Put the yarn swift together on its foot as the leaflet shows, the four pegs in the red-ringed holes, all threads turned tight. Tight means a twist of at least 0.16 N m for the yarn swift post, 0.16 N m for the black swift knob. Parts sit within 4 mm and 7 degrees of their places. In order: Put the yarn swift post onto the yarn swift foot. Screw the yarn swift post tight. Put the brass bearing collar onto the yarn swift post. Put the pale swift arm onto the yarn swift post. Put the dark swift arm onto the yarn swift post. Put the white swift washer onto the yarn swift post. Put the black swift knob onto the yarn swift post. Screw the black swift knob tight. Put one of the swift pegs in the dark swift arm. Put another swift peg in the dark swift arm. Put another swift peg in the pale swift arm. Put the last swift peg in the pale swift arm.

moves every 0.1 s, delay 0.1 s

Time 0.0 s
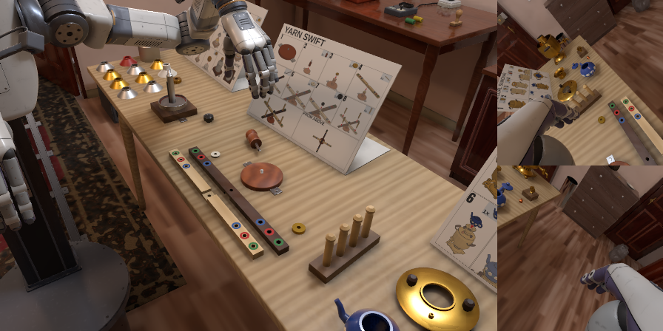C537 R419591356500600500554500416096t515488623i521606624m504606625r487607622l472604602e333555337 L496592446500600500447500585096t515512623i521394624m504394625r487393622l472396602e460593527

hold
B504500500
B515500500
B530499500
B544499500
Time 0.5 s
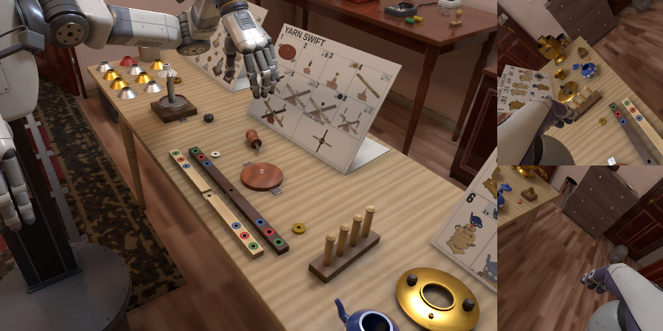C537 R420590354500600499554499416096t515488623i521606624m504606625r487607622l472604602e334555335 L498591444500600500447500584096t515512623i521394624m504394625r487393622l472396602e461593525

B554499500
B561499500
B562499500
B558499500
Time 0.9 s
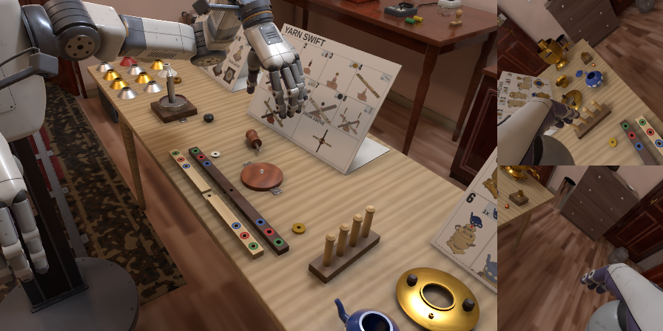C537 R433591333500600500554500416096t515488623i521606624m504606625r487607622l472604602e345555317 L510592423500600500447500584096t515512623i521394624m504394625r487393622l472396602e472593507

B550499500
B539499500
B526499500
B511500500
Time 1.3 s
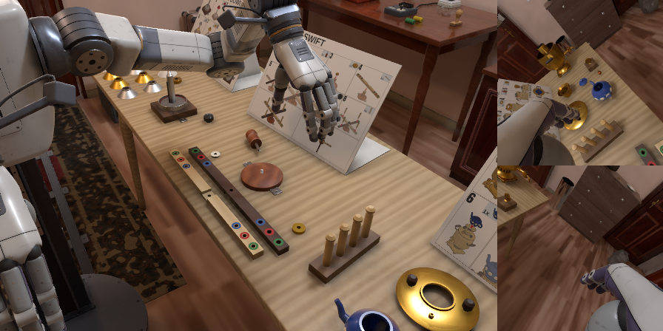C537 R443591316500600500554500416096t515488623i521606624m504606625r487607622l472604602e357555298 L521592406500600500447499585096t515512623i521394624m504394625r487393622l472396602e484593489

B501501503
B498500510
B499499517
B500500524
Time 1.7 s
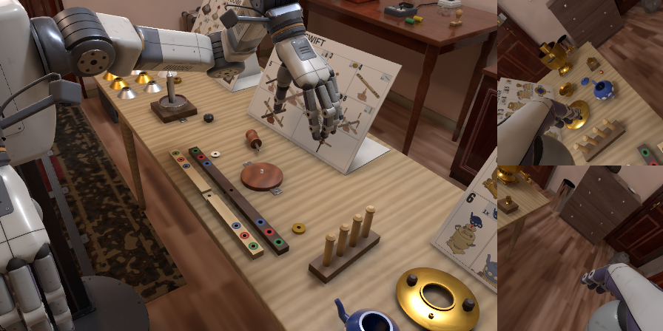C537 R445590318500600500555500417096t515488623i521606624m504606625r487607622l472604602e360555296 L521591409500600500445500584096t515512623i521394624m504394625r487393622l472396602e484593488

B501501531
B501500538
B501499544
B500500550
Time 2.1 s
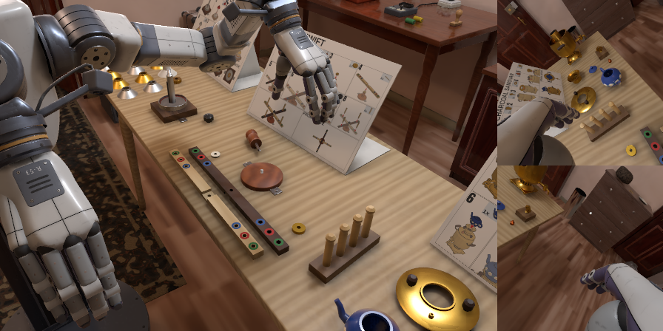C537 R455591325500600500563500422096t515488623i521606624m504606625r487607622l472604602e370555296 L522592423500600500437500578096t515512623i521394624m504394625r487393622l472396602e478593498

B500500557
B500500562
B500500567
B500500570
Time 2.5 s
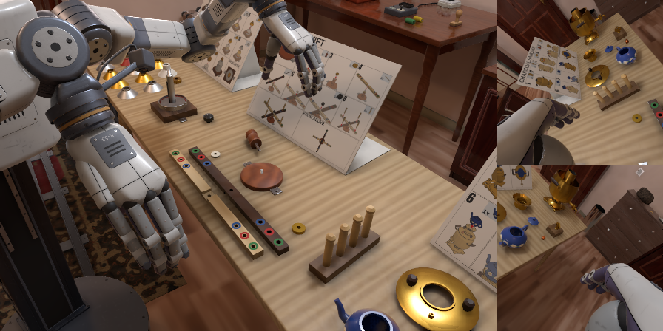C537 R470591341500600500575500434096t515488623i521606624m504606625r487607622l472604602e390555298 L519592449500600500425500566096t515512623i521394624m504394625r487393622l472396602e464593515

B500500576
B500500579
B500500581
B500500585
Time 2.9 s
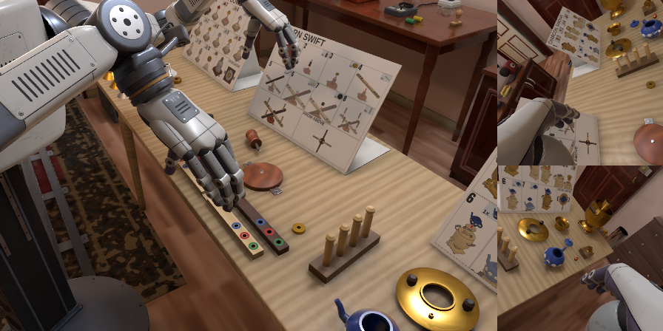C537 R484591366500600500588500452096t515488623i521606624m504606625r487607622l472604602e415555306 L509592482500600500412500548096t515512623i521394624m504394625r487393622l472396602e441593534

B500500586
B500500588
B500500588
B500500587
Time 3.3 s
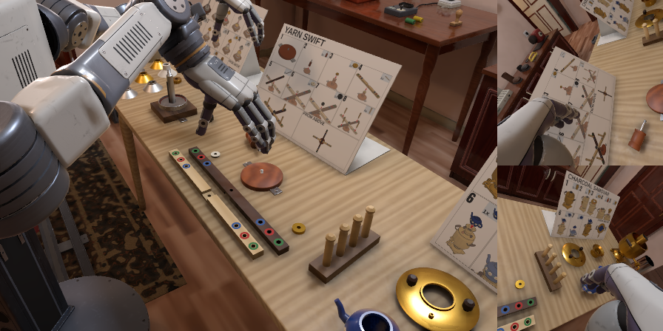C537 R494591398500600500597500476096t515488623i521606624m504606625r487607622l472604602e442555322 L489592516500600500403500525096t515512623i521394624m504394625r487393622l472396602e411593549

B500500588
B500500587
B500500585
B500500583
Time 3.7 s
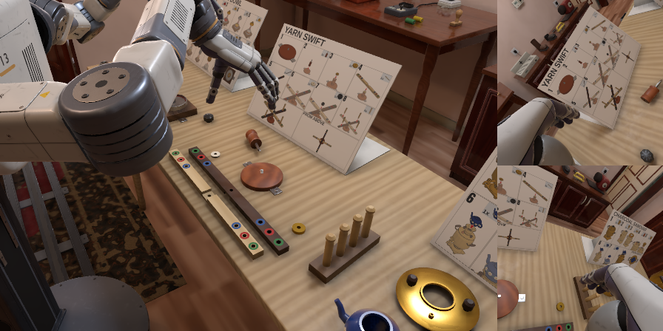C537 R495591435500600500600500504096t515488623i521606624m504606625r487607622l472604602e469555351 L456592547500600500400500496096t515512623i521394624m504394625r487393622l472396602e368593556

B500500579
B500500577
B500500573
B500500568
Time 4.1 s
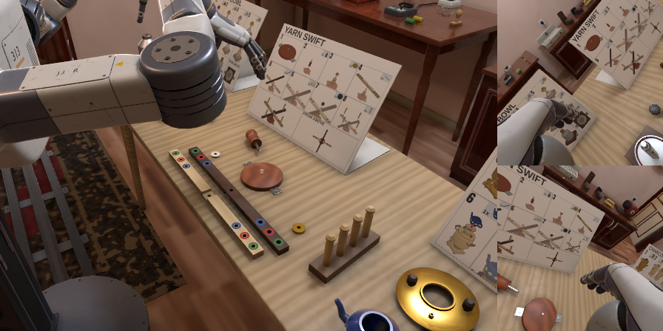C537 R490591460500600500597500524096t515488623i521606624m504606625r487607622l472604602e479555369 L430592562500600500403500477096t515512623i521394624m504394625r487393622l472396602e345593555

B500500563
B500500558
B500500552
B500500546
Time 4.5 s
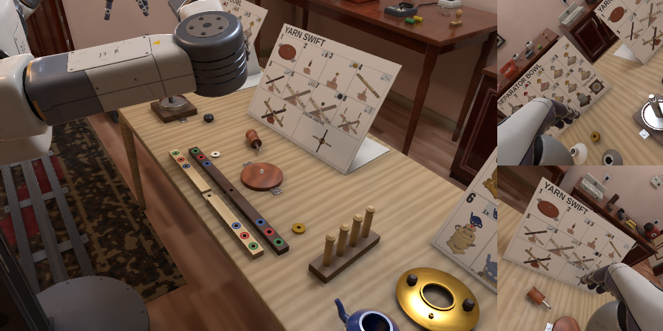C537 R480591481500600500591500541096t515488623i521606624m504606625r487607622l472604602e486555391 L403592571500600500408500460096t515512623i521394624m504394625r487393622l472396602e320593549

B500500540
B500500533
B500500526
B500500518
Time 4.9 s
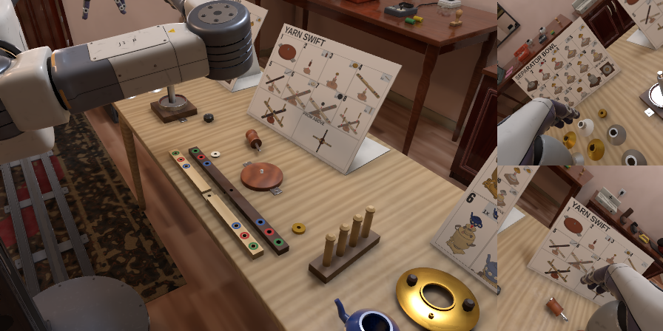C537 R472591494500600500586500551096t515488623i521606624m504606625r487607622l472604602e489555408 L385592575500600500414500449096t515512623i521394624m504394625r487393622l472396602e303593541

B500500511
hold
hold
hold
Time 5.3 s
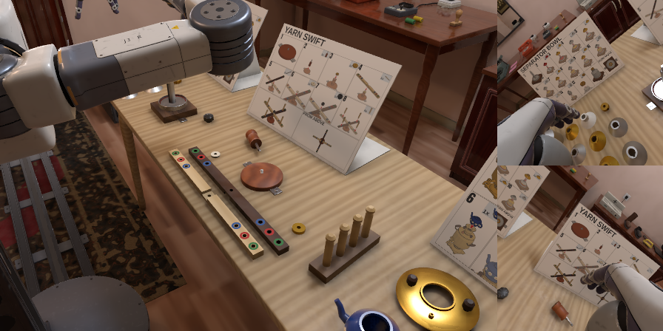C537 R471591496500600500585500553096t515488623i521606624m504606625r487607622l472604602e489555410 L382592575500600500415500448096t515512623i521394624m504394625r487393622l472396602e301593540

hold
Ri501500500r500489501l500498501
Ri502500500m501500500r500458494l502476507
Ri502500500m502500500r502437467l506446496
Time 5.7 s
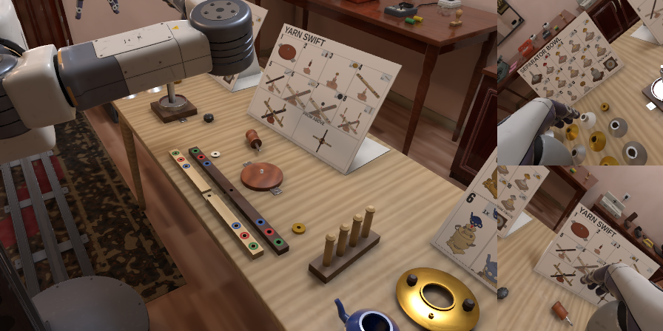C537 R471591496500600500585500553096t515488623i522605624m504606625r487598623l472602604e489555410 L382592575500600500415500448096t515512623i521394624m504394625r487393622l472396602e301593540

Rm502500500r503452448l507440467
Rl504464455
Rl501491467
Rl500501488
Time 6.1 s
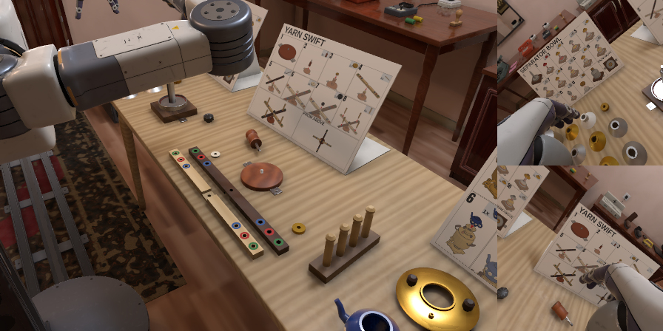C537 R471591496500600500585500553096t515488623i523606624m506606625r490540572l478537569e489555410 L382592575500600500415500448096t515512623i521394624m504394625r487393622l472396602e301593540

Rr500500495l501501495
Rl501501496
R498501501501501502500r500500498l501500498
R496504501502502504500r500500499l500500499e500501500
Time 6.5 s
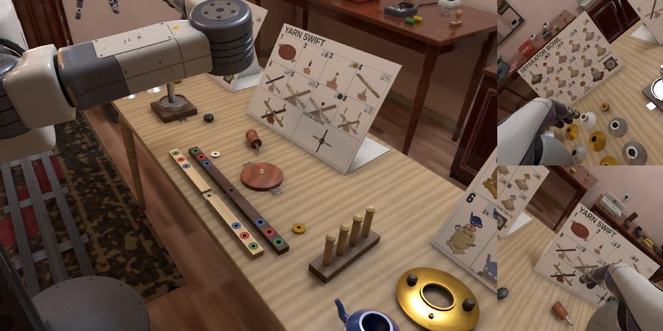C537 R471591496500600500585500553096t515488623i523606624m506606625r490540566l479539560e489555410 L382592575500600500415500448096t515512623i521394624m504394625r487393622l472396602e301593540

R493506502503503507500e501501498
R491508503504504510500e501500497
R488510504505506514500e502504496
R485511505506508518500e502503495
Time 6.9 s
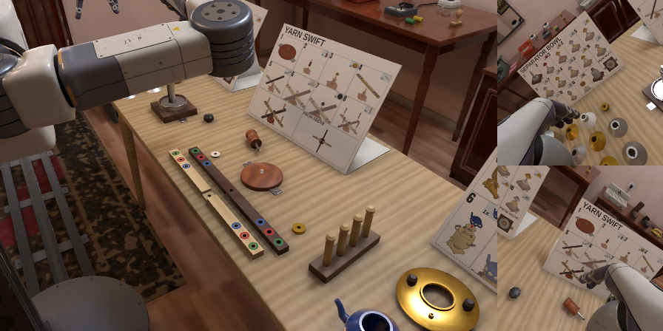C537 R467594498487599506587509548096t515488623i523606624m506606625r490540566l479539560e490556409 L382592575500600500415500448096t515512623i521394624m504394625r487393622l472396602e301593540

R482512505507510521500e503504493
R479511506508513524500e503505493
R477511506507516527500e503506493
R475509506507518531500e503507492
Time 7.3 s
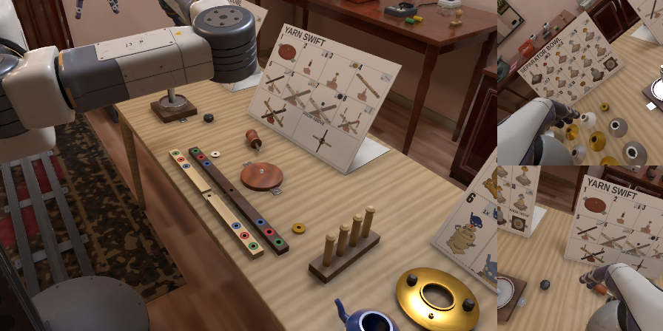C537 R459597500462591518588529537096t515488623i523606624m506606625r490540566l479539560e491557407 L382591575500600500415500448096t515512623i521394624m504394625r487393622l472396602e301593540

R474507507506521534500e503507492
R474503507504524537500e503508492
R475500508502527541500e503507491
R478497508500530544500e504508487
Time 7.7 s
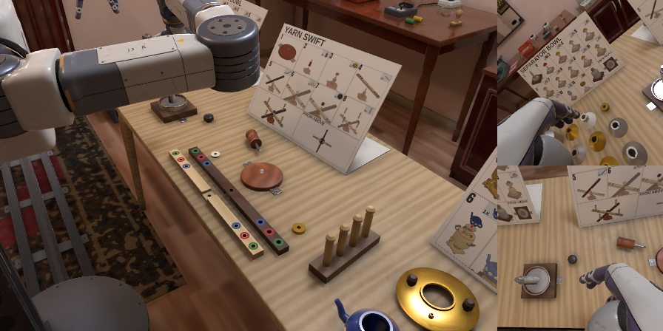C537 R446599504432559543569571512096t515488623i523606624m506606625r490540566l479539560e492561404 L382592575500600500415500448096t515512623i521394624m504394625r487393622l472396602e301593540

R481494509498533546500e504510487
R486491509495535549500e503509488
R491489510492536552500e503508487
R498488510489537554500e503510486
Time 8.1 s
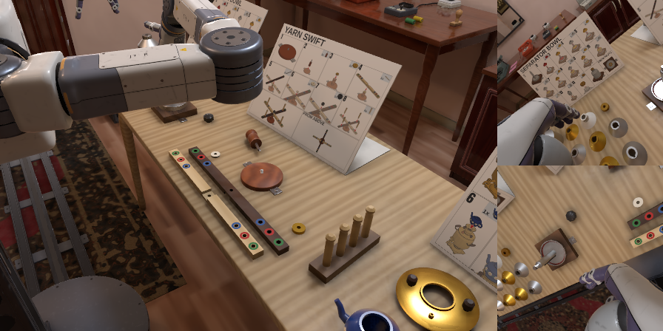C537 R440594508432521570519598489096t515488623i523606624m506606625r490540566l479539560e493563400 L382592575500600500415500448096t515512623i521394624m504394625r487393622l472396602e301593540

R505488511486538556500e503512487
R512490510483537557500e503511486
R519493509482537559500e502510487
R524495509481537560500
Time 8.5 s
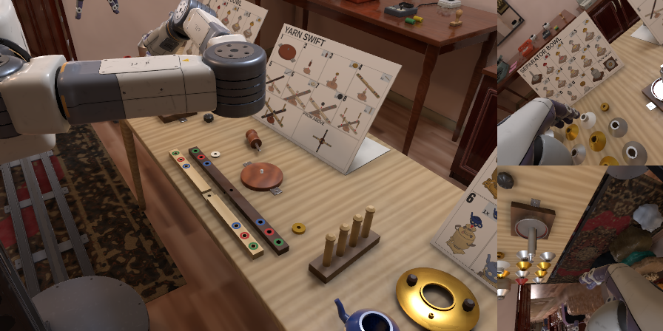C537 R444589514471500596438577481096t515488623i523606624m506606625r490540566l479539560e494567395 L382592575500600500415500448096t515512623i521394624m504394625r487393622l472396602e301593540

R529499507480536561500
R533504505480535562500
R537509502481535562500
R540514500482535563500
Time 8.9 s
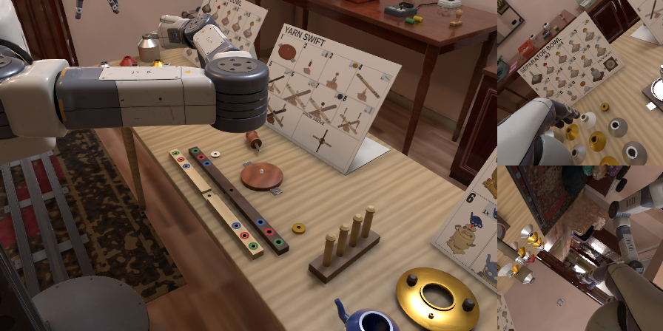C537 R458590517513522597401502513096t515488623i523606624m506606625r490540566l479539560e495570390 L382592575500600500415500448096t515512623i521394624m504394625r487393622l472396602e301593540

R541517497484534562500
R541522495485533561500
R541525492487533559500e500508486
R540528489489533556500e499508488
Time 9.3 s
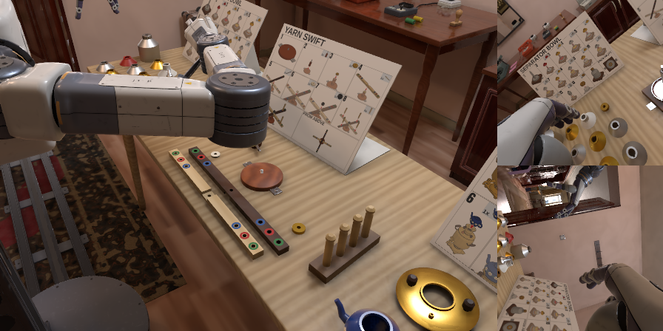C537 R474599515520559578446440559096t515488623i523606624m506606625r490540566l479539560e495574384 L382592575500600500415500448096t515512623i521394624m504394625r487393622l472396602e301593540

R538529486491532552500e499508488
R535531483492531549500e499506488
R533533480493532546500e499506490
R530531480495531541500e499505490
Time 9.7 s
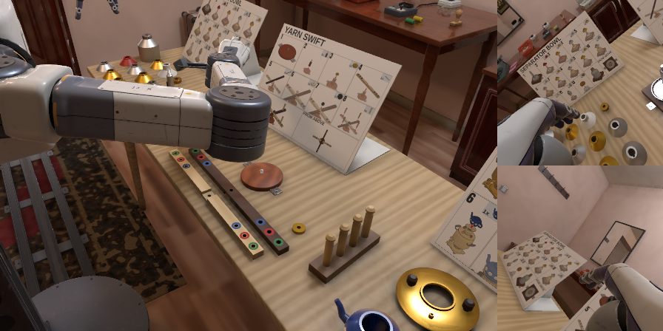C537 R489612508501576564524437574096t515488623i523606624m506606625r490540566l479539560e495577379 L382592575500600500415500448096t515512623i521394624m504394625r487393622l472396602e301593540

R527531479496530537500e499505491
R524530478496528533500e499504492
R520528478496525529500e499503493
R516525479497523525500e499502494
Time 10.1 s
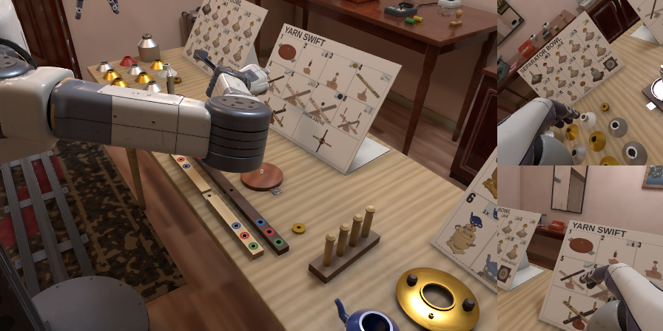C537 R498624500487577562576467556096t515488623i523606624m506606625r490540566l479539560e494579375 L382592575500600500415500448096t515512623i521394624m504394625r487393622l472396602e301593540

R513522481497520521500e499502495
R510519484498517517500e500499497
R508515487498514513500
R506511489498511509500
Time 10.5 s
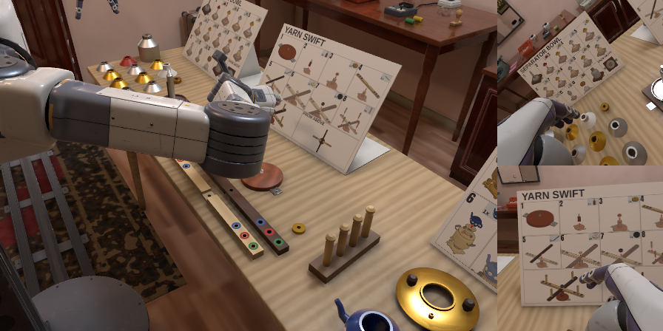C537 R503632492483575564594492534096t515488623i523606624m506606625r490540566l479539560e494580373 L382592575500600500415500448096t515512623i521394624m504394625r487393622l472396602e301593540

R504507493499507506500
hold
hold
R500500500499500500500
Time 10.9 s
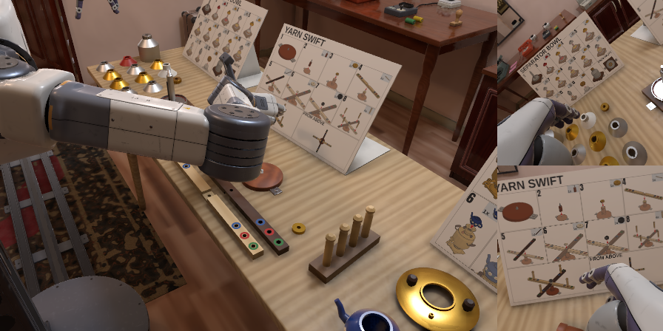C537 R505635490483574565597500526096t515488623i523606624m506606625r490540566l479539560e494581372 L382592575500600500415500448096t515512623i521394624m504394625r487393622l472396602e301593540

hold
hold
R500506500t500505501i500492501m500494500
R500512500t500512501i500485501m500488500
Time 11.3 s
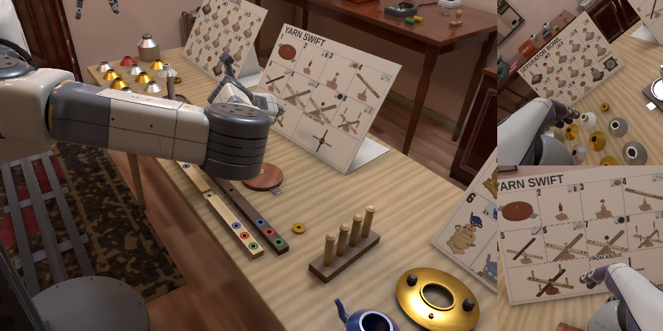C537 R505635490483575564597500526096t515489623i523603625m506605625r490540566l479539560e494581372 L382592575500600500415500448096t515512623i521394624m504394625r487393622l472396602e301593540

R500522500t500512501i500486500m500488500
R500526501t500513500i501489500m500488500e497515504
R499526500t500512500i501489500m500488500e497514504
R499519500t500511500i500495500m500488500e498510503
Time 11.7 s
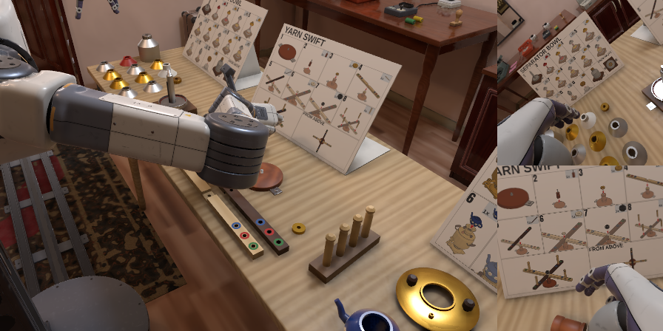C537 R505644490482575564597500526069t515504624i524587625m506590625r490540566l479539560e493585373 L382591575500600500415500448096t515512623i521394624m504394625r487393622l472396602e301593540

R500511500t500505500i500496500m500495500
Rt500504500m500497500
R500500500t500507500i500495500m500497500r500501499l500500499
Rt500501500i500499500m500498500r500501500l500501500
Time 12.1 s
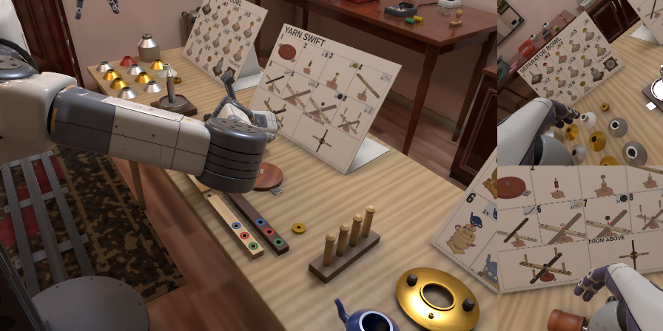C537 R505648490482575564597500526054t515513624i524581625m506581625r490540566l479539559e492588374 L382592575500600500415500448096t515512623i521394624m504394625r487393622l472396602e301593540

Rt500499500l500500501
Rl500500501
R500501501
R500509503
R499517506501501500500
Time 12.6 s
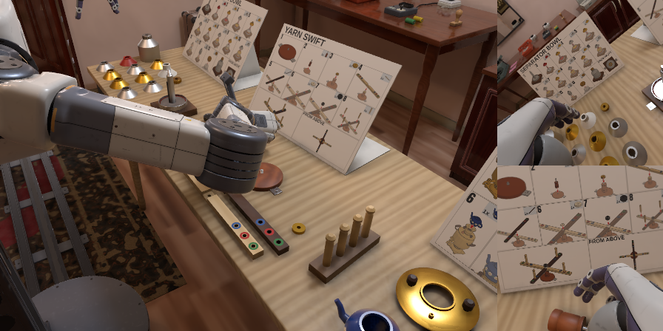C537 R504648490483575564597500526052t515513624i524580625m506580625r490541566l478539560e492588374 L382592575500600500415500448096t515512623i521394624m504394625r487393622l472396602e301593540

R499522507
R499521507
R499516505
R499511503e499504507
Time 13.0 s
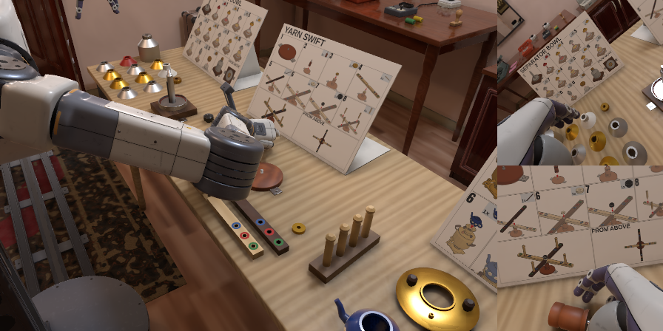C537 R504656493483574565597500525052t515513624i524580625m506580625r490541566l478539560e491594377 L382592575500600500415500448096t515512623i521394624m504394625r487393622l472396602e301593540

Re500501504
R500501501500500499500
hold
Rt500506500i500494500m500494500
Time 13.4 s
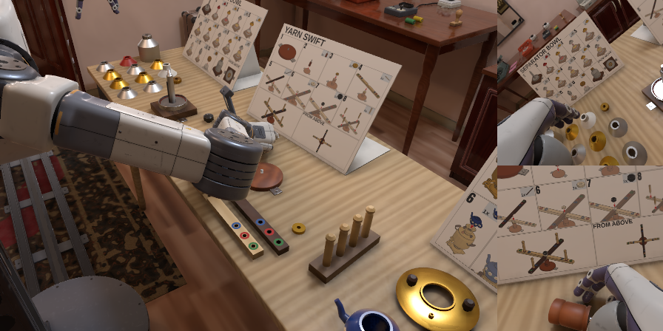C537 R504657494484574565597499525052t515513624i524580625m506580625r490541566l478539560e491595378 L382592575500600500415500448096t515512623i521394624m504394625r487393622l472396602e301593540

Rt500512500i500488500m500488500
Rt500512500i500488500m500488500
Rt500511500i500494500m500495500
Rt500503500i500495500m500495500
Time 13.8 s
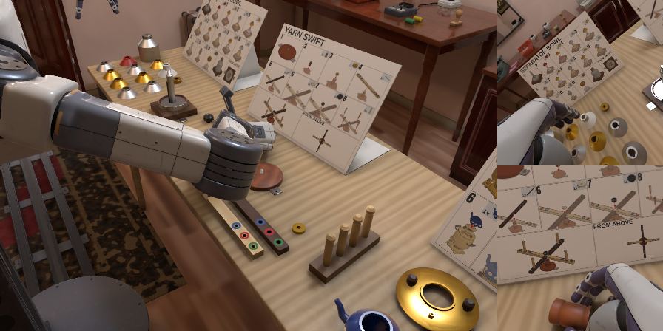C537 R504657494484574565597499525029t515524625i524568626m506568626r490541566l478539560e491595378 L382592575500600500415500448096t515512623i521394624m504394625r487393622l472396602e301593540

Rt500506498i499496499m500495498l500500499
Rt502522493i498488497m500487495r500500497l501500497
Rt504536485i497483494m499483492
Rt504534487r500500497l501501497
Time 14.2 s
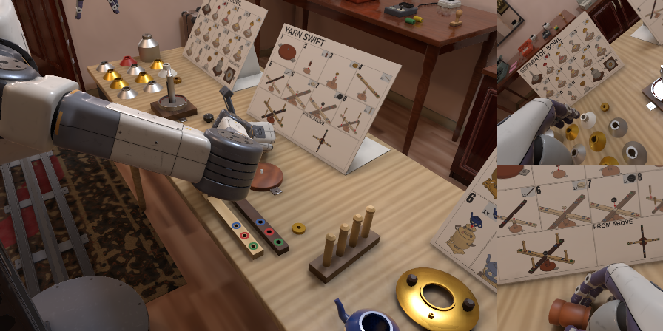C537 R504657494484574565597499525025t515526624i523566625m506567625r490541564l479539558e491595378 L382592575500600500415500448096t515512623i521394624m504394625r487393622l472396602e301593540

Ri498483495m499482493r500500497l501500497
Rt503532487m500483493l500500498
Rt502530489i499485495m500484494r500500497l500500498
Rt502525492i499487496m500487495r500500497l500500498
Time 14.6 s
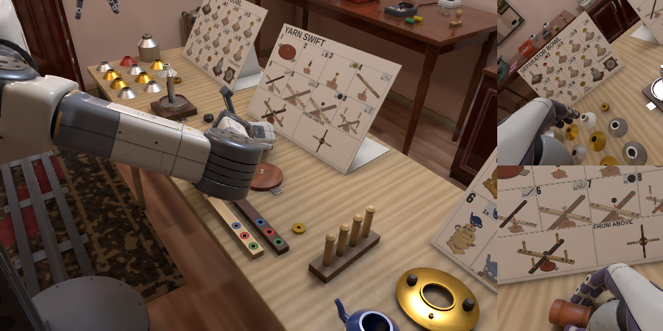C537 R504657494484574565597499525024t515527624i523566625m506566625r490540561l479539555e491595378 L382592575500600500415500448096t515512623i521394624m504394625r487393622l472396602e301593540

Rt501521494i499489497m500488496l500501498
R500496500t501517496i499492498m500491497r499501497l500501498
R500488500t501514496i499494498m500492497
R500481499497498499500t501513497i499495499m500493498l500501499
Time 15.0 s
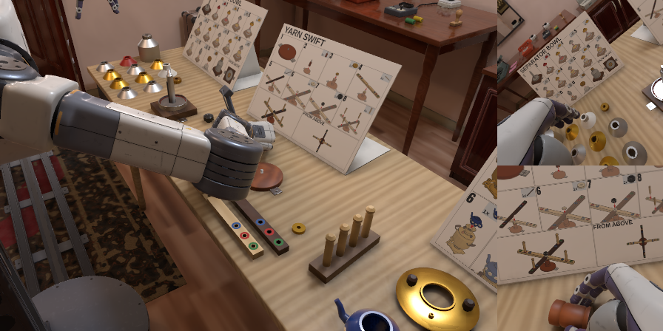C537 R504656494483574565597500525025t515525624i524565625m506566626r490541557l479541552e491594378 L382592575500600500415500448096t515512623i521394624m504394625r487393622l472396602e301593540

R501480497491495498500t501512497r500501499l500501499
R501479493484490495500t501517496i499493498m500491497r500502499
R501479486477486492500t501518495i499492498m500490496e510445512
R502480479472483488500e508437513
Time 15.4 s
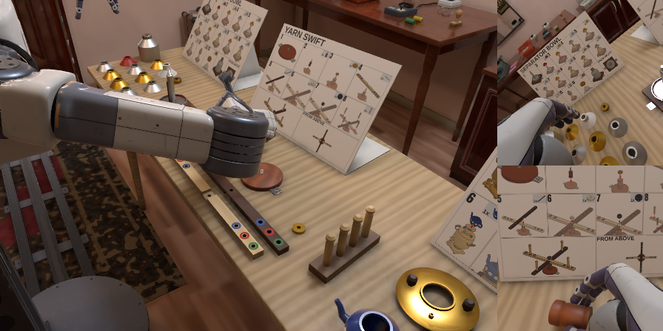C537 R504648490482586548593499536026t515525624i524565625m507566626r490543556l478542551e494579380 L382592575500600500415500448096t515512623i521394624m504394625r487393622l472396602e301593540

R501481475469481485500t502518495
R501485472468480482500
R500485471469479480500
R500490468470479477500e496464513
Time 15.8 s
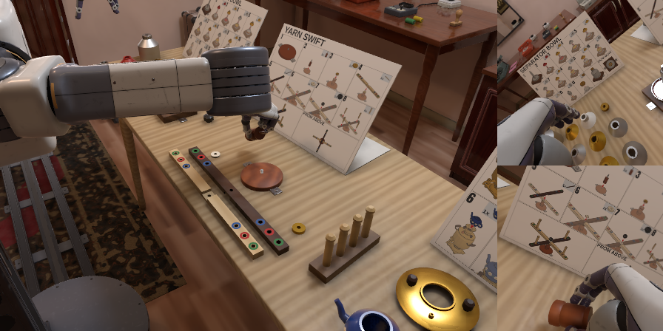C537 R505642478498600505580499560025t515525624i524565626m507566626r490543556l478542551e495559385 L382592575500600500415500448096t515512623i521394624m504394625r487393622l472396602e301594541

R499493468472480475500e497476510
R499497469474480474500e498488508
R498502469476480473500e501506499
R498505472479481473500e503520495
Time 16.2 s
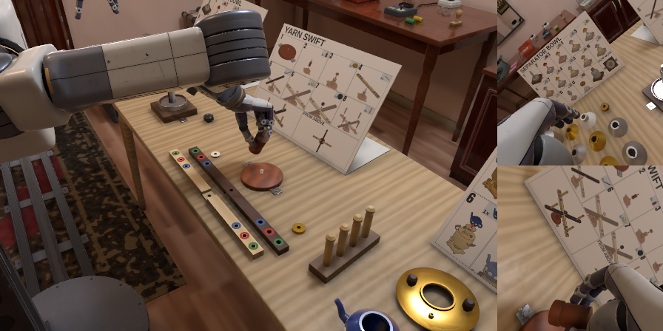C537 R506640466530593477563499578025t515525624i524565626m507566626r490543556l478542551e494553387 L382592575500600500415500448096t515512623i521394624m504394625r487393622l472396602e301593540

R498509476484483475500e503530494
R498511483488487479500e503526496
R499513489492490484500e501524500
R499511496495494490500e501517501
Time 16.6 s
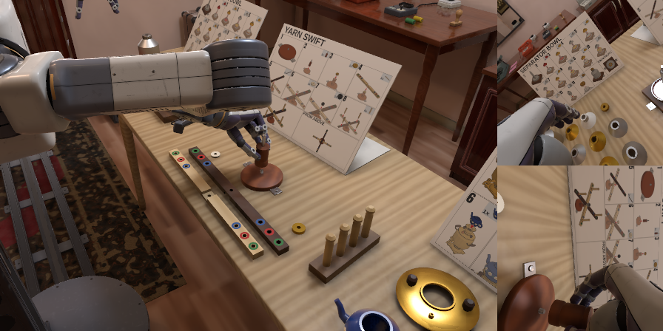C537 R507643457562572470544499590025t515525624i524565626m507566626r490543556l478542551e495562385 L382591575500600500415500448096t515512623i521394624m504394625r487393622l472396602e301593540

hold
hold
R500500499
hold
hold
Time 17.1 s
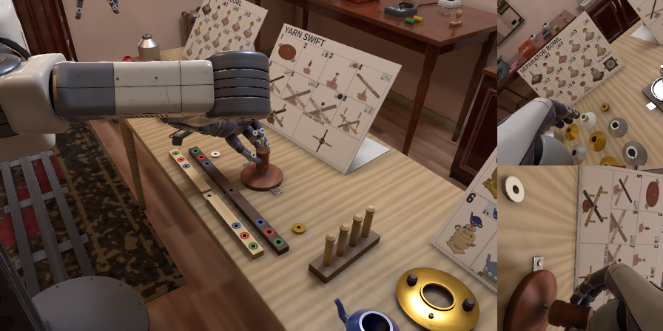C537 R507645456568567470541499591025t515525624i524565626m507566626r490543556l478542551e495566385 L382592575500600500415500448096t515512623i521394624m504394625r487393622l472396602e301593540

R500502501501499501500
R499504501502499502500
R499505501501499502500
hold
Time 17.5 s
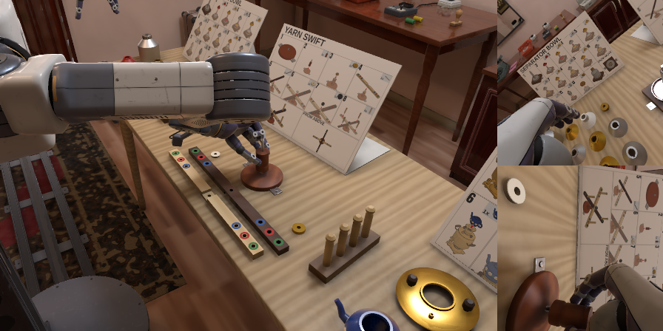C537 R507646456567569472540499592025t515525624i524565626m507566626r490543556l478542551e495567384 L382592575500600500415500448096t515512623i521394624m504394625r487393622l472396602e301593540

R500503501
R500504500
R500505500
R500505500e500510496
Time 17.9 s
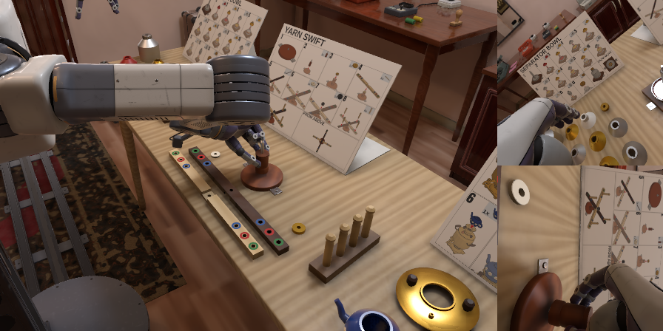C537 R507647456567569472540499592025t515525624i524565626m507566626r490543556l478542551e495567385 L382592575500600500415500448096t515512623i521394624m504394625r487393622l472396602e301593540

Re500509496
hold
Rt503518495m499490496
hold
hold
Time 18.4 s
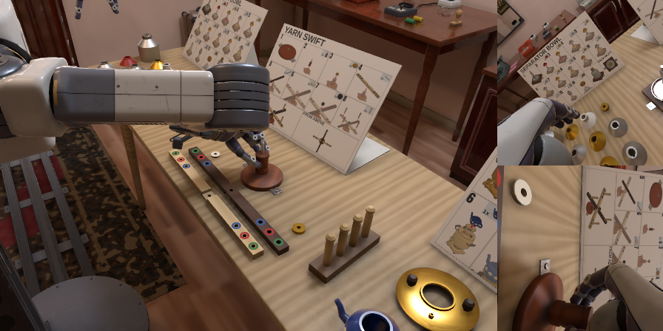C537 R507648456567569472540499592025t515525624i524565626m506566625r490543556l478542551e495570384 L382592575500600500415500448096t515512623i521394624m504394625r487393622l472396602e301593540

R501502500500507500500t503519494
R502502502500516500500i498492497
R503502504500528500500t503519495e496513535
R504502504500536500500t504522494i498490497m499489496e493517542
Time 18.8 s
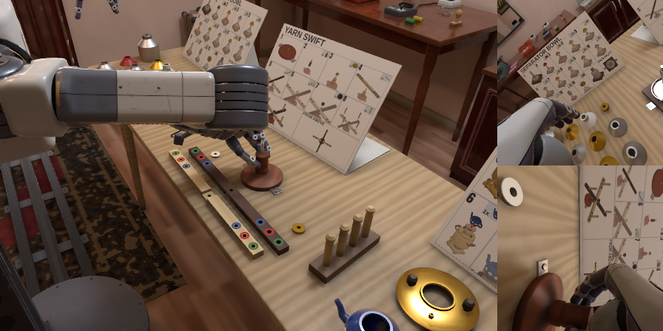C537 R507648457563569463551499586025t515525624i524565625m506566625r490543556l478542551e495571387 L382591575500600500415500448096t515512623i521394624m504394625r487393622l472396602e301593540

R505501504500540500500t504527491i499488497m499487495e491518542
R506501504500541500500t505529490
R506501503500541500500
R506502502500540500500t504527491e487509536
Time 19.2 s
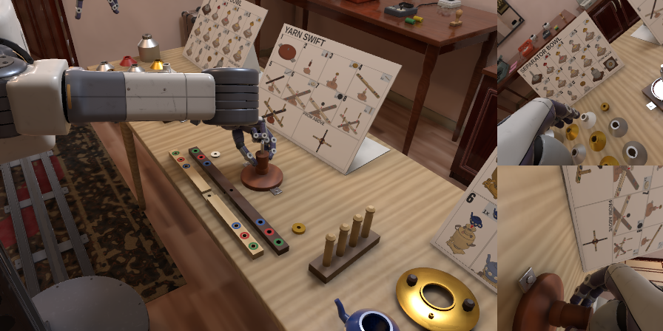C537 R507648457535569437588499548025t515525624i524564625m505565625r490543556l478542551e492578402 L382592575500600500415500448096t515512623i521394624m504394625r487393622l472396602e301593540

R505501501500533500500t504525492i498490496m500488495e489503530
R503501501499525500500t503518495i499493498m500491497e490504523
R502501500500514500500t501506499i500498500m500497499
R501501500500506500500t500499500i500501500m500501500
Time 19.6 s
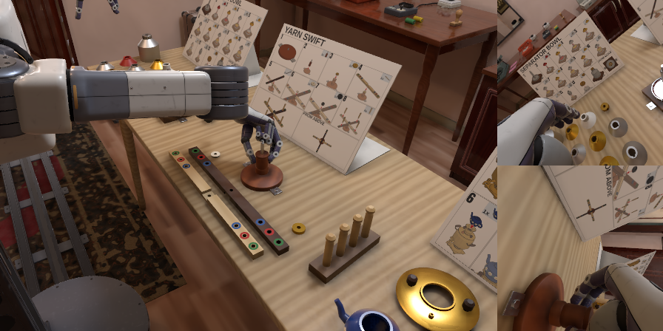C537 R508648457506569428600499507026t514525624i524565625m506566625r490543556l478542551e487582414 L382591575500600500415500448096t515512623i521394624m504394625r487393622l472396602e301593540

R500501500500502499500t500497500i500503500m500503500
Rt501496500i500505500m500505500
R500501500500500500500t501489500i500514500m500512500r500498504l500498504
Rt500492500i500511500m500509500r500499504l500499503
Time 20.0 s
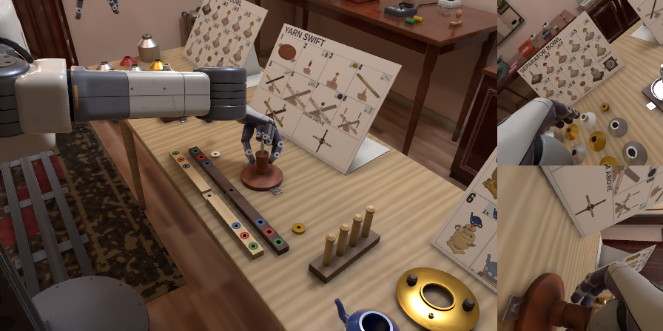C537 R508649457505569427600498505034t515521624i524570625m506571625r490543556l478542551e487582415 L382592575500600500415500448096t515512623i521394624m504394625r487393622l472396602e301593540

Rt500496500i499506500r500498507l501498506
Rl501499504
R499497500500495500500m501500500r500499505l501499504
R498493500500488500500r500500502e506487492
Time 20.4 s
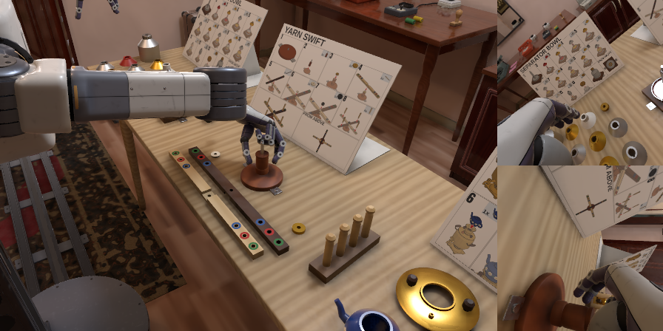C537 R508648457506569428600499507049t515515624i523579626m506578625r490540564l479539558e487582414 L382592575500600500415500448096t515512623i521394624m504394625r487393622l472396602e301593540

R497488499501477500500r500500502e510472487
R496486498501465500500l500500501e514463474
R496485496504457502500e516466458
R496486494507453506500e517474438
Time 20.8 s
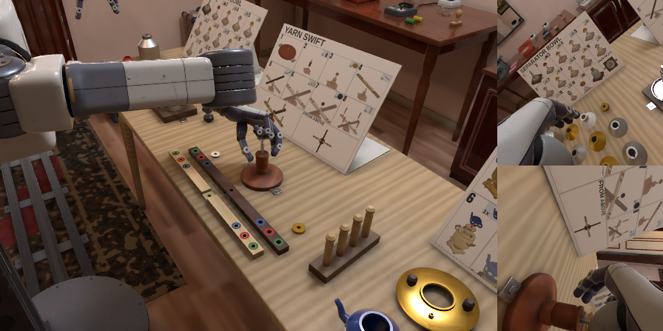C537 R508644457535570438588499548049t515515624i523578626m507578625r490540566l479539560e492570405 L382592575500600500415500448096t515512623i521394624m504394625r487393622l472396602e301593540

R497487493510452510500e513475423
R498490493511452514500e506479413
R499493494510454518500e498490407
R501496494508457521500e490505414
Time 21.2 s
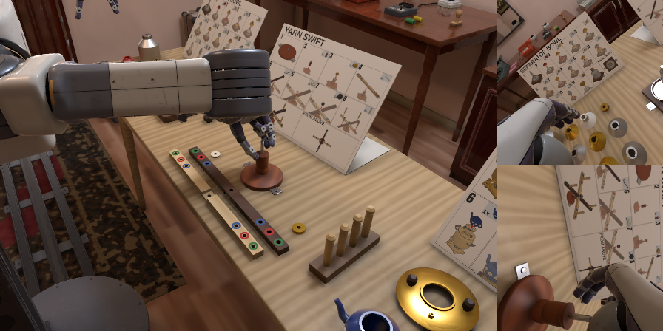C537 R507640456550582472548501588049t515515624i523578626m507578625r490540566l479539560e495563382 L382592575500600500415500448096t515512623i521394624m504394625r487393622l472396602e301593540

R503497495506462520500e488504435 Le500501500
R505498497505470517500
R505496500503478512500
R504498500500482510500e498483497
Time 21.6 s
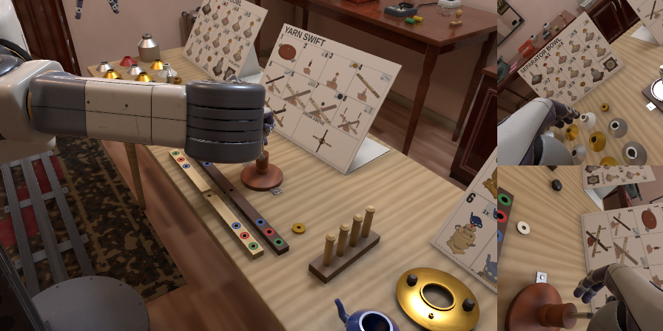C537 R507640456536593499502501600049t515515624i523578626m507578625r490540566l479539560e492563357 L382591575500600500415500448096t515512623i521394624m504394625r487393622l472396602e301593540

R504498499499482510500e499493499
R505499499499481510500e500511497
R504499500498479510500e501525498
R502500500496476511500e502534504 Le500501500
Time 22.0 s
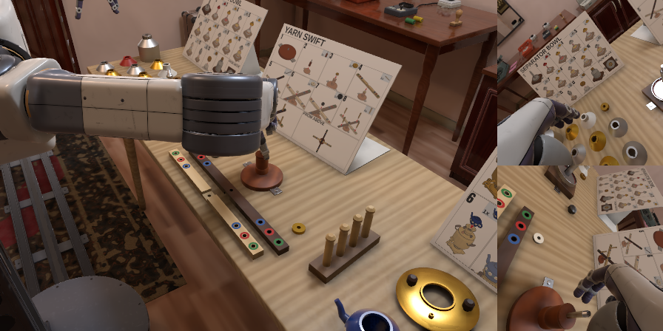C537 R508639456521598505473501596049t515515624i523578626m507578625r490540566l479539560e491563356 L382591575500600500415500448096t515512623i521394624m504394625r487393622l472396602e301593540

R501500501496474511500t500501500i500499500m500498500
R501500501495468511500t500503500
R502502500493460510500t501509499i500496499m500496499r500500498l500501498
R501505501494453508500t500503500i500498500m500498500r500500499l500501500
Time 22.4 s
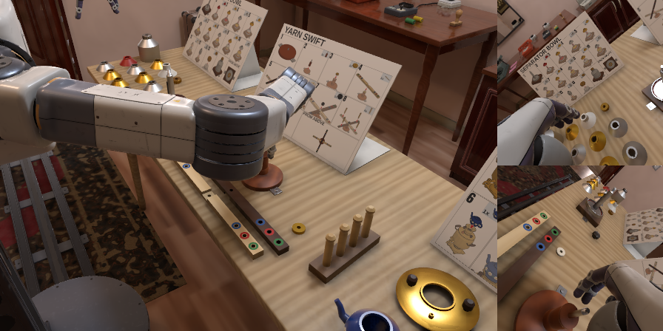C537 R508639455506600504441501581045t515517624i523578625m507577625r490540566l479539560e493571361 L382591575500600500415500448096t515512623i521394624m504394625r487393622l472396602e301594540

R500509501495450504500t500508499i500495500m500495499r500500498l500500499
R500513501497448501500t500502500i500499500m500499500r500500501l500500501
R500514500498448500500t500509499i500495499m500496499r500500499l501500499e497506558
R500514500499450500500t500496501i500501500m500501501r500500501l501500501e494502552
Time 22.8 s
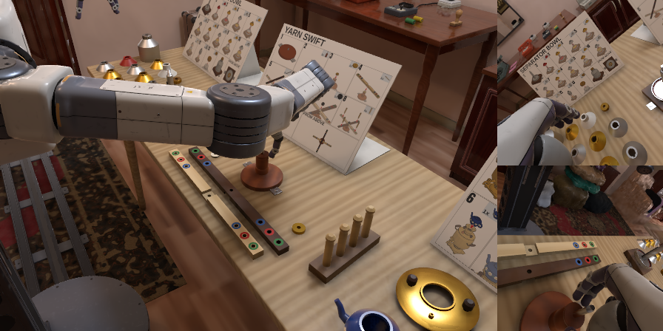C537 R508644456499600501401499517033t515525624i523573625m507572625r490540565l479539559e494578387 L382592575500600500415500448096t515512623i521394624m504394625r487393622l472396602e301593540

R500511500499452499500t500497501i500500501m500500501r500500501e493500546
R500508500499460499500i500497501m500496501e493500535
R501504500499469499500
R502502499499481498500i500494500m500494500
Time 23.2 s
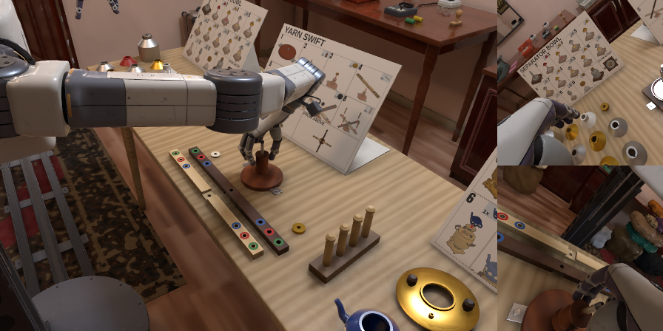C537 R508647456499600501406499467034t515522625i523571626m507570626r490540566l479539560e492578400 L382592575500600500415500448096t515512623i521394624m504394625r487393622l472396602e301593540

R501501499499490499500i500494500m500494500
Ri500493500m500499500
R501500500t500503499i500498499m500498499
R501500500500507499500t500509498i500496498m500496498r500500499l500500499
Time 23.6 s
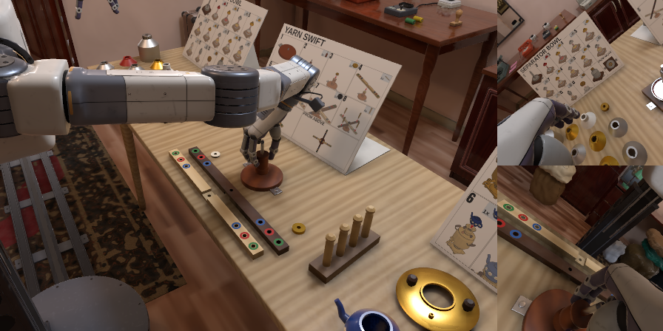C537 R508647455499600500411499455029t515522625i524566626m507567626r490540566l479539560e492578403 L382592575500600500415500448096t515512623i521394624m504394625r487393622l472396602e301593540

R501500500500517499500t501515497i499493497m499493497r500500497l500500497
R501500500500531499500t501517496i499491497m499491496
R501500500500545500500r500500497l501500497e506502464
R501500500500555500500i498491498m500491497r500500497
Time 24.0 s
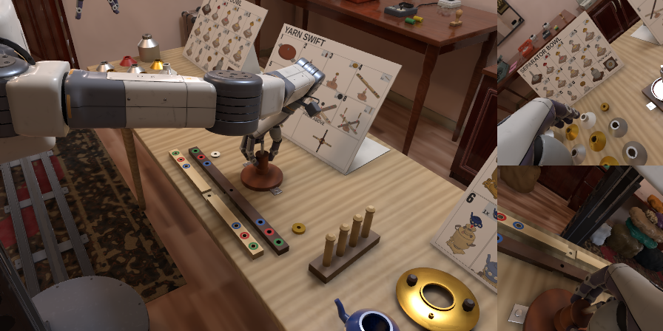C537 R508647456500600499400500490024t514526624i524565625m506566625r490540563l479539557e493579396 L382592575500600500415500448096t515512623i521394624m504394625r487393622l472396602e301593540

R501500500500559500500t503515496r500500497l501500498e505498443
R501500499501558500500i498490497r500500497l500500498
R501500499501559500500l500500498
R501500499501558500500r500501497l500500498e496491446
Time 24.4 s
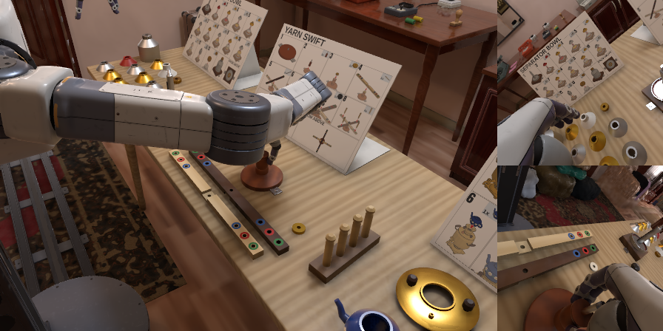C537 R508647456500600499417500556024t515526624i524566625m506566625r490540560l479539554e495579379 L382592575500600500415500448096t515512623i521394624m504394625r487393622l472396602e301594540

R501500499500557499500
R501499499501551499500e495477465
R501499499501542499500m500491497r499501499l500501499
R501500499501534500500e499475489
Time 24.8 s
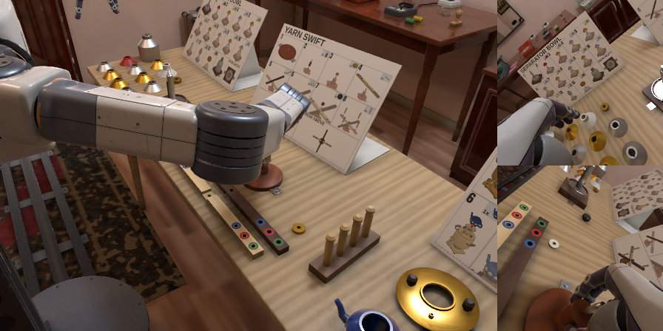C537 R508647456500600499475501597024t515526624i524566625m506566625r490541557l479540552e493574361 L382592575500600500415500448096t515512623i521394624m504394625r487393622l472396602e301593540

R500500499500531500500
R500500499500530500500t501515496r500502499l500501499e499483496
R500500499500529500500e499498495
R500500499500529500500
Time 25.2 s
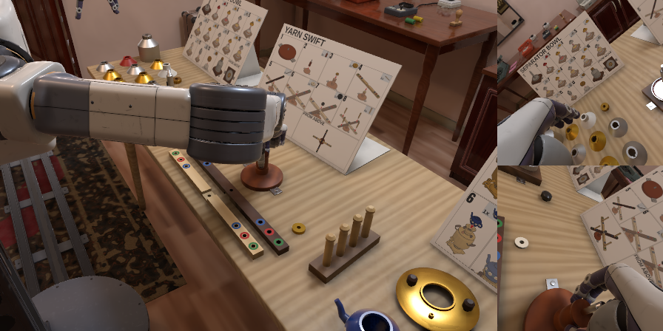C537 R508647456499600499518501598024t515526624i524565625m506565625r490542556l478541551e492565359 L382592575500600500415500448096t515512623i521394624m504394625r487393622l472396602e301594540

R500500499500529500500
R499500499500535499500
R500500500499542499500e502515508
R500500500500548500500
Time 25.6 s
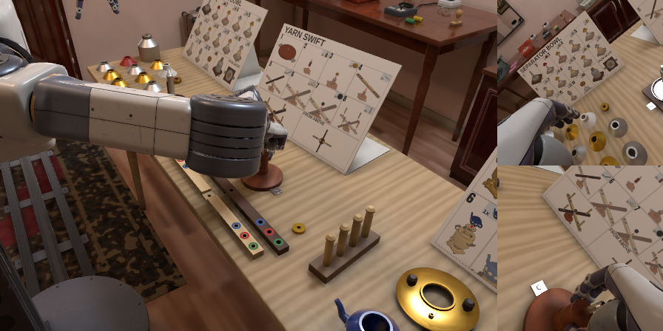C537 R508647456500600500558500582024t515526624i524566625m506565625r490543556l478541551e492568357 L382592575500600500415500448096t515512623i521394624m504394625r487393622l472396602e301593540

R500499500500553500500e507511531
R500500500500557500500
R500499500499558499500
R500499500499558500500e503512550
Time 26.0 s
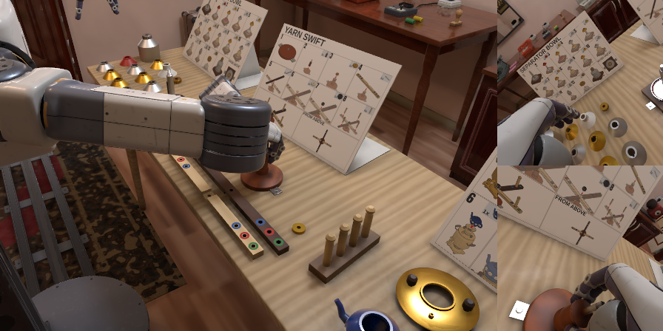C537 R508647456500600501597500523024t515526624i524565625m506565625r490543556l478541551e494574368 L382592575500600500415500448096t515512623i521394624m504394625r487393622l472396602e301594540

R500499500499559500500
R500499500499559500500
R499500500499558500500e495507548
R499500500499557501500e496486545
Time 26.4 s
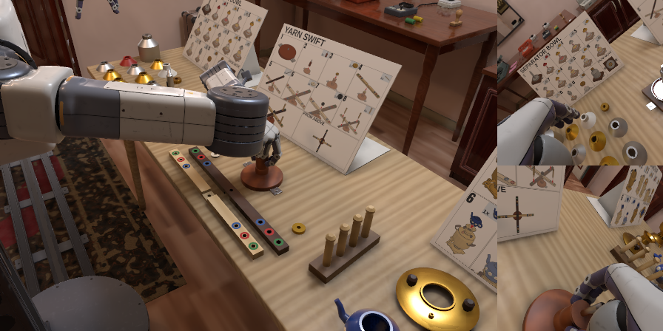C537 R508647455500600500584500447024t515525624i524564625m506564625r490543556l478541551e494580386 L382592575500600500415500448096t515512623i521394624m504394625r487393622l472396602e301594540

R500499501499558501500e495474545
R500499501500554500500e494475538
R500499501500540500500e495483525
R500499500500525500500e497490514
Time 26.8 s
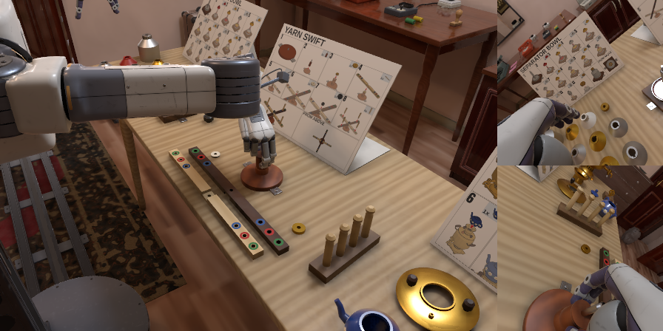C537 R508647455500600500526500404024t514525624i524564625m506565625r490543556l478541551e492574403 L382592575500600500415500448096t515512623i521394624m504394625r487393622l472396602e301593540

hold
R500499501t504517496i498492498
hold
hold
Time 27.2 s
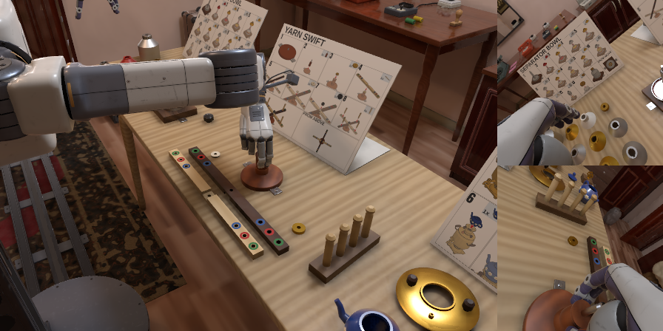C537 R508647455500600499512499401025t515525624i524565625m506565625r490543556l478541551e491571406 L382591575500600500415500448096t515512623i521394624m504394625r487393622l472396602e301594540

Rt503514497i499492498m500493497
R500499500500501500500t501506499i500497499m500497499
Rt500499500i500501500m500501500
Rt500497500i500503500m500503500
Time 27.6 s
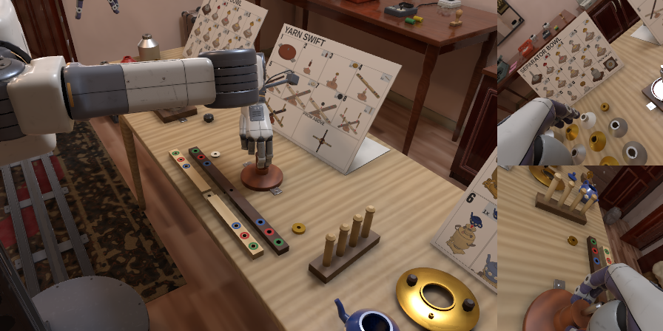C537 R508647455500600500511500401026t515525624i524566625m506566626r490543556l478541551e491571406 L382592575500600500415500448096t515512623i521394624m504394625r487393622l472396602e301594540

Rt500495500i499504500m500504500
Rt500494500i500507500m500508500r500499504l500500502
Rt500497500m500506500l500499503
Rr500497504l501498506
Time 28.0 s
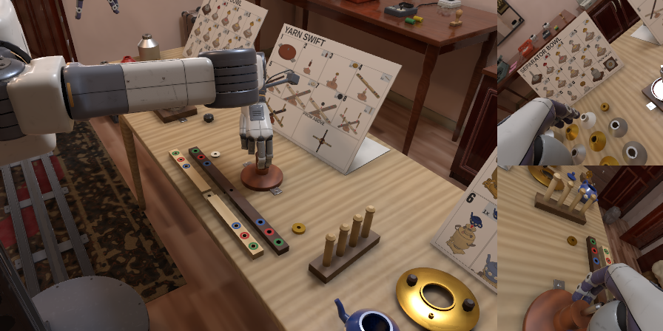C537 R508647455500600500511500401038t514519624i524572626m506573626r490542558l478541552e491571406 L382592575500600500415500448096t515512623i521394624m504394625r487393622l472396602e301594540

R500501500500499500500r500499505
R500500500500493500500r500499505l500500503e500493500
R499500500500485500500r500501503l500500502e501486500
R499499500500470500500r500500502l500500502
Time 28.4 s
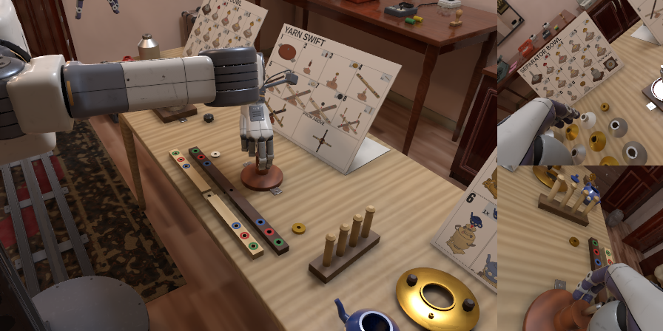C537 R508647455500600500517500401040t514519624i524574626m506574626r490540564l478540558e491571406 L382591575500600500415500448096t515512623i521394624m504394625r487393622l472396602e301594540

R499501500500455500500e504481484
R500499500500445501500
R500500499500442501500
R500500499500441500500
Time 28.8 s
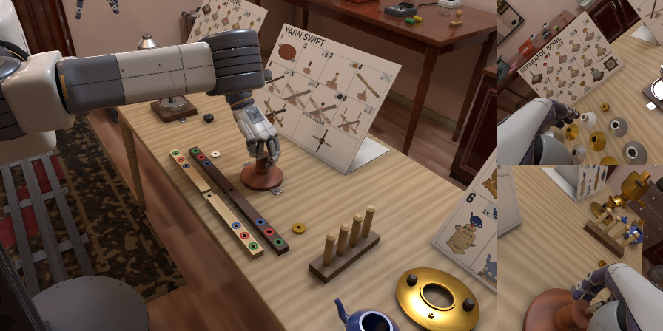C537 R508647455500600499571500429040t514519624i524574626m506574626r490540566l478539559e493563402 L382592575500600500415500448096t515512623i521394624m504394625r487393622l472396602e301594540

R500500500501442500500
R500499500501443500500e503487455
R499500500501443500500e501497449
R500500500500442500500e499507444
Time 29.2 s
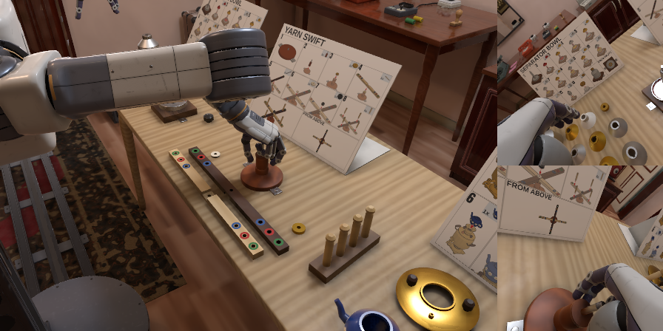C537 R508647456500600500599500512040t515519624i524574626m506574626r490540566l478539559e495558381 L382592575500600500415500448096t515512623i521394624m504394625r487393622l472396602e301594540

R500500499500442500500
R502499500501444500500e494493460
R501500499501446501500
R501499500501456501500
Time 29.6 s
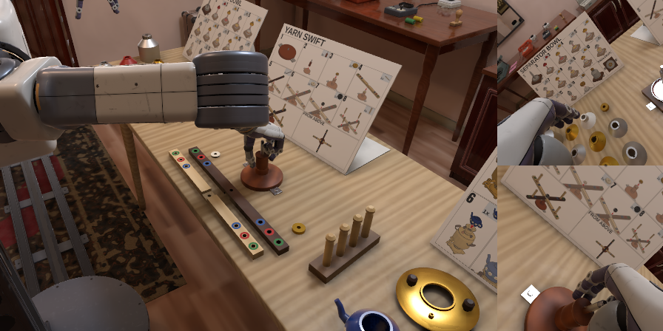C537 R507647455500600499570501572040t515519624i524574626m506574626r490540566l478539559e494558367 L382591575500600500415500448096t515512623i521394624m504394625r487393622l472396602e301594541

R502498501502471500500e497477504
R502499501501481500500
R501500500500485501500
R501500500500485501500e498482516
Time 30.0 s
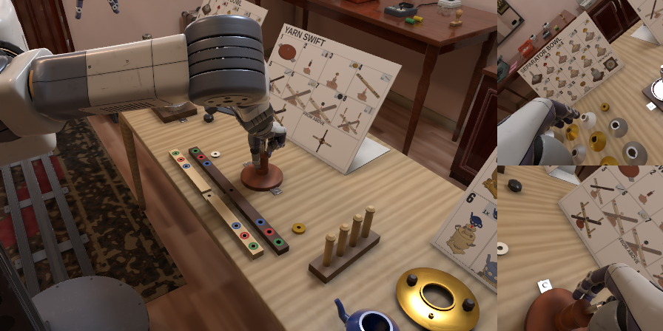C537 R507647455500600499536500593040t515519624i524574626m506574626r490540566l478539559e492549367 L382591575500600500415500448096t515512623i521394624m504394625r487393622l472396602e301594540

R502499500500486500500e499494504
R501500500500486499500
R500501500500485500500
R500501501500479500500
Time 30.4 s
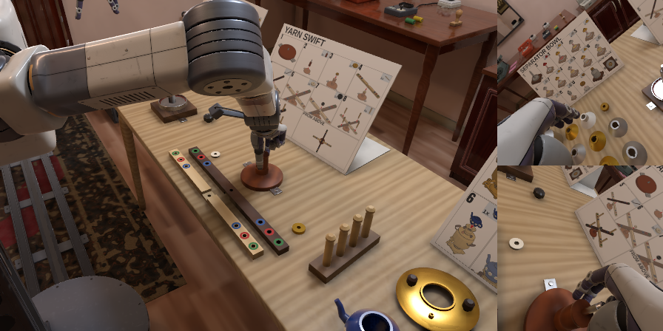C537 R508647456500600499515501599040t515519624i524574626m506574626r490540566l478539559e492549368 L382592575500600500415500448096t515512623i521394624m504394625r487393622l472396602e301594540

R500500500500473500500e502556472
R500500499500469500500e501554482
R501500499500466500500e500549495 Le500499500
R501500500501457500500
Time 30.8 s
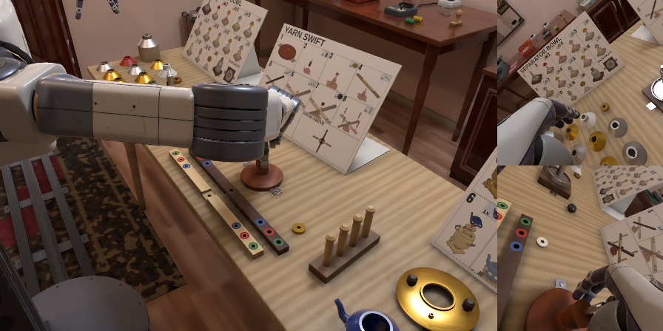C537 R508647455500600499481501598040t515519624i524574626m506574626r490540566l478539559e493565361 L382592575500600500415500448096t515512623i521394624m504394625r487393622l472396602e301594540

R500500500501448501500
R500500501500443501500
R500500501500441500500
R500500501500441500500
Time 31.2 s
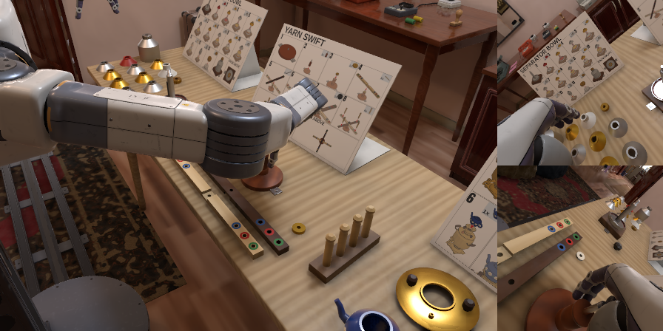C537 R508647455500600500423500563040t515519624i524574626m506574626r490540566l478539559e494578370 L382592575500600500415500448096t515512623i521394624m504394625r487393622l472396602e301594540

R499500501500441500500e499500561
R500499501499441499500e496492560
R501499501499444498500t500505500i500494500m500494500
R501498501499457499500
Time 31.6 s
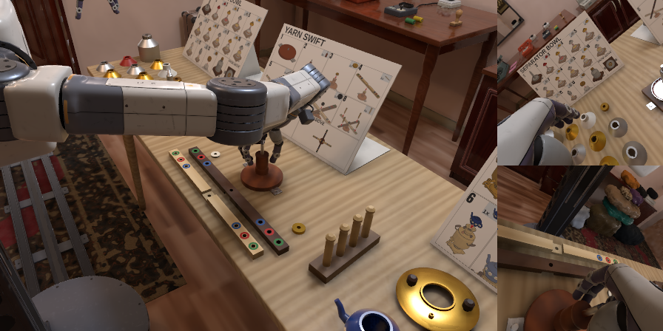C537 R508647455499600501402499481037t515520624i524573626m506573626r490540566l478539559e493578397 L382592575500600500415500448096t515512623i521394624m504394625r487393622l472396602e301594541

R501499500499471499500t500504500i500494500m500494500
R501500499499485499500t500499500i500494500m500494500e498494513
Ri500494500m500494500
R500500500499499499500i500494500m500494500
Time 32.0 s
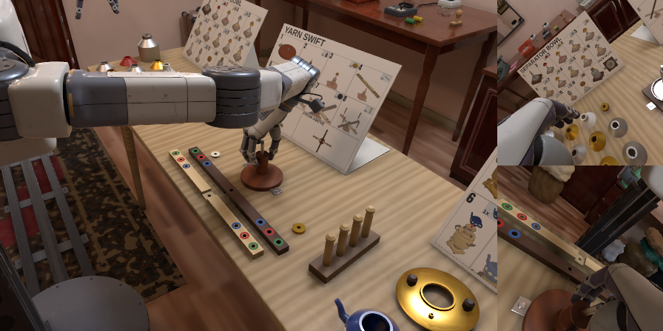C537 R508647455499600501411499455029t515522624i524566626m506566626r490540566l478539559e492578402 L382591575500600500415500448096t515512623i521394624m504394625r487393622l472396602e301594541

R501500501499503499500t501504500i499497499m500498499
R502500501500512499500t501511498i499495498m500495497r500500498l501500498
R502500501500523499500t502517496i498492497m500492496r500500497
R501500500500538500500t502516496i498490497m500491496r500500497l501500497
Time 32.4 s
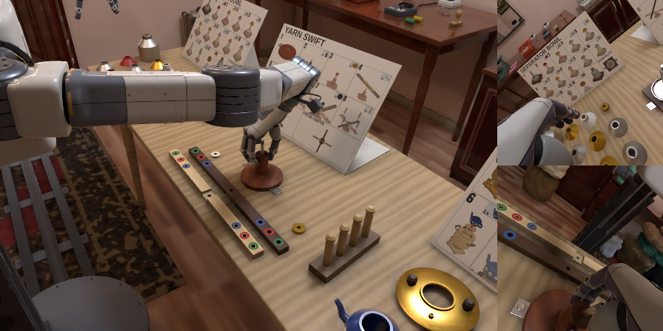C537 R507647455500600500407500464026t515524624i524565626m506565626r490540564l479539558e492577402 L382592575500600500415500448096t515512623i521394624m504394625r487393622l472396602e301594540

R501500500500550500500r500500497e506501456
R501499499500558500500r500500497l500500498
R501499499500560499500r500500497l500500498
R501499499500560500500r500500497l500501498e500496440
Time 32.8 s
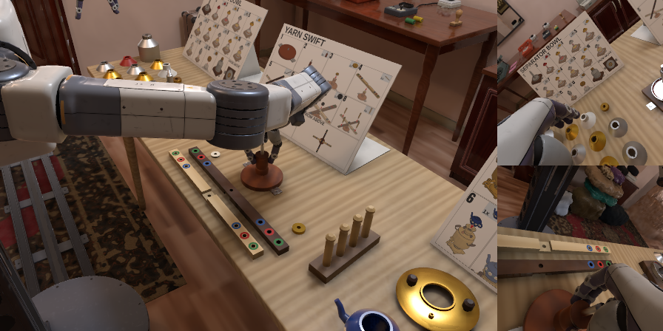C537 R507647456500600499404500528025t514524624i524564626m507564625r490540561l479540555e494578388 L382592575500600500415500448096t515512623i521394624m504394625r487393622l472396602e301594540

R501499499501559500500
R501499499501558500500r500501498l500501498e495486450
R501499498501556499500
R500499498501547499500e495475472 Le500501500
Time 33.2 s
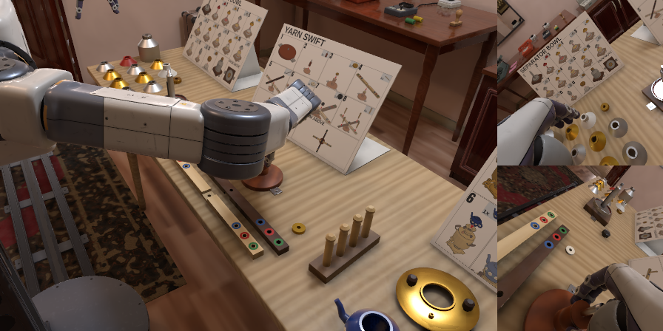C537 R508647456500600499452501588025t514524624i524565626m507565625r490541558l478541553e494576367 L382592575500600500415500448096t515512623i521394624m504394625r487393622l472396602e301594540

R500499498501537500500r499501499l500501498
R500499498501532500500e499472496
R500499498500530500500
R499499498500529500500i499490497r500501499e499478500
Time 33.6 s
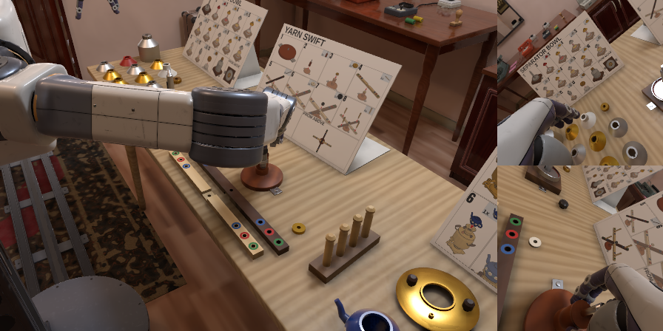C537 R508647456500600499505501600025t514525624i524565626m507565625r490542557l478542551e493563360 L382592575500600500415500448096t515512623i521394624m504394625r487393622l472396602e301594540

R499500498500528500500e498498494
R499499498500527500500e498514490
R499499498500527500500e499523491
R499500498500532500500
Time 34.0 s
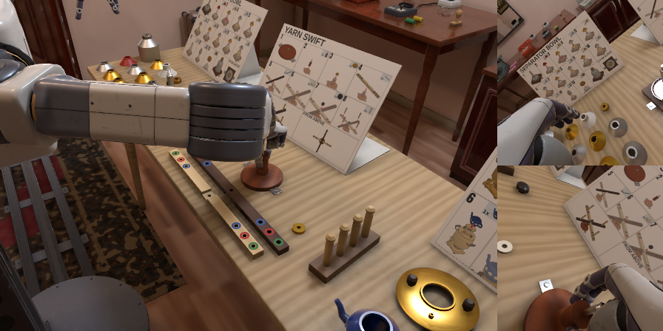C537 R508647456500600499537501593025t514525624i524565626m507565626r490542556l478542551e492564358 L382592575500600500415500448096t515512623i521394624m504394625r487393622l472396602e301594541

R499499498500540500500
R499499499500548500500
R499499499500554499500
R498499499500556499500e507513538
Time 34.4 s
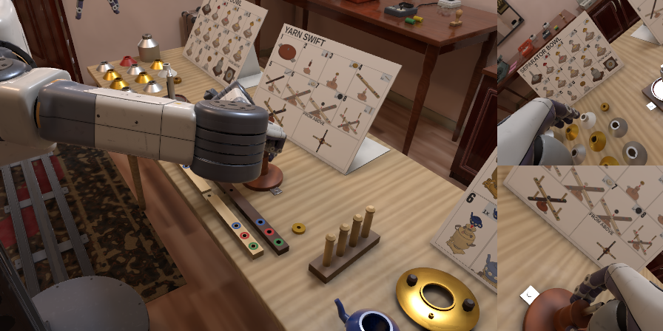C537 R508647456499600500586501552025t515525624i525565626m507565625r490542556l478542551e493574363 L382592575500600500415500448096t515512623i521394624m504394625r487393622l472396602e301594541

R498499500500558499500
R499499500500559500500
R499499500499558500500e500515550
R499499500499558500500e497513550
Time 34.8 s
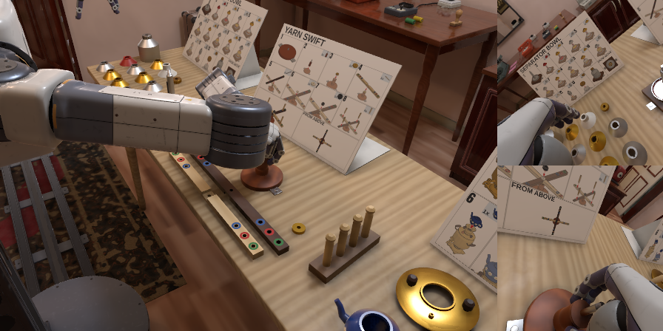C537 R508647455499600500597501476025t515525624i525565626m507565625r490542556l478542551e495580381 L382592575500600500415500448096t515512623i521394624m504394625r487393622l472396602e301594541

R498499500499559500500e497499548
R498499500499558500500e496485548
R498499501499558500500e495475547
R499499501499555500500e494475538
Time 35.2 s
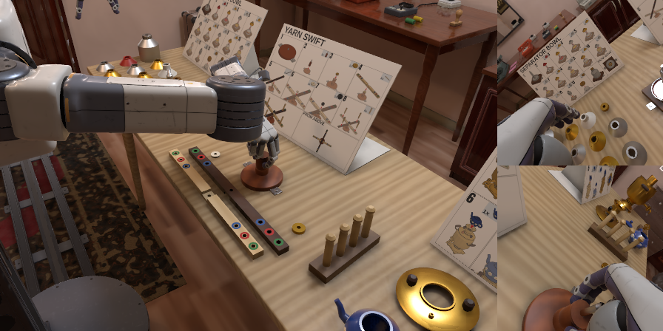C537 R508647455499600500560500420025t515524624i525565626m507565625r490542556l478542551e494579394 L382591575500600500415500448096t515512623i521394624m504394625r487393622l472396602e301594540

R499498501500542499500e494481527
R500498501500526500500t501510498i499493498m499494498e496486515
R500499501500513500500t500502500i500498500m500499500
Rt500498500i500502500m500501500e499493506
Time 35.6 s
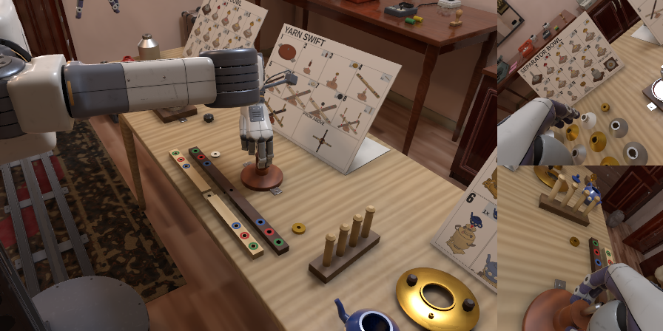C537 R508647455500600500513500401026t515524624i525565626m507565625r490542556l478542551e492571406 L382591575500600500415500448096t515512623i521394624m504394625r487393622l472396602e301593540

Rt501497500i500504500m500503500
Rt501494500i500508500m500508500r500500501l500500501
R500499500t500496500i499509499m500509499r500500503l500498504
Rt500499500i499505499m500505499r500499503l501497504
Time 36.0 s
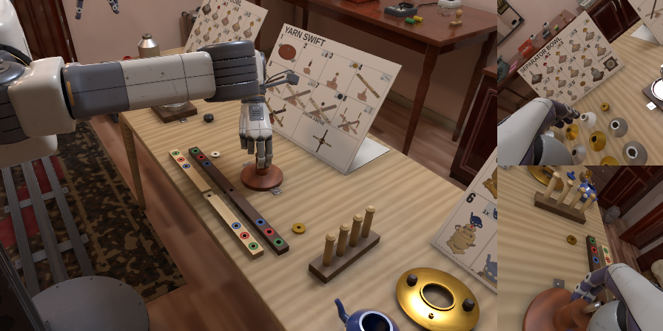C537 R508647456500600500511500401037t515519624i525572626m507571626r490542557l478542551e491569407 L382592575500600500415500448096t515512623i521394624m504394625r487393622l472396602e301594541

Ri499501500r500498506l500499504
R500500500500493500500l501500502
R501500500500483500500i500499500r500500504l501500502
R500500500500468500500r500500502
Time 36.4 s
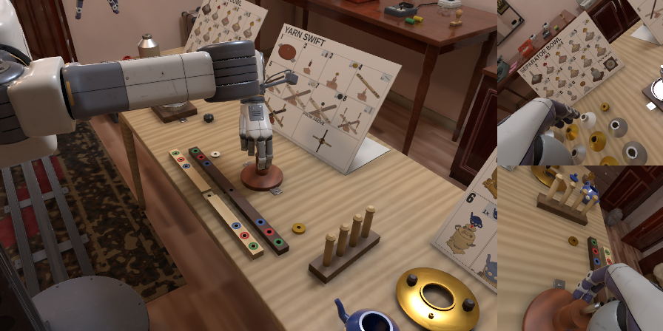C537 R508647456500600500520500402040t515519624i524574625m507575625r490540563l479540556e491568407 L382592575500600500415500448096t515512623i521394624m504394625r487393622l472396602e301594541

R500500499500454500500r500500502l500500502e504482483
R500500500500445500500r500500502l500500502
R500500500500442500500
R499500500500442500500l500500501e505482465
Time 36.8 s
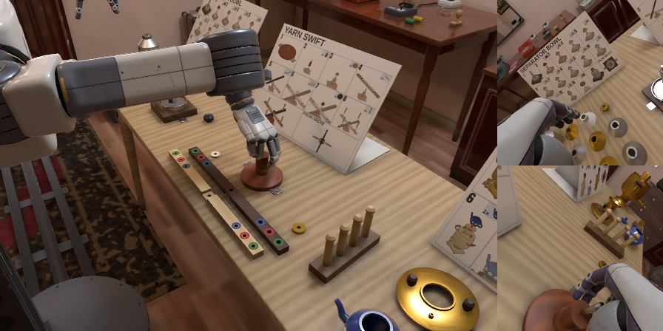C537 R508647456500600500571500430040t515519624i524574625m507575625r490541565l479539558e493563401 L382592575500600500415500448096t515512623i521394624m504394625r487393622l472396602e301594541

R500499500501442500500l500500501
R500500500500442501500
R500500499500443501500e502500447
R500500499501442500500e500510439
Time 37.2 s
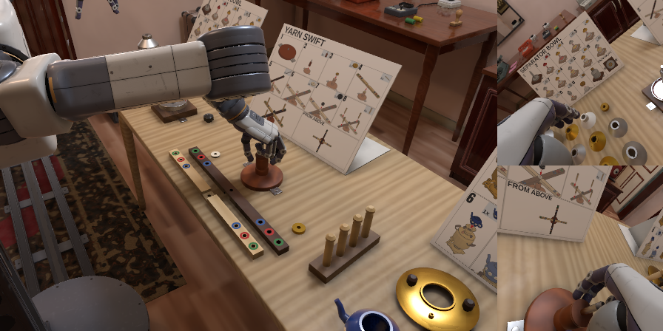C537 R508647456499600499599501511040t515519624i524574625m507575625r490541566l478539559e495558382 L382592575500600500415500448096t515512623i521394624m504394625r487393622l472396602e301594541

R500500499501442500500
R501500499501444500500
R501500500501447501500
R501500501501455501500e495479493
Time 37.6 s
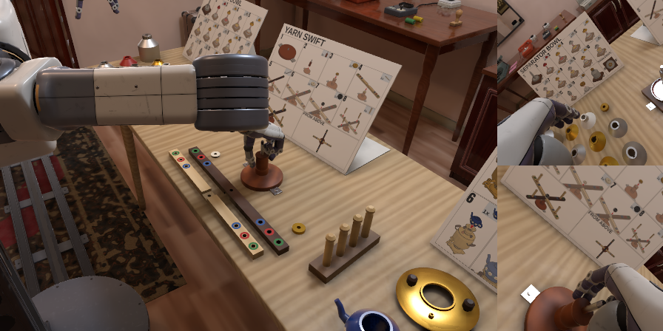C537 R507647455500600499570501571040t515519624i524574625m507575625r490541566l478539559e494559367 L382591575500600500415500448096t515512623i521394624m504394625r487393622l472396602e301594541

R501499501501467500500
R502499500501478500500
R502499500501483501500e498481514
R502500500500484500500e499489511
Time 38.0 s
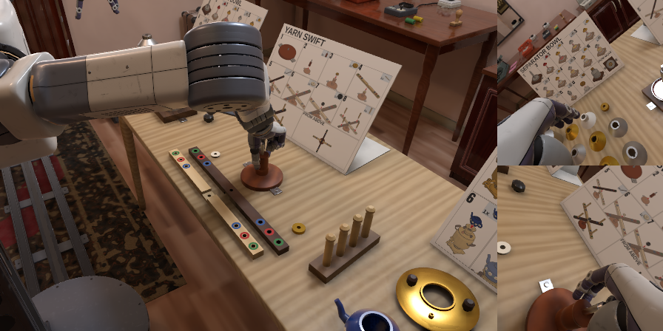C537 R507647455500600499534501594040t515519624i524574625m507575625r490541566l478539559e492551366 L382592575500600500415500448096t515512623i521394624m504394625r487393622l472396602e301594541

R502500500500484500500
R501500500500483500500
R500500500500479500500e503542475
R500500500500473500500e502553475
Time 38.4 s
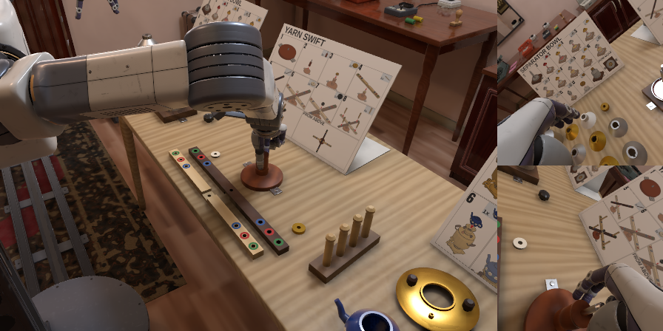C537 R508647456500600499512501599040t515519624i524574625m507575625r490541566l478539559e492551366 L382592575500600500415500448096t515512623i521394624m504394625r487393622l472396602e301594541

R500501499500468500500e501554485 Le500500500
R500500499501464500500e501545499
R500500500500457500500
R500500501500449500500
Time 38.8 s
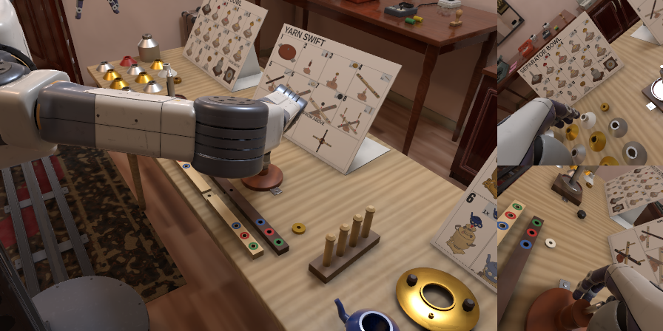C537 R508647455500600499468501595040t515519624i524574625m507575625r490541566l478539559e493571360 L382592575500600500415500448096t515512623i521394624m504394625r487393622l472396602e301594541

R500500501500445501500
R500500501500442501500e504510553
R500500501500441500500
R500500501500441499500e499500560
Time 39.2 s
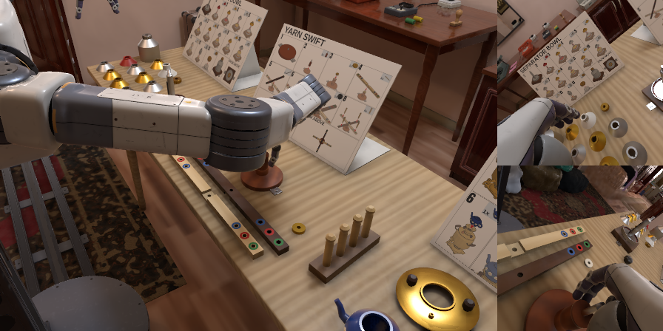C537 R508647455499600500412499548040t515519624i524574625m507575625r490541566l478539559e495579375 L382591575500600500415500448096t515512623i521394624m504394625r487393622l472396602e301594541

R500501500499442499500e496495559
R501500500499443499500t500504500i500495500m500496500
R501500500499455499500
R501499500499470499500t500504500i500496500m500496500
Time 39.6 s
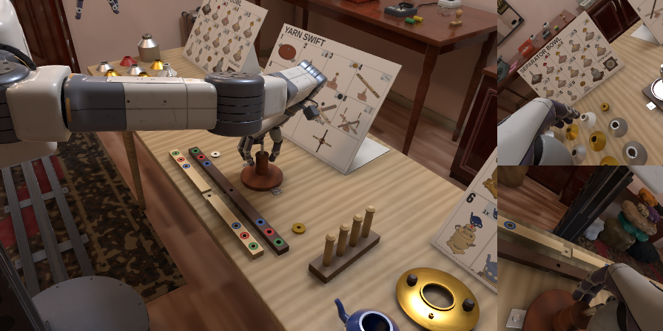C537 R507647455499600501404499473035t515521624i524571625m507572625r490541566l478539559e493578397 L382592575500600500415500448096t515512623i521394624m504394625r487393622l472396602e301594541

R501499500498485499500t500499500i500496500m500496500
R501500500499494499500i500496500m500496500
Ri500496500m500496500
R500500500500502499500i500495500m500496500
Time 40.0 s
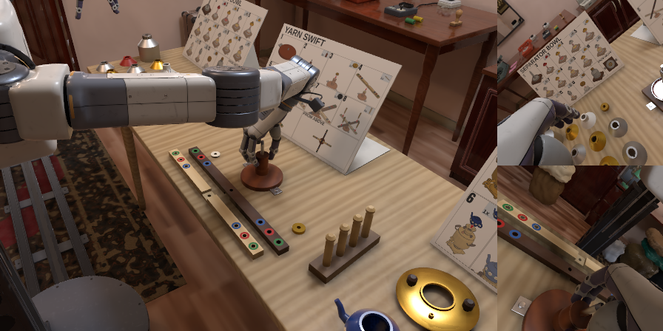C537 R508647455499600500411499455030t515521624i524566625m507567625r490541566l478539559e492578403 L382592575500600500415500448096t515512623i521394624m504394625r487393622l472396602e301594541

R500500500500510499500t500501500i499500500m499500500e502497494
R501500500500521500500t500506499i499498499m499499499r500500499l501500499
R501500500500537500500t500512498i499495498m500496498r500500497l501500497
R500500500500550500500t501514497i499493498m500494498e507502458
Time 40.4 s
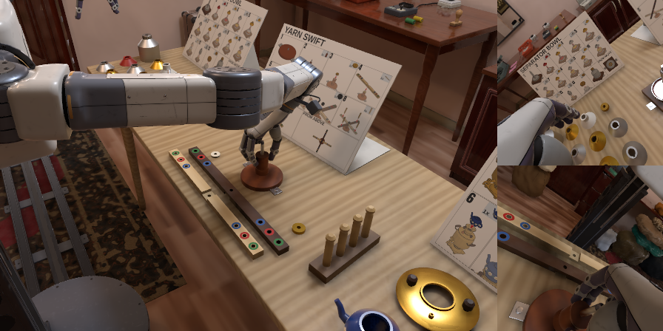C537 R508647455500600500404500472027t515524624i524565625m506566625r490541565l479539559e493577400 L382592575500600500415500448096t515512623i521394624m504394625r487393622l472396602e301594541

R500500500500557500500r500500497l501500497
R500500500500558500500t502514497i499492498m500493498r500500497e504496445
R501500500501558500500t502515497i499491498m500492498l500500498
R501500499501558500500r500500497l500500498e497490443
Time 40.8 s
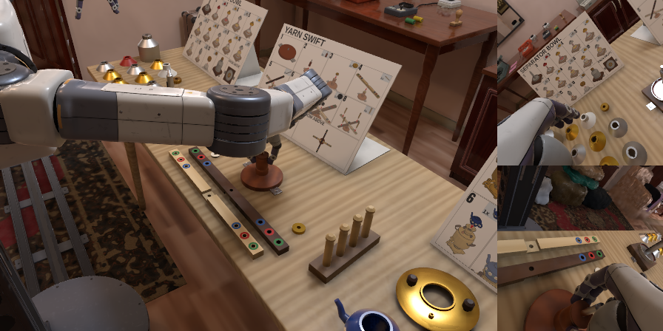C537 R508647456500600499411501546025t515525624i524565625m506565625r490540561l479539555e495578383 L382592575500600500415500448096t515512623i521394624m504394625r487393622l472396602e301594541

R501500499501557500500l500500498
R500500499500554499500r500501497l500501498
R500500499501547499500e495479471
R500500499501538499500
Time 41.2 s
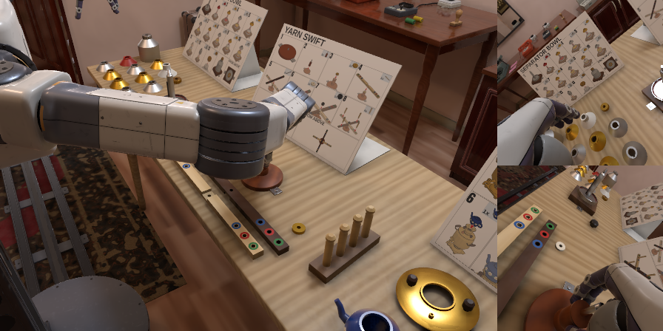C537 R508647456500600499474501597025t514526624i524565625m506566625r490541558l479540552e493571361 L382592575500600500415500448096t515512623i521394624m504394625r487393622l472396602e301594541

R500500499500531500500t503514496i498491497r500501498l500501499e498468496
R500500499500529500500
R500500499500527500500e499471506
R499500499500525499500t503514496r499501499l500501499e499488500
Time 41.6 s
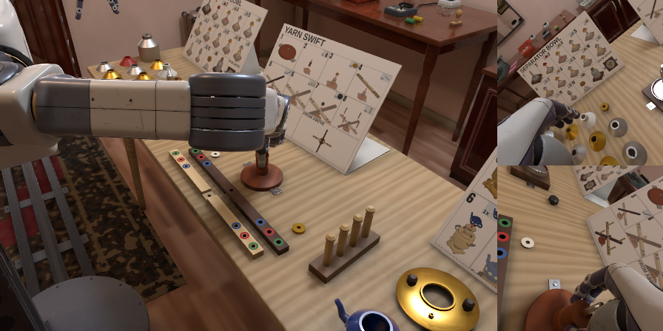C537 R508647456499600500510500599025t515526624i524565625m506566625r490542556l478541551e492562360 L382592575500600500415500448096t515512623i521394624m504394625r487393622l472396602e301595541

R499500499499525500500e500508496
R499500499499526500500e500521492
R499500499499529499500
R499500499499536499500
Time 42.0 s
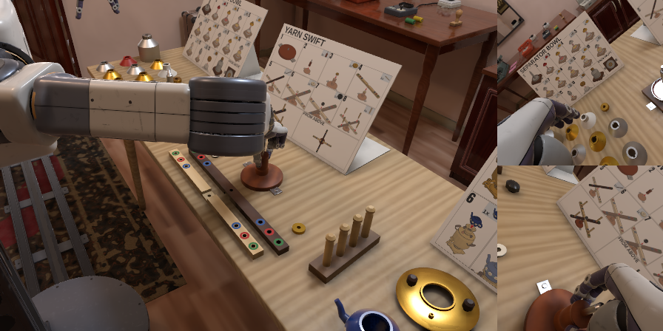C537 R508647456499600500543501590025t515526624i524565625m506566625r490543556l478542551e492563359 L382591575500600500415500448096t515512623i521394624m504394625r487393622l472396602e301594541

R499500499499544499500
R499500499500551499500
R499500499499556499500e507516538
R499500500499558499500
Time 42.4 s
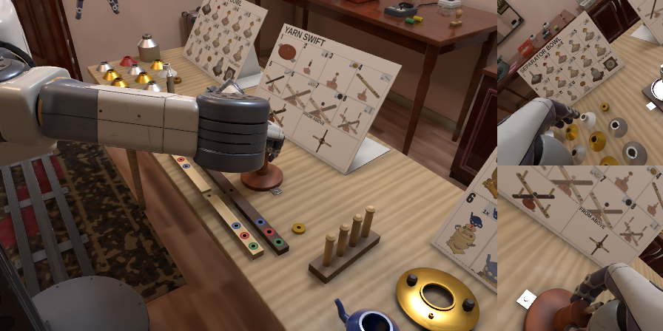C537 R508647456499600501587500549025t516526624i524566625m506566625r490543556l478542551e493570362 L382592575500600500415500448096t515512623i521394624m504394625r487393622l472396602e301594541

R499500500499558500500e505510551
R499500500499559500500
R499500500498558500500
R499500500498558500500e496514546
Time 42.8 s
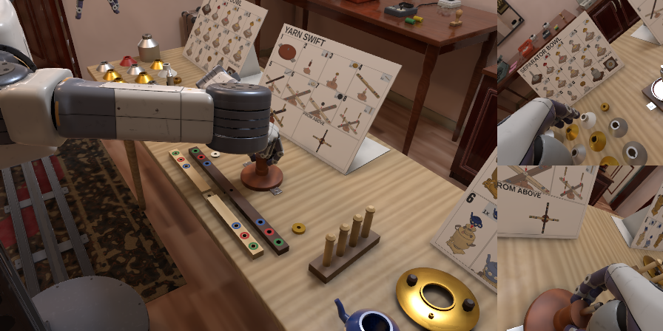C537 R508647456500600501596501472025t516526624i524565625m506565625r490543556l478542551e495575380 L382592575500600500415500448096t515512623i521394624m504394625r487393622l472396602e301594541

R499500500498558500500e495499545
R499500500498558500500e494484544
R499499500499557500500e493475543
R499499500499546500500e494479531
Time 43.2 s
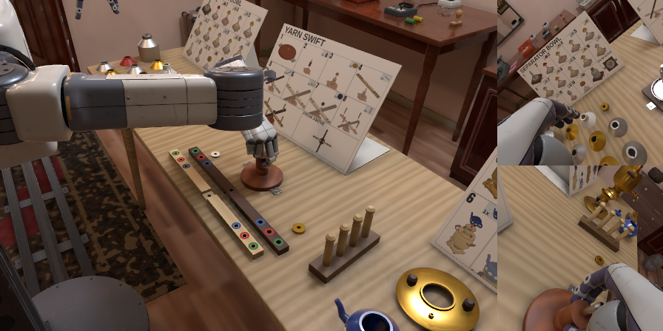C537 R508647455500600500540500408025t517525624i524565625m506565625r490543556l478542551e493573402 L382592575500600500415500448096t515512623i521394624m504394625r487393622l472396602e301594541

R499499500500532500500t501512497i498492498m500494497e495486520
R500499500500516501500t500504499i499497499m500498499
R500499500500507501500t500499500i500501500m500501500e499494505
Rt500497500i500503500m500503500
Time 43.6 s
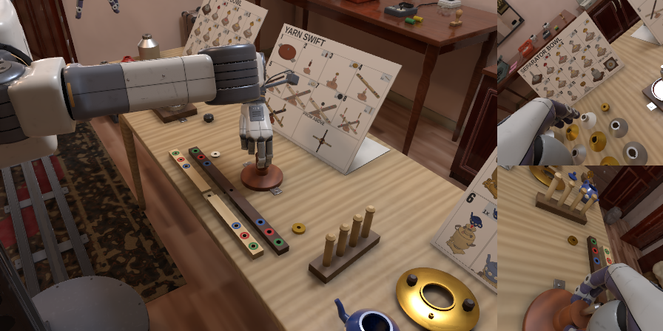C537 R508647455500600500511500401026t516525624i524566625m506566625r490543556l478542551e491570407 L382591575500600500415500448096t515512623i521394624m504394625r487393622l472396602e301594541

Rt500496500i500505500m500505500
Rt499495500i500507500m500507500r500499502l500499501
Rt499498500r500498506l501498505
Rr500499504l500498504
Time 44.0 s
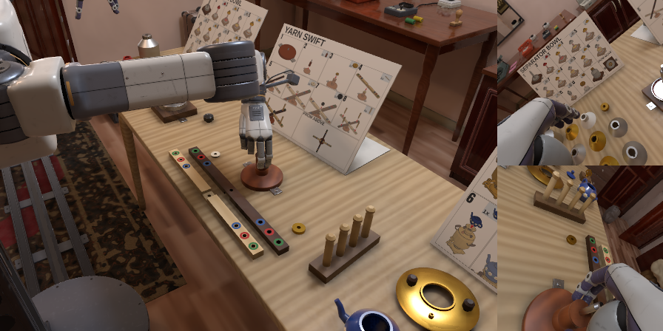C537 R508647455499600500510500401038t516520624i524572625m506572625r490542557l478541551e491569407 L382592575500600500415500448096t515512623i521394624m504394625r487393622l472396602e301594541

R500500500500496500500r500499507l501499505
R500500500500486500500l501499504
R500500500500472500500l501499504
R500500500500458500500r500500502l500500502e503482487
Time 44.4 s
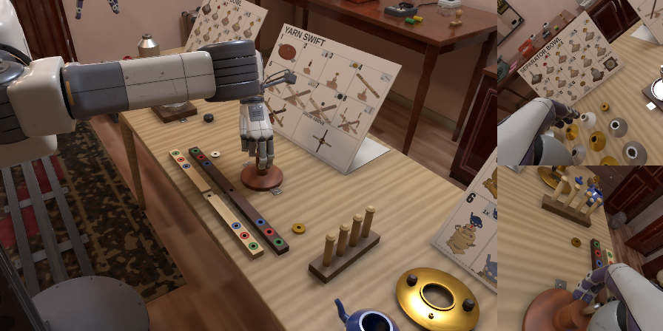C537 R508647455500600500522500402039t516520624i524574625m506574625r490540565l479539558e491569407 L382592575500600500415500448096t515512623i521394624m504394625r487393622l472396602e301594541

R500500500500447500500l500500501
R500499500500443500500
R499500500500442500500e505481467
R500500500501443500500
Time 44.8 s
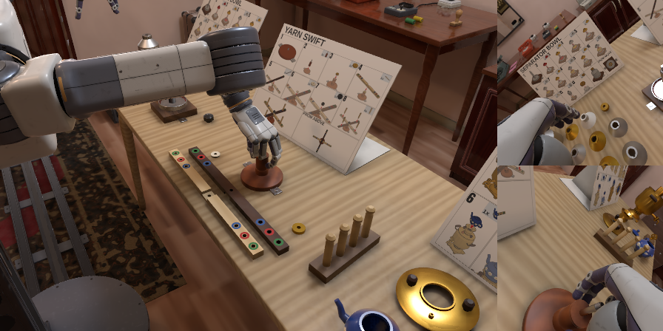C537 R508647456500600499581500441039t515520624i524574625m506574625r490540566l478539559e493562399 L382592575500600500415500448096t515512623i521394624m504394625r487393622l472396602e301594541

R499500500501442500500
R500500500501443500500e503500447
R500500499500443500500e501510441
R501500499500442500500
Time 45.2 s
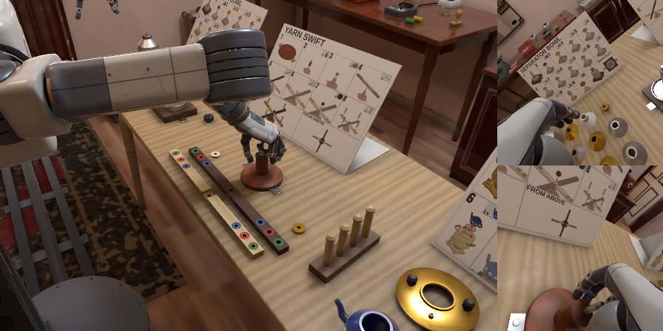C537 R508647456500600499599500515039t515520624i524574625m506574625r490540566l478539559e494557383 L382592575500600500415500448096t515512623i521394624m504394625r487393622l472396602e301594541

R501500499501443500500
R501500500501446501500e494489472
R500500500501452501500
R502499501501464500500e496475502
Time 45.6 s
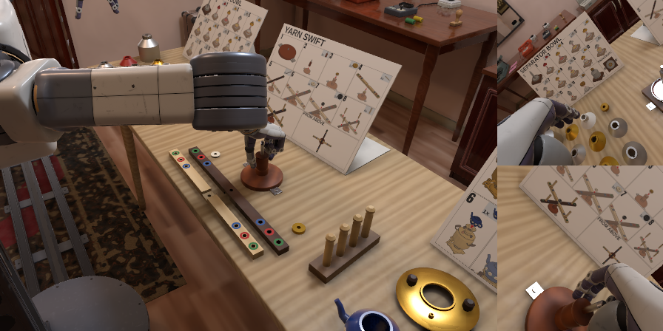C537 R507647455500600499555501584039t515520624i524574625m506574625r490540566l478539559e493556364 L382591575500600500415500448096t515512623i521394624m504394625r487393622l472396602e301594541

R502499500501476500500
R502499500501483501500e497478514
R501500500500485501500e498484513
R502500500500485500500
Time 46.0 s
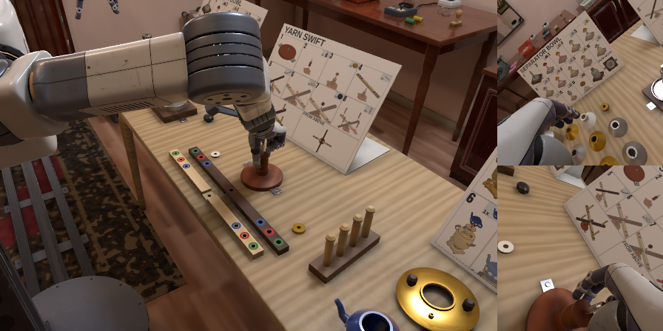C537 R507647455500600500531500595039t515520624i524574625m506574625r490540566l478539559e492549368 L382592575500600500415500448096t515512623i521394624m504394625r487393622l472396602e301594541

R501500501500484500500
R501500501500483500500
R500501500500478500500e504551473
R500500499500471500500e502554478
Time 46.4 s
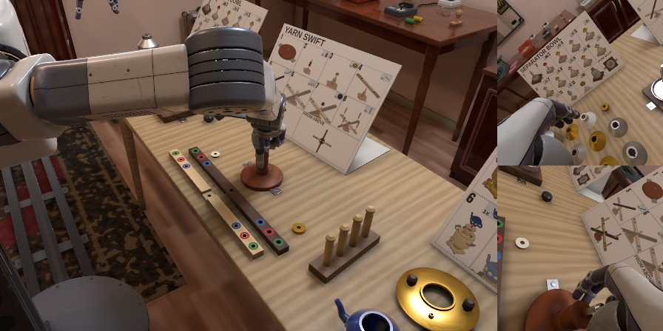C537 R508647456500600499509501600039t515520624i524574625m506574625r490540566l478539559e492552366 L382592575500600500415500448096t515512623i521394624m504394625r487393622l472396602e301594541

R500500498501467500500e501554487 Le500499500
R500500499501461500500
R500500500500453500500
R500500501500446500500
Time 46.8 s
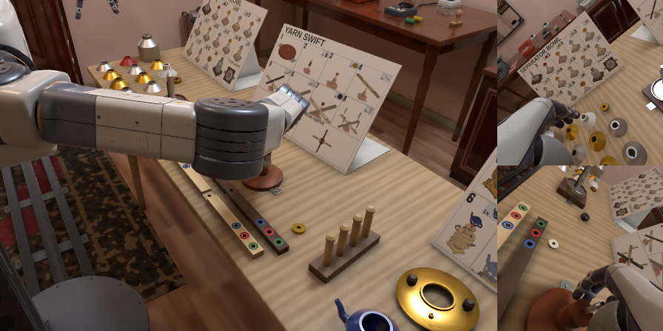C537 R508647455500600500463500593039t515520624i524574625m506574625r490540566l478539559e493571361 L382591575500600500415500448096t515512623i521394624m504394625r487393622l472396602e301594541

R500500501500443500500
R500500501500442500500e504508556
R500500501500442500500
R500500501499441500500e497498561
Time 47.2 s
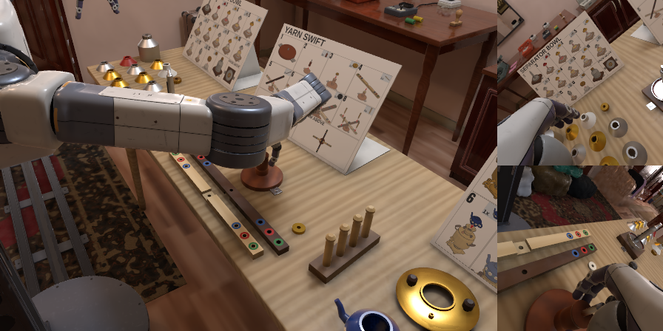C537 R508647455500600501409500541039t515520624i524574625m506574625r490540566l478539559e495579377 L382591575500600500415500448096t515512623i521394624m504394625r487393622l472396602e301594541

R500501501499441499500e495495560
R501499501499448499500t500504500i500495500m500496500
R501499500499460499500
R501499499498476499500i500495500m500496500
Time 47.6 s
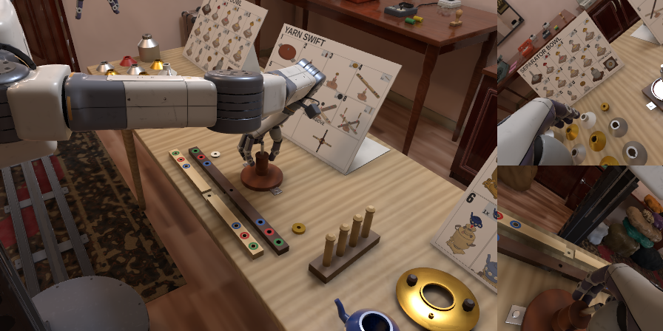C537 R507647456499600501405499469035t516522624i524571625m506572625r490540566l478539559e493578398 L382592575500600500415500448096t515512623i521394624m504394625r487393622l472396602e301594541

R501500499499488499500t499498500i500495500m500496500
R501500500i500495500m500496500
R500500500500500499500i500495500m500496500
R500500501499506499500i499499500m500496500
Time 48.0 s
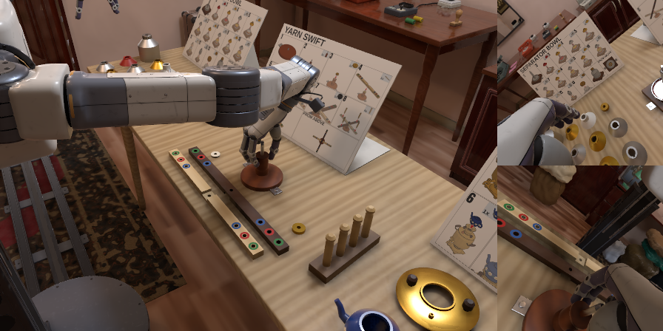C537 R508647455499600500411499455031t515521624i524566626m506567625r490540566l478539559e492578403 L382592575500600500415500448096t515512623i521394624m504394625r487393622l472396602e301594541

R501500500499515499500m500495500e502499492
R501500500500527500500t500503500i499497499m500499499
R501500500500542500500t501510499i499493498m500496498r500500498l501500498e506501466
R501501500501553500500t501516497i499491498m499493497r500500497l501500497
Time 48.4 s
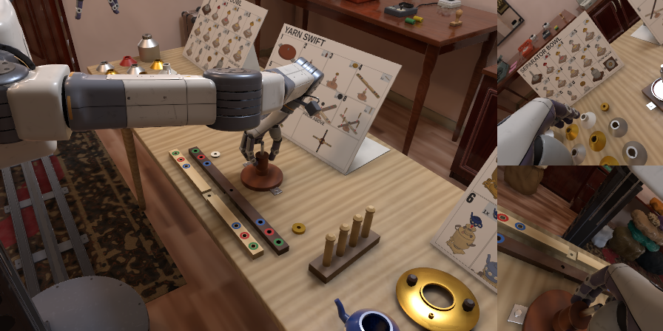C537 R507647456500600499401500487027t515523624i524564625m507565625r490540566l479539559e494578396 L382592575500600500415500448096t515512623i521394624m504394625r487393622l472396602e301594541

R501500500500558500500t502516496i499490497m499492497r500500497e505497445
R501500499500559500500t502516496i499489497m499491497r500500497l501500497
R501500499500559500500m500491497r500500497e499490442
R501500499501559499500r500500497l500501498
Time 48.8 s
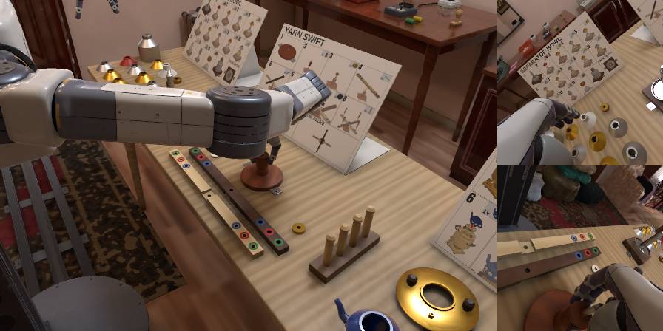C537 R507647456500600499415500552024t514525624i524563625m506564625r490540562l479539556e495577381 L382592575500600500415500448096t515512623i521394624m504394625r487393622l472396602e301594541

R501500499501557499500r500501497l500500498
R501500498501552500500e494481463
R501500498501543500500t504515497r500501497l500501498
R500500499500535500500e497472489
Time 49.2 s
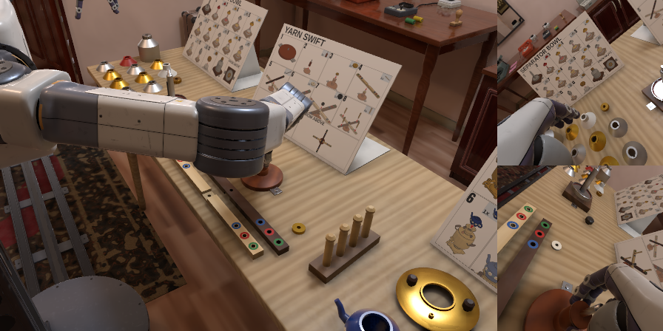C537 R508647456500600499472501596024t514525624i525564625m506565625r490541559l479539553e493572363 L382591575500600500415500448096t515512623i521394624m504394625r487393622l472396602e301594541

R500500499500530499500
R500500498500529500500i497489497r500501499l500501499
R499500498500528500500e499476505
R499500498500525500500e499492499
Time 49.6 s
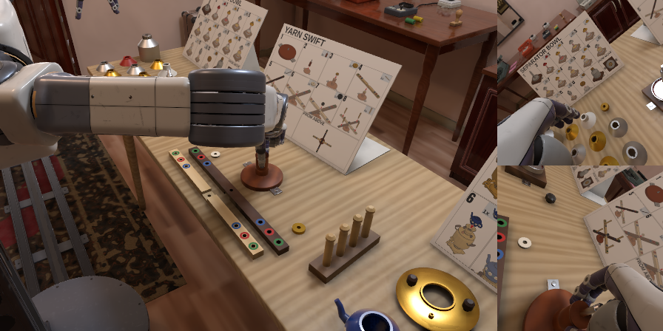C537 R508647456500600500513500599024t515525624i524564626m506565625r490542557l478541551e492561361 L382592575500600500415500448096t515512623i521394624m504394625r487393622l472396602e301594541

R498500498500525500500r499501499e499509492
R499500498500525500500e499524488
R499501498499531500500
R499500498499540500500
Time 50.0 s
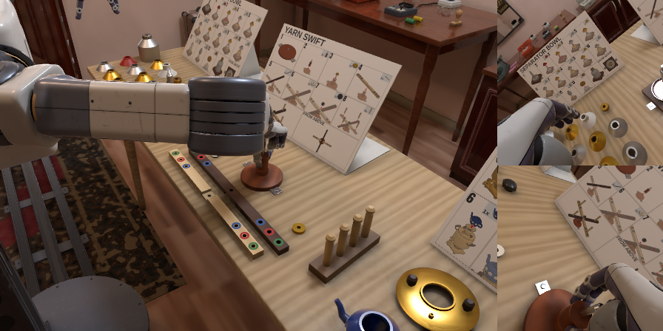C537 R508647456499600500545500589024t514525624i524564626m506565625r489543556l478541551e492563359 L382592575500600500415500448096t515512623i521394624m504394625r487393622l472396602e301594541

R499500499500547499500
R499500499500553499500
R499500499500556499500e507512541
R498500499499559500500
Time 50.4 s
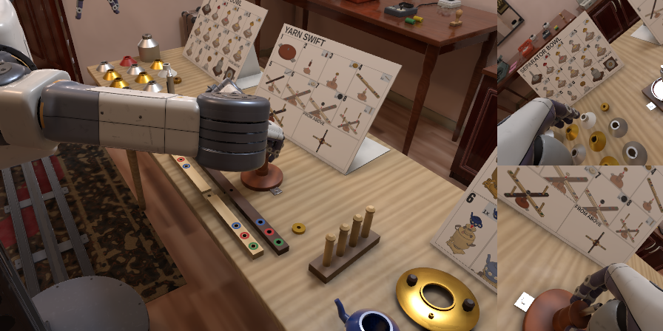C537 R508647456499600500590500544024t515525624i524564626m506565625r489543556l478541551e494571364 L382592575500600500415500448096t515512623i521394624m504394625r487393622l472396602e301594541

R498500500499559500500e504510551
R498500500499559500500
R498500500499558500500
R498500500499558500500e495512547
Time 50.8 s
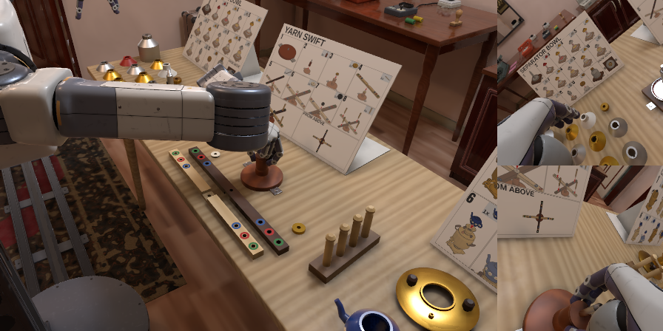C537 R508647455500600501594501466024t515525624i524564626m506564625r489543556l478541551e495575382 L382592575500600500415500448096t515512623i521394624m504394625r487393622l472396602e301594541

R498500500499558500500e495493545
R498500500499559500500e494480545
R499500501499554500500e493478538
R499499501499542500500e493480529
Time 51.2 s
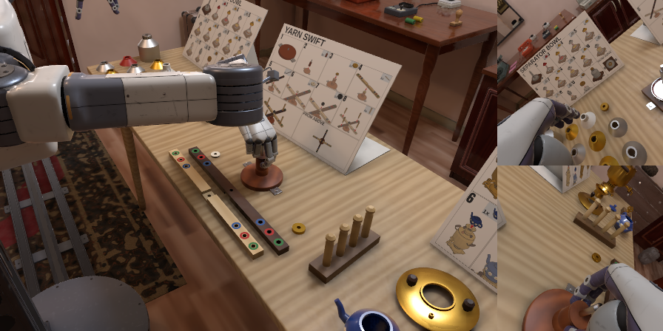C537 R508647455500600500543500410024t516525624i524564626m506564625r489543556l478541551e493575399 L382592575500600500415500448096t515512623i521394624m504394625r487393622l472396602e301595541

R499499501500526500500t500510498i499492498m500495499
R499499501500513500500t501502500i500498500m500499500e498494509
R500500501500505501500t501498500i500502500m500501500
Rt501497500i499504500m500503500
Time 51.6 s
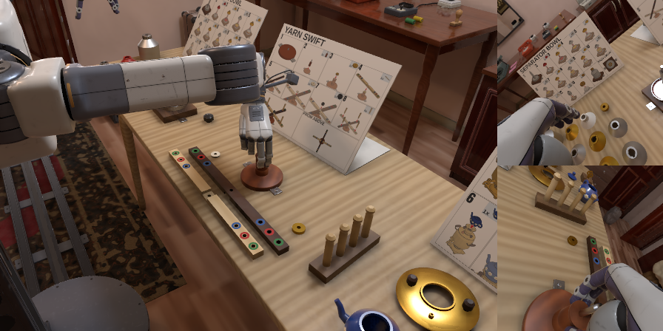C537 R508647455500600500511500401026t516524625i525565626m506565626r489543556l478541551e491570407 L382592575500600500415500448096t515512623i521394624m504394625r487393622l472396602e301594541

Rt500494499i499508499m500507499r500500501l500500501
Rt499496500i499509499m500509499r500500503l500500503
Rt499499500i500506499m500506499r500499503l500499503
Ri500501500m500502500r500498506l501498505
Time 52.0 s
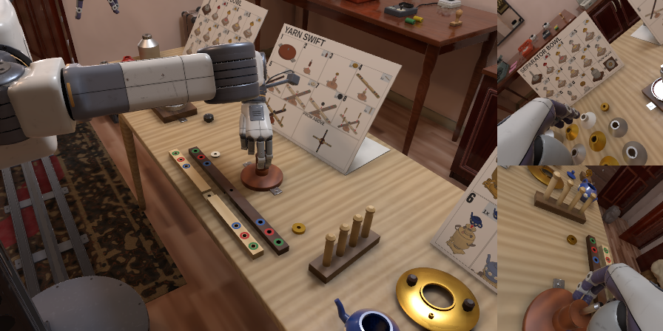C537 R508647456499600500511500401041t515519624i523575625m506574625r490542559l478541554e491570407 L382592575500600500415500448096t515512623i521394624m504394625r487393622l472396602e301594541

R500500500500493499500l501499503
R500500500500483500500r500500504l500500503
R500500499500468500500r500500502l500500502
R500500499500454500500r500500502e504482484
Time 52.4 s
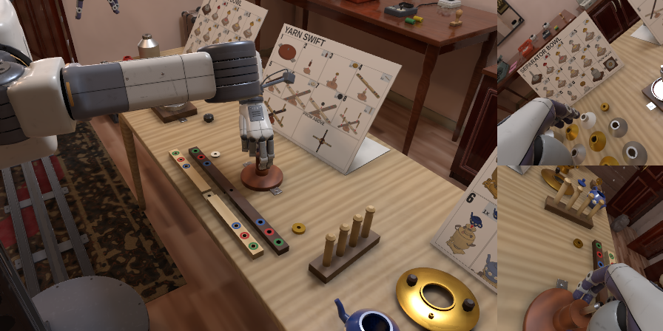C537 R508647455500600500532500405039t515520624i523574625m506574625r490541564l478540558e492568405 L382592575500600500415500448096t515512623i521394624m504394625r487393622l472396602e301594541

R500500500500445500500l501500501
R500499500500442500500r500500501l501500501
R499500500500442500500e505483465
R500500500500442500500l500499501
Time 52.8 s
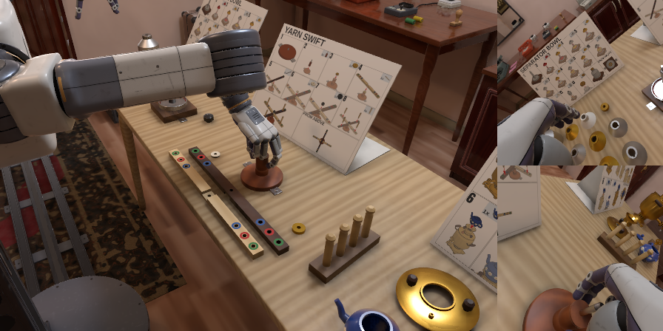C537 R508647455500600500584500445039t515520624i523574625m506574625r490541565l479540559e493562398 L382592575500600500415500448096t515512623i521394624m504394625r487393622l472396602e301594541

R500500500500443500500
R500500499501442500500e502499445
R499499499501442501500e499507442
R500500499501443501500l501500500
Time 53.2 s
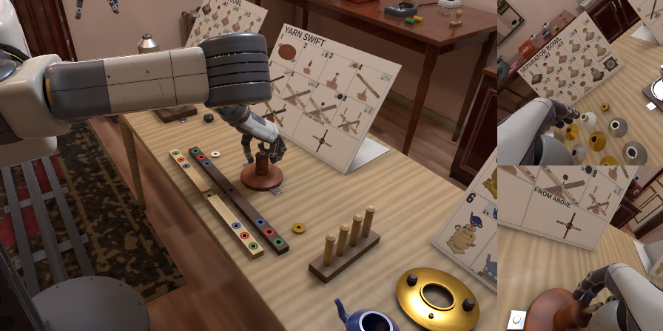C537 R507647456500600499595501531039t515520624i523574625m506574625r490541566l478539560e495559375 L382592575500600500415500448096t515512623i521394624m504394625r487393622l472396602e301594541

R501500500501445500500
R501500500501447500500
R501500500501455501500
R502499500501468501500e497477503
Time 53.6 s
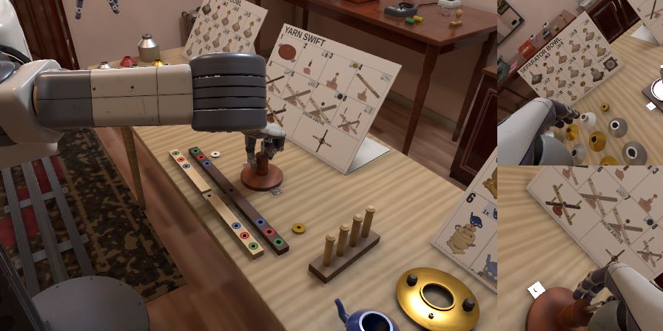C537 R507647455500600499557501582039t515520624i523574625m506574625r490541566l479539560e493558364 L382591575500600500415500448096t515512623i521394624m504394625r487393622l472396602e301594541

R502499501501479500500
R501500500500483500500
R501500500500484500500e498482515
R502499500500485500500
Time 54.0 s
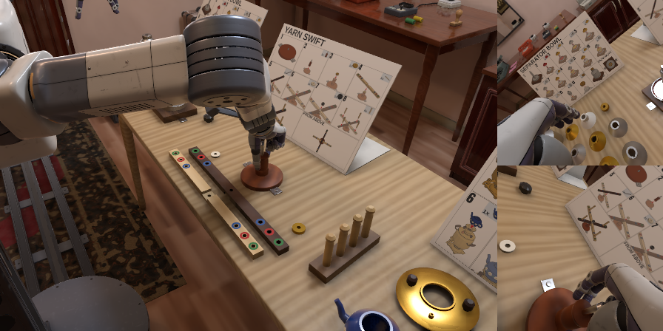C537 R507647455500600499529501596039t515520624i523574625m506574625r490541566l479539560e492549367 L382592575500600500415500448096t515512623i521394624m504394625r487393622l472396602e301594541

R501500501500484500500
R500500500500481500500e504541476
R500501499500475500500e503556472
R501500498500469500500e501555480
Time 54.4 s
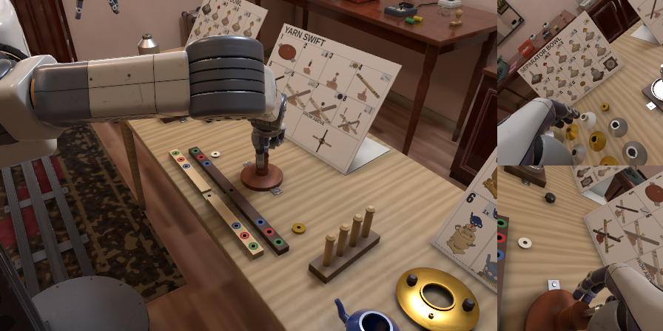C537 R507647456500600499506501600039t515520624i523574625m506574625r490541566l479539560e492554365 L382592575500600500415500448096t515512623i521394624m504394625r487393622l472396602e301594541

R501500499501465501500e500551494 Le500501500
R501500500501457501500
R500500501500449500500
R500500501500443500500
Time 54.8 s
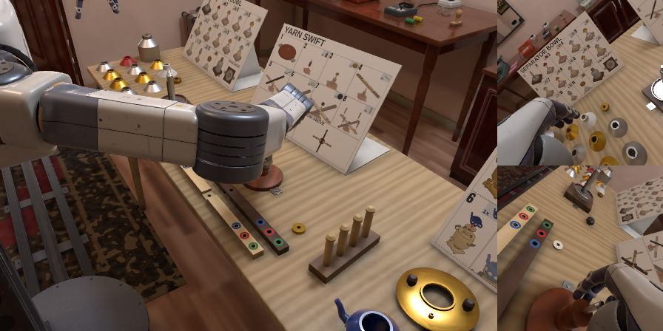C537 R508647455500600500455500589039t515520624i523574625m506574625r490541566l479539560e493573362 L382591575500600500415500448096t515512623i521394624m504394625r487393622l472396602e301594541

R500500501500442500500
R500500501500441500500e502506558
R500500501500442500500
R500499501499442499500e496494558
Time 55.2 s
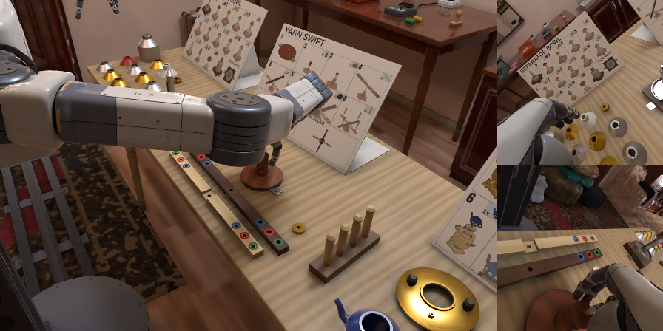C537 R508647455499600501405499532039t515520624i523574625m506574625r490541566l479539560e495580380 L382591575500600500415500448096t515512623i521394624m504394625r487393622l472396602e301594541

R500500501499443499500t500504500i500495500m500496500
R501499501499454499500t500505500m500495500e494493542
R501499500499468499500i500495500m500495500
R501499500499483498500t500499500i500495500m500495500
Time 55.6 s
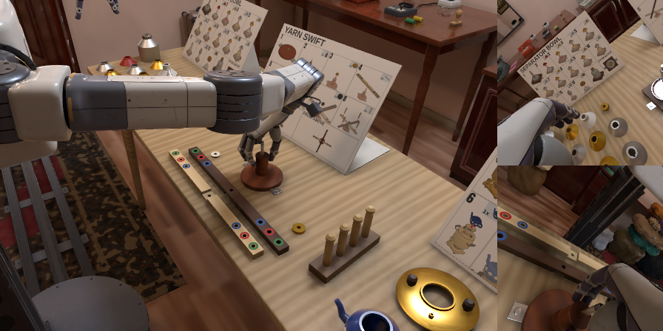C537 R507647456498600501407499464033t515522624i523570625m506570625r490541566l479539560e493579400 L382592575500600500415500448096t515512623i521394624m504394625r487393622l472396602e301594541

Ri500495500m500495500
Ri500495500m500495500
R501500500499502500500i500499500m500495500
R501500500500510500500t500505499i500497499m500498499
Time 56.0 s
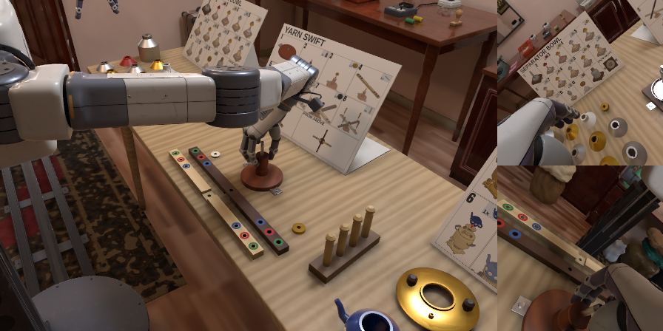C537 R507647455500600500411500455029t515521624i524565626m506565625r490541566l479539560e492578403 L382592575500600500415500448096t515512623i521394624m504394625r487393622l472396602e301594541

R501500500500520500500t501517496i499491497m500494497r500500498l500501498
R501500500500536499500t502527492i498486495m499488494r500500497l501500497e506500474
R501500500500549499500t504530490i498484494m499485493l501500497
R501500499500557500500t504530490r500500497l501500497e506499447
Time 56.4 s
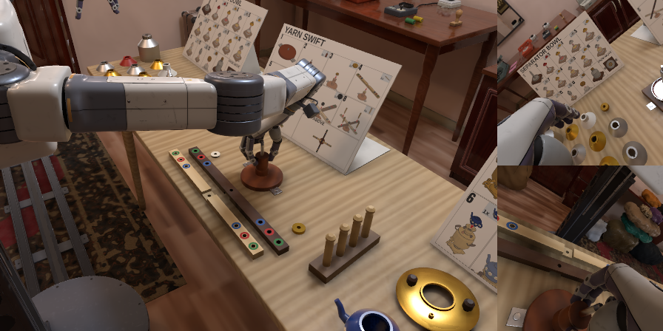C537 R508647456500600499401500488025t514525624i524564625m506564625r490541563l479539557e493578398 L382592575500600500415500448096t515512623i521394624m504394625r487393622l472396602e301594541

R501500499501559500500i497484495r500500497
R501499499501560500500l500500498e501494441
R501499499501559500500r500501497l500500498
R501500499501557500500
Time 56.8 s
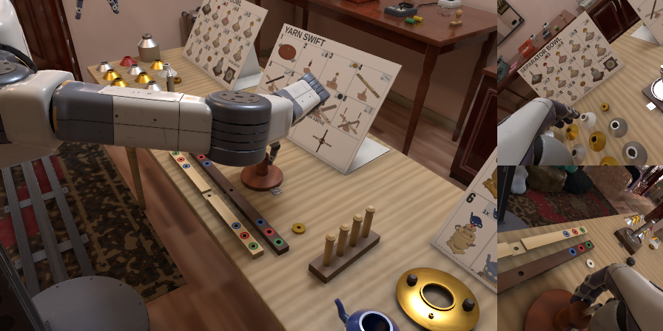C537 R508647456500600499422501563024t514525624i524564625m506564625r490540560l479539554e495578377 L382592575500600500415500448096t515512623i521394624m504394625r487393622l472396602e301594541

R501500499501554500500t506529490r500501497l500501498e494483459
R500499499500547500500
R500499498500538500500e497472485 Le500501500
R500500498500530499500i498483494m500485494r500501499l500501499
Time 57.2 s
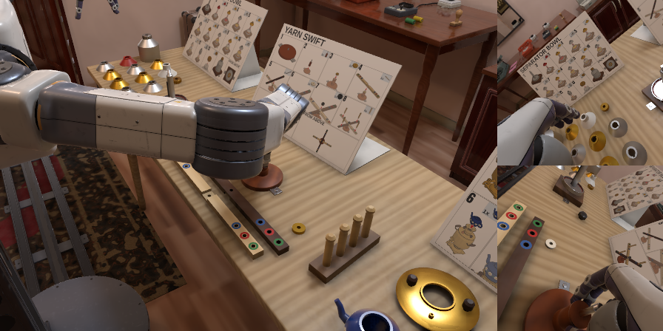C537 R508647456499600499479501598024t515525624i524565626m506564625r490541557l478540552e493572361 L382592575500600500415500448096t515512623i521394624m504394625r487393622l472396602e301594541

R499500498500527499500
R499500498500527500500e499478502
R498500498500527500500e499492499
R498500498500527500500e499507494
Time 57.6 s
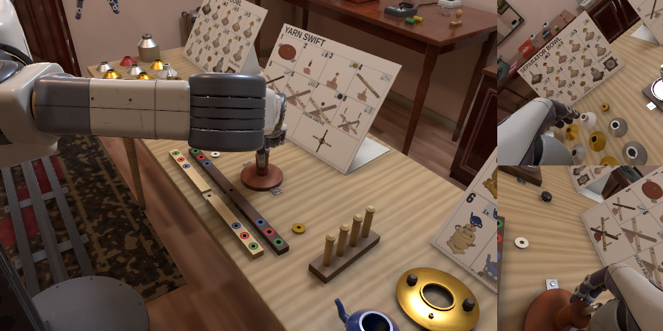C537 R508647456499600500517500599024t515525624i525565626m507565625r490542556l478541551e492562360 L382592575500600500415500448096t515512623i521394624m504394625r487393622l472396602e301595541

R498500499500527500500e499520491
R498500499500528500500
R498500499499535499500
R498500499499544499500
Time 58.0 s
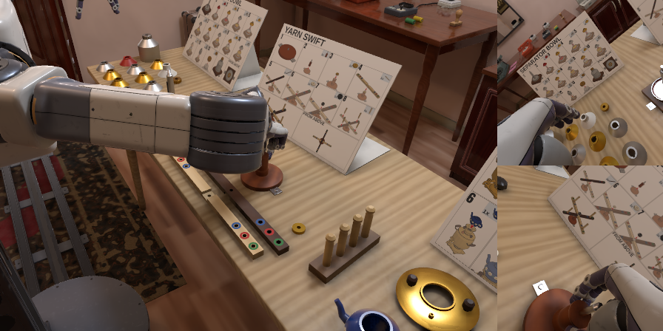C537 R508647456499600500551500586024t515526624i525565626m507565625r490542556l478541551e492567357 L382592575500600500415500448096t515512623i521394624m504394625r487393622l472396602e301594541

R498500499500551499500
R498500499500556500500e507515535
R498500500499558500500
R498499500499559500500e505512553
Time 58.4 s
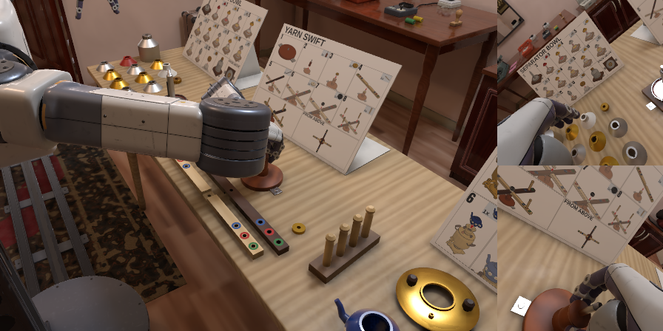C537 R508647455499600501595500533024t515525624i525565626m507565625r490542556l478541551e494574365 L382592575500600500415500448096t515512623i521394624m504394625r487393622l472396602e301594541

R498499500499554499500
R498499501499544499500e500509540
R498499501499537500500
R499499501499534500500
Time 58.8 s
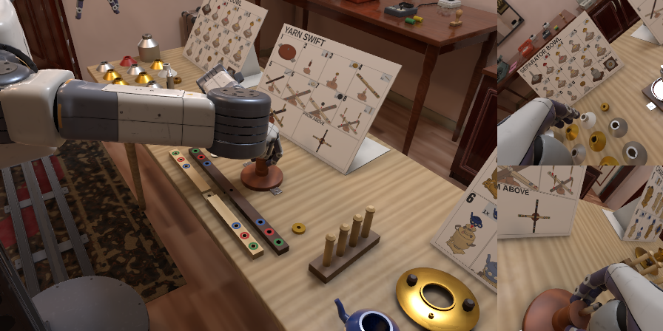C537 R508647455500600500594500466024t515525624i525565626m507564625r490542556l478541551e495578382 L382592575500600500415500448096t515512623i521394624m504394625r487393622l472396602e301594541

R499499501499533500500e497503528
R499499501499532500500e498493526
R499499501500530500500t507529490i496483494r500501499l500501499e498487525
R499499500500526500500e498485521
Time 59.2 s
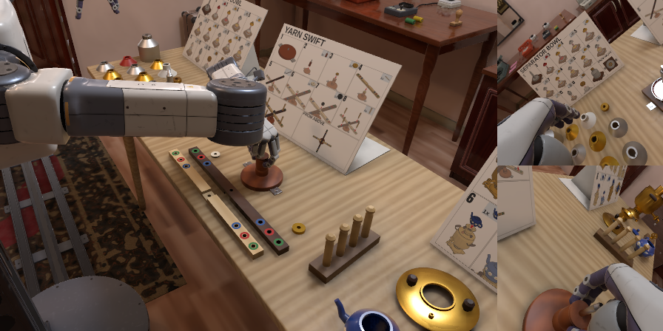C537 R508647455500600500567500426023t512526624i525564625m506565625r490543556l478541551e494578395 L382592575500600500415500448096t515512623i521394624m504394625r487393622l472396602e302595541

R499499500500519500500t510528490e498487515
hold
hold
Rt511529490
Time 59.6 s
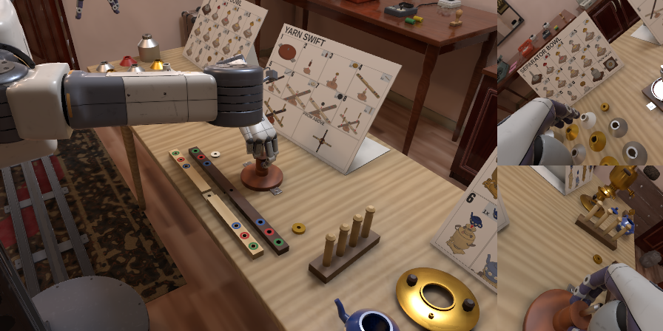C537 R508647455500600500554500416023t512526624i525563625m507565625r490543556l478542550e493575399 L382592575500600500415500448096t515512623i521394624m504394625r487393622l472396602e301594541

hold
R499499500500502501500
R499499500500511501500t512529490i496483494e499495508
R499499500500520500500e497489515
R499499500500517500500
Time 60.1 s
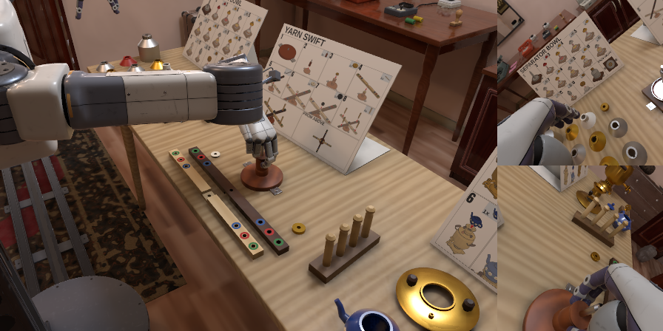C537 R508647455500600500543500410023t513526624i524563625m507565625r490543556l478542550e493573401 L382592575500600500415500448096t515512623i521394624m504394625r487393622l472396602e302595541

R498499500500508500500
hold
hold
hold
R499500500500510500500e498494508
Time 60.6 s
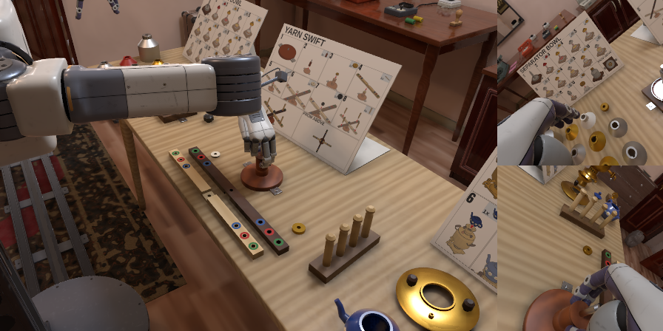C537 R508647455500600500536500407024t515526624i524564625m507565625r490543556l478542550e492572402 L382592575500600500415500448096t515512623i521394624m504394625r487393622l472396602e301594541

R499500500500517500500e497491512 Le500500500
R499499500500515500500
Rt513529489m499484492
R498499500
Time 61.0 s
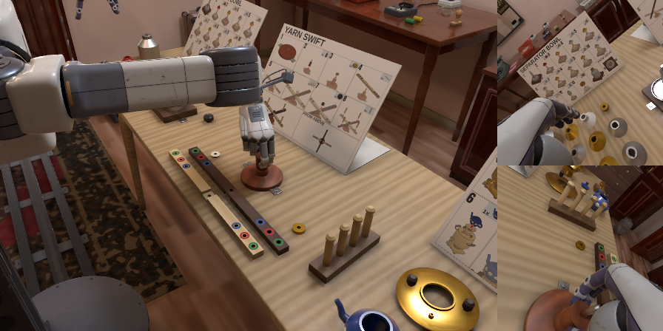C537 R508647455501600500522500402024t512526624i524563625m507565626r490543556l478542550e492570405 L382592575500600500415500448096t515512623i521394624m504394625r487393622l472396602e301594540

hold
hold
R498500500500510501500e498494507 Le500500500
R498499500500517501500t515529489m498483493
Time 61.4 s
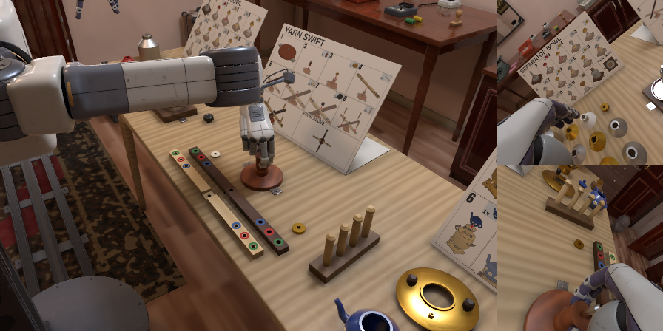C537 R508647455501600500521500402024t512526624i524563625m507565625r490543556l478542550e492570405 L382592575500600500415500448096t515512623i521394624m504394625r487393622l472396602e301594541

R498499501500515500500
hold
R502500501t514530489i497481493m500489495
hold
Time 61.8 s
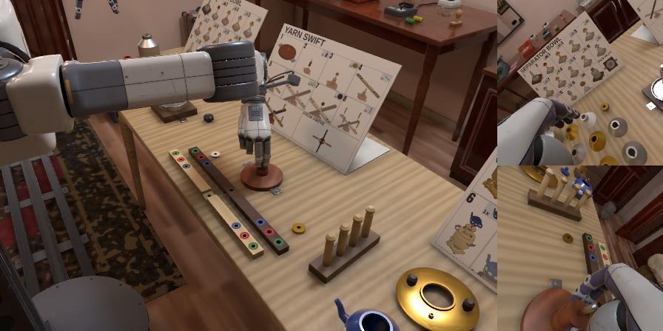C537 R507647455500600500506500400023t514526624i524565626m505562624r490543556l478542550e491569408 L382592575500600500415500448096t515512623i521394624m504394625r487393622l472396602e301594541

R502500501500501500500
hold
hold
R497502503500502501500e493472517 Le500500500
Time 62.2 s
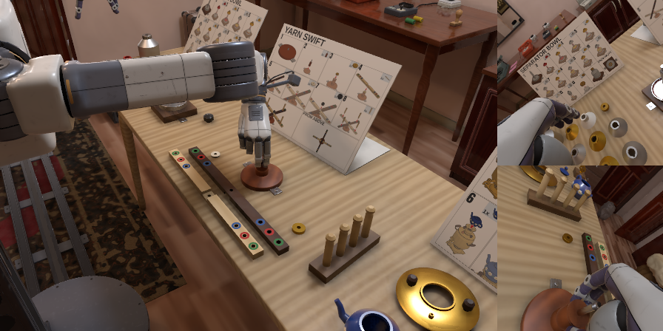C537 R507647455500600499505499400023t514526624i524565626m505562624r490543556l478542550e491569408 L382592575500600500415500448096t515512623i521394624m504394625r487393622l472396602e301594541

R500501501500506501500i497480492e485450530
R504499500501509499500e485456527
R505499500501510499500t512528489i496477491m500491496e492483514
R504499500500509500500e496496508
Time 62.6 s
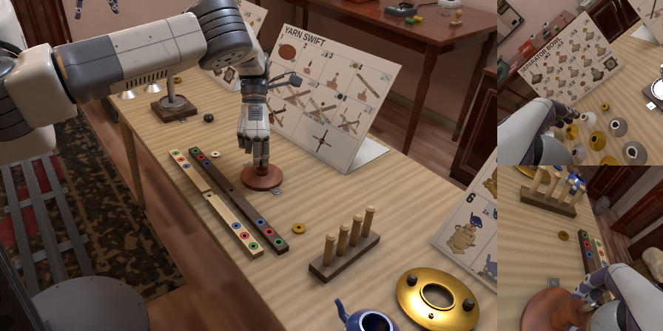C537 R507647456500600500498500400022t514527624i525566626m505561624r490543556l478542550e487556416 L382592575500600500415500448096t515512623i521394624m504394625r487393622l472396602e301594540

R504499500500508500500e495494508
R504499500500506499500e495493508
Rt516528489
hold
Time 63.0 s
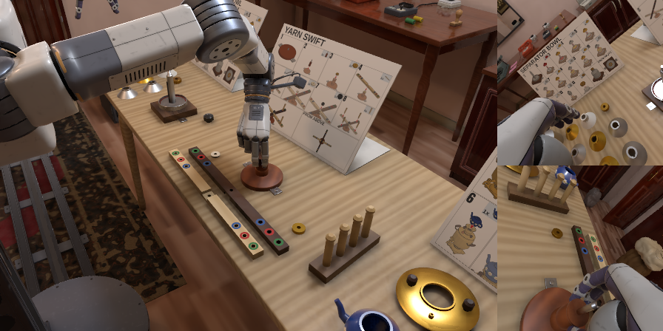C537 R507647456500600499490499401022t512527624i526565626m505562624r490543556l478542550e485554419 L382592575500600500415500448096t515512623i521394624m504394625r487393622l472396602e301594540

hold
Rt513525492i495480493m501491497
Rt507510498i497492498m500496499
Rt500499500i500501500m500501500
Rt501497500i500503500m499502500
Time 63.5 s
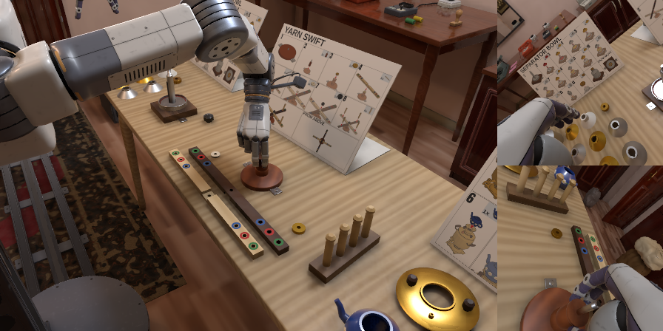C537 R507647455500600499489499401024t511526624i526566626m505563625r490543556l478542550e485554419 L382592575500600500415500448096t515512623i521394624m504394625r487393622l472396602e301594540

Rt501496500i501504500m500504500
Rt502493500i499508500m500509500r500498504l501498503
Rt502495500i499506499m501510499l500499503
Rt502498500i498503499m501507500r500498507l501498505
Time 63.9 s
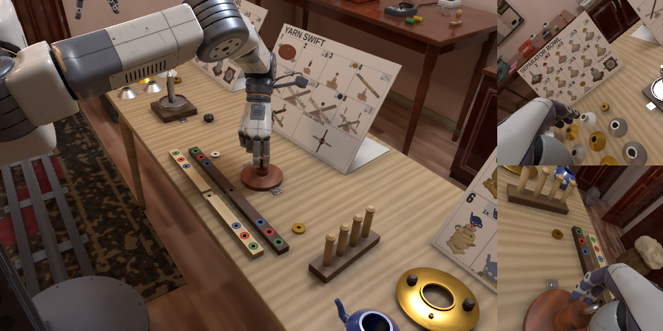C537 R508647455500600500489500401037t513520624i526573626m505571625r490542558l478541552e485554419 L382592575500600500415500448096t515512623i521394624m504394625r487393622l472396602e301594540

R499500500500499500500m501502501l500499503
R499501499500485501500m501499501r500500504l501498503e504501492
R500501499500466501500r500500502l501499503e509503482
R500501499500452500500r500500502e514507471
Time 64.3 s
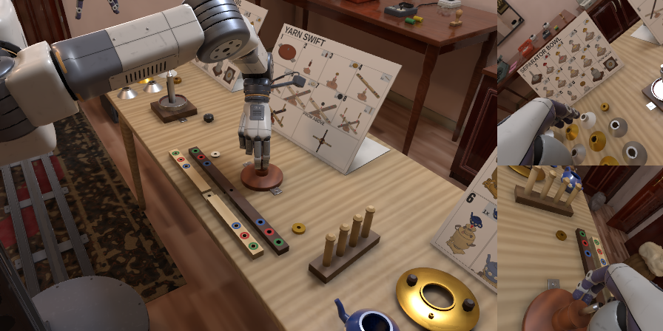C537 R508647455500600500501500400040t514519624i524574625m506574626r490541564l479539557e485554418 L382592575500600500415500448096t515512623i521394624m504394625r487393622l472396602e301594540

R500499500501450500500e515509467
R500499501501464500500r500500501l500500501e511509475
hold
R500500501500496499500
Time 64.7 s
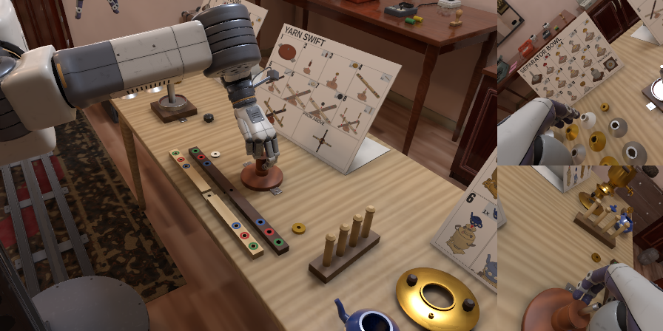C537 R508647455499600500554501416040t514519624i524574625m506574626r490540566l479539559e490556407 L382591575500600500415500448096t515512623i521394624m504394625r487393622l472396602e301594540

Rt501503501i500497501m500496500
Rt501504501i500496501m500494500
Rt500504500i500495500m500494500
Rt500505500i500493500m500494500
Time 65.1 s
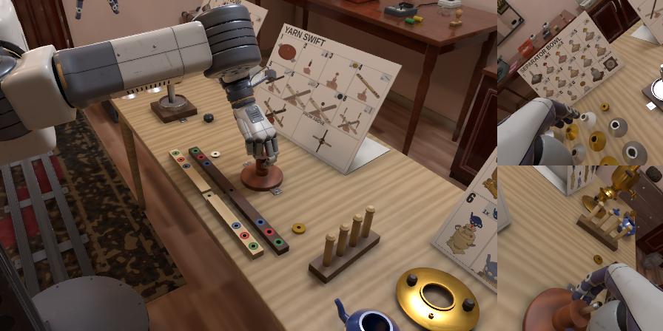C537 R508647456500600500555500417033t515522625i524571626m506569626r490540566l479539559e491557407 L382592575500600500415500448096t515512623i521394624m504394625r487393622l472396602e301594540

Rt500505500i500494500m500494500
Rt500499500i500494500m500499500
Rt501509498i499495499m500495498
Rt502521494i498490496m499489495r500500497l500501498
Rt503528491i498487495m499486494l501500497
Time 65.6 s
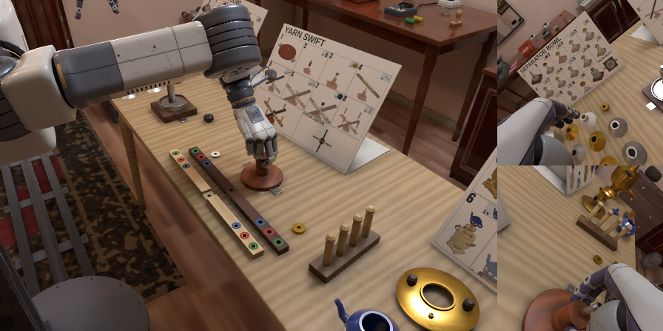C537 R508647455500600500555500417025t515525624i524566626m506565625r490540565l479539558e491557407 L382592575500600500415500448096t515512623i521394624m504394625r487393622l472396602e301594540

R500500500500507500500t502522494i498489497m500490496r500500497l501501497
R500500500500515500500i498489497r500500497l501501498
R500500500500520500500l500500498
R500500500500521500500t504522493m499489496r500500497l500500498
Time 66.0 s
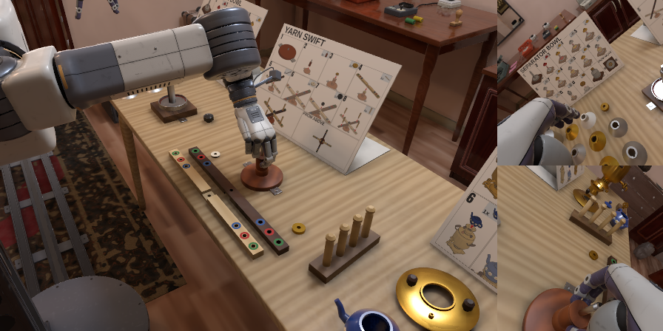C537 R508647455500600500541500409024t512526624i524565625m507565625r490540561l479540555e490559408 L382592575500600500415500448096t515512623i521394624m504394625r487393622l472396602e301594540

R500500500500515500500t506525492i498487496m499487495l500500498
Rt508528490i497486495m499486494r500500497l500501498
R499500500500502500500t510529489i497486495m500485493l500501498
Rr499501498
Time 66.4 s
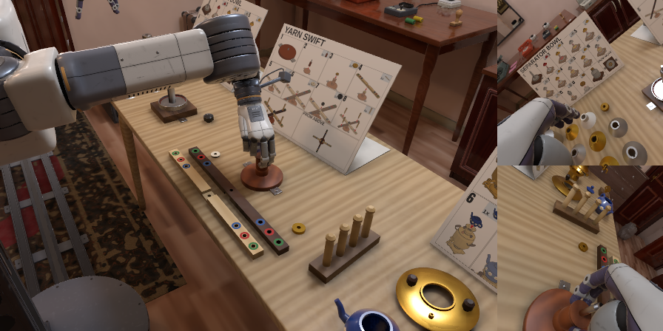C537 R508647456500600500529500404023t510527624i525565625m506565625r491540558l479540553e490561409 L382592575500600500415500448096t515512623i521394624m504394625r487393622l472396602e301594540

Rt511529490l500501499
R500500500500504500500
R500500500500512500500i496485495r500501499
R500500500500517500500t512529489
hold
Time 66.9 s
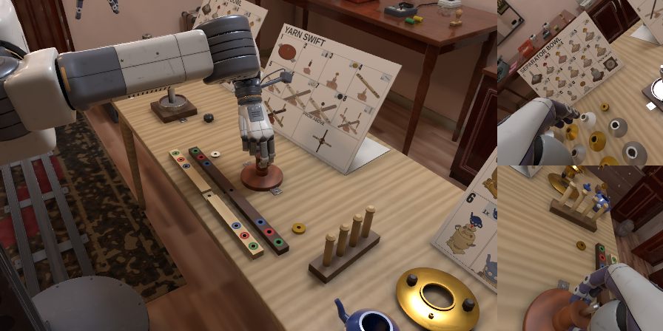C537 R508647456500600500523500403023t510527624i525564625m507565625r490541557l478541551e490561410 L382592575500600500415500448096t515512623i521394624m504394625r487393622l472396602e301594540

R499499500500505500500t515529489r500501499
hold
hold
Rt512525491i497486495m499489495
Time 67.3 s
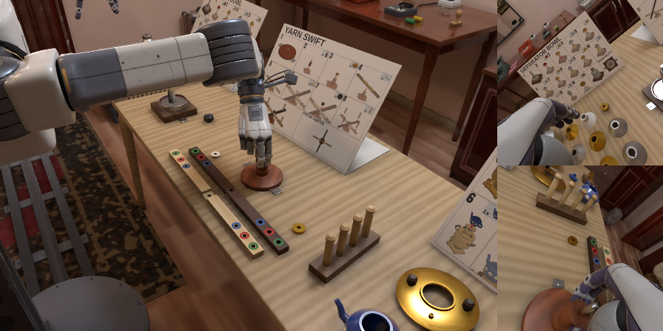C537 R507647455500600500513500401022t511527624i524565625m507564624r490542556l478541551e490563410 L382592575500600500415500448096t515512623i521394624m504394625r487393622l472396602e301594540

Rt505511497i499494498m499495498
Rt500499500i500501500m500501500
Rt500497500i500502500m501503500
Rt500496500i500504500m501505500
Rt502491500i500509500m500510500r500499504l500500502
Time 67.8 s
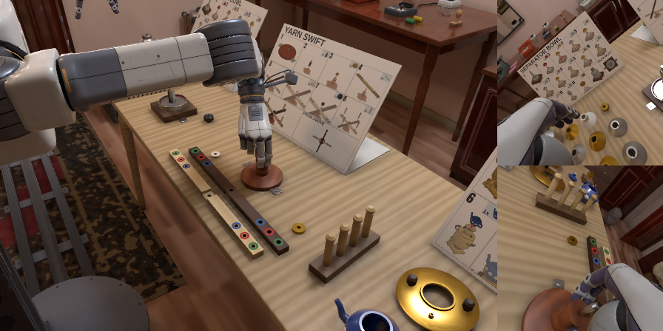C537 R507647455500600500513500401028t510525624i524568625m507567625r490543556l478541551e490563410 L382592575500600500415500448096t515512623i521394624m504394625r487393622l472396602e301594540

Rt504493500m499510500l500499503
Rt504496501i499504500m499505501r500497504l501498506
Rr500499505
R500492500l500500503e499491500
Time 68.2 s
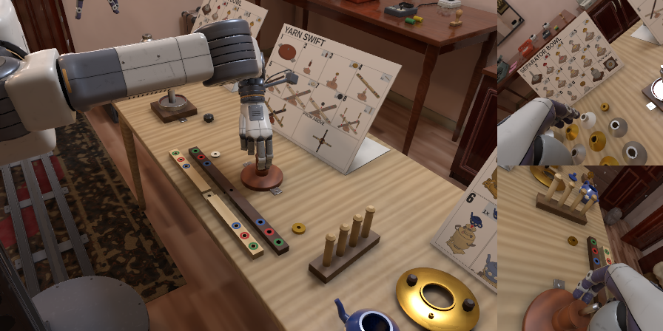C537 R508647456500600500512500401044t514517624i524576626m506576625r490540561l479540556e490563410 L382592575500600500415500448096t515512623i521394624m504394625r487393622l472396602e301594540

R500482500m500499500r500501503l500500502
R500474500t500501500r500500502l500500502
R500474500r500500502
R500482500
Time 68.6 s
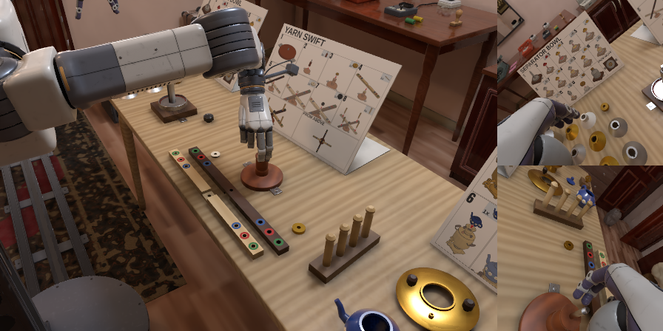C537 R508640456500600500513500401043t515518625i524576626m506575626r490540565l479539559e490558409 L382592575500600500415500448096t515512623i521394624m504394625r487393622l472396602e301594541

hold
R500499500
hold
hold
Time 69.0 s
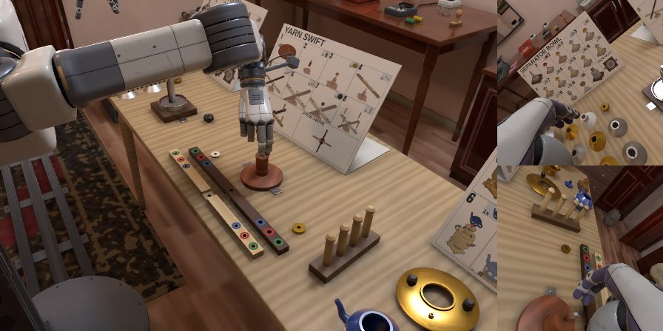C537 R508636456500600500513500401042t515518625i524576626m506575626r490540566l479540559e490556408 L382592575500600500415500448096t515512623i521394624m504394625r487393622l472396602e301594541

hold
Rt500495501i499507501m500492496
Rt500484501i496518501m499478482
Rt500476499i495525499m499470463
Rt501476498i494521497m500481462
Ri495511497m501492474
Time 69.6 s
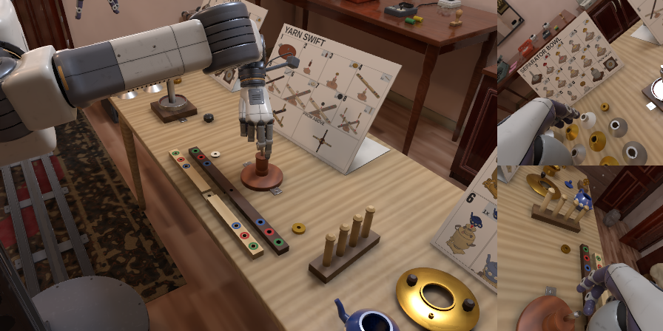C537 R508636456500600500512500401055t514503625i520594627m505551604r490540566l479540559e490556408 L382592575500600500415500448096t515512623i521394624m504394625r487393622l472396602e301594541

Rm501499487
Rm501499493
Rt500499500m500500496
hold
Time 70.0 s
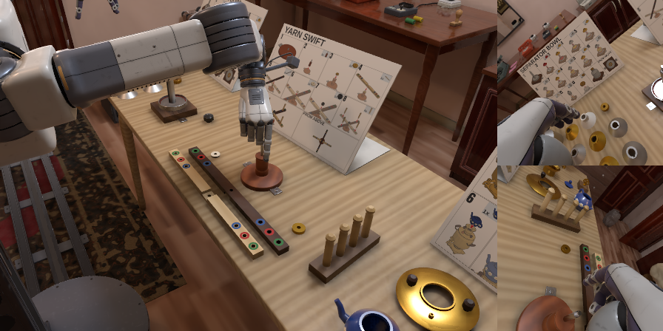C537 R508636456500600500512500401071t515488623i515605624m506544576r490540566l479540559e490556408 L382592575500600500415500448096t515512623i521394624m504394625r487393622l472396602e301594541

hold
hold
hold
R501492497500496500500t500507502i500488502
R503485492500491500500t500512502i500482498
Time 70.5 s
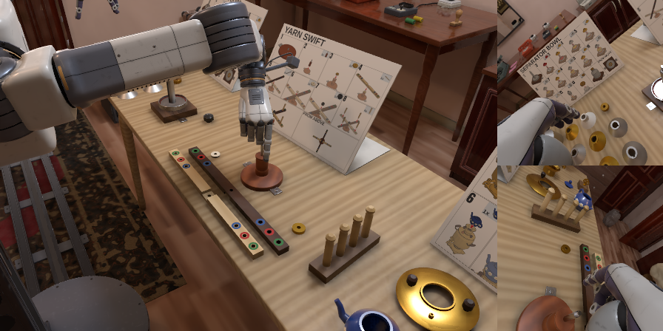C537 R508636456500600500513500401071t515488623i515605624m506544574r490540566l479540559e490555408 L382592575500600500415500448096t515512623i521394624m504394625r487393622l472396602e301594541

R507483482500484500500t500514501i500485495
R512489471500478500500t500511498i501487485
R518499459500471500500t500508493i501489486e506483452
R521509450500467501500t500510486i501491490e506490440
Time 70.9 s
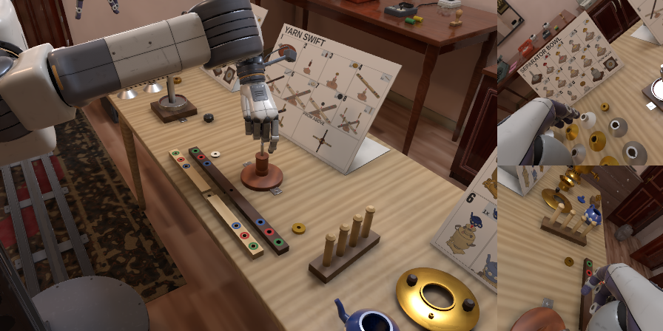C537 R510631449500600500532500405045t515503624i515583618m506544574r490540566l479540559e491550400 L382592575500600500415500448096t515512623i521394624m504394625r487393622l472396602e301594541

R521518445500465501500t500510484i500497496e506510427
R521524445500465500500t500510490i500499499e503527421
R521530446500466500500t500503502i501495499m500500499r500500499l500500499e496533418
R520533449501467500500t500500501i500499500m501500500r500500501l500499500e488535424
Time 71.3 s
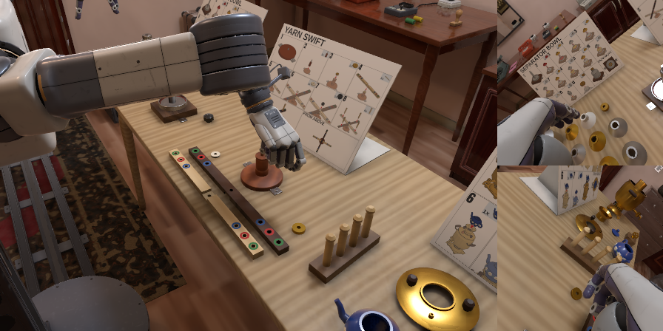C537 R520638426499600500575500434027t516517608i516575607m506544574r490540566l479540559e493556365 L382592575500600500415500448096t515512623i521394624m504394625r487393622l472396602e301594541

R517534457500471499500t500502498i500497500m500500499r500499500e484530435
R513532466500475499500t500510495i501493498m500500497r500500498l501500498e484524452
R509528478500481499500t501515494i502487495r500500497e487520467
R506522487501487500500t500499499i499504501m500500502r500500501l500500501
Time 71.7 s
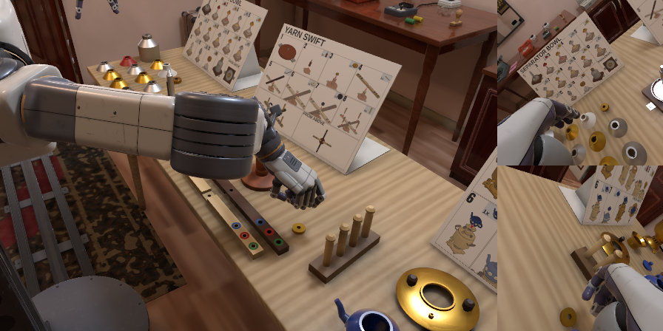C537 R525650412499600500593500464021t516521608i517570607m506544573r490540565l479539559e488564348 L382591575500600500415500448096t515512623i521394624m504394625r487393622l472396602e301594540

R503514495m500500502l500500502
R501505499500498500500t500492501m500500502
Rm500500501
R500500500i500501500
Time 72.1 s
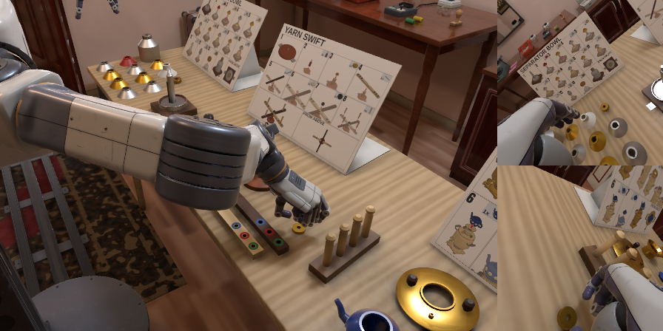C537 R527656408499600500597501475023t516520606i516573608m506544574r490540566l479539559e486568343 L382591575500600500415500448096t515512623i521394624m504394625r487393622l472396602e301594541

hold
R500504500
R500511500500500499500
R501516500
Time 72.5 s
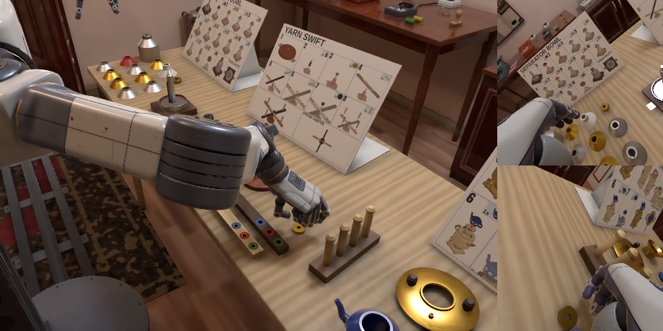C537 R527657408500600500597500475024t516520606i516574608m506544574r490540566l479539559e487569343 L382592575500600500415500448096t515512623i521394624m504394625r487393622l472396602e301594541

R501518500
R501515500
R500511500
R500507500
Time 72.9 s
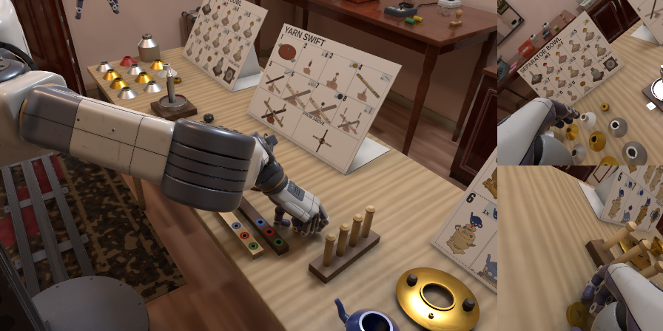C537 R527663408500600500597500475024t516520606i516574608m506544574r490540566l479539559e487571345 L382592575500600500415500448096t515512623i521394624m504394625r487393622l472396602e301594541

hold
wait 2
Rt500504500i500495500
hold
Ri501495500
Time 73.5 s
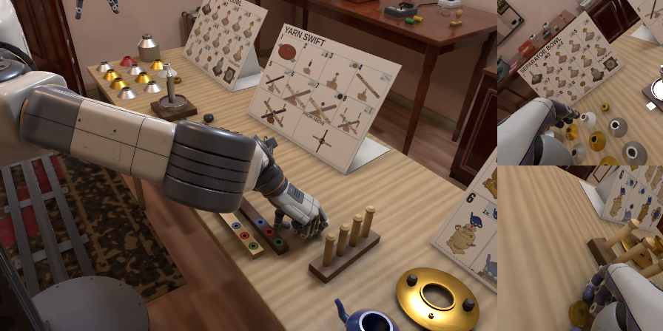C537 R527664408500600500597500475023t516520606i517573607m506544574r490540566l479539559e487572345 L382592575500600500415500448096t515512623i521394624m504394625r487393622l472396602e301594541

Rt501503500i501495500
Ri501495500
Rt500502500i500495500
Ri499500500
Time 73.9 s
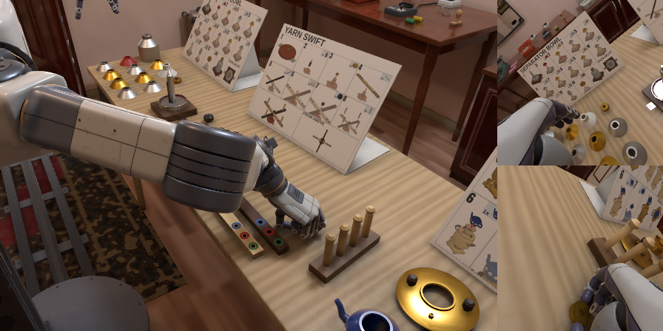C537 R527664408500600500597500475015t517525606i518566607m506544574r490540566l479539559e487572345 L382592575500600500415500448096t515512623i521394624m504394625r487393622l472396602e301594541

Ri500499499m500500499r500500499
Rt500503499i500497499m500500497r500500497l500500497
R500500500t500502499
Rt501503499i501495499m500500497r500500497l501500497
Rm500500497r500500497l501501498
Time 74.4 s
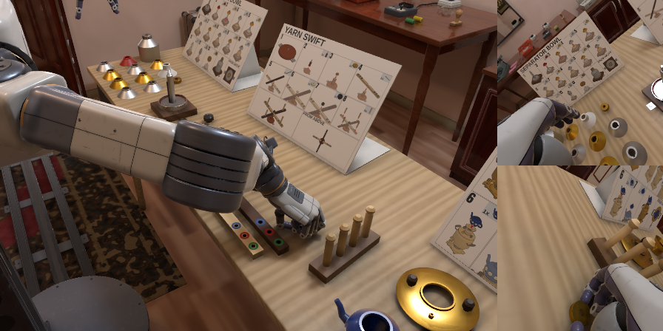C537 R527664408500600500597500475013t517526606i517565607m506544572r490540564l479539557e487572345 L382592575500600500415500448096t515512623i521394624m504394625r487393622l472396602e301594541

Rt500503499m500500497r500500497l501501498
Rm500500497r500500497l500500498
Rm500500497r500501498l500500498
hold
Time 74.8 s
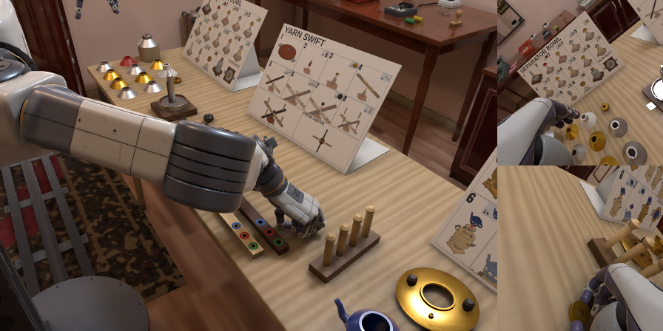C537 R527664408500600500597500475013t518527607i518565608m506544568r490540560l479540554e487572345 L382592575500600500415500448096t515512623i521394624m504394625r487393622l472396602e301594541

Rm500501498r499501499l500501499
hold
R501501501m500501499r500501499l500501499
hold
hold
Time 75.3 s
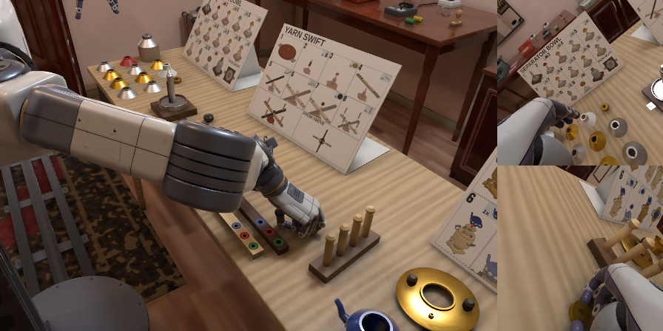C537 R527664408500600500597500475013t518527607i518565608m506545565r490541558l478541552e487572345 L382592575500600500415500448096t515512623i521394624m504394625r487393622l472396602e301594541

hold
R500496500
R499491500
R500485501501499500500
R499481503500497500500e498490495
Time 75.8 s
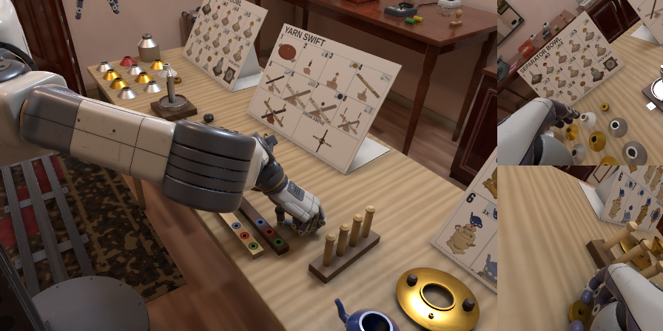C537 R527662409500600500597500475013t518527607i518565608m506545565r490542558l478541552e487571345 L382592575500600500415500448096t515512623i521394624m504394625r487393622l472396602e301594541

R496475510500493500500e499488496
R492468520500488500500e499485499
R487464533500484500500
R483462542500480500500
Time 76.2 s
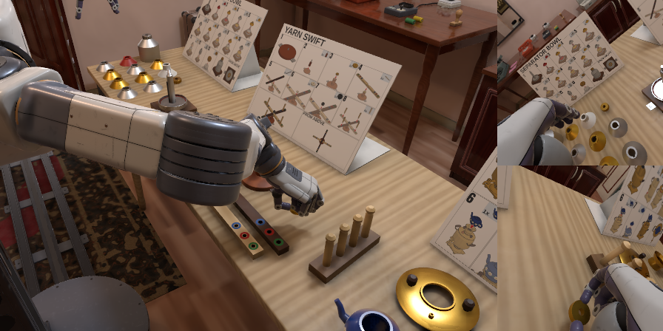C537 R525651414500600500599500487013t518527607i518565608m506545565r490542558l478541552e486567343 L382592575500600500415500448096t515512623i521394624m504394625r487393622l472396602e301594540

R480463550500478500500
R480467552500477500500e508483522
R479472554500477500500e509483528
R479477554500477500500e509484530
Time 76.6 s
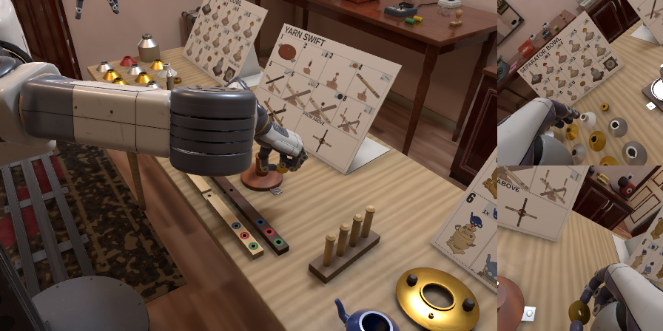C537 R517638433500600500599500517013t518527607i518565608m506545565r490542558l478541552e489561349 L382592575500600500415500448096t515512623i521394624m504394625r487393622l472396602e301594540

R480483551500478500500
R483491543500479500500
R488502530500484500500
R492509519501488500500
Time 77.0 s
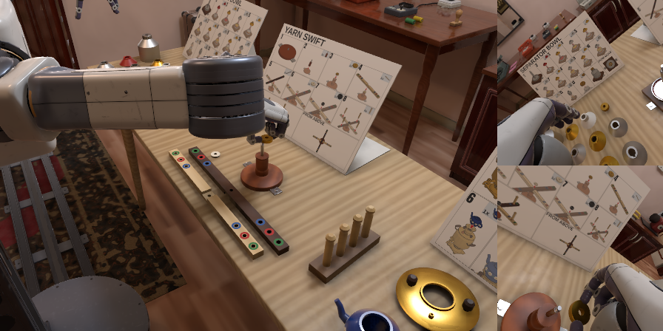C537 R509632453501600500588499547013t518527607i518565608m506545565r490542558l478541552e492557362 L382592575500600500415500448096t515512623i521394624m504394625r487393622l472396602e301594541

R496509509501493500500
hold
hold
hold
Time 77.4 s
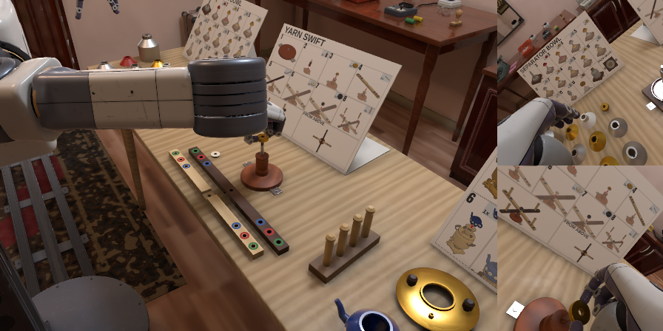C537 R508634455501600500585499552013t518527607i518565608m506545565r490542558l478541552e493558364 L382592575500600500415500448096t515512623i521394624m504394625r487393622l472396602e301594541

hold
R500502499
R500504498501500500500
R500505499
R500506499
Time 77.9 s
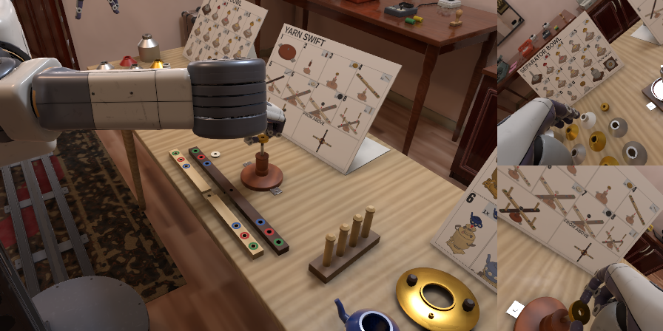C537 R508635455501600501585499552013t518527607i518565608m506545565r490542558l478541552e493559363 L382592575500600500415500448096t515512623i521394624m504394625r487393622l472396602e301594541

R500508500
R500511500
R500514500e501504505
R500516500
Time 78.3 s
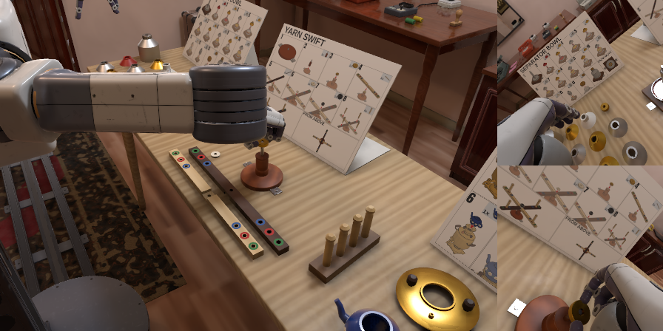C537 R508638455501600501585499552013t518527607i518565608m506545565r490542558l478541552e493561363 L382592575500600500415500448096t515512623i521394624m504394625r487393622l472396602e301594541

R500515500
R500514500
R500510500
R500507500
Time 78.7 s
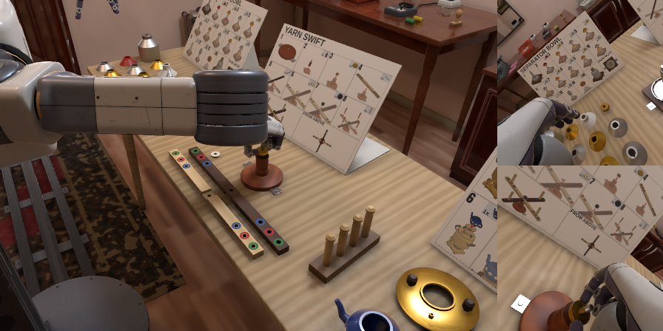C537 R508645455501600501585499552013t518527607i518565608m506545565r490542558l478541552e494564365 L382591575500600500415500448096t515512623i521394624m504394625r487393622l472396602e301594541

R500503500
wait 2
Rt499501500i500497499
Rt500499500i500499500
Rt500498500i500502500
Rt500495501i500504500
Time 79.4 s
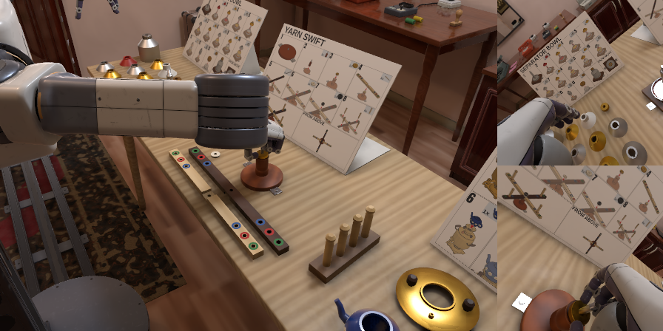C537 R508646455501600501585499552014t517526607i517566608m506545565r490542558l478541552e494564365 L382592575500600500415500448096t515512623i521394624m504394625r487393622l472396602e301594541

Rt499492501i499508499m500499502r500500502l500500502
Rt499495499m500499505r500499504l500500503
Rt499499499m500499507r500499504l500500503
Rt500501499i500501500r500499505l501497503
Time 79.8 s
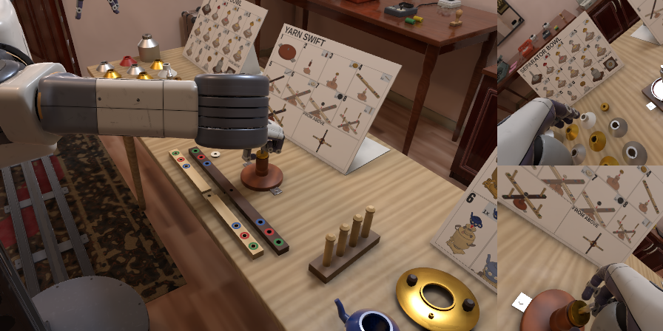C537 R508646455501600501585499552024t517519607i517573608m506544567r490541560l478541554e494564365 L382592575500600500415500448096t515512623i521394624m504394625r487393622l472396602e301594541

R500496500m500500504l501498503
R500488500i500499500l500499503
R500479500r500500502l500500502
R500472500e498484494
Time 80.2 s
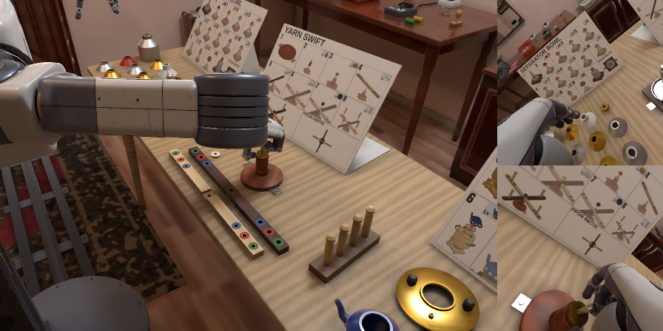C537 R508644455501600501585499552024t517520606i517574608m506544574r490540565l479539558e494563365 L382592575500600500415500448096t515512623i521394624m504394625r487393622l472396602e301594541

R500471500e498483494
R500474500e498486495
R500483500e498491497
R500491500e499496498
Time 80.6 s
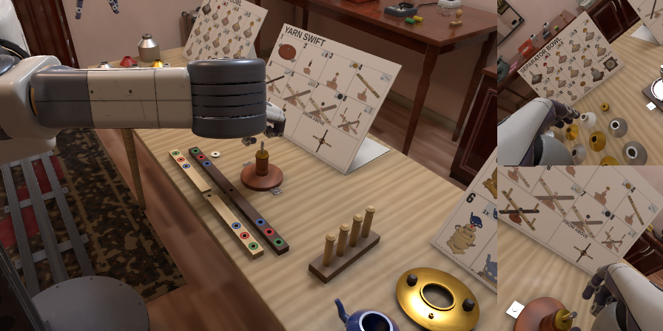C537 R508633455501600502585498552023t517520606i517573608m506544574r491540566l479539559e493557362 L382592575500600500415500448096t515512623i521394624m504394625r487393622l472396602e301594540

Re499497500
hold
hold
hold
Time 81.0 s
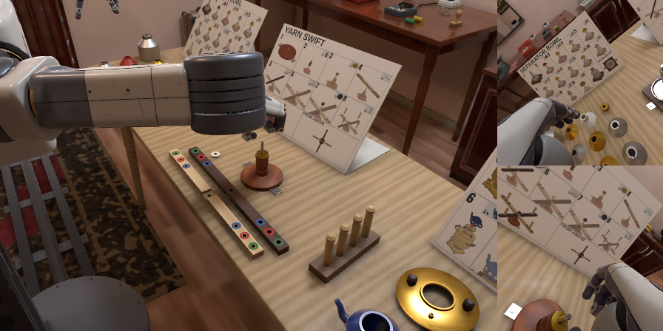C537 R508631455501600501585499552023t517520606i517573608m506544574r491540566l479539559e492556362 L382592575500600500415500448096t515512623i521394624m504394625r487393622l472396602e301594541

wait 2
Rt500500501i500501502m500500501
Rt501496508i500508510m499501512r500499505l500500502
Rt502485516i501520517m498512533r499501525l501498514
Rt501474515i502525513m498541546r497527549l499510538
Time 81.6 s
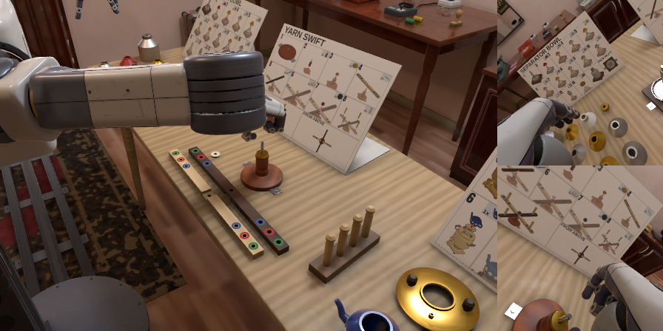C537 R508631455501600501585499552026t517519609i516576612m506543578r491540568l479539560e492556362 L382592575500600500415500448096t515512623i521394624m504394625r487393622l472396602e301594541

Rt500474507i505518505m499554536r496555548l493542545
Rt498485501m500542515r498562525l492562526
Rt497493499i502505499m500524501r500534504l495549504
Rm500511499r501516498l499524494
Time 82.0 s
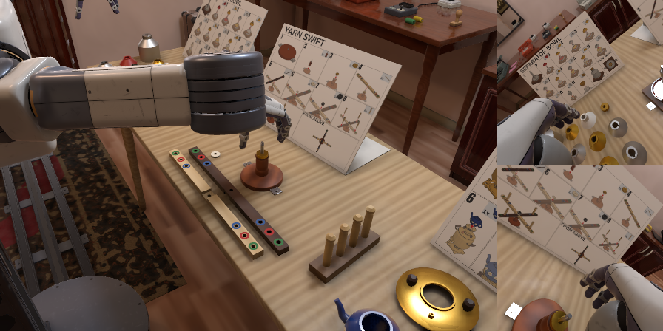C537 R508631455501600501585499552094t518490624i521602625m504595626r487590624l473578610e492556362 L382592575500600500415500448096t515512623i521394624m504394625r487393622l472396602e301594541

Rr500507499l500509495
Rr500505499
R500500500500497500500t500512501i500485501m500488500r500490499l500490505
R499498500500492500500t500516501m500488500l500489505
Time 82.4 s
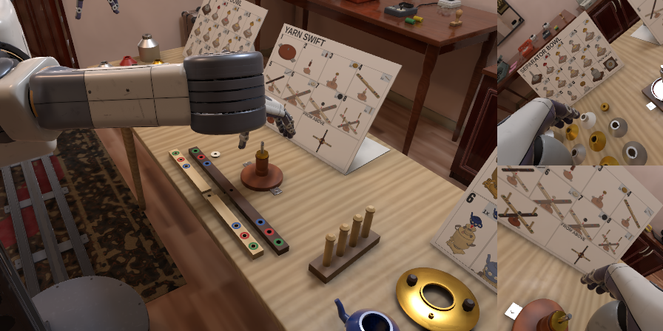C537 R508631455501600501585499552096t515488623i521606624m504606625r487606622l472602604e492556362 L382592575500600500415500448096t515512623i521394624m504394625r487393622l472396602e301594541

R497497499500484500500t500514501i500488500m500488500r500489500l500488504
R494497498500477500500t500512500i500489500m500488500r500487500l500488501
R490499496500469500500t500513500i500488500m500488500r500487500l500490500
R486500495500464500500t500513500i500488500m500488500r500488500l500494499e493494480
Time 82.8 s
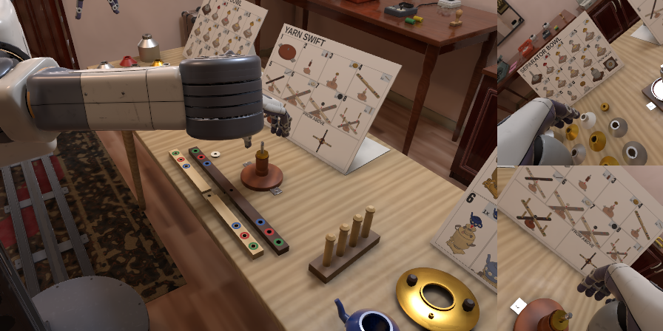C537 R507630455501600501574499567068t515506625i521587625m504589625r487591622l473584611e491556358 L382592575500600500415500448096t515512623i521394624m504394625r487393622l472396602e301594541

R484501494500462501500t500511500i500489500m500488500r500488500l500499499e494492485
R484502495501463501500t500503500i500495500m500495500r500495500l500497500e495492489
R485503495501464500500t500502500i500496500m500495500r500495500l500496500e497501492
R485504495500465500500t500499500i500499500m500499500r500497500e499519490
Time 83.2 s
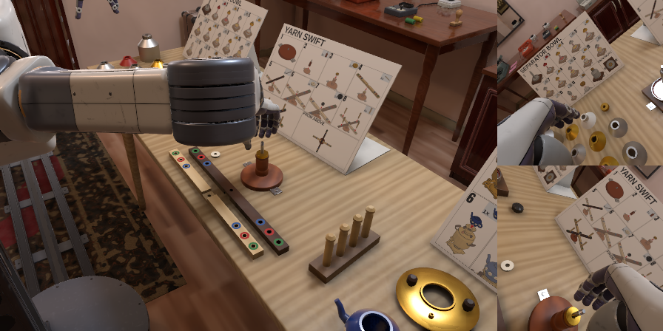C537 R501631453500600501533499594040t515519625i521573625m504575625r487576622l473578609e489553352 L382591575500600500415500448096t515512623i521394624m504394625r487393622l472396602e301594540

R485504495500465500500t500505499i500497499m500498499e501530493
R483506494500463500500t500501500i500499500m500499500e502530497
R482507494500461500500t500504500i500498500m500498500e503523503
R481508494500459500500t499500500i500501500m500501500e505518511
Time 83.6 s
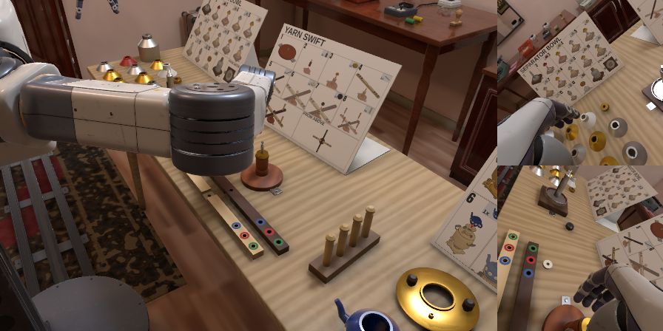C537 R495632451499600501486499599036t515521624i521571625m504573625r487573622l473574609e489562349 L382591575500600500415500448096t515512623i521394624m504394625r487393622l472396602e301594540

R480508494500458500500i500501500m500499500e506514516
R480508494500457500500e507511520
R480509494500458500500m500499500e507510522
R481510494500458500500e507510525
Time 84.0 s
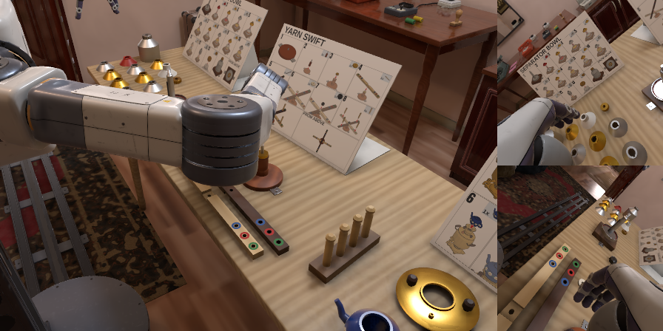C537 R487635448499600500435499576035t515521624i521572625m504572625r487573622l473574609e491568354 L382592575500600500415500448096t515512623i521394624m504394625r487393622l472396602e301594541

R481511494500458499500e507507528
R481512494500459499500e506506529
R481513494500459500500e506504532
R483513495500459500500
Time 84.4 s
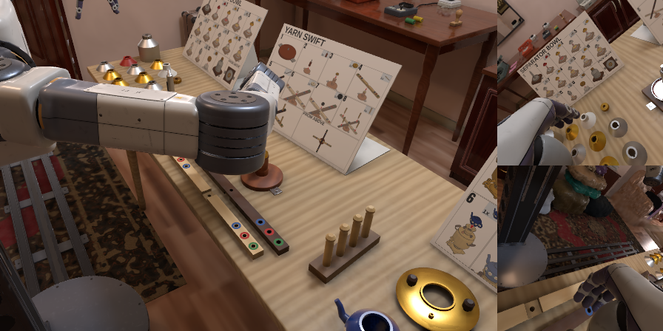C537 R480640446500600501404500529035t515521624i521572625m504572625r487573622l473574609e494571365 L382592575500600500415500448096t515512623i521394624m504394625r487393622l472396602e301594540

R484514495499459500500
R485514496499463499500t501500500
R488516496500467499500
R492514497500474500500e500503521
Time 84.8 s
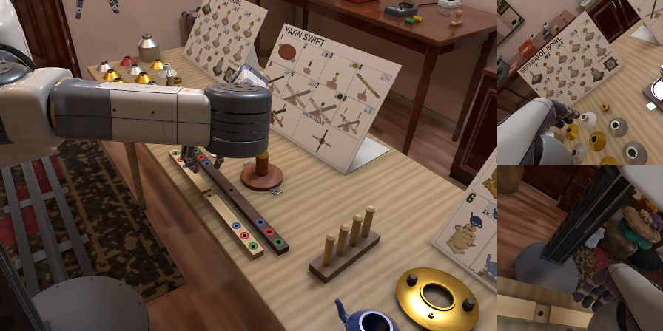C537 R473645444500600500403500475035t515521624i521572625m504572625r487573622l473574609e495574377 L382591575500600500415500448096t515512623i521394624m504394625r487393622l472396602e301594541

R495512498500481500500
R498508500500489500500
hold
hold
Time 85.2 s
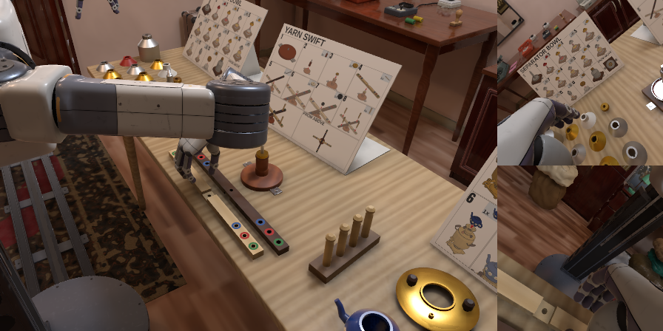C537 R471650443500600501415500448035t515521624i521572625m504572625r487573622l473574609e495575384 L382592575500600500415500448096t515512623i521394624m504394625r487393622l472396602e301594541

hold
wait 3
R500499499
hold
hold
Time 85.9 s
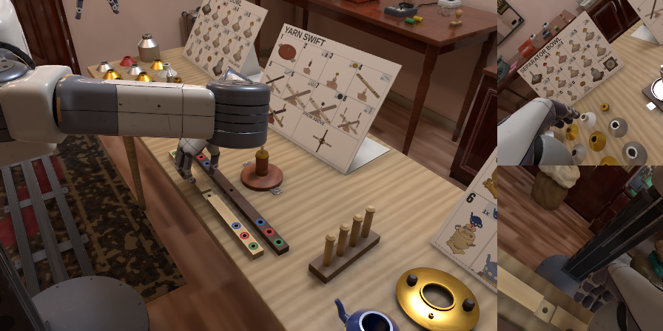C537 R471650443500600501415500448035t515521624i521572625m504572625r487573622l473574609e495575383 L382592575500600500415500448096t515512623i521394624m504394625r487393622l472396602e301594541

hold
R500508501499500500500
R500515501
R500520500
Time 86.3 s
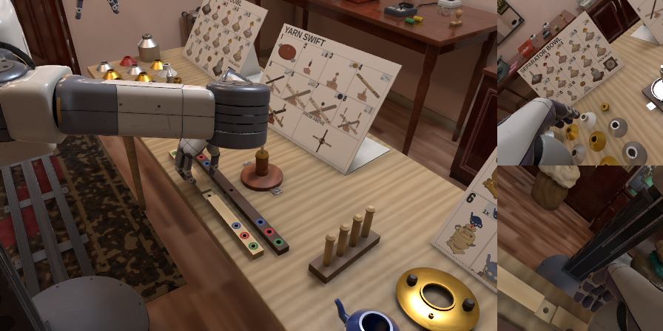C537 R471651443500600500415500448035t515521624i521572625m504572625r487573622l473574609e495576384 L382592575500600500415500448096t515512623i521394624m504394625r487393622l472396602e301594541

R500518500
R500514500
R500510500
R500505500
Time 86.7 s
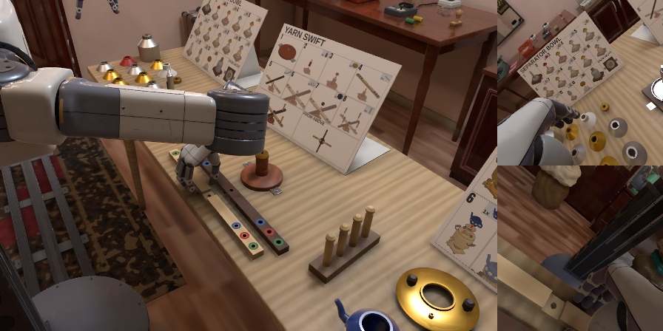C537 R471658443500600500415499448035t515521624i521572625m504572625r487573622l473574609e494580385 L382592575500600500415500448096t515512623i521394624m504394625r487393622l472396602e301594541

hold
hold
Rt500505500i500496500m500495500r500495500l500496500
hold
Ri500496500m500495500r500495500l500496500
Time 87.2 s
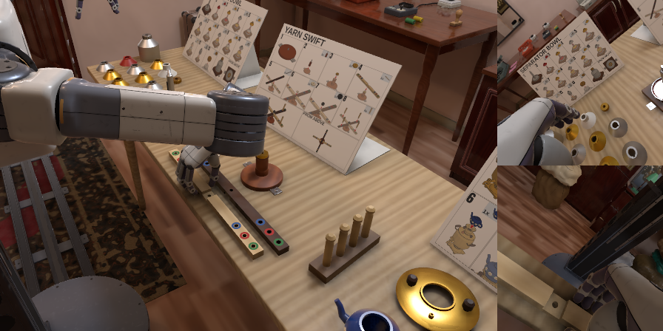C537 R471659443500600500415500448030t515524624i521569625m504569625r487570622l472572609e494581385 L382592575500600500415500448096t515512623i521394624m504394625r487393622l472396602e301594541

Rt500504500i500496500m500495500r500495500l500495500
Rt500499500i500496500m500495500r500495500l500495500
Ri500496500m500498500r500495500l500495500
Ri500495500m500501500r500499500l500494500
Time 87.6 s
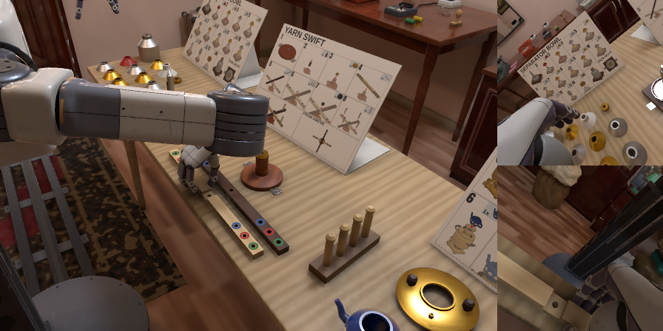C537 R471659443500600500415500448025t515525624i521565625m504564626r487564622l472566609e494580385 L382592575500600500415500448096t515512623i521394624m504394625r487393622l472396602e301594541

Ri500495500r500501500l500494500
Rt500504499i500499499m500498499r500499500
Rt501513497i500496498m500495498
Rt501521495i500492497m500494498r500497499
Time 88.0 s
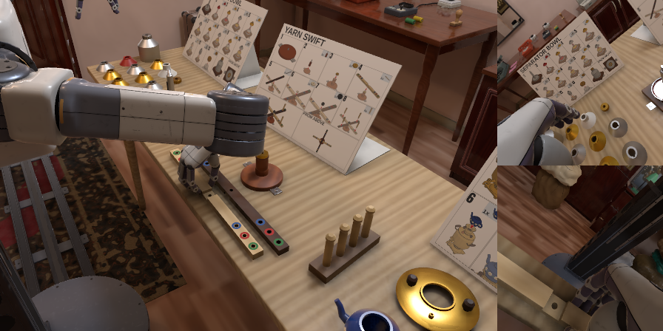C537 R471659443500600500415500448024t515524624i521563625m504564625r487563622l472560609e494580385 L382592575500600500415500448096t515512623i521394624m504394625r487393622l472396602e301594541

Rt501522494i500489496m500495498r500496499
Rm500494498
Ri499488496
hold
Rr501496499
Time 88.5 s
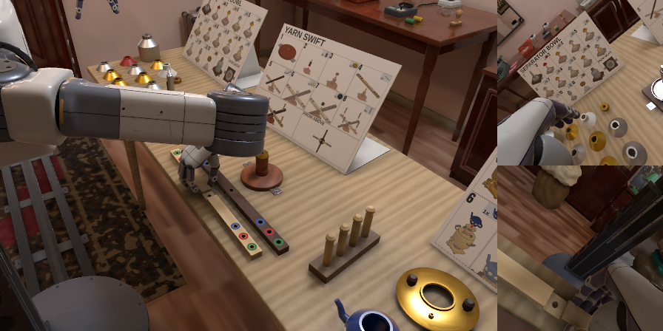C537 R471659443500600500415500448021t516527624i521562625m504563625r487562622l472560609e494580385 L382592575500600500415500448096t515512623i521394624m504394625r487393622l472396602e301594541

hold
R500499500
R500492500
R501483500e501490499
R503475502e502483499
R506470505
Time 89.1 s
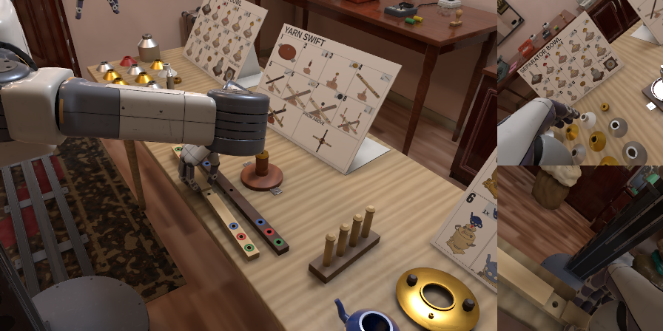C537 R471656443500600500415500448021t516527624i521563625m504562625r488562622l472560609e495579385 L382592575500600500415500448096t515512623i521394624m504394625r487393622l472396602e301594541

R515467510499499499500
R525464515
R531467519499499500500
R535469522499499500500
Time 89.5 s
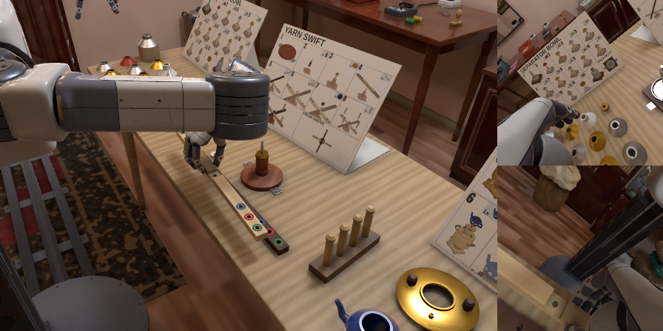C537 R476643446501600499415500447021t516527624i521563625m504562625r488561622l472560609e495572387 L382592575500600500415500448096t515512623i521394624m504394625r487393622l472396602e301594541

R537474523e498488528
R539476524499499499500e495486531
R538480524499499499500
R536485522499498499500
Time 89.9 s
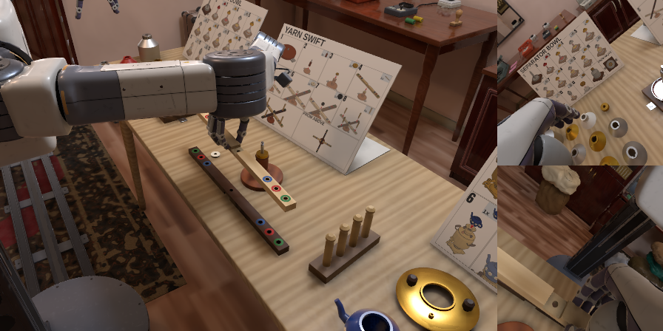C537 R491632455500600498416499446021t516527624i521563625m504562625r488561622l472560609e494568396 L382591575500600500415500448096t515512623i521394624m504394625r487393622l472396602e301594541

R529492517499498499500
R520499512
R510502507
hold
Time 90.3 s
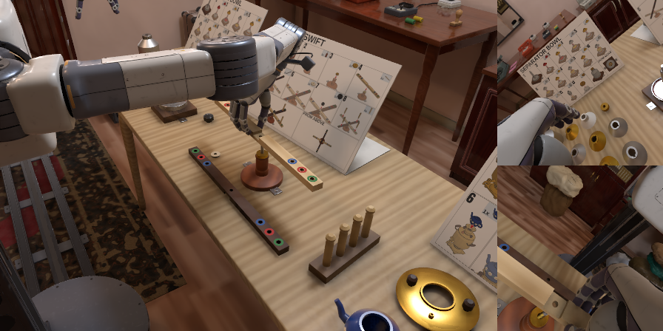C537 R503628462500600497417499445021t516527624i521563625m504562625r488561622l472560609e491567408 L382592575500600500415500448096t515512623i521394624m504394625r487393622l472396602e301594541

hold
R500500499
hold
Rt499520494
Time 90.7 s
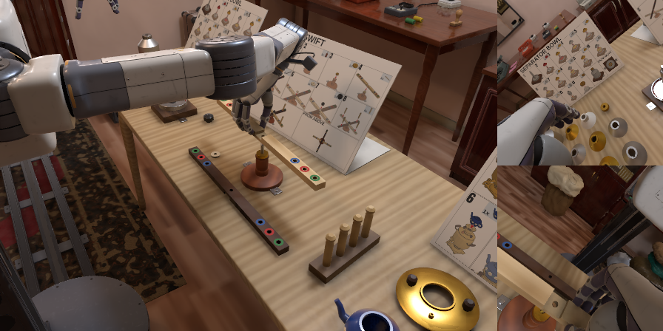C537 R504629463501600497417499445021t516527624i521563625m504562625r488561622l472560609e490568409 L382592575500600500415500448096t515512623i521394624m504394625r487393622l472396602e301594541

R500500500
R499502499500499499500
R498504498499498498500
R498504498499498498500
R499502499
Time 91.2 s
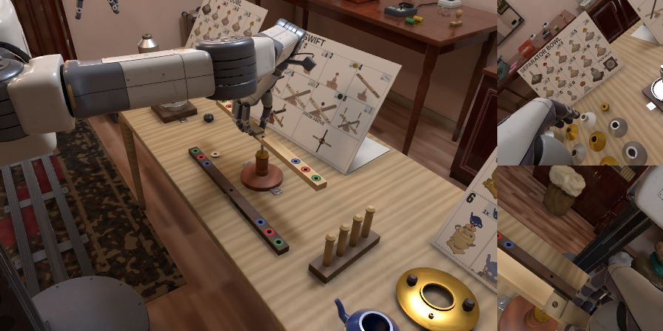C537 R503630462503600497418500443021t516527624i521563625m504562625r488561622l472560609e491568409 L382592575500600500415500448096t515512623i521394624m504394625r487393622l472396602e301594541

R500502500
R500504500
R500507500
R500508500
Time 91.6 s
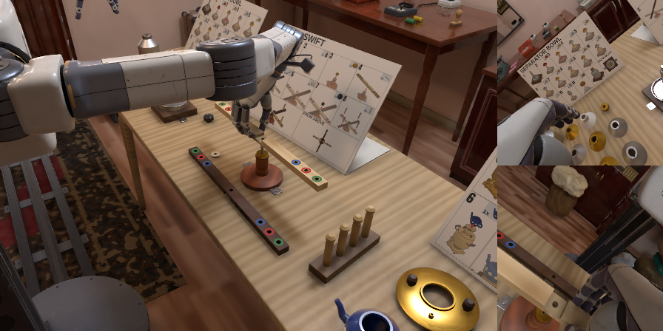C537 R503631462503600497418501443021t516527624i521562625m504562625r488561622l472560609e491569409 L382592575500600500415500448096t515512623i521394624m504394625r487393622l472396602e301594541

R501506501
R501503501
R500501501
R499501500
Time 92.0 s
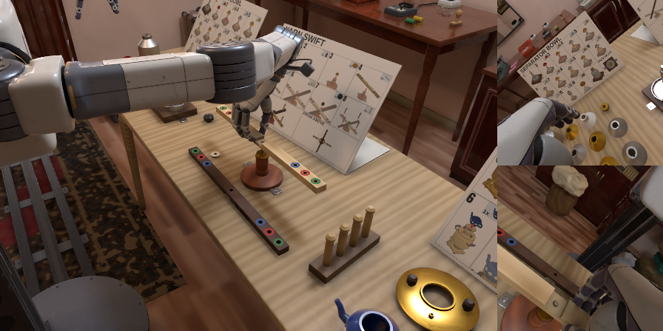C537 R503633462503600496418501443021t516527624i520563625m504562625r488561622l472560609e490570410 L382592575500600500415500448096t515512623i521394624m504394625r487393622l472396602e301594541

hold
R499501499
R500501498
R501502498e500497498
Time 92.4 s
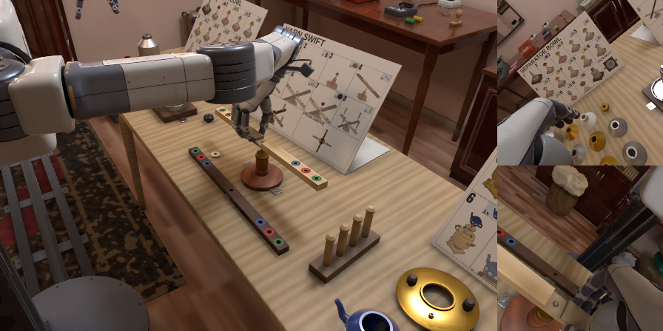C537 R503633462503600496418501443021t516527624i520562625m504562625r488562622l472560609e490570409 L382592575500600500415500448096t515512623i521394624m504394625r487393622l472396602e301594541

R501507500
R501512501
R500513500
R500509500
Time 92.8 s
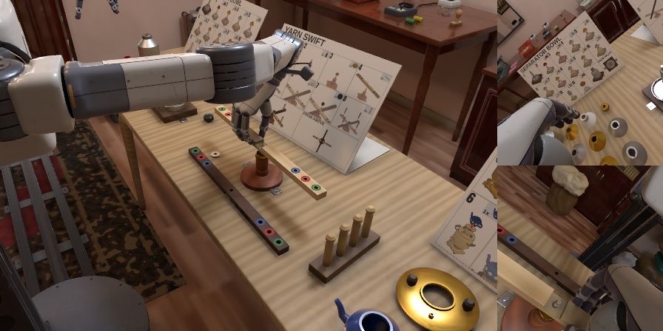C537 R503636462503600497418501443021t515527624i520562625m504562625r488562622l472560609e490571410 L382592575500600500415500448096t515512623i521394624m504394625r487393622l472396602e301594541

hold
hold
hold
R500500500t499516496i500492498m501496499r500497499
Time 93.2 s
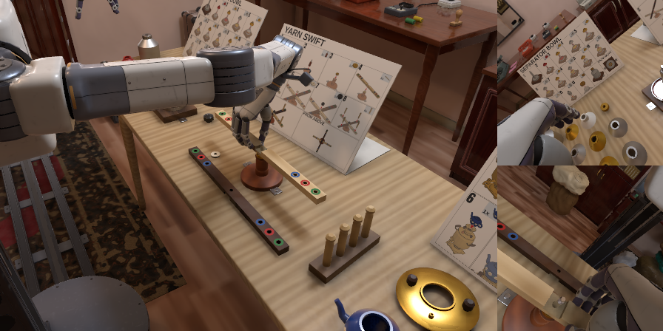C537 R503639462503600497418501443021t515526624i521563625m504563625r488562622l472560609e490572410 L382592575500600500415500448096t515512623i521394624m504394625r487393622l472396602e301594541

Rt500505499i500497500m500499500r500499500
Rt500499500i500501500m500501500r500501500l500501500
Rt500497500i500503500m500503500r500503500l500504500
Rt500496500i500505500m500505500r500505500l500506500
Rt500493500i500509500m500509500r500511500l500511500
Rt500496500l500510500
Rt500499500l500509500
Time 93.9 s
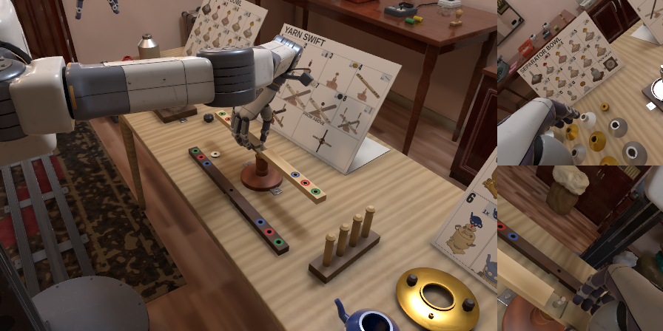C537 R503639462503600497418501443033t515521624i521569626m504569625r488568622l472567610e490572410 L382592575500600500415500448096t515512623i521394624m504394625r487393622l472396602e301594541

hold
hold
hold
hold
R500491500
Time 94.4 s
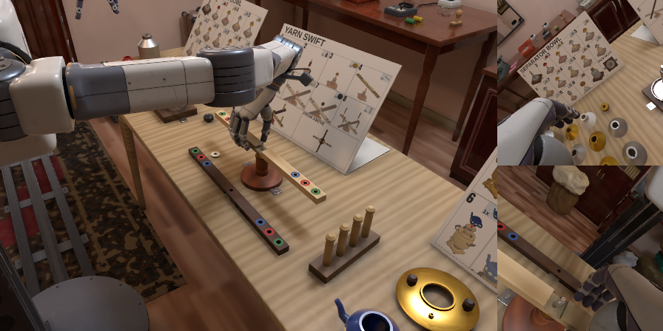C537 R503639462503600497418501443038t515520624i521573625m504573625r488574622l472575610e490572410 L382592575500600500415500448096t515512623i521394624m504394625r487393622l472396602e301594541

R500481500
R496475496501501500500
R491478491501501501500
R482489484501502501500e508489473 Le500499500
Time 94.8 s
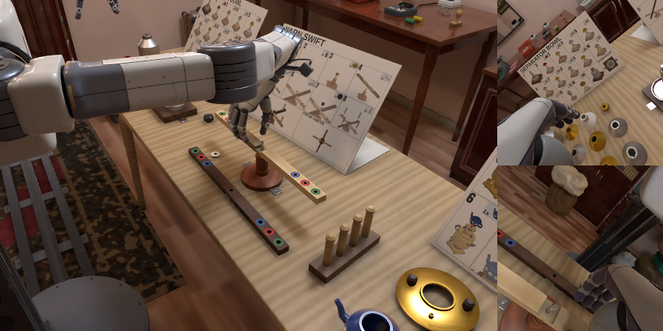C537 R502632461503600497418501443038t515520624i521573625m504573625r488574622l472575610e491569408 L382592575500600500415500448096t515512623i521394624m504394625r487393622l472396602e301594541

R475502477501502502500e508495465
R469518472501503502500e508503461
R467530471502503502500
R472538475
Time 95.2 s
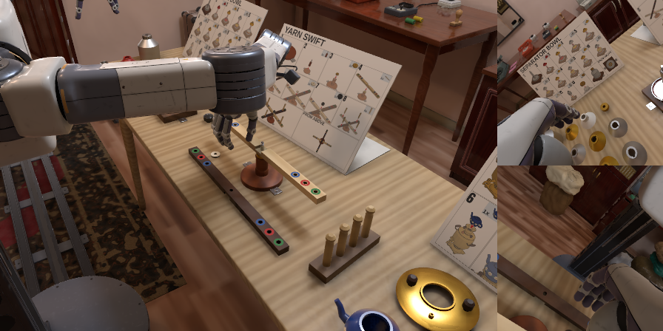C537 R492634452502600499416501446038t515520624i521573625m504573625r488574622l472575610e494567396 L382592575500600500415500448096t515512623i521394624m504394625r487393622l472396602e301594541

R480540482501502502500
R489534491
R495525496e499511497
R499513499e499504500
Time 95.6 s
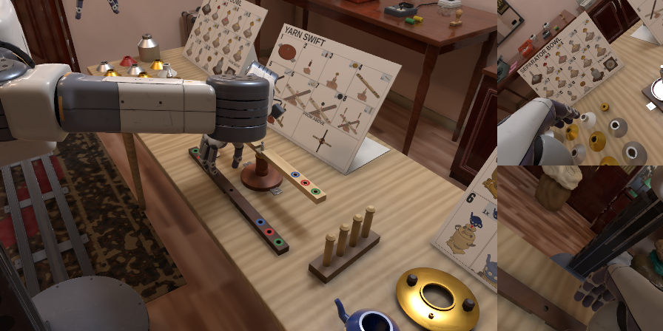C537 R485648446500600500415500448038t515520624i521573625m504573625r488574622l472575610e495575387 L382592575500600500415500448096t515512623i521394624m504394625r487393622l472396602e301594541

hold
hold
hold
R500500500
R500504500
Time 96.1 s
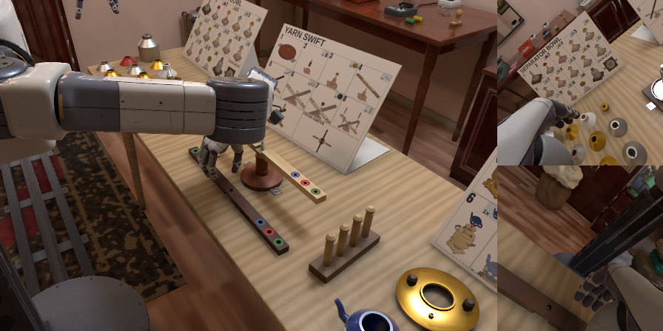C537 R485650446500600500415500448038t515520624i521573625m504573625r488574622l472575610e495576387 L382592575500600500415500448096t515512623i521394624m504394625r487393622l472396602e301594540

R499511500
R499517500
R500519500
R501517500
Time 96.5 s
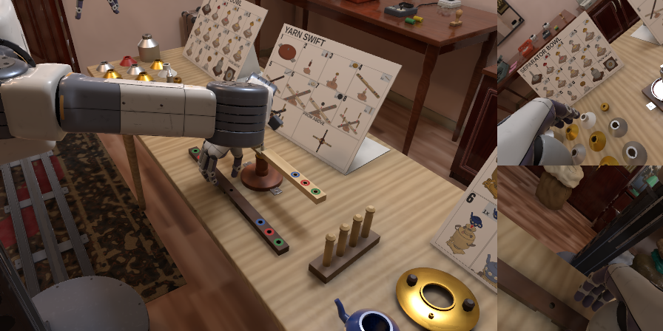C537 R485656446500600500415500448038t515520624i521573625m504573625r488574622l472575610e494579388 L382592575500600500415500448096t515512623i521394624m504394625r487393622l472396602e301594540

R500511500
R500507500
R500503500
hold
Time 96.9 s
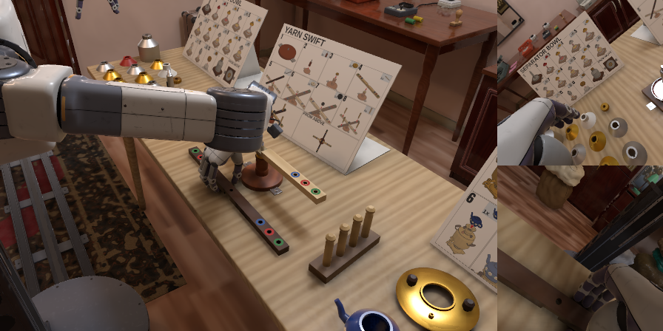C537 R485659446500600500415500448038t515520624i521573625m504573625r488574622l472575610e494581389 L382592575500600500415500448096t515512623i521394624m504394625r487393622l472396602e301594540

hold
Rt500506500i500495500m500496500r500494500l500496500
hold
Rt499505500i500495500m500496500r500494500l500496500
Rt499504500i500495500m500496500r500494500l500495500
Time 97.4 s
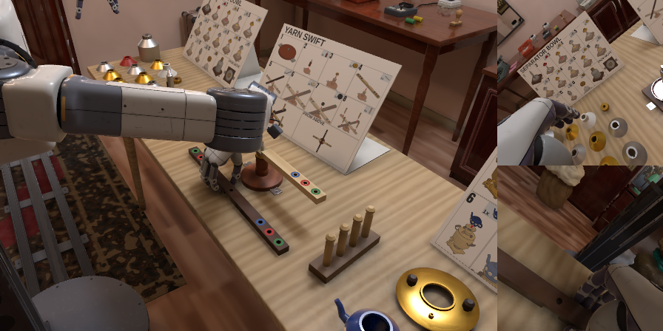C537 R485659446500600500415500448029t516525624i521569625m504569625r488569622l472572610e494581389 L382592575500600500415500448096t515512623i521394624m504394625r487393622l472396602e301594540

Rt500504500i500495500m500496500r500494500l500495500
Rt500504500i500495500m500496500r500494499l501494500
Rt500499500i501500500m500496500r500500499l501494500
Rm500495500l500494500
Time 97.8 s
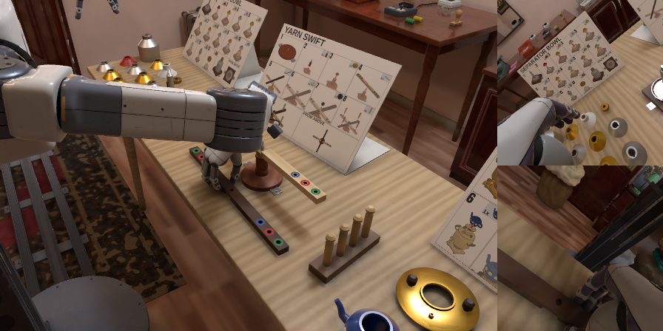C537 R485659446500600500415500448024t515526625i521565626m504565625r487564622l472565610e494581389 L382592575500600500415500448096t515512623i521394624m504394625r487393622l472396602e301594540

Rt501506499i500496499m500500499r500499500
Rt501516496i499491498m500499499r500499500
Rt502523493i499488497m500497498r500498499
Rt502524492i500488496m500495498r500496499
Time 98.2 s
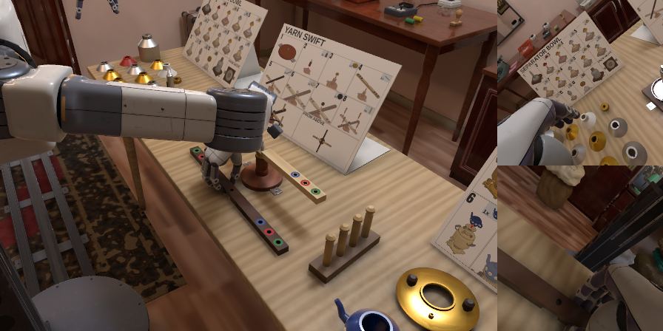C537 R485659446500600500415500448022t515528624i521564626m504565625r487564622l472560610e494581389 L382592575500600500415500448096t515512623i521394624m504394625r487393622l472396602e301594540

Rt502522493i500487496m500494498r500497499
hold
Rr501496499
Rr501497499
hold
R500498500
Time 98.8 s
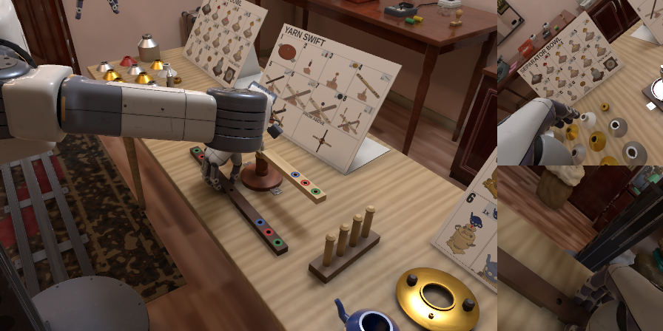C537 R485659446500600500415500448021t515528624i522564626m504564625r488564622l472560610e494581389 L382592575500600500415500448096t515512623i521394624m504394625r487393622l472396602e301594540

R500492500e502491499
R500483500500501500500
R500474500500503500500
R501466500500505500500
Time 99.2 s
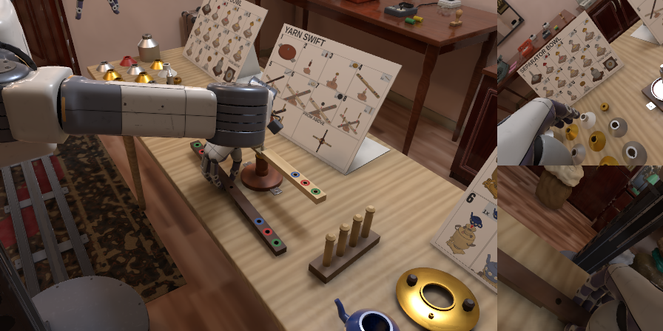C537 R485655446500600500414500448021t515528624i522564626m504564625r488564621l472560610e494579389 L382592575500600500415500448096t515512623i521394624m504394625r487393622l472396602e301594541

R504458501500509500500
R507452503500513500500e502477489
R511451505500518500500e502476488
R515453507499523500500e500478488
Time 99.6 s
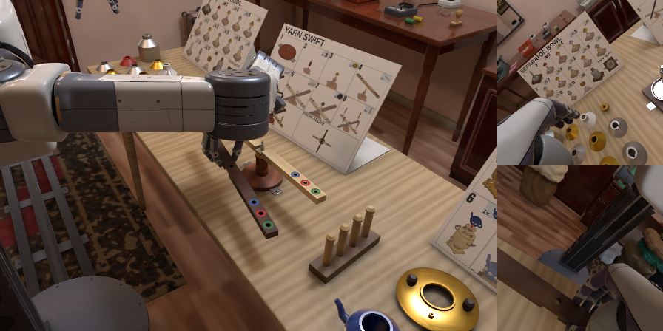C537 R487638447500600500408500461021t515528624i522564626m504564625r488564621l472560610e495572384 L382591575500600500415500448096t515512623i521394624m504394625r487393622l472396602e301594541

R518460508499526500500
R520468510499527500500
R521475510500527500500
R522481510499527500500
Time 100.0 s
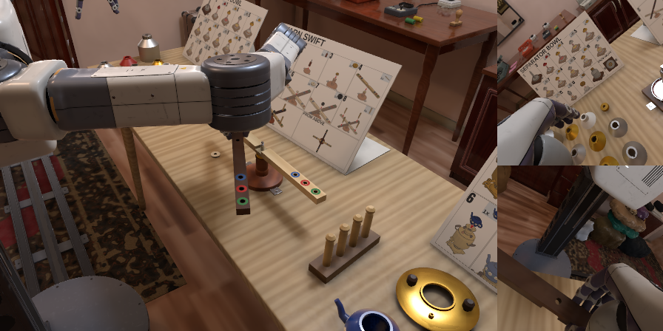C537 R495622450500600499400500500021t515528624i522564626m504564625r488564621l472560610e495564379 L382592575500600500415500448096t515512623i521394624m504394625r487393622l472396602e301594541

R522487510500527500500e500493495
R522491510500527500500
R522496510500528500500
R521500510499528500500
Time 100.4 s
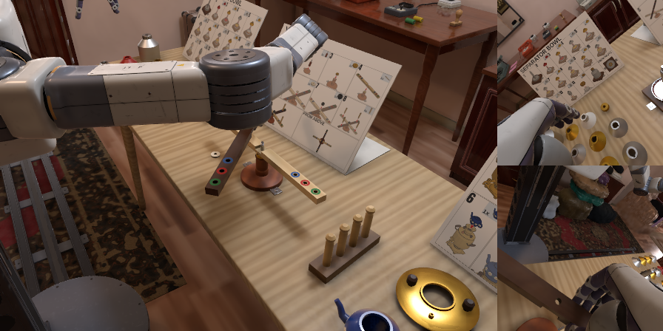C537 R502618454499600499405500532021t515528624i522564626m504564625r488564621l472560610e495562378 L382592575500600500415500448096t515512623i521394624m504394625r487393622l472396602e301594541

R521504510500527500500
R520508510500527500500e500502494
R519515508500527500500e500502493
R517520507500526500500
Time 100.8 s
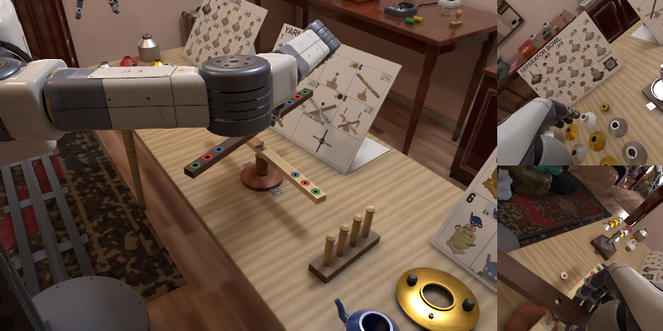C537 R511620458498600498424500565021t515528624i522564626m504564625r488564621l472560610e495564375 L382592575500600500415500448096t515512623i521394624m504394625r487393622l472396602e301594540

R512522505500520500500
R506521503500513500500t500522493m501495498
R502514501500507500500
hold
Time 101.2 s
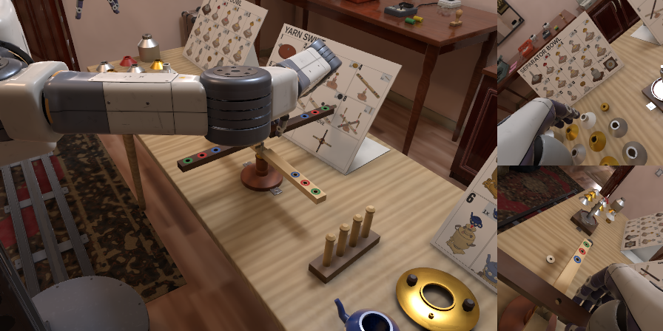C537 R515629460497600499442500582021t515528624i522564626m504564625r488564621l472560610e495566373 L382592575500600500415500448096t515512623i521394624m504394625r487393622l472396602e301594540

hold
hold
R500502501
R500505501500501501500
R499508501
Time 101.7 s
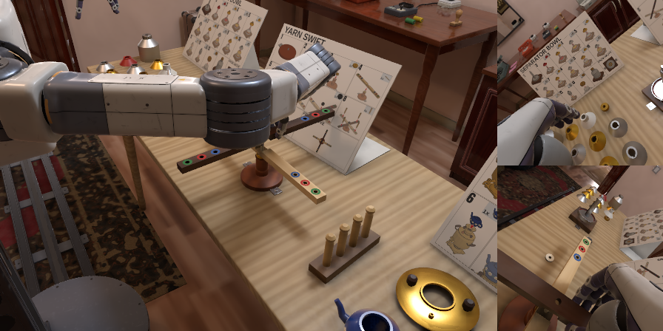C537 R515630460498600499443500582021t515528624i522564626m504564625r488564621l472560610e495567372 L382592575500600500415500448096t515512623i521394624m504394625r487393622l472396602e301594540

R500508500501501501500
R500507500
R500507500500500501500
R500507500
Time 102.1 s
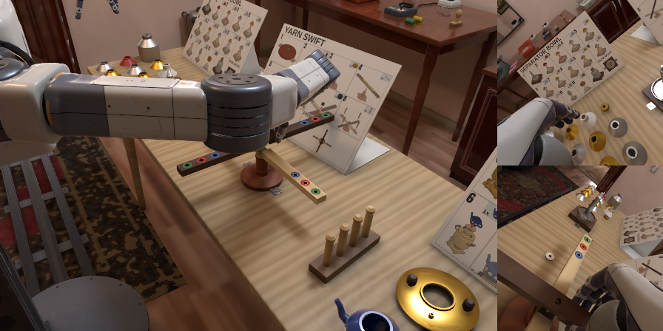C537 R515633460496600500444498583021t515528624i522564626m504564625r488564621l472560610e495569372 L382592575500600500415500448096t515512623i521394624m504394625r487393622l472396602e301594540

R500508500
R500505500
R500503501
hold
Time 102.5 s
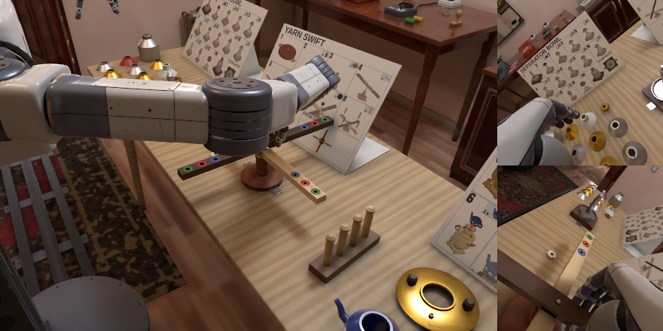C537 R515636460496600499444498583021t515528624i522564626m504564625r488564621l472560610e495571373 L382592575500600500415500448096t515512623i521394624m504394625r487393622l472396602e301594540

R499501501
R498500499e500495499
Re500496499
R500500498
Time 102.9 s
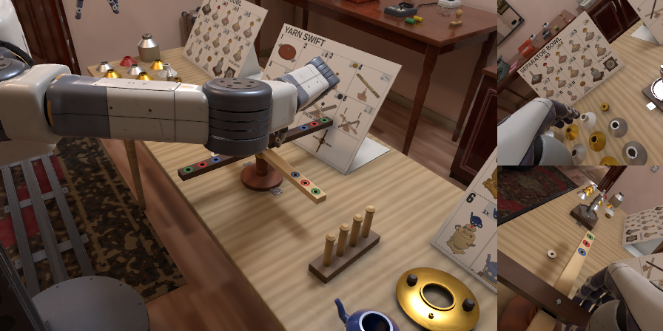C537 R514636460496600499444498583021t515528624i522564626m504564625r488564621l472560610e495570373 L382592575500600500415500448096t515512623i521394624m504394625r487393622l472396602e301594540

R501501499
R501502499
R500502501
R499503502
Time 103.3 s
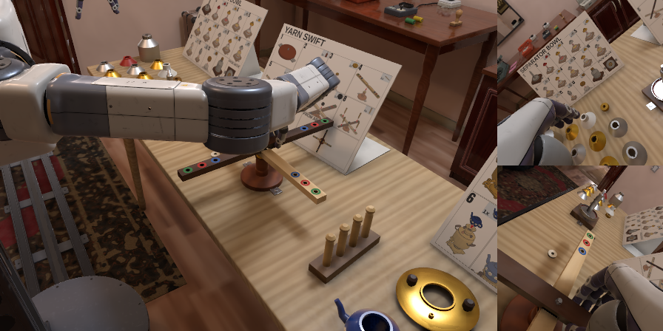C537 R515636460496600499444498583021t515528624i522564626m504564625r488564621l472560610e495570373 L382592575500600500415500448096t515512623i521394624m504394625r487393622l472396602e301594540

hold
R499501500
R500500498
hold
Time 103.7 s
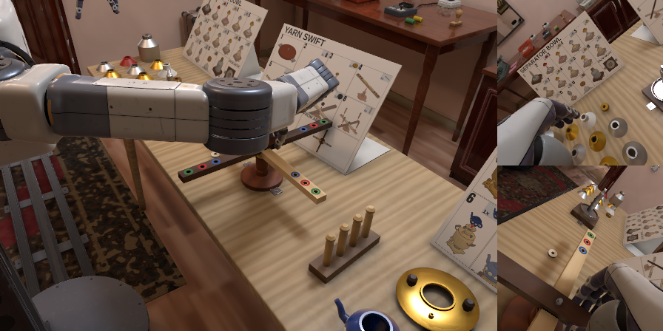C537 R514637460496600499444498583021t515528624i522564626m504564625r488564621l472560610e495571374 L382592575500600500415500448096t515512623i521394624m504394625r487393622l472396602e301594540

R502500498t501521493i499486495r500498500
R501500500
R501500501
R500500502
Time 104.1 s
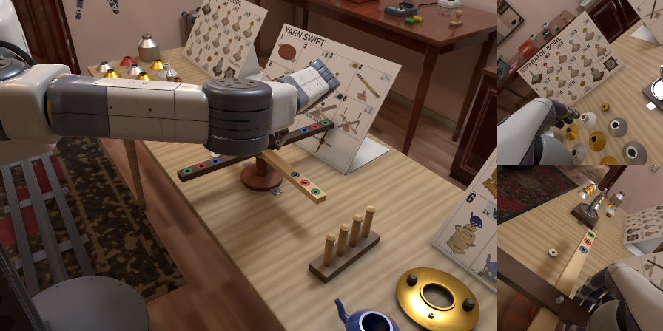C537 R515637460496600499444498583021t515528624i521564626m504564625r488564622l472560610e495571373 L382592575500600500415500448096t515512623i521394624m504394625r487393622l472396602e301594540

R499500501r500497499
R499501500
R500502499
R500504500
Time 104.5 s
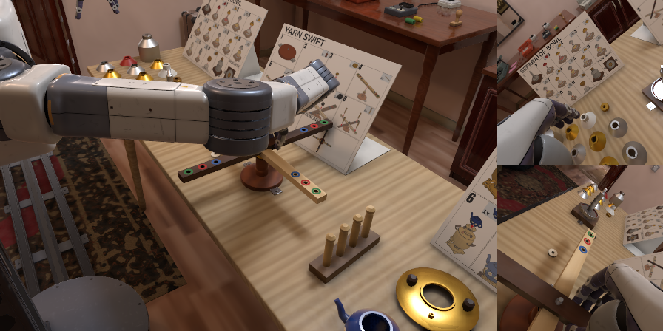C537 R515638460496600499444498583021t515528624i521564626m504564625r488564622l472560610e495571374 L382592575500600500415500448096t515512623i521394624m504394625r487393622l472396602e301594540

R500504500
R500503500
hold
R500500500
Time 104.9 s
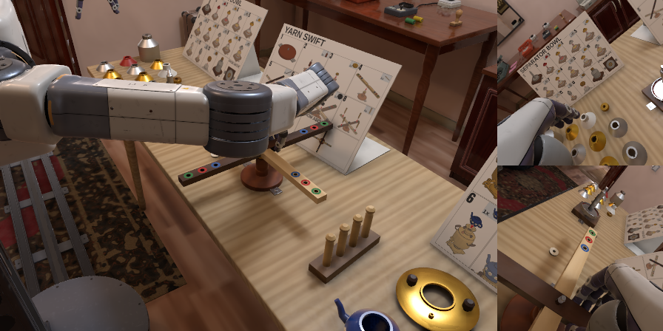C537 R515639460496600499444498583021t515528624i521564626m504564625r488564622l472560610e495572374 L382592575500600500415500448096t515512623i521394624m504394625r487393622l472396602e301594540

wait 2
Rt500511497i499493498m500498499r500499500
Rt500501500i500500501m500499500r500499500
Rt500498500i500502500m500502500r500502500l500502500
Rt500496500i500504500m500504500r500504500l500505500
Rt500493500i500509499m500509500r500510500l499514500
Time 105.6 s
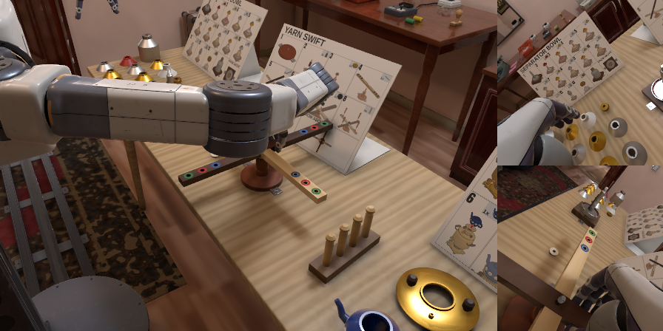C537 R515639460496600499444498583025t515526625i521565626m504565625r488565622l472562610e495572374 L382592575500600500415500448096t515512623i521394624m504394625r487393622l472396602e301594540

Rl499513500
Rt500497500r500505500l501509499
Ri500501500m500501500
R500496500l501501500
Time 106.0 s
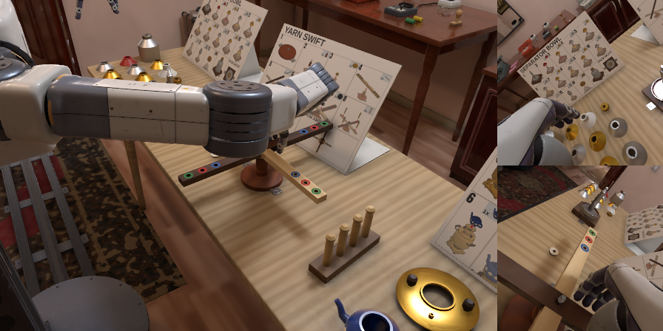C537 R515639460496600499444498583039t515520625i521574625m504574625r487574622l472575609e495572374 L382592575500600500415500448096t515512623i521394624m504394625r487393622l472396602e301594540

R500488500
R500481500
R500479500
R500484500e500490497
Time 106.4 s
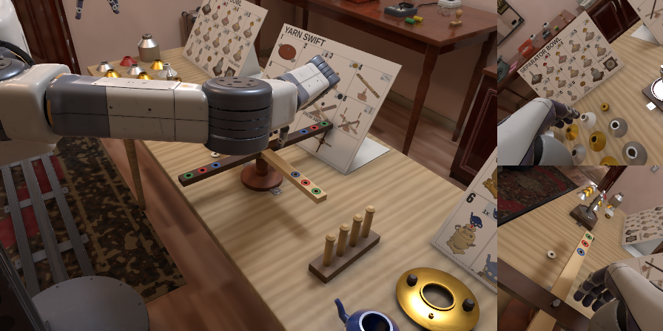C537 R515634460496600499444498583039t515520625i521573625m504574625r487574622l473576609e495570373 L382592575500600500415500448096t515512623i521394624m504394625r487393622l472396602e301594540

R500492500e500493499
R500498500
hold
hold
Ri500502500m500499500
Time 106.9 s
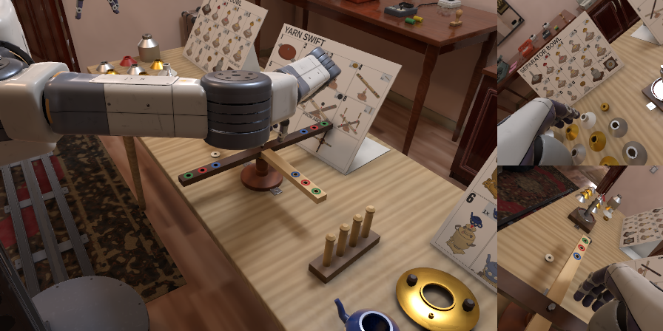C537 R515631460496600499444498583039t515520625i521573625m504574625r487574622l473576609e495568373 L382592575500600500415500448096t515512623i521394624m504394625r487393622l472396602e301594540

Rt500493501i499509502m500491496r500494498l500499500
Rt500481501i497521501m500478480r501480487l503485496
Rt500473499i495526498m501473461r502469467l506467481
Rt500476497i495521496m502482458r502475454l506467463
Rr502490462l504482460
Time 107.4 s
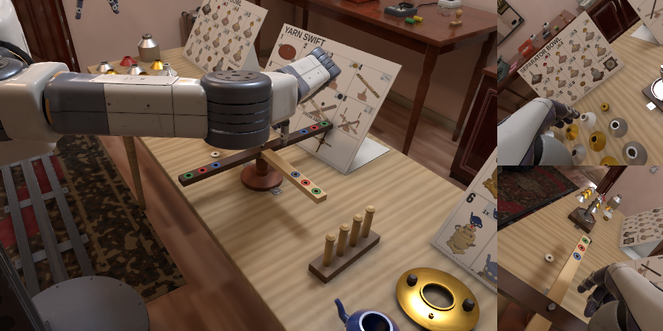C537 R515631460496600499444498583060t515497625i517599625m505546593r489545596l477548596e495568373 L382592575500600500415500448096t515512623i521394624m504394625r487393622l472396602e301594540

Ri499504499r501499480l501496472
Rm500500497r500500494
Rr500500498l500501497
Rl500500499
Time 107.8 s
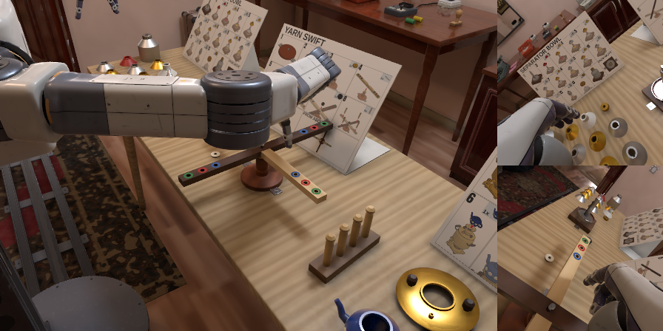C537 R515631460496600499444498583072t515488623i515606623m506543575r490540567l479538561e495568373 L382592575500600500415500448096t515512623i521394624m504394625r487393622l472396602e301594540

Rl500500499
Rl500500499
hold
Rt500504501i500495501
R499499500500504500500t501516501i500483499
R498497501500510500500t501517498i500484497
R496496502500518499500t500514494i500486489
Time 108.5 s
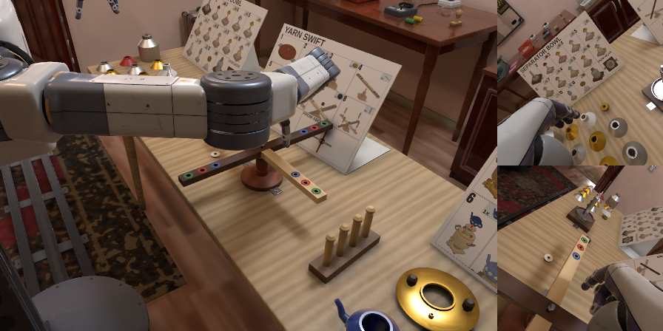C537 R514631460496600499447498585054t515498624i515592624m506543574r490540566l479539560e495568372 L382592575500600500415500448096t515512623i521394624m504394625r487393622l472396602e301594540

R492495504500525499500t500511487i501487484e497486481
R488496506500531499500t500510486i501489488e496480481
R486496507501534500500t501512489e495473484
R485498508501533500500t500505495i500497499
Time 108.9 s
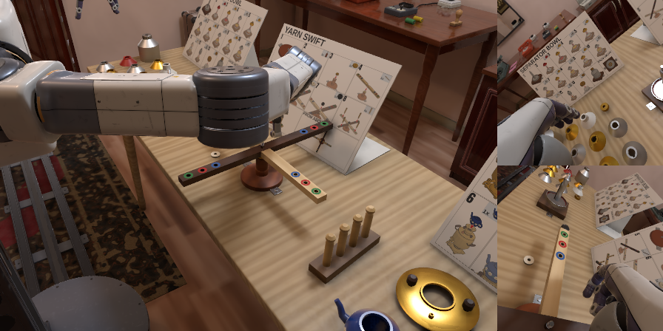C537 R511629462497600500480499598030t516515610i516576608m506543574r490540566l479539560e494563366 L382592575500600500415500448096t515512623i521394624m504394625r487393622l472396602e301594541

R487499507500529500500t500502498i500497500e495463503
R488500507500524500500t500501499i500498499e494459512
R489500506500522500500t501505499i501495499m500500498r500500498l500501498e494462518
R488500505500522500500t500502500i500497500m500500499r500500499l500501500e495474514
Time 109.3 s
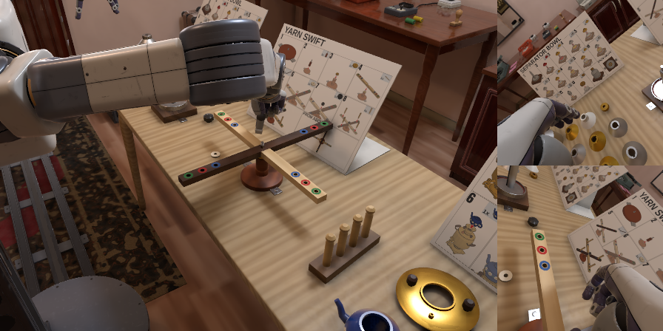C537 R506629465498600502521499598022t516521606i517572607m506543574r490540566l479539559e491545368 L382592575500600500415500448096t515512623i521394624m504394625r487393622l472396602e301594541

R488500505500523500500t501505499i501494498m501500498r500500498l500500498e499493507
R489500506500523500500t500499501i500503501m500500501r500500501l500500501e504513502
R489501507500525500500e507525501
R486501509500531500500i499504501e508526510
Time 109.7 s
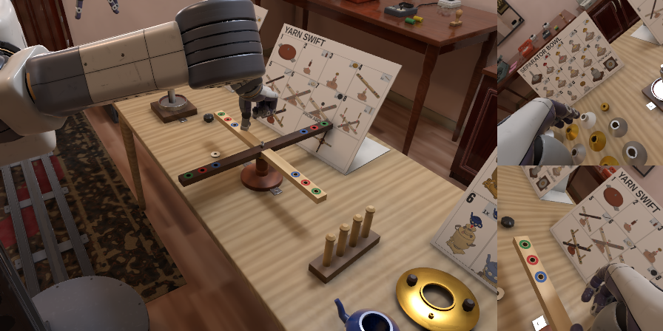C537 R501629467498600502550499587020t517522606i517571608m506543574r490540565l478539559e492547369 L382591575500600500415500448096t515512623i521394624m504394625r487393622l472396602e301594541

R482502511500538499500t500499500e507518526
R479502513499541499500e504506544
R478503513499542500500
R478503513499542500500
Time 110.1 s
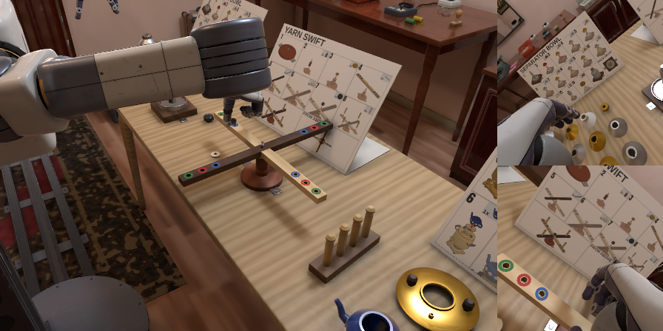C537 R493630472500600502587499549022t517521606i517572607m506543574r490540566l478539560e494552383 L382592575500600500415500448096t515512623i521394624m504394625r487393622l472396602e301594541

R479505511499542500500e495506558
R479505511499542500500e491507559
R479506511499542501500e486506559
R479507512498542501500e484508555
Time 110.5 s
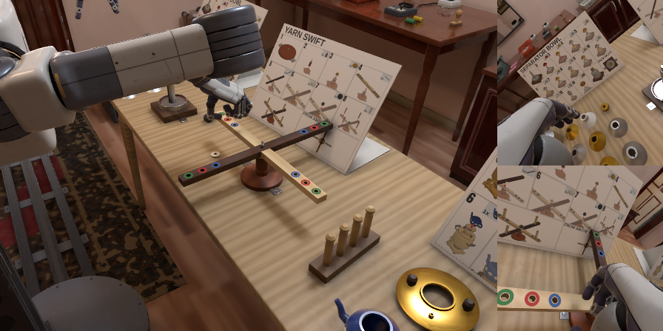C537 R486631475501600503600499502022t517521606i517572607m506543574r490540566l478539560e492554399 L382591575500600500415500448096t515512623i521394624m504394625r487393622l472396602e301594541

R480508511498542501500e483511549
R482509510499542501500
R484511508499541501500
R489517506499533500500
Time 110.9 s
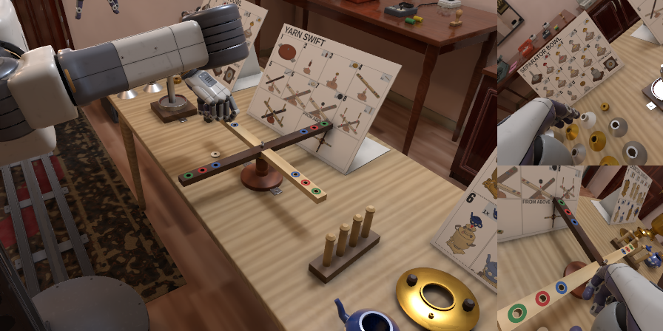C537 R479634480500600501585500447022t517521606i517572607m506543574r490540566l478539560e486558419 L382592575500600500415500448096t515512623i521394624m504394625r487393622l472396602e301594541

R493525504499525500500
R497536502500513500500
R499543501e494525509
R500538500
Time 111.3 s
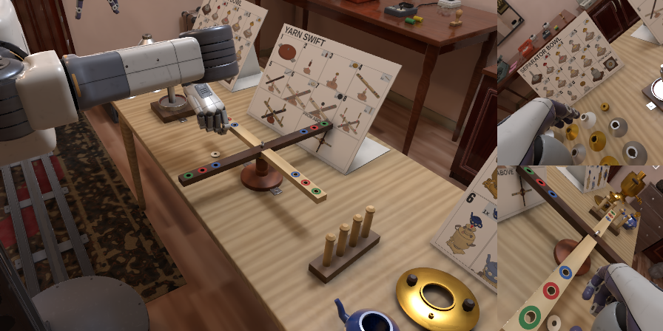C537 R476648481500600500566500425022t517521606i517572607m506543574r490540566l478539560e481571427 L382592575500600500415500448096t515512623i521394624m504394625r487393622l472396602e301594541

R500528500500500500500
R500515499
hold
hold
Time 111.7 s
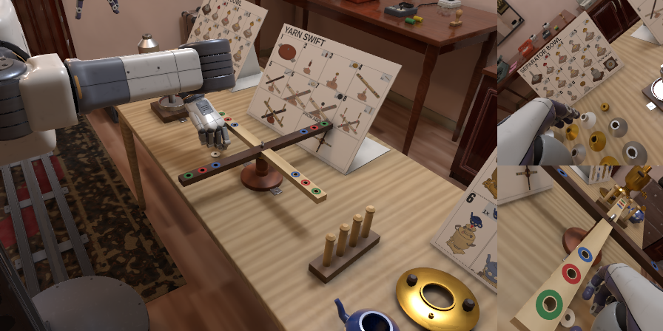C537 R476656481500600500566500425022t517521606i517572607m506543574r490540566l478539560e480576429 L382592575500600500415500448096t515512623i521394624m504394625r487393622l472396602e301594540

hold
R500507501
R500514501
R499519500
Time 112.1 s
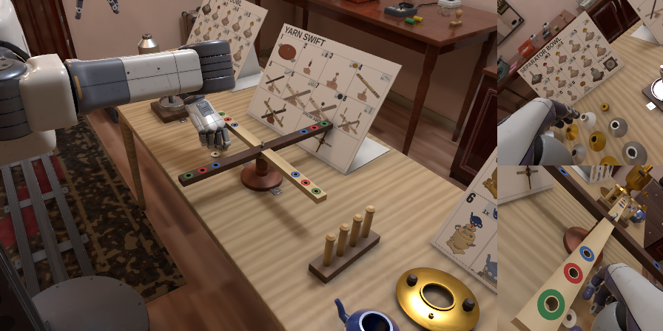C537 R476657481500600500566500425022t517521606i517572607m506543574r490540566l478539560e480576428 L382592575500600500415500448096t515512623i521394624m504394625r487393622l472396602e301594540

R500517500
R500513500
R500509500
hold
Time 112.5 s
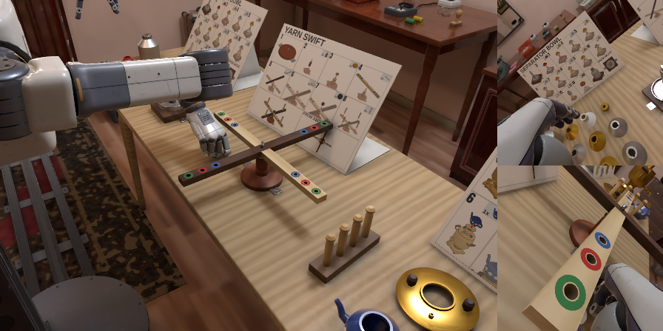C537 R476663481500600500566500425022t517521606i517572607m506543574r490540566l478539560e479580429 L382592575500600500415500448096t515512623i521394624m504394625r487393622l472396602e301594540

hold
hold
Rt501505500i501495500
hold
Ri500495500
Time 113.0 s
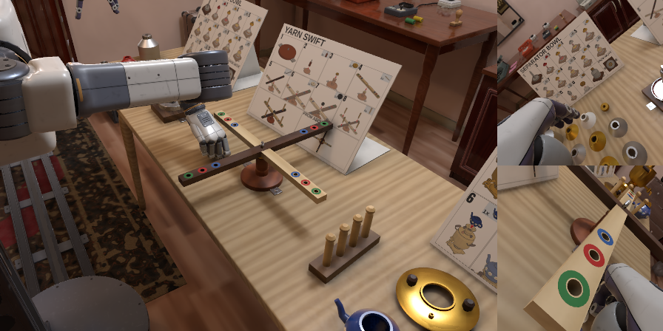C537 R476664481500600500566500425018t517524607i517570607m506543574r490540566l478539560e479581429 L382592575500600500415500448096t515512623i521394624m504394625r487393622l472396602e301594540

Rt500502500i500495500
Ri500495500
Rt500502500i501495500
Rt500499500i500499500
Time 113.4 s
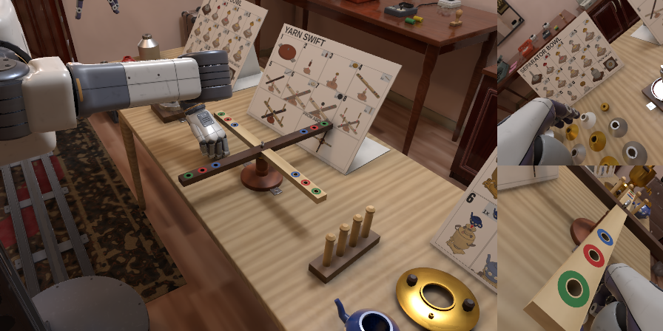C537 R476664481500600500566500425012t517527607i518564608m506543574r490540566l478539560e479581429 L382592575500600500415500448096t515512623i521394624m504394625r487393622l472396602e301594540

Rt500502499i500498499m500500499r500500499l501500499
Rt500503498i500497498m501500497r500500497l501500497
Rt501505498i501496498
Ri501495498m500500497r500500497l500500497
Rt500503499m500500497r500500497
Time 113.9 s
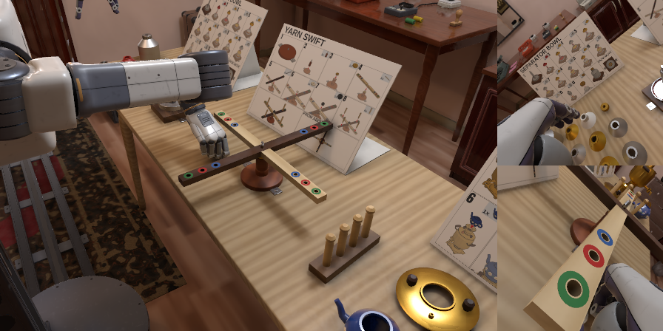C537 R476664481500600500566500425011t518528606i518564608m507543571r490540563l479539557e479581429 L382592575500600500415500448096t515512623i521394624m504394625r487393622l472396602e301594540

Rm500500497l500500498
Rm500500497r500500497l500501498
hold
R500500500m500500497r499501498l500501498
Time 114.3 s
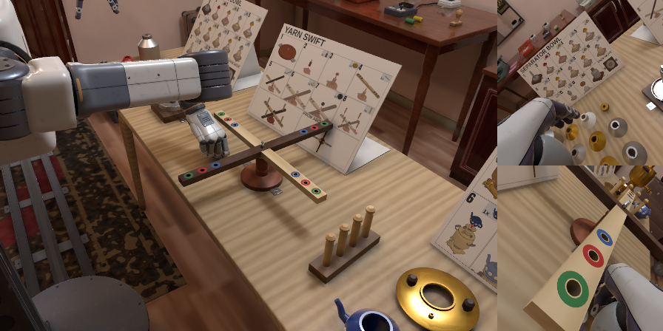C537 R476664481500600500566500425011t518528606i518564608m507543568r491540560l479540554e479581429 L382592575500600500415500448096t515512623i521394624m504394625r487393622l472396602e301594540

R500496500
R500491500
R500487500t499502499i501495498m500501499r500501499
R500483500t499501499i500496499m500501501r500501500e503487498
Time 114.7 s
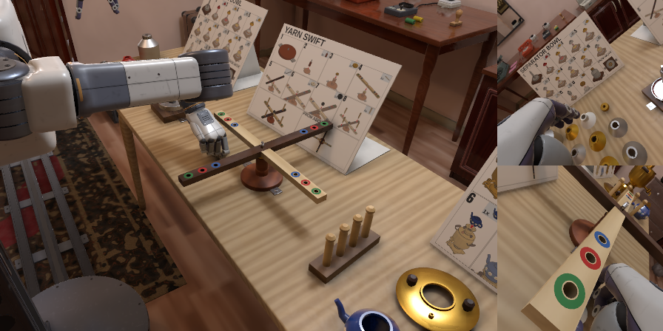C537 R476662481500600500566500425011t518528607i518564608m507543565r490541558l478541553e480580429 L382592575500600500415500448096t515512623i521394624m504394625r487393622l472396602e301594540

R500474500m500500502r500500501l501500501e504481498
R500464501r500500502e505476496
R500455500m500500502l500499502e506472494
R501449499500499500500
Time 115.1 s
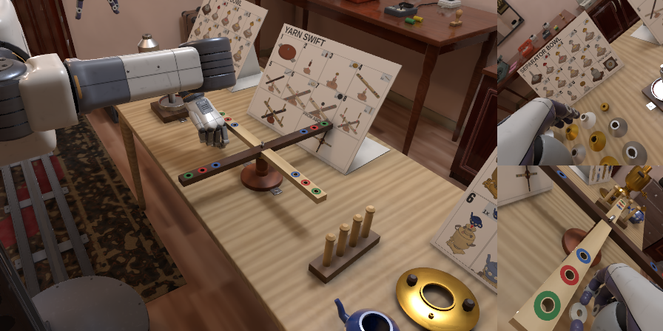C537 R476653481500600500566500425011t518528607i518564608m506544566r490541559l479541553e481574428 L382592575500600500415500448096t515512623i521394624m504394625r487393622l472396602e301594541

R504457497500494500500
R508468493500487500500
R518480485500477500500i501496498
R529486477500469500500
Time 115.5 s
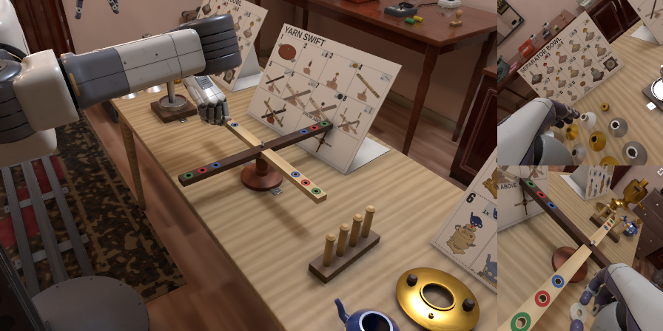C537 R477636480500600501572500430011t518528607i518564608m506544568r490542560l478540555e484563424 L382592575500600500415500448096t515512623i521394624m504394625r487393622l472396602e301594541

R537492470499464500500e521477444
R541495466500461500500e519479434
R543497465500459500500e516484425
R541500466500460500500t499502499m500500499l501501499e510490423
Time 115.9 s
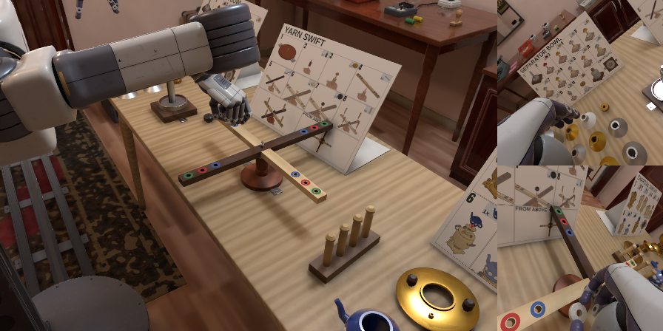C537 R491631469500600500595500470011t518528607i518564608m506544568r490542560l478540555e491554403 L382591575500600500415500448096t515512623i521394624m504394625r487393622l472396602e301594540

R536502470500463500500r500500499
R529505476500469500500t500503498i501495498m500500498r500501498l500501498
R519506484500477499500t500504498
R512507491500484499500m500500498
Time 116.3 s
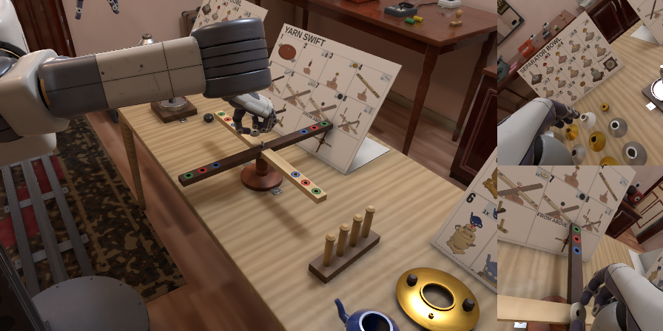C537 R505632458500600500598500520011t518528607i518564608m506544566r490542559l478541553e494552376 L382592575500600500415500448096t515512623i521394624m504394625r487393622l472396602e301594540

R504505497501491500500t500503500i500497500r500500499
Rt500502500i500498500
Rt500503501i500497502m500499510r500498508l501498507
Rt500503501i500497502
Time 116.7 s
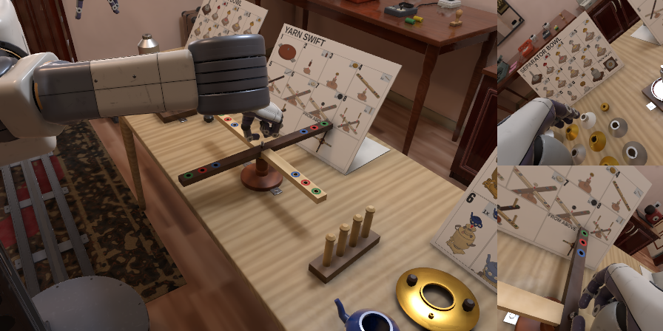C537 R508634455500600501594500535003t518533605i519558606m507544564r490542558l478541552e493554369 L382592575500600500415500448096t515512623i521394624m504394625r487393622l472396602e301594541

Rt500504501i500496501
R501500500i501495500r500500502
Rt500503500
R500500500t500503500
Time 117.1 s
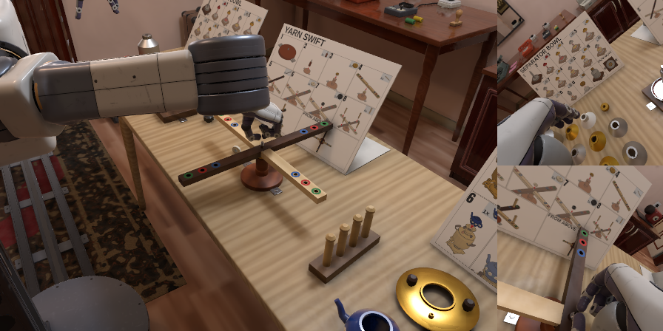C537 R508634455500600501594500534000t518537607i519553608m507543574r490540566l479539559e493554369 L382592575500600500415500448096t515512623i521394624m504394625r487393622l472396602e301594541

Rt500504500
Rt500505499
Rt500502498i500497498m500500499
Rt500502498m500500497r500500498l500500498
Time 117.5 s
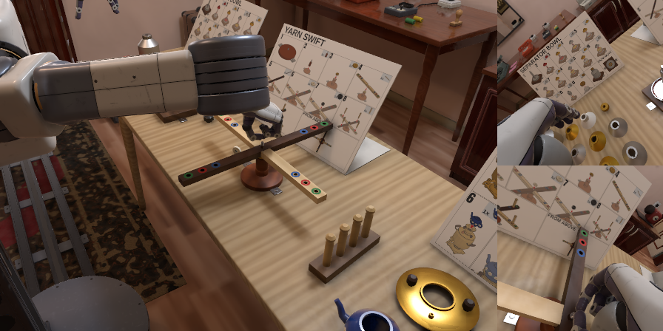C537 R508634455500600501594500534000t517540607i520552609m507543575r490540566l479539559e493554369 L382592575500600500415500448096t515512623i521394624m504394625r487393622l472396602e301594541

R498497501501502500500r500500497l500500497
R494491503504505501500m500500497r500500497
R487486508507510502500m500500497r500500497l500501498
R477485513511516503500r500501498l500501498
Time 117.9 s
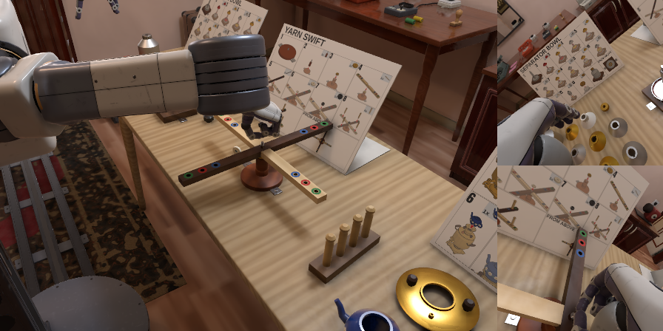C537 R507633456499600503595500532000t517540606i519551608m507543571r490540563l479539557e493554369 L382592575500600500415500448096t515512623i521394624m504394625r487393622l472396602e301594541

R469488517514519503500m500501498
R467493518515520502500r500501499e503505521
R473498515512517501500t501501499e502504524
R481503511509513501500i501498499
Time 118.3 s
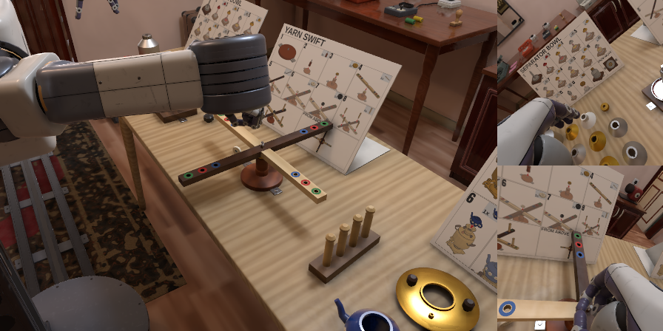C537 R495628463499597523600499505000t517540606i519551608m507544568r490541561l478540555e494555377 L382592575500600500415500448096t515512623i521394624m504394625r487393622l472396602e301594541

R490504506506509501500
R496503502t500502499
R499501500501501500500
hold
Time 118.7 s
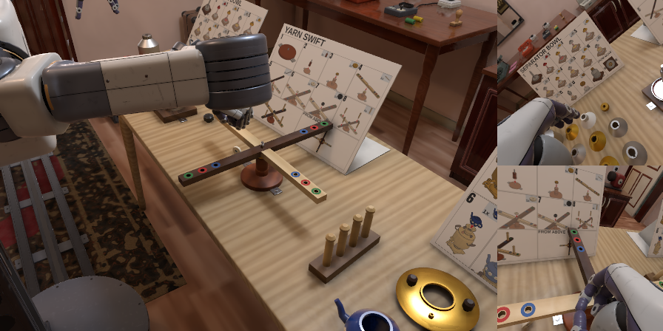C537 R491629465501596529600500495000t518539606i520551608m507544568r490541561l478540555e495557380 L382592575500600500415500448096t515512623i521394624m504394625r487393622l472396602e301594541

hold
hold
Rt500498503i498504505
Rt500485513i496521516m500499502r500500501
Rt498466518i495542517m500499504r500500502l501500501
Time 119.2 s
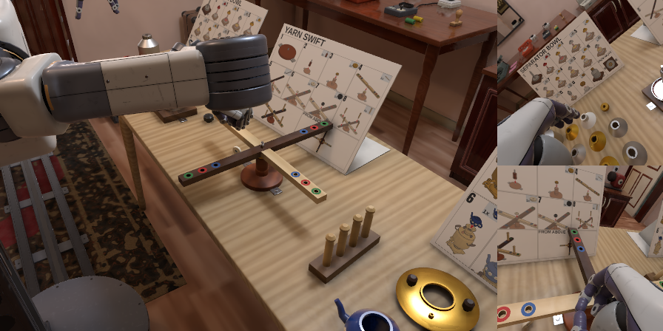C537 R491629466501596529600500495000t517539607i520552609m507544568r490541561l478540555e495557379 L382592575500600500415500448096t515512623i521394624m504394625r487393622l472396602e301594541

Rt498458513i497543509m499500505l501499503
Rt499469504i500527500r500500502l501498503
Rt500484499i501512498m500500502r500500502l500499503
Rt499492498i500506498r500500502
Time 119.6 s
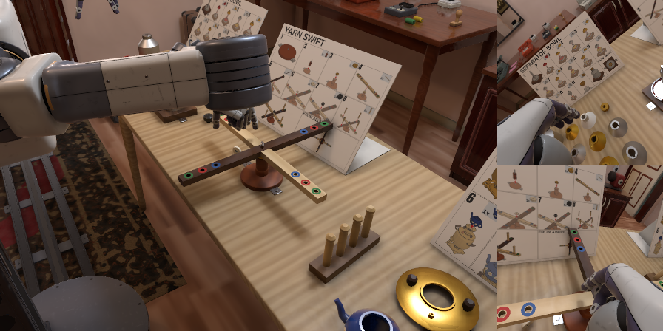C537 R491629466501596529600500495061t516496625i515600626m506544573r490541563l479539558e495557379 L382592575500600500415500448096t515512623i521394624m504394625r487393622l472396602e301594541

hold
Rr500499501
Rt500506501i500494501r500499501
R498497501503504500500t500511501i500488501
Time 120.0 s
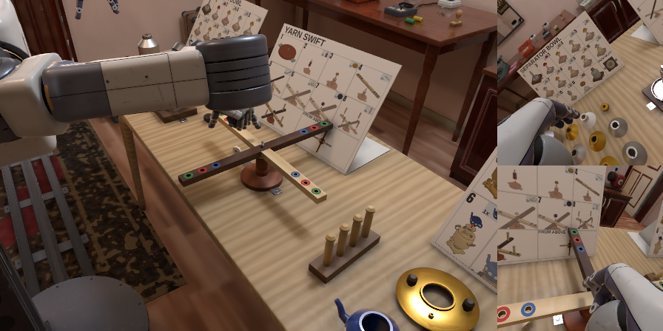C537 R491629465501596529600500495070t515488623i515603625m506543574r490541565l479539559e495557379 L382592575500600500415500448096t515512623i521394624m504394625r487393622l472396602e301594541

R495494502508508499500t500514501i500490500
R490495504513513498500t500512500i500494499
R486500505517518496500t500511500i500493499
R481507508521522494500t500512500i500490500e502533526
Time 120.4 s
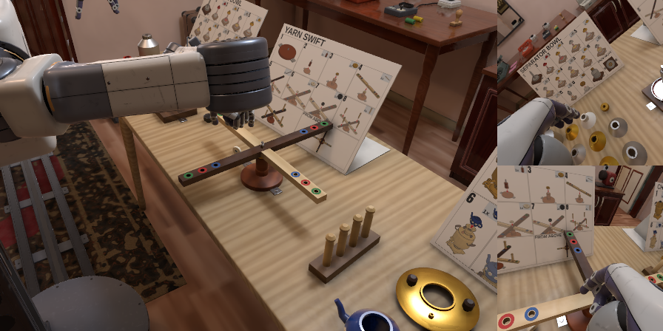C537 R490627467506592538599500486048t515503625i515590626m506543574r490540566l479539559e495559380 L382592575500600500415500448096t515512623i521394624m504394625r487393622l472396602e301594541

R478512511523524492500t500511500i500489500e498557533
R479519511522523491500t500499500i500499500e491582529
R484525508518520492500t500504499i500495499m500500498r500500499l500501499e482595517
R492534503511513495500t500502500i500495500m499500500r500500501l500500501e478581502
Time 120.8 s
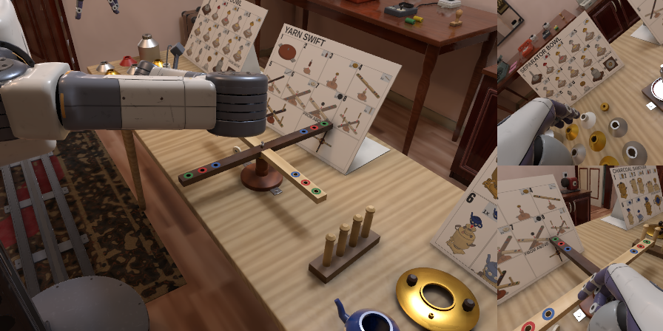C537 R483630471529577558590499456032t515514625i515579626m506543574r490540566l479539559e494579391 L382592575500600500415500448096t515512623i521394624m504394625r487393622l472396602e301594540

R497542500505506497500t500504500i500495500m500500501r500500501l500500501e479562492
R500544499t500501500i500499500m500500501e480547487
R500543500t500506499i500495499m500500499r500500499l500500499e480542486
R504534502t500502500i500499500m500501500r499500500l501500500e483532488
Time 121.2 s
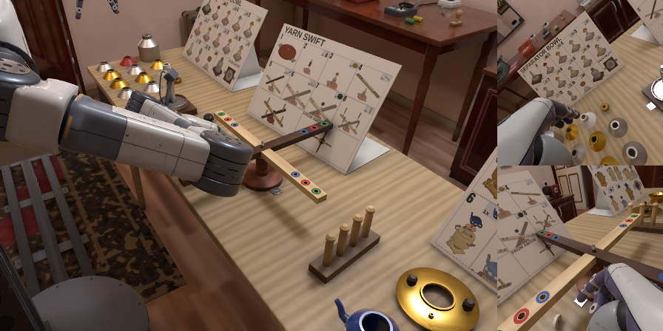C537 R481647472539569561584500446027t515517624i515575625m506543574r490540566l478539560e484610389 L382591575500600500415500448096t515512623i521394624m504394625r487393622l472396602e301594541

R507525504t500503500i500496500r500500499l500500499e486524490
R512513507t500499500i500502500m500500501r500500501l501500500e489516493
R514505508t500499500e492512495
R511501506e496506498
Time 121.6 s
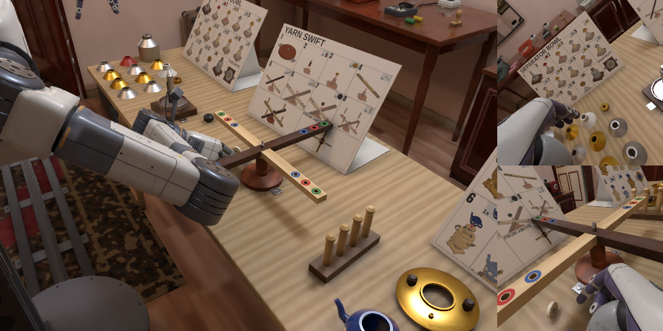C537 R484655474539569561584500446023t515520624i515572625m506544574r490540566l479539559e480616386 L382591575500600500415500448096t515512623i521394624m504394625r487393622l472396602e301594541

R505500503e498503499
hold
Rr500500499
hold
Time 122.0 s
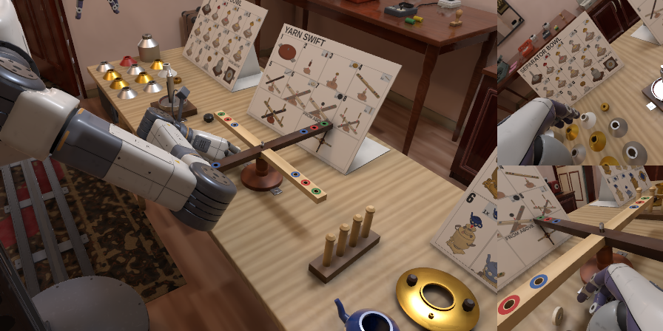C537 R486655475539569561584500446025t515519624i515574625m506543574r490540567l479539559e479618385 L382592575500600500415500448096t515512623i521394624m504394625r487393622l472396602e301594540

R501501503
R505504508e494509502
R508507512e489514503
R508509513e487516503
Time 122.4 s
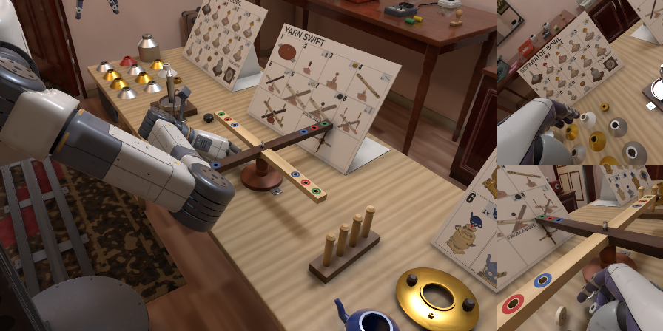C537 R488656477539569561584500446025t515519624i515574625m506543574r490540566l479539559e478619386 L382592575500600500415500448096t515512623i521394624m504394625r487393622l472396602e301594540

R508506512e489512503
R506504509e491510503
R504501506e494506502
Re497503500
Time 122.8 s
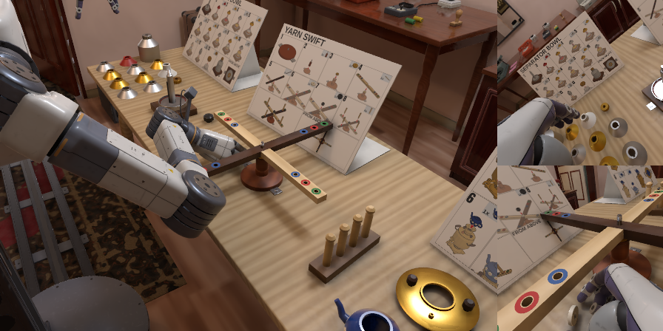C537 R490659481539569561584500446025t515519624i515574625m506543574r490540566l479539559e473624388 L382592575500600500415500448096t515512623i521394624m504394625r487393622l472396602e301594540

hold
R500500500
Rt500505500i500496500
hold
Ri500496500
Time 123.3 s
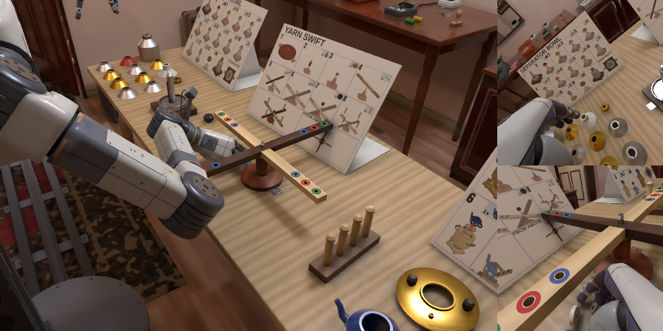C537 R491659482539569561584500446020t515523624i515572625m506543574r490540566l479539559e473625388 L382592575500600500415500448096t515512623i521394624m504394625r487393622l472396602e301594540

Rt500503500i500496500
Rt500503500
Rt500503500i500496500
Rt500503500i500496500
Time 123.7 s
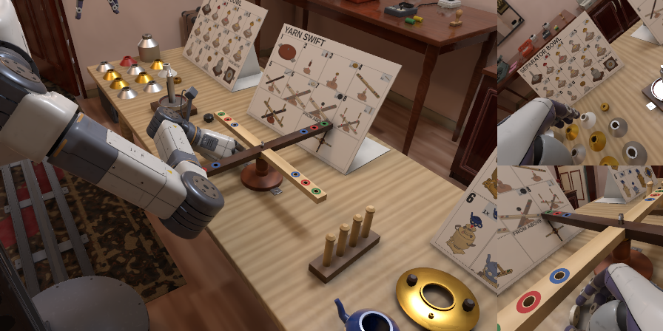C537 R491659482539569561584500446015t515526624i516568625m506543574r490540566l479539559e473625388 L382592575500600500415500448096t515512623i521394624m504394625r487393622l472396602e301594540

Rt500504500
Ri500496500
Rt500504500i500496500
Rt500502499i500497499m500500499
Rt500506498i500494498m500500497r500500497l500500498
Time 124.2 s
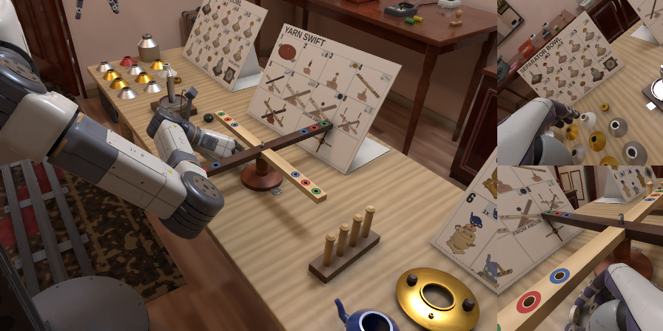C537 R491659482539569561584500446010t515529625i515565626m506543574r490540566l479539559e473625388 L382592575500600500415500448096t515512623i521394624m504394625r487393622l472396602e301594540

Rl500500497
Rt501507499i501494499m500500497r500500497
Rt500507499m500500497r500500497l500500497
Rm500500497r500500497
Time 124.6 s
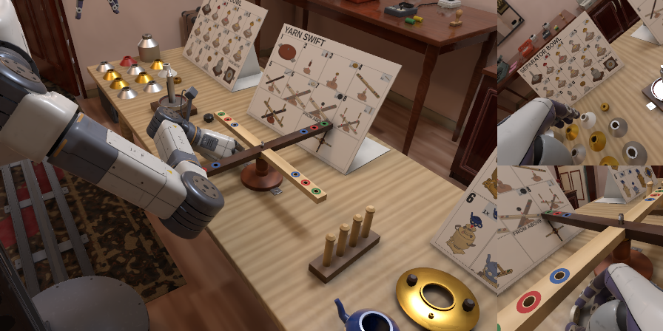C537 R491659482539569561584500446010t515529624i515564625m506544571r490540563l479539556e473625388 L382592575500600500415500448096t515512623i521394624m504394625r487393622l472396602e301594540

Rm500500497r500500497l501501498
R500499499
R497496495m500500497r500501498l500501498e496505494
R494493490e492510489
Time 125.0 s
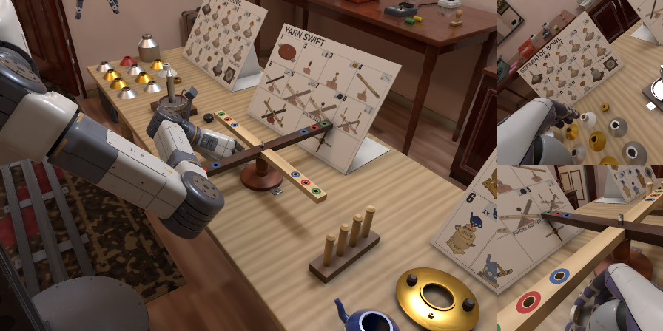C537 R491658482539569561584500446010t515530624i516565626m506544567r490540559l479540554e473625388 L382592575500600500415500448096t515512623i521394624m504394625r487393622l472396602e301594540

R491491487e489514486
R491490486t501506498i501493498m500501499r499501499l500501499e488513486
R489491487e486514487
R488492489500500500500e486513490
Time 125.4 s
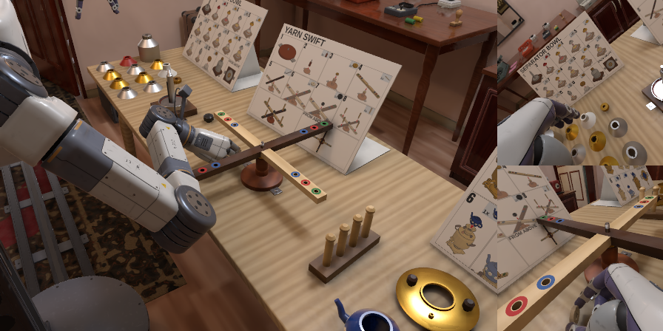C537 R487655476539569561584500446010t515529624i516564625m506544565r490541558l479541552e469630383 L382592575500600500415500448096t515512623i521394624m504394625r487393622l472396602e301594541

R491486493e492507496
R495477497
R499466500
R500459500
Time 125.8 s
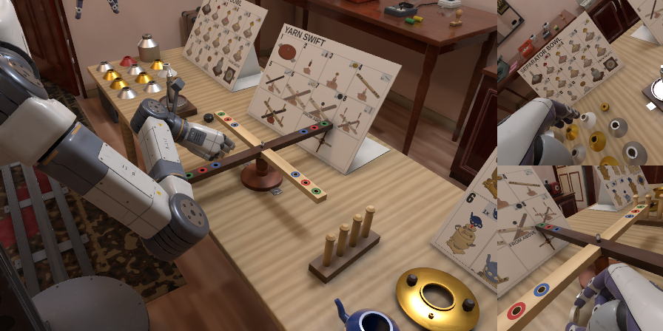C537 R484648474539569561584500446010t515529624i516564625m506545565r490542558l478541552e466632381 L382591575500600500415500448096t515512623i521394624m504394625r487393622l472396602e301594541

R500454500499499500500e513487514
R501456500497498501500e515485514
R505467499491493505500e518481509
R510480497484487509500e520479502
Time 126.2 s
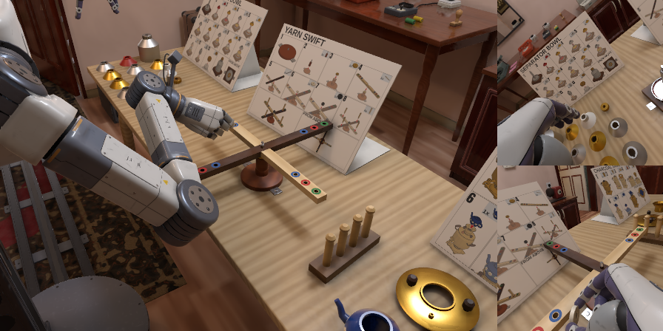C537 R484631474537571560585500448010t515529624i516564625m506545565r490542558l478541552e470628386 L382592575500600500415500448096t515512623i521394624m504394625r487393622l472396602e301594540

R514489494479483510500e525472495
R515492492477482510500e524471494
R515494492477482508500
R515496493477482507500
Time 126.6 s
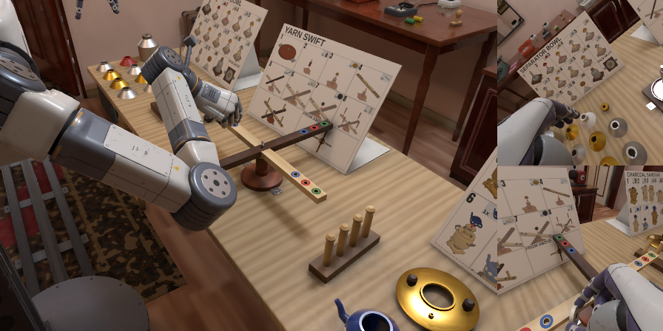C537 R488627471515589543595500468010t515529624i516564625m506545565r490542558l478541552e479618385 L382591575500600500415500448096t515512623i521394624m504394625r487393622l472396602e301594540

R516497493476482505500
R516498493476482504500
R515499493476482502500e518466502
R515500492475482501500e520457501
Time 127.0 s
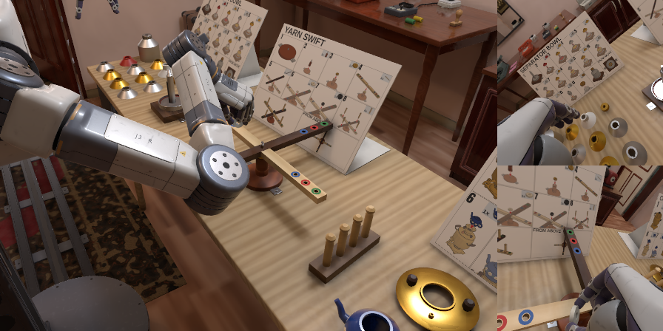C537 R494627467501599514600500493010t515529624i516564625m506545565r490542558l478541552e485609385 L382592575500600500415500448096t515512623i521394624m504394625r487393622l472396602e301594540

R514500492475482499500e519453502
R513501493476482498500e515456504
R513502493476482496500e512457506
R513503492477483495500e508461509
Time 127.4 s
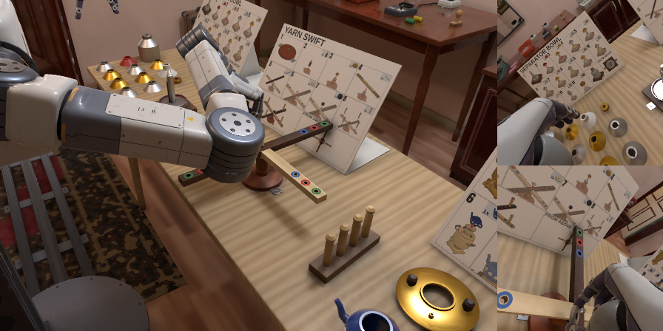C537 R499627463504598480598500518010t515529624i516564625m506545565r490542558l478541552e492592387 L382592575500600500415500448096t515512623i521394624m504394625r487393622l472396602e301594540

R512504492477482493500e505471508
R511506492477482492500e502482510
R508508494479482491500e501488508
R507508495481484490500
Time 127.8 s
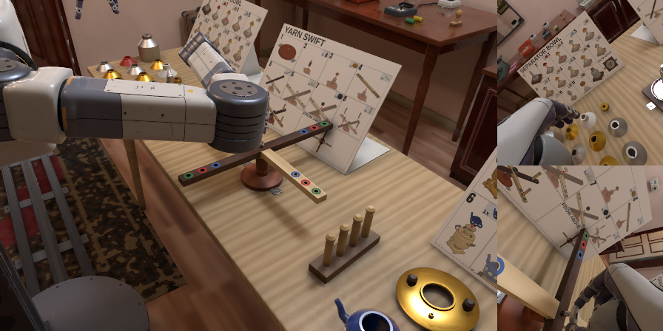C537 R505629458524584451590500544010t515529624i516564625m506545565r490542558l478541552e494579391 L382592575500600500415500448096t515512623i521394624m504394625r487393622l472396602e301594541

R505509496485487491500
R503507497489491493500
R501505499494495497500
hold
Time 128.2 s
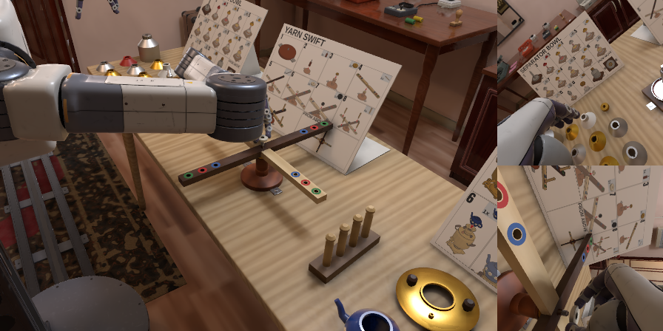C537 R507631456538573443583500555010t515529624i516564625m506545565r490542558l478541552e494578393 L382592575500600500415500448096t515512623i521394624m504394625r487393622l472396602e301594541

hold
Rt502507499r500501500
hold
R500501500
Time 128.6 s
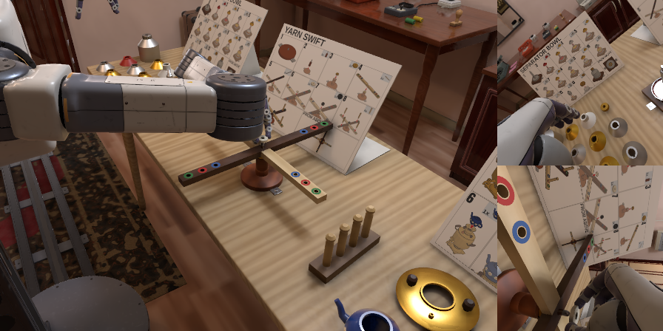C537 R507631457538572443583501556010t516529624i516564625m506545565r490542558l478541552e494578393 L382592575500600500415500448096t515512623i521394624m504394625r487393622l472396602e301594541

R499503501
R499505501
R500506500
R500506500
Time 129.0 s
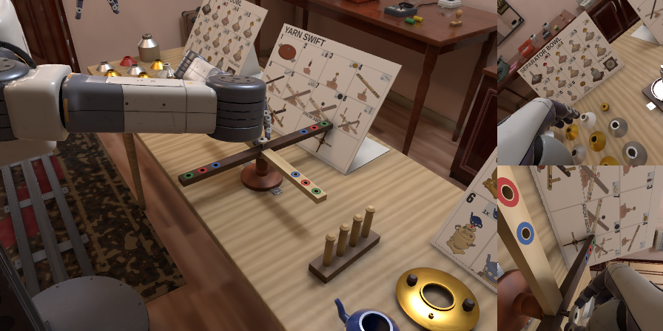C537 R507633457538572443583501556010t516529624i516564625m506545565r490542558l478541552e494578394 L382592575500600500415500448096t515512623i521394624m504394625r487393622l472396602e301594541

R500506500
R500506500
R500506500
R500505500
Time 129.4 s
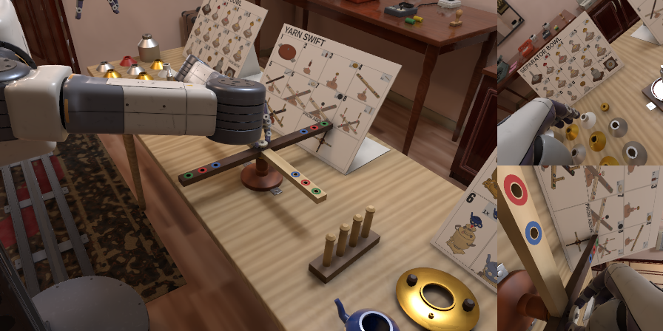C537 R507635457538572443583501556010t516529624i516564625m506545565r490542558l478541552e494580394 L382592575500600500415500448096t515512623i521394624m504394625r487393622l472396602e301594541

hold
hold
Rt500505499i500495499
Rt500502500i500498500
Rt500499500i500501500
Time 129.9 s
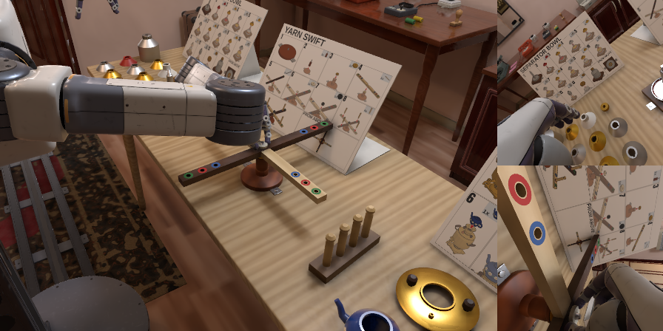C537 R507636457538572443583500556010t516529624i515564625m506545565r490542558l478541552e493580394 L382592575500600500415500448096t515512623i521394624m504394625r487393622l472396602e301594541

Rt501497500i501503500
Rt501495500i501505500
Rt500494500i500507500m500498503r500498503l500500502
Rt499494499i499508500m500500506r500498504l500499503
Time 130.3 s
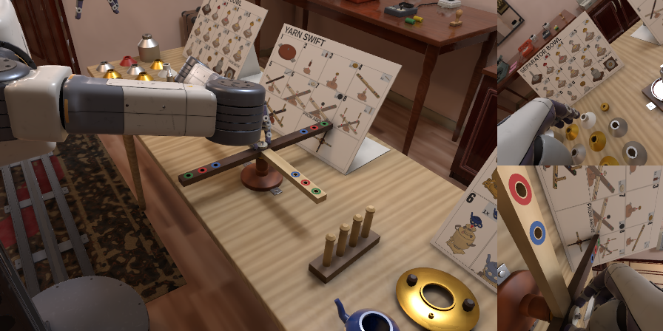C537 R507636457538572443583500556014t516526625i516566625m506545565r490542558l478541552e493580394 L382592575500600500415500448096t515512623i521394624m504394625r487393622l472396602e301594541

Rt499497499i499507500m500500506r500498504
R500500500t499500500m500500506r500499503l501497504
R500496500i500503501r500500502l501498503
R500491500r500500502l501499503
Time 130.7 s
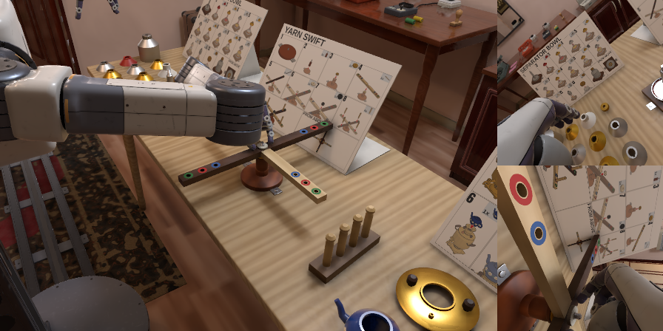C537 R507636457538572443583500556023t515521624i515574625m506544572r490540562l478539556e493580394 L382592575500600500415500448096t515512623i521394624m504394625r487393622l472396602e301594541

R501488500t500501500i500498500r500500502
R500488500i500496500r500500502
Rl500501501
R500497500i500498500
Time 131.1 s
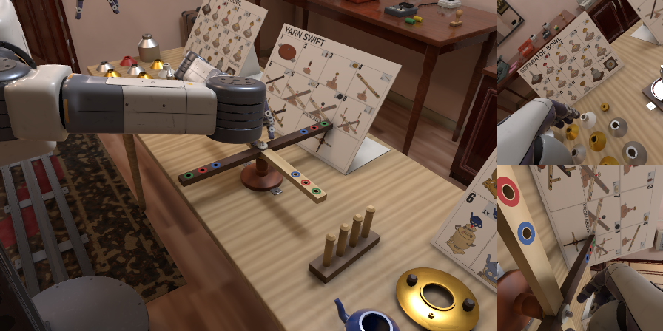C537 R507631457538573443583500556021t515522624i515573626m507543574r490540565l479538559e494578393 L382592575500600500415500448096t515512623i521394624m504394625r487393622l472396602e301594541

hold
hold
Rt500499500i500501500m500500501
Rt500492502i501510502m499501512
Rt500480502i502521501m498512533
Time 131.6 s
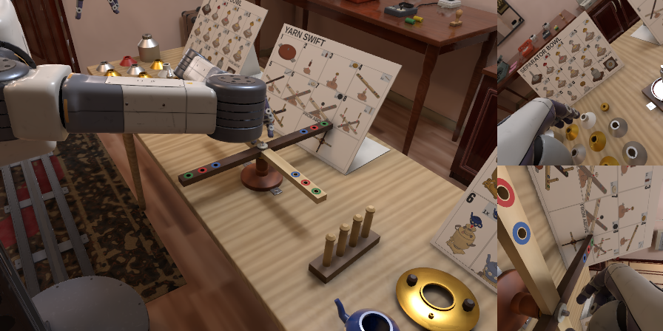C537 R507631457538572443583501556021t515522624i515573626m506543575r490540566l479539559e494578393 L382592575500600500415500448096t515512623i521394624m504394625r487393622l472396602e301594541

Rt500472499i505525499m497541546
Rt501475497i504520498m499554536
Ri506513498m502547515
Rm503526501
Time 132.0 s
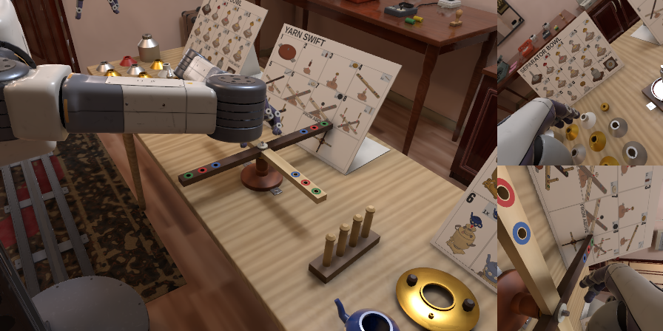C537 R507631457538572443583501556090t515491624i520602625m504590626r490540566l479539559e494578393 L382592575500600500415500448096t515512623i521394624m504394625r487393622l472396602e301594541

Rm502510499
hold
Rm500501500
hold
R499497502501500500500t499516501i500489500m500488500
R496491507503500502500
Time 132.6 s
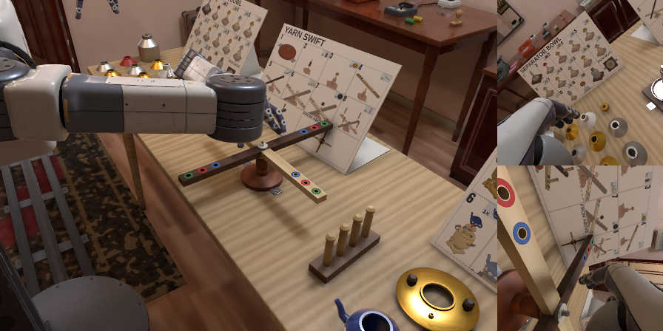C537 R507631457538572443583500556096t516489623i523603625m506606625r490540566l479539559e494578393 L382592575500600500415500448096t515512623i521394624m504394625r487393622l472396602e301594541

R491488516506500504500t500513500i500490499m500488500
R486489527509500506500t500512500i500489500m500488500e498497514
R480493538510501507500t500507500i500487500m500488500e495501525
R475496548512501508500t500507500i500494500m500489500e492506532
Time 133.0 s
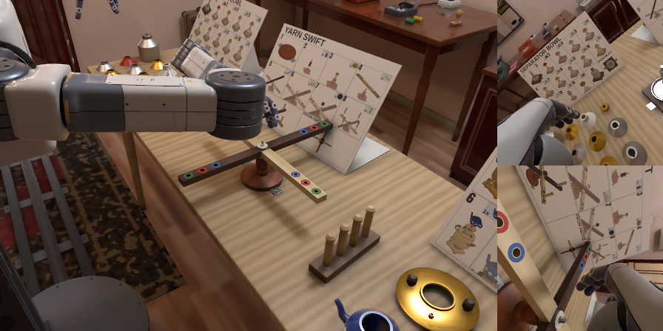C537 R504628463535578448583500556068t515506624i523589625m506590625r490540566l479539559e493578396 L382592575500600500415500448096t515512623i521394624m504394625r487393622l472396602e301594541

R471501553513501508500t500504500i500495500m500495500e489509536
R470505554513501508500t500504500m500496500
R471507555513501508500t500501500i500498500m500499500
R471510555513500508500t500506500i500497500m500496500r500501498l500500498
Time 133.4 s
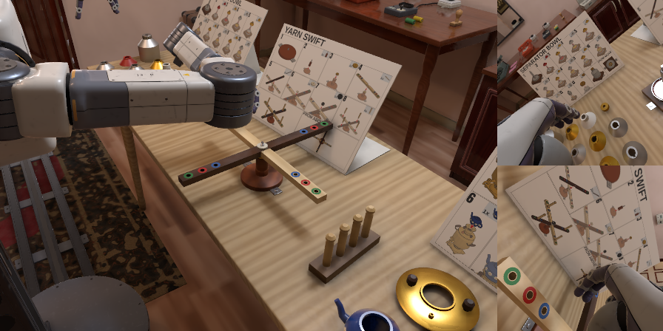C537 R493628483525589461584500555051t515514624i523579625m506580625r490540566l479539559e489580410 L382592575500600500415500448096t515512623i521394624m504394625r487393622l472396602e301594541

R471512555513500508500t500502500i500499500m500499500r500501500l500499500e480513535
R471515554513501508500t501500500r500500501l500500501e478514534
R472518552513501507500t500498500m500501500e477515531
R472523551513501507500m500501500e475518529
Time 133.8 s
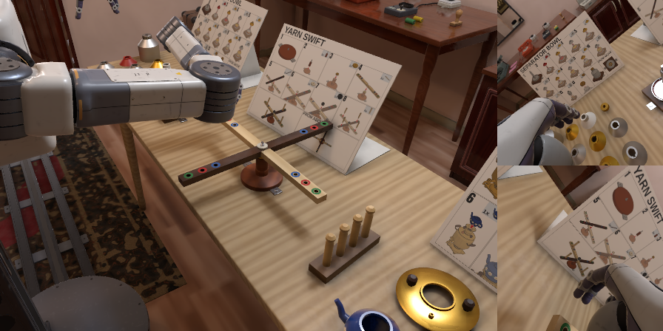C537 R479634508513597479585501553047t515516624i523578625m506578625r490540566l478539559e479588427 L382592575500600500415500448096t515512623i521394624m504394625r487393622l472396602e301594540

R475525547513501507500e476518524
R479528540512501507500e478519518
R485528528510500505500
R492524516507500503500
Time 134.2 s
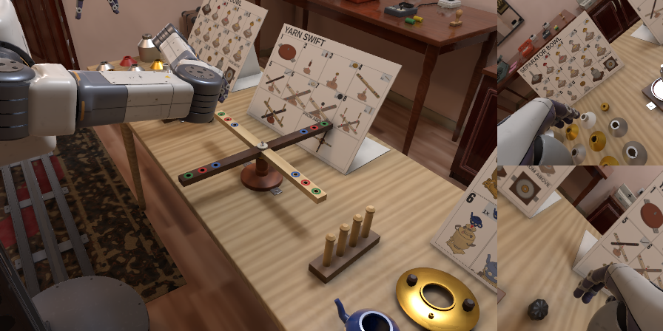C537 R470643524504600493585501553048t515515624i523578625m506578625r490540566l478539560e472593434 L382592575500600500415500448096t515512623i521394624m504394625r487393622l472396602e301594541

R497518507505500502500
R499509502
hold
hold
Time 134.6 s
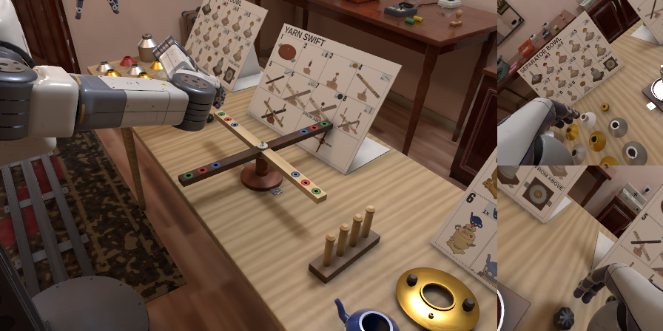C537 R468650529500600500585500552048t515515624i523578625m506578625r490540566l478539560e469598435 L382592575500600500415500448096t515512623i521394624m504394625r487393622l472396602e301594540

hold
R501508500
R501515501
R501519501
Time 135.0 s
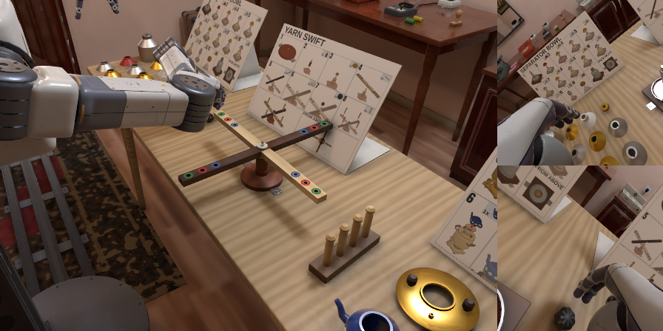C537 R468651529500600500585500553048t515515624i523578625m506578625r490540566l478539560e469598435 L382592575500600500415500448096t515512623i521394624m504394625r487393622l472396602e301594540

R500517500
R500513500
R500509500
hold
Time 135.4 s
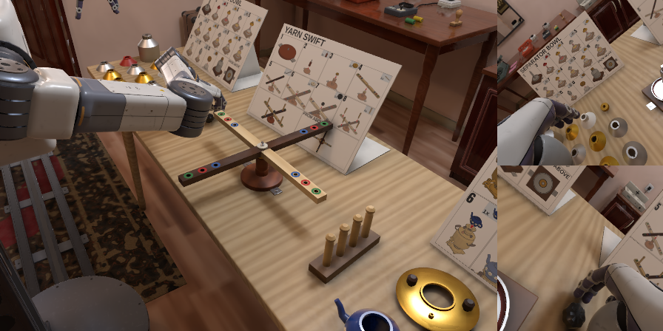C537 R468658529500600500585500553048t515515624i523578625m506578625r490540566l478539560e467601435 L382592575500600500415500448096t515512623i521394624m504394625r487393622l472396602e301594540

R500502500
hold
Rt500505500i500495500m500495500
hold
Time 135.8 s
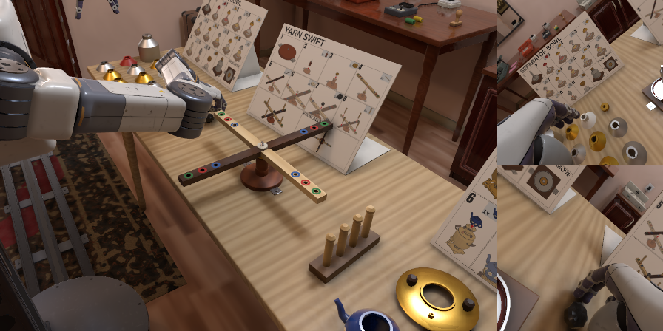C537 R468658529500600500585500553047t515515624i523577625m506578625r490540566l478539560e467602435 L382592575500600500415500448096t515512623i521394624m504394625r487393622l472396602e301594540

Rt500505500i500495500m500495500
Rt500504500i500495500m500495500
Rt500504500i500495500m500495500
Rt500504500i500495500m500495500
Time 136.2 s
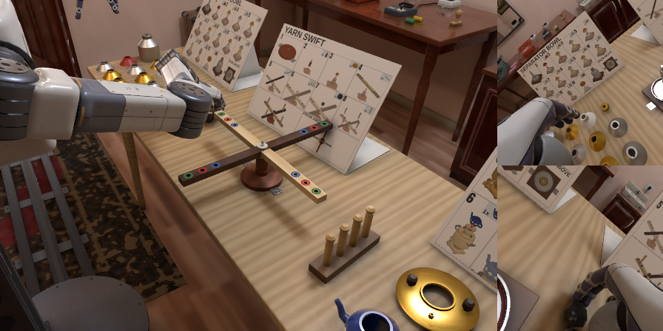C537 R468658529500600500585500553034t515522624i523570625m506571625r490540566l478539560e467602435 L382592575500600500415500448096t515512623i521394624m504394625r487393622l472396602e301594540

Rt500504500i500495500m500495500
Rt500504500i500495500m500495500
Rt499500500i501500500m500494500
Rt500507499i500497499m500498499r500500499
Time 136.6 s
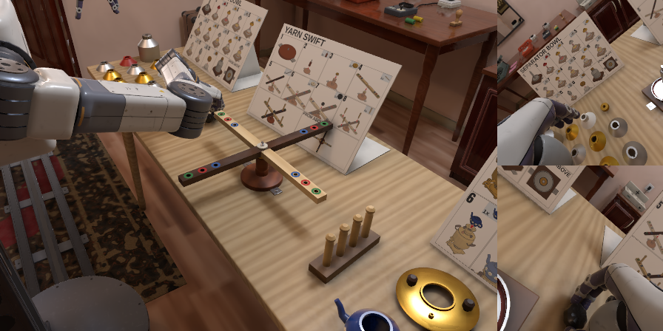C537 R468658529500600500585500553027t515524625i524566626m506566626r490540566l478539560e467602435 L382592575500600500415500448096t515512623i521394624m504394625r487393622l472396602e301594540

R500500500t501514496i499494498m500496497r500500497l501500497
hold
Rt501512497m500495498r500500497
Rr500500497l501500497
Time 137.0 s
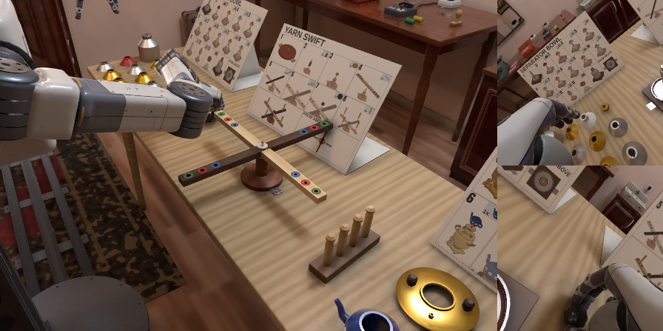C537 R468658529500600500585500553025t515526624i524566625m506566625r490540563l479539557e467602435 L382592575500600500415500448096t515512623i521394624m504394625r487393622l472396602e301594540

hold
Rr500500497l500500498
Rr500501497l500500498
R500498500
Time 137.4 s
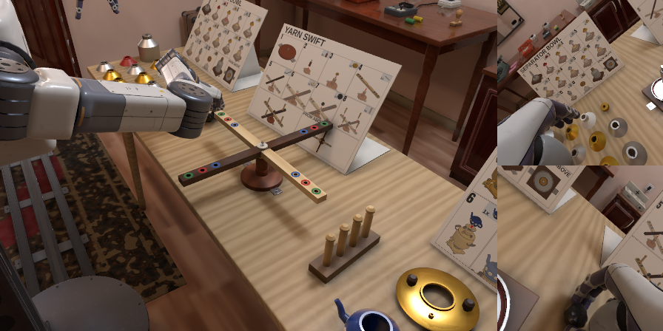C537 R468658529500600500585500553025t515526624i524566625m507566625r490540559l479539554e467602435 L382592575500600500415500448096t515512623i521394624m504394625r487393622l472396602e301594540

R500491500r500501498l500501498
R500483499500499500500e507490499
R502475497500494500500
R504470494500486500500r499501499l500501499
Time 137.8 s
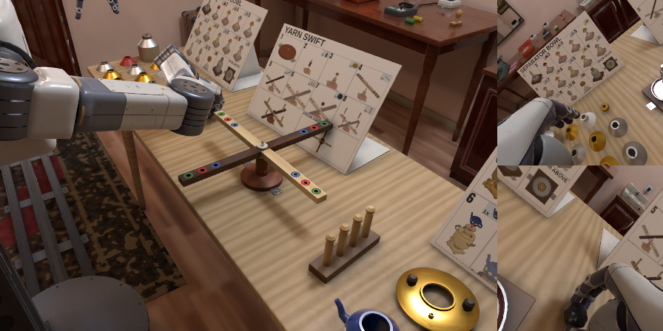C537 R468654529501600500585500553025t515526624i524566625m507566625r490541557l479540552e468600435 L382592575500600500415500448096t515512623i521394624m504394625r487393622l472396602e301594540

R508466486500475501500
R512466478500467501500i499493498r500501499l500501499
R517468469500462500500t502513497m499494498r500501499e538480450
R519472465500459500500t502514497i499492498m499493498e535478446
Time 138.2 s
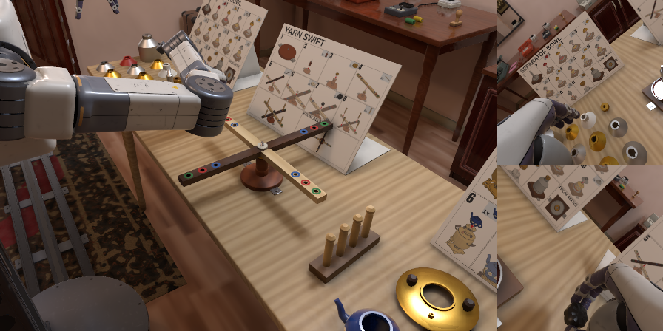C537 R472640521500600500556500583025t515526624i524566625m506566625r490542556l478542551e482592420 L382592575500600500415500448096t515512623i521394624m504394625r487393622l472396602e301594541

R520476462500457501500t502516496i499491497m500492497r500501499e529482445
R521479461500457501500
R523482460500457501500
R523485459500457501500i499492498
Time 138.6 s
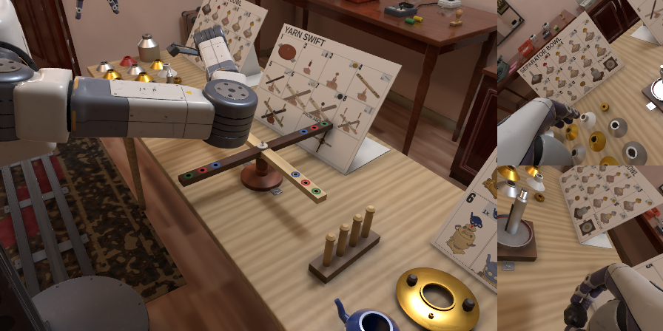C537 R479632508501600500509500600024t515526624i524565625m507565625r490543556l478542551e490587405 L382592575500600500415500448096t515512623i521394624m504394625r487393622l472396602e301594541

R524487458500457501500
R523489458500457501500
R523491458500457501500
R523492458500457501500
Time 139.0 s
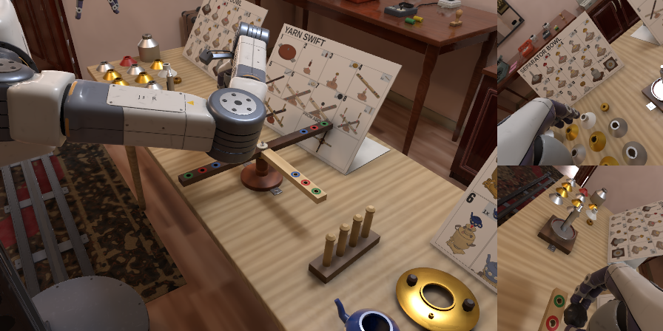C537 R488627492501600500453500588024t515526624i524565625m507565625r490543556l478542551e493586392 L382592575500600500415500448096t515512623i521394624m504394625r487393622l472396602e301594541

R523494458499456501500
R522495459499456500500
R522497460499456500500e500490510
R521499460499457500500e501487511
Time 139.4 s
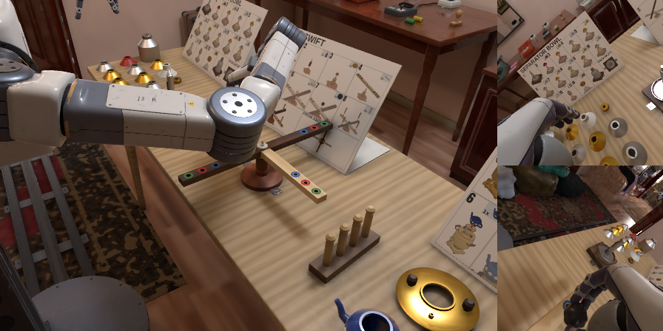C537 R497624476501600501412500548024t515526624i524565625m507565625r490543556l478542551e493585392 L382592575500600500415500448096t515512623i521394624m504394625r487393622l472396602e301594541

R521502462499457501500
R519504464499458501500e501484513
R516507470499462500500e502479511
R512508477498467500500e500480509
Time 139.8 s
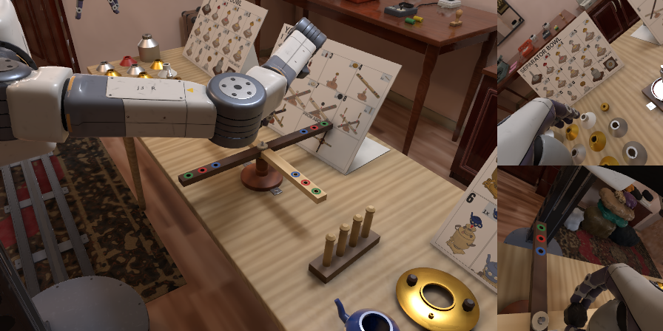C537 R505625461500600502400500492024t515526624i524565625m507565625r490543556l478542551e493581395 L382592575500600500415500448096t515512623i521394624m504394625r487393622l472396602e301594540

R507510485498475500500e500485511
R505509492499483500500e499488507
R503506496500490500500t502514497i498493498m499495498
R501502499500496500500t501511498i499494499m499496499
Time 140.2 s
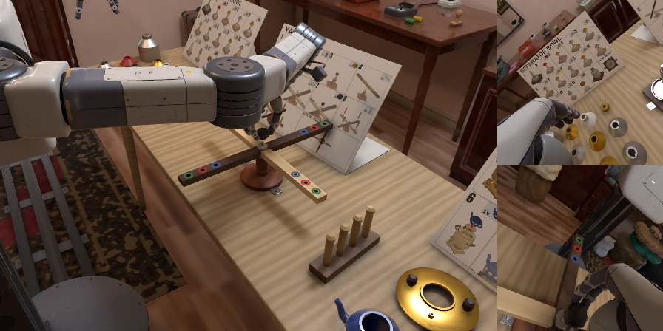C537 R508628456500600501408500462024t515526624i524565625m507565625r490543556l478542551e493574398 L382592575500600500415500448096t515512623i521394624m504394625r487393622l472396602e301594540

hold
Ri499493498
Rm500495498
R500502500499500500500
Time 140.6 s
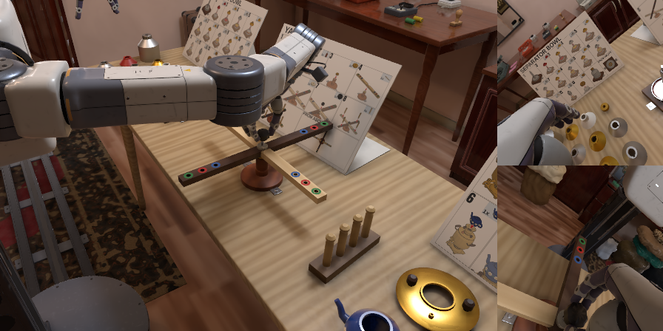C537 R508629456500600501408500460025t515526624i524566625m506565625r490543556l478542551e493573399 L382592575500600500415500448096t515512623i521394624m504394625r487393622l472396602e301594541

R499504500498500499500e500498504
R499506500497500499500t501513497e499497505
R499505501e499496503
R500505500i499493498e500498503
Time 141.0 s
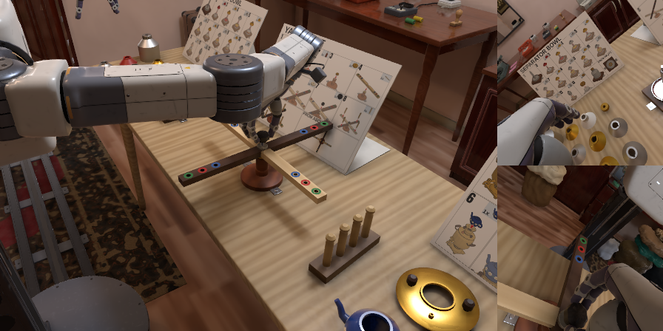C537 R508630456500600498408499460025t515526624i524566625m506565625r490543556l478542551e493572400 L382592575500600500415500448096t515512623i521394624m504394625r487393622l472396602e301594540

R500504500t501514496m500495498e500500501
R500503500i499492498
R500504500m500494498
hold
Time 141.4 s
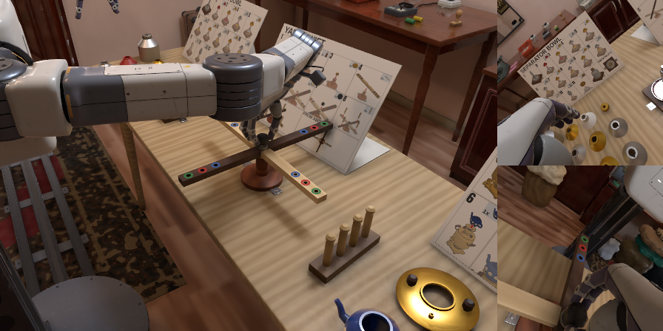C537 R508632456500600498408499460024t515526624i524566625m506565625r490543556l478542551e493572400 L382591575500600500415500448096t515512623i521394624m504394625r487393622l472396602e301594541

R500503500t502516496i498491498m500493498
hold
Rm500494498
hold
R500503500500502500500
R500503500500511500500
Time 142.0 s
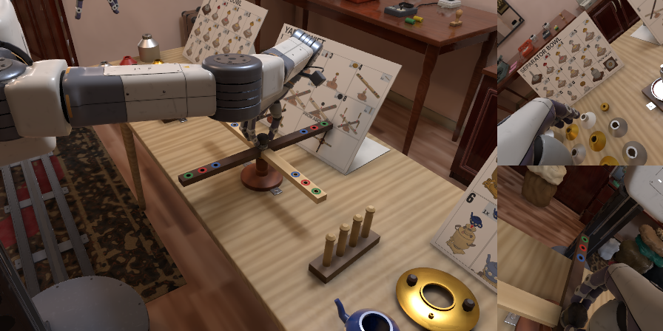C537 R508632456500600497408499460024t515526624i524565625m506565625r490543556l478542551e493573400 L382592575500600500415500448096t515512623i521394624m504394625r487393622l472396602e301594541

R501503499501522500500
R501503498501538500500e506502469
R501503499500550500500
R501502499500558500500
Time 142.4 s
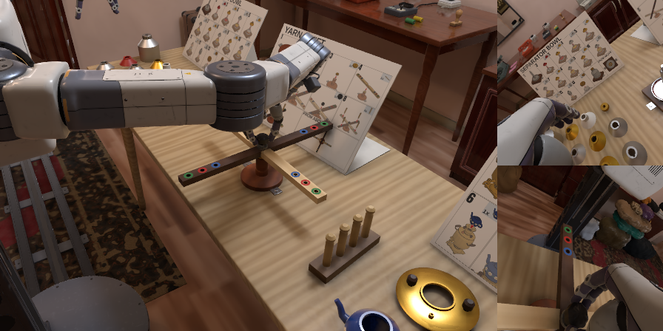C537 R508632456500600498400500495024t514526624i524565625m506565625r490543556l478542551e494574395 L382592575500600500415500448096t515512623i521394624m504394625r487393622l472396602e301594541

R500502499501559500500e501502439
R501502498501561500500
R501502498501560500500e494492441
R500502498500560500500
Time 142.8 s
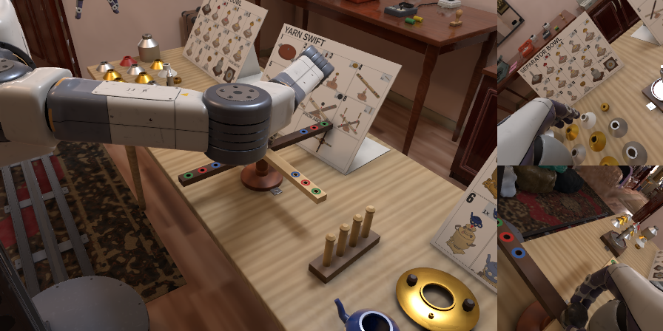C537 R508632456499600498427500568024t514526624i524565625m506565625r490543556l478542551e495574373 L382592575500600500415500448096t515512623i521394624m504394625r487393622l472396602e301594541

R500502498500557499500e491481456
R500502498501551500500
R500502498501542500500
R500503499501538500500e496481490
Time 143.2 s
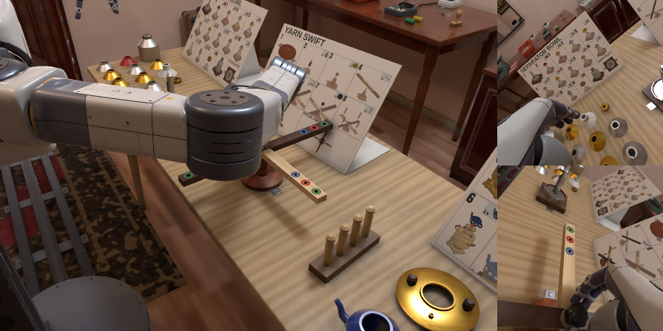C537 R508632456498600500490500600024t514527624i524566626m506565625r490543556l478542551e492568356 L382592575500600500415500448096t515512623i521394624m504394625r487393622l472396602e301594541

R499503499500536500500e497487492
R499502498500536500500e498497495
R499502498500537500500
R499502499499539500500
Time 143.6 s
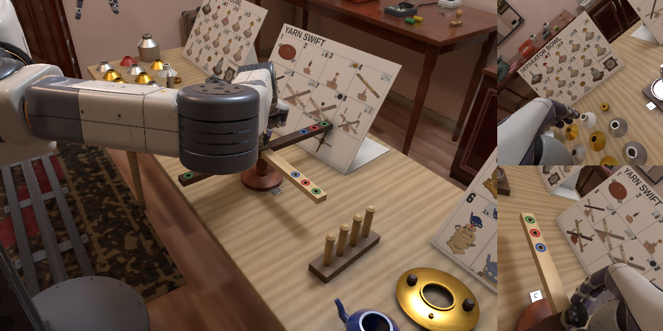C537 R508632455498600501538500593024t514527624i524566626m506566625r490543556l478542551e490563353 L382592575500600500415500448096t515512623i521394624m504394625r487393622l472396602e301594541

R499502499499543500500
R500502499500547499500
R500502499500553499500t504515496i499490496
R500502500500557499500e511506547
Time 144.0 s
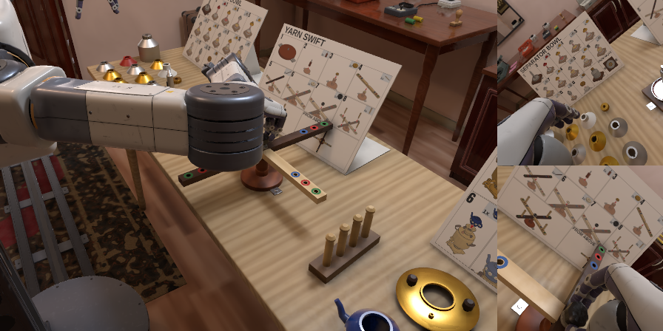C537 R508632455500600502583499556024t514527624i524566626m506566625r490543556l478542551e492565357 L382592575500600500415500448096t515512623i521394624m504394625r487393622l472396602e301594541

R500502500499559500500
R500501500499560500500e506506558
R499501500499560500500e502507556 Le500504501
R499501500499560500500e499494556 Le501501502
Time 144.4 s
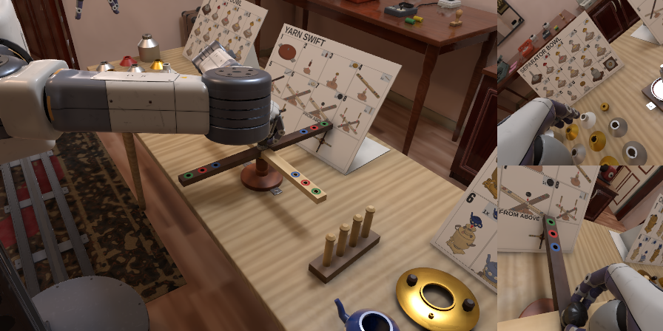C537 R508632455501600502598500480023t515527624i524566625m506565625r490543556l478542551e495568376 L382592575500600500415500448096t515512623i521394624m504394625r487393622l472396602e301594540

R499502500499560500500e495479554
R500501500499560499500e491469554
R500501500499560500500e488469548
R500501500499559500500e487475541
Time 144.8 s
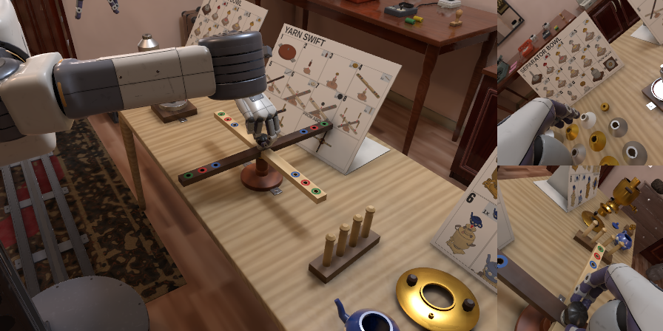C537 R508632455502600501554499416023t515527624i524566625m506565625r490543556l478542551e494562396 L382591575500600500415500448096t515512623i521394624m504394625r487393622l472396602e301594541

R500501500499546500500e487478532
R500501500499531500500e483469530
R501500499500516500500e485471522
hold
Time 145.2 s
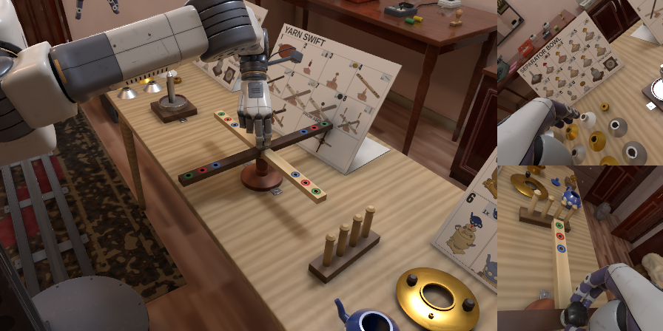C537 R508632456502600499498499400023t515527624i524565625m506564625r490543556l478542551e487548413 L382592575500600500415500448096t515512623i521394624m504394625r487393622l472396602e301594540

Rt503513496i498491498m500495498
Rt503512497i498492498m500496498
R500500499500500500500t503510498i498493499m500497499
Rt503513497i498493498m500496499
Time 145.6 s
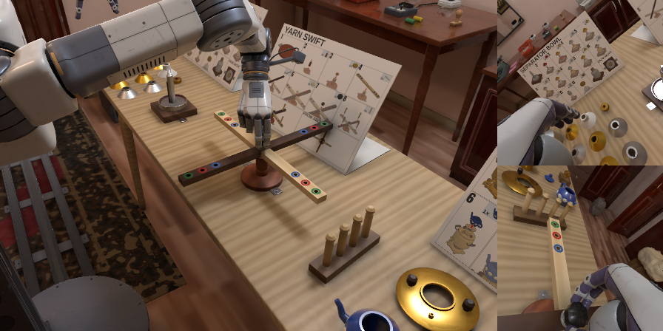C537 R508632455502600499497499400024t515526624i524565625m506564625r490543556l478542551e486547413 L382592575500600500415500448096t515512623i521394624m504394625r487393622l472396602e301594540

Rt504515497i499492498
R501501500t502509498i499495499m500497499
Rt500501500i500499500m500500499
Rt500498500i500502500m500502500
Rt500496500i500504500m500504500
Rt500494500i500507500m500508500r500499501l500499501
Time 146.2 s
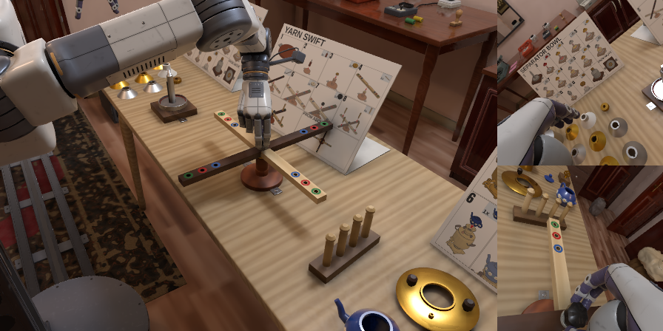C537 R508632455502600499497499400026t515524624i524566625m506565625r490543556l478542551e486547413 L382592575500600500415500448096t515512623i521394624m504394625r487393622l472396602e301594540

Rm500507500r500499502
Rt500498500r500499505l501498505
Rr500499504l501499504
R499500500500497500500i500501500r500499507
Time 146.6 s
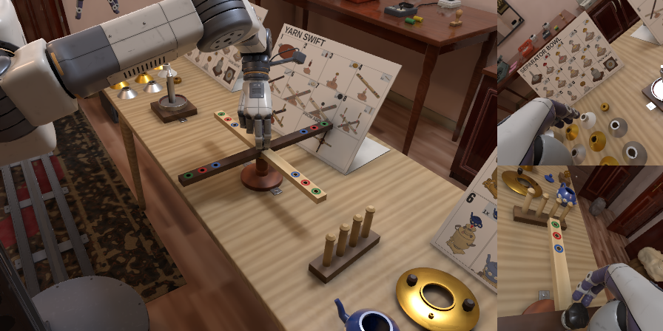C537 R508633455502600499497499400039t515519624i524573625m506573625r490542558l478540553e486547413 L382592575500600500415500448096t515512623i521394624m504394625r487393622l472396602e301594540

R500500500500490500500l500500502e502500494
R500500500500479500500r500499504
R501500499500463500500r500500502l500500502
R500500499500450500500e505489478
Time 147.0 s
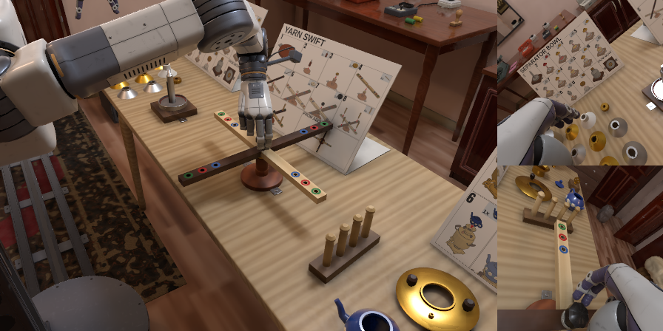C537 R508633455502600499510499401039t515519624i524574625m506574625r490540565l478540557e487547412 L382592575500600500415500448096t515512623i521394624m504394625r487393622l472396602e301594540

R499499499500444501500l500500502e510497467
R499500500500443501500e513505459
R501500500500444500500e512508454
R501500500500444499500
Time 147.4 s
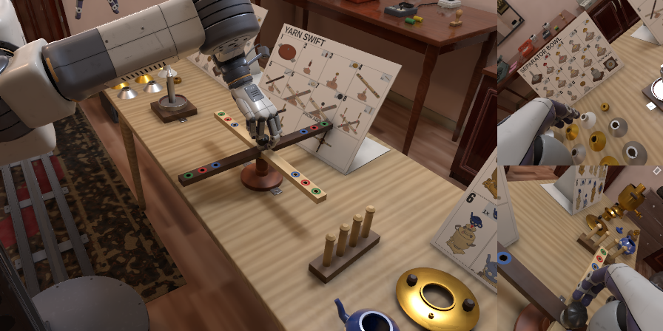C537 R508633455501600500580500440039t515519624i524574625m506574625r490540566l478540559e491546396 L382592575500600500415500448096t515512623i521394624m504394625r487393622l472396602e301594540

R500500500500443500500e506504448
R500500500500443500500e504507443
R500500499501444500500e502516438
R501500499501445500500
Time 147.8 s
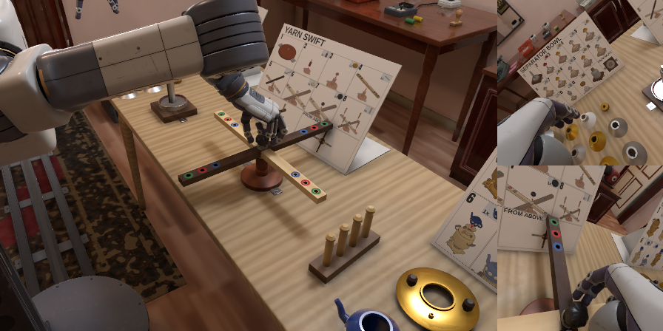C537 R508633455501600500600499504039t515519624i524574625m506574625r490540566l478540559e493547380 L382592575500600500415500448096t515512623i521394624m504394625r487393622l472396602e301594541

R501500499501444501500
R501501499500448501500
R501500500501457501500
R501500500501466500500
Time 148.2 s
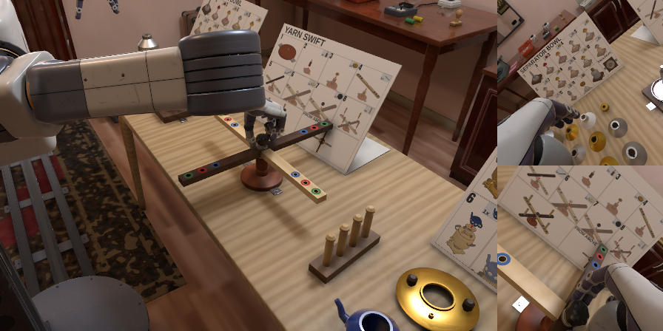C537 R508633455499600500571500571039t515519624i524574625m506574625r490540566l478540559e491550361 L382591575500600500415500448096t515512623i521394624m504394625r487393622l472396602e301594540

R502500500501470501500
R502500500500472500500
R502499501500473500500e501511496
R501500500500473500500
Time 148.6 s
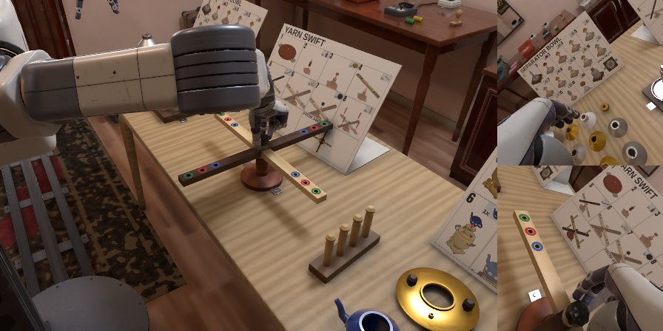C537 R508633455499600500534500594039t515519624i524574625m506574625r490540566l478540559e490548359 L382592575500600500415500448096t515512623i521394624m504394625r487393622l472396602e301594540

R501501499500472501500
R501500499500471500500
R500500500500465500500
R499500501501459500500
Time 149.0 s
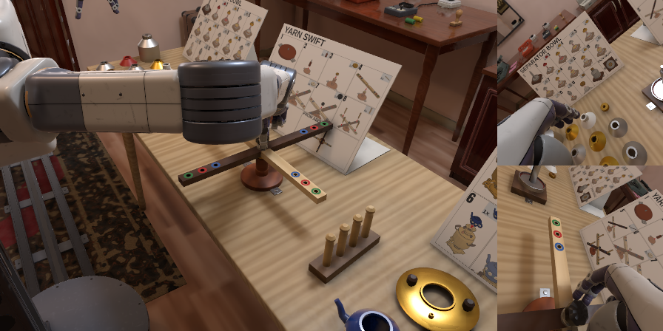C537 R508633455499600499498501600039t515519624i524574625m506574625r490540566l478540559e491557357 L382591575500600500415500448096t515512623i521394624m504394625r487393622l472396602e301594541

R499501501501452501500
R500501500500447501500e508515539
R500500501500444500500
R500500501500443500500
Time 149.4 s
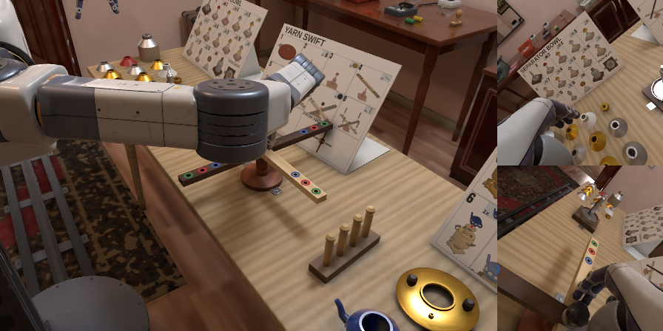C537 R508633455498600499440500580039t515519624i524574625m506574625r490540566l478540559e494567366 L382591575500600500415500448096t515512623i521394624m504394625r487393622l472396602e301594541

R500501501499443500500e502506559
R500501500499443499500
R500499500499442499500e495496555
R500499500499442499500t500501500i500499500
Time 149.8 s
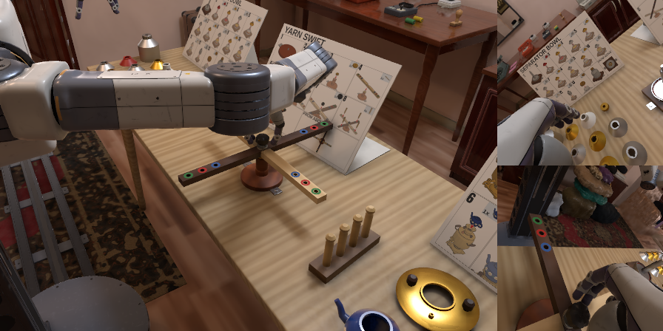C537 R508633455499600499401499516039t515519624i524574625m506574625r490540566l478540559e495570387 L382592575500600500415500448096t515512623i521394624m504394625r487393622l472396602e301594541

R501499500498451499500t500505500i500495500m500496500
R501501500498465499500
R502501500499480499500t500504500i500495500m500496500
R501500500t500499500i500495500m500496500
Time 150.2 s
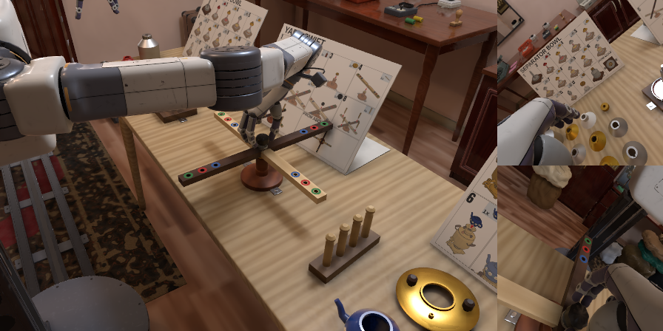C537 R508633455500600498412499452032t515523624i524570625m506571625r490540566l478540559e493569402 L382592575500600500415500448096t515512623i521394624m504394625r487393622l472396602e301594541

Ri500495500m500496500
Ri500495500m500496500
R500500500499507499500i500495500m500496500e501497498
R500500500500517499500i500500499m500496500
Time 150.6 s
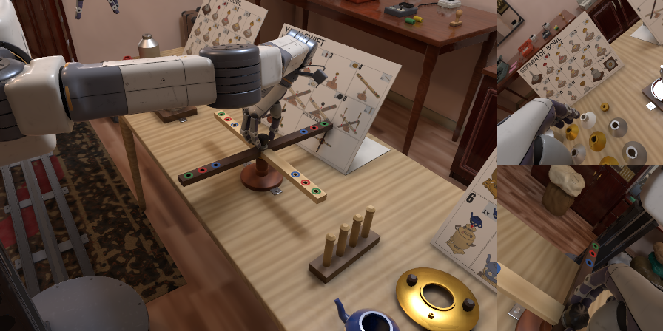C537 R508632455500600498416499446028t515522624i524565626m506566625r490540566l478540559e492569403 L382592575500600500415500448096t515512623i521394624m504394625r487393622l472396602e301594541

R501500500500532500500t500505499i499497499m500499499
R501500500501547500500t501512498i499494498m500497498r500500497l501500498e507503466
R501501500500557500500t501517496i499491498m500493497
R501500500500560500500m500492497r500500497l501501497e505498445
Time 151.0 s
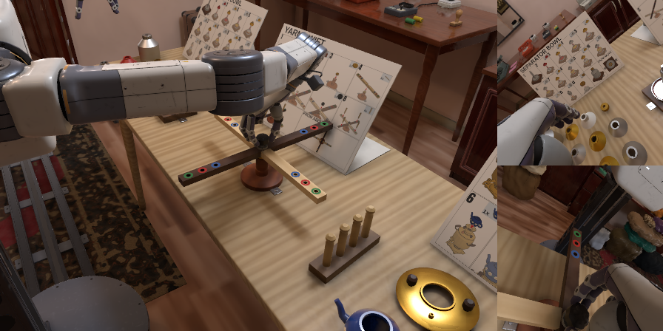C537 R508633455500600498402500482025t515525624i524563625m506566625r490540565l478540559e494569396 L382592575500600500415500448096t515512623i521394624m504394625r487393622l472396602e301594541

R501500500501561500500t502515497i498490498m500491497r500500497
R501500499501560499500l500500498e499493438
R502500499501561499500i498491497r500500497l500500498
R502500499501562499500r500500497l500500498e491484446
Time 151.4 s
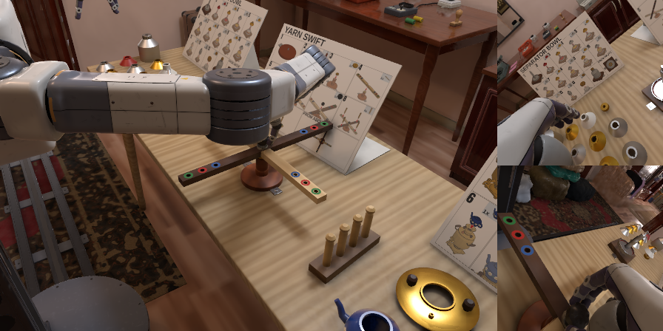C537 R508633455499600498419500559023t514526624i524563626m507565625r490540561l479540555e495568374 L382592575500600500415500448096t515512623i521394624m504394625r487393622l472396602e301594540

R502500499501555499500
R501500499501545499500t502514496i498490497m499490497r500501497l500501498e492476474
R502500499501539499500e493469486
R502500499501535499500
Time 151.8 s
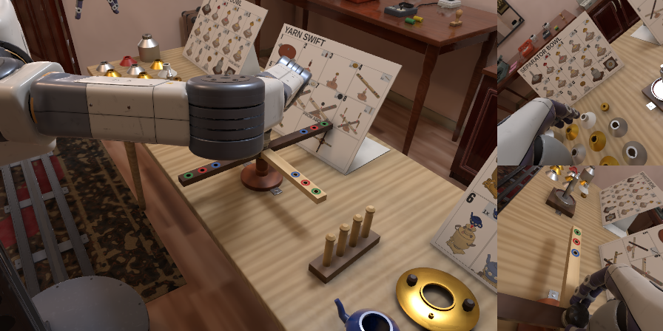C537 R508633456498600499481501598023t515527624i524563626m507566625r491541558l479541553e492561358 L382592575500600500415500448096t515512623i521394624m504394625r487393622l472396602e301594540

R501500498500533499500r499501499l500501499
R501500498500530500500e497481501
R500500498500529500500e499499497
R500501498500530500500r500501499e501515493
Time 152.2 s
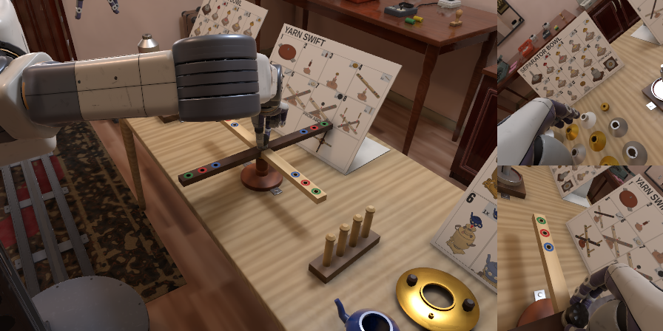C537 R508633456498600501530500595023t516527624i524563626m506565626r490542556l478542551e490551357 L382592575500600500415500448096t515512623i521394624m504394625r487393622l472396602e301594540

R500501498499536499500e504528498
R501500498499543499500
R501500498499551499500
R500500498499556499500
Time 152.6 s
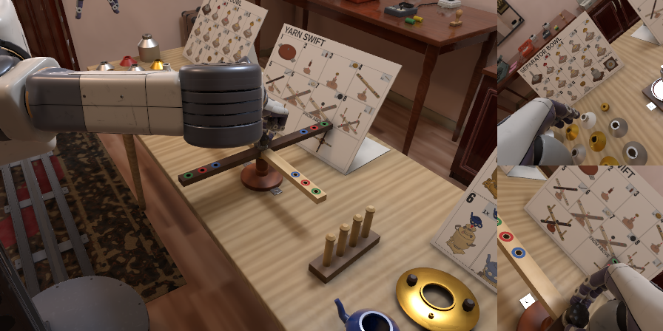C537 R508633456498600501567500574023t515527624i524563626m506565626r490543556l478542551e492558357 L382591575500600500415500448096t515512623i521394624m504394625r487393622l472396602e301594540

R500500498499560499500e509505549
R500500498499562499500
R500500498499562499500
R499500499499561499500e501510556
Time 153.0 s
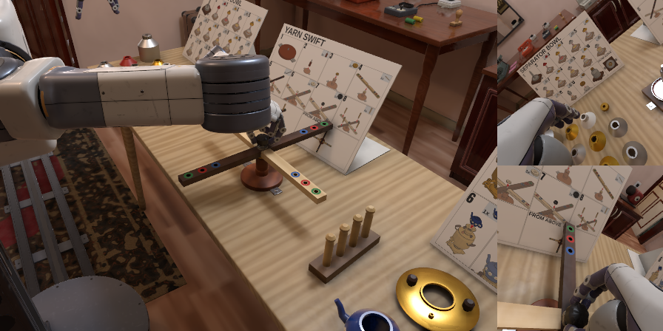C537 R508633456500600502600500505023t516526624i524563626m506565625r490543556l478542551e495561374 L382592575500600500415500448096t515512623i521394624m504394625r487393622l472396602e301594541

R499500499499560500500e498506551
R499500499499560500500e494491550
R499500499499560500500e490478548
R499499499499561500500t499515496m500493497e489481542
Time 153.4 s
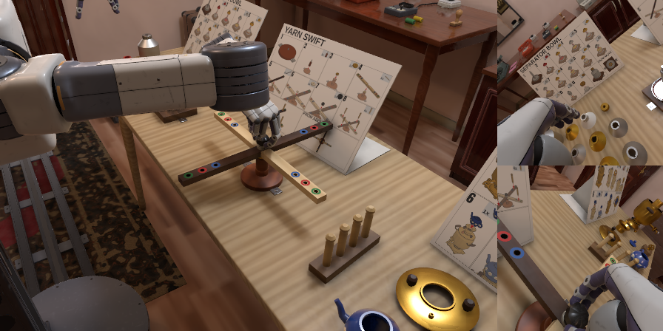C537 R508633455501600501571500430023t516526624i524563625m506564625r490543556l478542551e494563394 L382592575500600500415500448096t515512623i521394624m504394625r487393622l472396602e301593540

R499499500500552500500
R498500500500537501500e491485524
R498500500500522500500t500510498i499494498m500495498e486467526
R499499500500511500500t501502500i500499500m500499500e486466521
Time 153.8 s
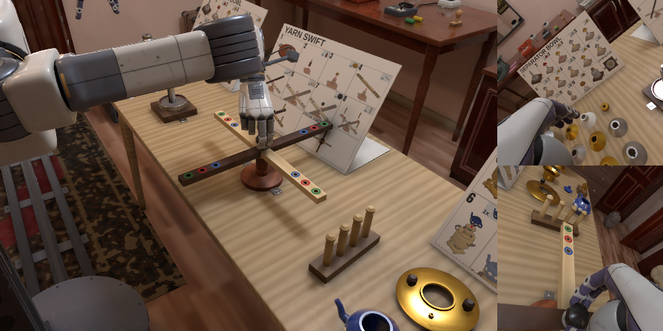C537 R508633455502600499509499400023t515526624i524562625m506564625r490543556l478542551e491557407 L382592575500600500415500448096t515512623i521394624m504394625r487393622l472396602e301594541

Rt501499500i500502500m500501500
Rt501497500i500504500m500503500
R500500500500500500500t500494500i500508500m500507500r500500501l500500501
Rt499493500i500511500m500509500r500500503l500498503
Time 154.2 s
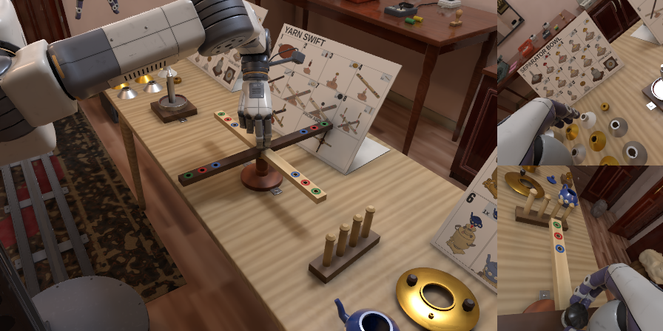C537 R508633455502600499499499400027t516524624i524565626m507567626r490543556l478542551e487549412 L382592575500600500415500448096t515512623i521394624m504394625r487393622l472396602e301594541

Rt499498500i499507500m500506500r500499503l501497504
Rm500502500r500498506l500499504
R500500500500492500500r500499504l500500502
R500500499500482500500i500499500r500500504l500500502
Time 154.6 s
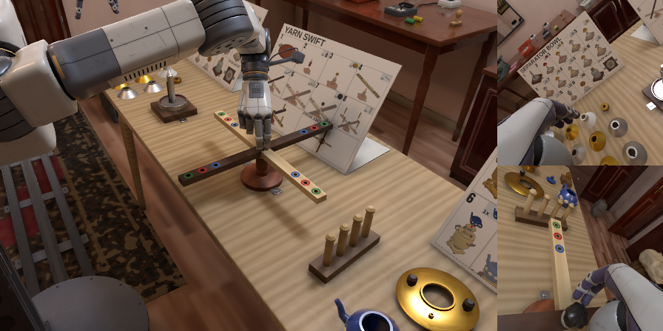C537 R508633455502600499499499400040t515519624i524575626m507574626r490541560l478540555e487549412 L382592575500600500415500448096t515512623i521394624m504394625r487393622l472396602e301594540

R500499499500466500500r500500502
R500500499500452501500r500500502l500500502
R500500500500443501500r500500502e509495468
R500500500500440500500l501500501e513503457
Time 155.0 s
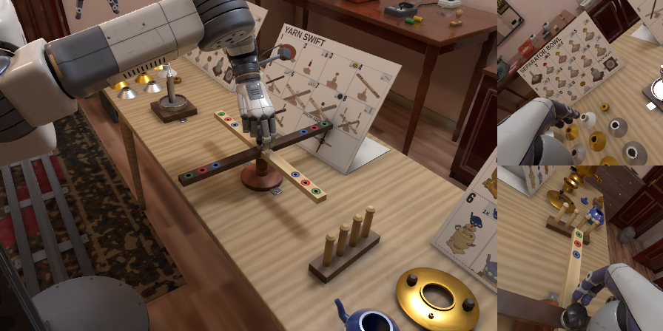C537 R508633455502600500539499408039t515520624i524574626m507574626r490541564l478540557e487545409 L382592575500600500415500448096t515512623i521394624m504394625r487393622l472396602e301594540

R500500500500439500500r500499501l501500501e513507450
R500500500500439500500
R500500500501440500500l500499501e507507442
R500500500501440500500
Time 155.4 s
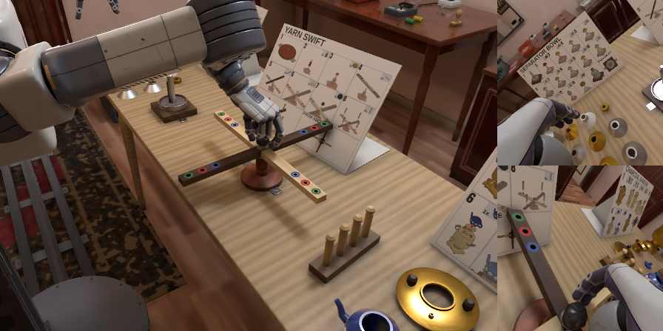C537 R508633455501600500594499466039t515520624i524574626m507574626r490540566l479540559e492546391 L382592575500600500415500448096t515512623i521394624m504394625r487393622l472396602e301594541

R500500499501439501500e501518433
R501500499500440500500
R501500499501445500500
R501500499501452500500e493498472
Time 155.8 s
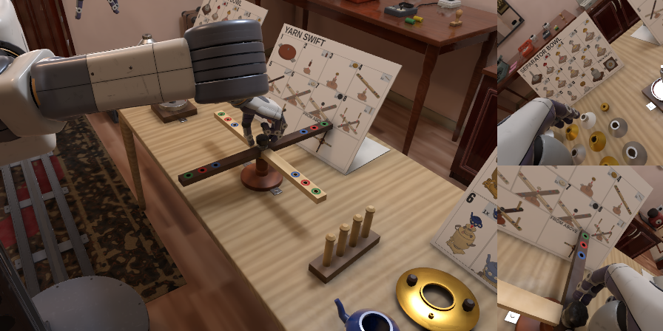C537 R508633455500600500588500547039t515520624i524574626m507574626r490540566l478539560e492551367 L382592575500600500415500448096t515512623i521394624m504394625r487393622l472396602e301594540

R500500500501458501500
R501500500501463501500
R502500500501469501500
R503500500500473500500e500507496
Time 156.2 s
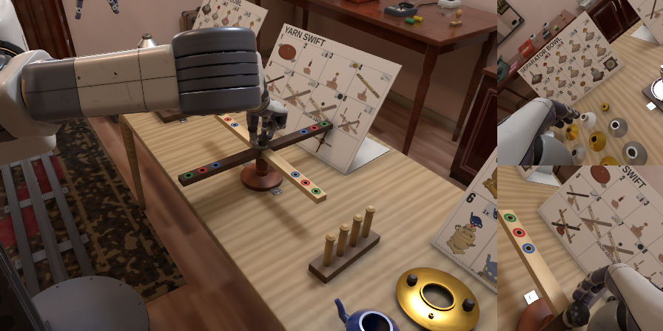C537 R507633455499600500546500589039t515520624i524574626m507574626r490540566l478539560e490548359 L382592575500600500415500448096t515512623i521394624m504394625r487393622l472396602e301594540

R502500500500474500500e502522491
R501501500500472500500
R501500500500468500500
R500500500500465500500
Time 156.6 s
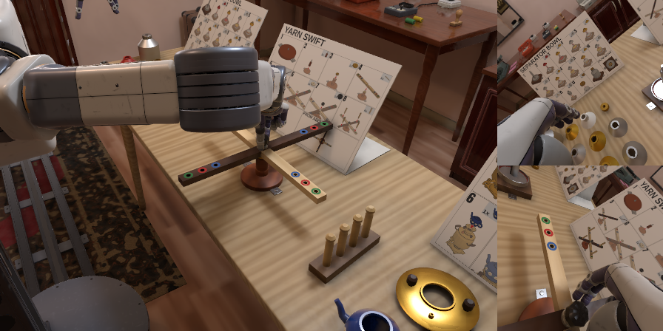C537 R508633455499600500511500599039t515520624i524574626m507574626r490540566l478539560e491554357 L382592575500600500415500448096t515512623i521394624m504394625r487393622l472396602e301594541

R500500500500462501500
R500500500500455501500e507522523
R500500501500446500500
R500500501500440500500e509513551
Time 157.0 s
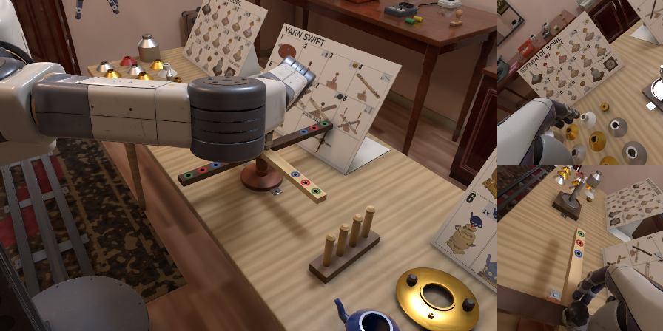C537 R508633455498600499460500592039t515520624i524574626m507574626r490540566l478539560e493564361 L382592575500600500415500448096t515512623i521394624m504394625r487393622l472396602e301594541

R499501501500439500500
R500500501500438500500e502504561
R500501500499439500500
R500500500498439500500e494499559
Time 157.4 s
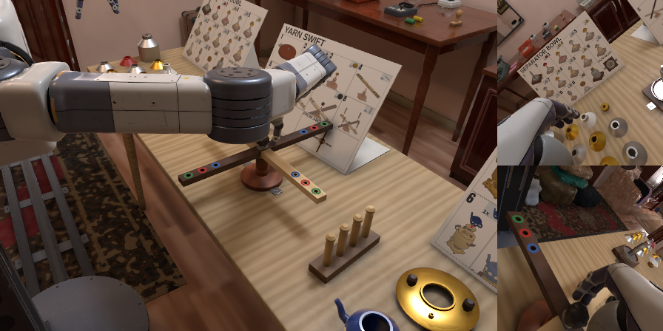C537 R508633455499600500406499534039t515520624i524574626m507574626r490540566l478539560e495569381 L382592575500600500415500448096t515512623i521394624m504394625r487393622l472396602e301594540

R500500500498440499500t500505500i500494500m500495500
R501499500499452499500m500494500
R501500500499467499500t500505500i500494500m500494500e495495522
R501500499499483499500t500504500i500494500m500494500
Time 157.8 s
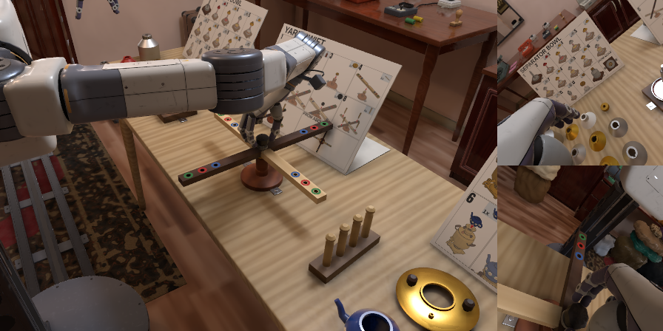C537 R508632455499600499409499459031t515523624i524569626m507570626r490540566l478539560e493569400 L382592575500600500415500448096t515512623i521394624m504394625r487393622l472396602e301594541

R501500500499492499500t500499500i500494500m500494500
R500500500499499499500t500502499i500498499m500498499
R501500500499502499500t500510498i499497499m499497498r500501499l501500499
R501500500500510499500t501517496i499494498m499494497r500500497l501500497
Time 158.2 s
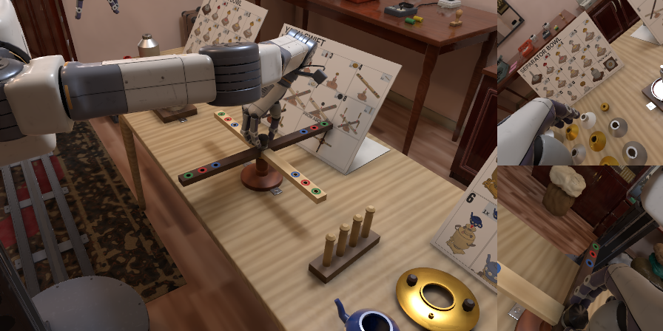C537 R508633455500600498416499445027t516524624i524565626m507566626r490540566l478539559e492568403 L382592575500600500415500448096t515512623i521394624m504394625r487393622l472396602e301594541

R501500500500521500500t501518496i499492498m500492497
R500500500500537500500i499490497m500490496r500500497l501500497e505502477
R500500500500551500500r500500497
R500500500500559499500r500500497l501501498e507500449
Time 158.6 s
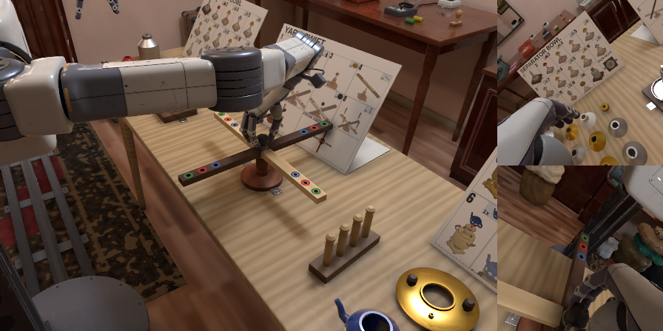C537 R508633455500600498405499469024t515527624i524564626m506566625r490540563l479539556e493569399 L382592575500600500415500448096t515512623i521394624m504394625r487393622l472396602e301594540

R501500499501561499500r500500497l500500498
R501499499501561499500e502494438
R501499499501562500500t502517495m500491497r500501497l500500498
R501499499501561500500e493488443
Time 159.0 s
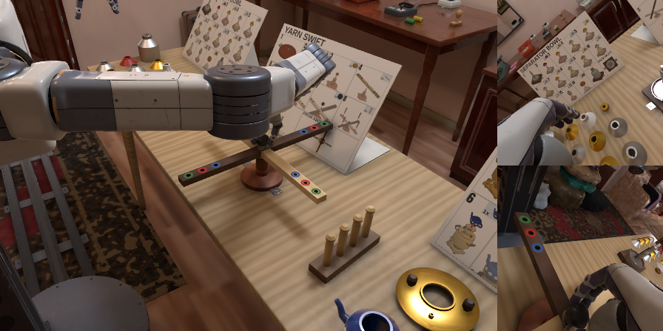C537 R508633455499600497417501556024t515527624i525564625m506566625r491540559l479539554e495568373 L382592575500600500415500448096t515512623i521394624m504394625r487393622l472396602e301594540

R502499499501561499500
R501499499501553499500t503516496m499490497r499501499l500501499e491480463
R501499499501544499500e492473477
R501500499501538499500e494467491
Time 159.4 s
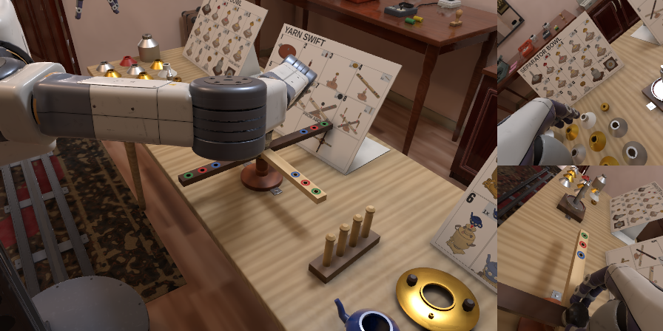C537 R508633455498600499472501596023t515527624i525565625m507567625r490541557l479540552e493563360 L382592575500600500415500448096t515512623i521394624m504394625r487393622l472396602e301594540

R501500499501534499500r500501499l500501499
R501499498501531499500
R500500498500529500500e497485501
R500500499499528500500e499501496
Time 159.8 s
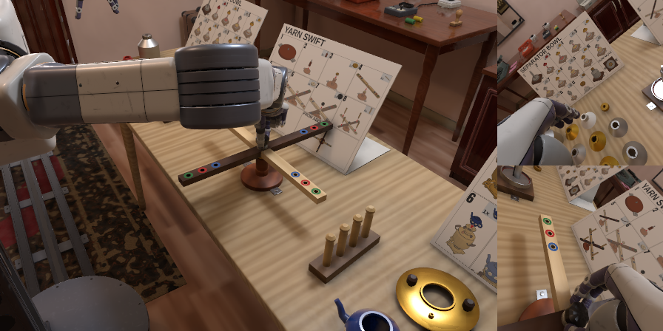C537 R508633456499600501519500598023t516527624i525565625m506566626r490542556l478541551e490551358 L382592575500600500415500448096t515512623i521394624m504394625r487393622l472396602e301594540

R500500499499530500500e502519494
R500500499500537499500e504528497
R500500498500544499500
R500499499500552499500
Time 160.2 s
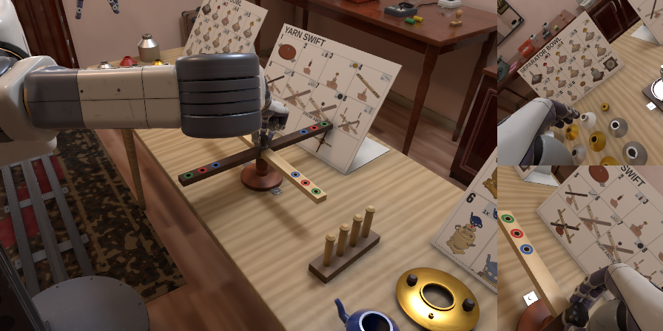C537 R508633456498600501558500582023t516527624i525565626m506566626r490542556l478541551e491556357 L382591575500600500415500448096t515512623i521394624m504394625r487393622l472396602e301594541

R500499499499557499500
R500499499499560499500t500515496i497489497r500501500e509503551
R500499499499561499500
R500499499499561499500
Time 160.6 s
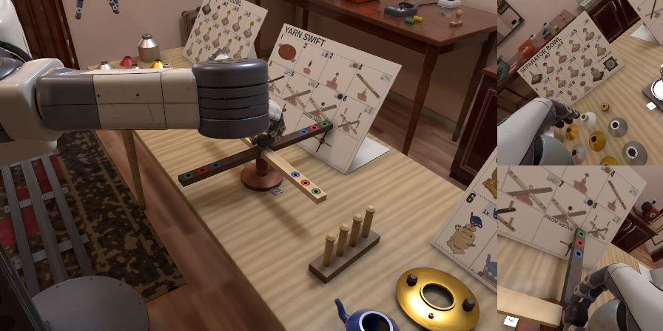C537 R508633456500600502599500511023t517527624i525565626m506566626r490543556l478541551e495561375 L382592575500600500415500448096t515512623i521394624m504394625r487393622l472396602e301594541

R500499499499561500500e501510551
R500499499499561500500e497503551
R499500499499560500500t499517495i498490497e493488548
R499500499499560499500e489477547
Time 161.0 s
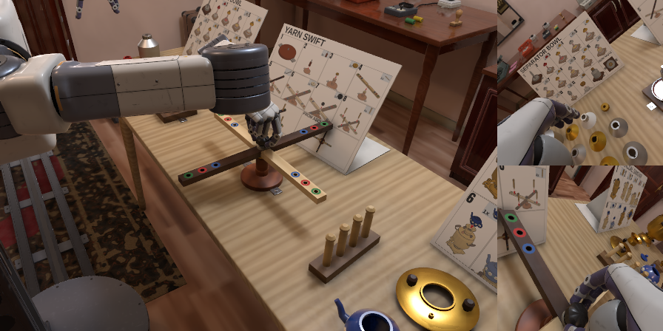C537 R508633456501600501581500442023t516526625i524564626m506565625r490543556l478541551e495563390 L382591575500600500415500448096t515512623i521394624m504394625r487393622l472396602e301593540

R499499499500559499500e489481540
R499499499500549500500
R498499500500533501500e492488520
R499499499500519501500t500511497i499494498m500495498e487470523
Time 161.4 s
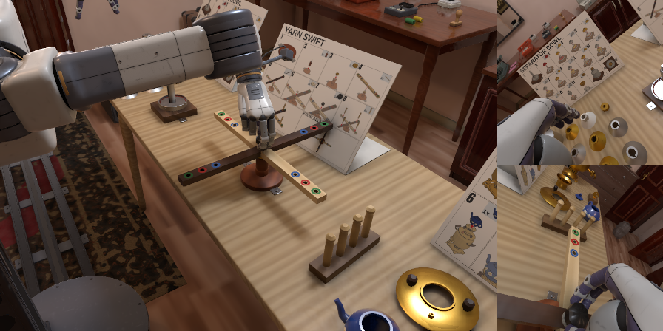C537 R508633455503600499518499402023t515526624i524564625m506565625r490543556l478541551e491557405 L382592575500600500415500448096t515512623i521394624m504394625r487393622l472396602e301594541

R499499499500510500500t500503500i500499500m500499500e488471519
R499498500t500499500i500502500m500502500
R499499500500501500500t501497500i500504500m500504500
Rt500494500i499507500m500507500r500500501l500500501
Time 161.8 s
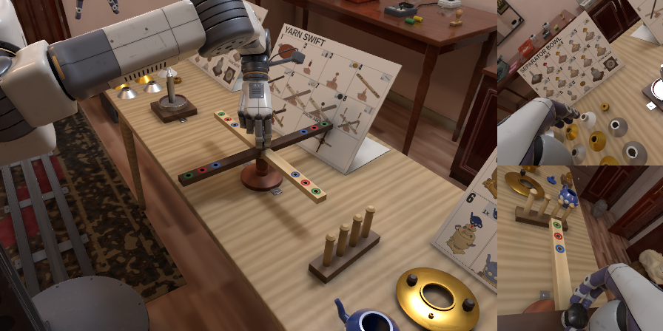C537 R508633455502600498499499400026t515524625i525566626m506566626r490543556l478541551e487549412 L382592575500600500415500448096t515512623i521394624m504394625r487393622l472396602e301594541

Rt500493500i499508500m500507500r500499502l500499503
Rt500497500i500505500r500498506l501497504
Rr500499504l501498505
R501500500500493500500t500501500m501500500
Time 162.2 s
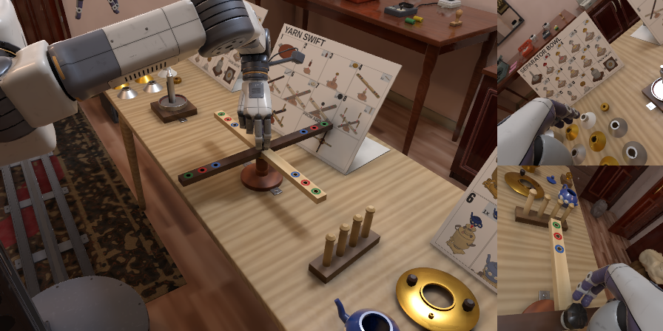C537 R508632455502600499499499400040t515518625i524574626m506574626r490541559l478540554e487549412 L382592575500600500415500448096t515512623i521394624m504394625r487393622l472396602e301594540

R501500500500482500500r500500502
R500500499500466500500t500501500l500500502
R499500499500452500500r500500502
R499500499500443501500r500500502l500500502e508493469
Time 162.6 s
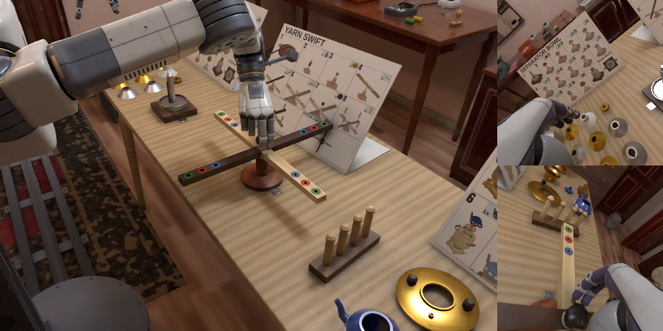C537 R508633455502600499530499405039t515519625i524574626m507574626r490541563l479539558e488545408 L382592575500600500415500448096t515512623i521394624m504394625r487393622l472396602e301594540

R500500500500439501500r500500502e512501458
R501500500500439500500e513507450
R501500500500440500500r500499501
R500500500500439500500r500499501e507507443
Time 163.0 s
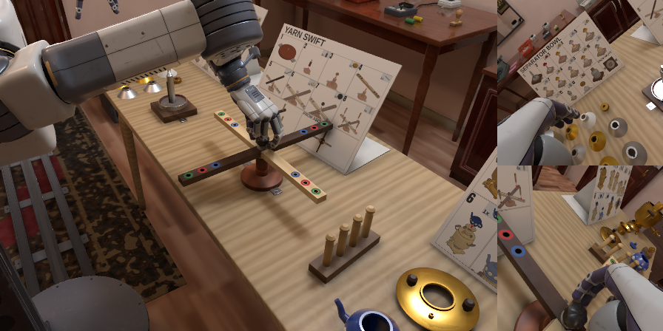C537 R508633455501600500590499456039t515520625i524574626m507574626r490541565l478539559e492546391 L382592575500600500415500448096t515512623i521394624m504394625r487393622l472396602e301594540

R499500500501439500500
R500500499501440500500e501517434
R501500499501440500500
R501500499501445500500
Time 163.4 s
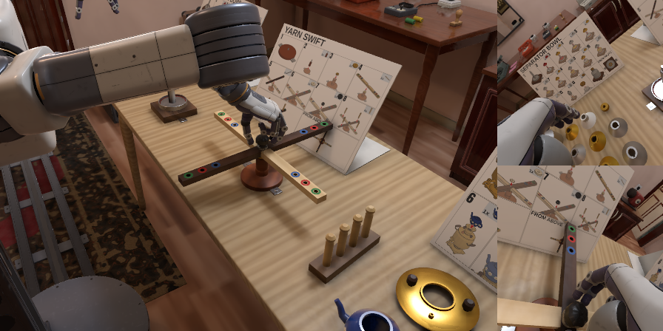C537 R508633456500600501596500527039t515520625i524574626m507574626r490540566l478539559e493549373 L382592575500600500415500448096t515512623i521394624m504394625r487393622l472396602e301594540

R501500499500452501500
R501501499500458501500e494491484
R501500500501463501500
R502500500501469501500
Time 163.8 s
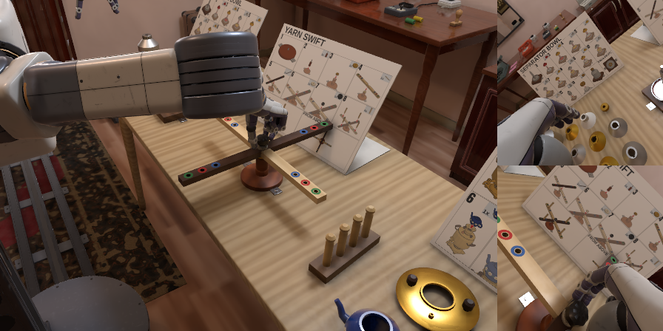C537 R507633455499600500557501582039t515520625i524574626m507574626r490540566l478539559e491549360 L382592575500600500415500448096t515512623i521394624m504394625r487393622l472396602e301594540

R502499500501473500500e500508494
R502500500500473500500e503524492
R501501499500472500500
R501501500500468500500
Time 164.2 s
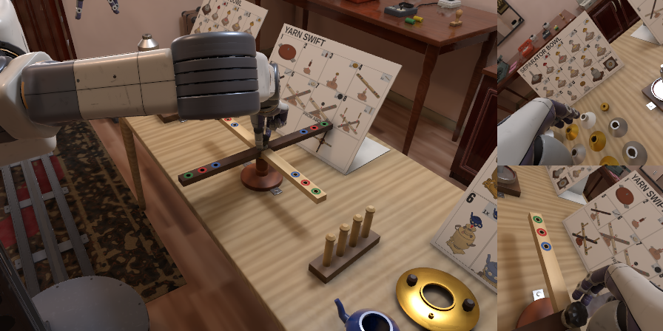C537 R508632455499600500516500599039t515520625i524574626m507574626r490540566l478539559e491554357 L382592575500600500415500448096t515512623i521394624m504394625r487393622l472396602e301594540

R500500500500465500500
R500500501500462501500
R500500501500455501500e508522526
R500501501500446500500
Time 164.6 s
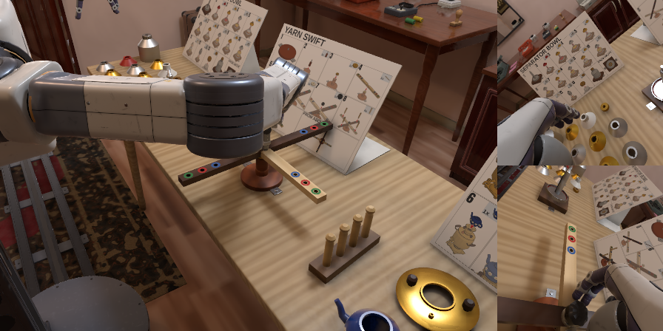C537 R508632455499600499475500597039t515520625i524574626m507574626r490540566l478539559e492562359 L382592575500600500415500448096t515512623i521394624m504394625r487393622l472396602e301594540

R500500501500440500500e508513550
R500500501500439500500
R500500501500439500500e503504563
R499501500499438500500
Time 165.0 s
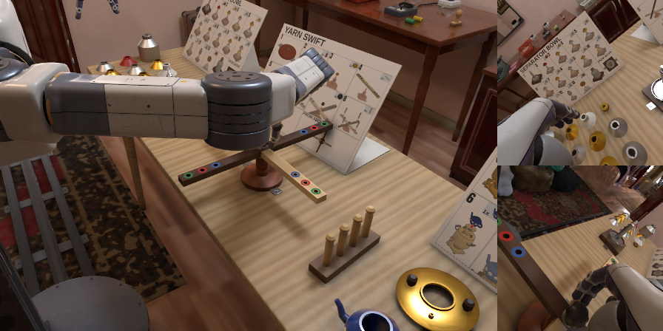C537 R508632455499600499410499544039t515520625i524574626m507574626r490540566l478539559e495569382 L382592575500600500415500448096t515512623i521394624m504394625r487393622l472396602e301594541

R500500500499438500500
R500500500498440499500t500506500i500494500m500495500e492497551
R501499500498453499500m500494500
R501499500498467499500t500506500i500494500m500494500
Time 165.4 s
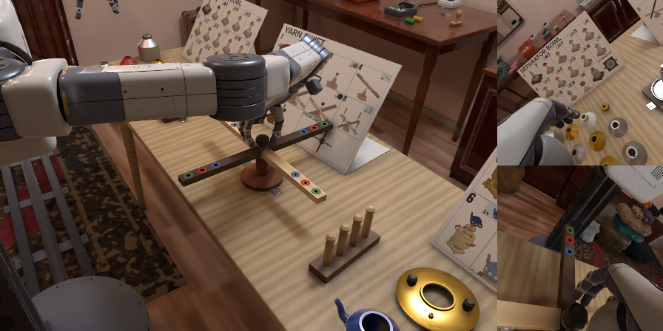C537 R508633455499600499403499474036t515521625i524572626m507572626r490540566l478539559e494570397 L382592575500600500415500448096t515512623i521394624m504394625r487393622l472396602e301594541

R501500499499483499500t499500500i500494500m500494500
R501501499499492499500i500494500m500494500
Rt499500499i499494499m500497499
R501500500500502499500t500507499i499498499
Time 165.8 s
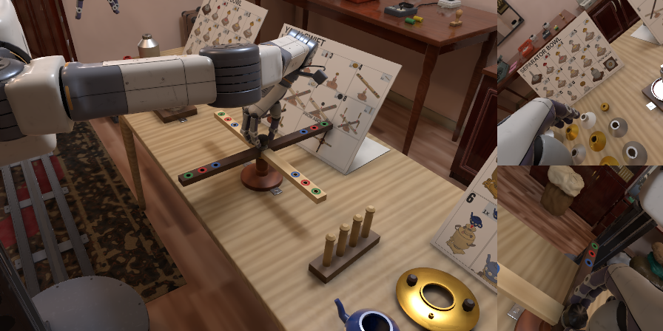C537 R508632455499600498416498445027t515523625i524564626m507565626r490540566l478539559e492569404 L382592575500600500415500448096t515512623i521394624m504394625r487393622l472396602e301594541

R501500500500511499500t501514497i499496498m499496498r500500498l501501499
R501500500500521499500t501519496i499492498m499492497r500500497l501500497e503499488
R500500500500537499500t502519495i499490497m499490496r500500497l501500497
R500500500500550499500r500500497e507500463
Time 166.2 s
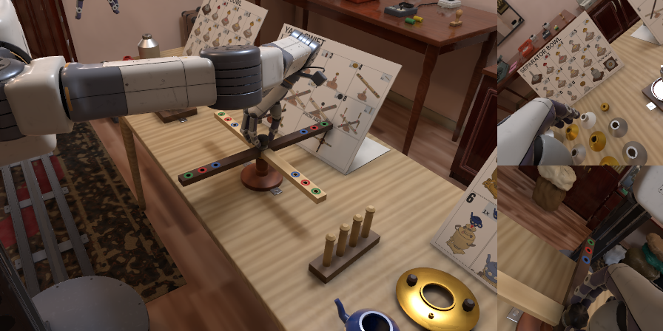C537 R508633455500600498410499457024t514525624i524564625m506565626r490540564l479539558e493569402 L382592575500600500415500448096t515512623i521394624m504394625r487393622l472396602e301594541

R500500499501558500500r500500497l500500498
R501499499501561500500t503518495r500500497l500500498e505498442
R501499499501561500500
R501499500501562500500r500501497l500501498e497492439 Le499500500
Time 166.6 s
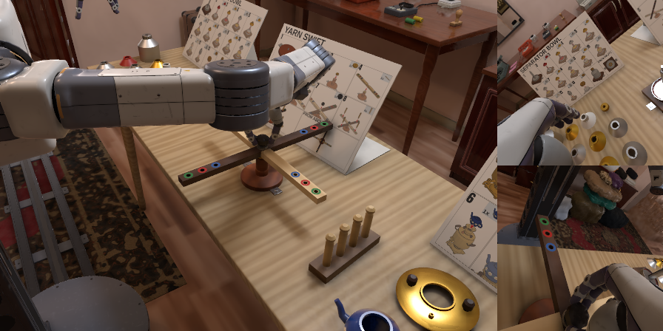C537 R508633455500600498407501538023t514526624i525564625m506565625r491540560l479539555e495569378 L382592575500600500415500448096t515512623i521394624m504394625r487393622l472396602e301594540

R501499499501561500500
R501499499501560499500e491482451
R501499499501552499500r499501498l500501498
R501499499501543499500e492475476
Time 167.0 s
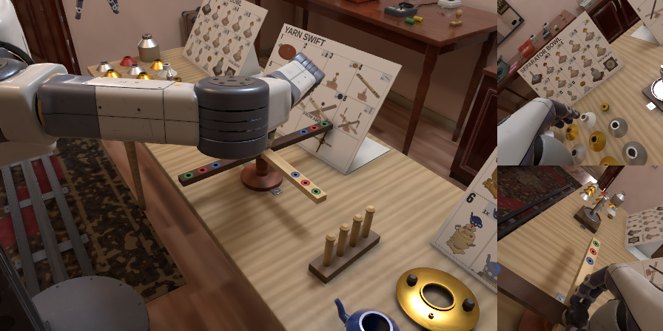C537 R508633455498600498455501589023t515526624i525564625m506565625r491541558l479540553e493565363 L382592575500600500415500448096t515512623i521394624m504394625r487393622l472396602e301594540

R501499499501537499500e494468491
R501499499501535499500i497490497r500502499l500501499
R500499499501532499500e495469502
R500499498500529499500e497486500
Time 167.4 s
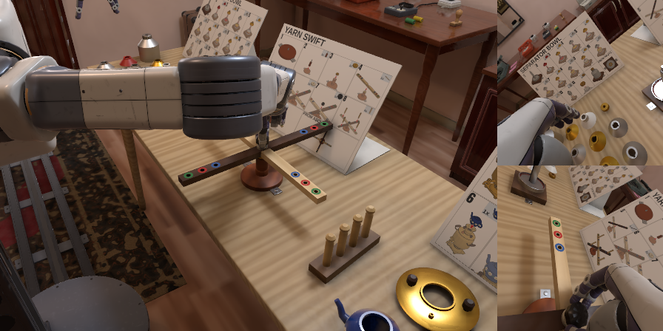C537 R508633456498600500509500600023t515526624i524564625m506565625r490542556l478541551e491553358 L382592575500600500415500448096t515512623i521394624m504394625r487393622l472396602e301594540

R500499499500527500500e500503498
R500500499500530499500e502517495
R500500498499538499500e504527497
R501499498499545499500
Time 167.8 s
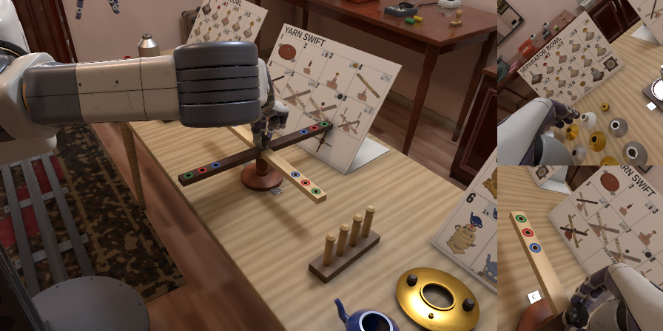C537 R508633456498600501552500586024t515527624i523565625m506565625r490543556l478542551e491556357 L382592575500600500415500448096t515512623i521394624m504394625r487393622l472396602e301594540

R501499499500552499500
R501499499500557498500
R500499499499560499500e509504552
R501499499499561499500
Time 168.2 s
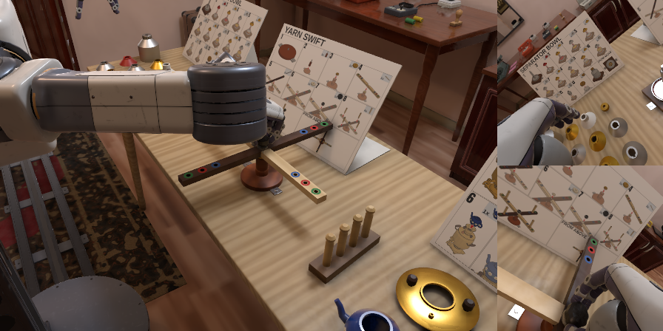C537 R508633455499600502591500541024t516527624i524565626m506565625r490543556l478542551e493560364 L382592575500600500415500448096t515512623i521394624m504394625r487393622l472396602e301594540

R500499499499561499500
R500499499499561499500e500509554
R500499499499561500500e497504551
R500499499499561500500t500517496e493488549
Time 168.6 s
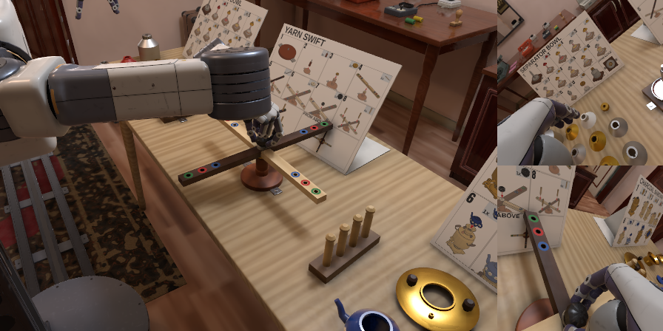C537 R508633455501600501587500451024t516526624i523565625m506564625r490543556l478542551e495563390 L382592575500600500415500448096t515512623i521394624m504394625r487393622l472396602e301594541

R499499499499561500500e489475548
R500498499499560499500e489482540
R499498500500549499500
R499499500500533500500e492488520
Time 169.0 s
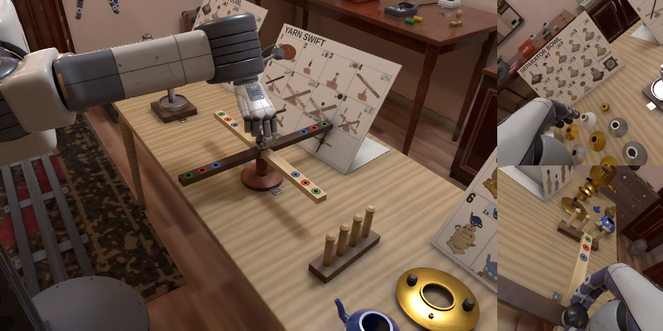C537 R508633455502600500533499406024t516525625i523564625m506564625r490543556l478542551e492557403 L382592575500600500415500448096t515512623i521394624m504394625r487393622l472396602e301594540

R499499499500519500500t501512497i499494498m500495498e486466523
R500498499500510500500t500503500i500499500m500499500e487468519
Rt500499500i500502500m500502500
Rt500497500i500504500m500503500
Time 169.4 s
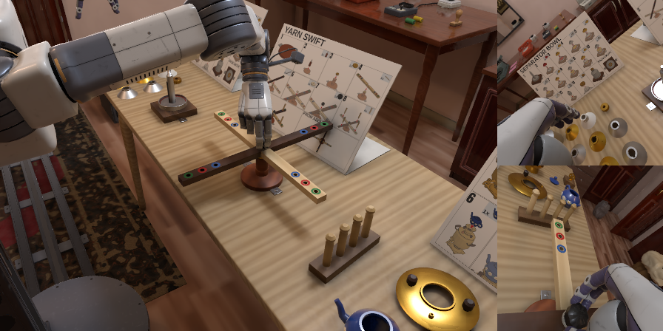C537 R508633455502600499500499400025t515524625i523564625m506565626r490543556l478542551e487549411 L382592575500600500415500448096t515512623i521394624m504394625r487393622l472396602e301594540

Rt500494500i500507500m500507500r500499501l500500501
R500500500500500500500t500494500i500508500m500508500r500498504l500498504
R499500501t500497500i500505500l500499503
Rt500500499m501502500r500499506l500499504
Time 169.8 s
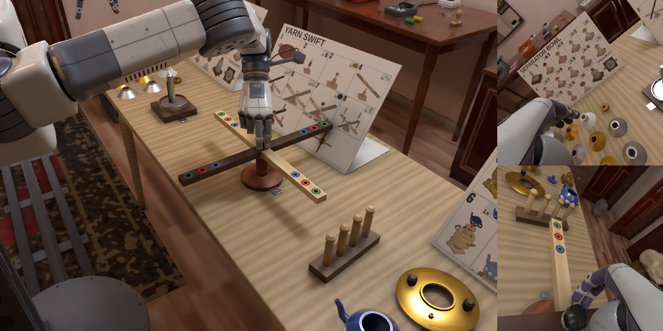C537 R508632455502600499499499400038t515519625i524572626m506572626r490542557l478541552e487549412 L382591575500600500415500448096t515512623i521394624m504394625r487393622l472396602e301594541

Rt500502500r500499505l501500503
R500500500500493500500t500501500r500500504l500500503
R500500500500482500500r500500502l500500502
R500500500500466500500r500500502
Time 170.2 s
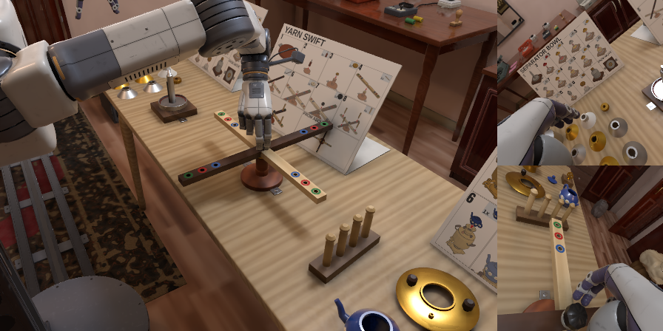C537 R508633455502600499501499400040t515519625i524574626m507574626r490541564l478540557e487549412 L382592575500600500415500448096t515512623i521394624m504394625r487393622l472396602e301594541

R500500499500452500500l501500501
R500500499499442500500e508493469
R500499499500439500500r500500501e512501458
R500500500500439500500l500499501e513506451
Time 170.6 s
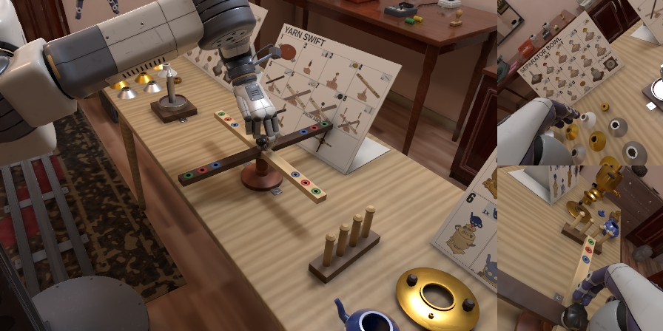C537 R508633455502600500557499418040t515519625i524574626m507574626r490540565l478540558e488544405 L382592575500600500415500448096t515512623i521394624m504394625r487393622l472396602e301594541

R500500500500439500500
R500500500500439500500e507507443
R500500500500440501500
R500500499501440501500e501518434
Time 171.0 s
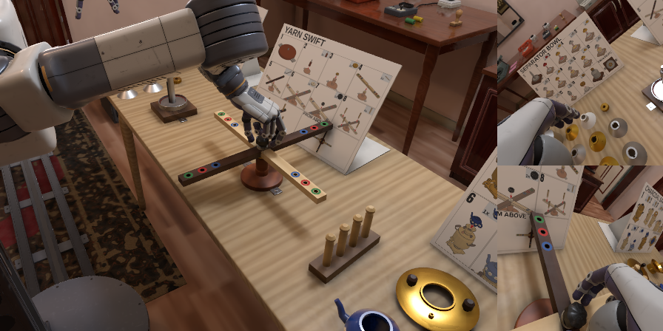C537 R508632455501600500600499497040t515519625i524574626m507574626r490540566l478539559e493547379 L382592575500600500415500448096t515512623i521394624m504394625r487393622l472396602e301594540

R501500499501440500500
R501500498501445500500
R501501499501453501500
R501501500501458501500e494492484
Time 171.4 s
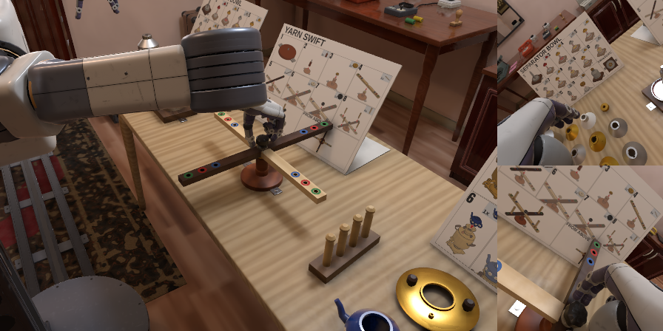C537 R508633455500600500578500562040t515519625i524574626m507574626r490540566l478539559e492551363 L382591575500600500415500448096t515512623i521394624m504394625r487393622l472396602e301594540

R501500500501463501500
R502499500501469500500
R502499500500473500500e501509496
R502500500500474500500e503525491
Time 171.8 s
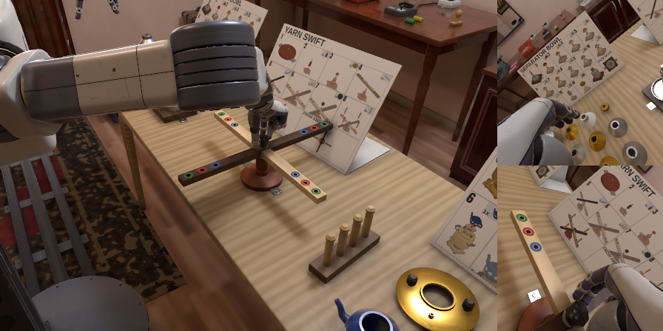C537 R507633455499600500537500593040t515519625i524574626m507574626r490540566l478539559e490547359 L382592575500600500415500448096t515512623i521394624m504394625r487393622l472396602e301594540

R502501499500472501500
R501501499500468501500
R500500500500465500500
R499500501500462500500
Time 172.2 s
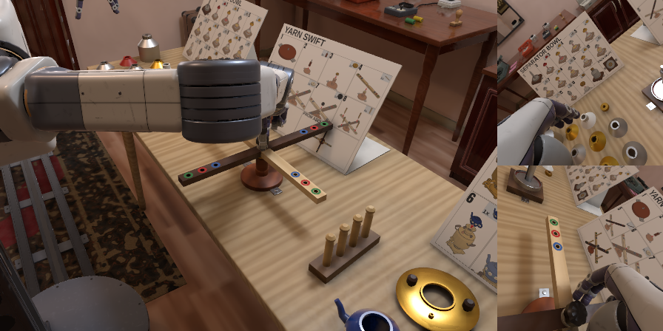C537 R508633455498600500500500600040t515519625i524574626m507574626r490540566l478539559e491557357 L382592575500600500415500448096t515512623i521394624m504394625r487393622l472396602e301594540

R500500501500455500500e508521526
R500500501500446501500
R500500501500440501500e508514550
R500501501500438501500
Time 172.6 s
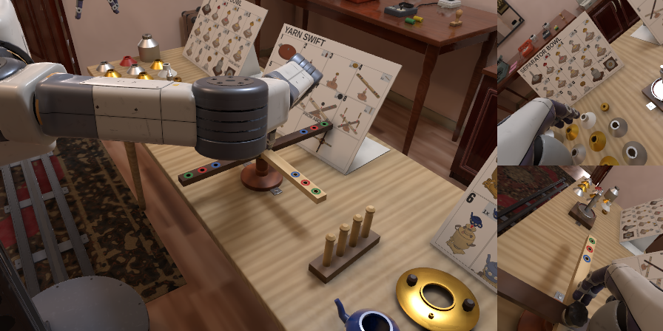C537 R508632455499600499435500576040t515519625i524574626m507574626r490540566l478539559e495568371 L382591575500600500415500448096t515512623i521394624m504394625r487393622l472396602e301594540

R500500501500439500500e502504561
R500500500499439500500
R500500500499439499500e494498557
R500500500499441499500t500506500i500495500m500494500
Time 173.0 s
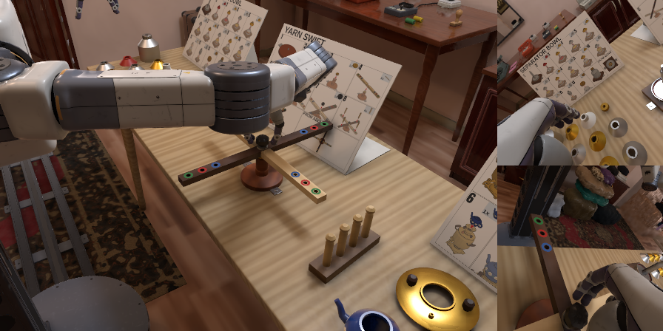C537 R508632455499600499401499514040t515519625i524574626m507574626r490540566l478539559e495569388 L382592575500600500415500448096t515512623i521394624m504394625r487393622l472396602e301594541

R501500500499452499500
R501500500498467499500t500506500i500494500m500494500e495495523
R501500499499483499500t500500499i500494500m500494500
R501500500499493499500t500499500i500494500m500494500
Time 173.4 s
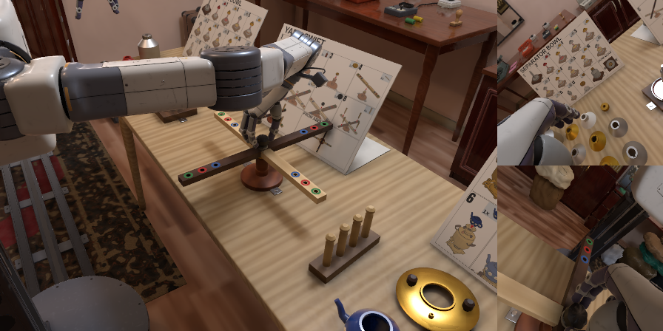C537 R508633455499600499413499450029t515524625i524568626m507568626r490540566l478539559e493569402 L382592575500600500415500448096t515512623i521394624m504394625r487393622l472396602e301594540

R500500500i500494500m500499499
R501500500499502499500t500506499i500498499m500497498
R501500500500510499500t501519495i499493497m499491496r500500498l501500499
R501500500500520500500t502529490i498487495m499486494r500500497l501500497
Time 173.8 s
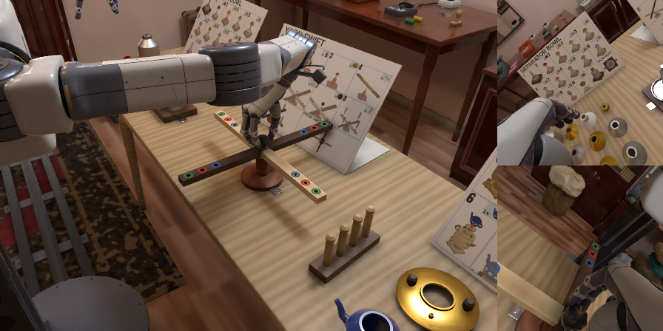C537 R508633455500600498416499446027t515523625i524564626m507565626r490540566l478539559e492568404 L382592575500600500415500448096t515512623i521394624m504394625r487393622l472396602e301594541

R500499500500535500500t503530489i498485495m499483493r500500497e505502478
R500499500500547500500t503527491m499484494r500500497l501500498
R500499500501555499500t503522494i498489497m499487495r500500497l501501498e507499452
R501499500501557499500t503525492i497488496m500485494r500500497l500500498
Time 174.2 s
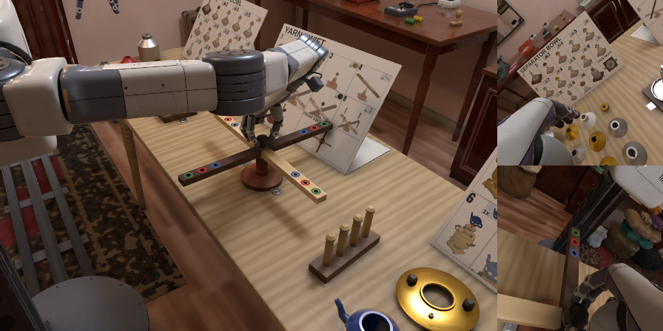C537 R508633455500600497401499485022t515526624i524563625m506565625r490540563l479539556e494569396 L382592575500600500415500448096t515512623i521394624m504394625r487393622l472396602e301594540

R501499500501558499500t503528490i497486495m500484494r500500497l500500498e502495442 Le500499500
R501499499501558500500t503529489i498485495m499484493r500500497l500500498
R502498499501558500500l500501498e495490443 Le500499501
R502499499501557500500r500501498l500501498
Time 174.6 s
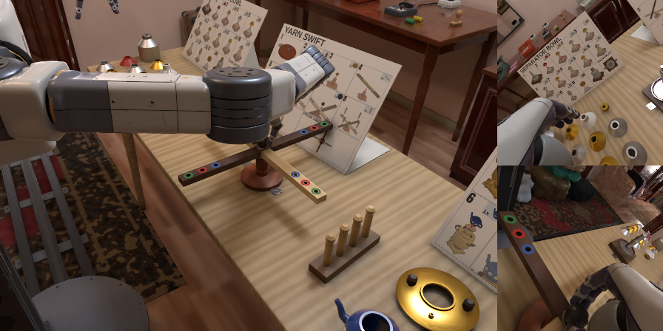C537 R508633455499600498425500566022t515527624i524563625m506565625r490540559l479540553e495568369 L382592575500600500415500448096t515512623i521394624m504394625r487393622l472396602e301594540

R501498499501552499500m500483493
R501498499501546499500e492476472
R501499499500541499500r499501499l500501499
R501498499500536499500e494464495
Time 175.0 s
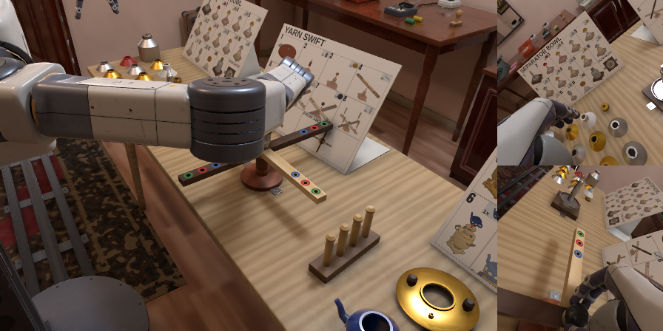C537 R508633456498600499476500597022t516527624i525563625m506565625r491541557l479541551e492562359 L382592575500600500415500448096t515512623i521394624m504394625r487393622l472396602e301593540

R501498498500531499500
R501499498500529499500r500502499e496476502
R500499498500529500500e498492498
R500499498500531500500e500510493
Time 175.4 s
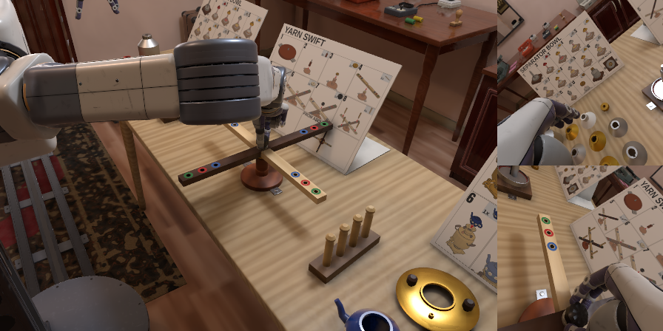C537 R508633456498600500521500598022t516527624i525564625m506565626r490542556l478542551e490551358 L382592575500600500415500448096t515512623i521394624m504394625r487393622l472396602e301593540

R500499498500533499500e502522493
R500499498500535499500e504530499
R501498498499541499500t502528490i496484494
R501498498499548499500
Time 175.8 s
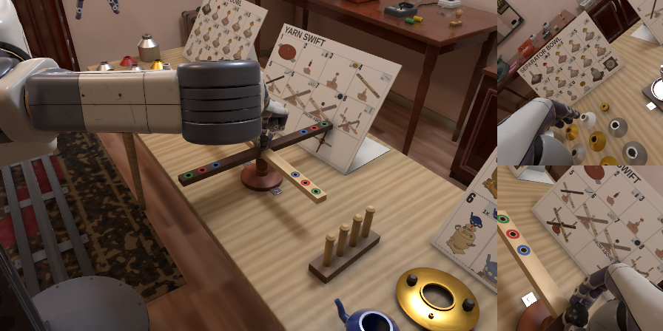C537 R508633456499600501561500580022t516527624i525564625m506565626r490543556l478542551e491558356 L382592575500600500415500448096t515512623i521394624m504394625r487393622l472396602e301593540

R500498499499555499500
R500498499500557499500e508504548
R500498498500558499500
R500498498499558499500e503498556
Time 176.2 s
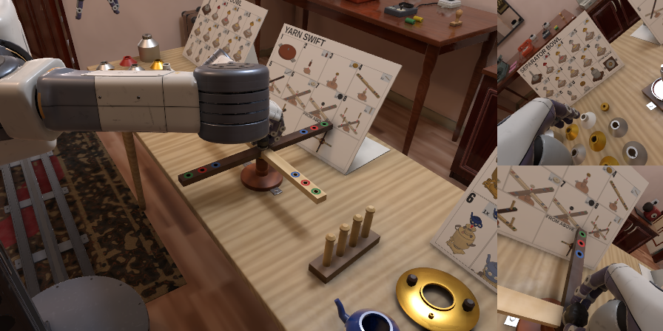C537 R508633456500600502599500513022t517527624i523564625m506564625r490543556l478542551e495562374 L382592575500600500415500448096t515512623i521394624m504394625r487393622l472396602e301594541

R499498498499551500500
R499498499499541499500
R499498499499534500500t500528490m500485494
R499498499499531500500t500527490i498485495m500486494e498502523
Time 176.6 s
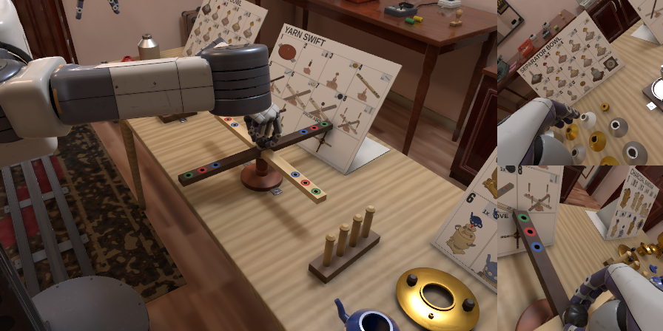C537 R508633456502600501587499451022t516526624i523563625m506564625r490543556l478542551e495564389 L382592575500600500415500448096t515512623i521394624m504394625r487393622l472396602e301594541

R499498498500531500500t502529489m499484493e496489526
R498498498500531500500e494479527
R498498498500528500500t506530489e494481523
R498497498500524500500e495487517
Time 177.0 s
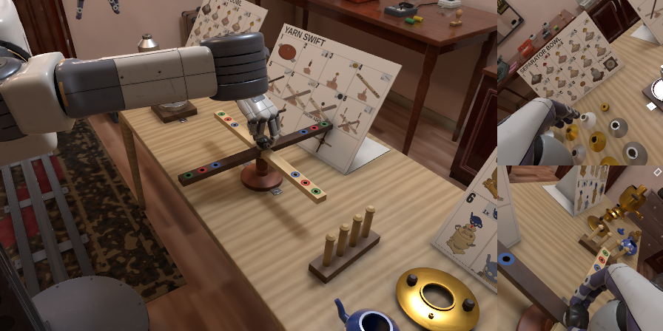C537 R508633456502600500563499422022t512526624i524562625m507565626r490543556l478542551e493560397 L383592575500600500415500448096t515512623i521394624m504394625r487393622l472396602e301593540

R497497498500516500500
Rt510530489e498495505
R497497498500502501500
hold
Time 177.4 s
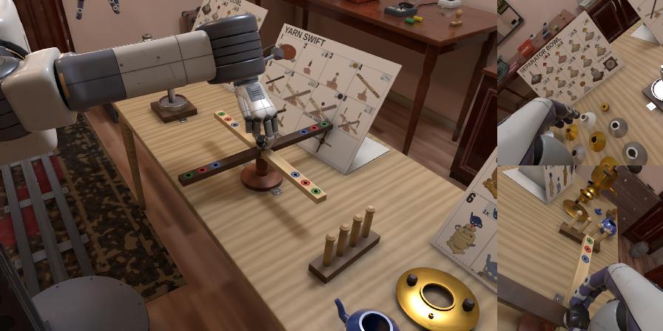C537 R509633456503600499544498410022t510526624i524561625m507565626r490543556l478542551e492557402 L383592575500600500415499448096t515512623i521394624m504394625r487393622l472396602e301593540

hold
R497498498500511500500t512530489e499500504
R497498498500521500500e497497509
R497497499500519500500
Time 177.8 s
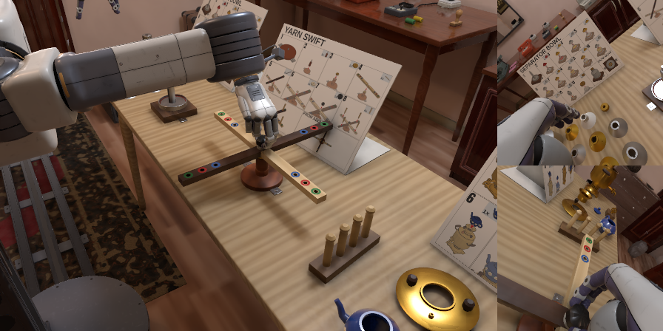C537 R509633456502600499540498409022t510526624i524561625m507565626r490543556l478542551e492557403 L383592575500600500415500448096t515512623i521394624m504394625r487393622l472396602e301593540

R497497499t515531489m499482492e498496505
Re499496500
R497497499501501501500t517531489
hold
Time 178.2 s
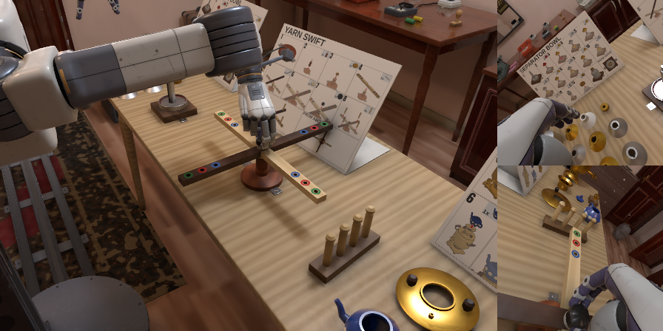C537 R509633455503600499525498403021t509527624i525560625m508566626r490543556l478542551e491556406 L383592575500600500415500448096t515512623i521394624m504394625r487393622l472396602e301593540

hold
R497497499501509500500t518531488i496487495m498481492e499498503
R497498499501517500500e497495507
R497497499501515500500
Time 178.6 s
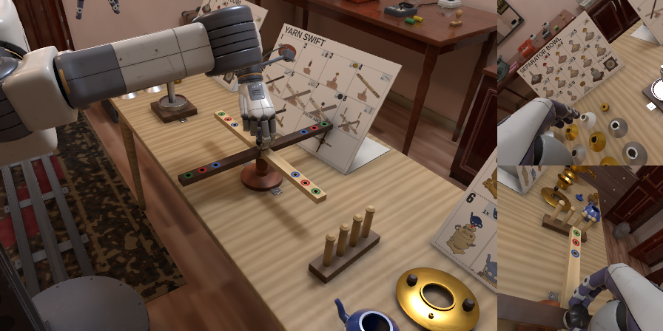C537 R509633456502600499522498403021t510527624i525560625m508566626r490543556l478542551e491556406 L383592575500600500415500448096t515512623i521394624m504394625r487393622l472396602e301593540

Rt520532487m498480491
hold
R495498499500501501500t505525490m498479490
Rt489512496i498490496m498482493
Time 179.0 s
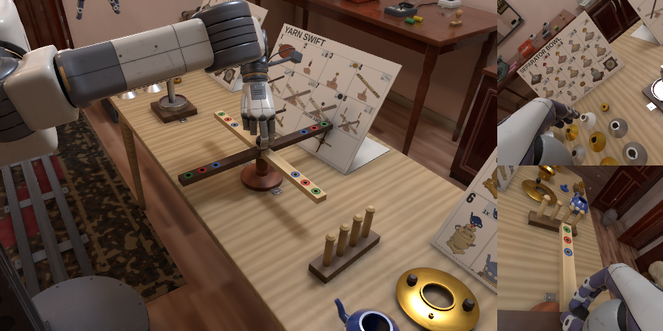C537 R510633455503600499509498400000t530545618i523555623m507563625r490543556l478542551e490555407 L383592575500600500415499448096t515512623i521394624m504394625r487393622l472396602e301593540

Rm498485494
Rt491502500i499492497m499489495r500500501l500500501
R495499506t489489505i500503500m500500498r500499502l500500503
Rt487473507i501515501m500513500r500499505l501498507
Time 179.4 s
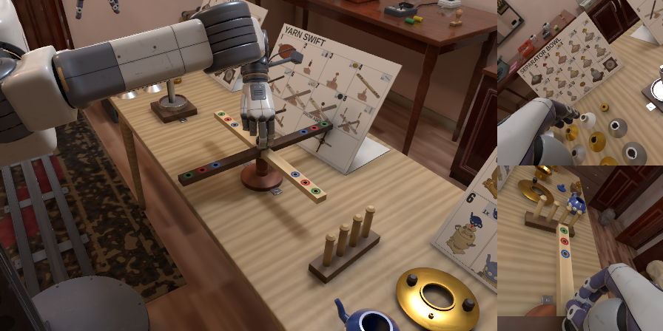C537 R509633454503600498508498400000t529551616i523556624m506558625r490543556l478542551e490555407 L383591575500600500415500448096t515512623i521394624m504394625r487393622l472396602e301593540

Rt489467508i501518501m500517500r500498505l500498504
Rt487461508i501514501m500515501l501498505
Rt485457508m500506501r500500502
Rt483452506r500500502
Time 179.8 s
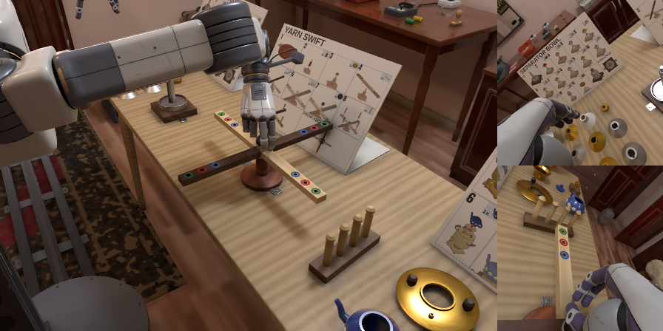C537 R510632452503600498507498400014t528546617i524574625m506575625r490541562l479539558e490555407 L383591574500600500415500448096t515512623i521394624m504394625r487393622l472396602e301593540

Rt480448504r500500502l500500501
Rt478448502r500500502
Rt486483498r500500502
Rt502515502
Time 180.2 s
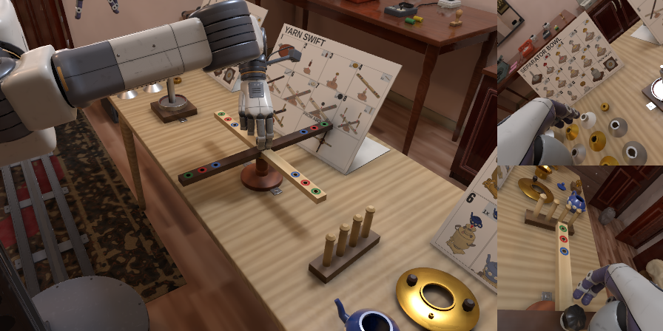C537 R508632456502600499508498400062t510498623i524575625m506575626r490541564l479539559e490555408 L382592575500600500415500448096t515512623i521394624m504394625r487393622l472396602e301593540

Rt507521503r500499501
Rt507517501
hold
hold
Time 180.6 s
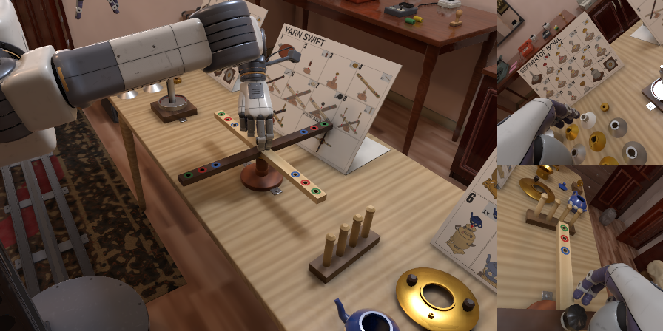C537 R508633455502600499509499400044t514516624i524575625m506575626r490540566l479539559e490555408 L382591575500600500415500448096t515512623i521394624m504394625r487393622l472396602e301593540

hold
hold
hold
hold
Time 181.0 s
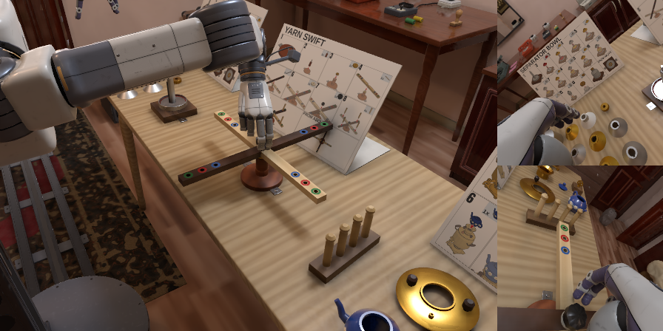C537 R508632455502600499509499400043t515518624i524575625m506575626r490540566l479539559e490555408 L382592575500600500415500448096t515512623i521394624m504394625r487393622l472396602e301593540

R500491500t500503500i500496500m500495499
R501483499500499500500
R507482493500493500500t500503500i500496500m500495500
R515488484500486500500t500504500i500497500
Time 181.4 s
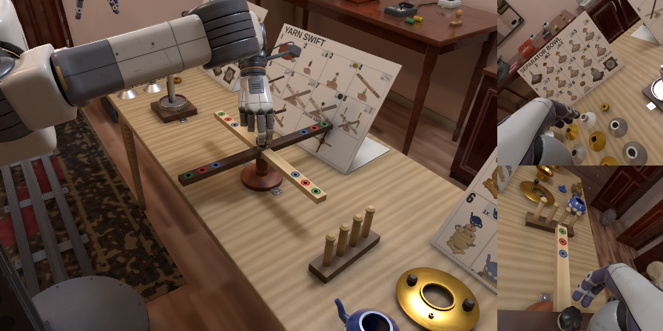C537 R508628455502600499510499401036t515520624i524572625m506571625r490540566l479539559e490553407 L382592575500600500415500448096t515512623i521394624m504394625r487393622l472396602e301593540

R525493473500480501500e505486469
R533496465500477501500t501507499i500497500m500497499e505486460
R539498458500475500500t500502500i500500501m501500500e505488453
R541500455500475500500t501506499i500497499m500497499r500500499l500500499e503492448
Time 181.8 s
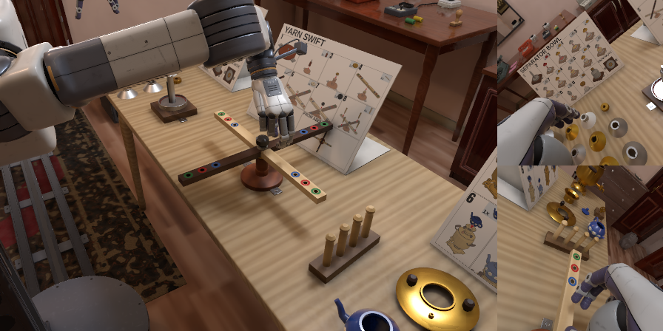C537 R519626444501600500537499407027t515526624i524568625m506568625r490540566l479539559e492548396 L382592575500600500415500448096t515512623i521394624m504394625r487393622l472396602e301593540

R542500454500474500500t500498501i500501500m500501501r500500501l501500500e502499444
R543502454500474500500r500500501e500508441
R543503454500474500500l500500501e498516440
R543505454500475500500m500501500e494518442
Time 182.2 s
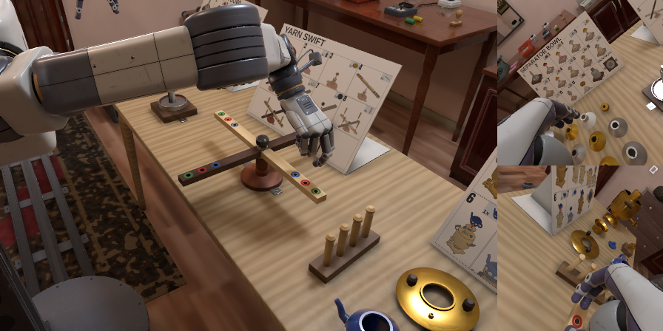C537 R535626426501600500567500426029t515525624i524569625m506569626r490540566l479539559e493547374 L382592575500600500415500448096t515512623i521394624m504394625r487393622l472396602e301593540

R543506453500474500500
R542507456500475500500
R538509460500476500500e488518458
R531510467500478499500
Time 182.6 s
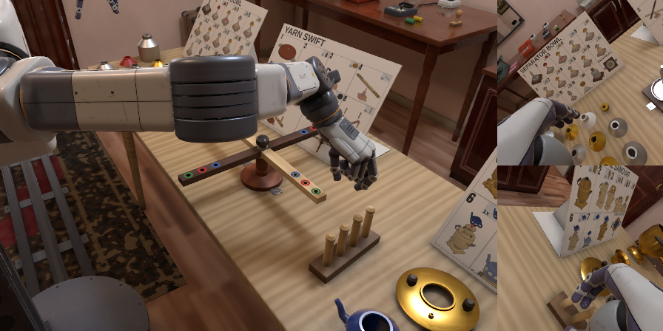C537 R552628408500600500588500453030t515524625i524569625m506569626r490540566l478539560e490554354 L382591575500600500415500448096t515512623i521394624m504394625r487393622l472396602e301594540

R522511476500482499500
R514509486501487499500
R507506494501493500500
hold
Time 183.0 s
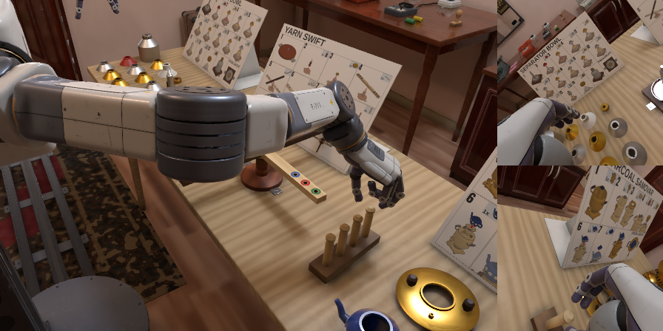C537 R560632400500600500597500475030t515524625i524569625m506569626r490540566l478539560e486559344 L382592575500600500415500448096t515512623i521394624m504394625r487393622l472396602e301593540

hold
hold
R500508500
R500515501
R500519501
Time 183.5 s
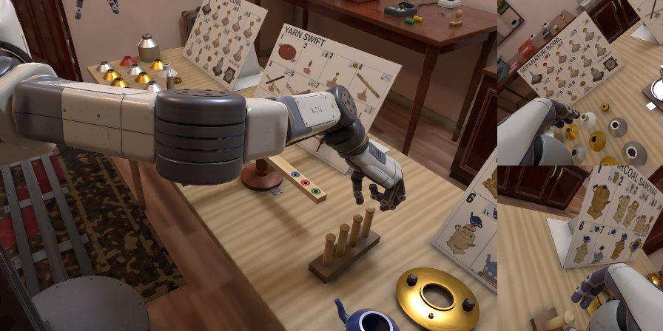C537 R560634400500600500597500475030t515524625i524569625m506569626r490540566l478539560e486560343 L382592575500600500415500448096t515512623i521394624m504394625r487393622l472396602e301593540

R500517501
R500513500
R500509500
R500504500
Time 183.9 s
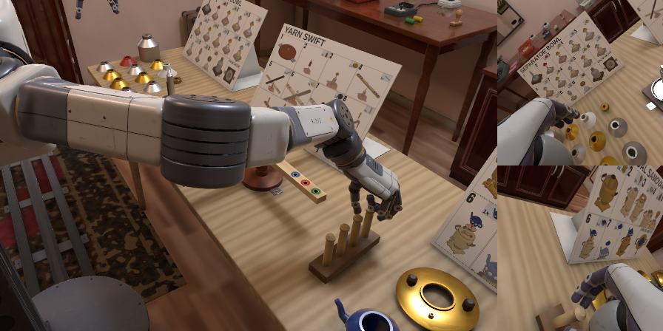C537 R560641400500600500597500475030t515524625i524569625m506569626r490540566l478539560e487562345 L382592575500600500415500448096t515512623i521394624m504394625r487393622l472396602e301593540

hold
hold
Rt500506500i500495500m500495500
hold
Rt500506500i500495500m500494500
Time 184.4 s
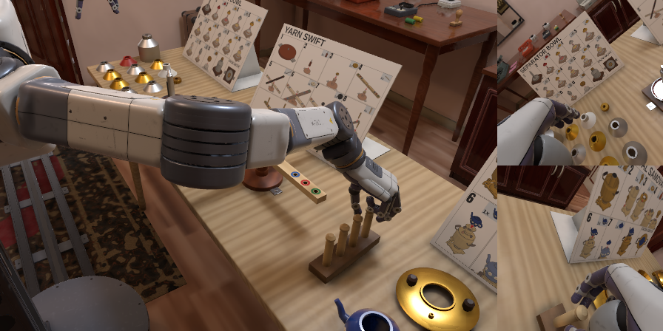C537 R560641400500600500597500475024t515527625i524567626m506567626r490540566l478539560e487563345 L382592575500600500415500448096t515512623i521394624m504394625r487393622l472396602e301593540

Rt500505500i500495500m500494500
Rt500505500i500495500m500494500
Rt500505500i500494500m500494500
Rt500505500i500494500m500494500
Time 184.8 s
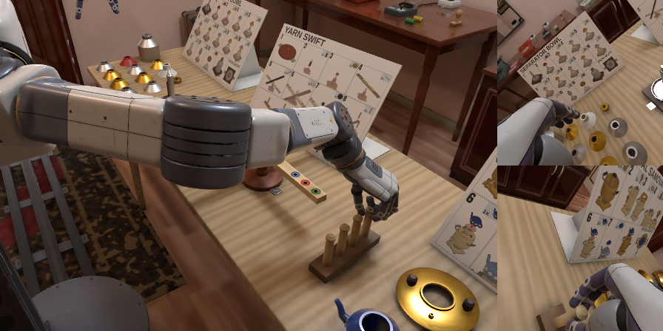C537 R560641400500600500597500475011t515533625i524560626m506559626r490540566l478539560e487563345 L382592575500600500415500448096t515512623i521394624m504394625r487393622l472396602e301593540

Rt500501499i500494499m500499499
Rt500506498i499498499m500497498r500500499
Rt501511496i499498498m500496497r500500497l501500498
Rt501512497i499498499
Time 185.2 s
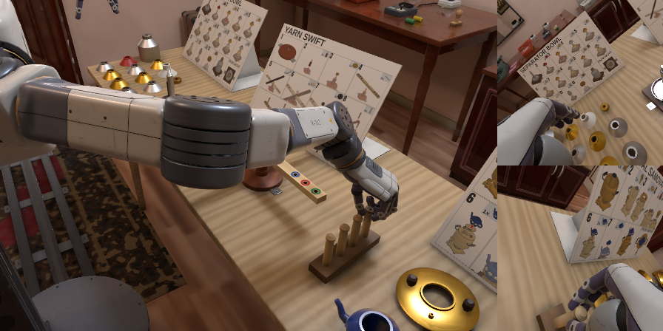C537 R560641400500600500597500475009t515533625i524557626m506558626r490540566l478539560e487562345 L382592575500600500415500448096t515512623i521394624m504394625r487393622l472396602e301593540

Rt501510497i499496499r500500497l501500497
Rr500500497
Rm499494498r500500497l501500497
hold
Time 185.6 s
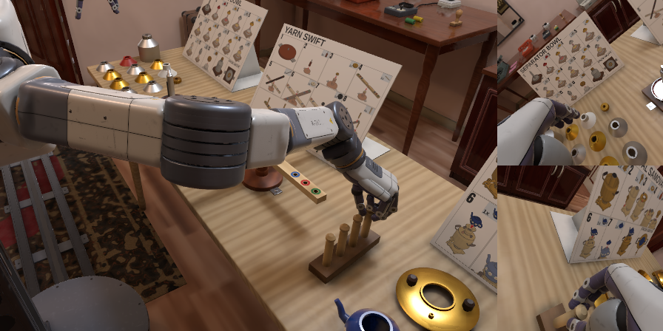C537 R560641400500600500597500475008t515535624i524558626m507558625r490540562l479539556e487563345 L382592575500600500415500448096t515512623i521394624m504394625r487393622l472396602e301593540

Rr500500497l500500498
hold
R500499500m500495498r500501498l500501498
R500492500
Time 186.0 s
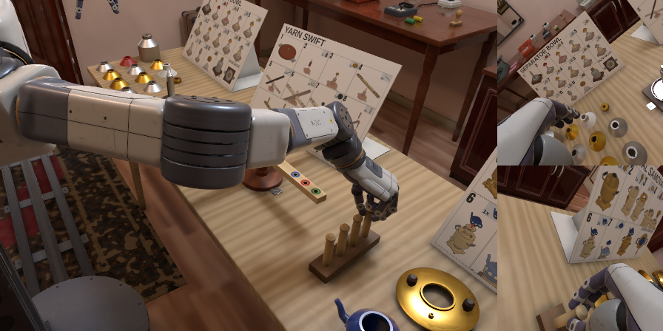C537 R560641400500600500597500475008t516535624i524558626m506558626r491540559l479539554e487563345 L382592575500600500415500448096t515512623i521394624m504394625r487393622l472396602e301593540

R500484501
R499478504t500509497r499501499l500501499e498490498
R497476509499500500500e500487503
R495476522
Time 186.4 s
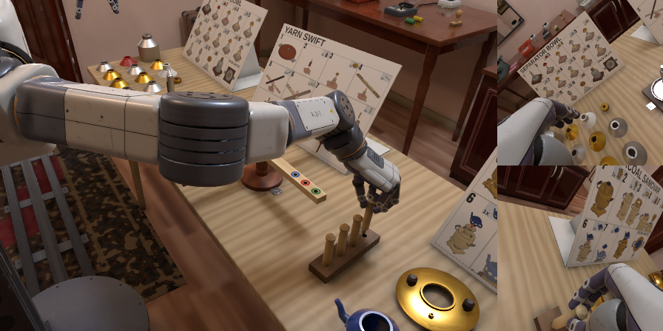C537 R560635401500600501597500475008t516535624i524558626m506558626r490541558l479541552e487561344 L382592575500600500415500448096t515512623i521394624m504394625r487393622l472396602e301593540

R492478535r500501499l500501499
R490479547500500500500
R488480552
R487482555500500499500e511489539
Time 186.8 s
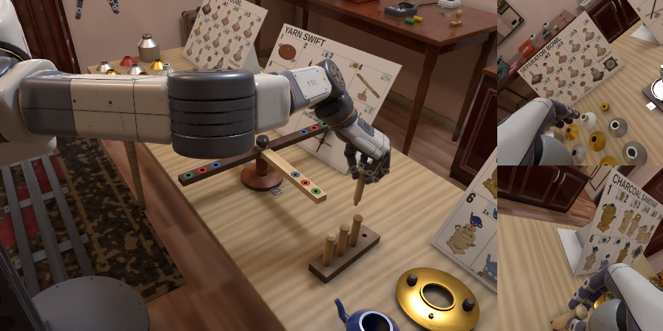C537 R557626415500600500597500475008t516535624i524558626m506558626r490542557l478542551e489556351 L382592575500600500415500448096t515512623i521394624m504394625r487393622l472396602e301593540

R487485556e510490543
R488486558t499508498i499495498e508490546
R487488557e506493547
R487489558e504495549
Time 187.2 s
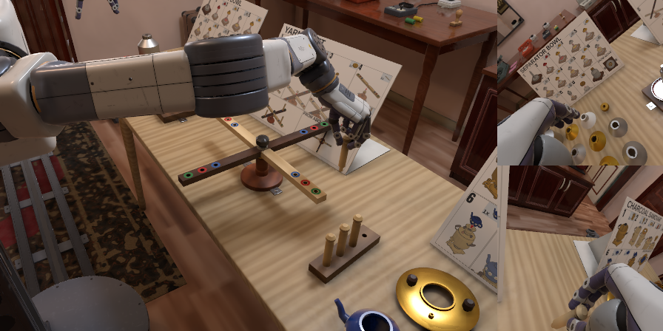C537 R552620437501600500597499475008t515535624i524557625m506558626r490542557l478542551e493553367 L382592575500600500415500448096t515512623i521394624m504394625r487393622l472396602e301593540

R487490557e501496549
R487491558500500499500e499499552
R487493557e496501552
R487495553e494503549
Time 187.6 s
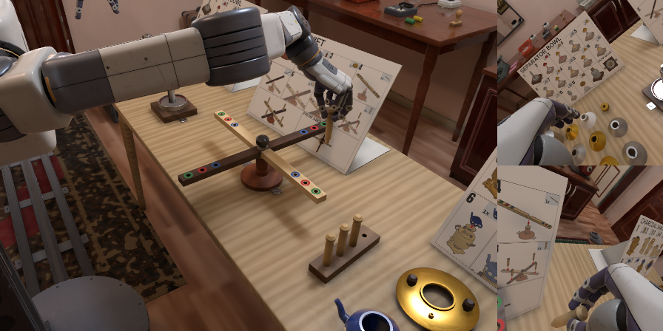C537 R547616460502600500597498475008t515534625i524557625m506557626r490542557l478542551e493551386 L382592575500600500415500448096t515512623i521394624m504394625r487393622l472396602e301593540

R490497545e492503542
R492501533e493504532
R495503523
R497503511
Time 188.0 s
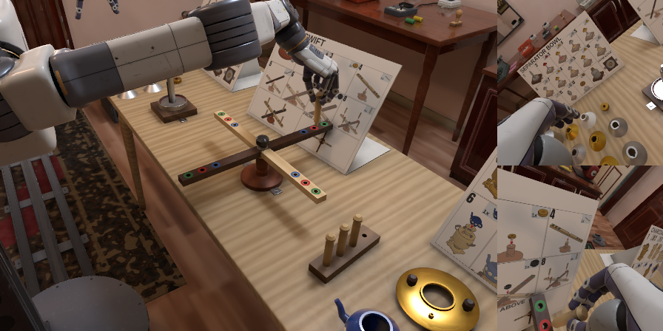C537 R543616477502600499597498475008t515534625i524557625m506557626r490542557l478542551e490553406 L382592575500600500415500448096t515512623i521394624m504394625r487393622l472396602e301593540

hold
hold
hold
R501500500
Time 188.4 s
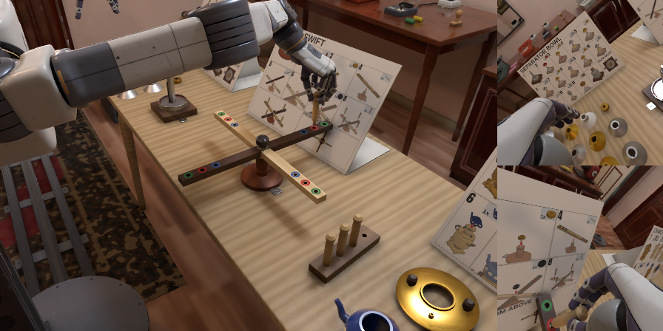C537 R542616478502600500597498475008t515534625i524557625m506557626r490542557l478542551e490553407 L382592575500600500415500448096t515512623i521394624m504394625r487393622l472396602e301593540

R501501500
R500504499
R500505498
R500505498
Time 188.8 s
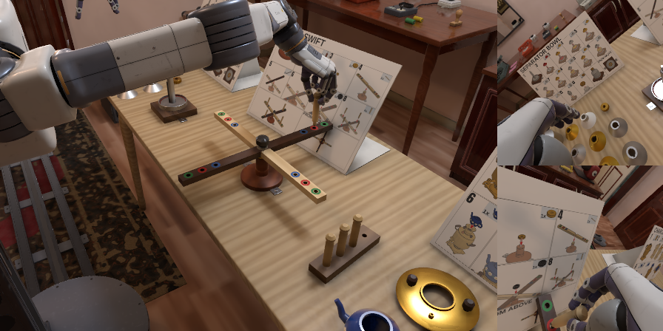C537 R542617478502600500597498475008t515534625i524557625m506557626r490542557l478542551e490554406 L382592575500600500415500448096t515512623i521394624m504394625r487393622l472396602e301593540

R500505499
R500507500
R500508501
R500508501
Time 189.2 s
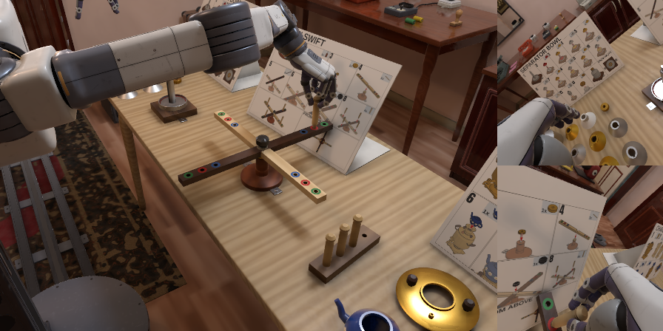C537 R542619478502600500597498475008t515534625i524557625m506557626r490542557l478542551e490555406 L382592575500600500415500448096t515512623i521394624m504394625r487393622l472396602e301593540

R500507500
R500506500
hold
R500502500
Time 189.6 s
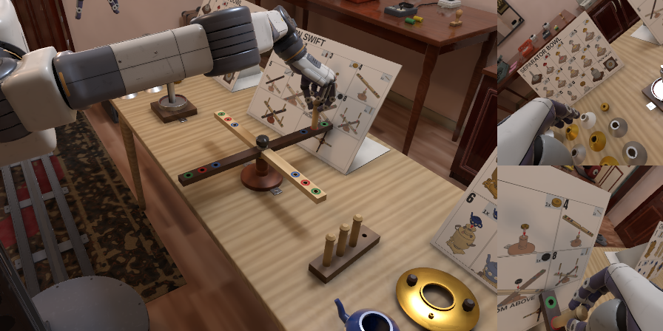C537 R542622478502600500597498475008t515534625i524557625m506557626r490542557l478542551e491556407 L382592575500600500415500448096t515512623i521394624m504394625r487393622l472396602e301593540

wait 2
R501501499t500510497m500496498
R501501498t500511497m500495498r500501499
R502501498t501512496
Rt500508498i499497499m500496499
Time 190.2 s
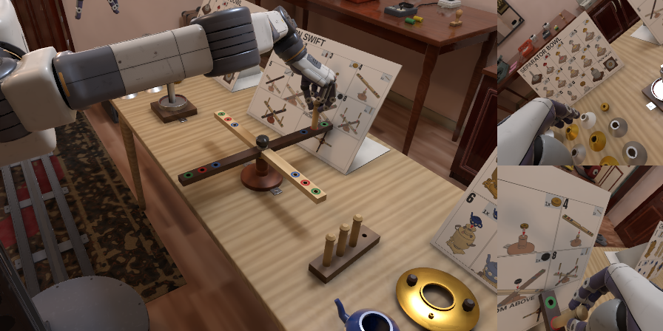C537 R543622477502600500597498475008t515535624i524557625m506558626r490543556l478542551e491556406 L382592575500600500415500448096t515512623i521394624m504394625r487393622l472396602e301593540

R501501499t500502499i500499499m500499499
Rt500498500i500501500m500501500r500499501
Rt500496500i500503500m500503500
R500500500t500495500i500505500m500505500
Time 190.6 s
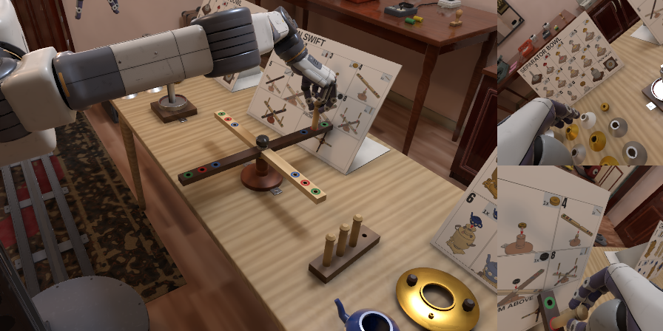C537 R543622477502600500597498475010t515534624i524558625m506559626r490543556l478542551e491556406 L382592575500600500415500448096t515512623i521394624m504394625r487393622l472396602e301593540

Rt500490500i500510500m500511499r500498503l500498504
Rt500493500m500509500r500499506l500499503
Rm500505500l500499505
Rr500499503l501499504
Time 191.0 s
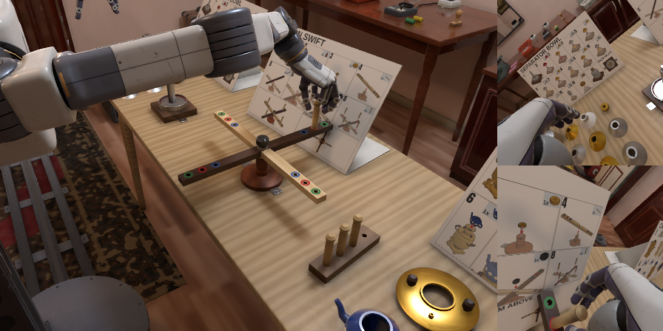C537 R543622477502600500597498475028t515525624i524568625m506569625r490540560l478540554e491556406 L382592575500600500415500448096t515512623i521394624m504394625r487393622l472396602e301593540

Rr500499503l501499504
Rr500500502
Rr500500502
Rl500500501
hold
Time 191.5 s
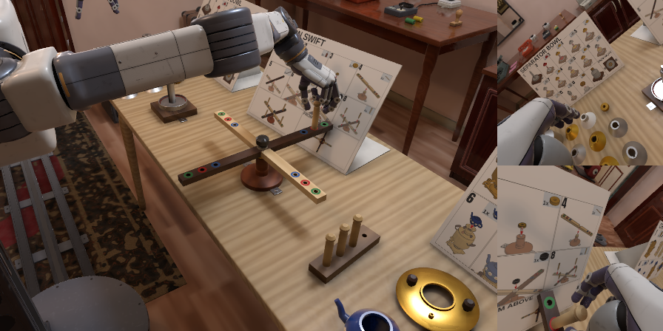C537 R543622477502600500597498475031t515524624i524569625m506569625r490540565l479539559e491556406 L382592575500600500415500448096t515512623i521394624m504394625r487393622l472396602e301593540

hold
R500490500
R500481499
R501477494
R501481487e501485486
R503489475
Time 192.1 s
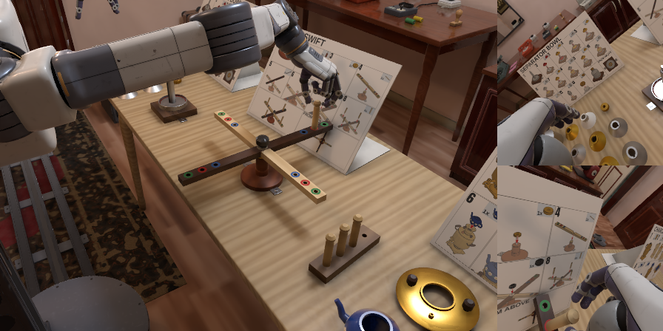C537 R543617476502600500597498475031t515524624i524569625m506569625r490540566l479539560e491554404 L382592575500600500415500448096t515512623i521394624m504394625r487393622l472396602e301593540

R505496464
R506503451
R507504442e505496445
R507507436500500501500e502498441
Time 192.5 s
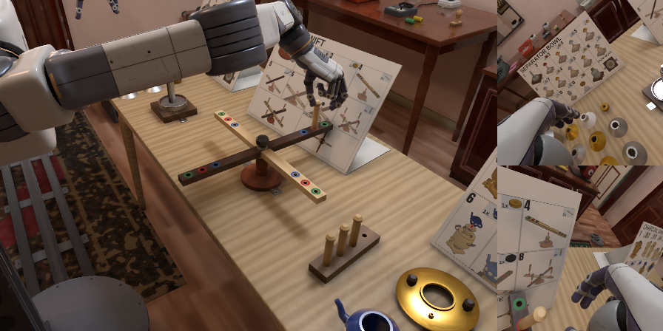C537 R544614464502600500597498475031t515524624i524569625m506569625r490540566l479539560e493550392 L382592575500600500415500448096t515512623i521394624m504394625r487393622l472396602e301593540

R507508436e498500442
R507510437e495504443
R508511437e492506445
R508512436e489509446
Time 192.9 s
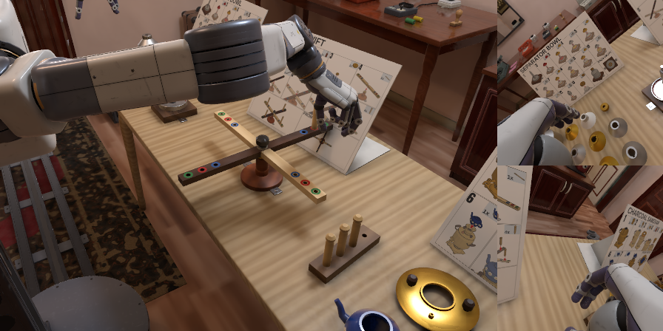C537 R547617438502600500597498475031t515524624i524569625m506569625r490540566l479539560e493550368 L382592575500600500415500448096t515512623i521394624m504394625r487393622l472396602e301593540

R507514436500500501500e486511448
R507516438e484511452
R507518441
R507519446
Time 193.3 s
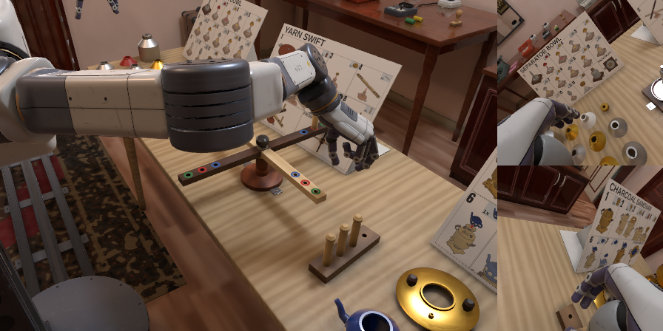C537 R550622414501600500597499475031t515524624i524569625m506569625r490540566l479539560e487554348 L382592575500600500415500448096t515512623i521394624m504394625r487393622l472396602e301593540

R505520455
R503519469
R502516482
R501509493
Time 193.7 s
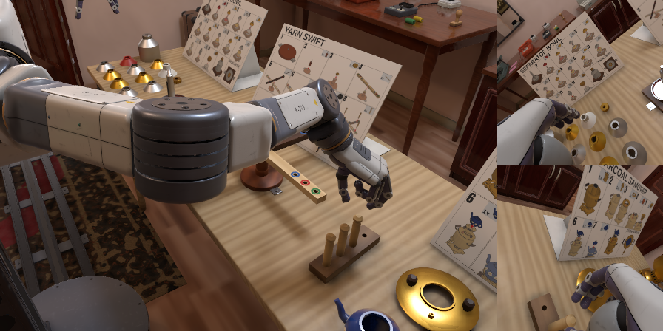C537 R552630395500600500597500475031t515524624i524569625m506569625r490540566l479539560e482559335 L382591575500600500415500448096t515512623i521394624m504394625r487393622l472396602e301593540

hold
R500501500
hold
hold
R500507500500500501500
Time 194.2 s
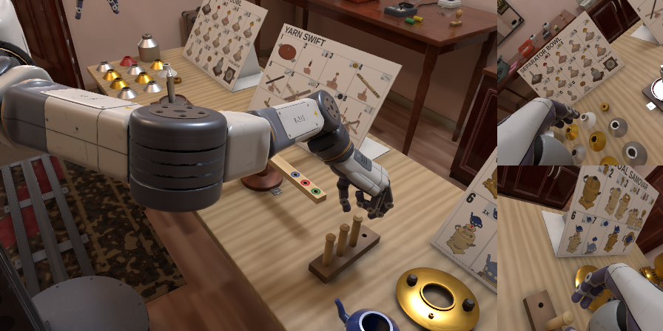C537 R553633393501600500597499475031t515524624i524569625m506569625r490540566l479539560e481560334 L382592575500600500415500448096t515512623i521394624m504394625r487393622l472396602e301593540

R500515500
R500519500
R500518500
R500513500
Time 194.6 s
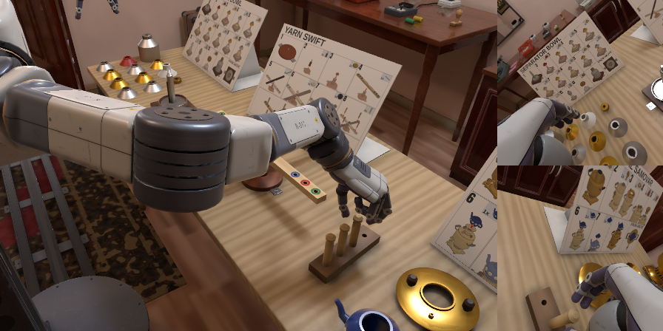C537 R553637393500600500597500475031t515524624i524569625m506569625r490540566l479539560e482562335 L382592575500600500415500448096t515512623i521394624m504394625r487393622l472396602e301593540

R500509500
R500504500
hold
hold
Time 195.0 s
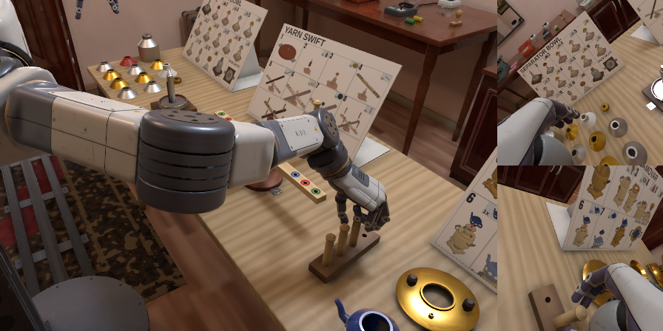C537 R553641393500600500597500475031t515524624i524569625m506569625r490540566l479539560e482563336 L382592575500600500415500448096t515512623i521394624m504394625r487393622l472396602e301593540

Rt500505500i500495500m500495500
hold
Rt500505500i500495500m500495500
Rt500505500i500495500m500495500
Rt500504500i500495500m500495500
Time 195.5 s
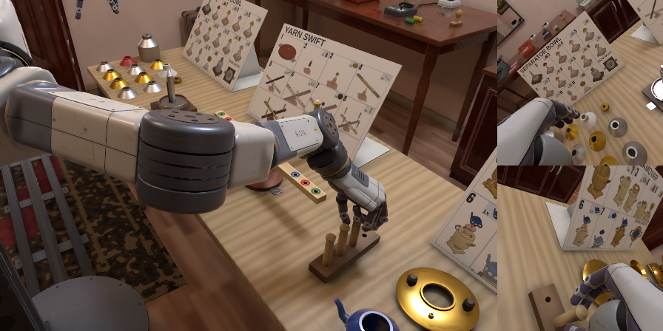C537 R553641393500600500597500475021t515529624i524564625m506565625r490540566l479539560e482563336 L382592575500600500415500448096t515512623i521394624m504394625r487393622l472396602e301593540

Rt500505500i500495500m500495500
Rt500505500i500495500m500494500
Rt500505500i500495500m500494500
Rt500502499i500499499m500499499
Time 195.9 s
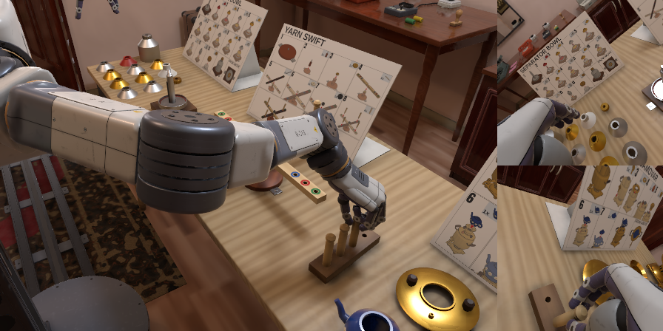C537 R553641393500600500597500475010t515533625i524558626m506558626r490540566l479539560e482563336 L382592575500600500415500448096t515512623i521394624m504394625r487393622l472396602e301593540

Rt501507498i499498499m500498498r500501499l500500499
Rt501512496i499496498m500496497r500500497l500500497
Rt501512496i499494498l501500497
Ri498493498m500494498r500500497
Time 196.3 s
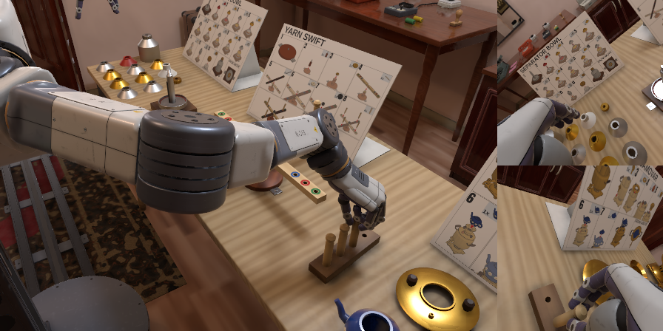C537 R553641393500600500597500475008t515535624i524558625m506558625r490540564l479539558e482563336 L382592575500600500415500448096t515512623i521394624m504394625r487393622l472396602e301593540

Ri498493498r500500497l501501498
Rl500500498
Rt501511497r500500497l500500498
Rl500500498
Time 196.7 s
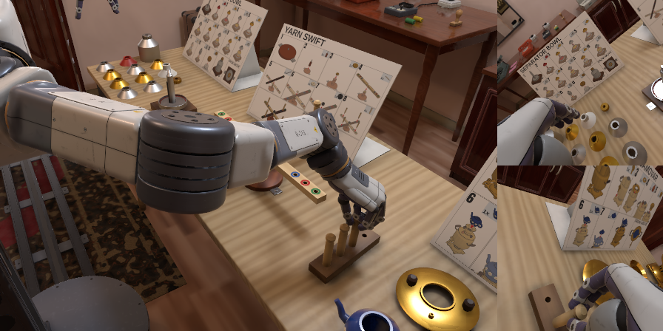C537 R553641393500600500597500475008t515535624i524558626m507557625r491540560l479539555e482563336 L382592575500600500415500448096t515512623i521394624m504394625r487393622l472396602e301593540

hold
R500496500r499501498l500501498
R500487500
R497479502
R492475504r500501499l500501499
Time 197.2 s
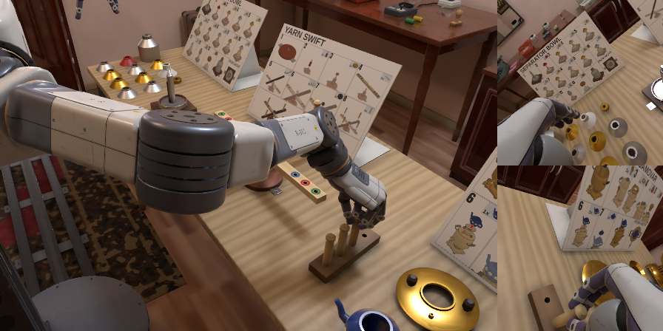C537 R553639393500600500597500475008t515535624i524558626m507557625r490541557l479540552e482562336 L382592575500600500415500448096t515512623i521394624m504394625r487393622l472396602e301593540

R481476509
R469477516
R457479522r500502499
R450480526
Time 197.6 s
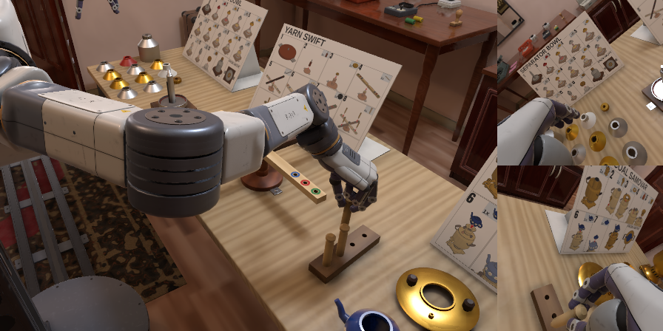C537 R546630397500600500597500475008t515535624i524558626m507557626r490541557l478541551e480561333 L382592575500600500415500448096t515512623i521394624m504394625r487393622l472396602e301593540

R446483527
R445484529
R444487529500500500500e508490514
R444488529e511487521
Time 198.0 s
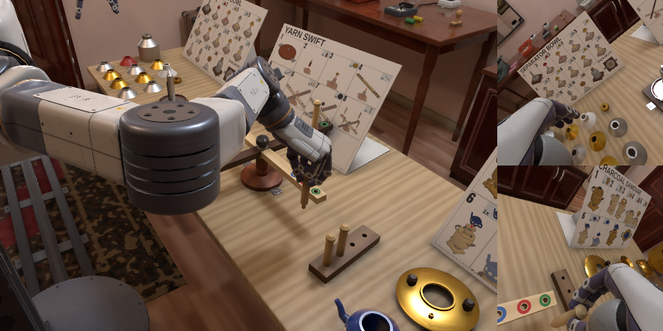C537 R523622408501600500597499475008t515535624i524558626m507557626r490543556l478541551e481558335 L382592575500600500415500448096t515512623i521394624m504394625r487393622l472396602e301593540

R443490529e514488528
R443490529e515486534
R442492529
R443492529499500500500
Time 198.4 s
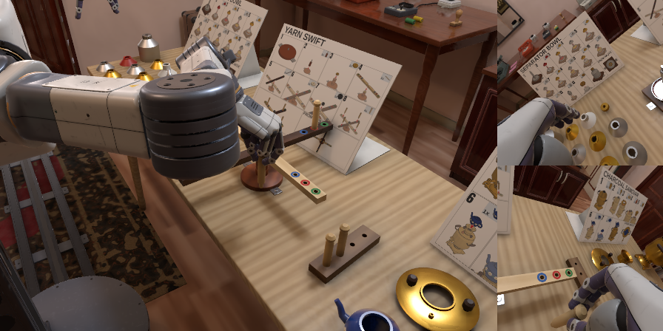C537 R503618418501600500597499475008t515535624i524558626m507557626r490543556l478541551e485554343 L382592575500600500415500448096t515512623i521394624m504394625r487393622l472396602e301593540

R445494529e517486556
R449497527e512479559
R457500522e505475554
R468503516e500477544
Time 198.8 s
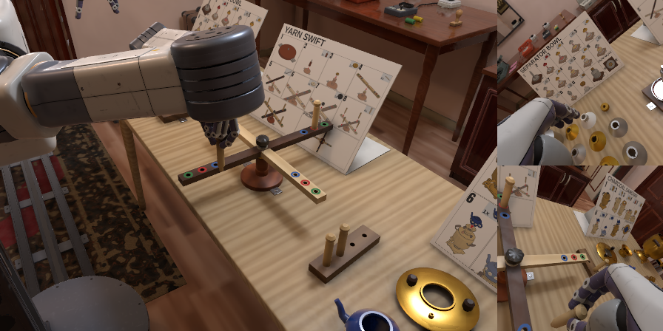C537 R482615429502600500597498475008t515535624i524558626m507557626r490543556l478541551e491548363 L382591575500600500415500448096t515512623i521394624m504394625r487393622l472396602e301593540

R481504509e498484528
hold
hold
R500500500
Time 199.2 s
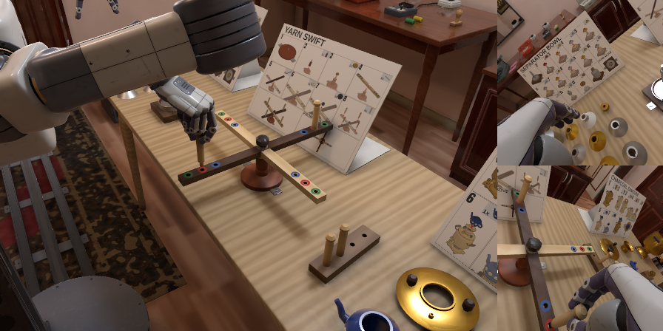C537 R473616433502600499597498475008t515535624i524558626m507557626r490543556l478541551e491541376 L382592575500600500415500448096t515512623i521394624m504394625r487393622l472396602e301593540

hold
R500500501
R500503501
R501506500
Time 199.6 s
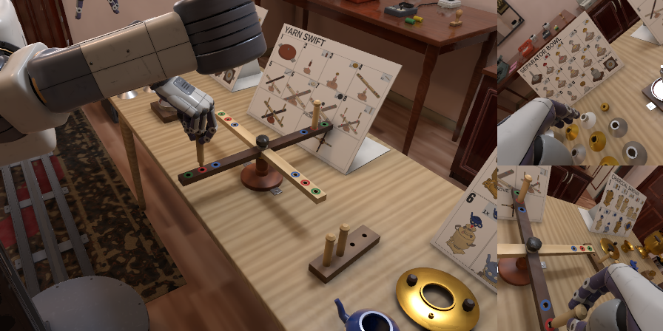C537 R473616433501600499597499475008t515535624i524558626m507557626r490543556l478541551e491541376 L382592575500600500415500448096t515512623i521394624m504394625r487393622l472396602e301593540

R501507500
R501507500
R500507500
R499508500
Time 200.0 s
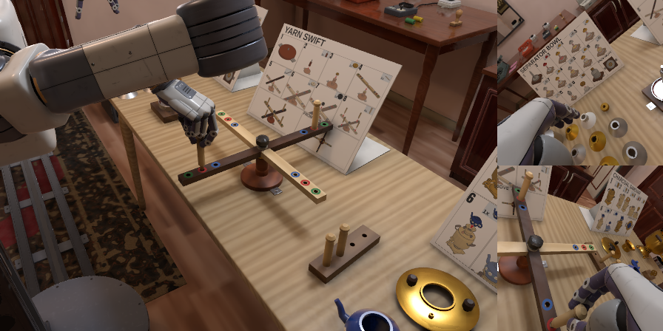C537 R473619433501600499597499475008t515535624i524558626m507557626r490543556l478541551e492543377 L382592575500600500415500448096t515512623i521394624m504394625r487393622l472396602e301593540

R499508500
R500507500
hold
hold
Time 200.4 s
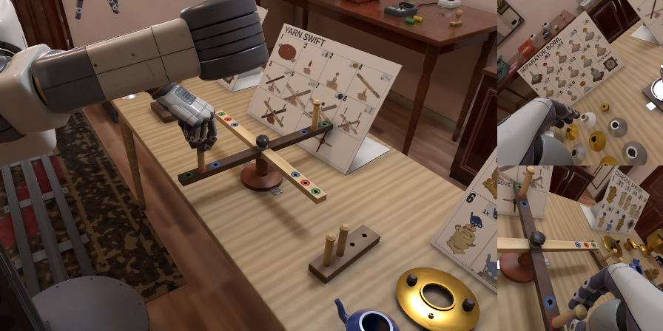C537 R473622433501600499597499475008t515535624i524558626m507557626r490543556l478541551e492545378 L382592575500600500415500448096t515512623i521394624m504394625r487393622l472396602e301593540

R500500500
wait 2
R500500501
R499500502
hold
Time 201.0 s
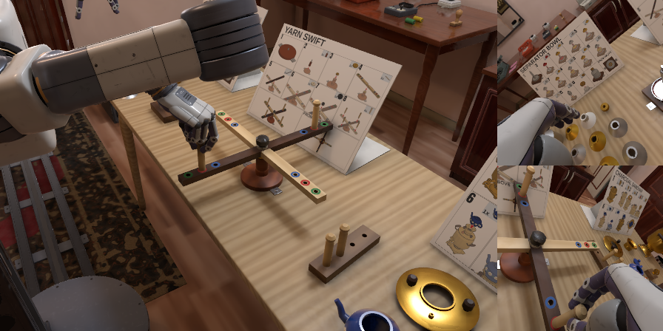C537 R473622434501600499597499475008t515535624i524558626m507557626r490543556l478541551e492545378 L382592575500600500415500448096t515512623i521394624m504394625r487393622l472396602e301593540

R499500501t500509497i499495498m499496498
R499500501t500503499i500498499m500499499
Rt500499500i500501500m500501500
Rt500497500i500503500m501503500
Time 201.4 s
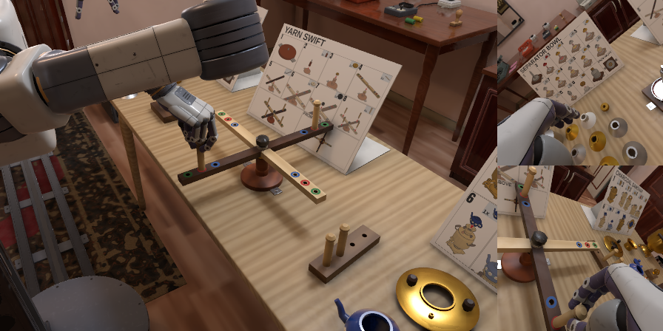C537 R472622434501600499597499475009t515534624i524558625m506557625r490543556l478541551e492545379 L382592575500600500415500448096t515512623i521394624m504394625r487393622l472396602e301593540

Rt500495500i500505500m500505500
Rt500489500i500512500m500513500r500498504l500499501
Rt500492500i500509500m500510500r500499504l501498505
Rt500496500r500498507l500499504
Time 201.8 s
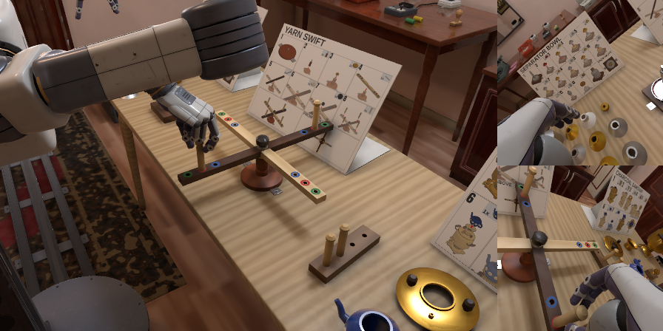C537 R472622434501600499597499475027t515526625i524567626m507567625r490542558l478541552e492545379 L382592575500600500415500448096t515512623i521394624m504394625r487393622l472396602e301593540

Rm500501500l500499502
Rr500501503l500500502
Ri500499500r500500502
Rr500500502
Rl500500502
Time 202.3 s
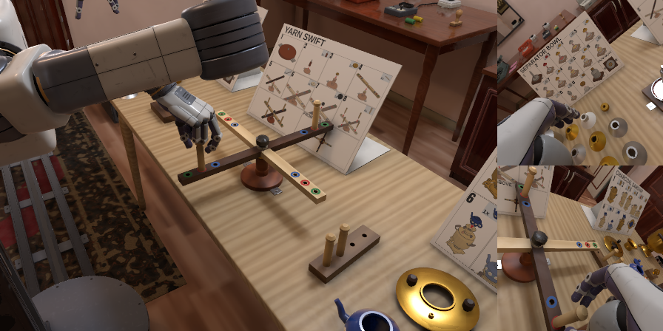C537 R472622434501600499597499475031t515524625i524569625m507570625r490541565l478540557e492545379 L382592575500600500415500448096t515512623i521394624m504394625r487393622l472396602e301593540

Rm500499500
hold
Rl501500501
R500494500r500499501
R500484500
R502477498
R506475496e494484483
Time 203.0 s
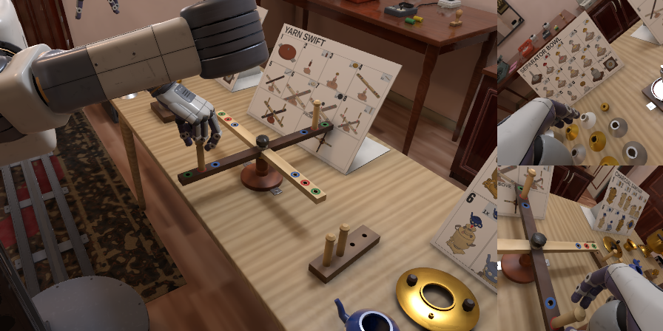C537 R472620434501600499597499475030t515524625i524569625m507569625r490540566l479540559e492543378 L382592575500600500415500448096t515512623i521394624m504394625r487393622l472396602e301593540

R514480490
R525487484
R537495476
R547500469
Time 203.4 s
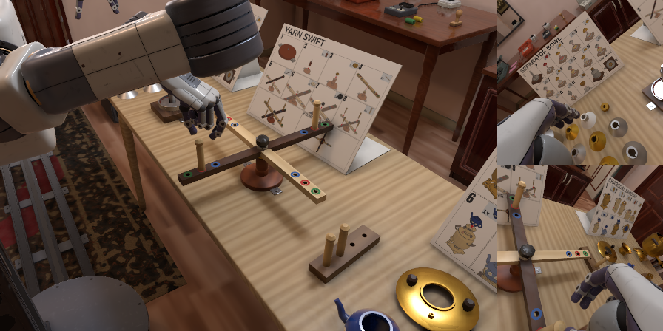C537 R477612431501600499597499475030t515524625i524569625m507569625r490540566l479540559e490540368 L382592575500600500415500448096t515512623i521394624m504394625r487393622l472396602e301593540

R553504465e484518438
R555507464e481519442
R556510464e481522450
R555512464e481522457
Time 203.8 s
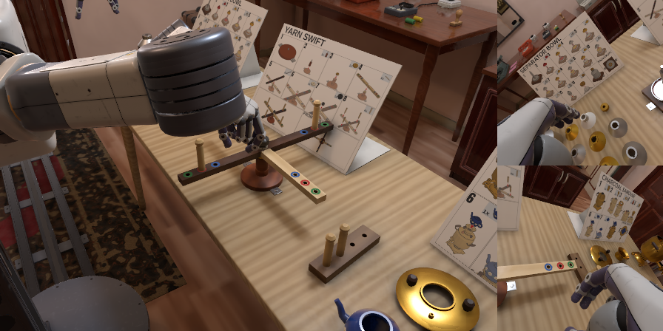C537 R497613418501600500597499475030t515524625i524569625m507569625r490540566l479540559e484546344 L382592575500600500415500448096t515512623i521394624m504394625r487393622l472396602e301594540

R556514463500500500500e482521465
R556516464e484524470
R554518465
R554520465
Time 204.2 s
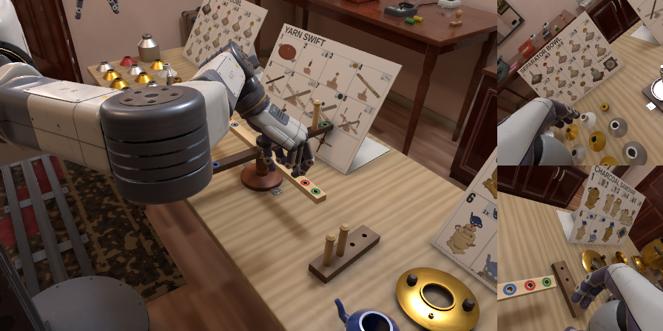C537 R519618404500600500597500475030t515524625i524569625m507569625r490540566l479540559e477555330 L382591575500600500415500448096t515512623i521394624m504394625r487393622l472396602e301593540

R550521468
R545522471
R534522479
R522520487
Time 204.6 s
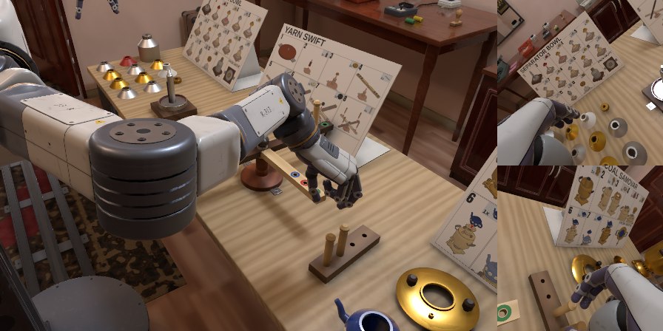C537 R541627390500600499597500475030t515524625i524569625m507569625r490540566l479540559e475561326 L382592575500600500415500448096t515512623i521394624m504394625r487393622l472396602e301593540

R512515494
hold
R501502500
hold
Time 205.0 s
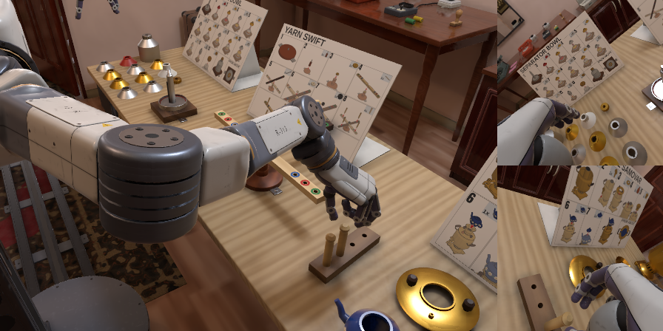C537 R545632387500600500597500475030t515524625i524569625m507569625r490540566l479540559e475562326 L382592575500600500415500448096t515512623i521394624m504394625r487393622l472396602e301593540

hold
R500508500
R499516500501500501500
R499520500
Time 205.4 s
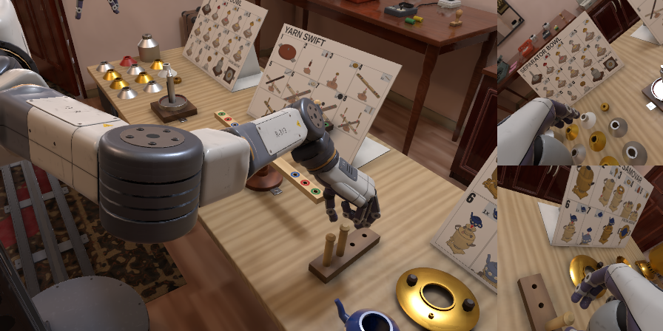C537 R545635387500600500597500475030t515524625i524569625m507569625r490540566l479540559e476563327 L382592575500600500415500448096t515512623i521394624m504394625r487393622l472396602e301593540

R500518500
R500514500
R500510500
hold
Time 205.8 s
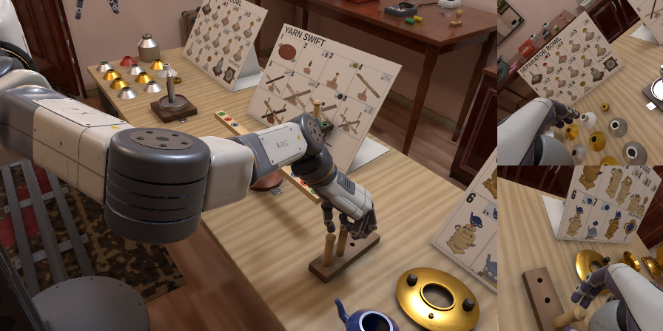C537 R545641387500600500597501475030t515524625i524569625m507569625r490540566l479540559e476564327 L382592575500600500415500448096t515512623i521394624m504394625r487393622l472396602e301593540

hold
R500500500
Rt500506500i500495500m500495500
hold
Rt500505500i500494500m500495500
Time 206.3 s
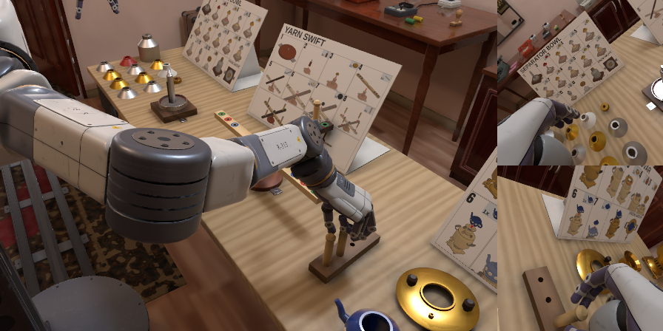C537 R545641387500600500597500475024t515527625i524566626m507566625r490540566l479540559e477564328 L382592575500600500415500448096t515512623i521394624m504394625r487393622l472396602e301593540

Rt500505500i500494500m500495500
Rt500504500i500494500m500495500
Rt500505500i499494500m500494500
Rt500505500i499494500m500494500
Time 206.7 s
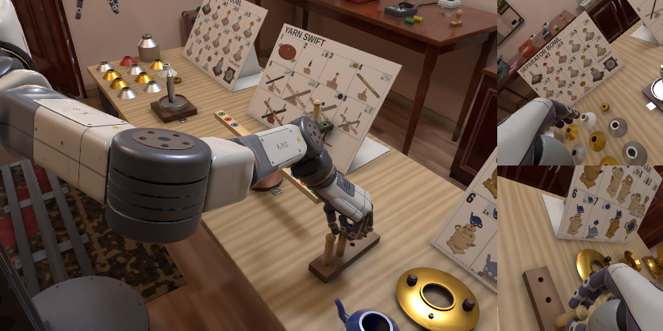C537 R545641387500600500597500475012t515533625i524559626m507560626r490540566l479540559e477564328 L382592575500600500415500448096t515512623i521394624m504394625r487393622l472396602e301593540

Rt500500499m500499500
Rt500506498i500498499m499498498r500500499
Rt501511497i499497498m499497498r500500497l500500498
Rt501513497i499497498m500496498
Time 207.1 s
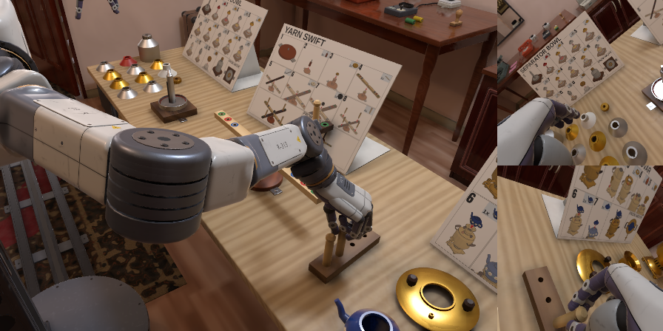C537 R545641387500600500597500475009t515533624i524556626m506558625r490540566l479540559e477564328 L382592575500600500415500448096t515512623i521394624m504394625r487393622l472396602e301593540

Rt501509497r500500497l500500497
Ri499495498r500500497
Rr500500497l501501498
Rr500500497l501501498
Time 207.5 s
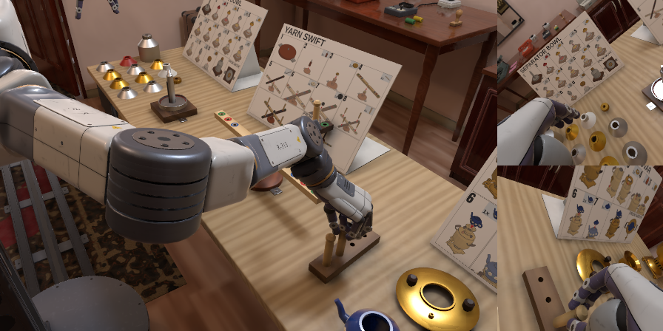C537 R545641387500600500597500475008t515534624i524557625m507558625r490540562l479540556e477564328 L382592575500600500415500448096t515512623i521394624m504394625r487393622l472396602e301593540

Rr500500497l500501498
Rl500500498
R500499500t501509497r500501498l500500498
R500492500m499495498l500501498
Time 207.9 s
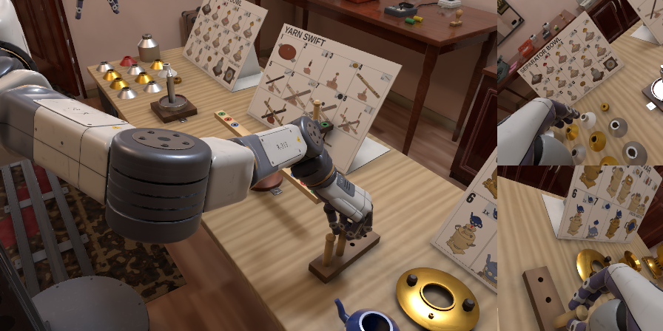C537 R545641387500600500597500475008t515534624i524557625m507558625r491540559l479541553e477564328 L382592575500600500415500448096t515512623i521394624m504394625r487393622l472396602e301593540

R500483500t501510497r499501498
R498474502i499495498r499501499l500501499
R496468507
R490463518i499494498r500502499
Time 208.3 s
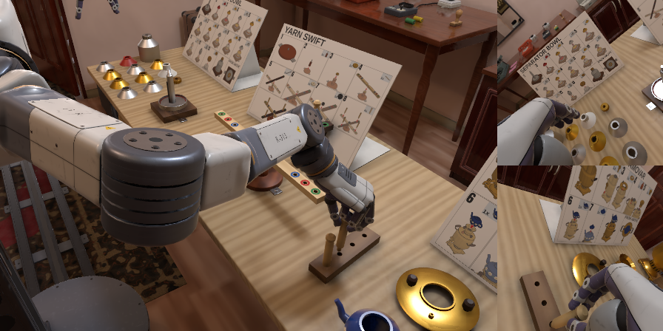C537 R544634387500600500597500475008t515534624i524557625m506558625r490541557l478542551e476563326 L382592575500600500415500448096t515512623i521394624m504394625r487393622l472396602e301593540

R484461529
R478463540t501511497
R474468546
R471474551e518482529
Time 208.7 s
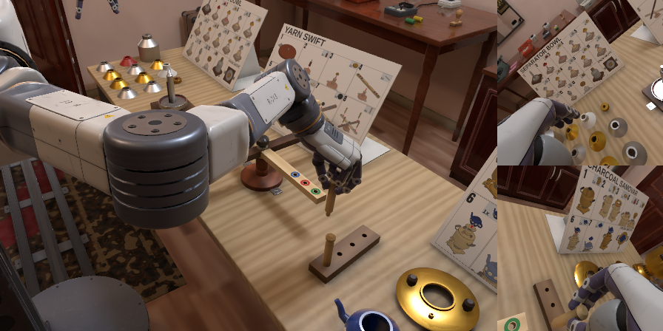C537 R538619399500600501597500475008t515535624i524557625m506558625r490543556l478542551e477560329 L382592575500600500415500448096t515512623i521394624m504394625r487393622l472396602e301593540

R470479552e519480535
R469483554500500500500e520481542
R469485554e519483546
R469488555e517483548
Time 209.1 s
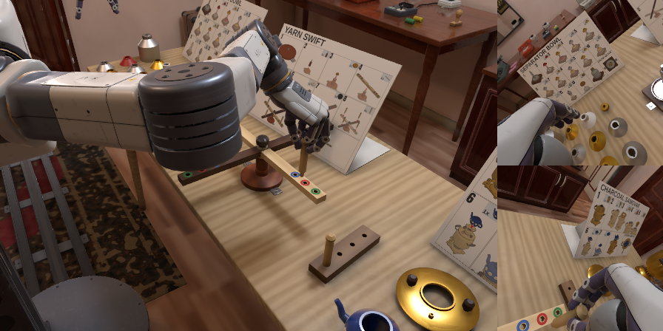C537 R526611420501600501597500475008t515535624i524557625m506558625r490543556l478542551e485553342 L382592575500600500415500448096t515512623i521394624m504394625r487393622l472396602e301593540

R469490555e515485552
R468492555500500500500e512486556
R468494555
R468496555
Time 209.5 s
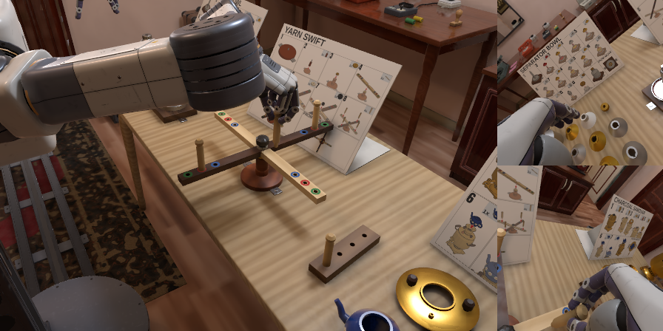C537 R513607442501600500597499475008t515535624i524557625m506558625r490543556l478542551e491547363 L382592575500600500415500448096t515512623i521394624m504394625r487393622l472396602e301593540

R469498555
R469500555e498495561
R468502556500499500500e494497562
R468505555e490500561
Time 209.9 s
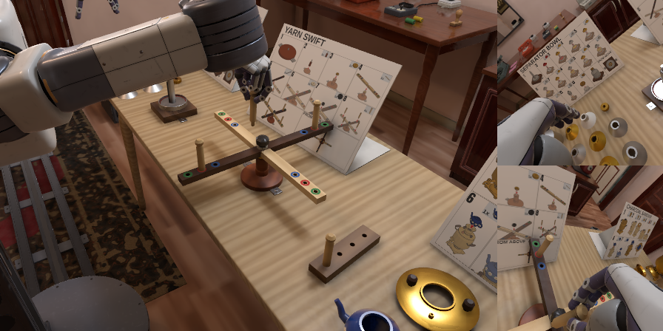C537 R501607464501600500597500475007t515535624i524557625m506558625r490543556l478542551e492545386 L382591575500600500415500448096t515512623i521394624m504394625r487393622l472396602e301593540

R468508554e487505560
R472513549t500510497i498493498e486508554
R476516542
R483519529
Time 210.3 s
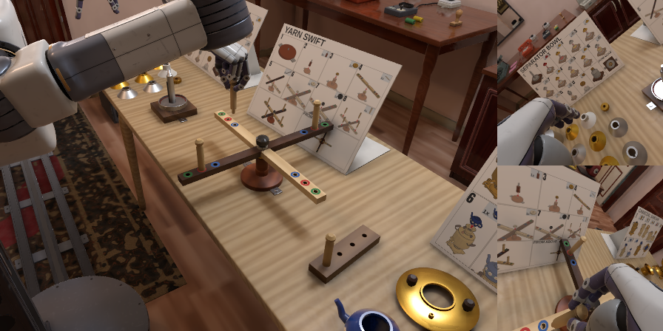C537 R489610484501600500597499476008t515535624i524557626m506558625r490543556l478542551e487546410 L382592575500600500415500448096t515512623i521394624m504394625r487393622l472396602e301593540

R490518517501500499500
R496512507
hold
hold
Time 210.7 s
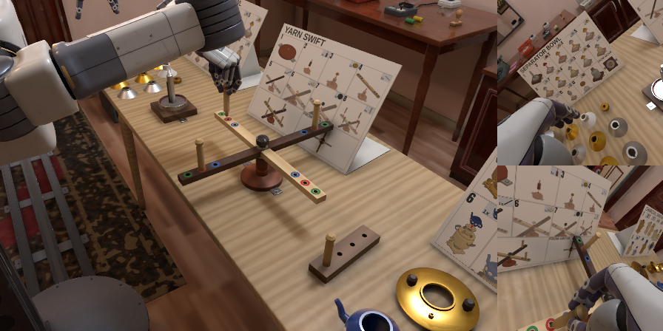C537 R485616490502600500597499475008t514535624i524557626m506558625r490543556l478542551e484550419 L382592575500600500415500448096t515512623i521394624m504394625r487393622l472396602e301593540

hold
R502503500
R503506500
R503506500
R501504500
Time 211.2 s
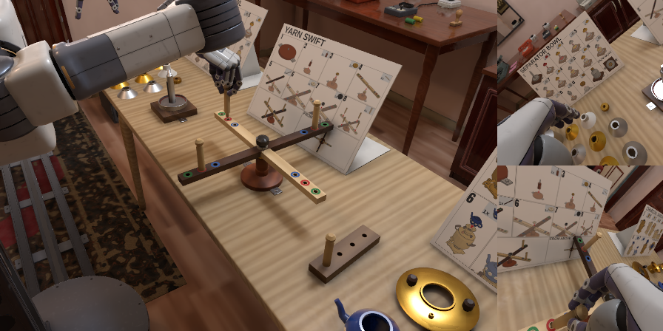C537 R486617490502600501597499476008t514535624i524557626m506558625r490543556l478542551e484551419 L382592575500600500415500448096t515512623i521394624m504394625r487393622l472396602e301593540

R500503500
R500505500
R500507500
R500509500
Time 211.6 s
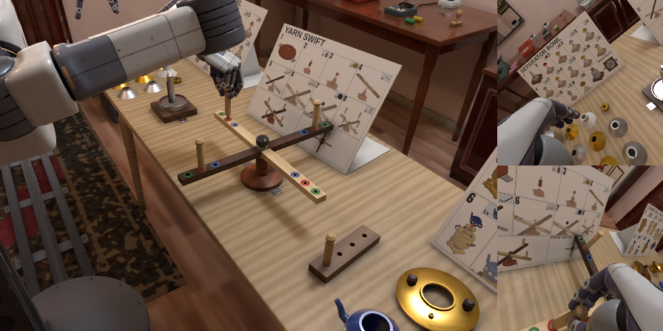C537 R486619490502600501597499476008t514535624i524557626m506558625r490543556l478542551e485552419 L382592575500600500415500448096t515512623i521394624m504394625r487393622l472396602e301593540

R500508500
R500506500
hold
hold
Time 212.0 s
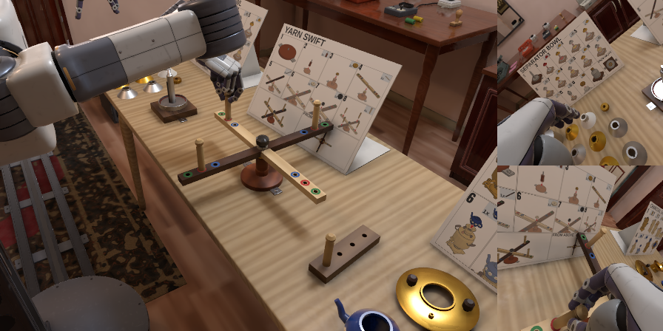C537 R486622490502600501597499476008t514535624i524557626m506558625r490543556l478542551e485554420 L382592575500600500415500448096t515512623i521394624m504394625r487393622l472396602e301593540

hold
R501500500
R502500501
hold
R501500501t500507498i499494498m500497499
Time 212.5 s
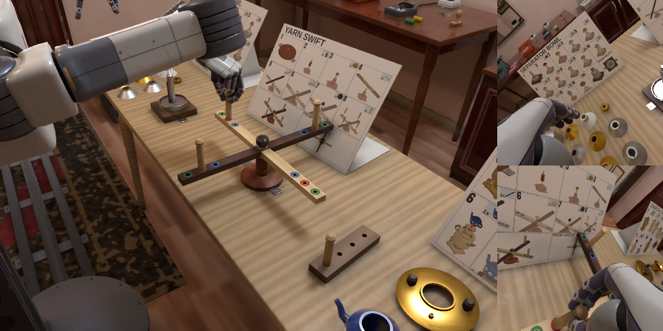C537 R486622491502600501597499476008t514535624i524557626m506558625r490543556l478542551e485554420 L382592575500600500415500448096t515512623i521394624m504394625r487393622l472396602e301593540

R501500501t500502499i500498499m500499499
Rt500499500i500501500m500501500
Rt500497500i500504500m500503500
Rt500496500i500505500m500505500
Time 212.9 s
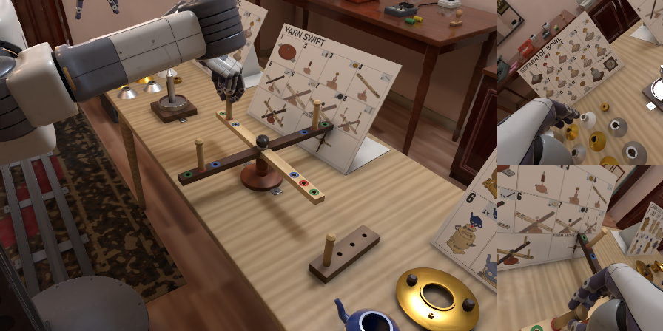C537 R487622491502600501597499476010t514533624i524558626m506559625r490543556l478542551e485554420 L382592575500600500415500448096t515512623i521394624m504394625r487393622l472396602e301593540

Rt501490500i500513500m500511500r500500503l501498502
Rt501493500i500510500m500509500r500499504l500499503
Ri500505500m500505500r500498507l500498505
Rl500499504
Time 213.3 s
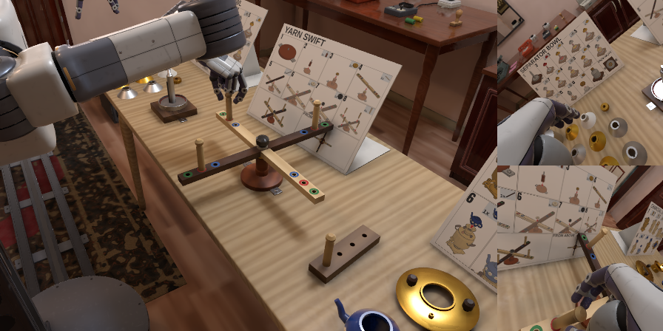C537 R487622491502600501597499476030t515525624i524570626m506569625r490542559l478541554e485554420 L382592575500600500415500448096t515512623i521394624m504394625r487393622l472396602e301593540

Rr500501503
Rr500500502l500500502
Rr500500502
Rm501500500l500500502
Rr500499501
Rl501500501
hold
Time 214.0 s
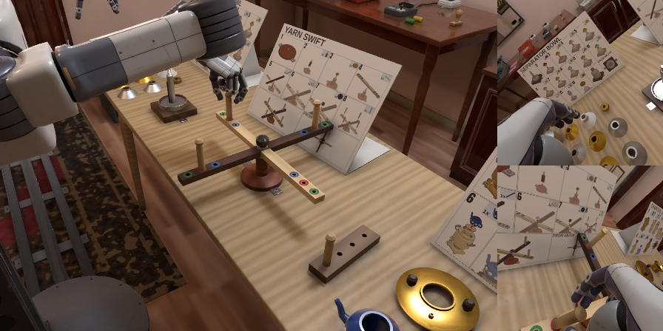C537 R487622491502600501597499476030t515524624i524569626m507570625r490540566l479540559e485554420 L382592575500600500415500448096t515512623i521394624m504394625r487393622l472396602e301593540

R500494500
R500484500e498489499
R502478495e500484493
R506479486
R512486473
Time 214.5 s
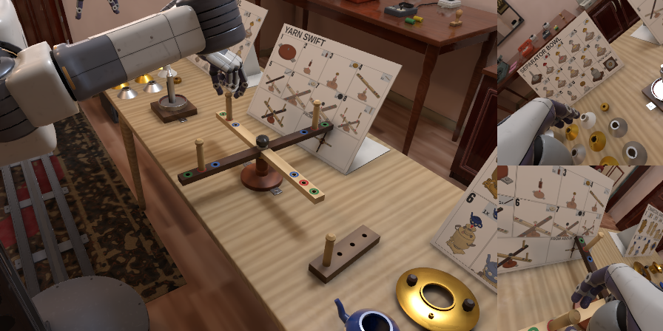C537 R487617491502600501597498476030t515524624i524569626m507570625r490540566l479540559e484550419 L382592575500600500415500448096t515512623i521394624m504394625r487393622l472396602e301593540

R519493460
R524499449499500501500
R526503443e515497441
R527504439e511497437
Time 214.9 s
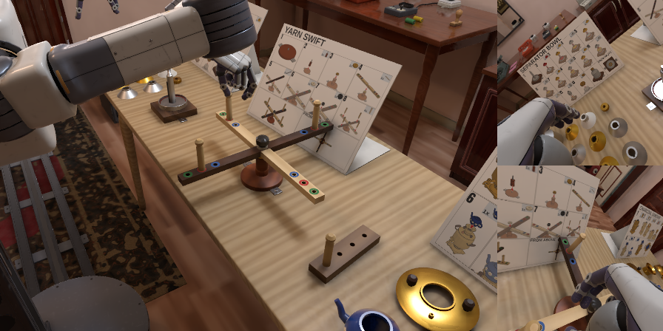C537 R493614477501600501597499476030t515524624i524569626m507570625r490540566l479540559e490548404 L382592575500600500415500448096t515512623i521394624m504394625r487393622l472396602e301593540

R528505438e507499435
R528505438e503504434
R528506439e498506435
R528507439e493507435
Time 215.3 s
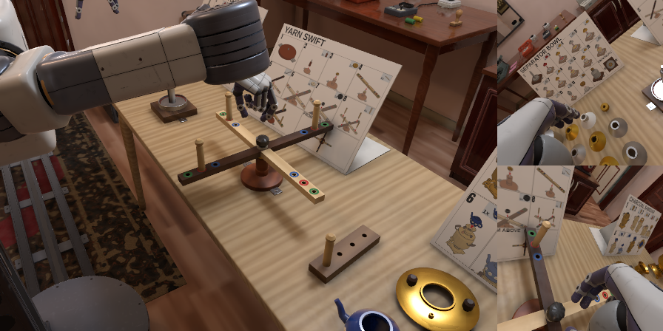C537 R506616449501600500597499476030t515524624i524569626m507570625r490540566l479540559e493549372 L382592575500600500415500448096t515512623i521394624m504394625r487393622l472396602e301593540

R527507440e489510436
R527508439e484511436
R527509438e480514440
R528510438500501500500e476516443
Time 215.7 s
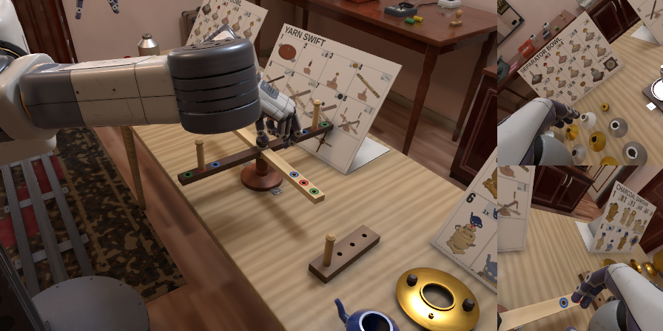C537 R517619425501600500597499476030t515524624i524569626m507570625r490540566l479540559e487553347 L382592575500600500415500448096t515512623i521394624m504394625r487393622l472396602e301593540

R527511439e473518446
R527513440e471518451
R527513440e470517457
R526514443
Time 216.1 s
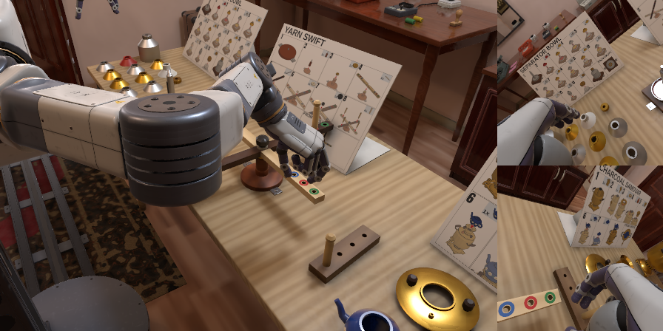C537 R526623404500600500597500475030t515524624i524569626m507570625r490540566l479540559e479558331 L382592575500600500415500448096t515512623i521394624m504394625r487393622l472396602e301593540

R523516449500500500500
R518517460
R513517473
R506513486499500500500
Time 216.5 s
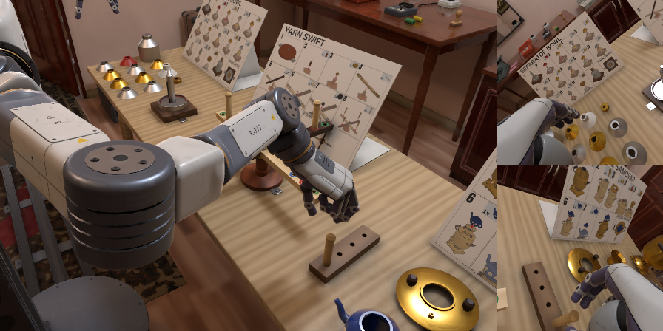C537 R535629384500600500597500475030t515524624i524569626m507570625r490540566l479540559e469564319 L382591575500600500415500448096t515512623i521394624m504394625r487393622l472396602e301593540

R502507495
hold
hold
R501507500
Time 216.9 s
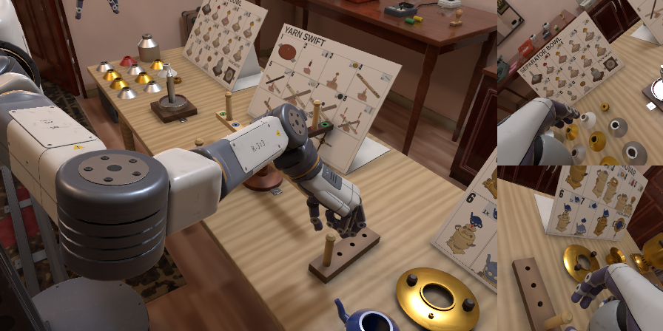C537 R537632380500600499597500475030t515524624i524569626m507570625r490540566l479540559e468565318 L382592575500600500415500448096t515512623i521394624m504394625r487393622l472396602e301593540

R501515501501500500500
R501520501
R500518501
R500515500
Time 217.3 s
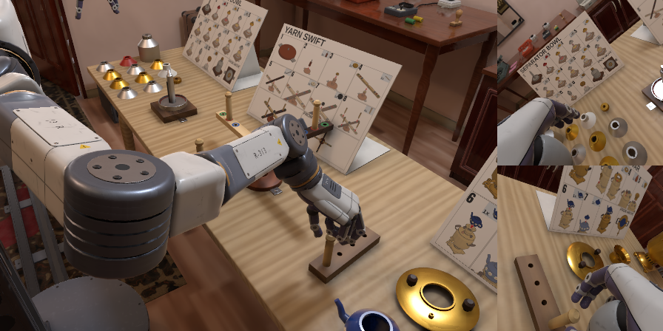C537 R537639381500600500597500475030t515524624i524569626m507570625r490540566l479540559e469566319 L382592575500600500415500448096t515512623i521394624m504394625r487393622l472396602e301593540

R500510500500500499500
R500505500
hold
hold
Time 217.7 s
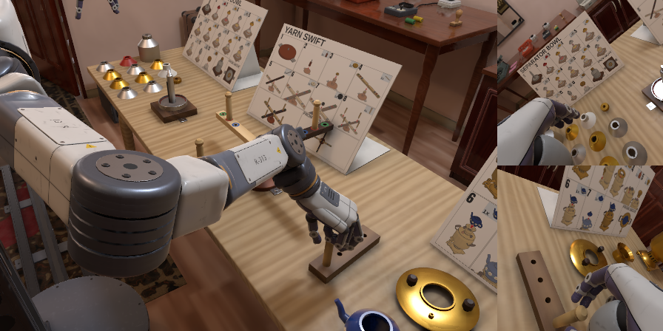C537 R537641381500600500597500475030t515524624i524569626m507570625r490540566l479540559e470566320 L382592575500600500415500448096t515512623i521394624m504394625r487393622l472396602e301593540

Rt500504500i500494500m500495500
hold
Rt500504500i500494500m500495500
Rt500503500i500494500m500495500
Rt500503500i500494500m500495500
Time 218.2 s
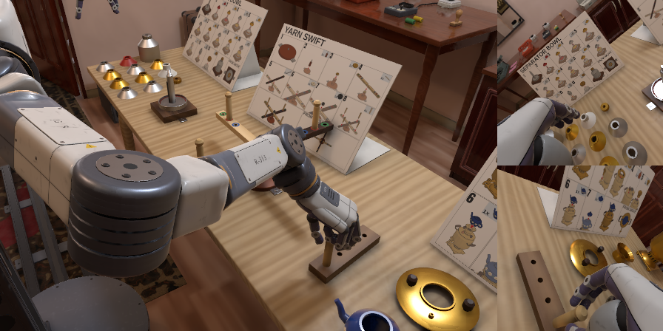C537 R537641381500600500597500475020t515528624i524562626m507564625r490540566l479540559e470566320 L382592575500600500415500448096t515512623i521394624m504394625r487393622l472396602e301593540

Rt500503500i500494499m500495500
Rt500504500i500494499m500495500
Rt500504500i500495500m500495500
Rt500499500i499499500m500499500
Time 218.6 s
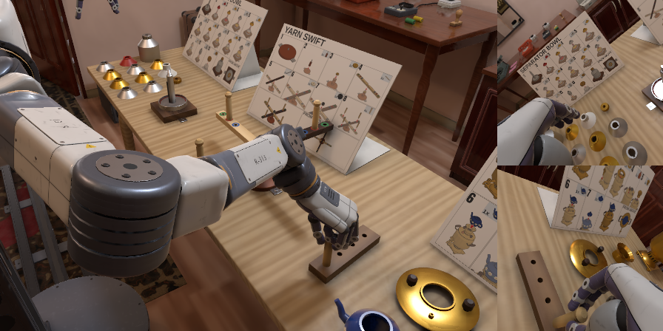C537 R537641381500600500597500475010t515531624i524555625m507558626r490540566l479540559e470566320 L382592575500600500415500448096t515512623i521394624m504394625r487393622l472396602e301593540

Rt500504499i499499499m499498499
Rt501510497i499498498m499497497r500500497l500500498
Rt501513496i499496498m499495497
Rt501511497r500500497l501500497
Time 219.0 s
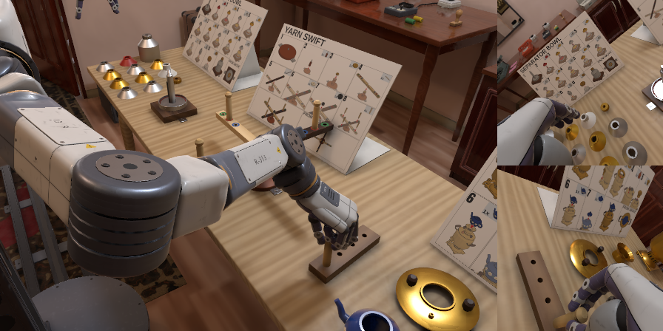C537 R537641381500600500597500475008t515533624i524555625m506557625r490540564l479540558e470566320 L382592575500600500415500448096t515512623i521394624m504394625r487393622l472396602e301593540

Ri499495498m500494498r500500497
Rr500500497l501500498
Rt500509498r500500497l500500498
Rr500500497l500500498
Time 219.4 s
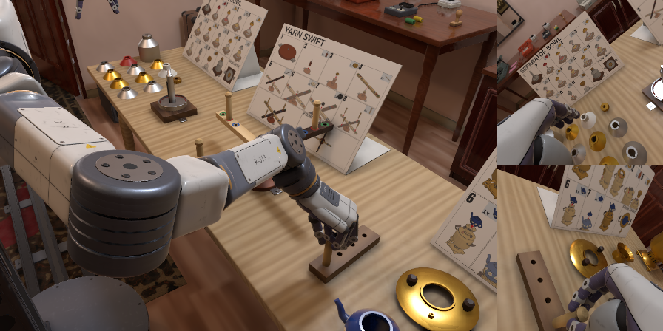C537 R537641381500600500597500475007t516534624i524555624m506557625r490540560l479540555e470566320 L382592575500600500415500448096t515512623i521394624m504394625r487393622l472396602e301593540

hold
R500496500i499496499r500501498l500501498
R500488500
R500479502
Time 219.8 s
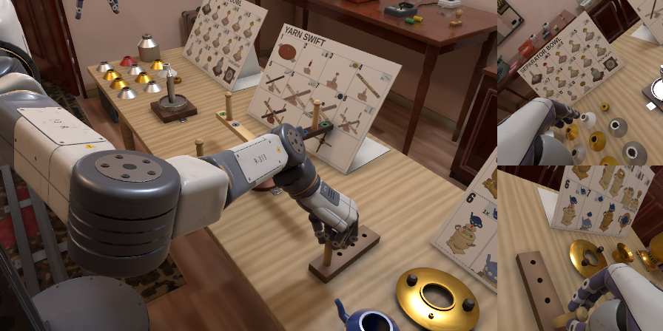C537 R537640381500600500597500475007t516534624i524555625m506557625r491540558l479540553e470566320 L382592575500600500415500448096t515512623i521394624m504394625r487393622l472396602e301593540

R499474505t499509497r499501499l500501499
R497470514
R495466525
R492464538r500501499l500500499
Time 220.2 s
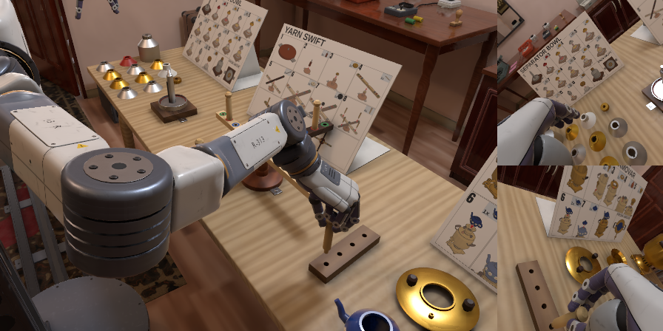C537 R536628385501600500597499475007t515534624i524554625m506557625r490541557l478542552e470564320 L382591575500600500415500448096t515512623i521394624m504394625r487393622l472396602e301593540

R490465547500500499500
R489470552
R489474554
R490481551499500500500e525481540
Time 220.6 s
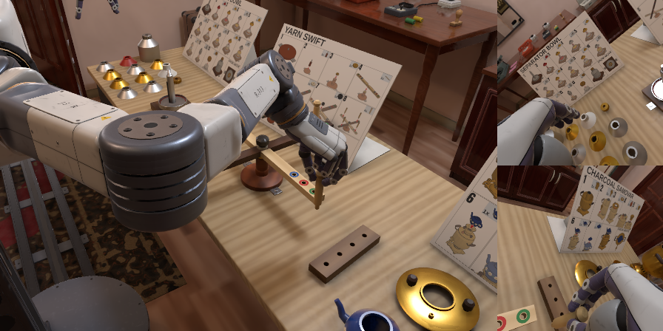C537 R533617402502600500597498475007t515534624i524554625m506557625r490542556l478541551e477560328 L382592575500600500415500448096t515512623i521394624m504394625r487393622l472396602e301593540

R491490545499500499500e521484538
R493500535
R495509523
R498510511
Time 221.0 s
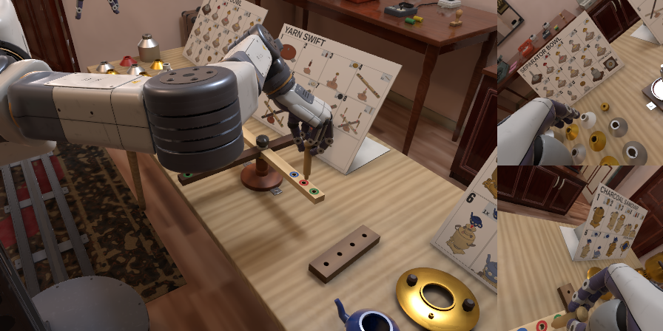C537 R529614419503600499597497475007t515534624i524554625m506557625r490542556l478541551e485554343 L382592575500600500415500448096t515512623i521394624m504394625r487393622l472396602e301593540

R499506504
R500502501501500500500
hold
hold
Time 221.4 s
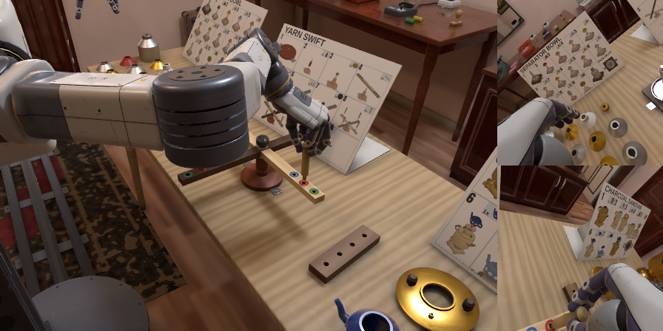C537 R529616421503600500597497475007t515534624i524554625m506557625r490542556l478541551e487555346 L382592575500600500415500448096t515512623i521394624m504394625r487393622l472396602e301593540

R500503500
R499506499
R499507499
R500505500t498509497r500501500
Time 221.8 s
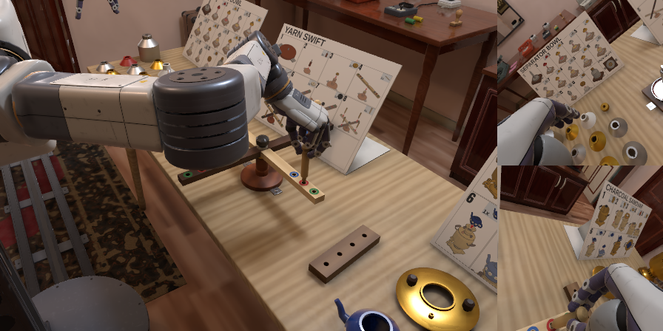C537 R529617420503600500597497475007t515534624i524554625m506557625r490542556l478541551e487555346 L382592575500600500415500448096t515512623i521394624m504394625r487393622l472396602e301593540

R500505500
R500507500
R500508500
R500508500
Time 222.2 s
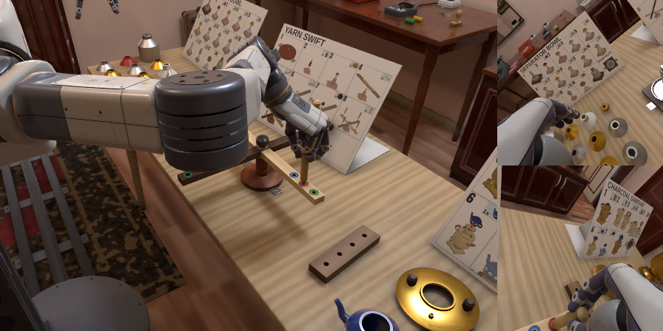C537 R529620420503600500597497475007t514533624i524554625m506557625r490543556l478541551e487556346 L382592575500600500415500448096t515512623i521394624m504394625r487393622l472396602e301593540

R500506500
R500505500
hold
hold
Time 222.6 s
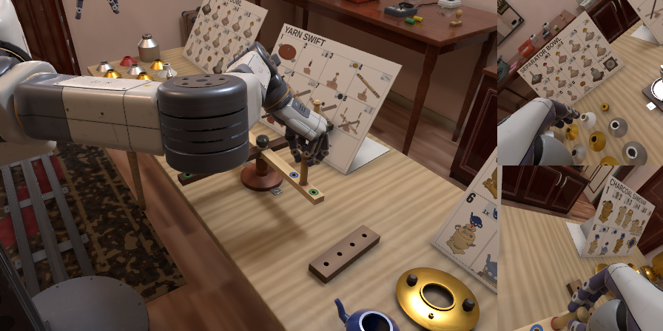C537 R529622420503600500597497475007t514533624i524554625m506557625r490543556l478541551e487557346 L382592575500600500415500448096t515512623i521394624m504394625r487393622l472396602e301593540

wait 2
R501500501
R502500501
Rt500507498i499497499m500495498
Rt500502499i500499499m500498499
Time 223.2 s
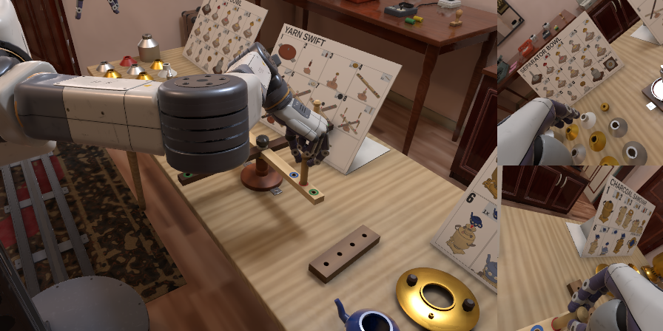C537 R529622421503600500597497475007t514533624i524554625m506557625r490543556l478541551e487557346 L382592575500600500415500448096t515512623i521394624m504394625r487393622l472396602e301593540

Rt500499500i500501500m500501500
Rt500497500i500503500m500503500
Rt500495500i500505500m500505500
Rt500490500i500514500m500512499r500499502l500500503
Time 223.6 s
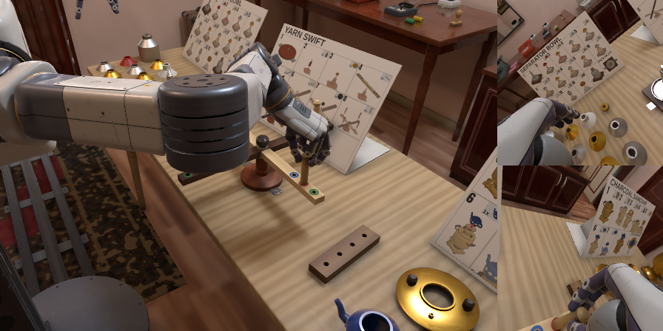C537 R529622421503600500597497475011t514531624i524556625m506559626r490543556l478541551e487557346 L382592575500600500415500448096t515512623i521394624m504394625r487393622l472396602e301593540

Rt501494500i500512501m500509500r500498506l500499503
Rt501498500r500499504l501498506
R500498500l501499503
R500489500r500500502l500500503
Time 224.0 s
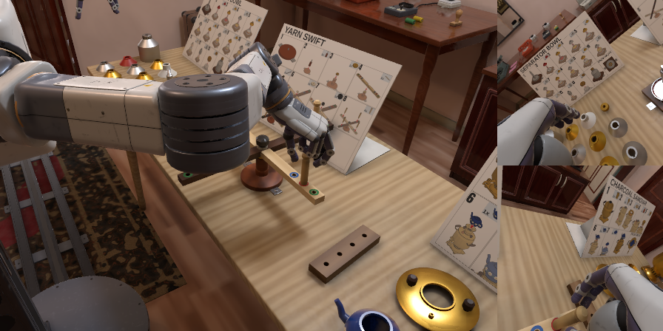C537 R529622421503600500597497475030t515524624i524569625m506569625r490541561l478540556e487557346 L382592575500600500415500448096t515512623i521394624m504394625r487393622l472396602e301593540

R500478500t500495500i500506500m500505500l500500502e498490500
R500466500t500485500i500515500m500515500r500500502e496485497
R500460498i500514500r500500502l500500501
R501457488r500500502l500500501
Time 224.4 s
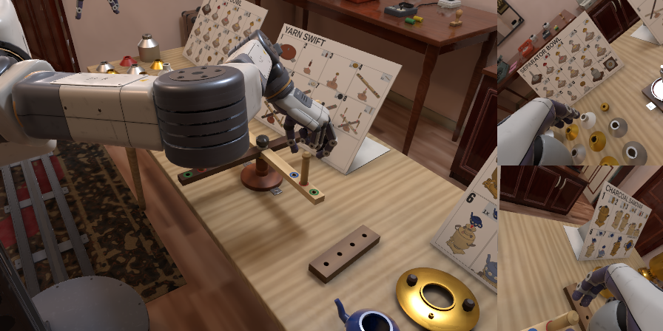C537 R529613421503600500597497475049t515515624i524579626m506580626r490541563l478540558e486553345 L382592575500600500415500448096t515512623i521394624m504394625r487393622l472396602e301594540

R502458474r500500502
R503465461
R504472454r500499501
R504480457r500499501l501499501
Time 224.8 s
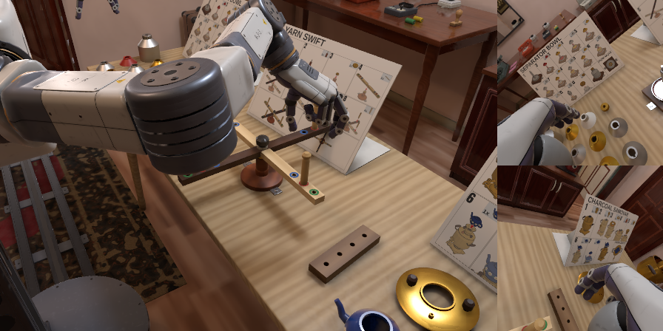C537 R530597410503600500597497475060t515510624i524584626m506584625r490541565l478540559e479553334 L382592575500600500415500448096t515512623i521394624m504394625r487393622l472396602e301594540

R503485467
R501493483
R501497493
Re499495500
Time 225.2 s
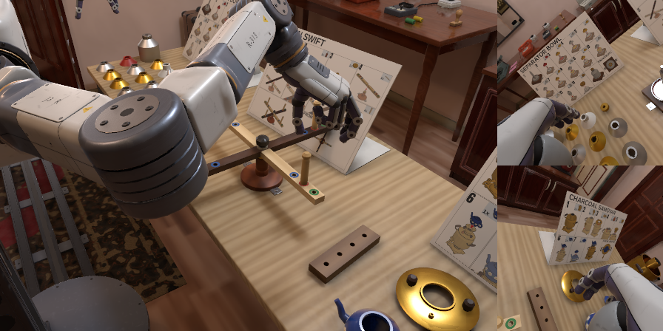C537 R531592399503600500597497475060t515509624i524584626m506584625r490540566l479539560e475555327 L382591575500600500415500448096t515512623i521394624m504394625r487393622l472396602e301594540

hold
hold
hold
hold
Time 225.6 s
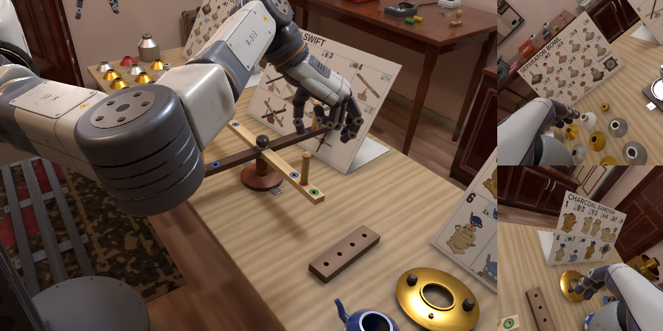C537 R531592398503600500597497475060t515509624i524584626m506584625r490540566l479539560e475554327 L382592575500600500415500448096t515512623i521394624m504394625r487393622l472396602e301593540

R500500501
hold
hold
hold
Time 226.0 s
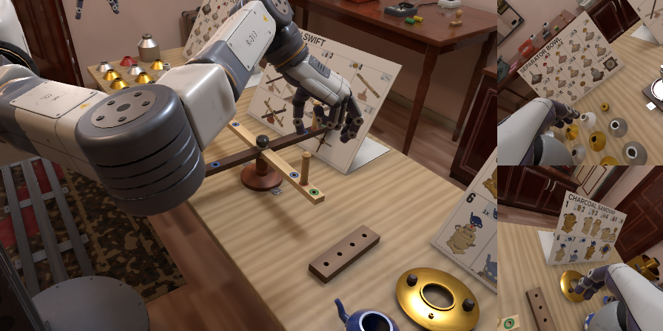C537 R531592399503600500597497475060t515509624i524584626m506584625r490540566l479539560e475554327 L382592575500600500415500448096t515512623i521394624m504394625r487393622l472396602e301593540

hold
hold
hold
hold
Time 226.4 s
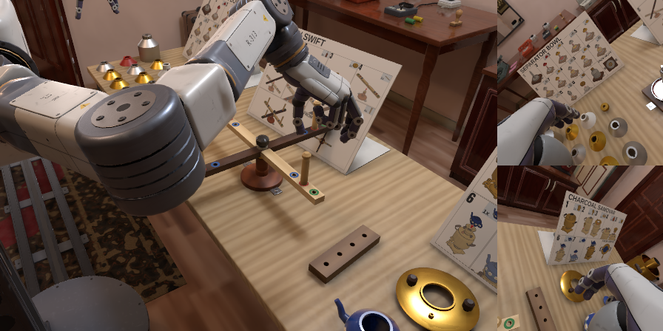C537 R531592399503600500597497475060t515509624i524584626m506584625r490540566l479539560e475554327 L382592575500600500415500448096t515512623i521394624m504394625r487393622l472396602e301593540

done
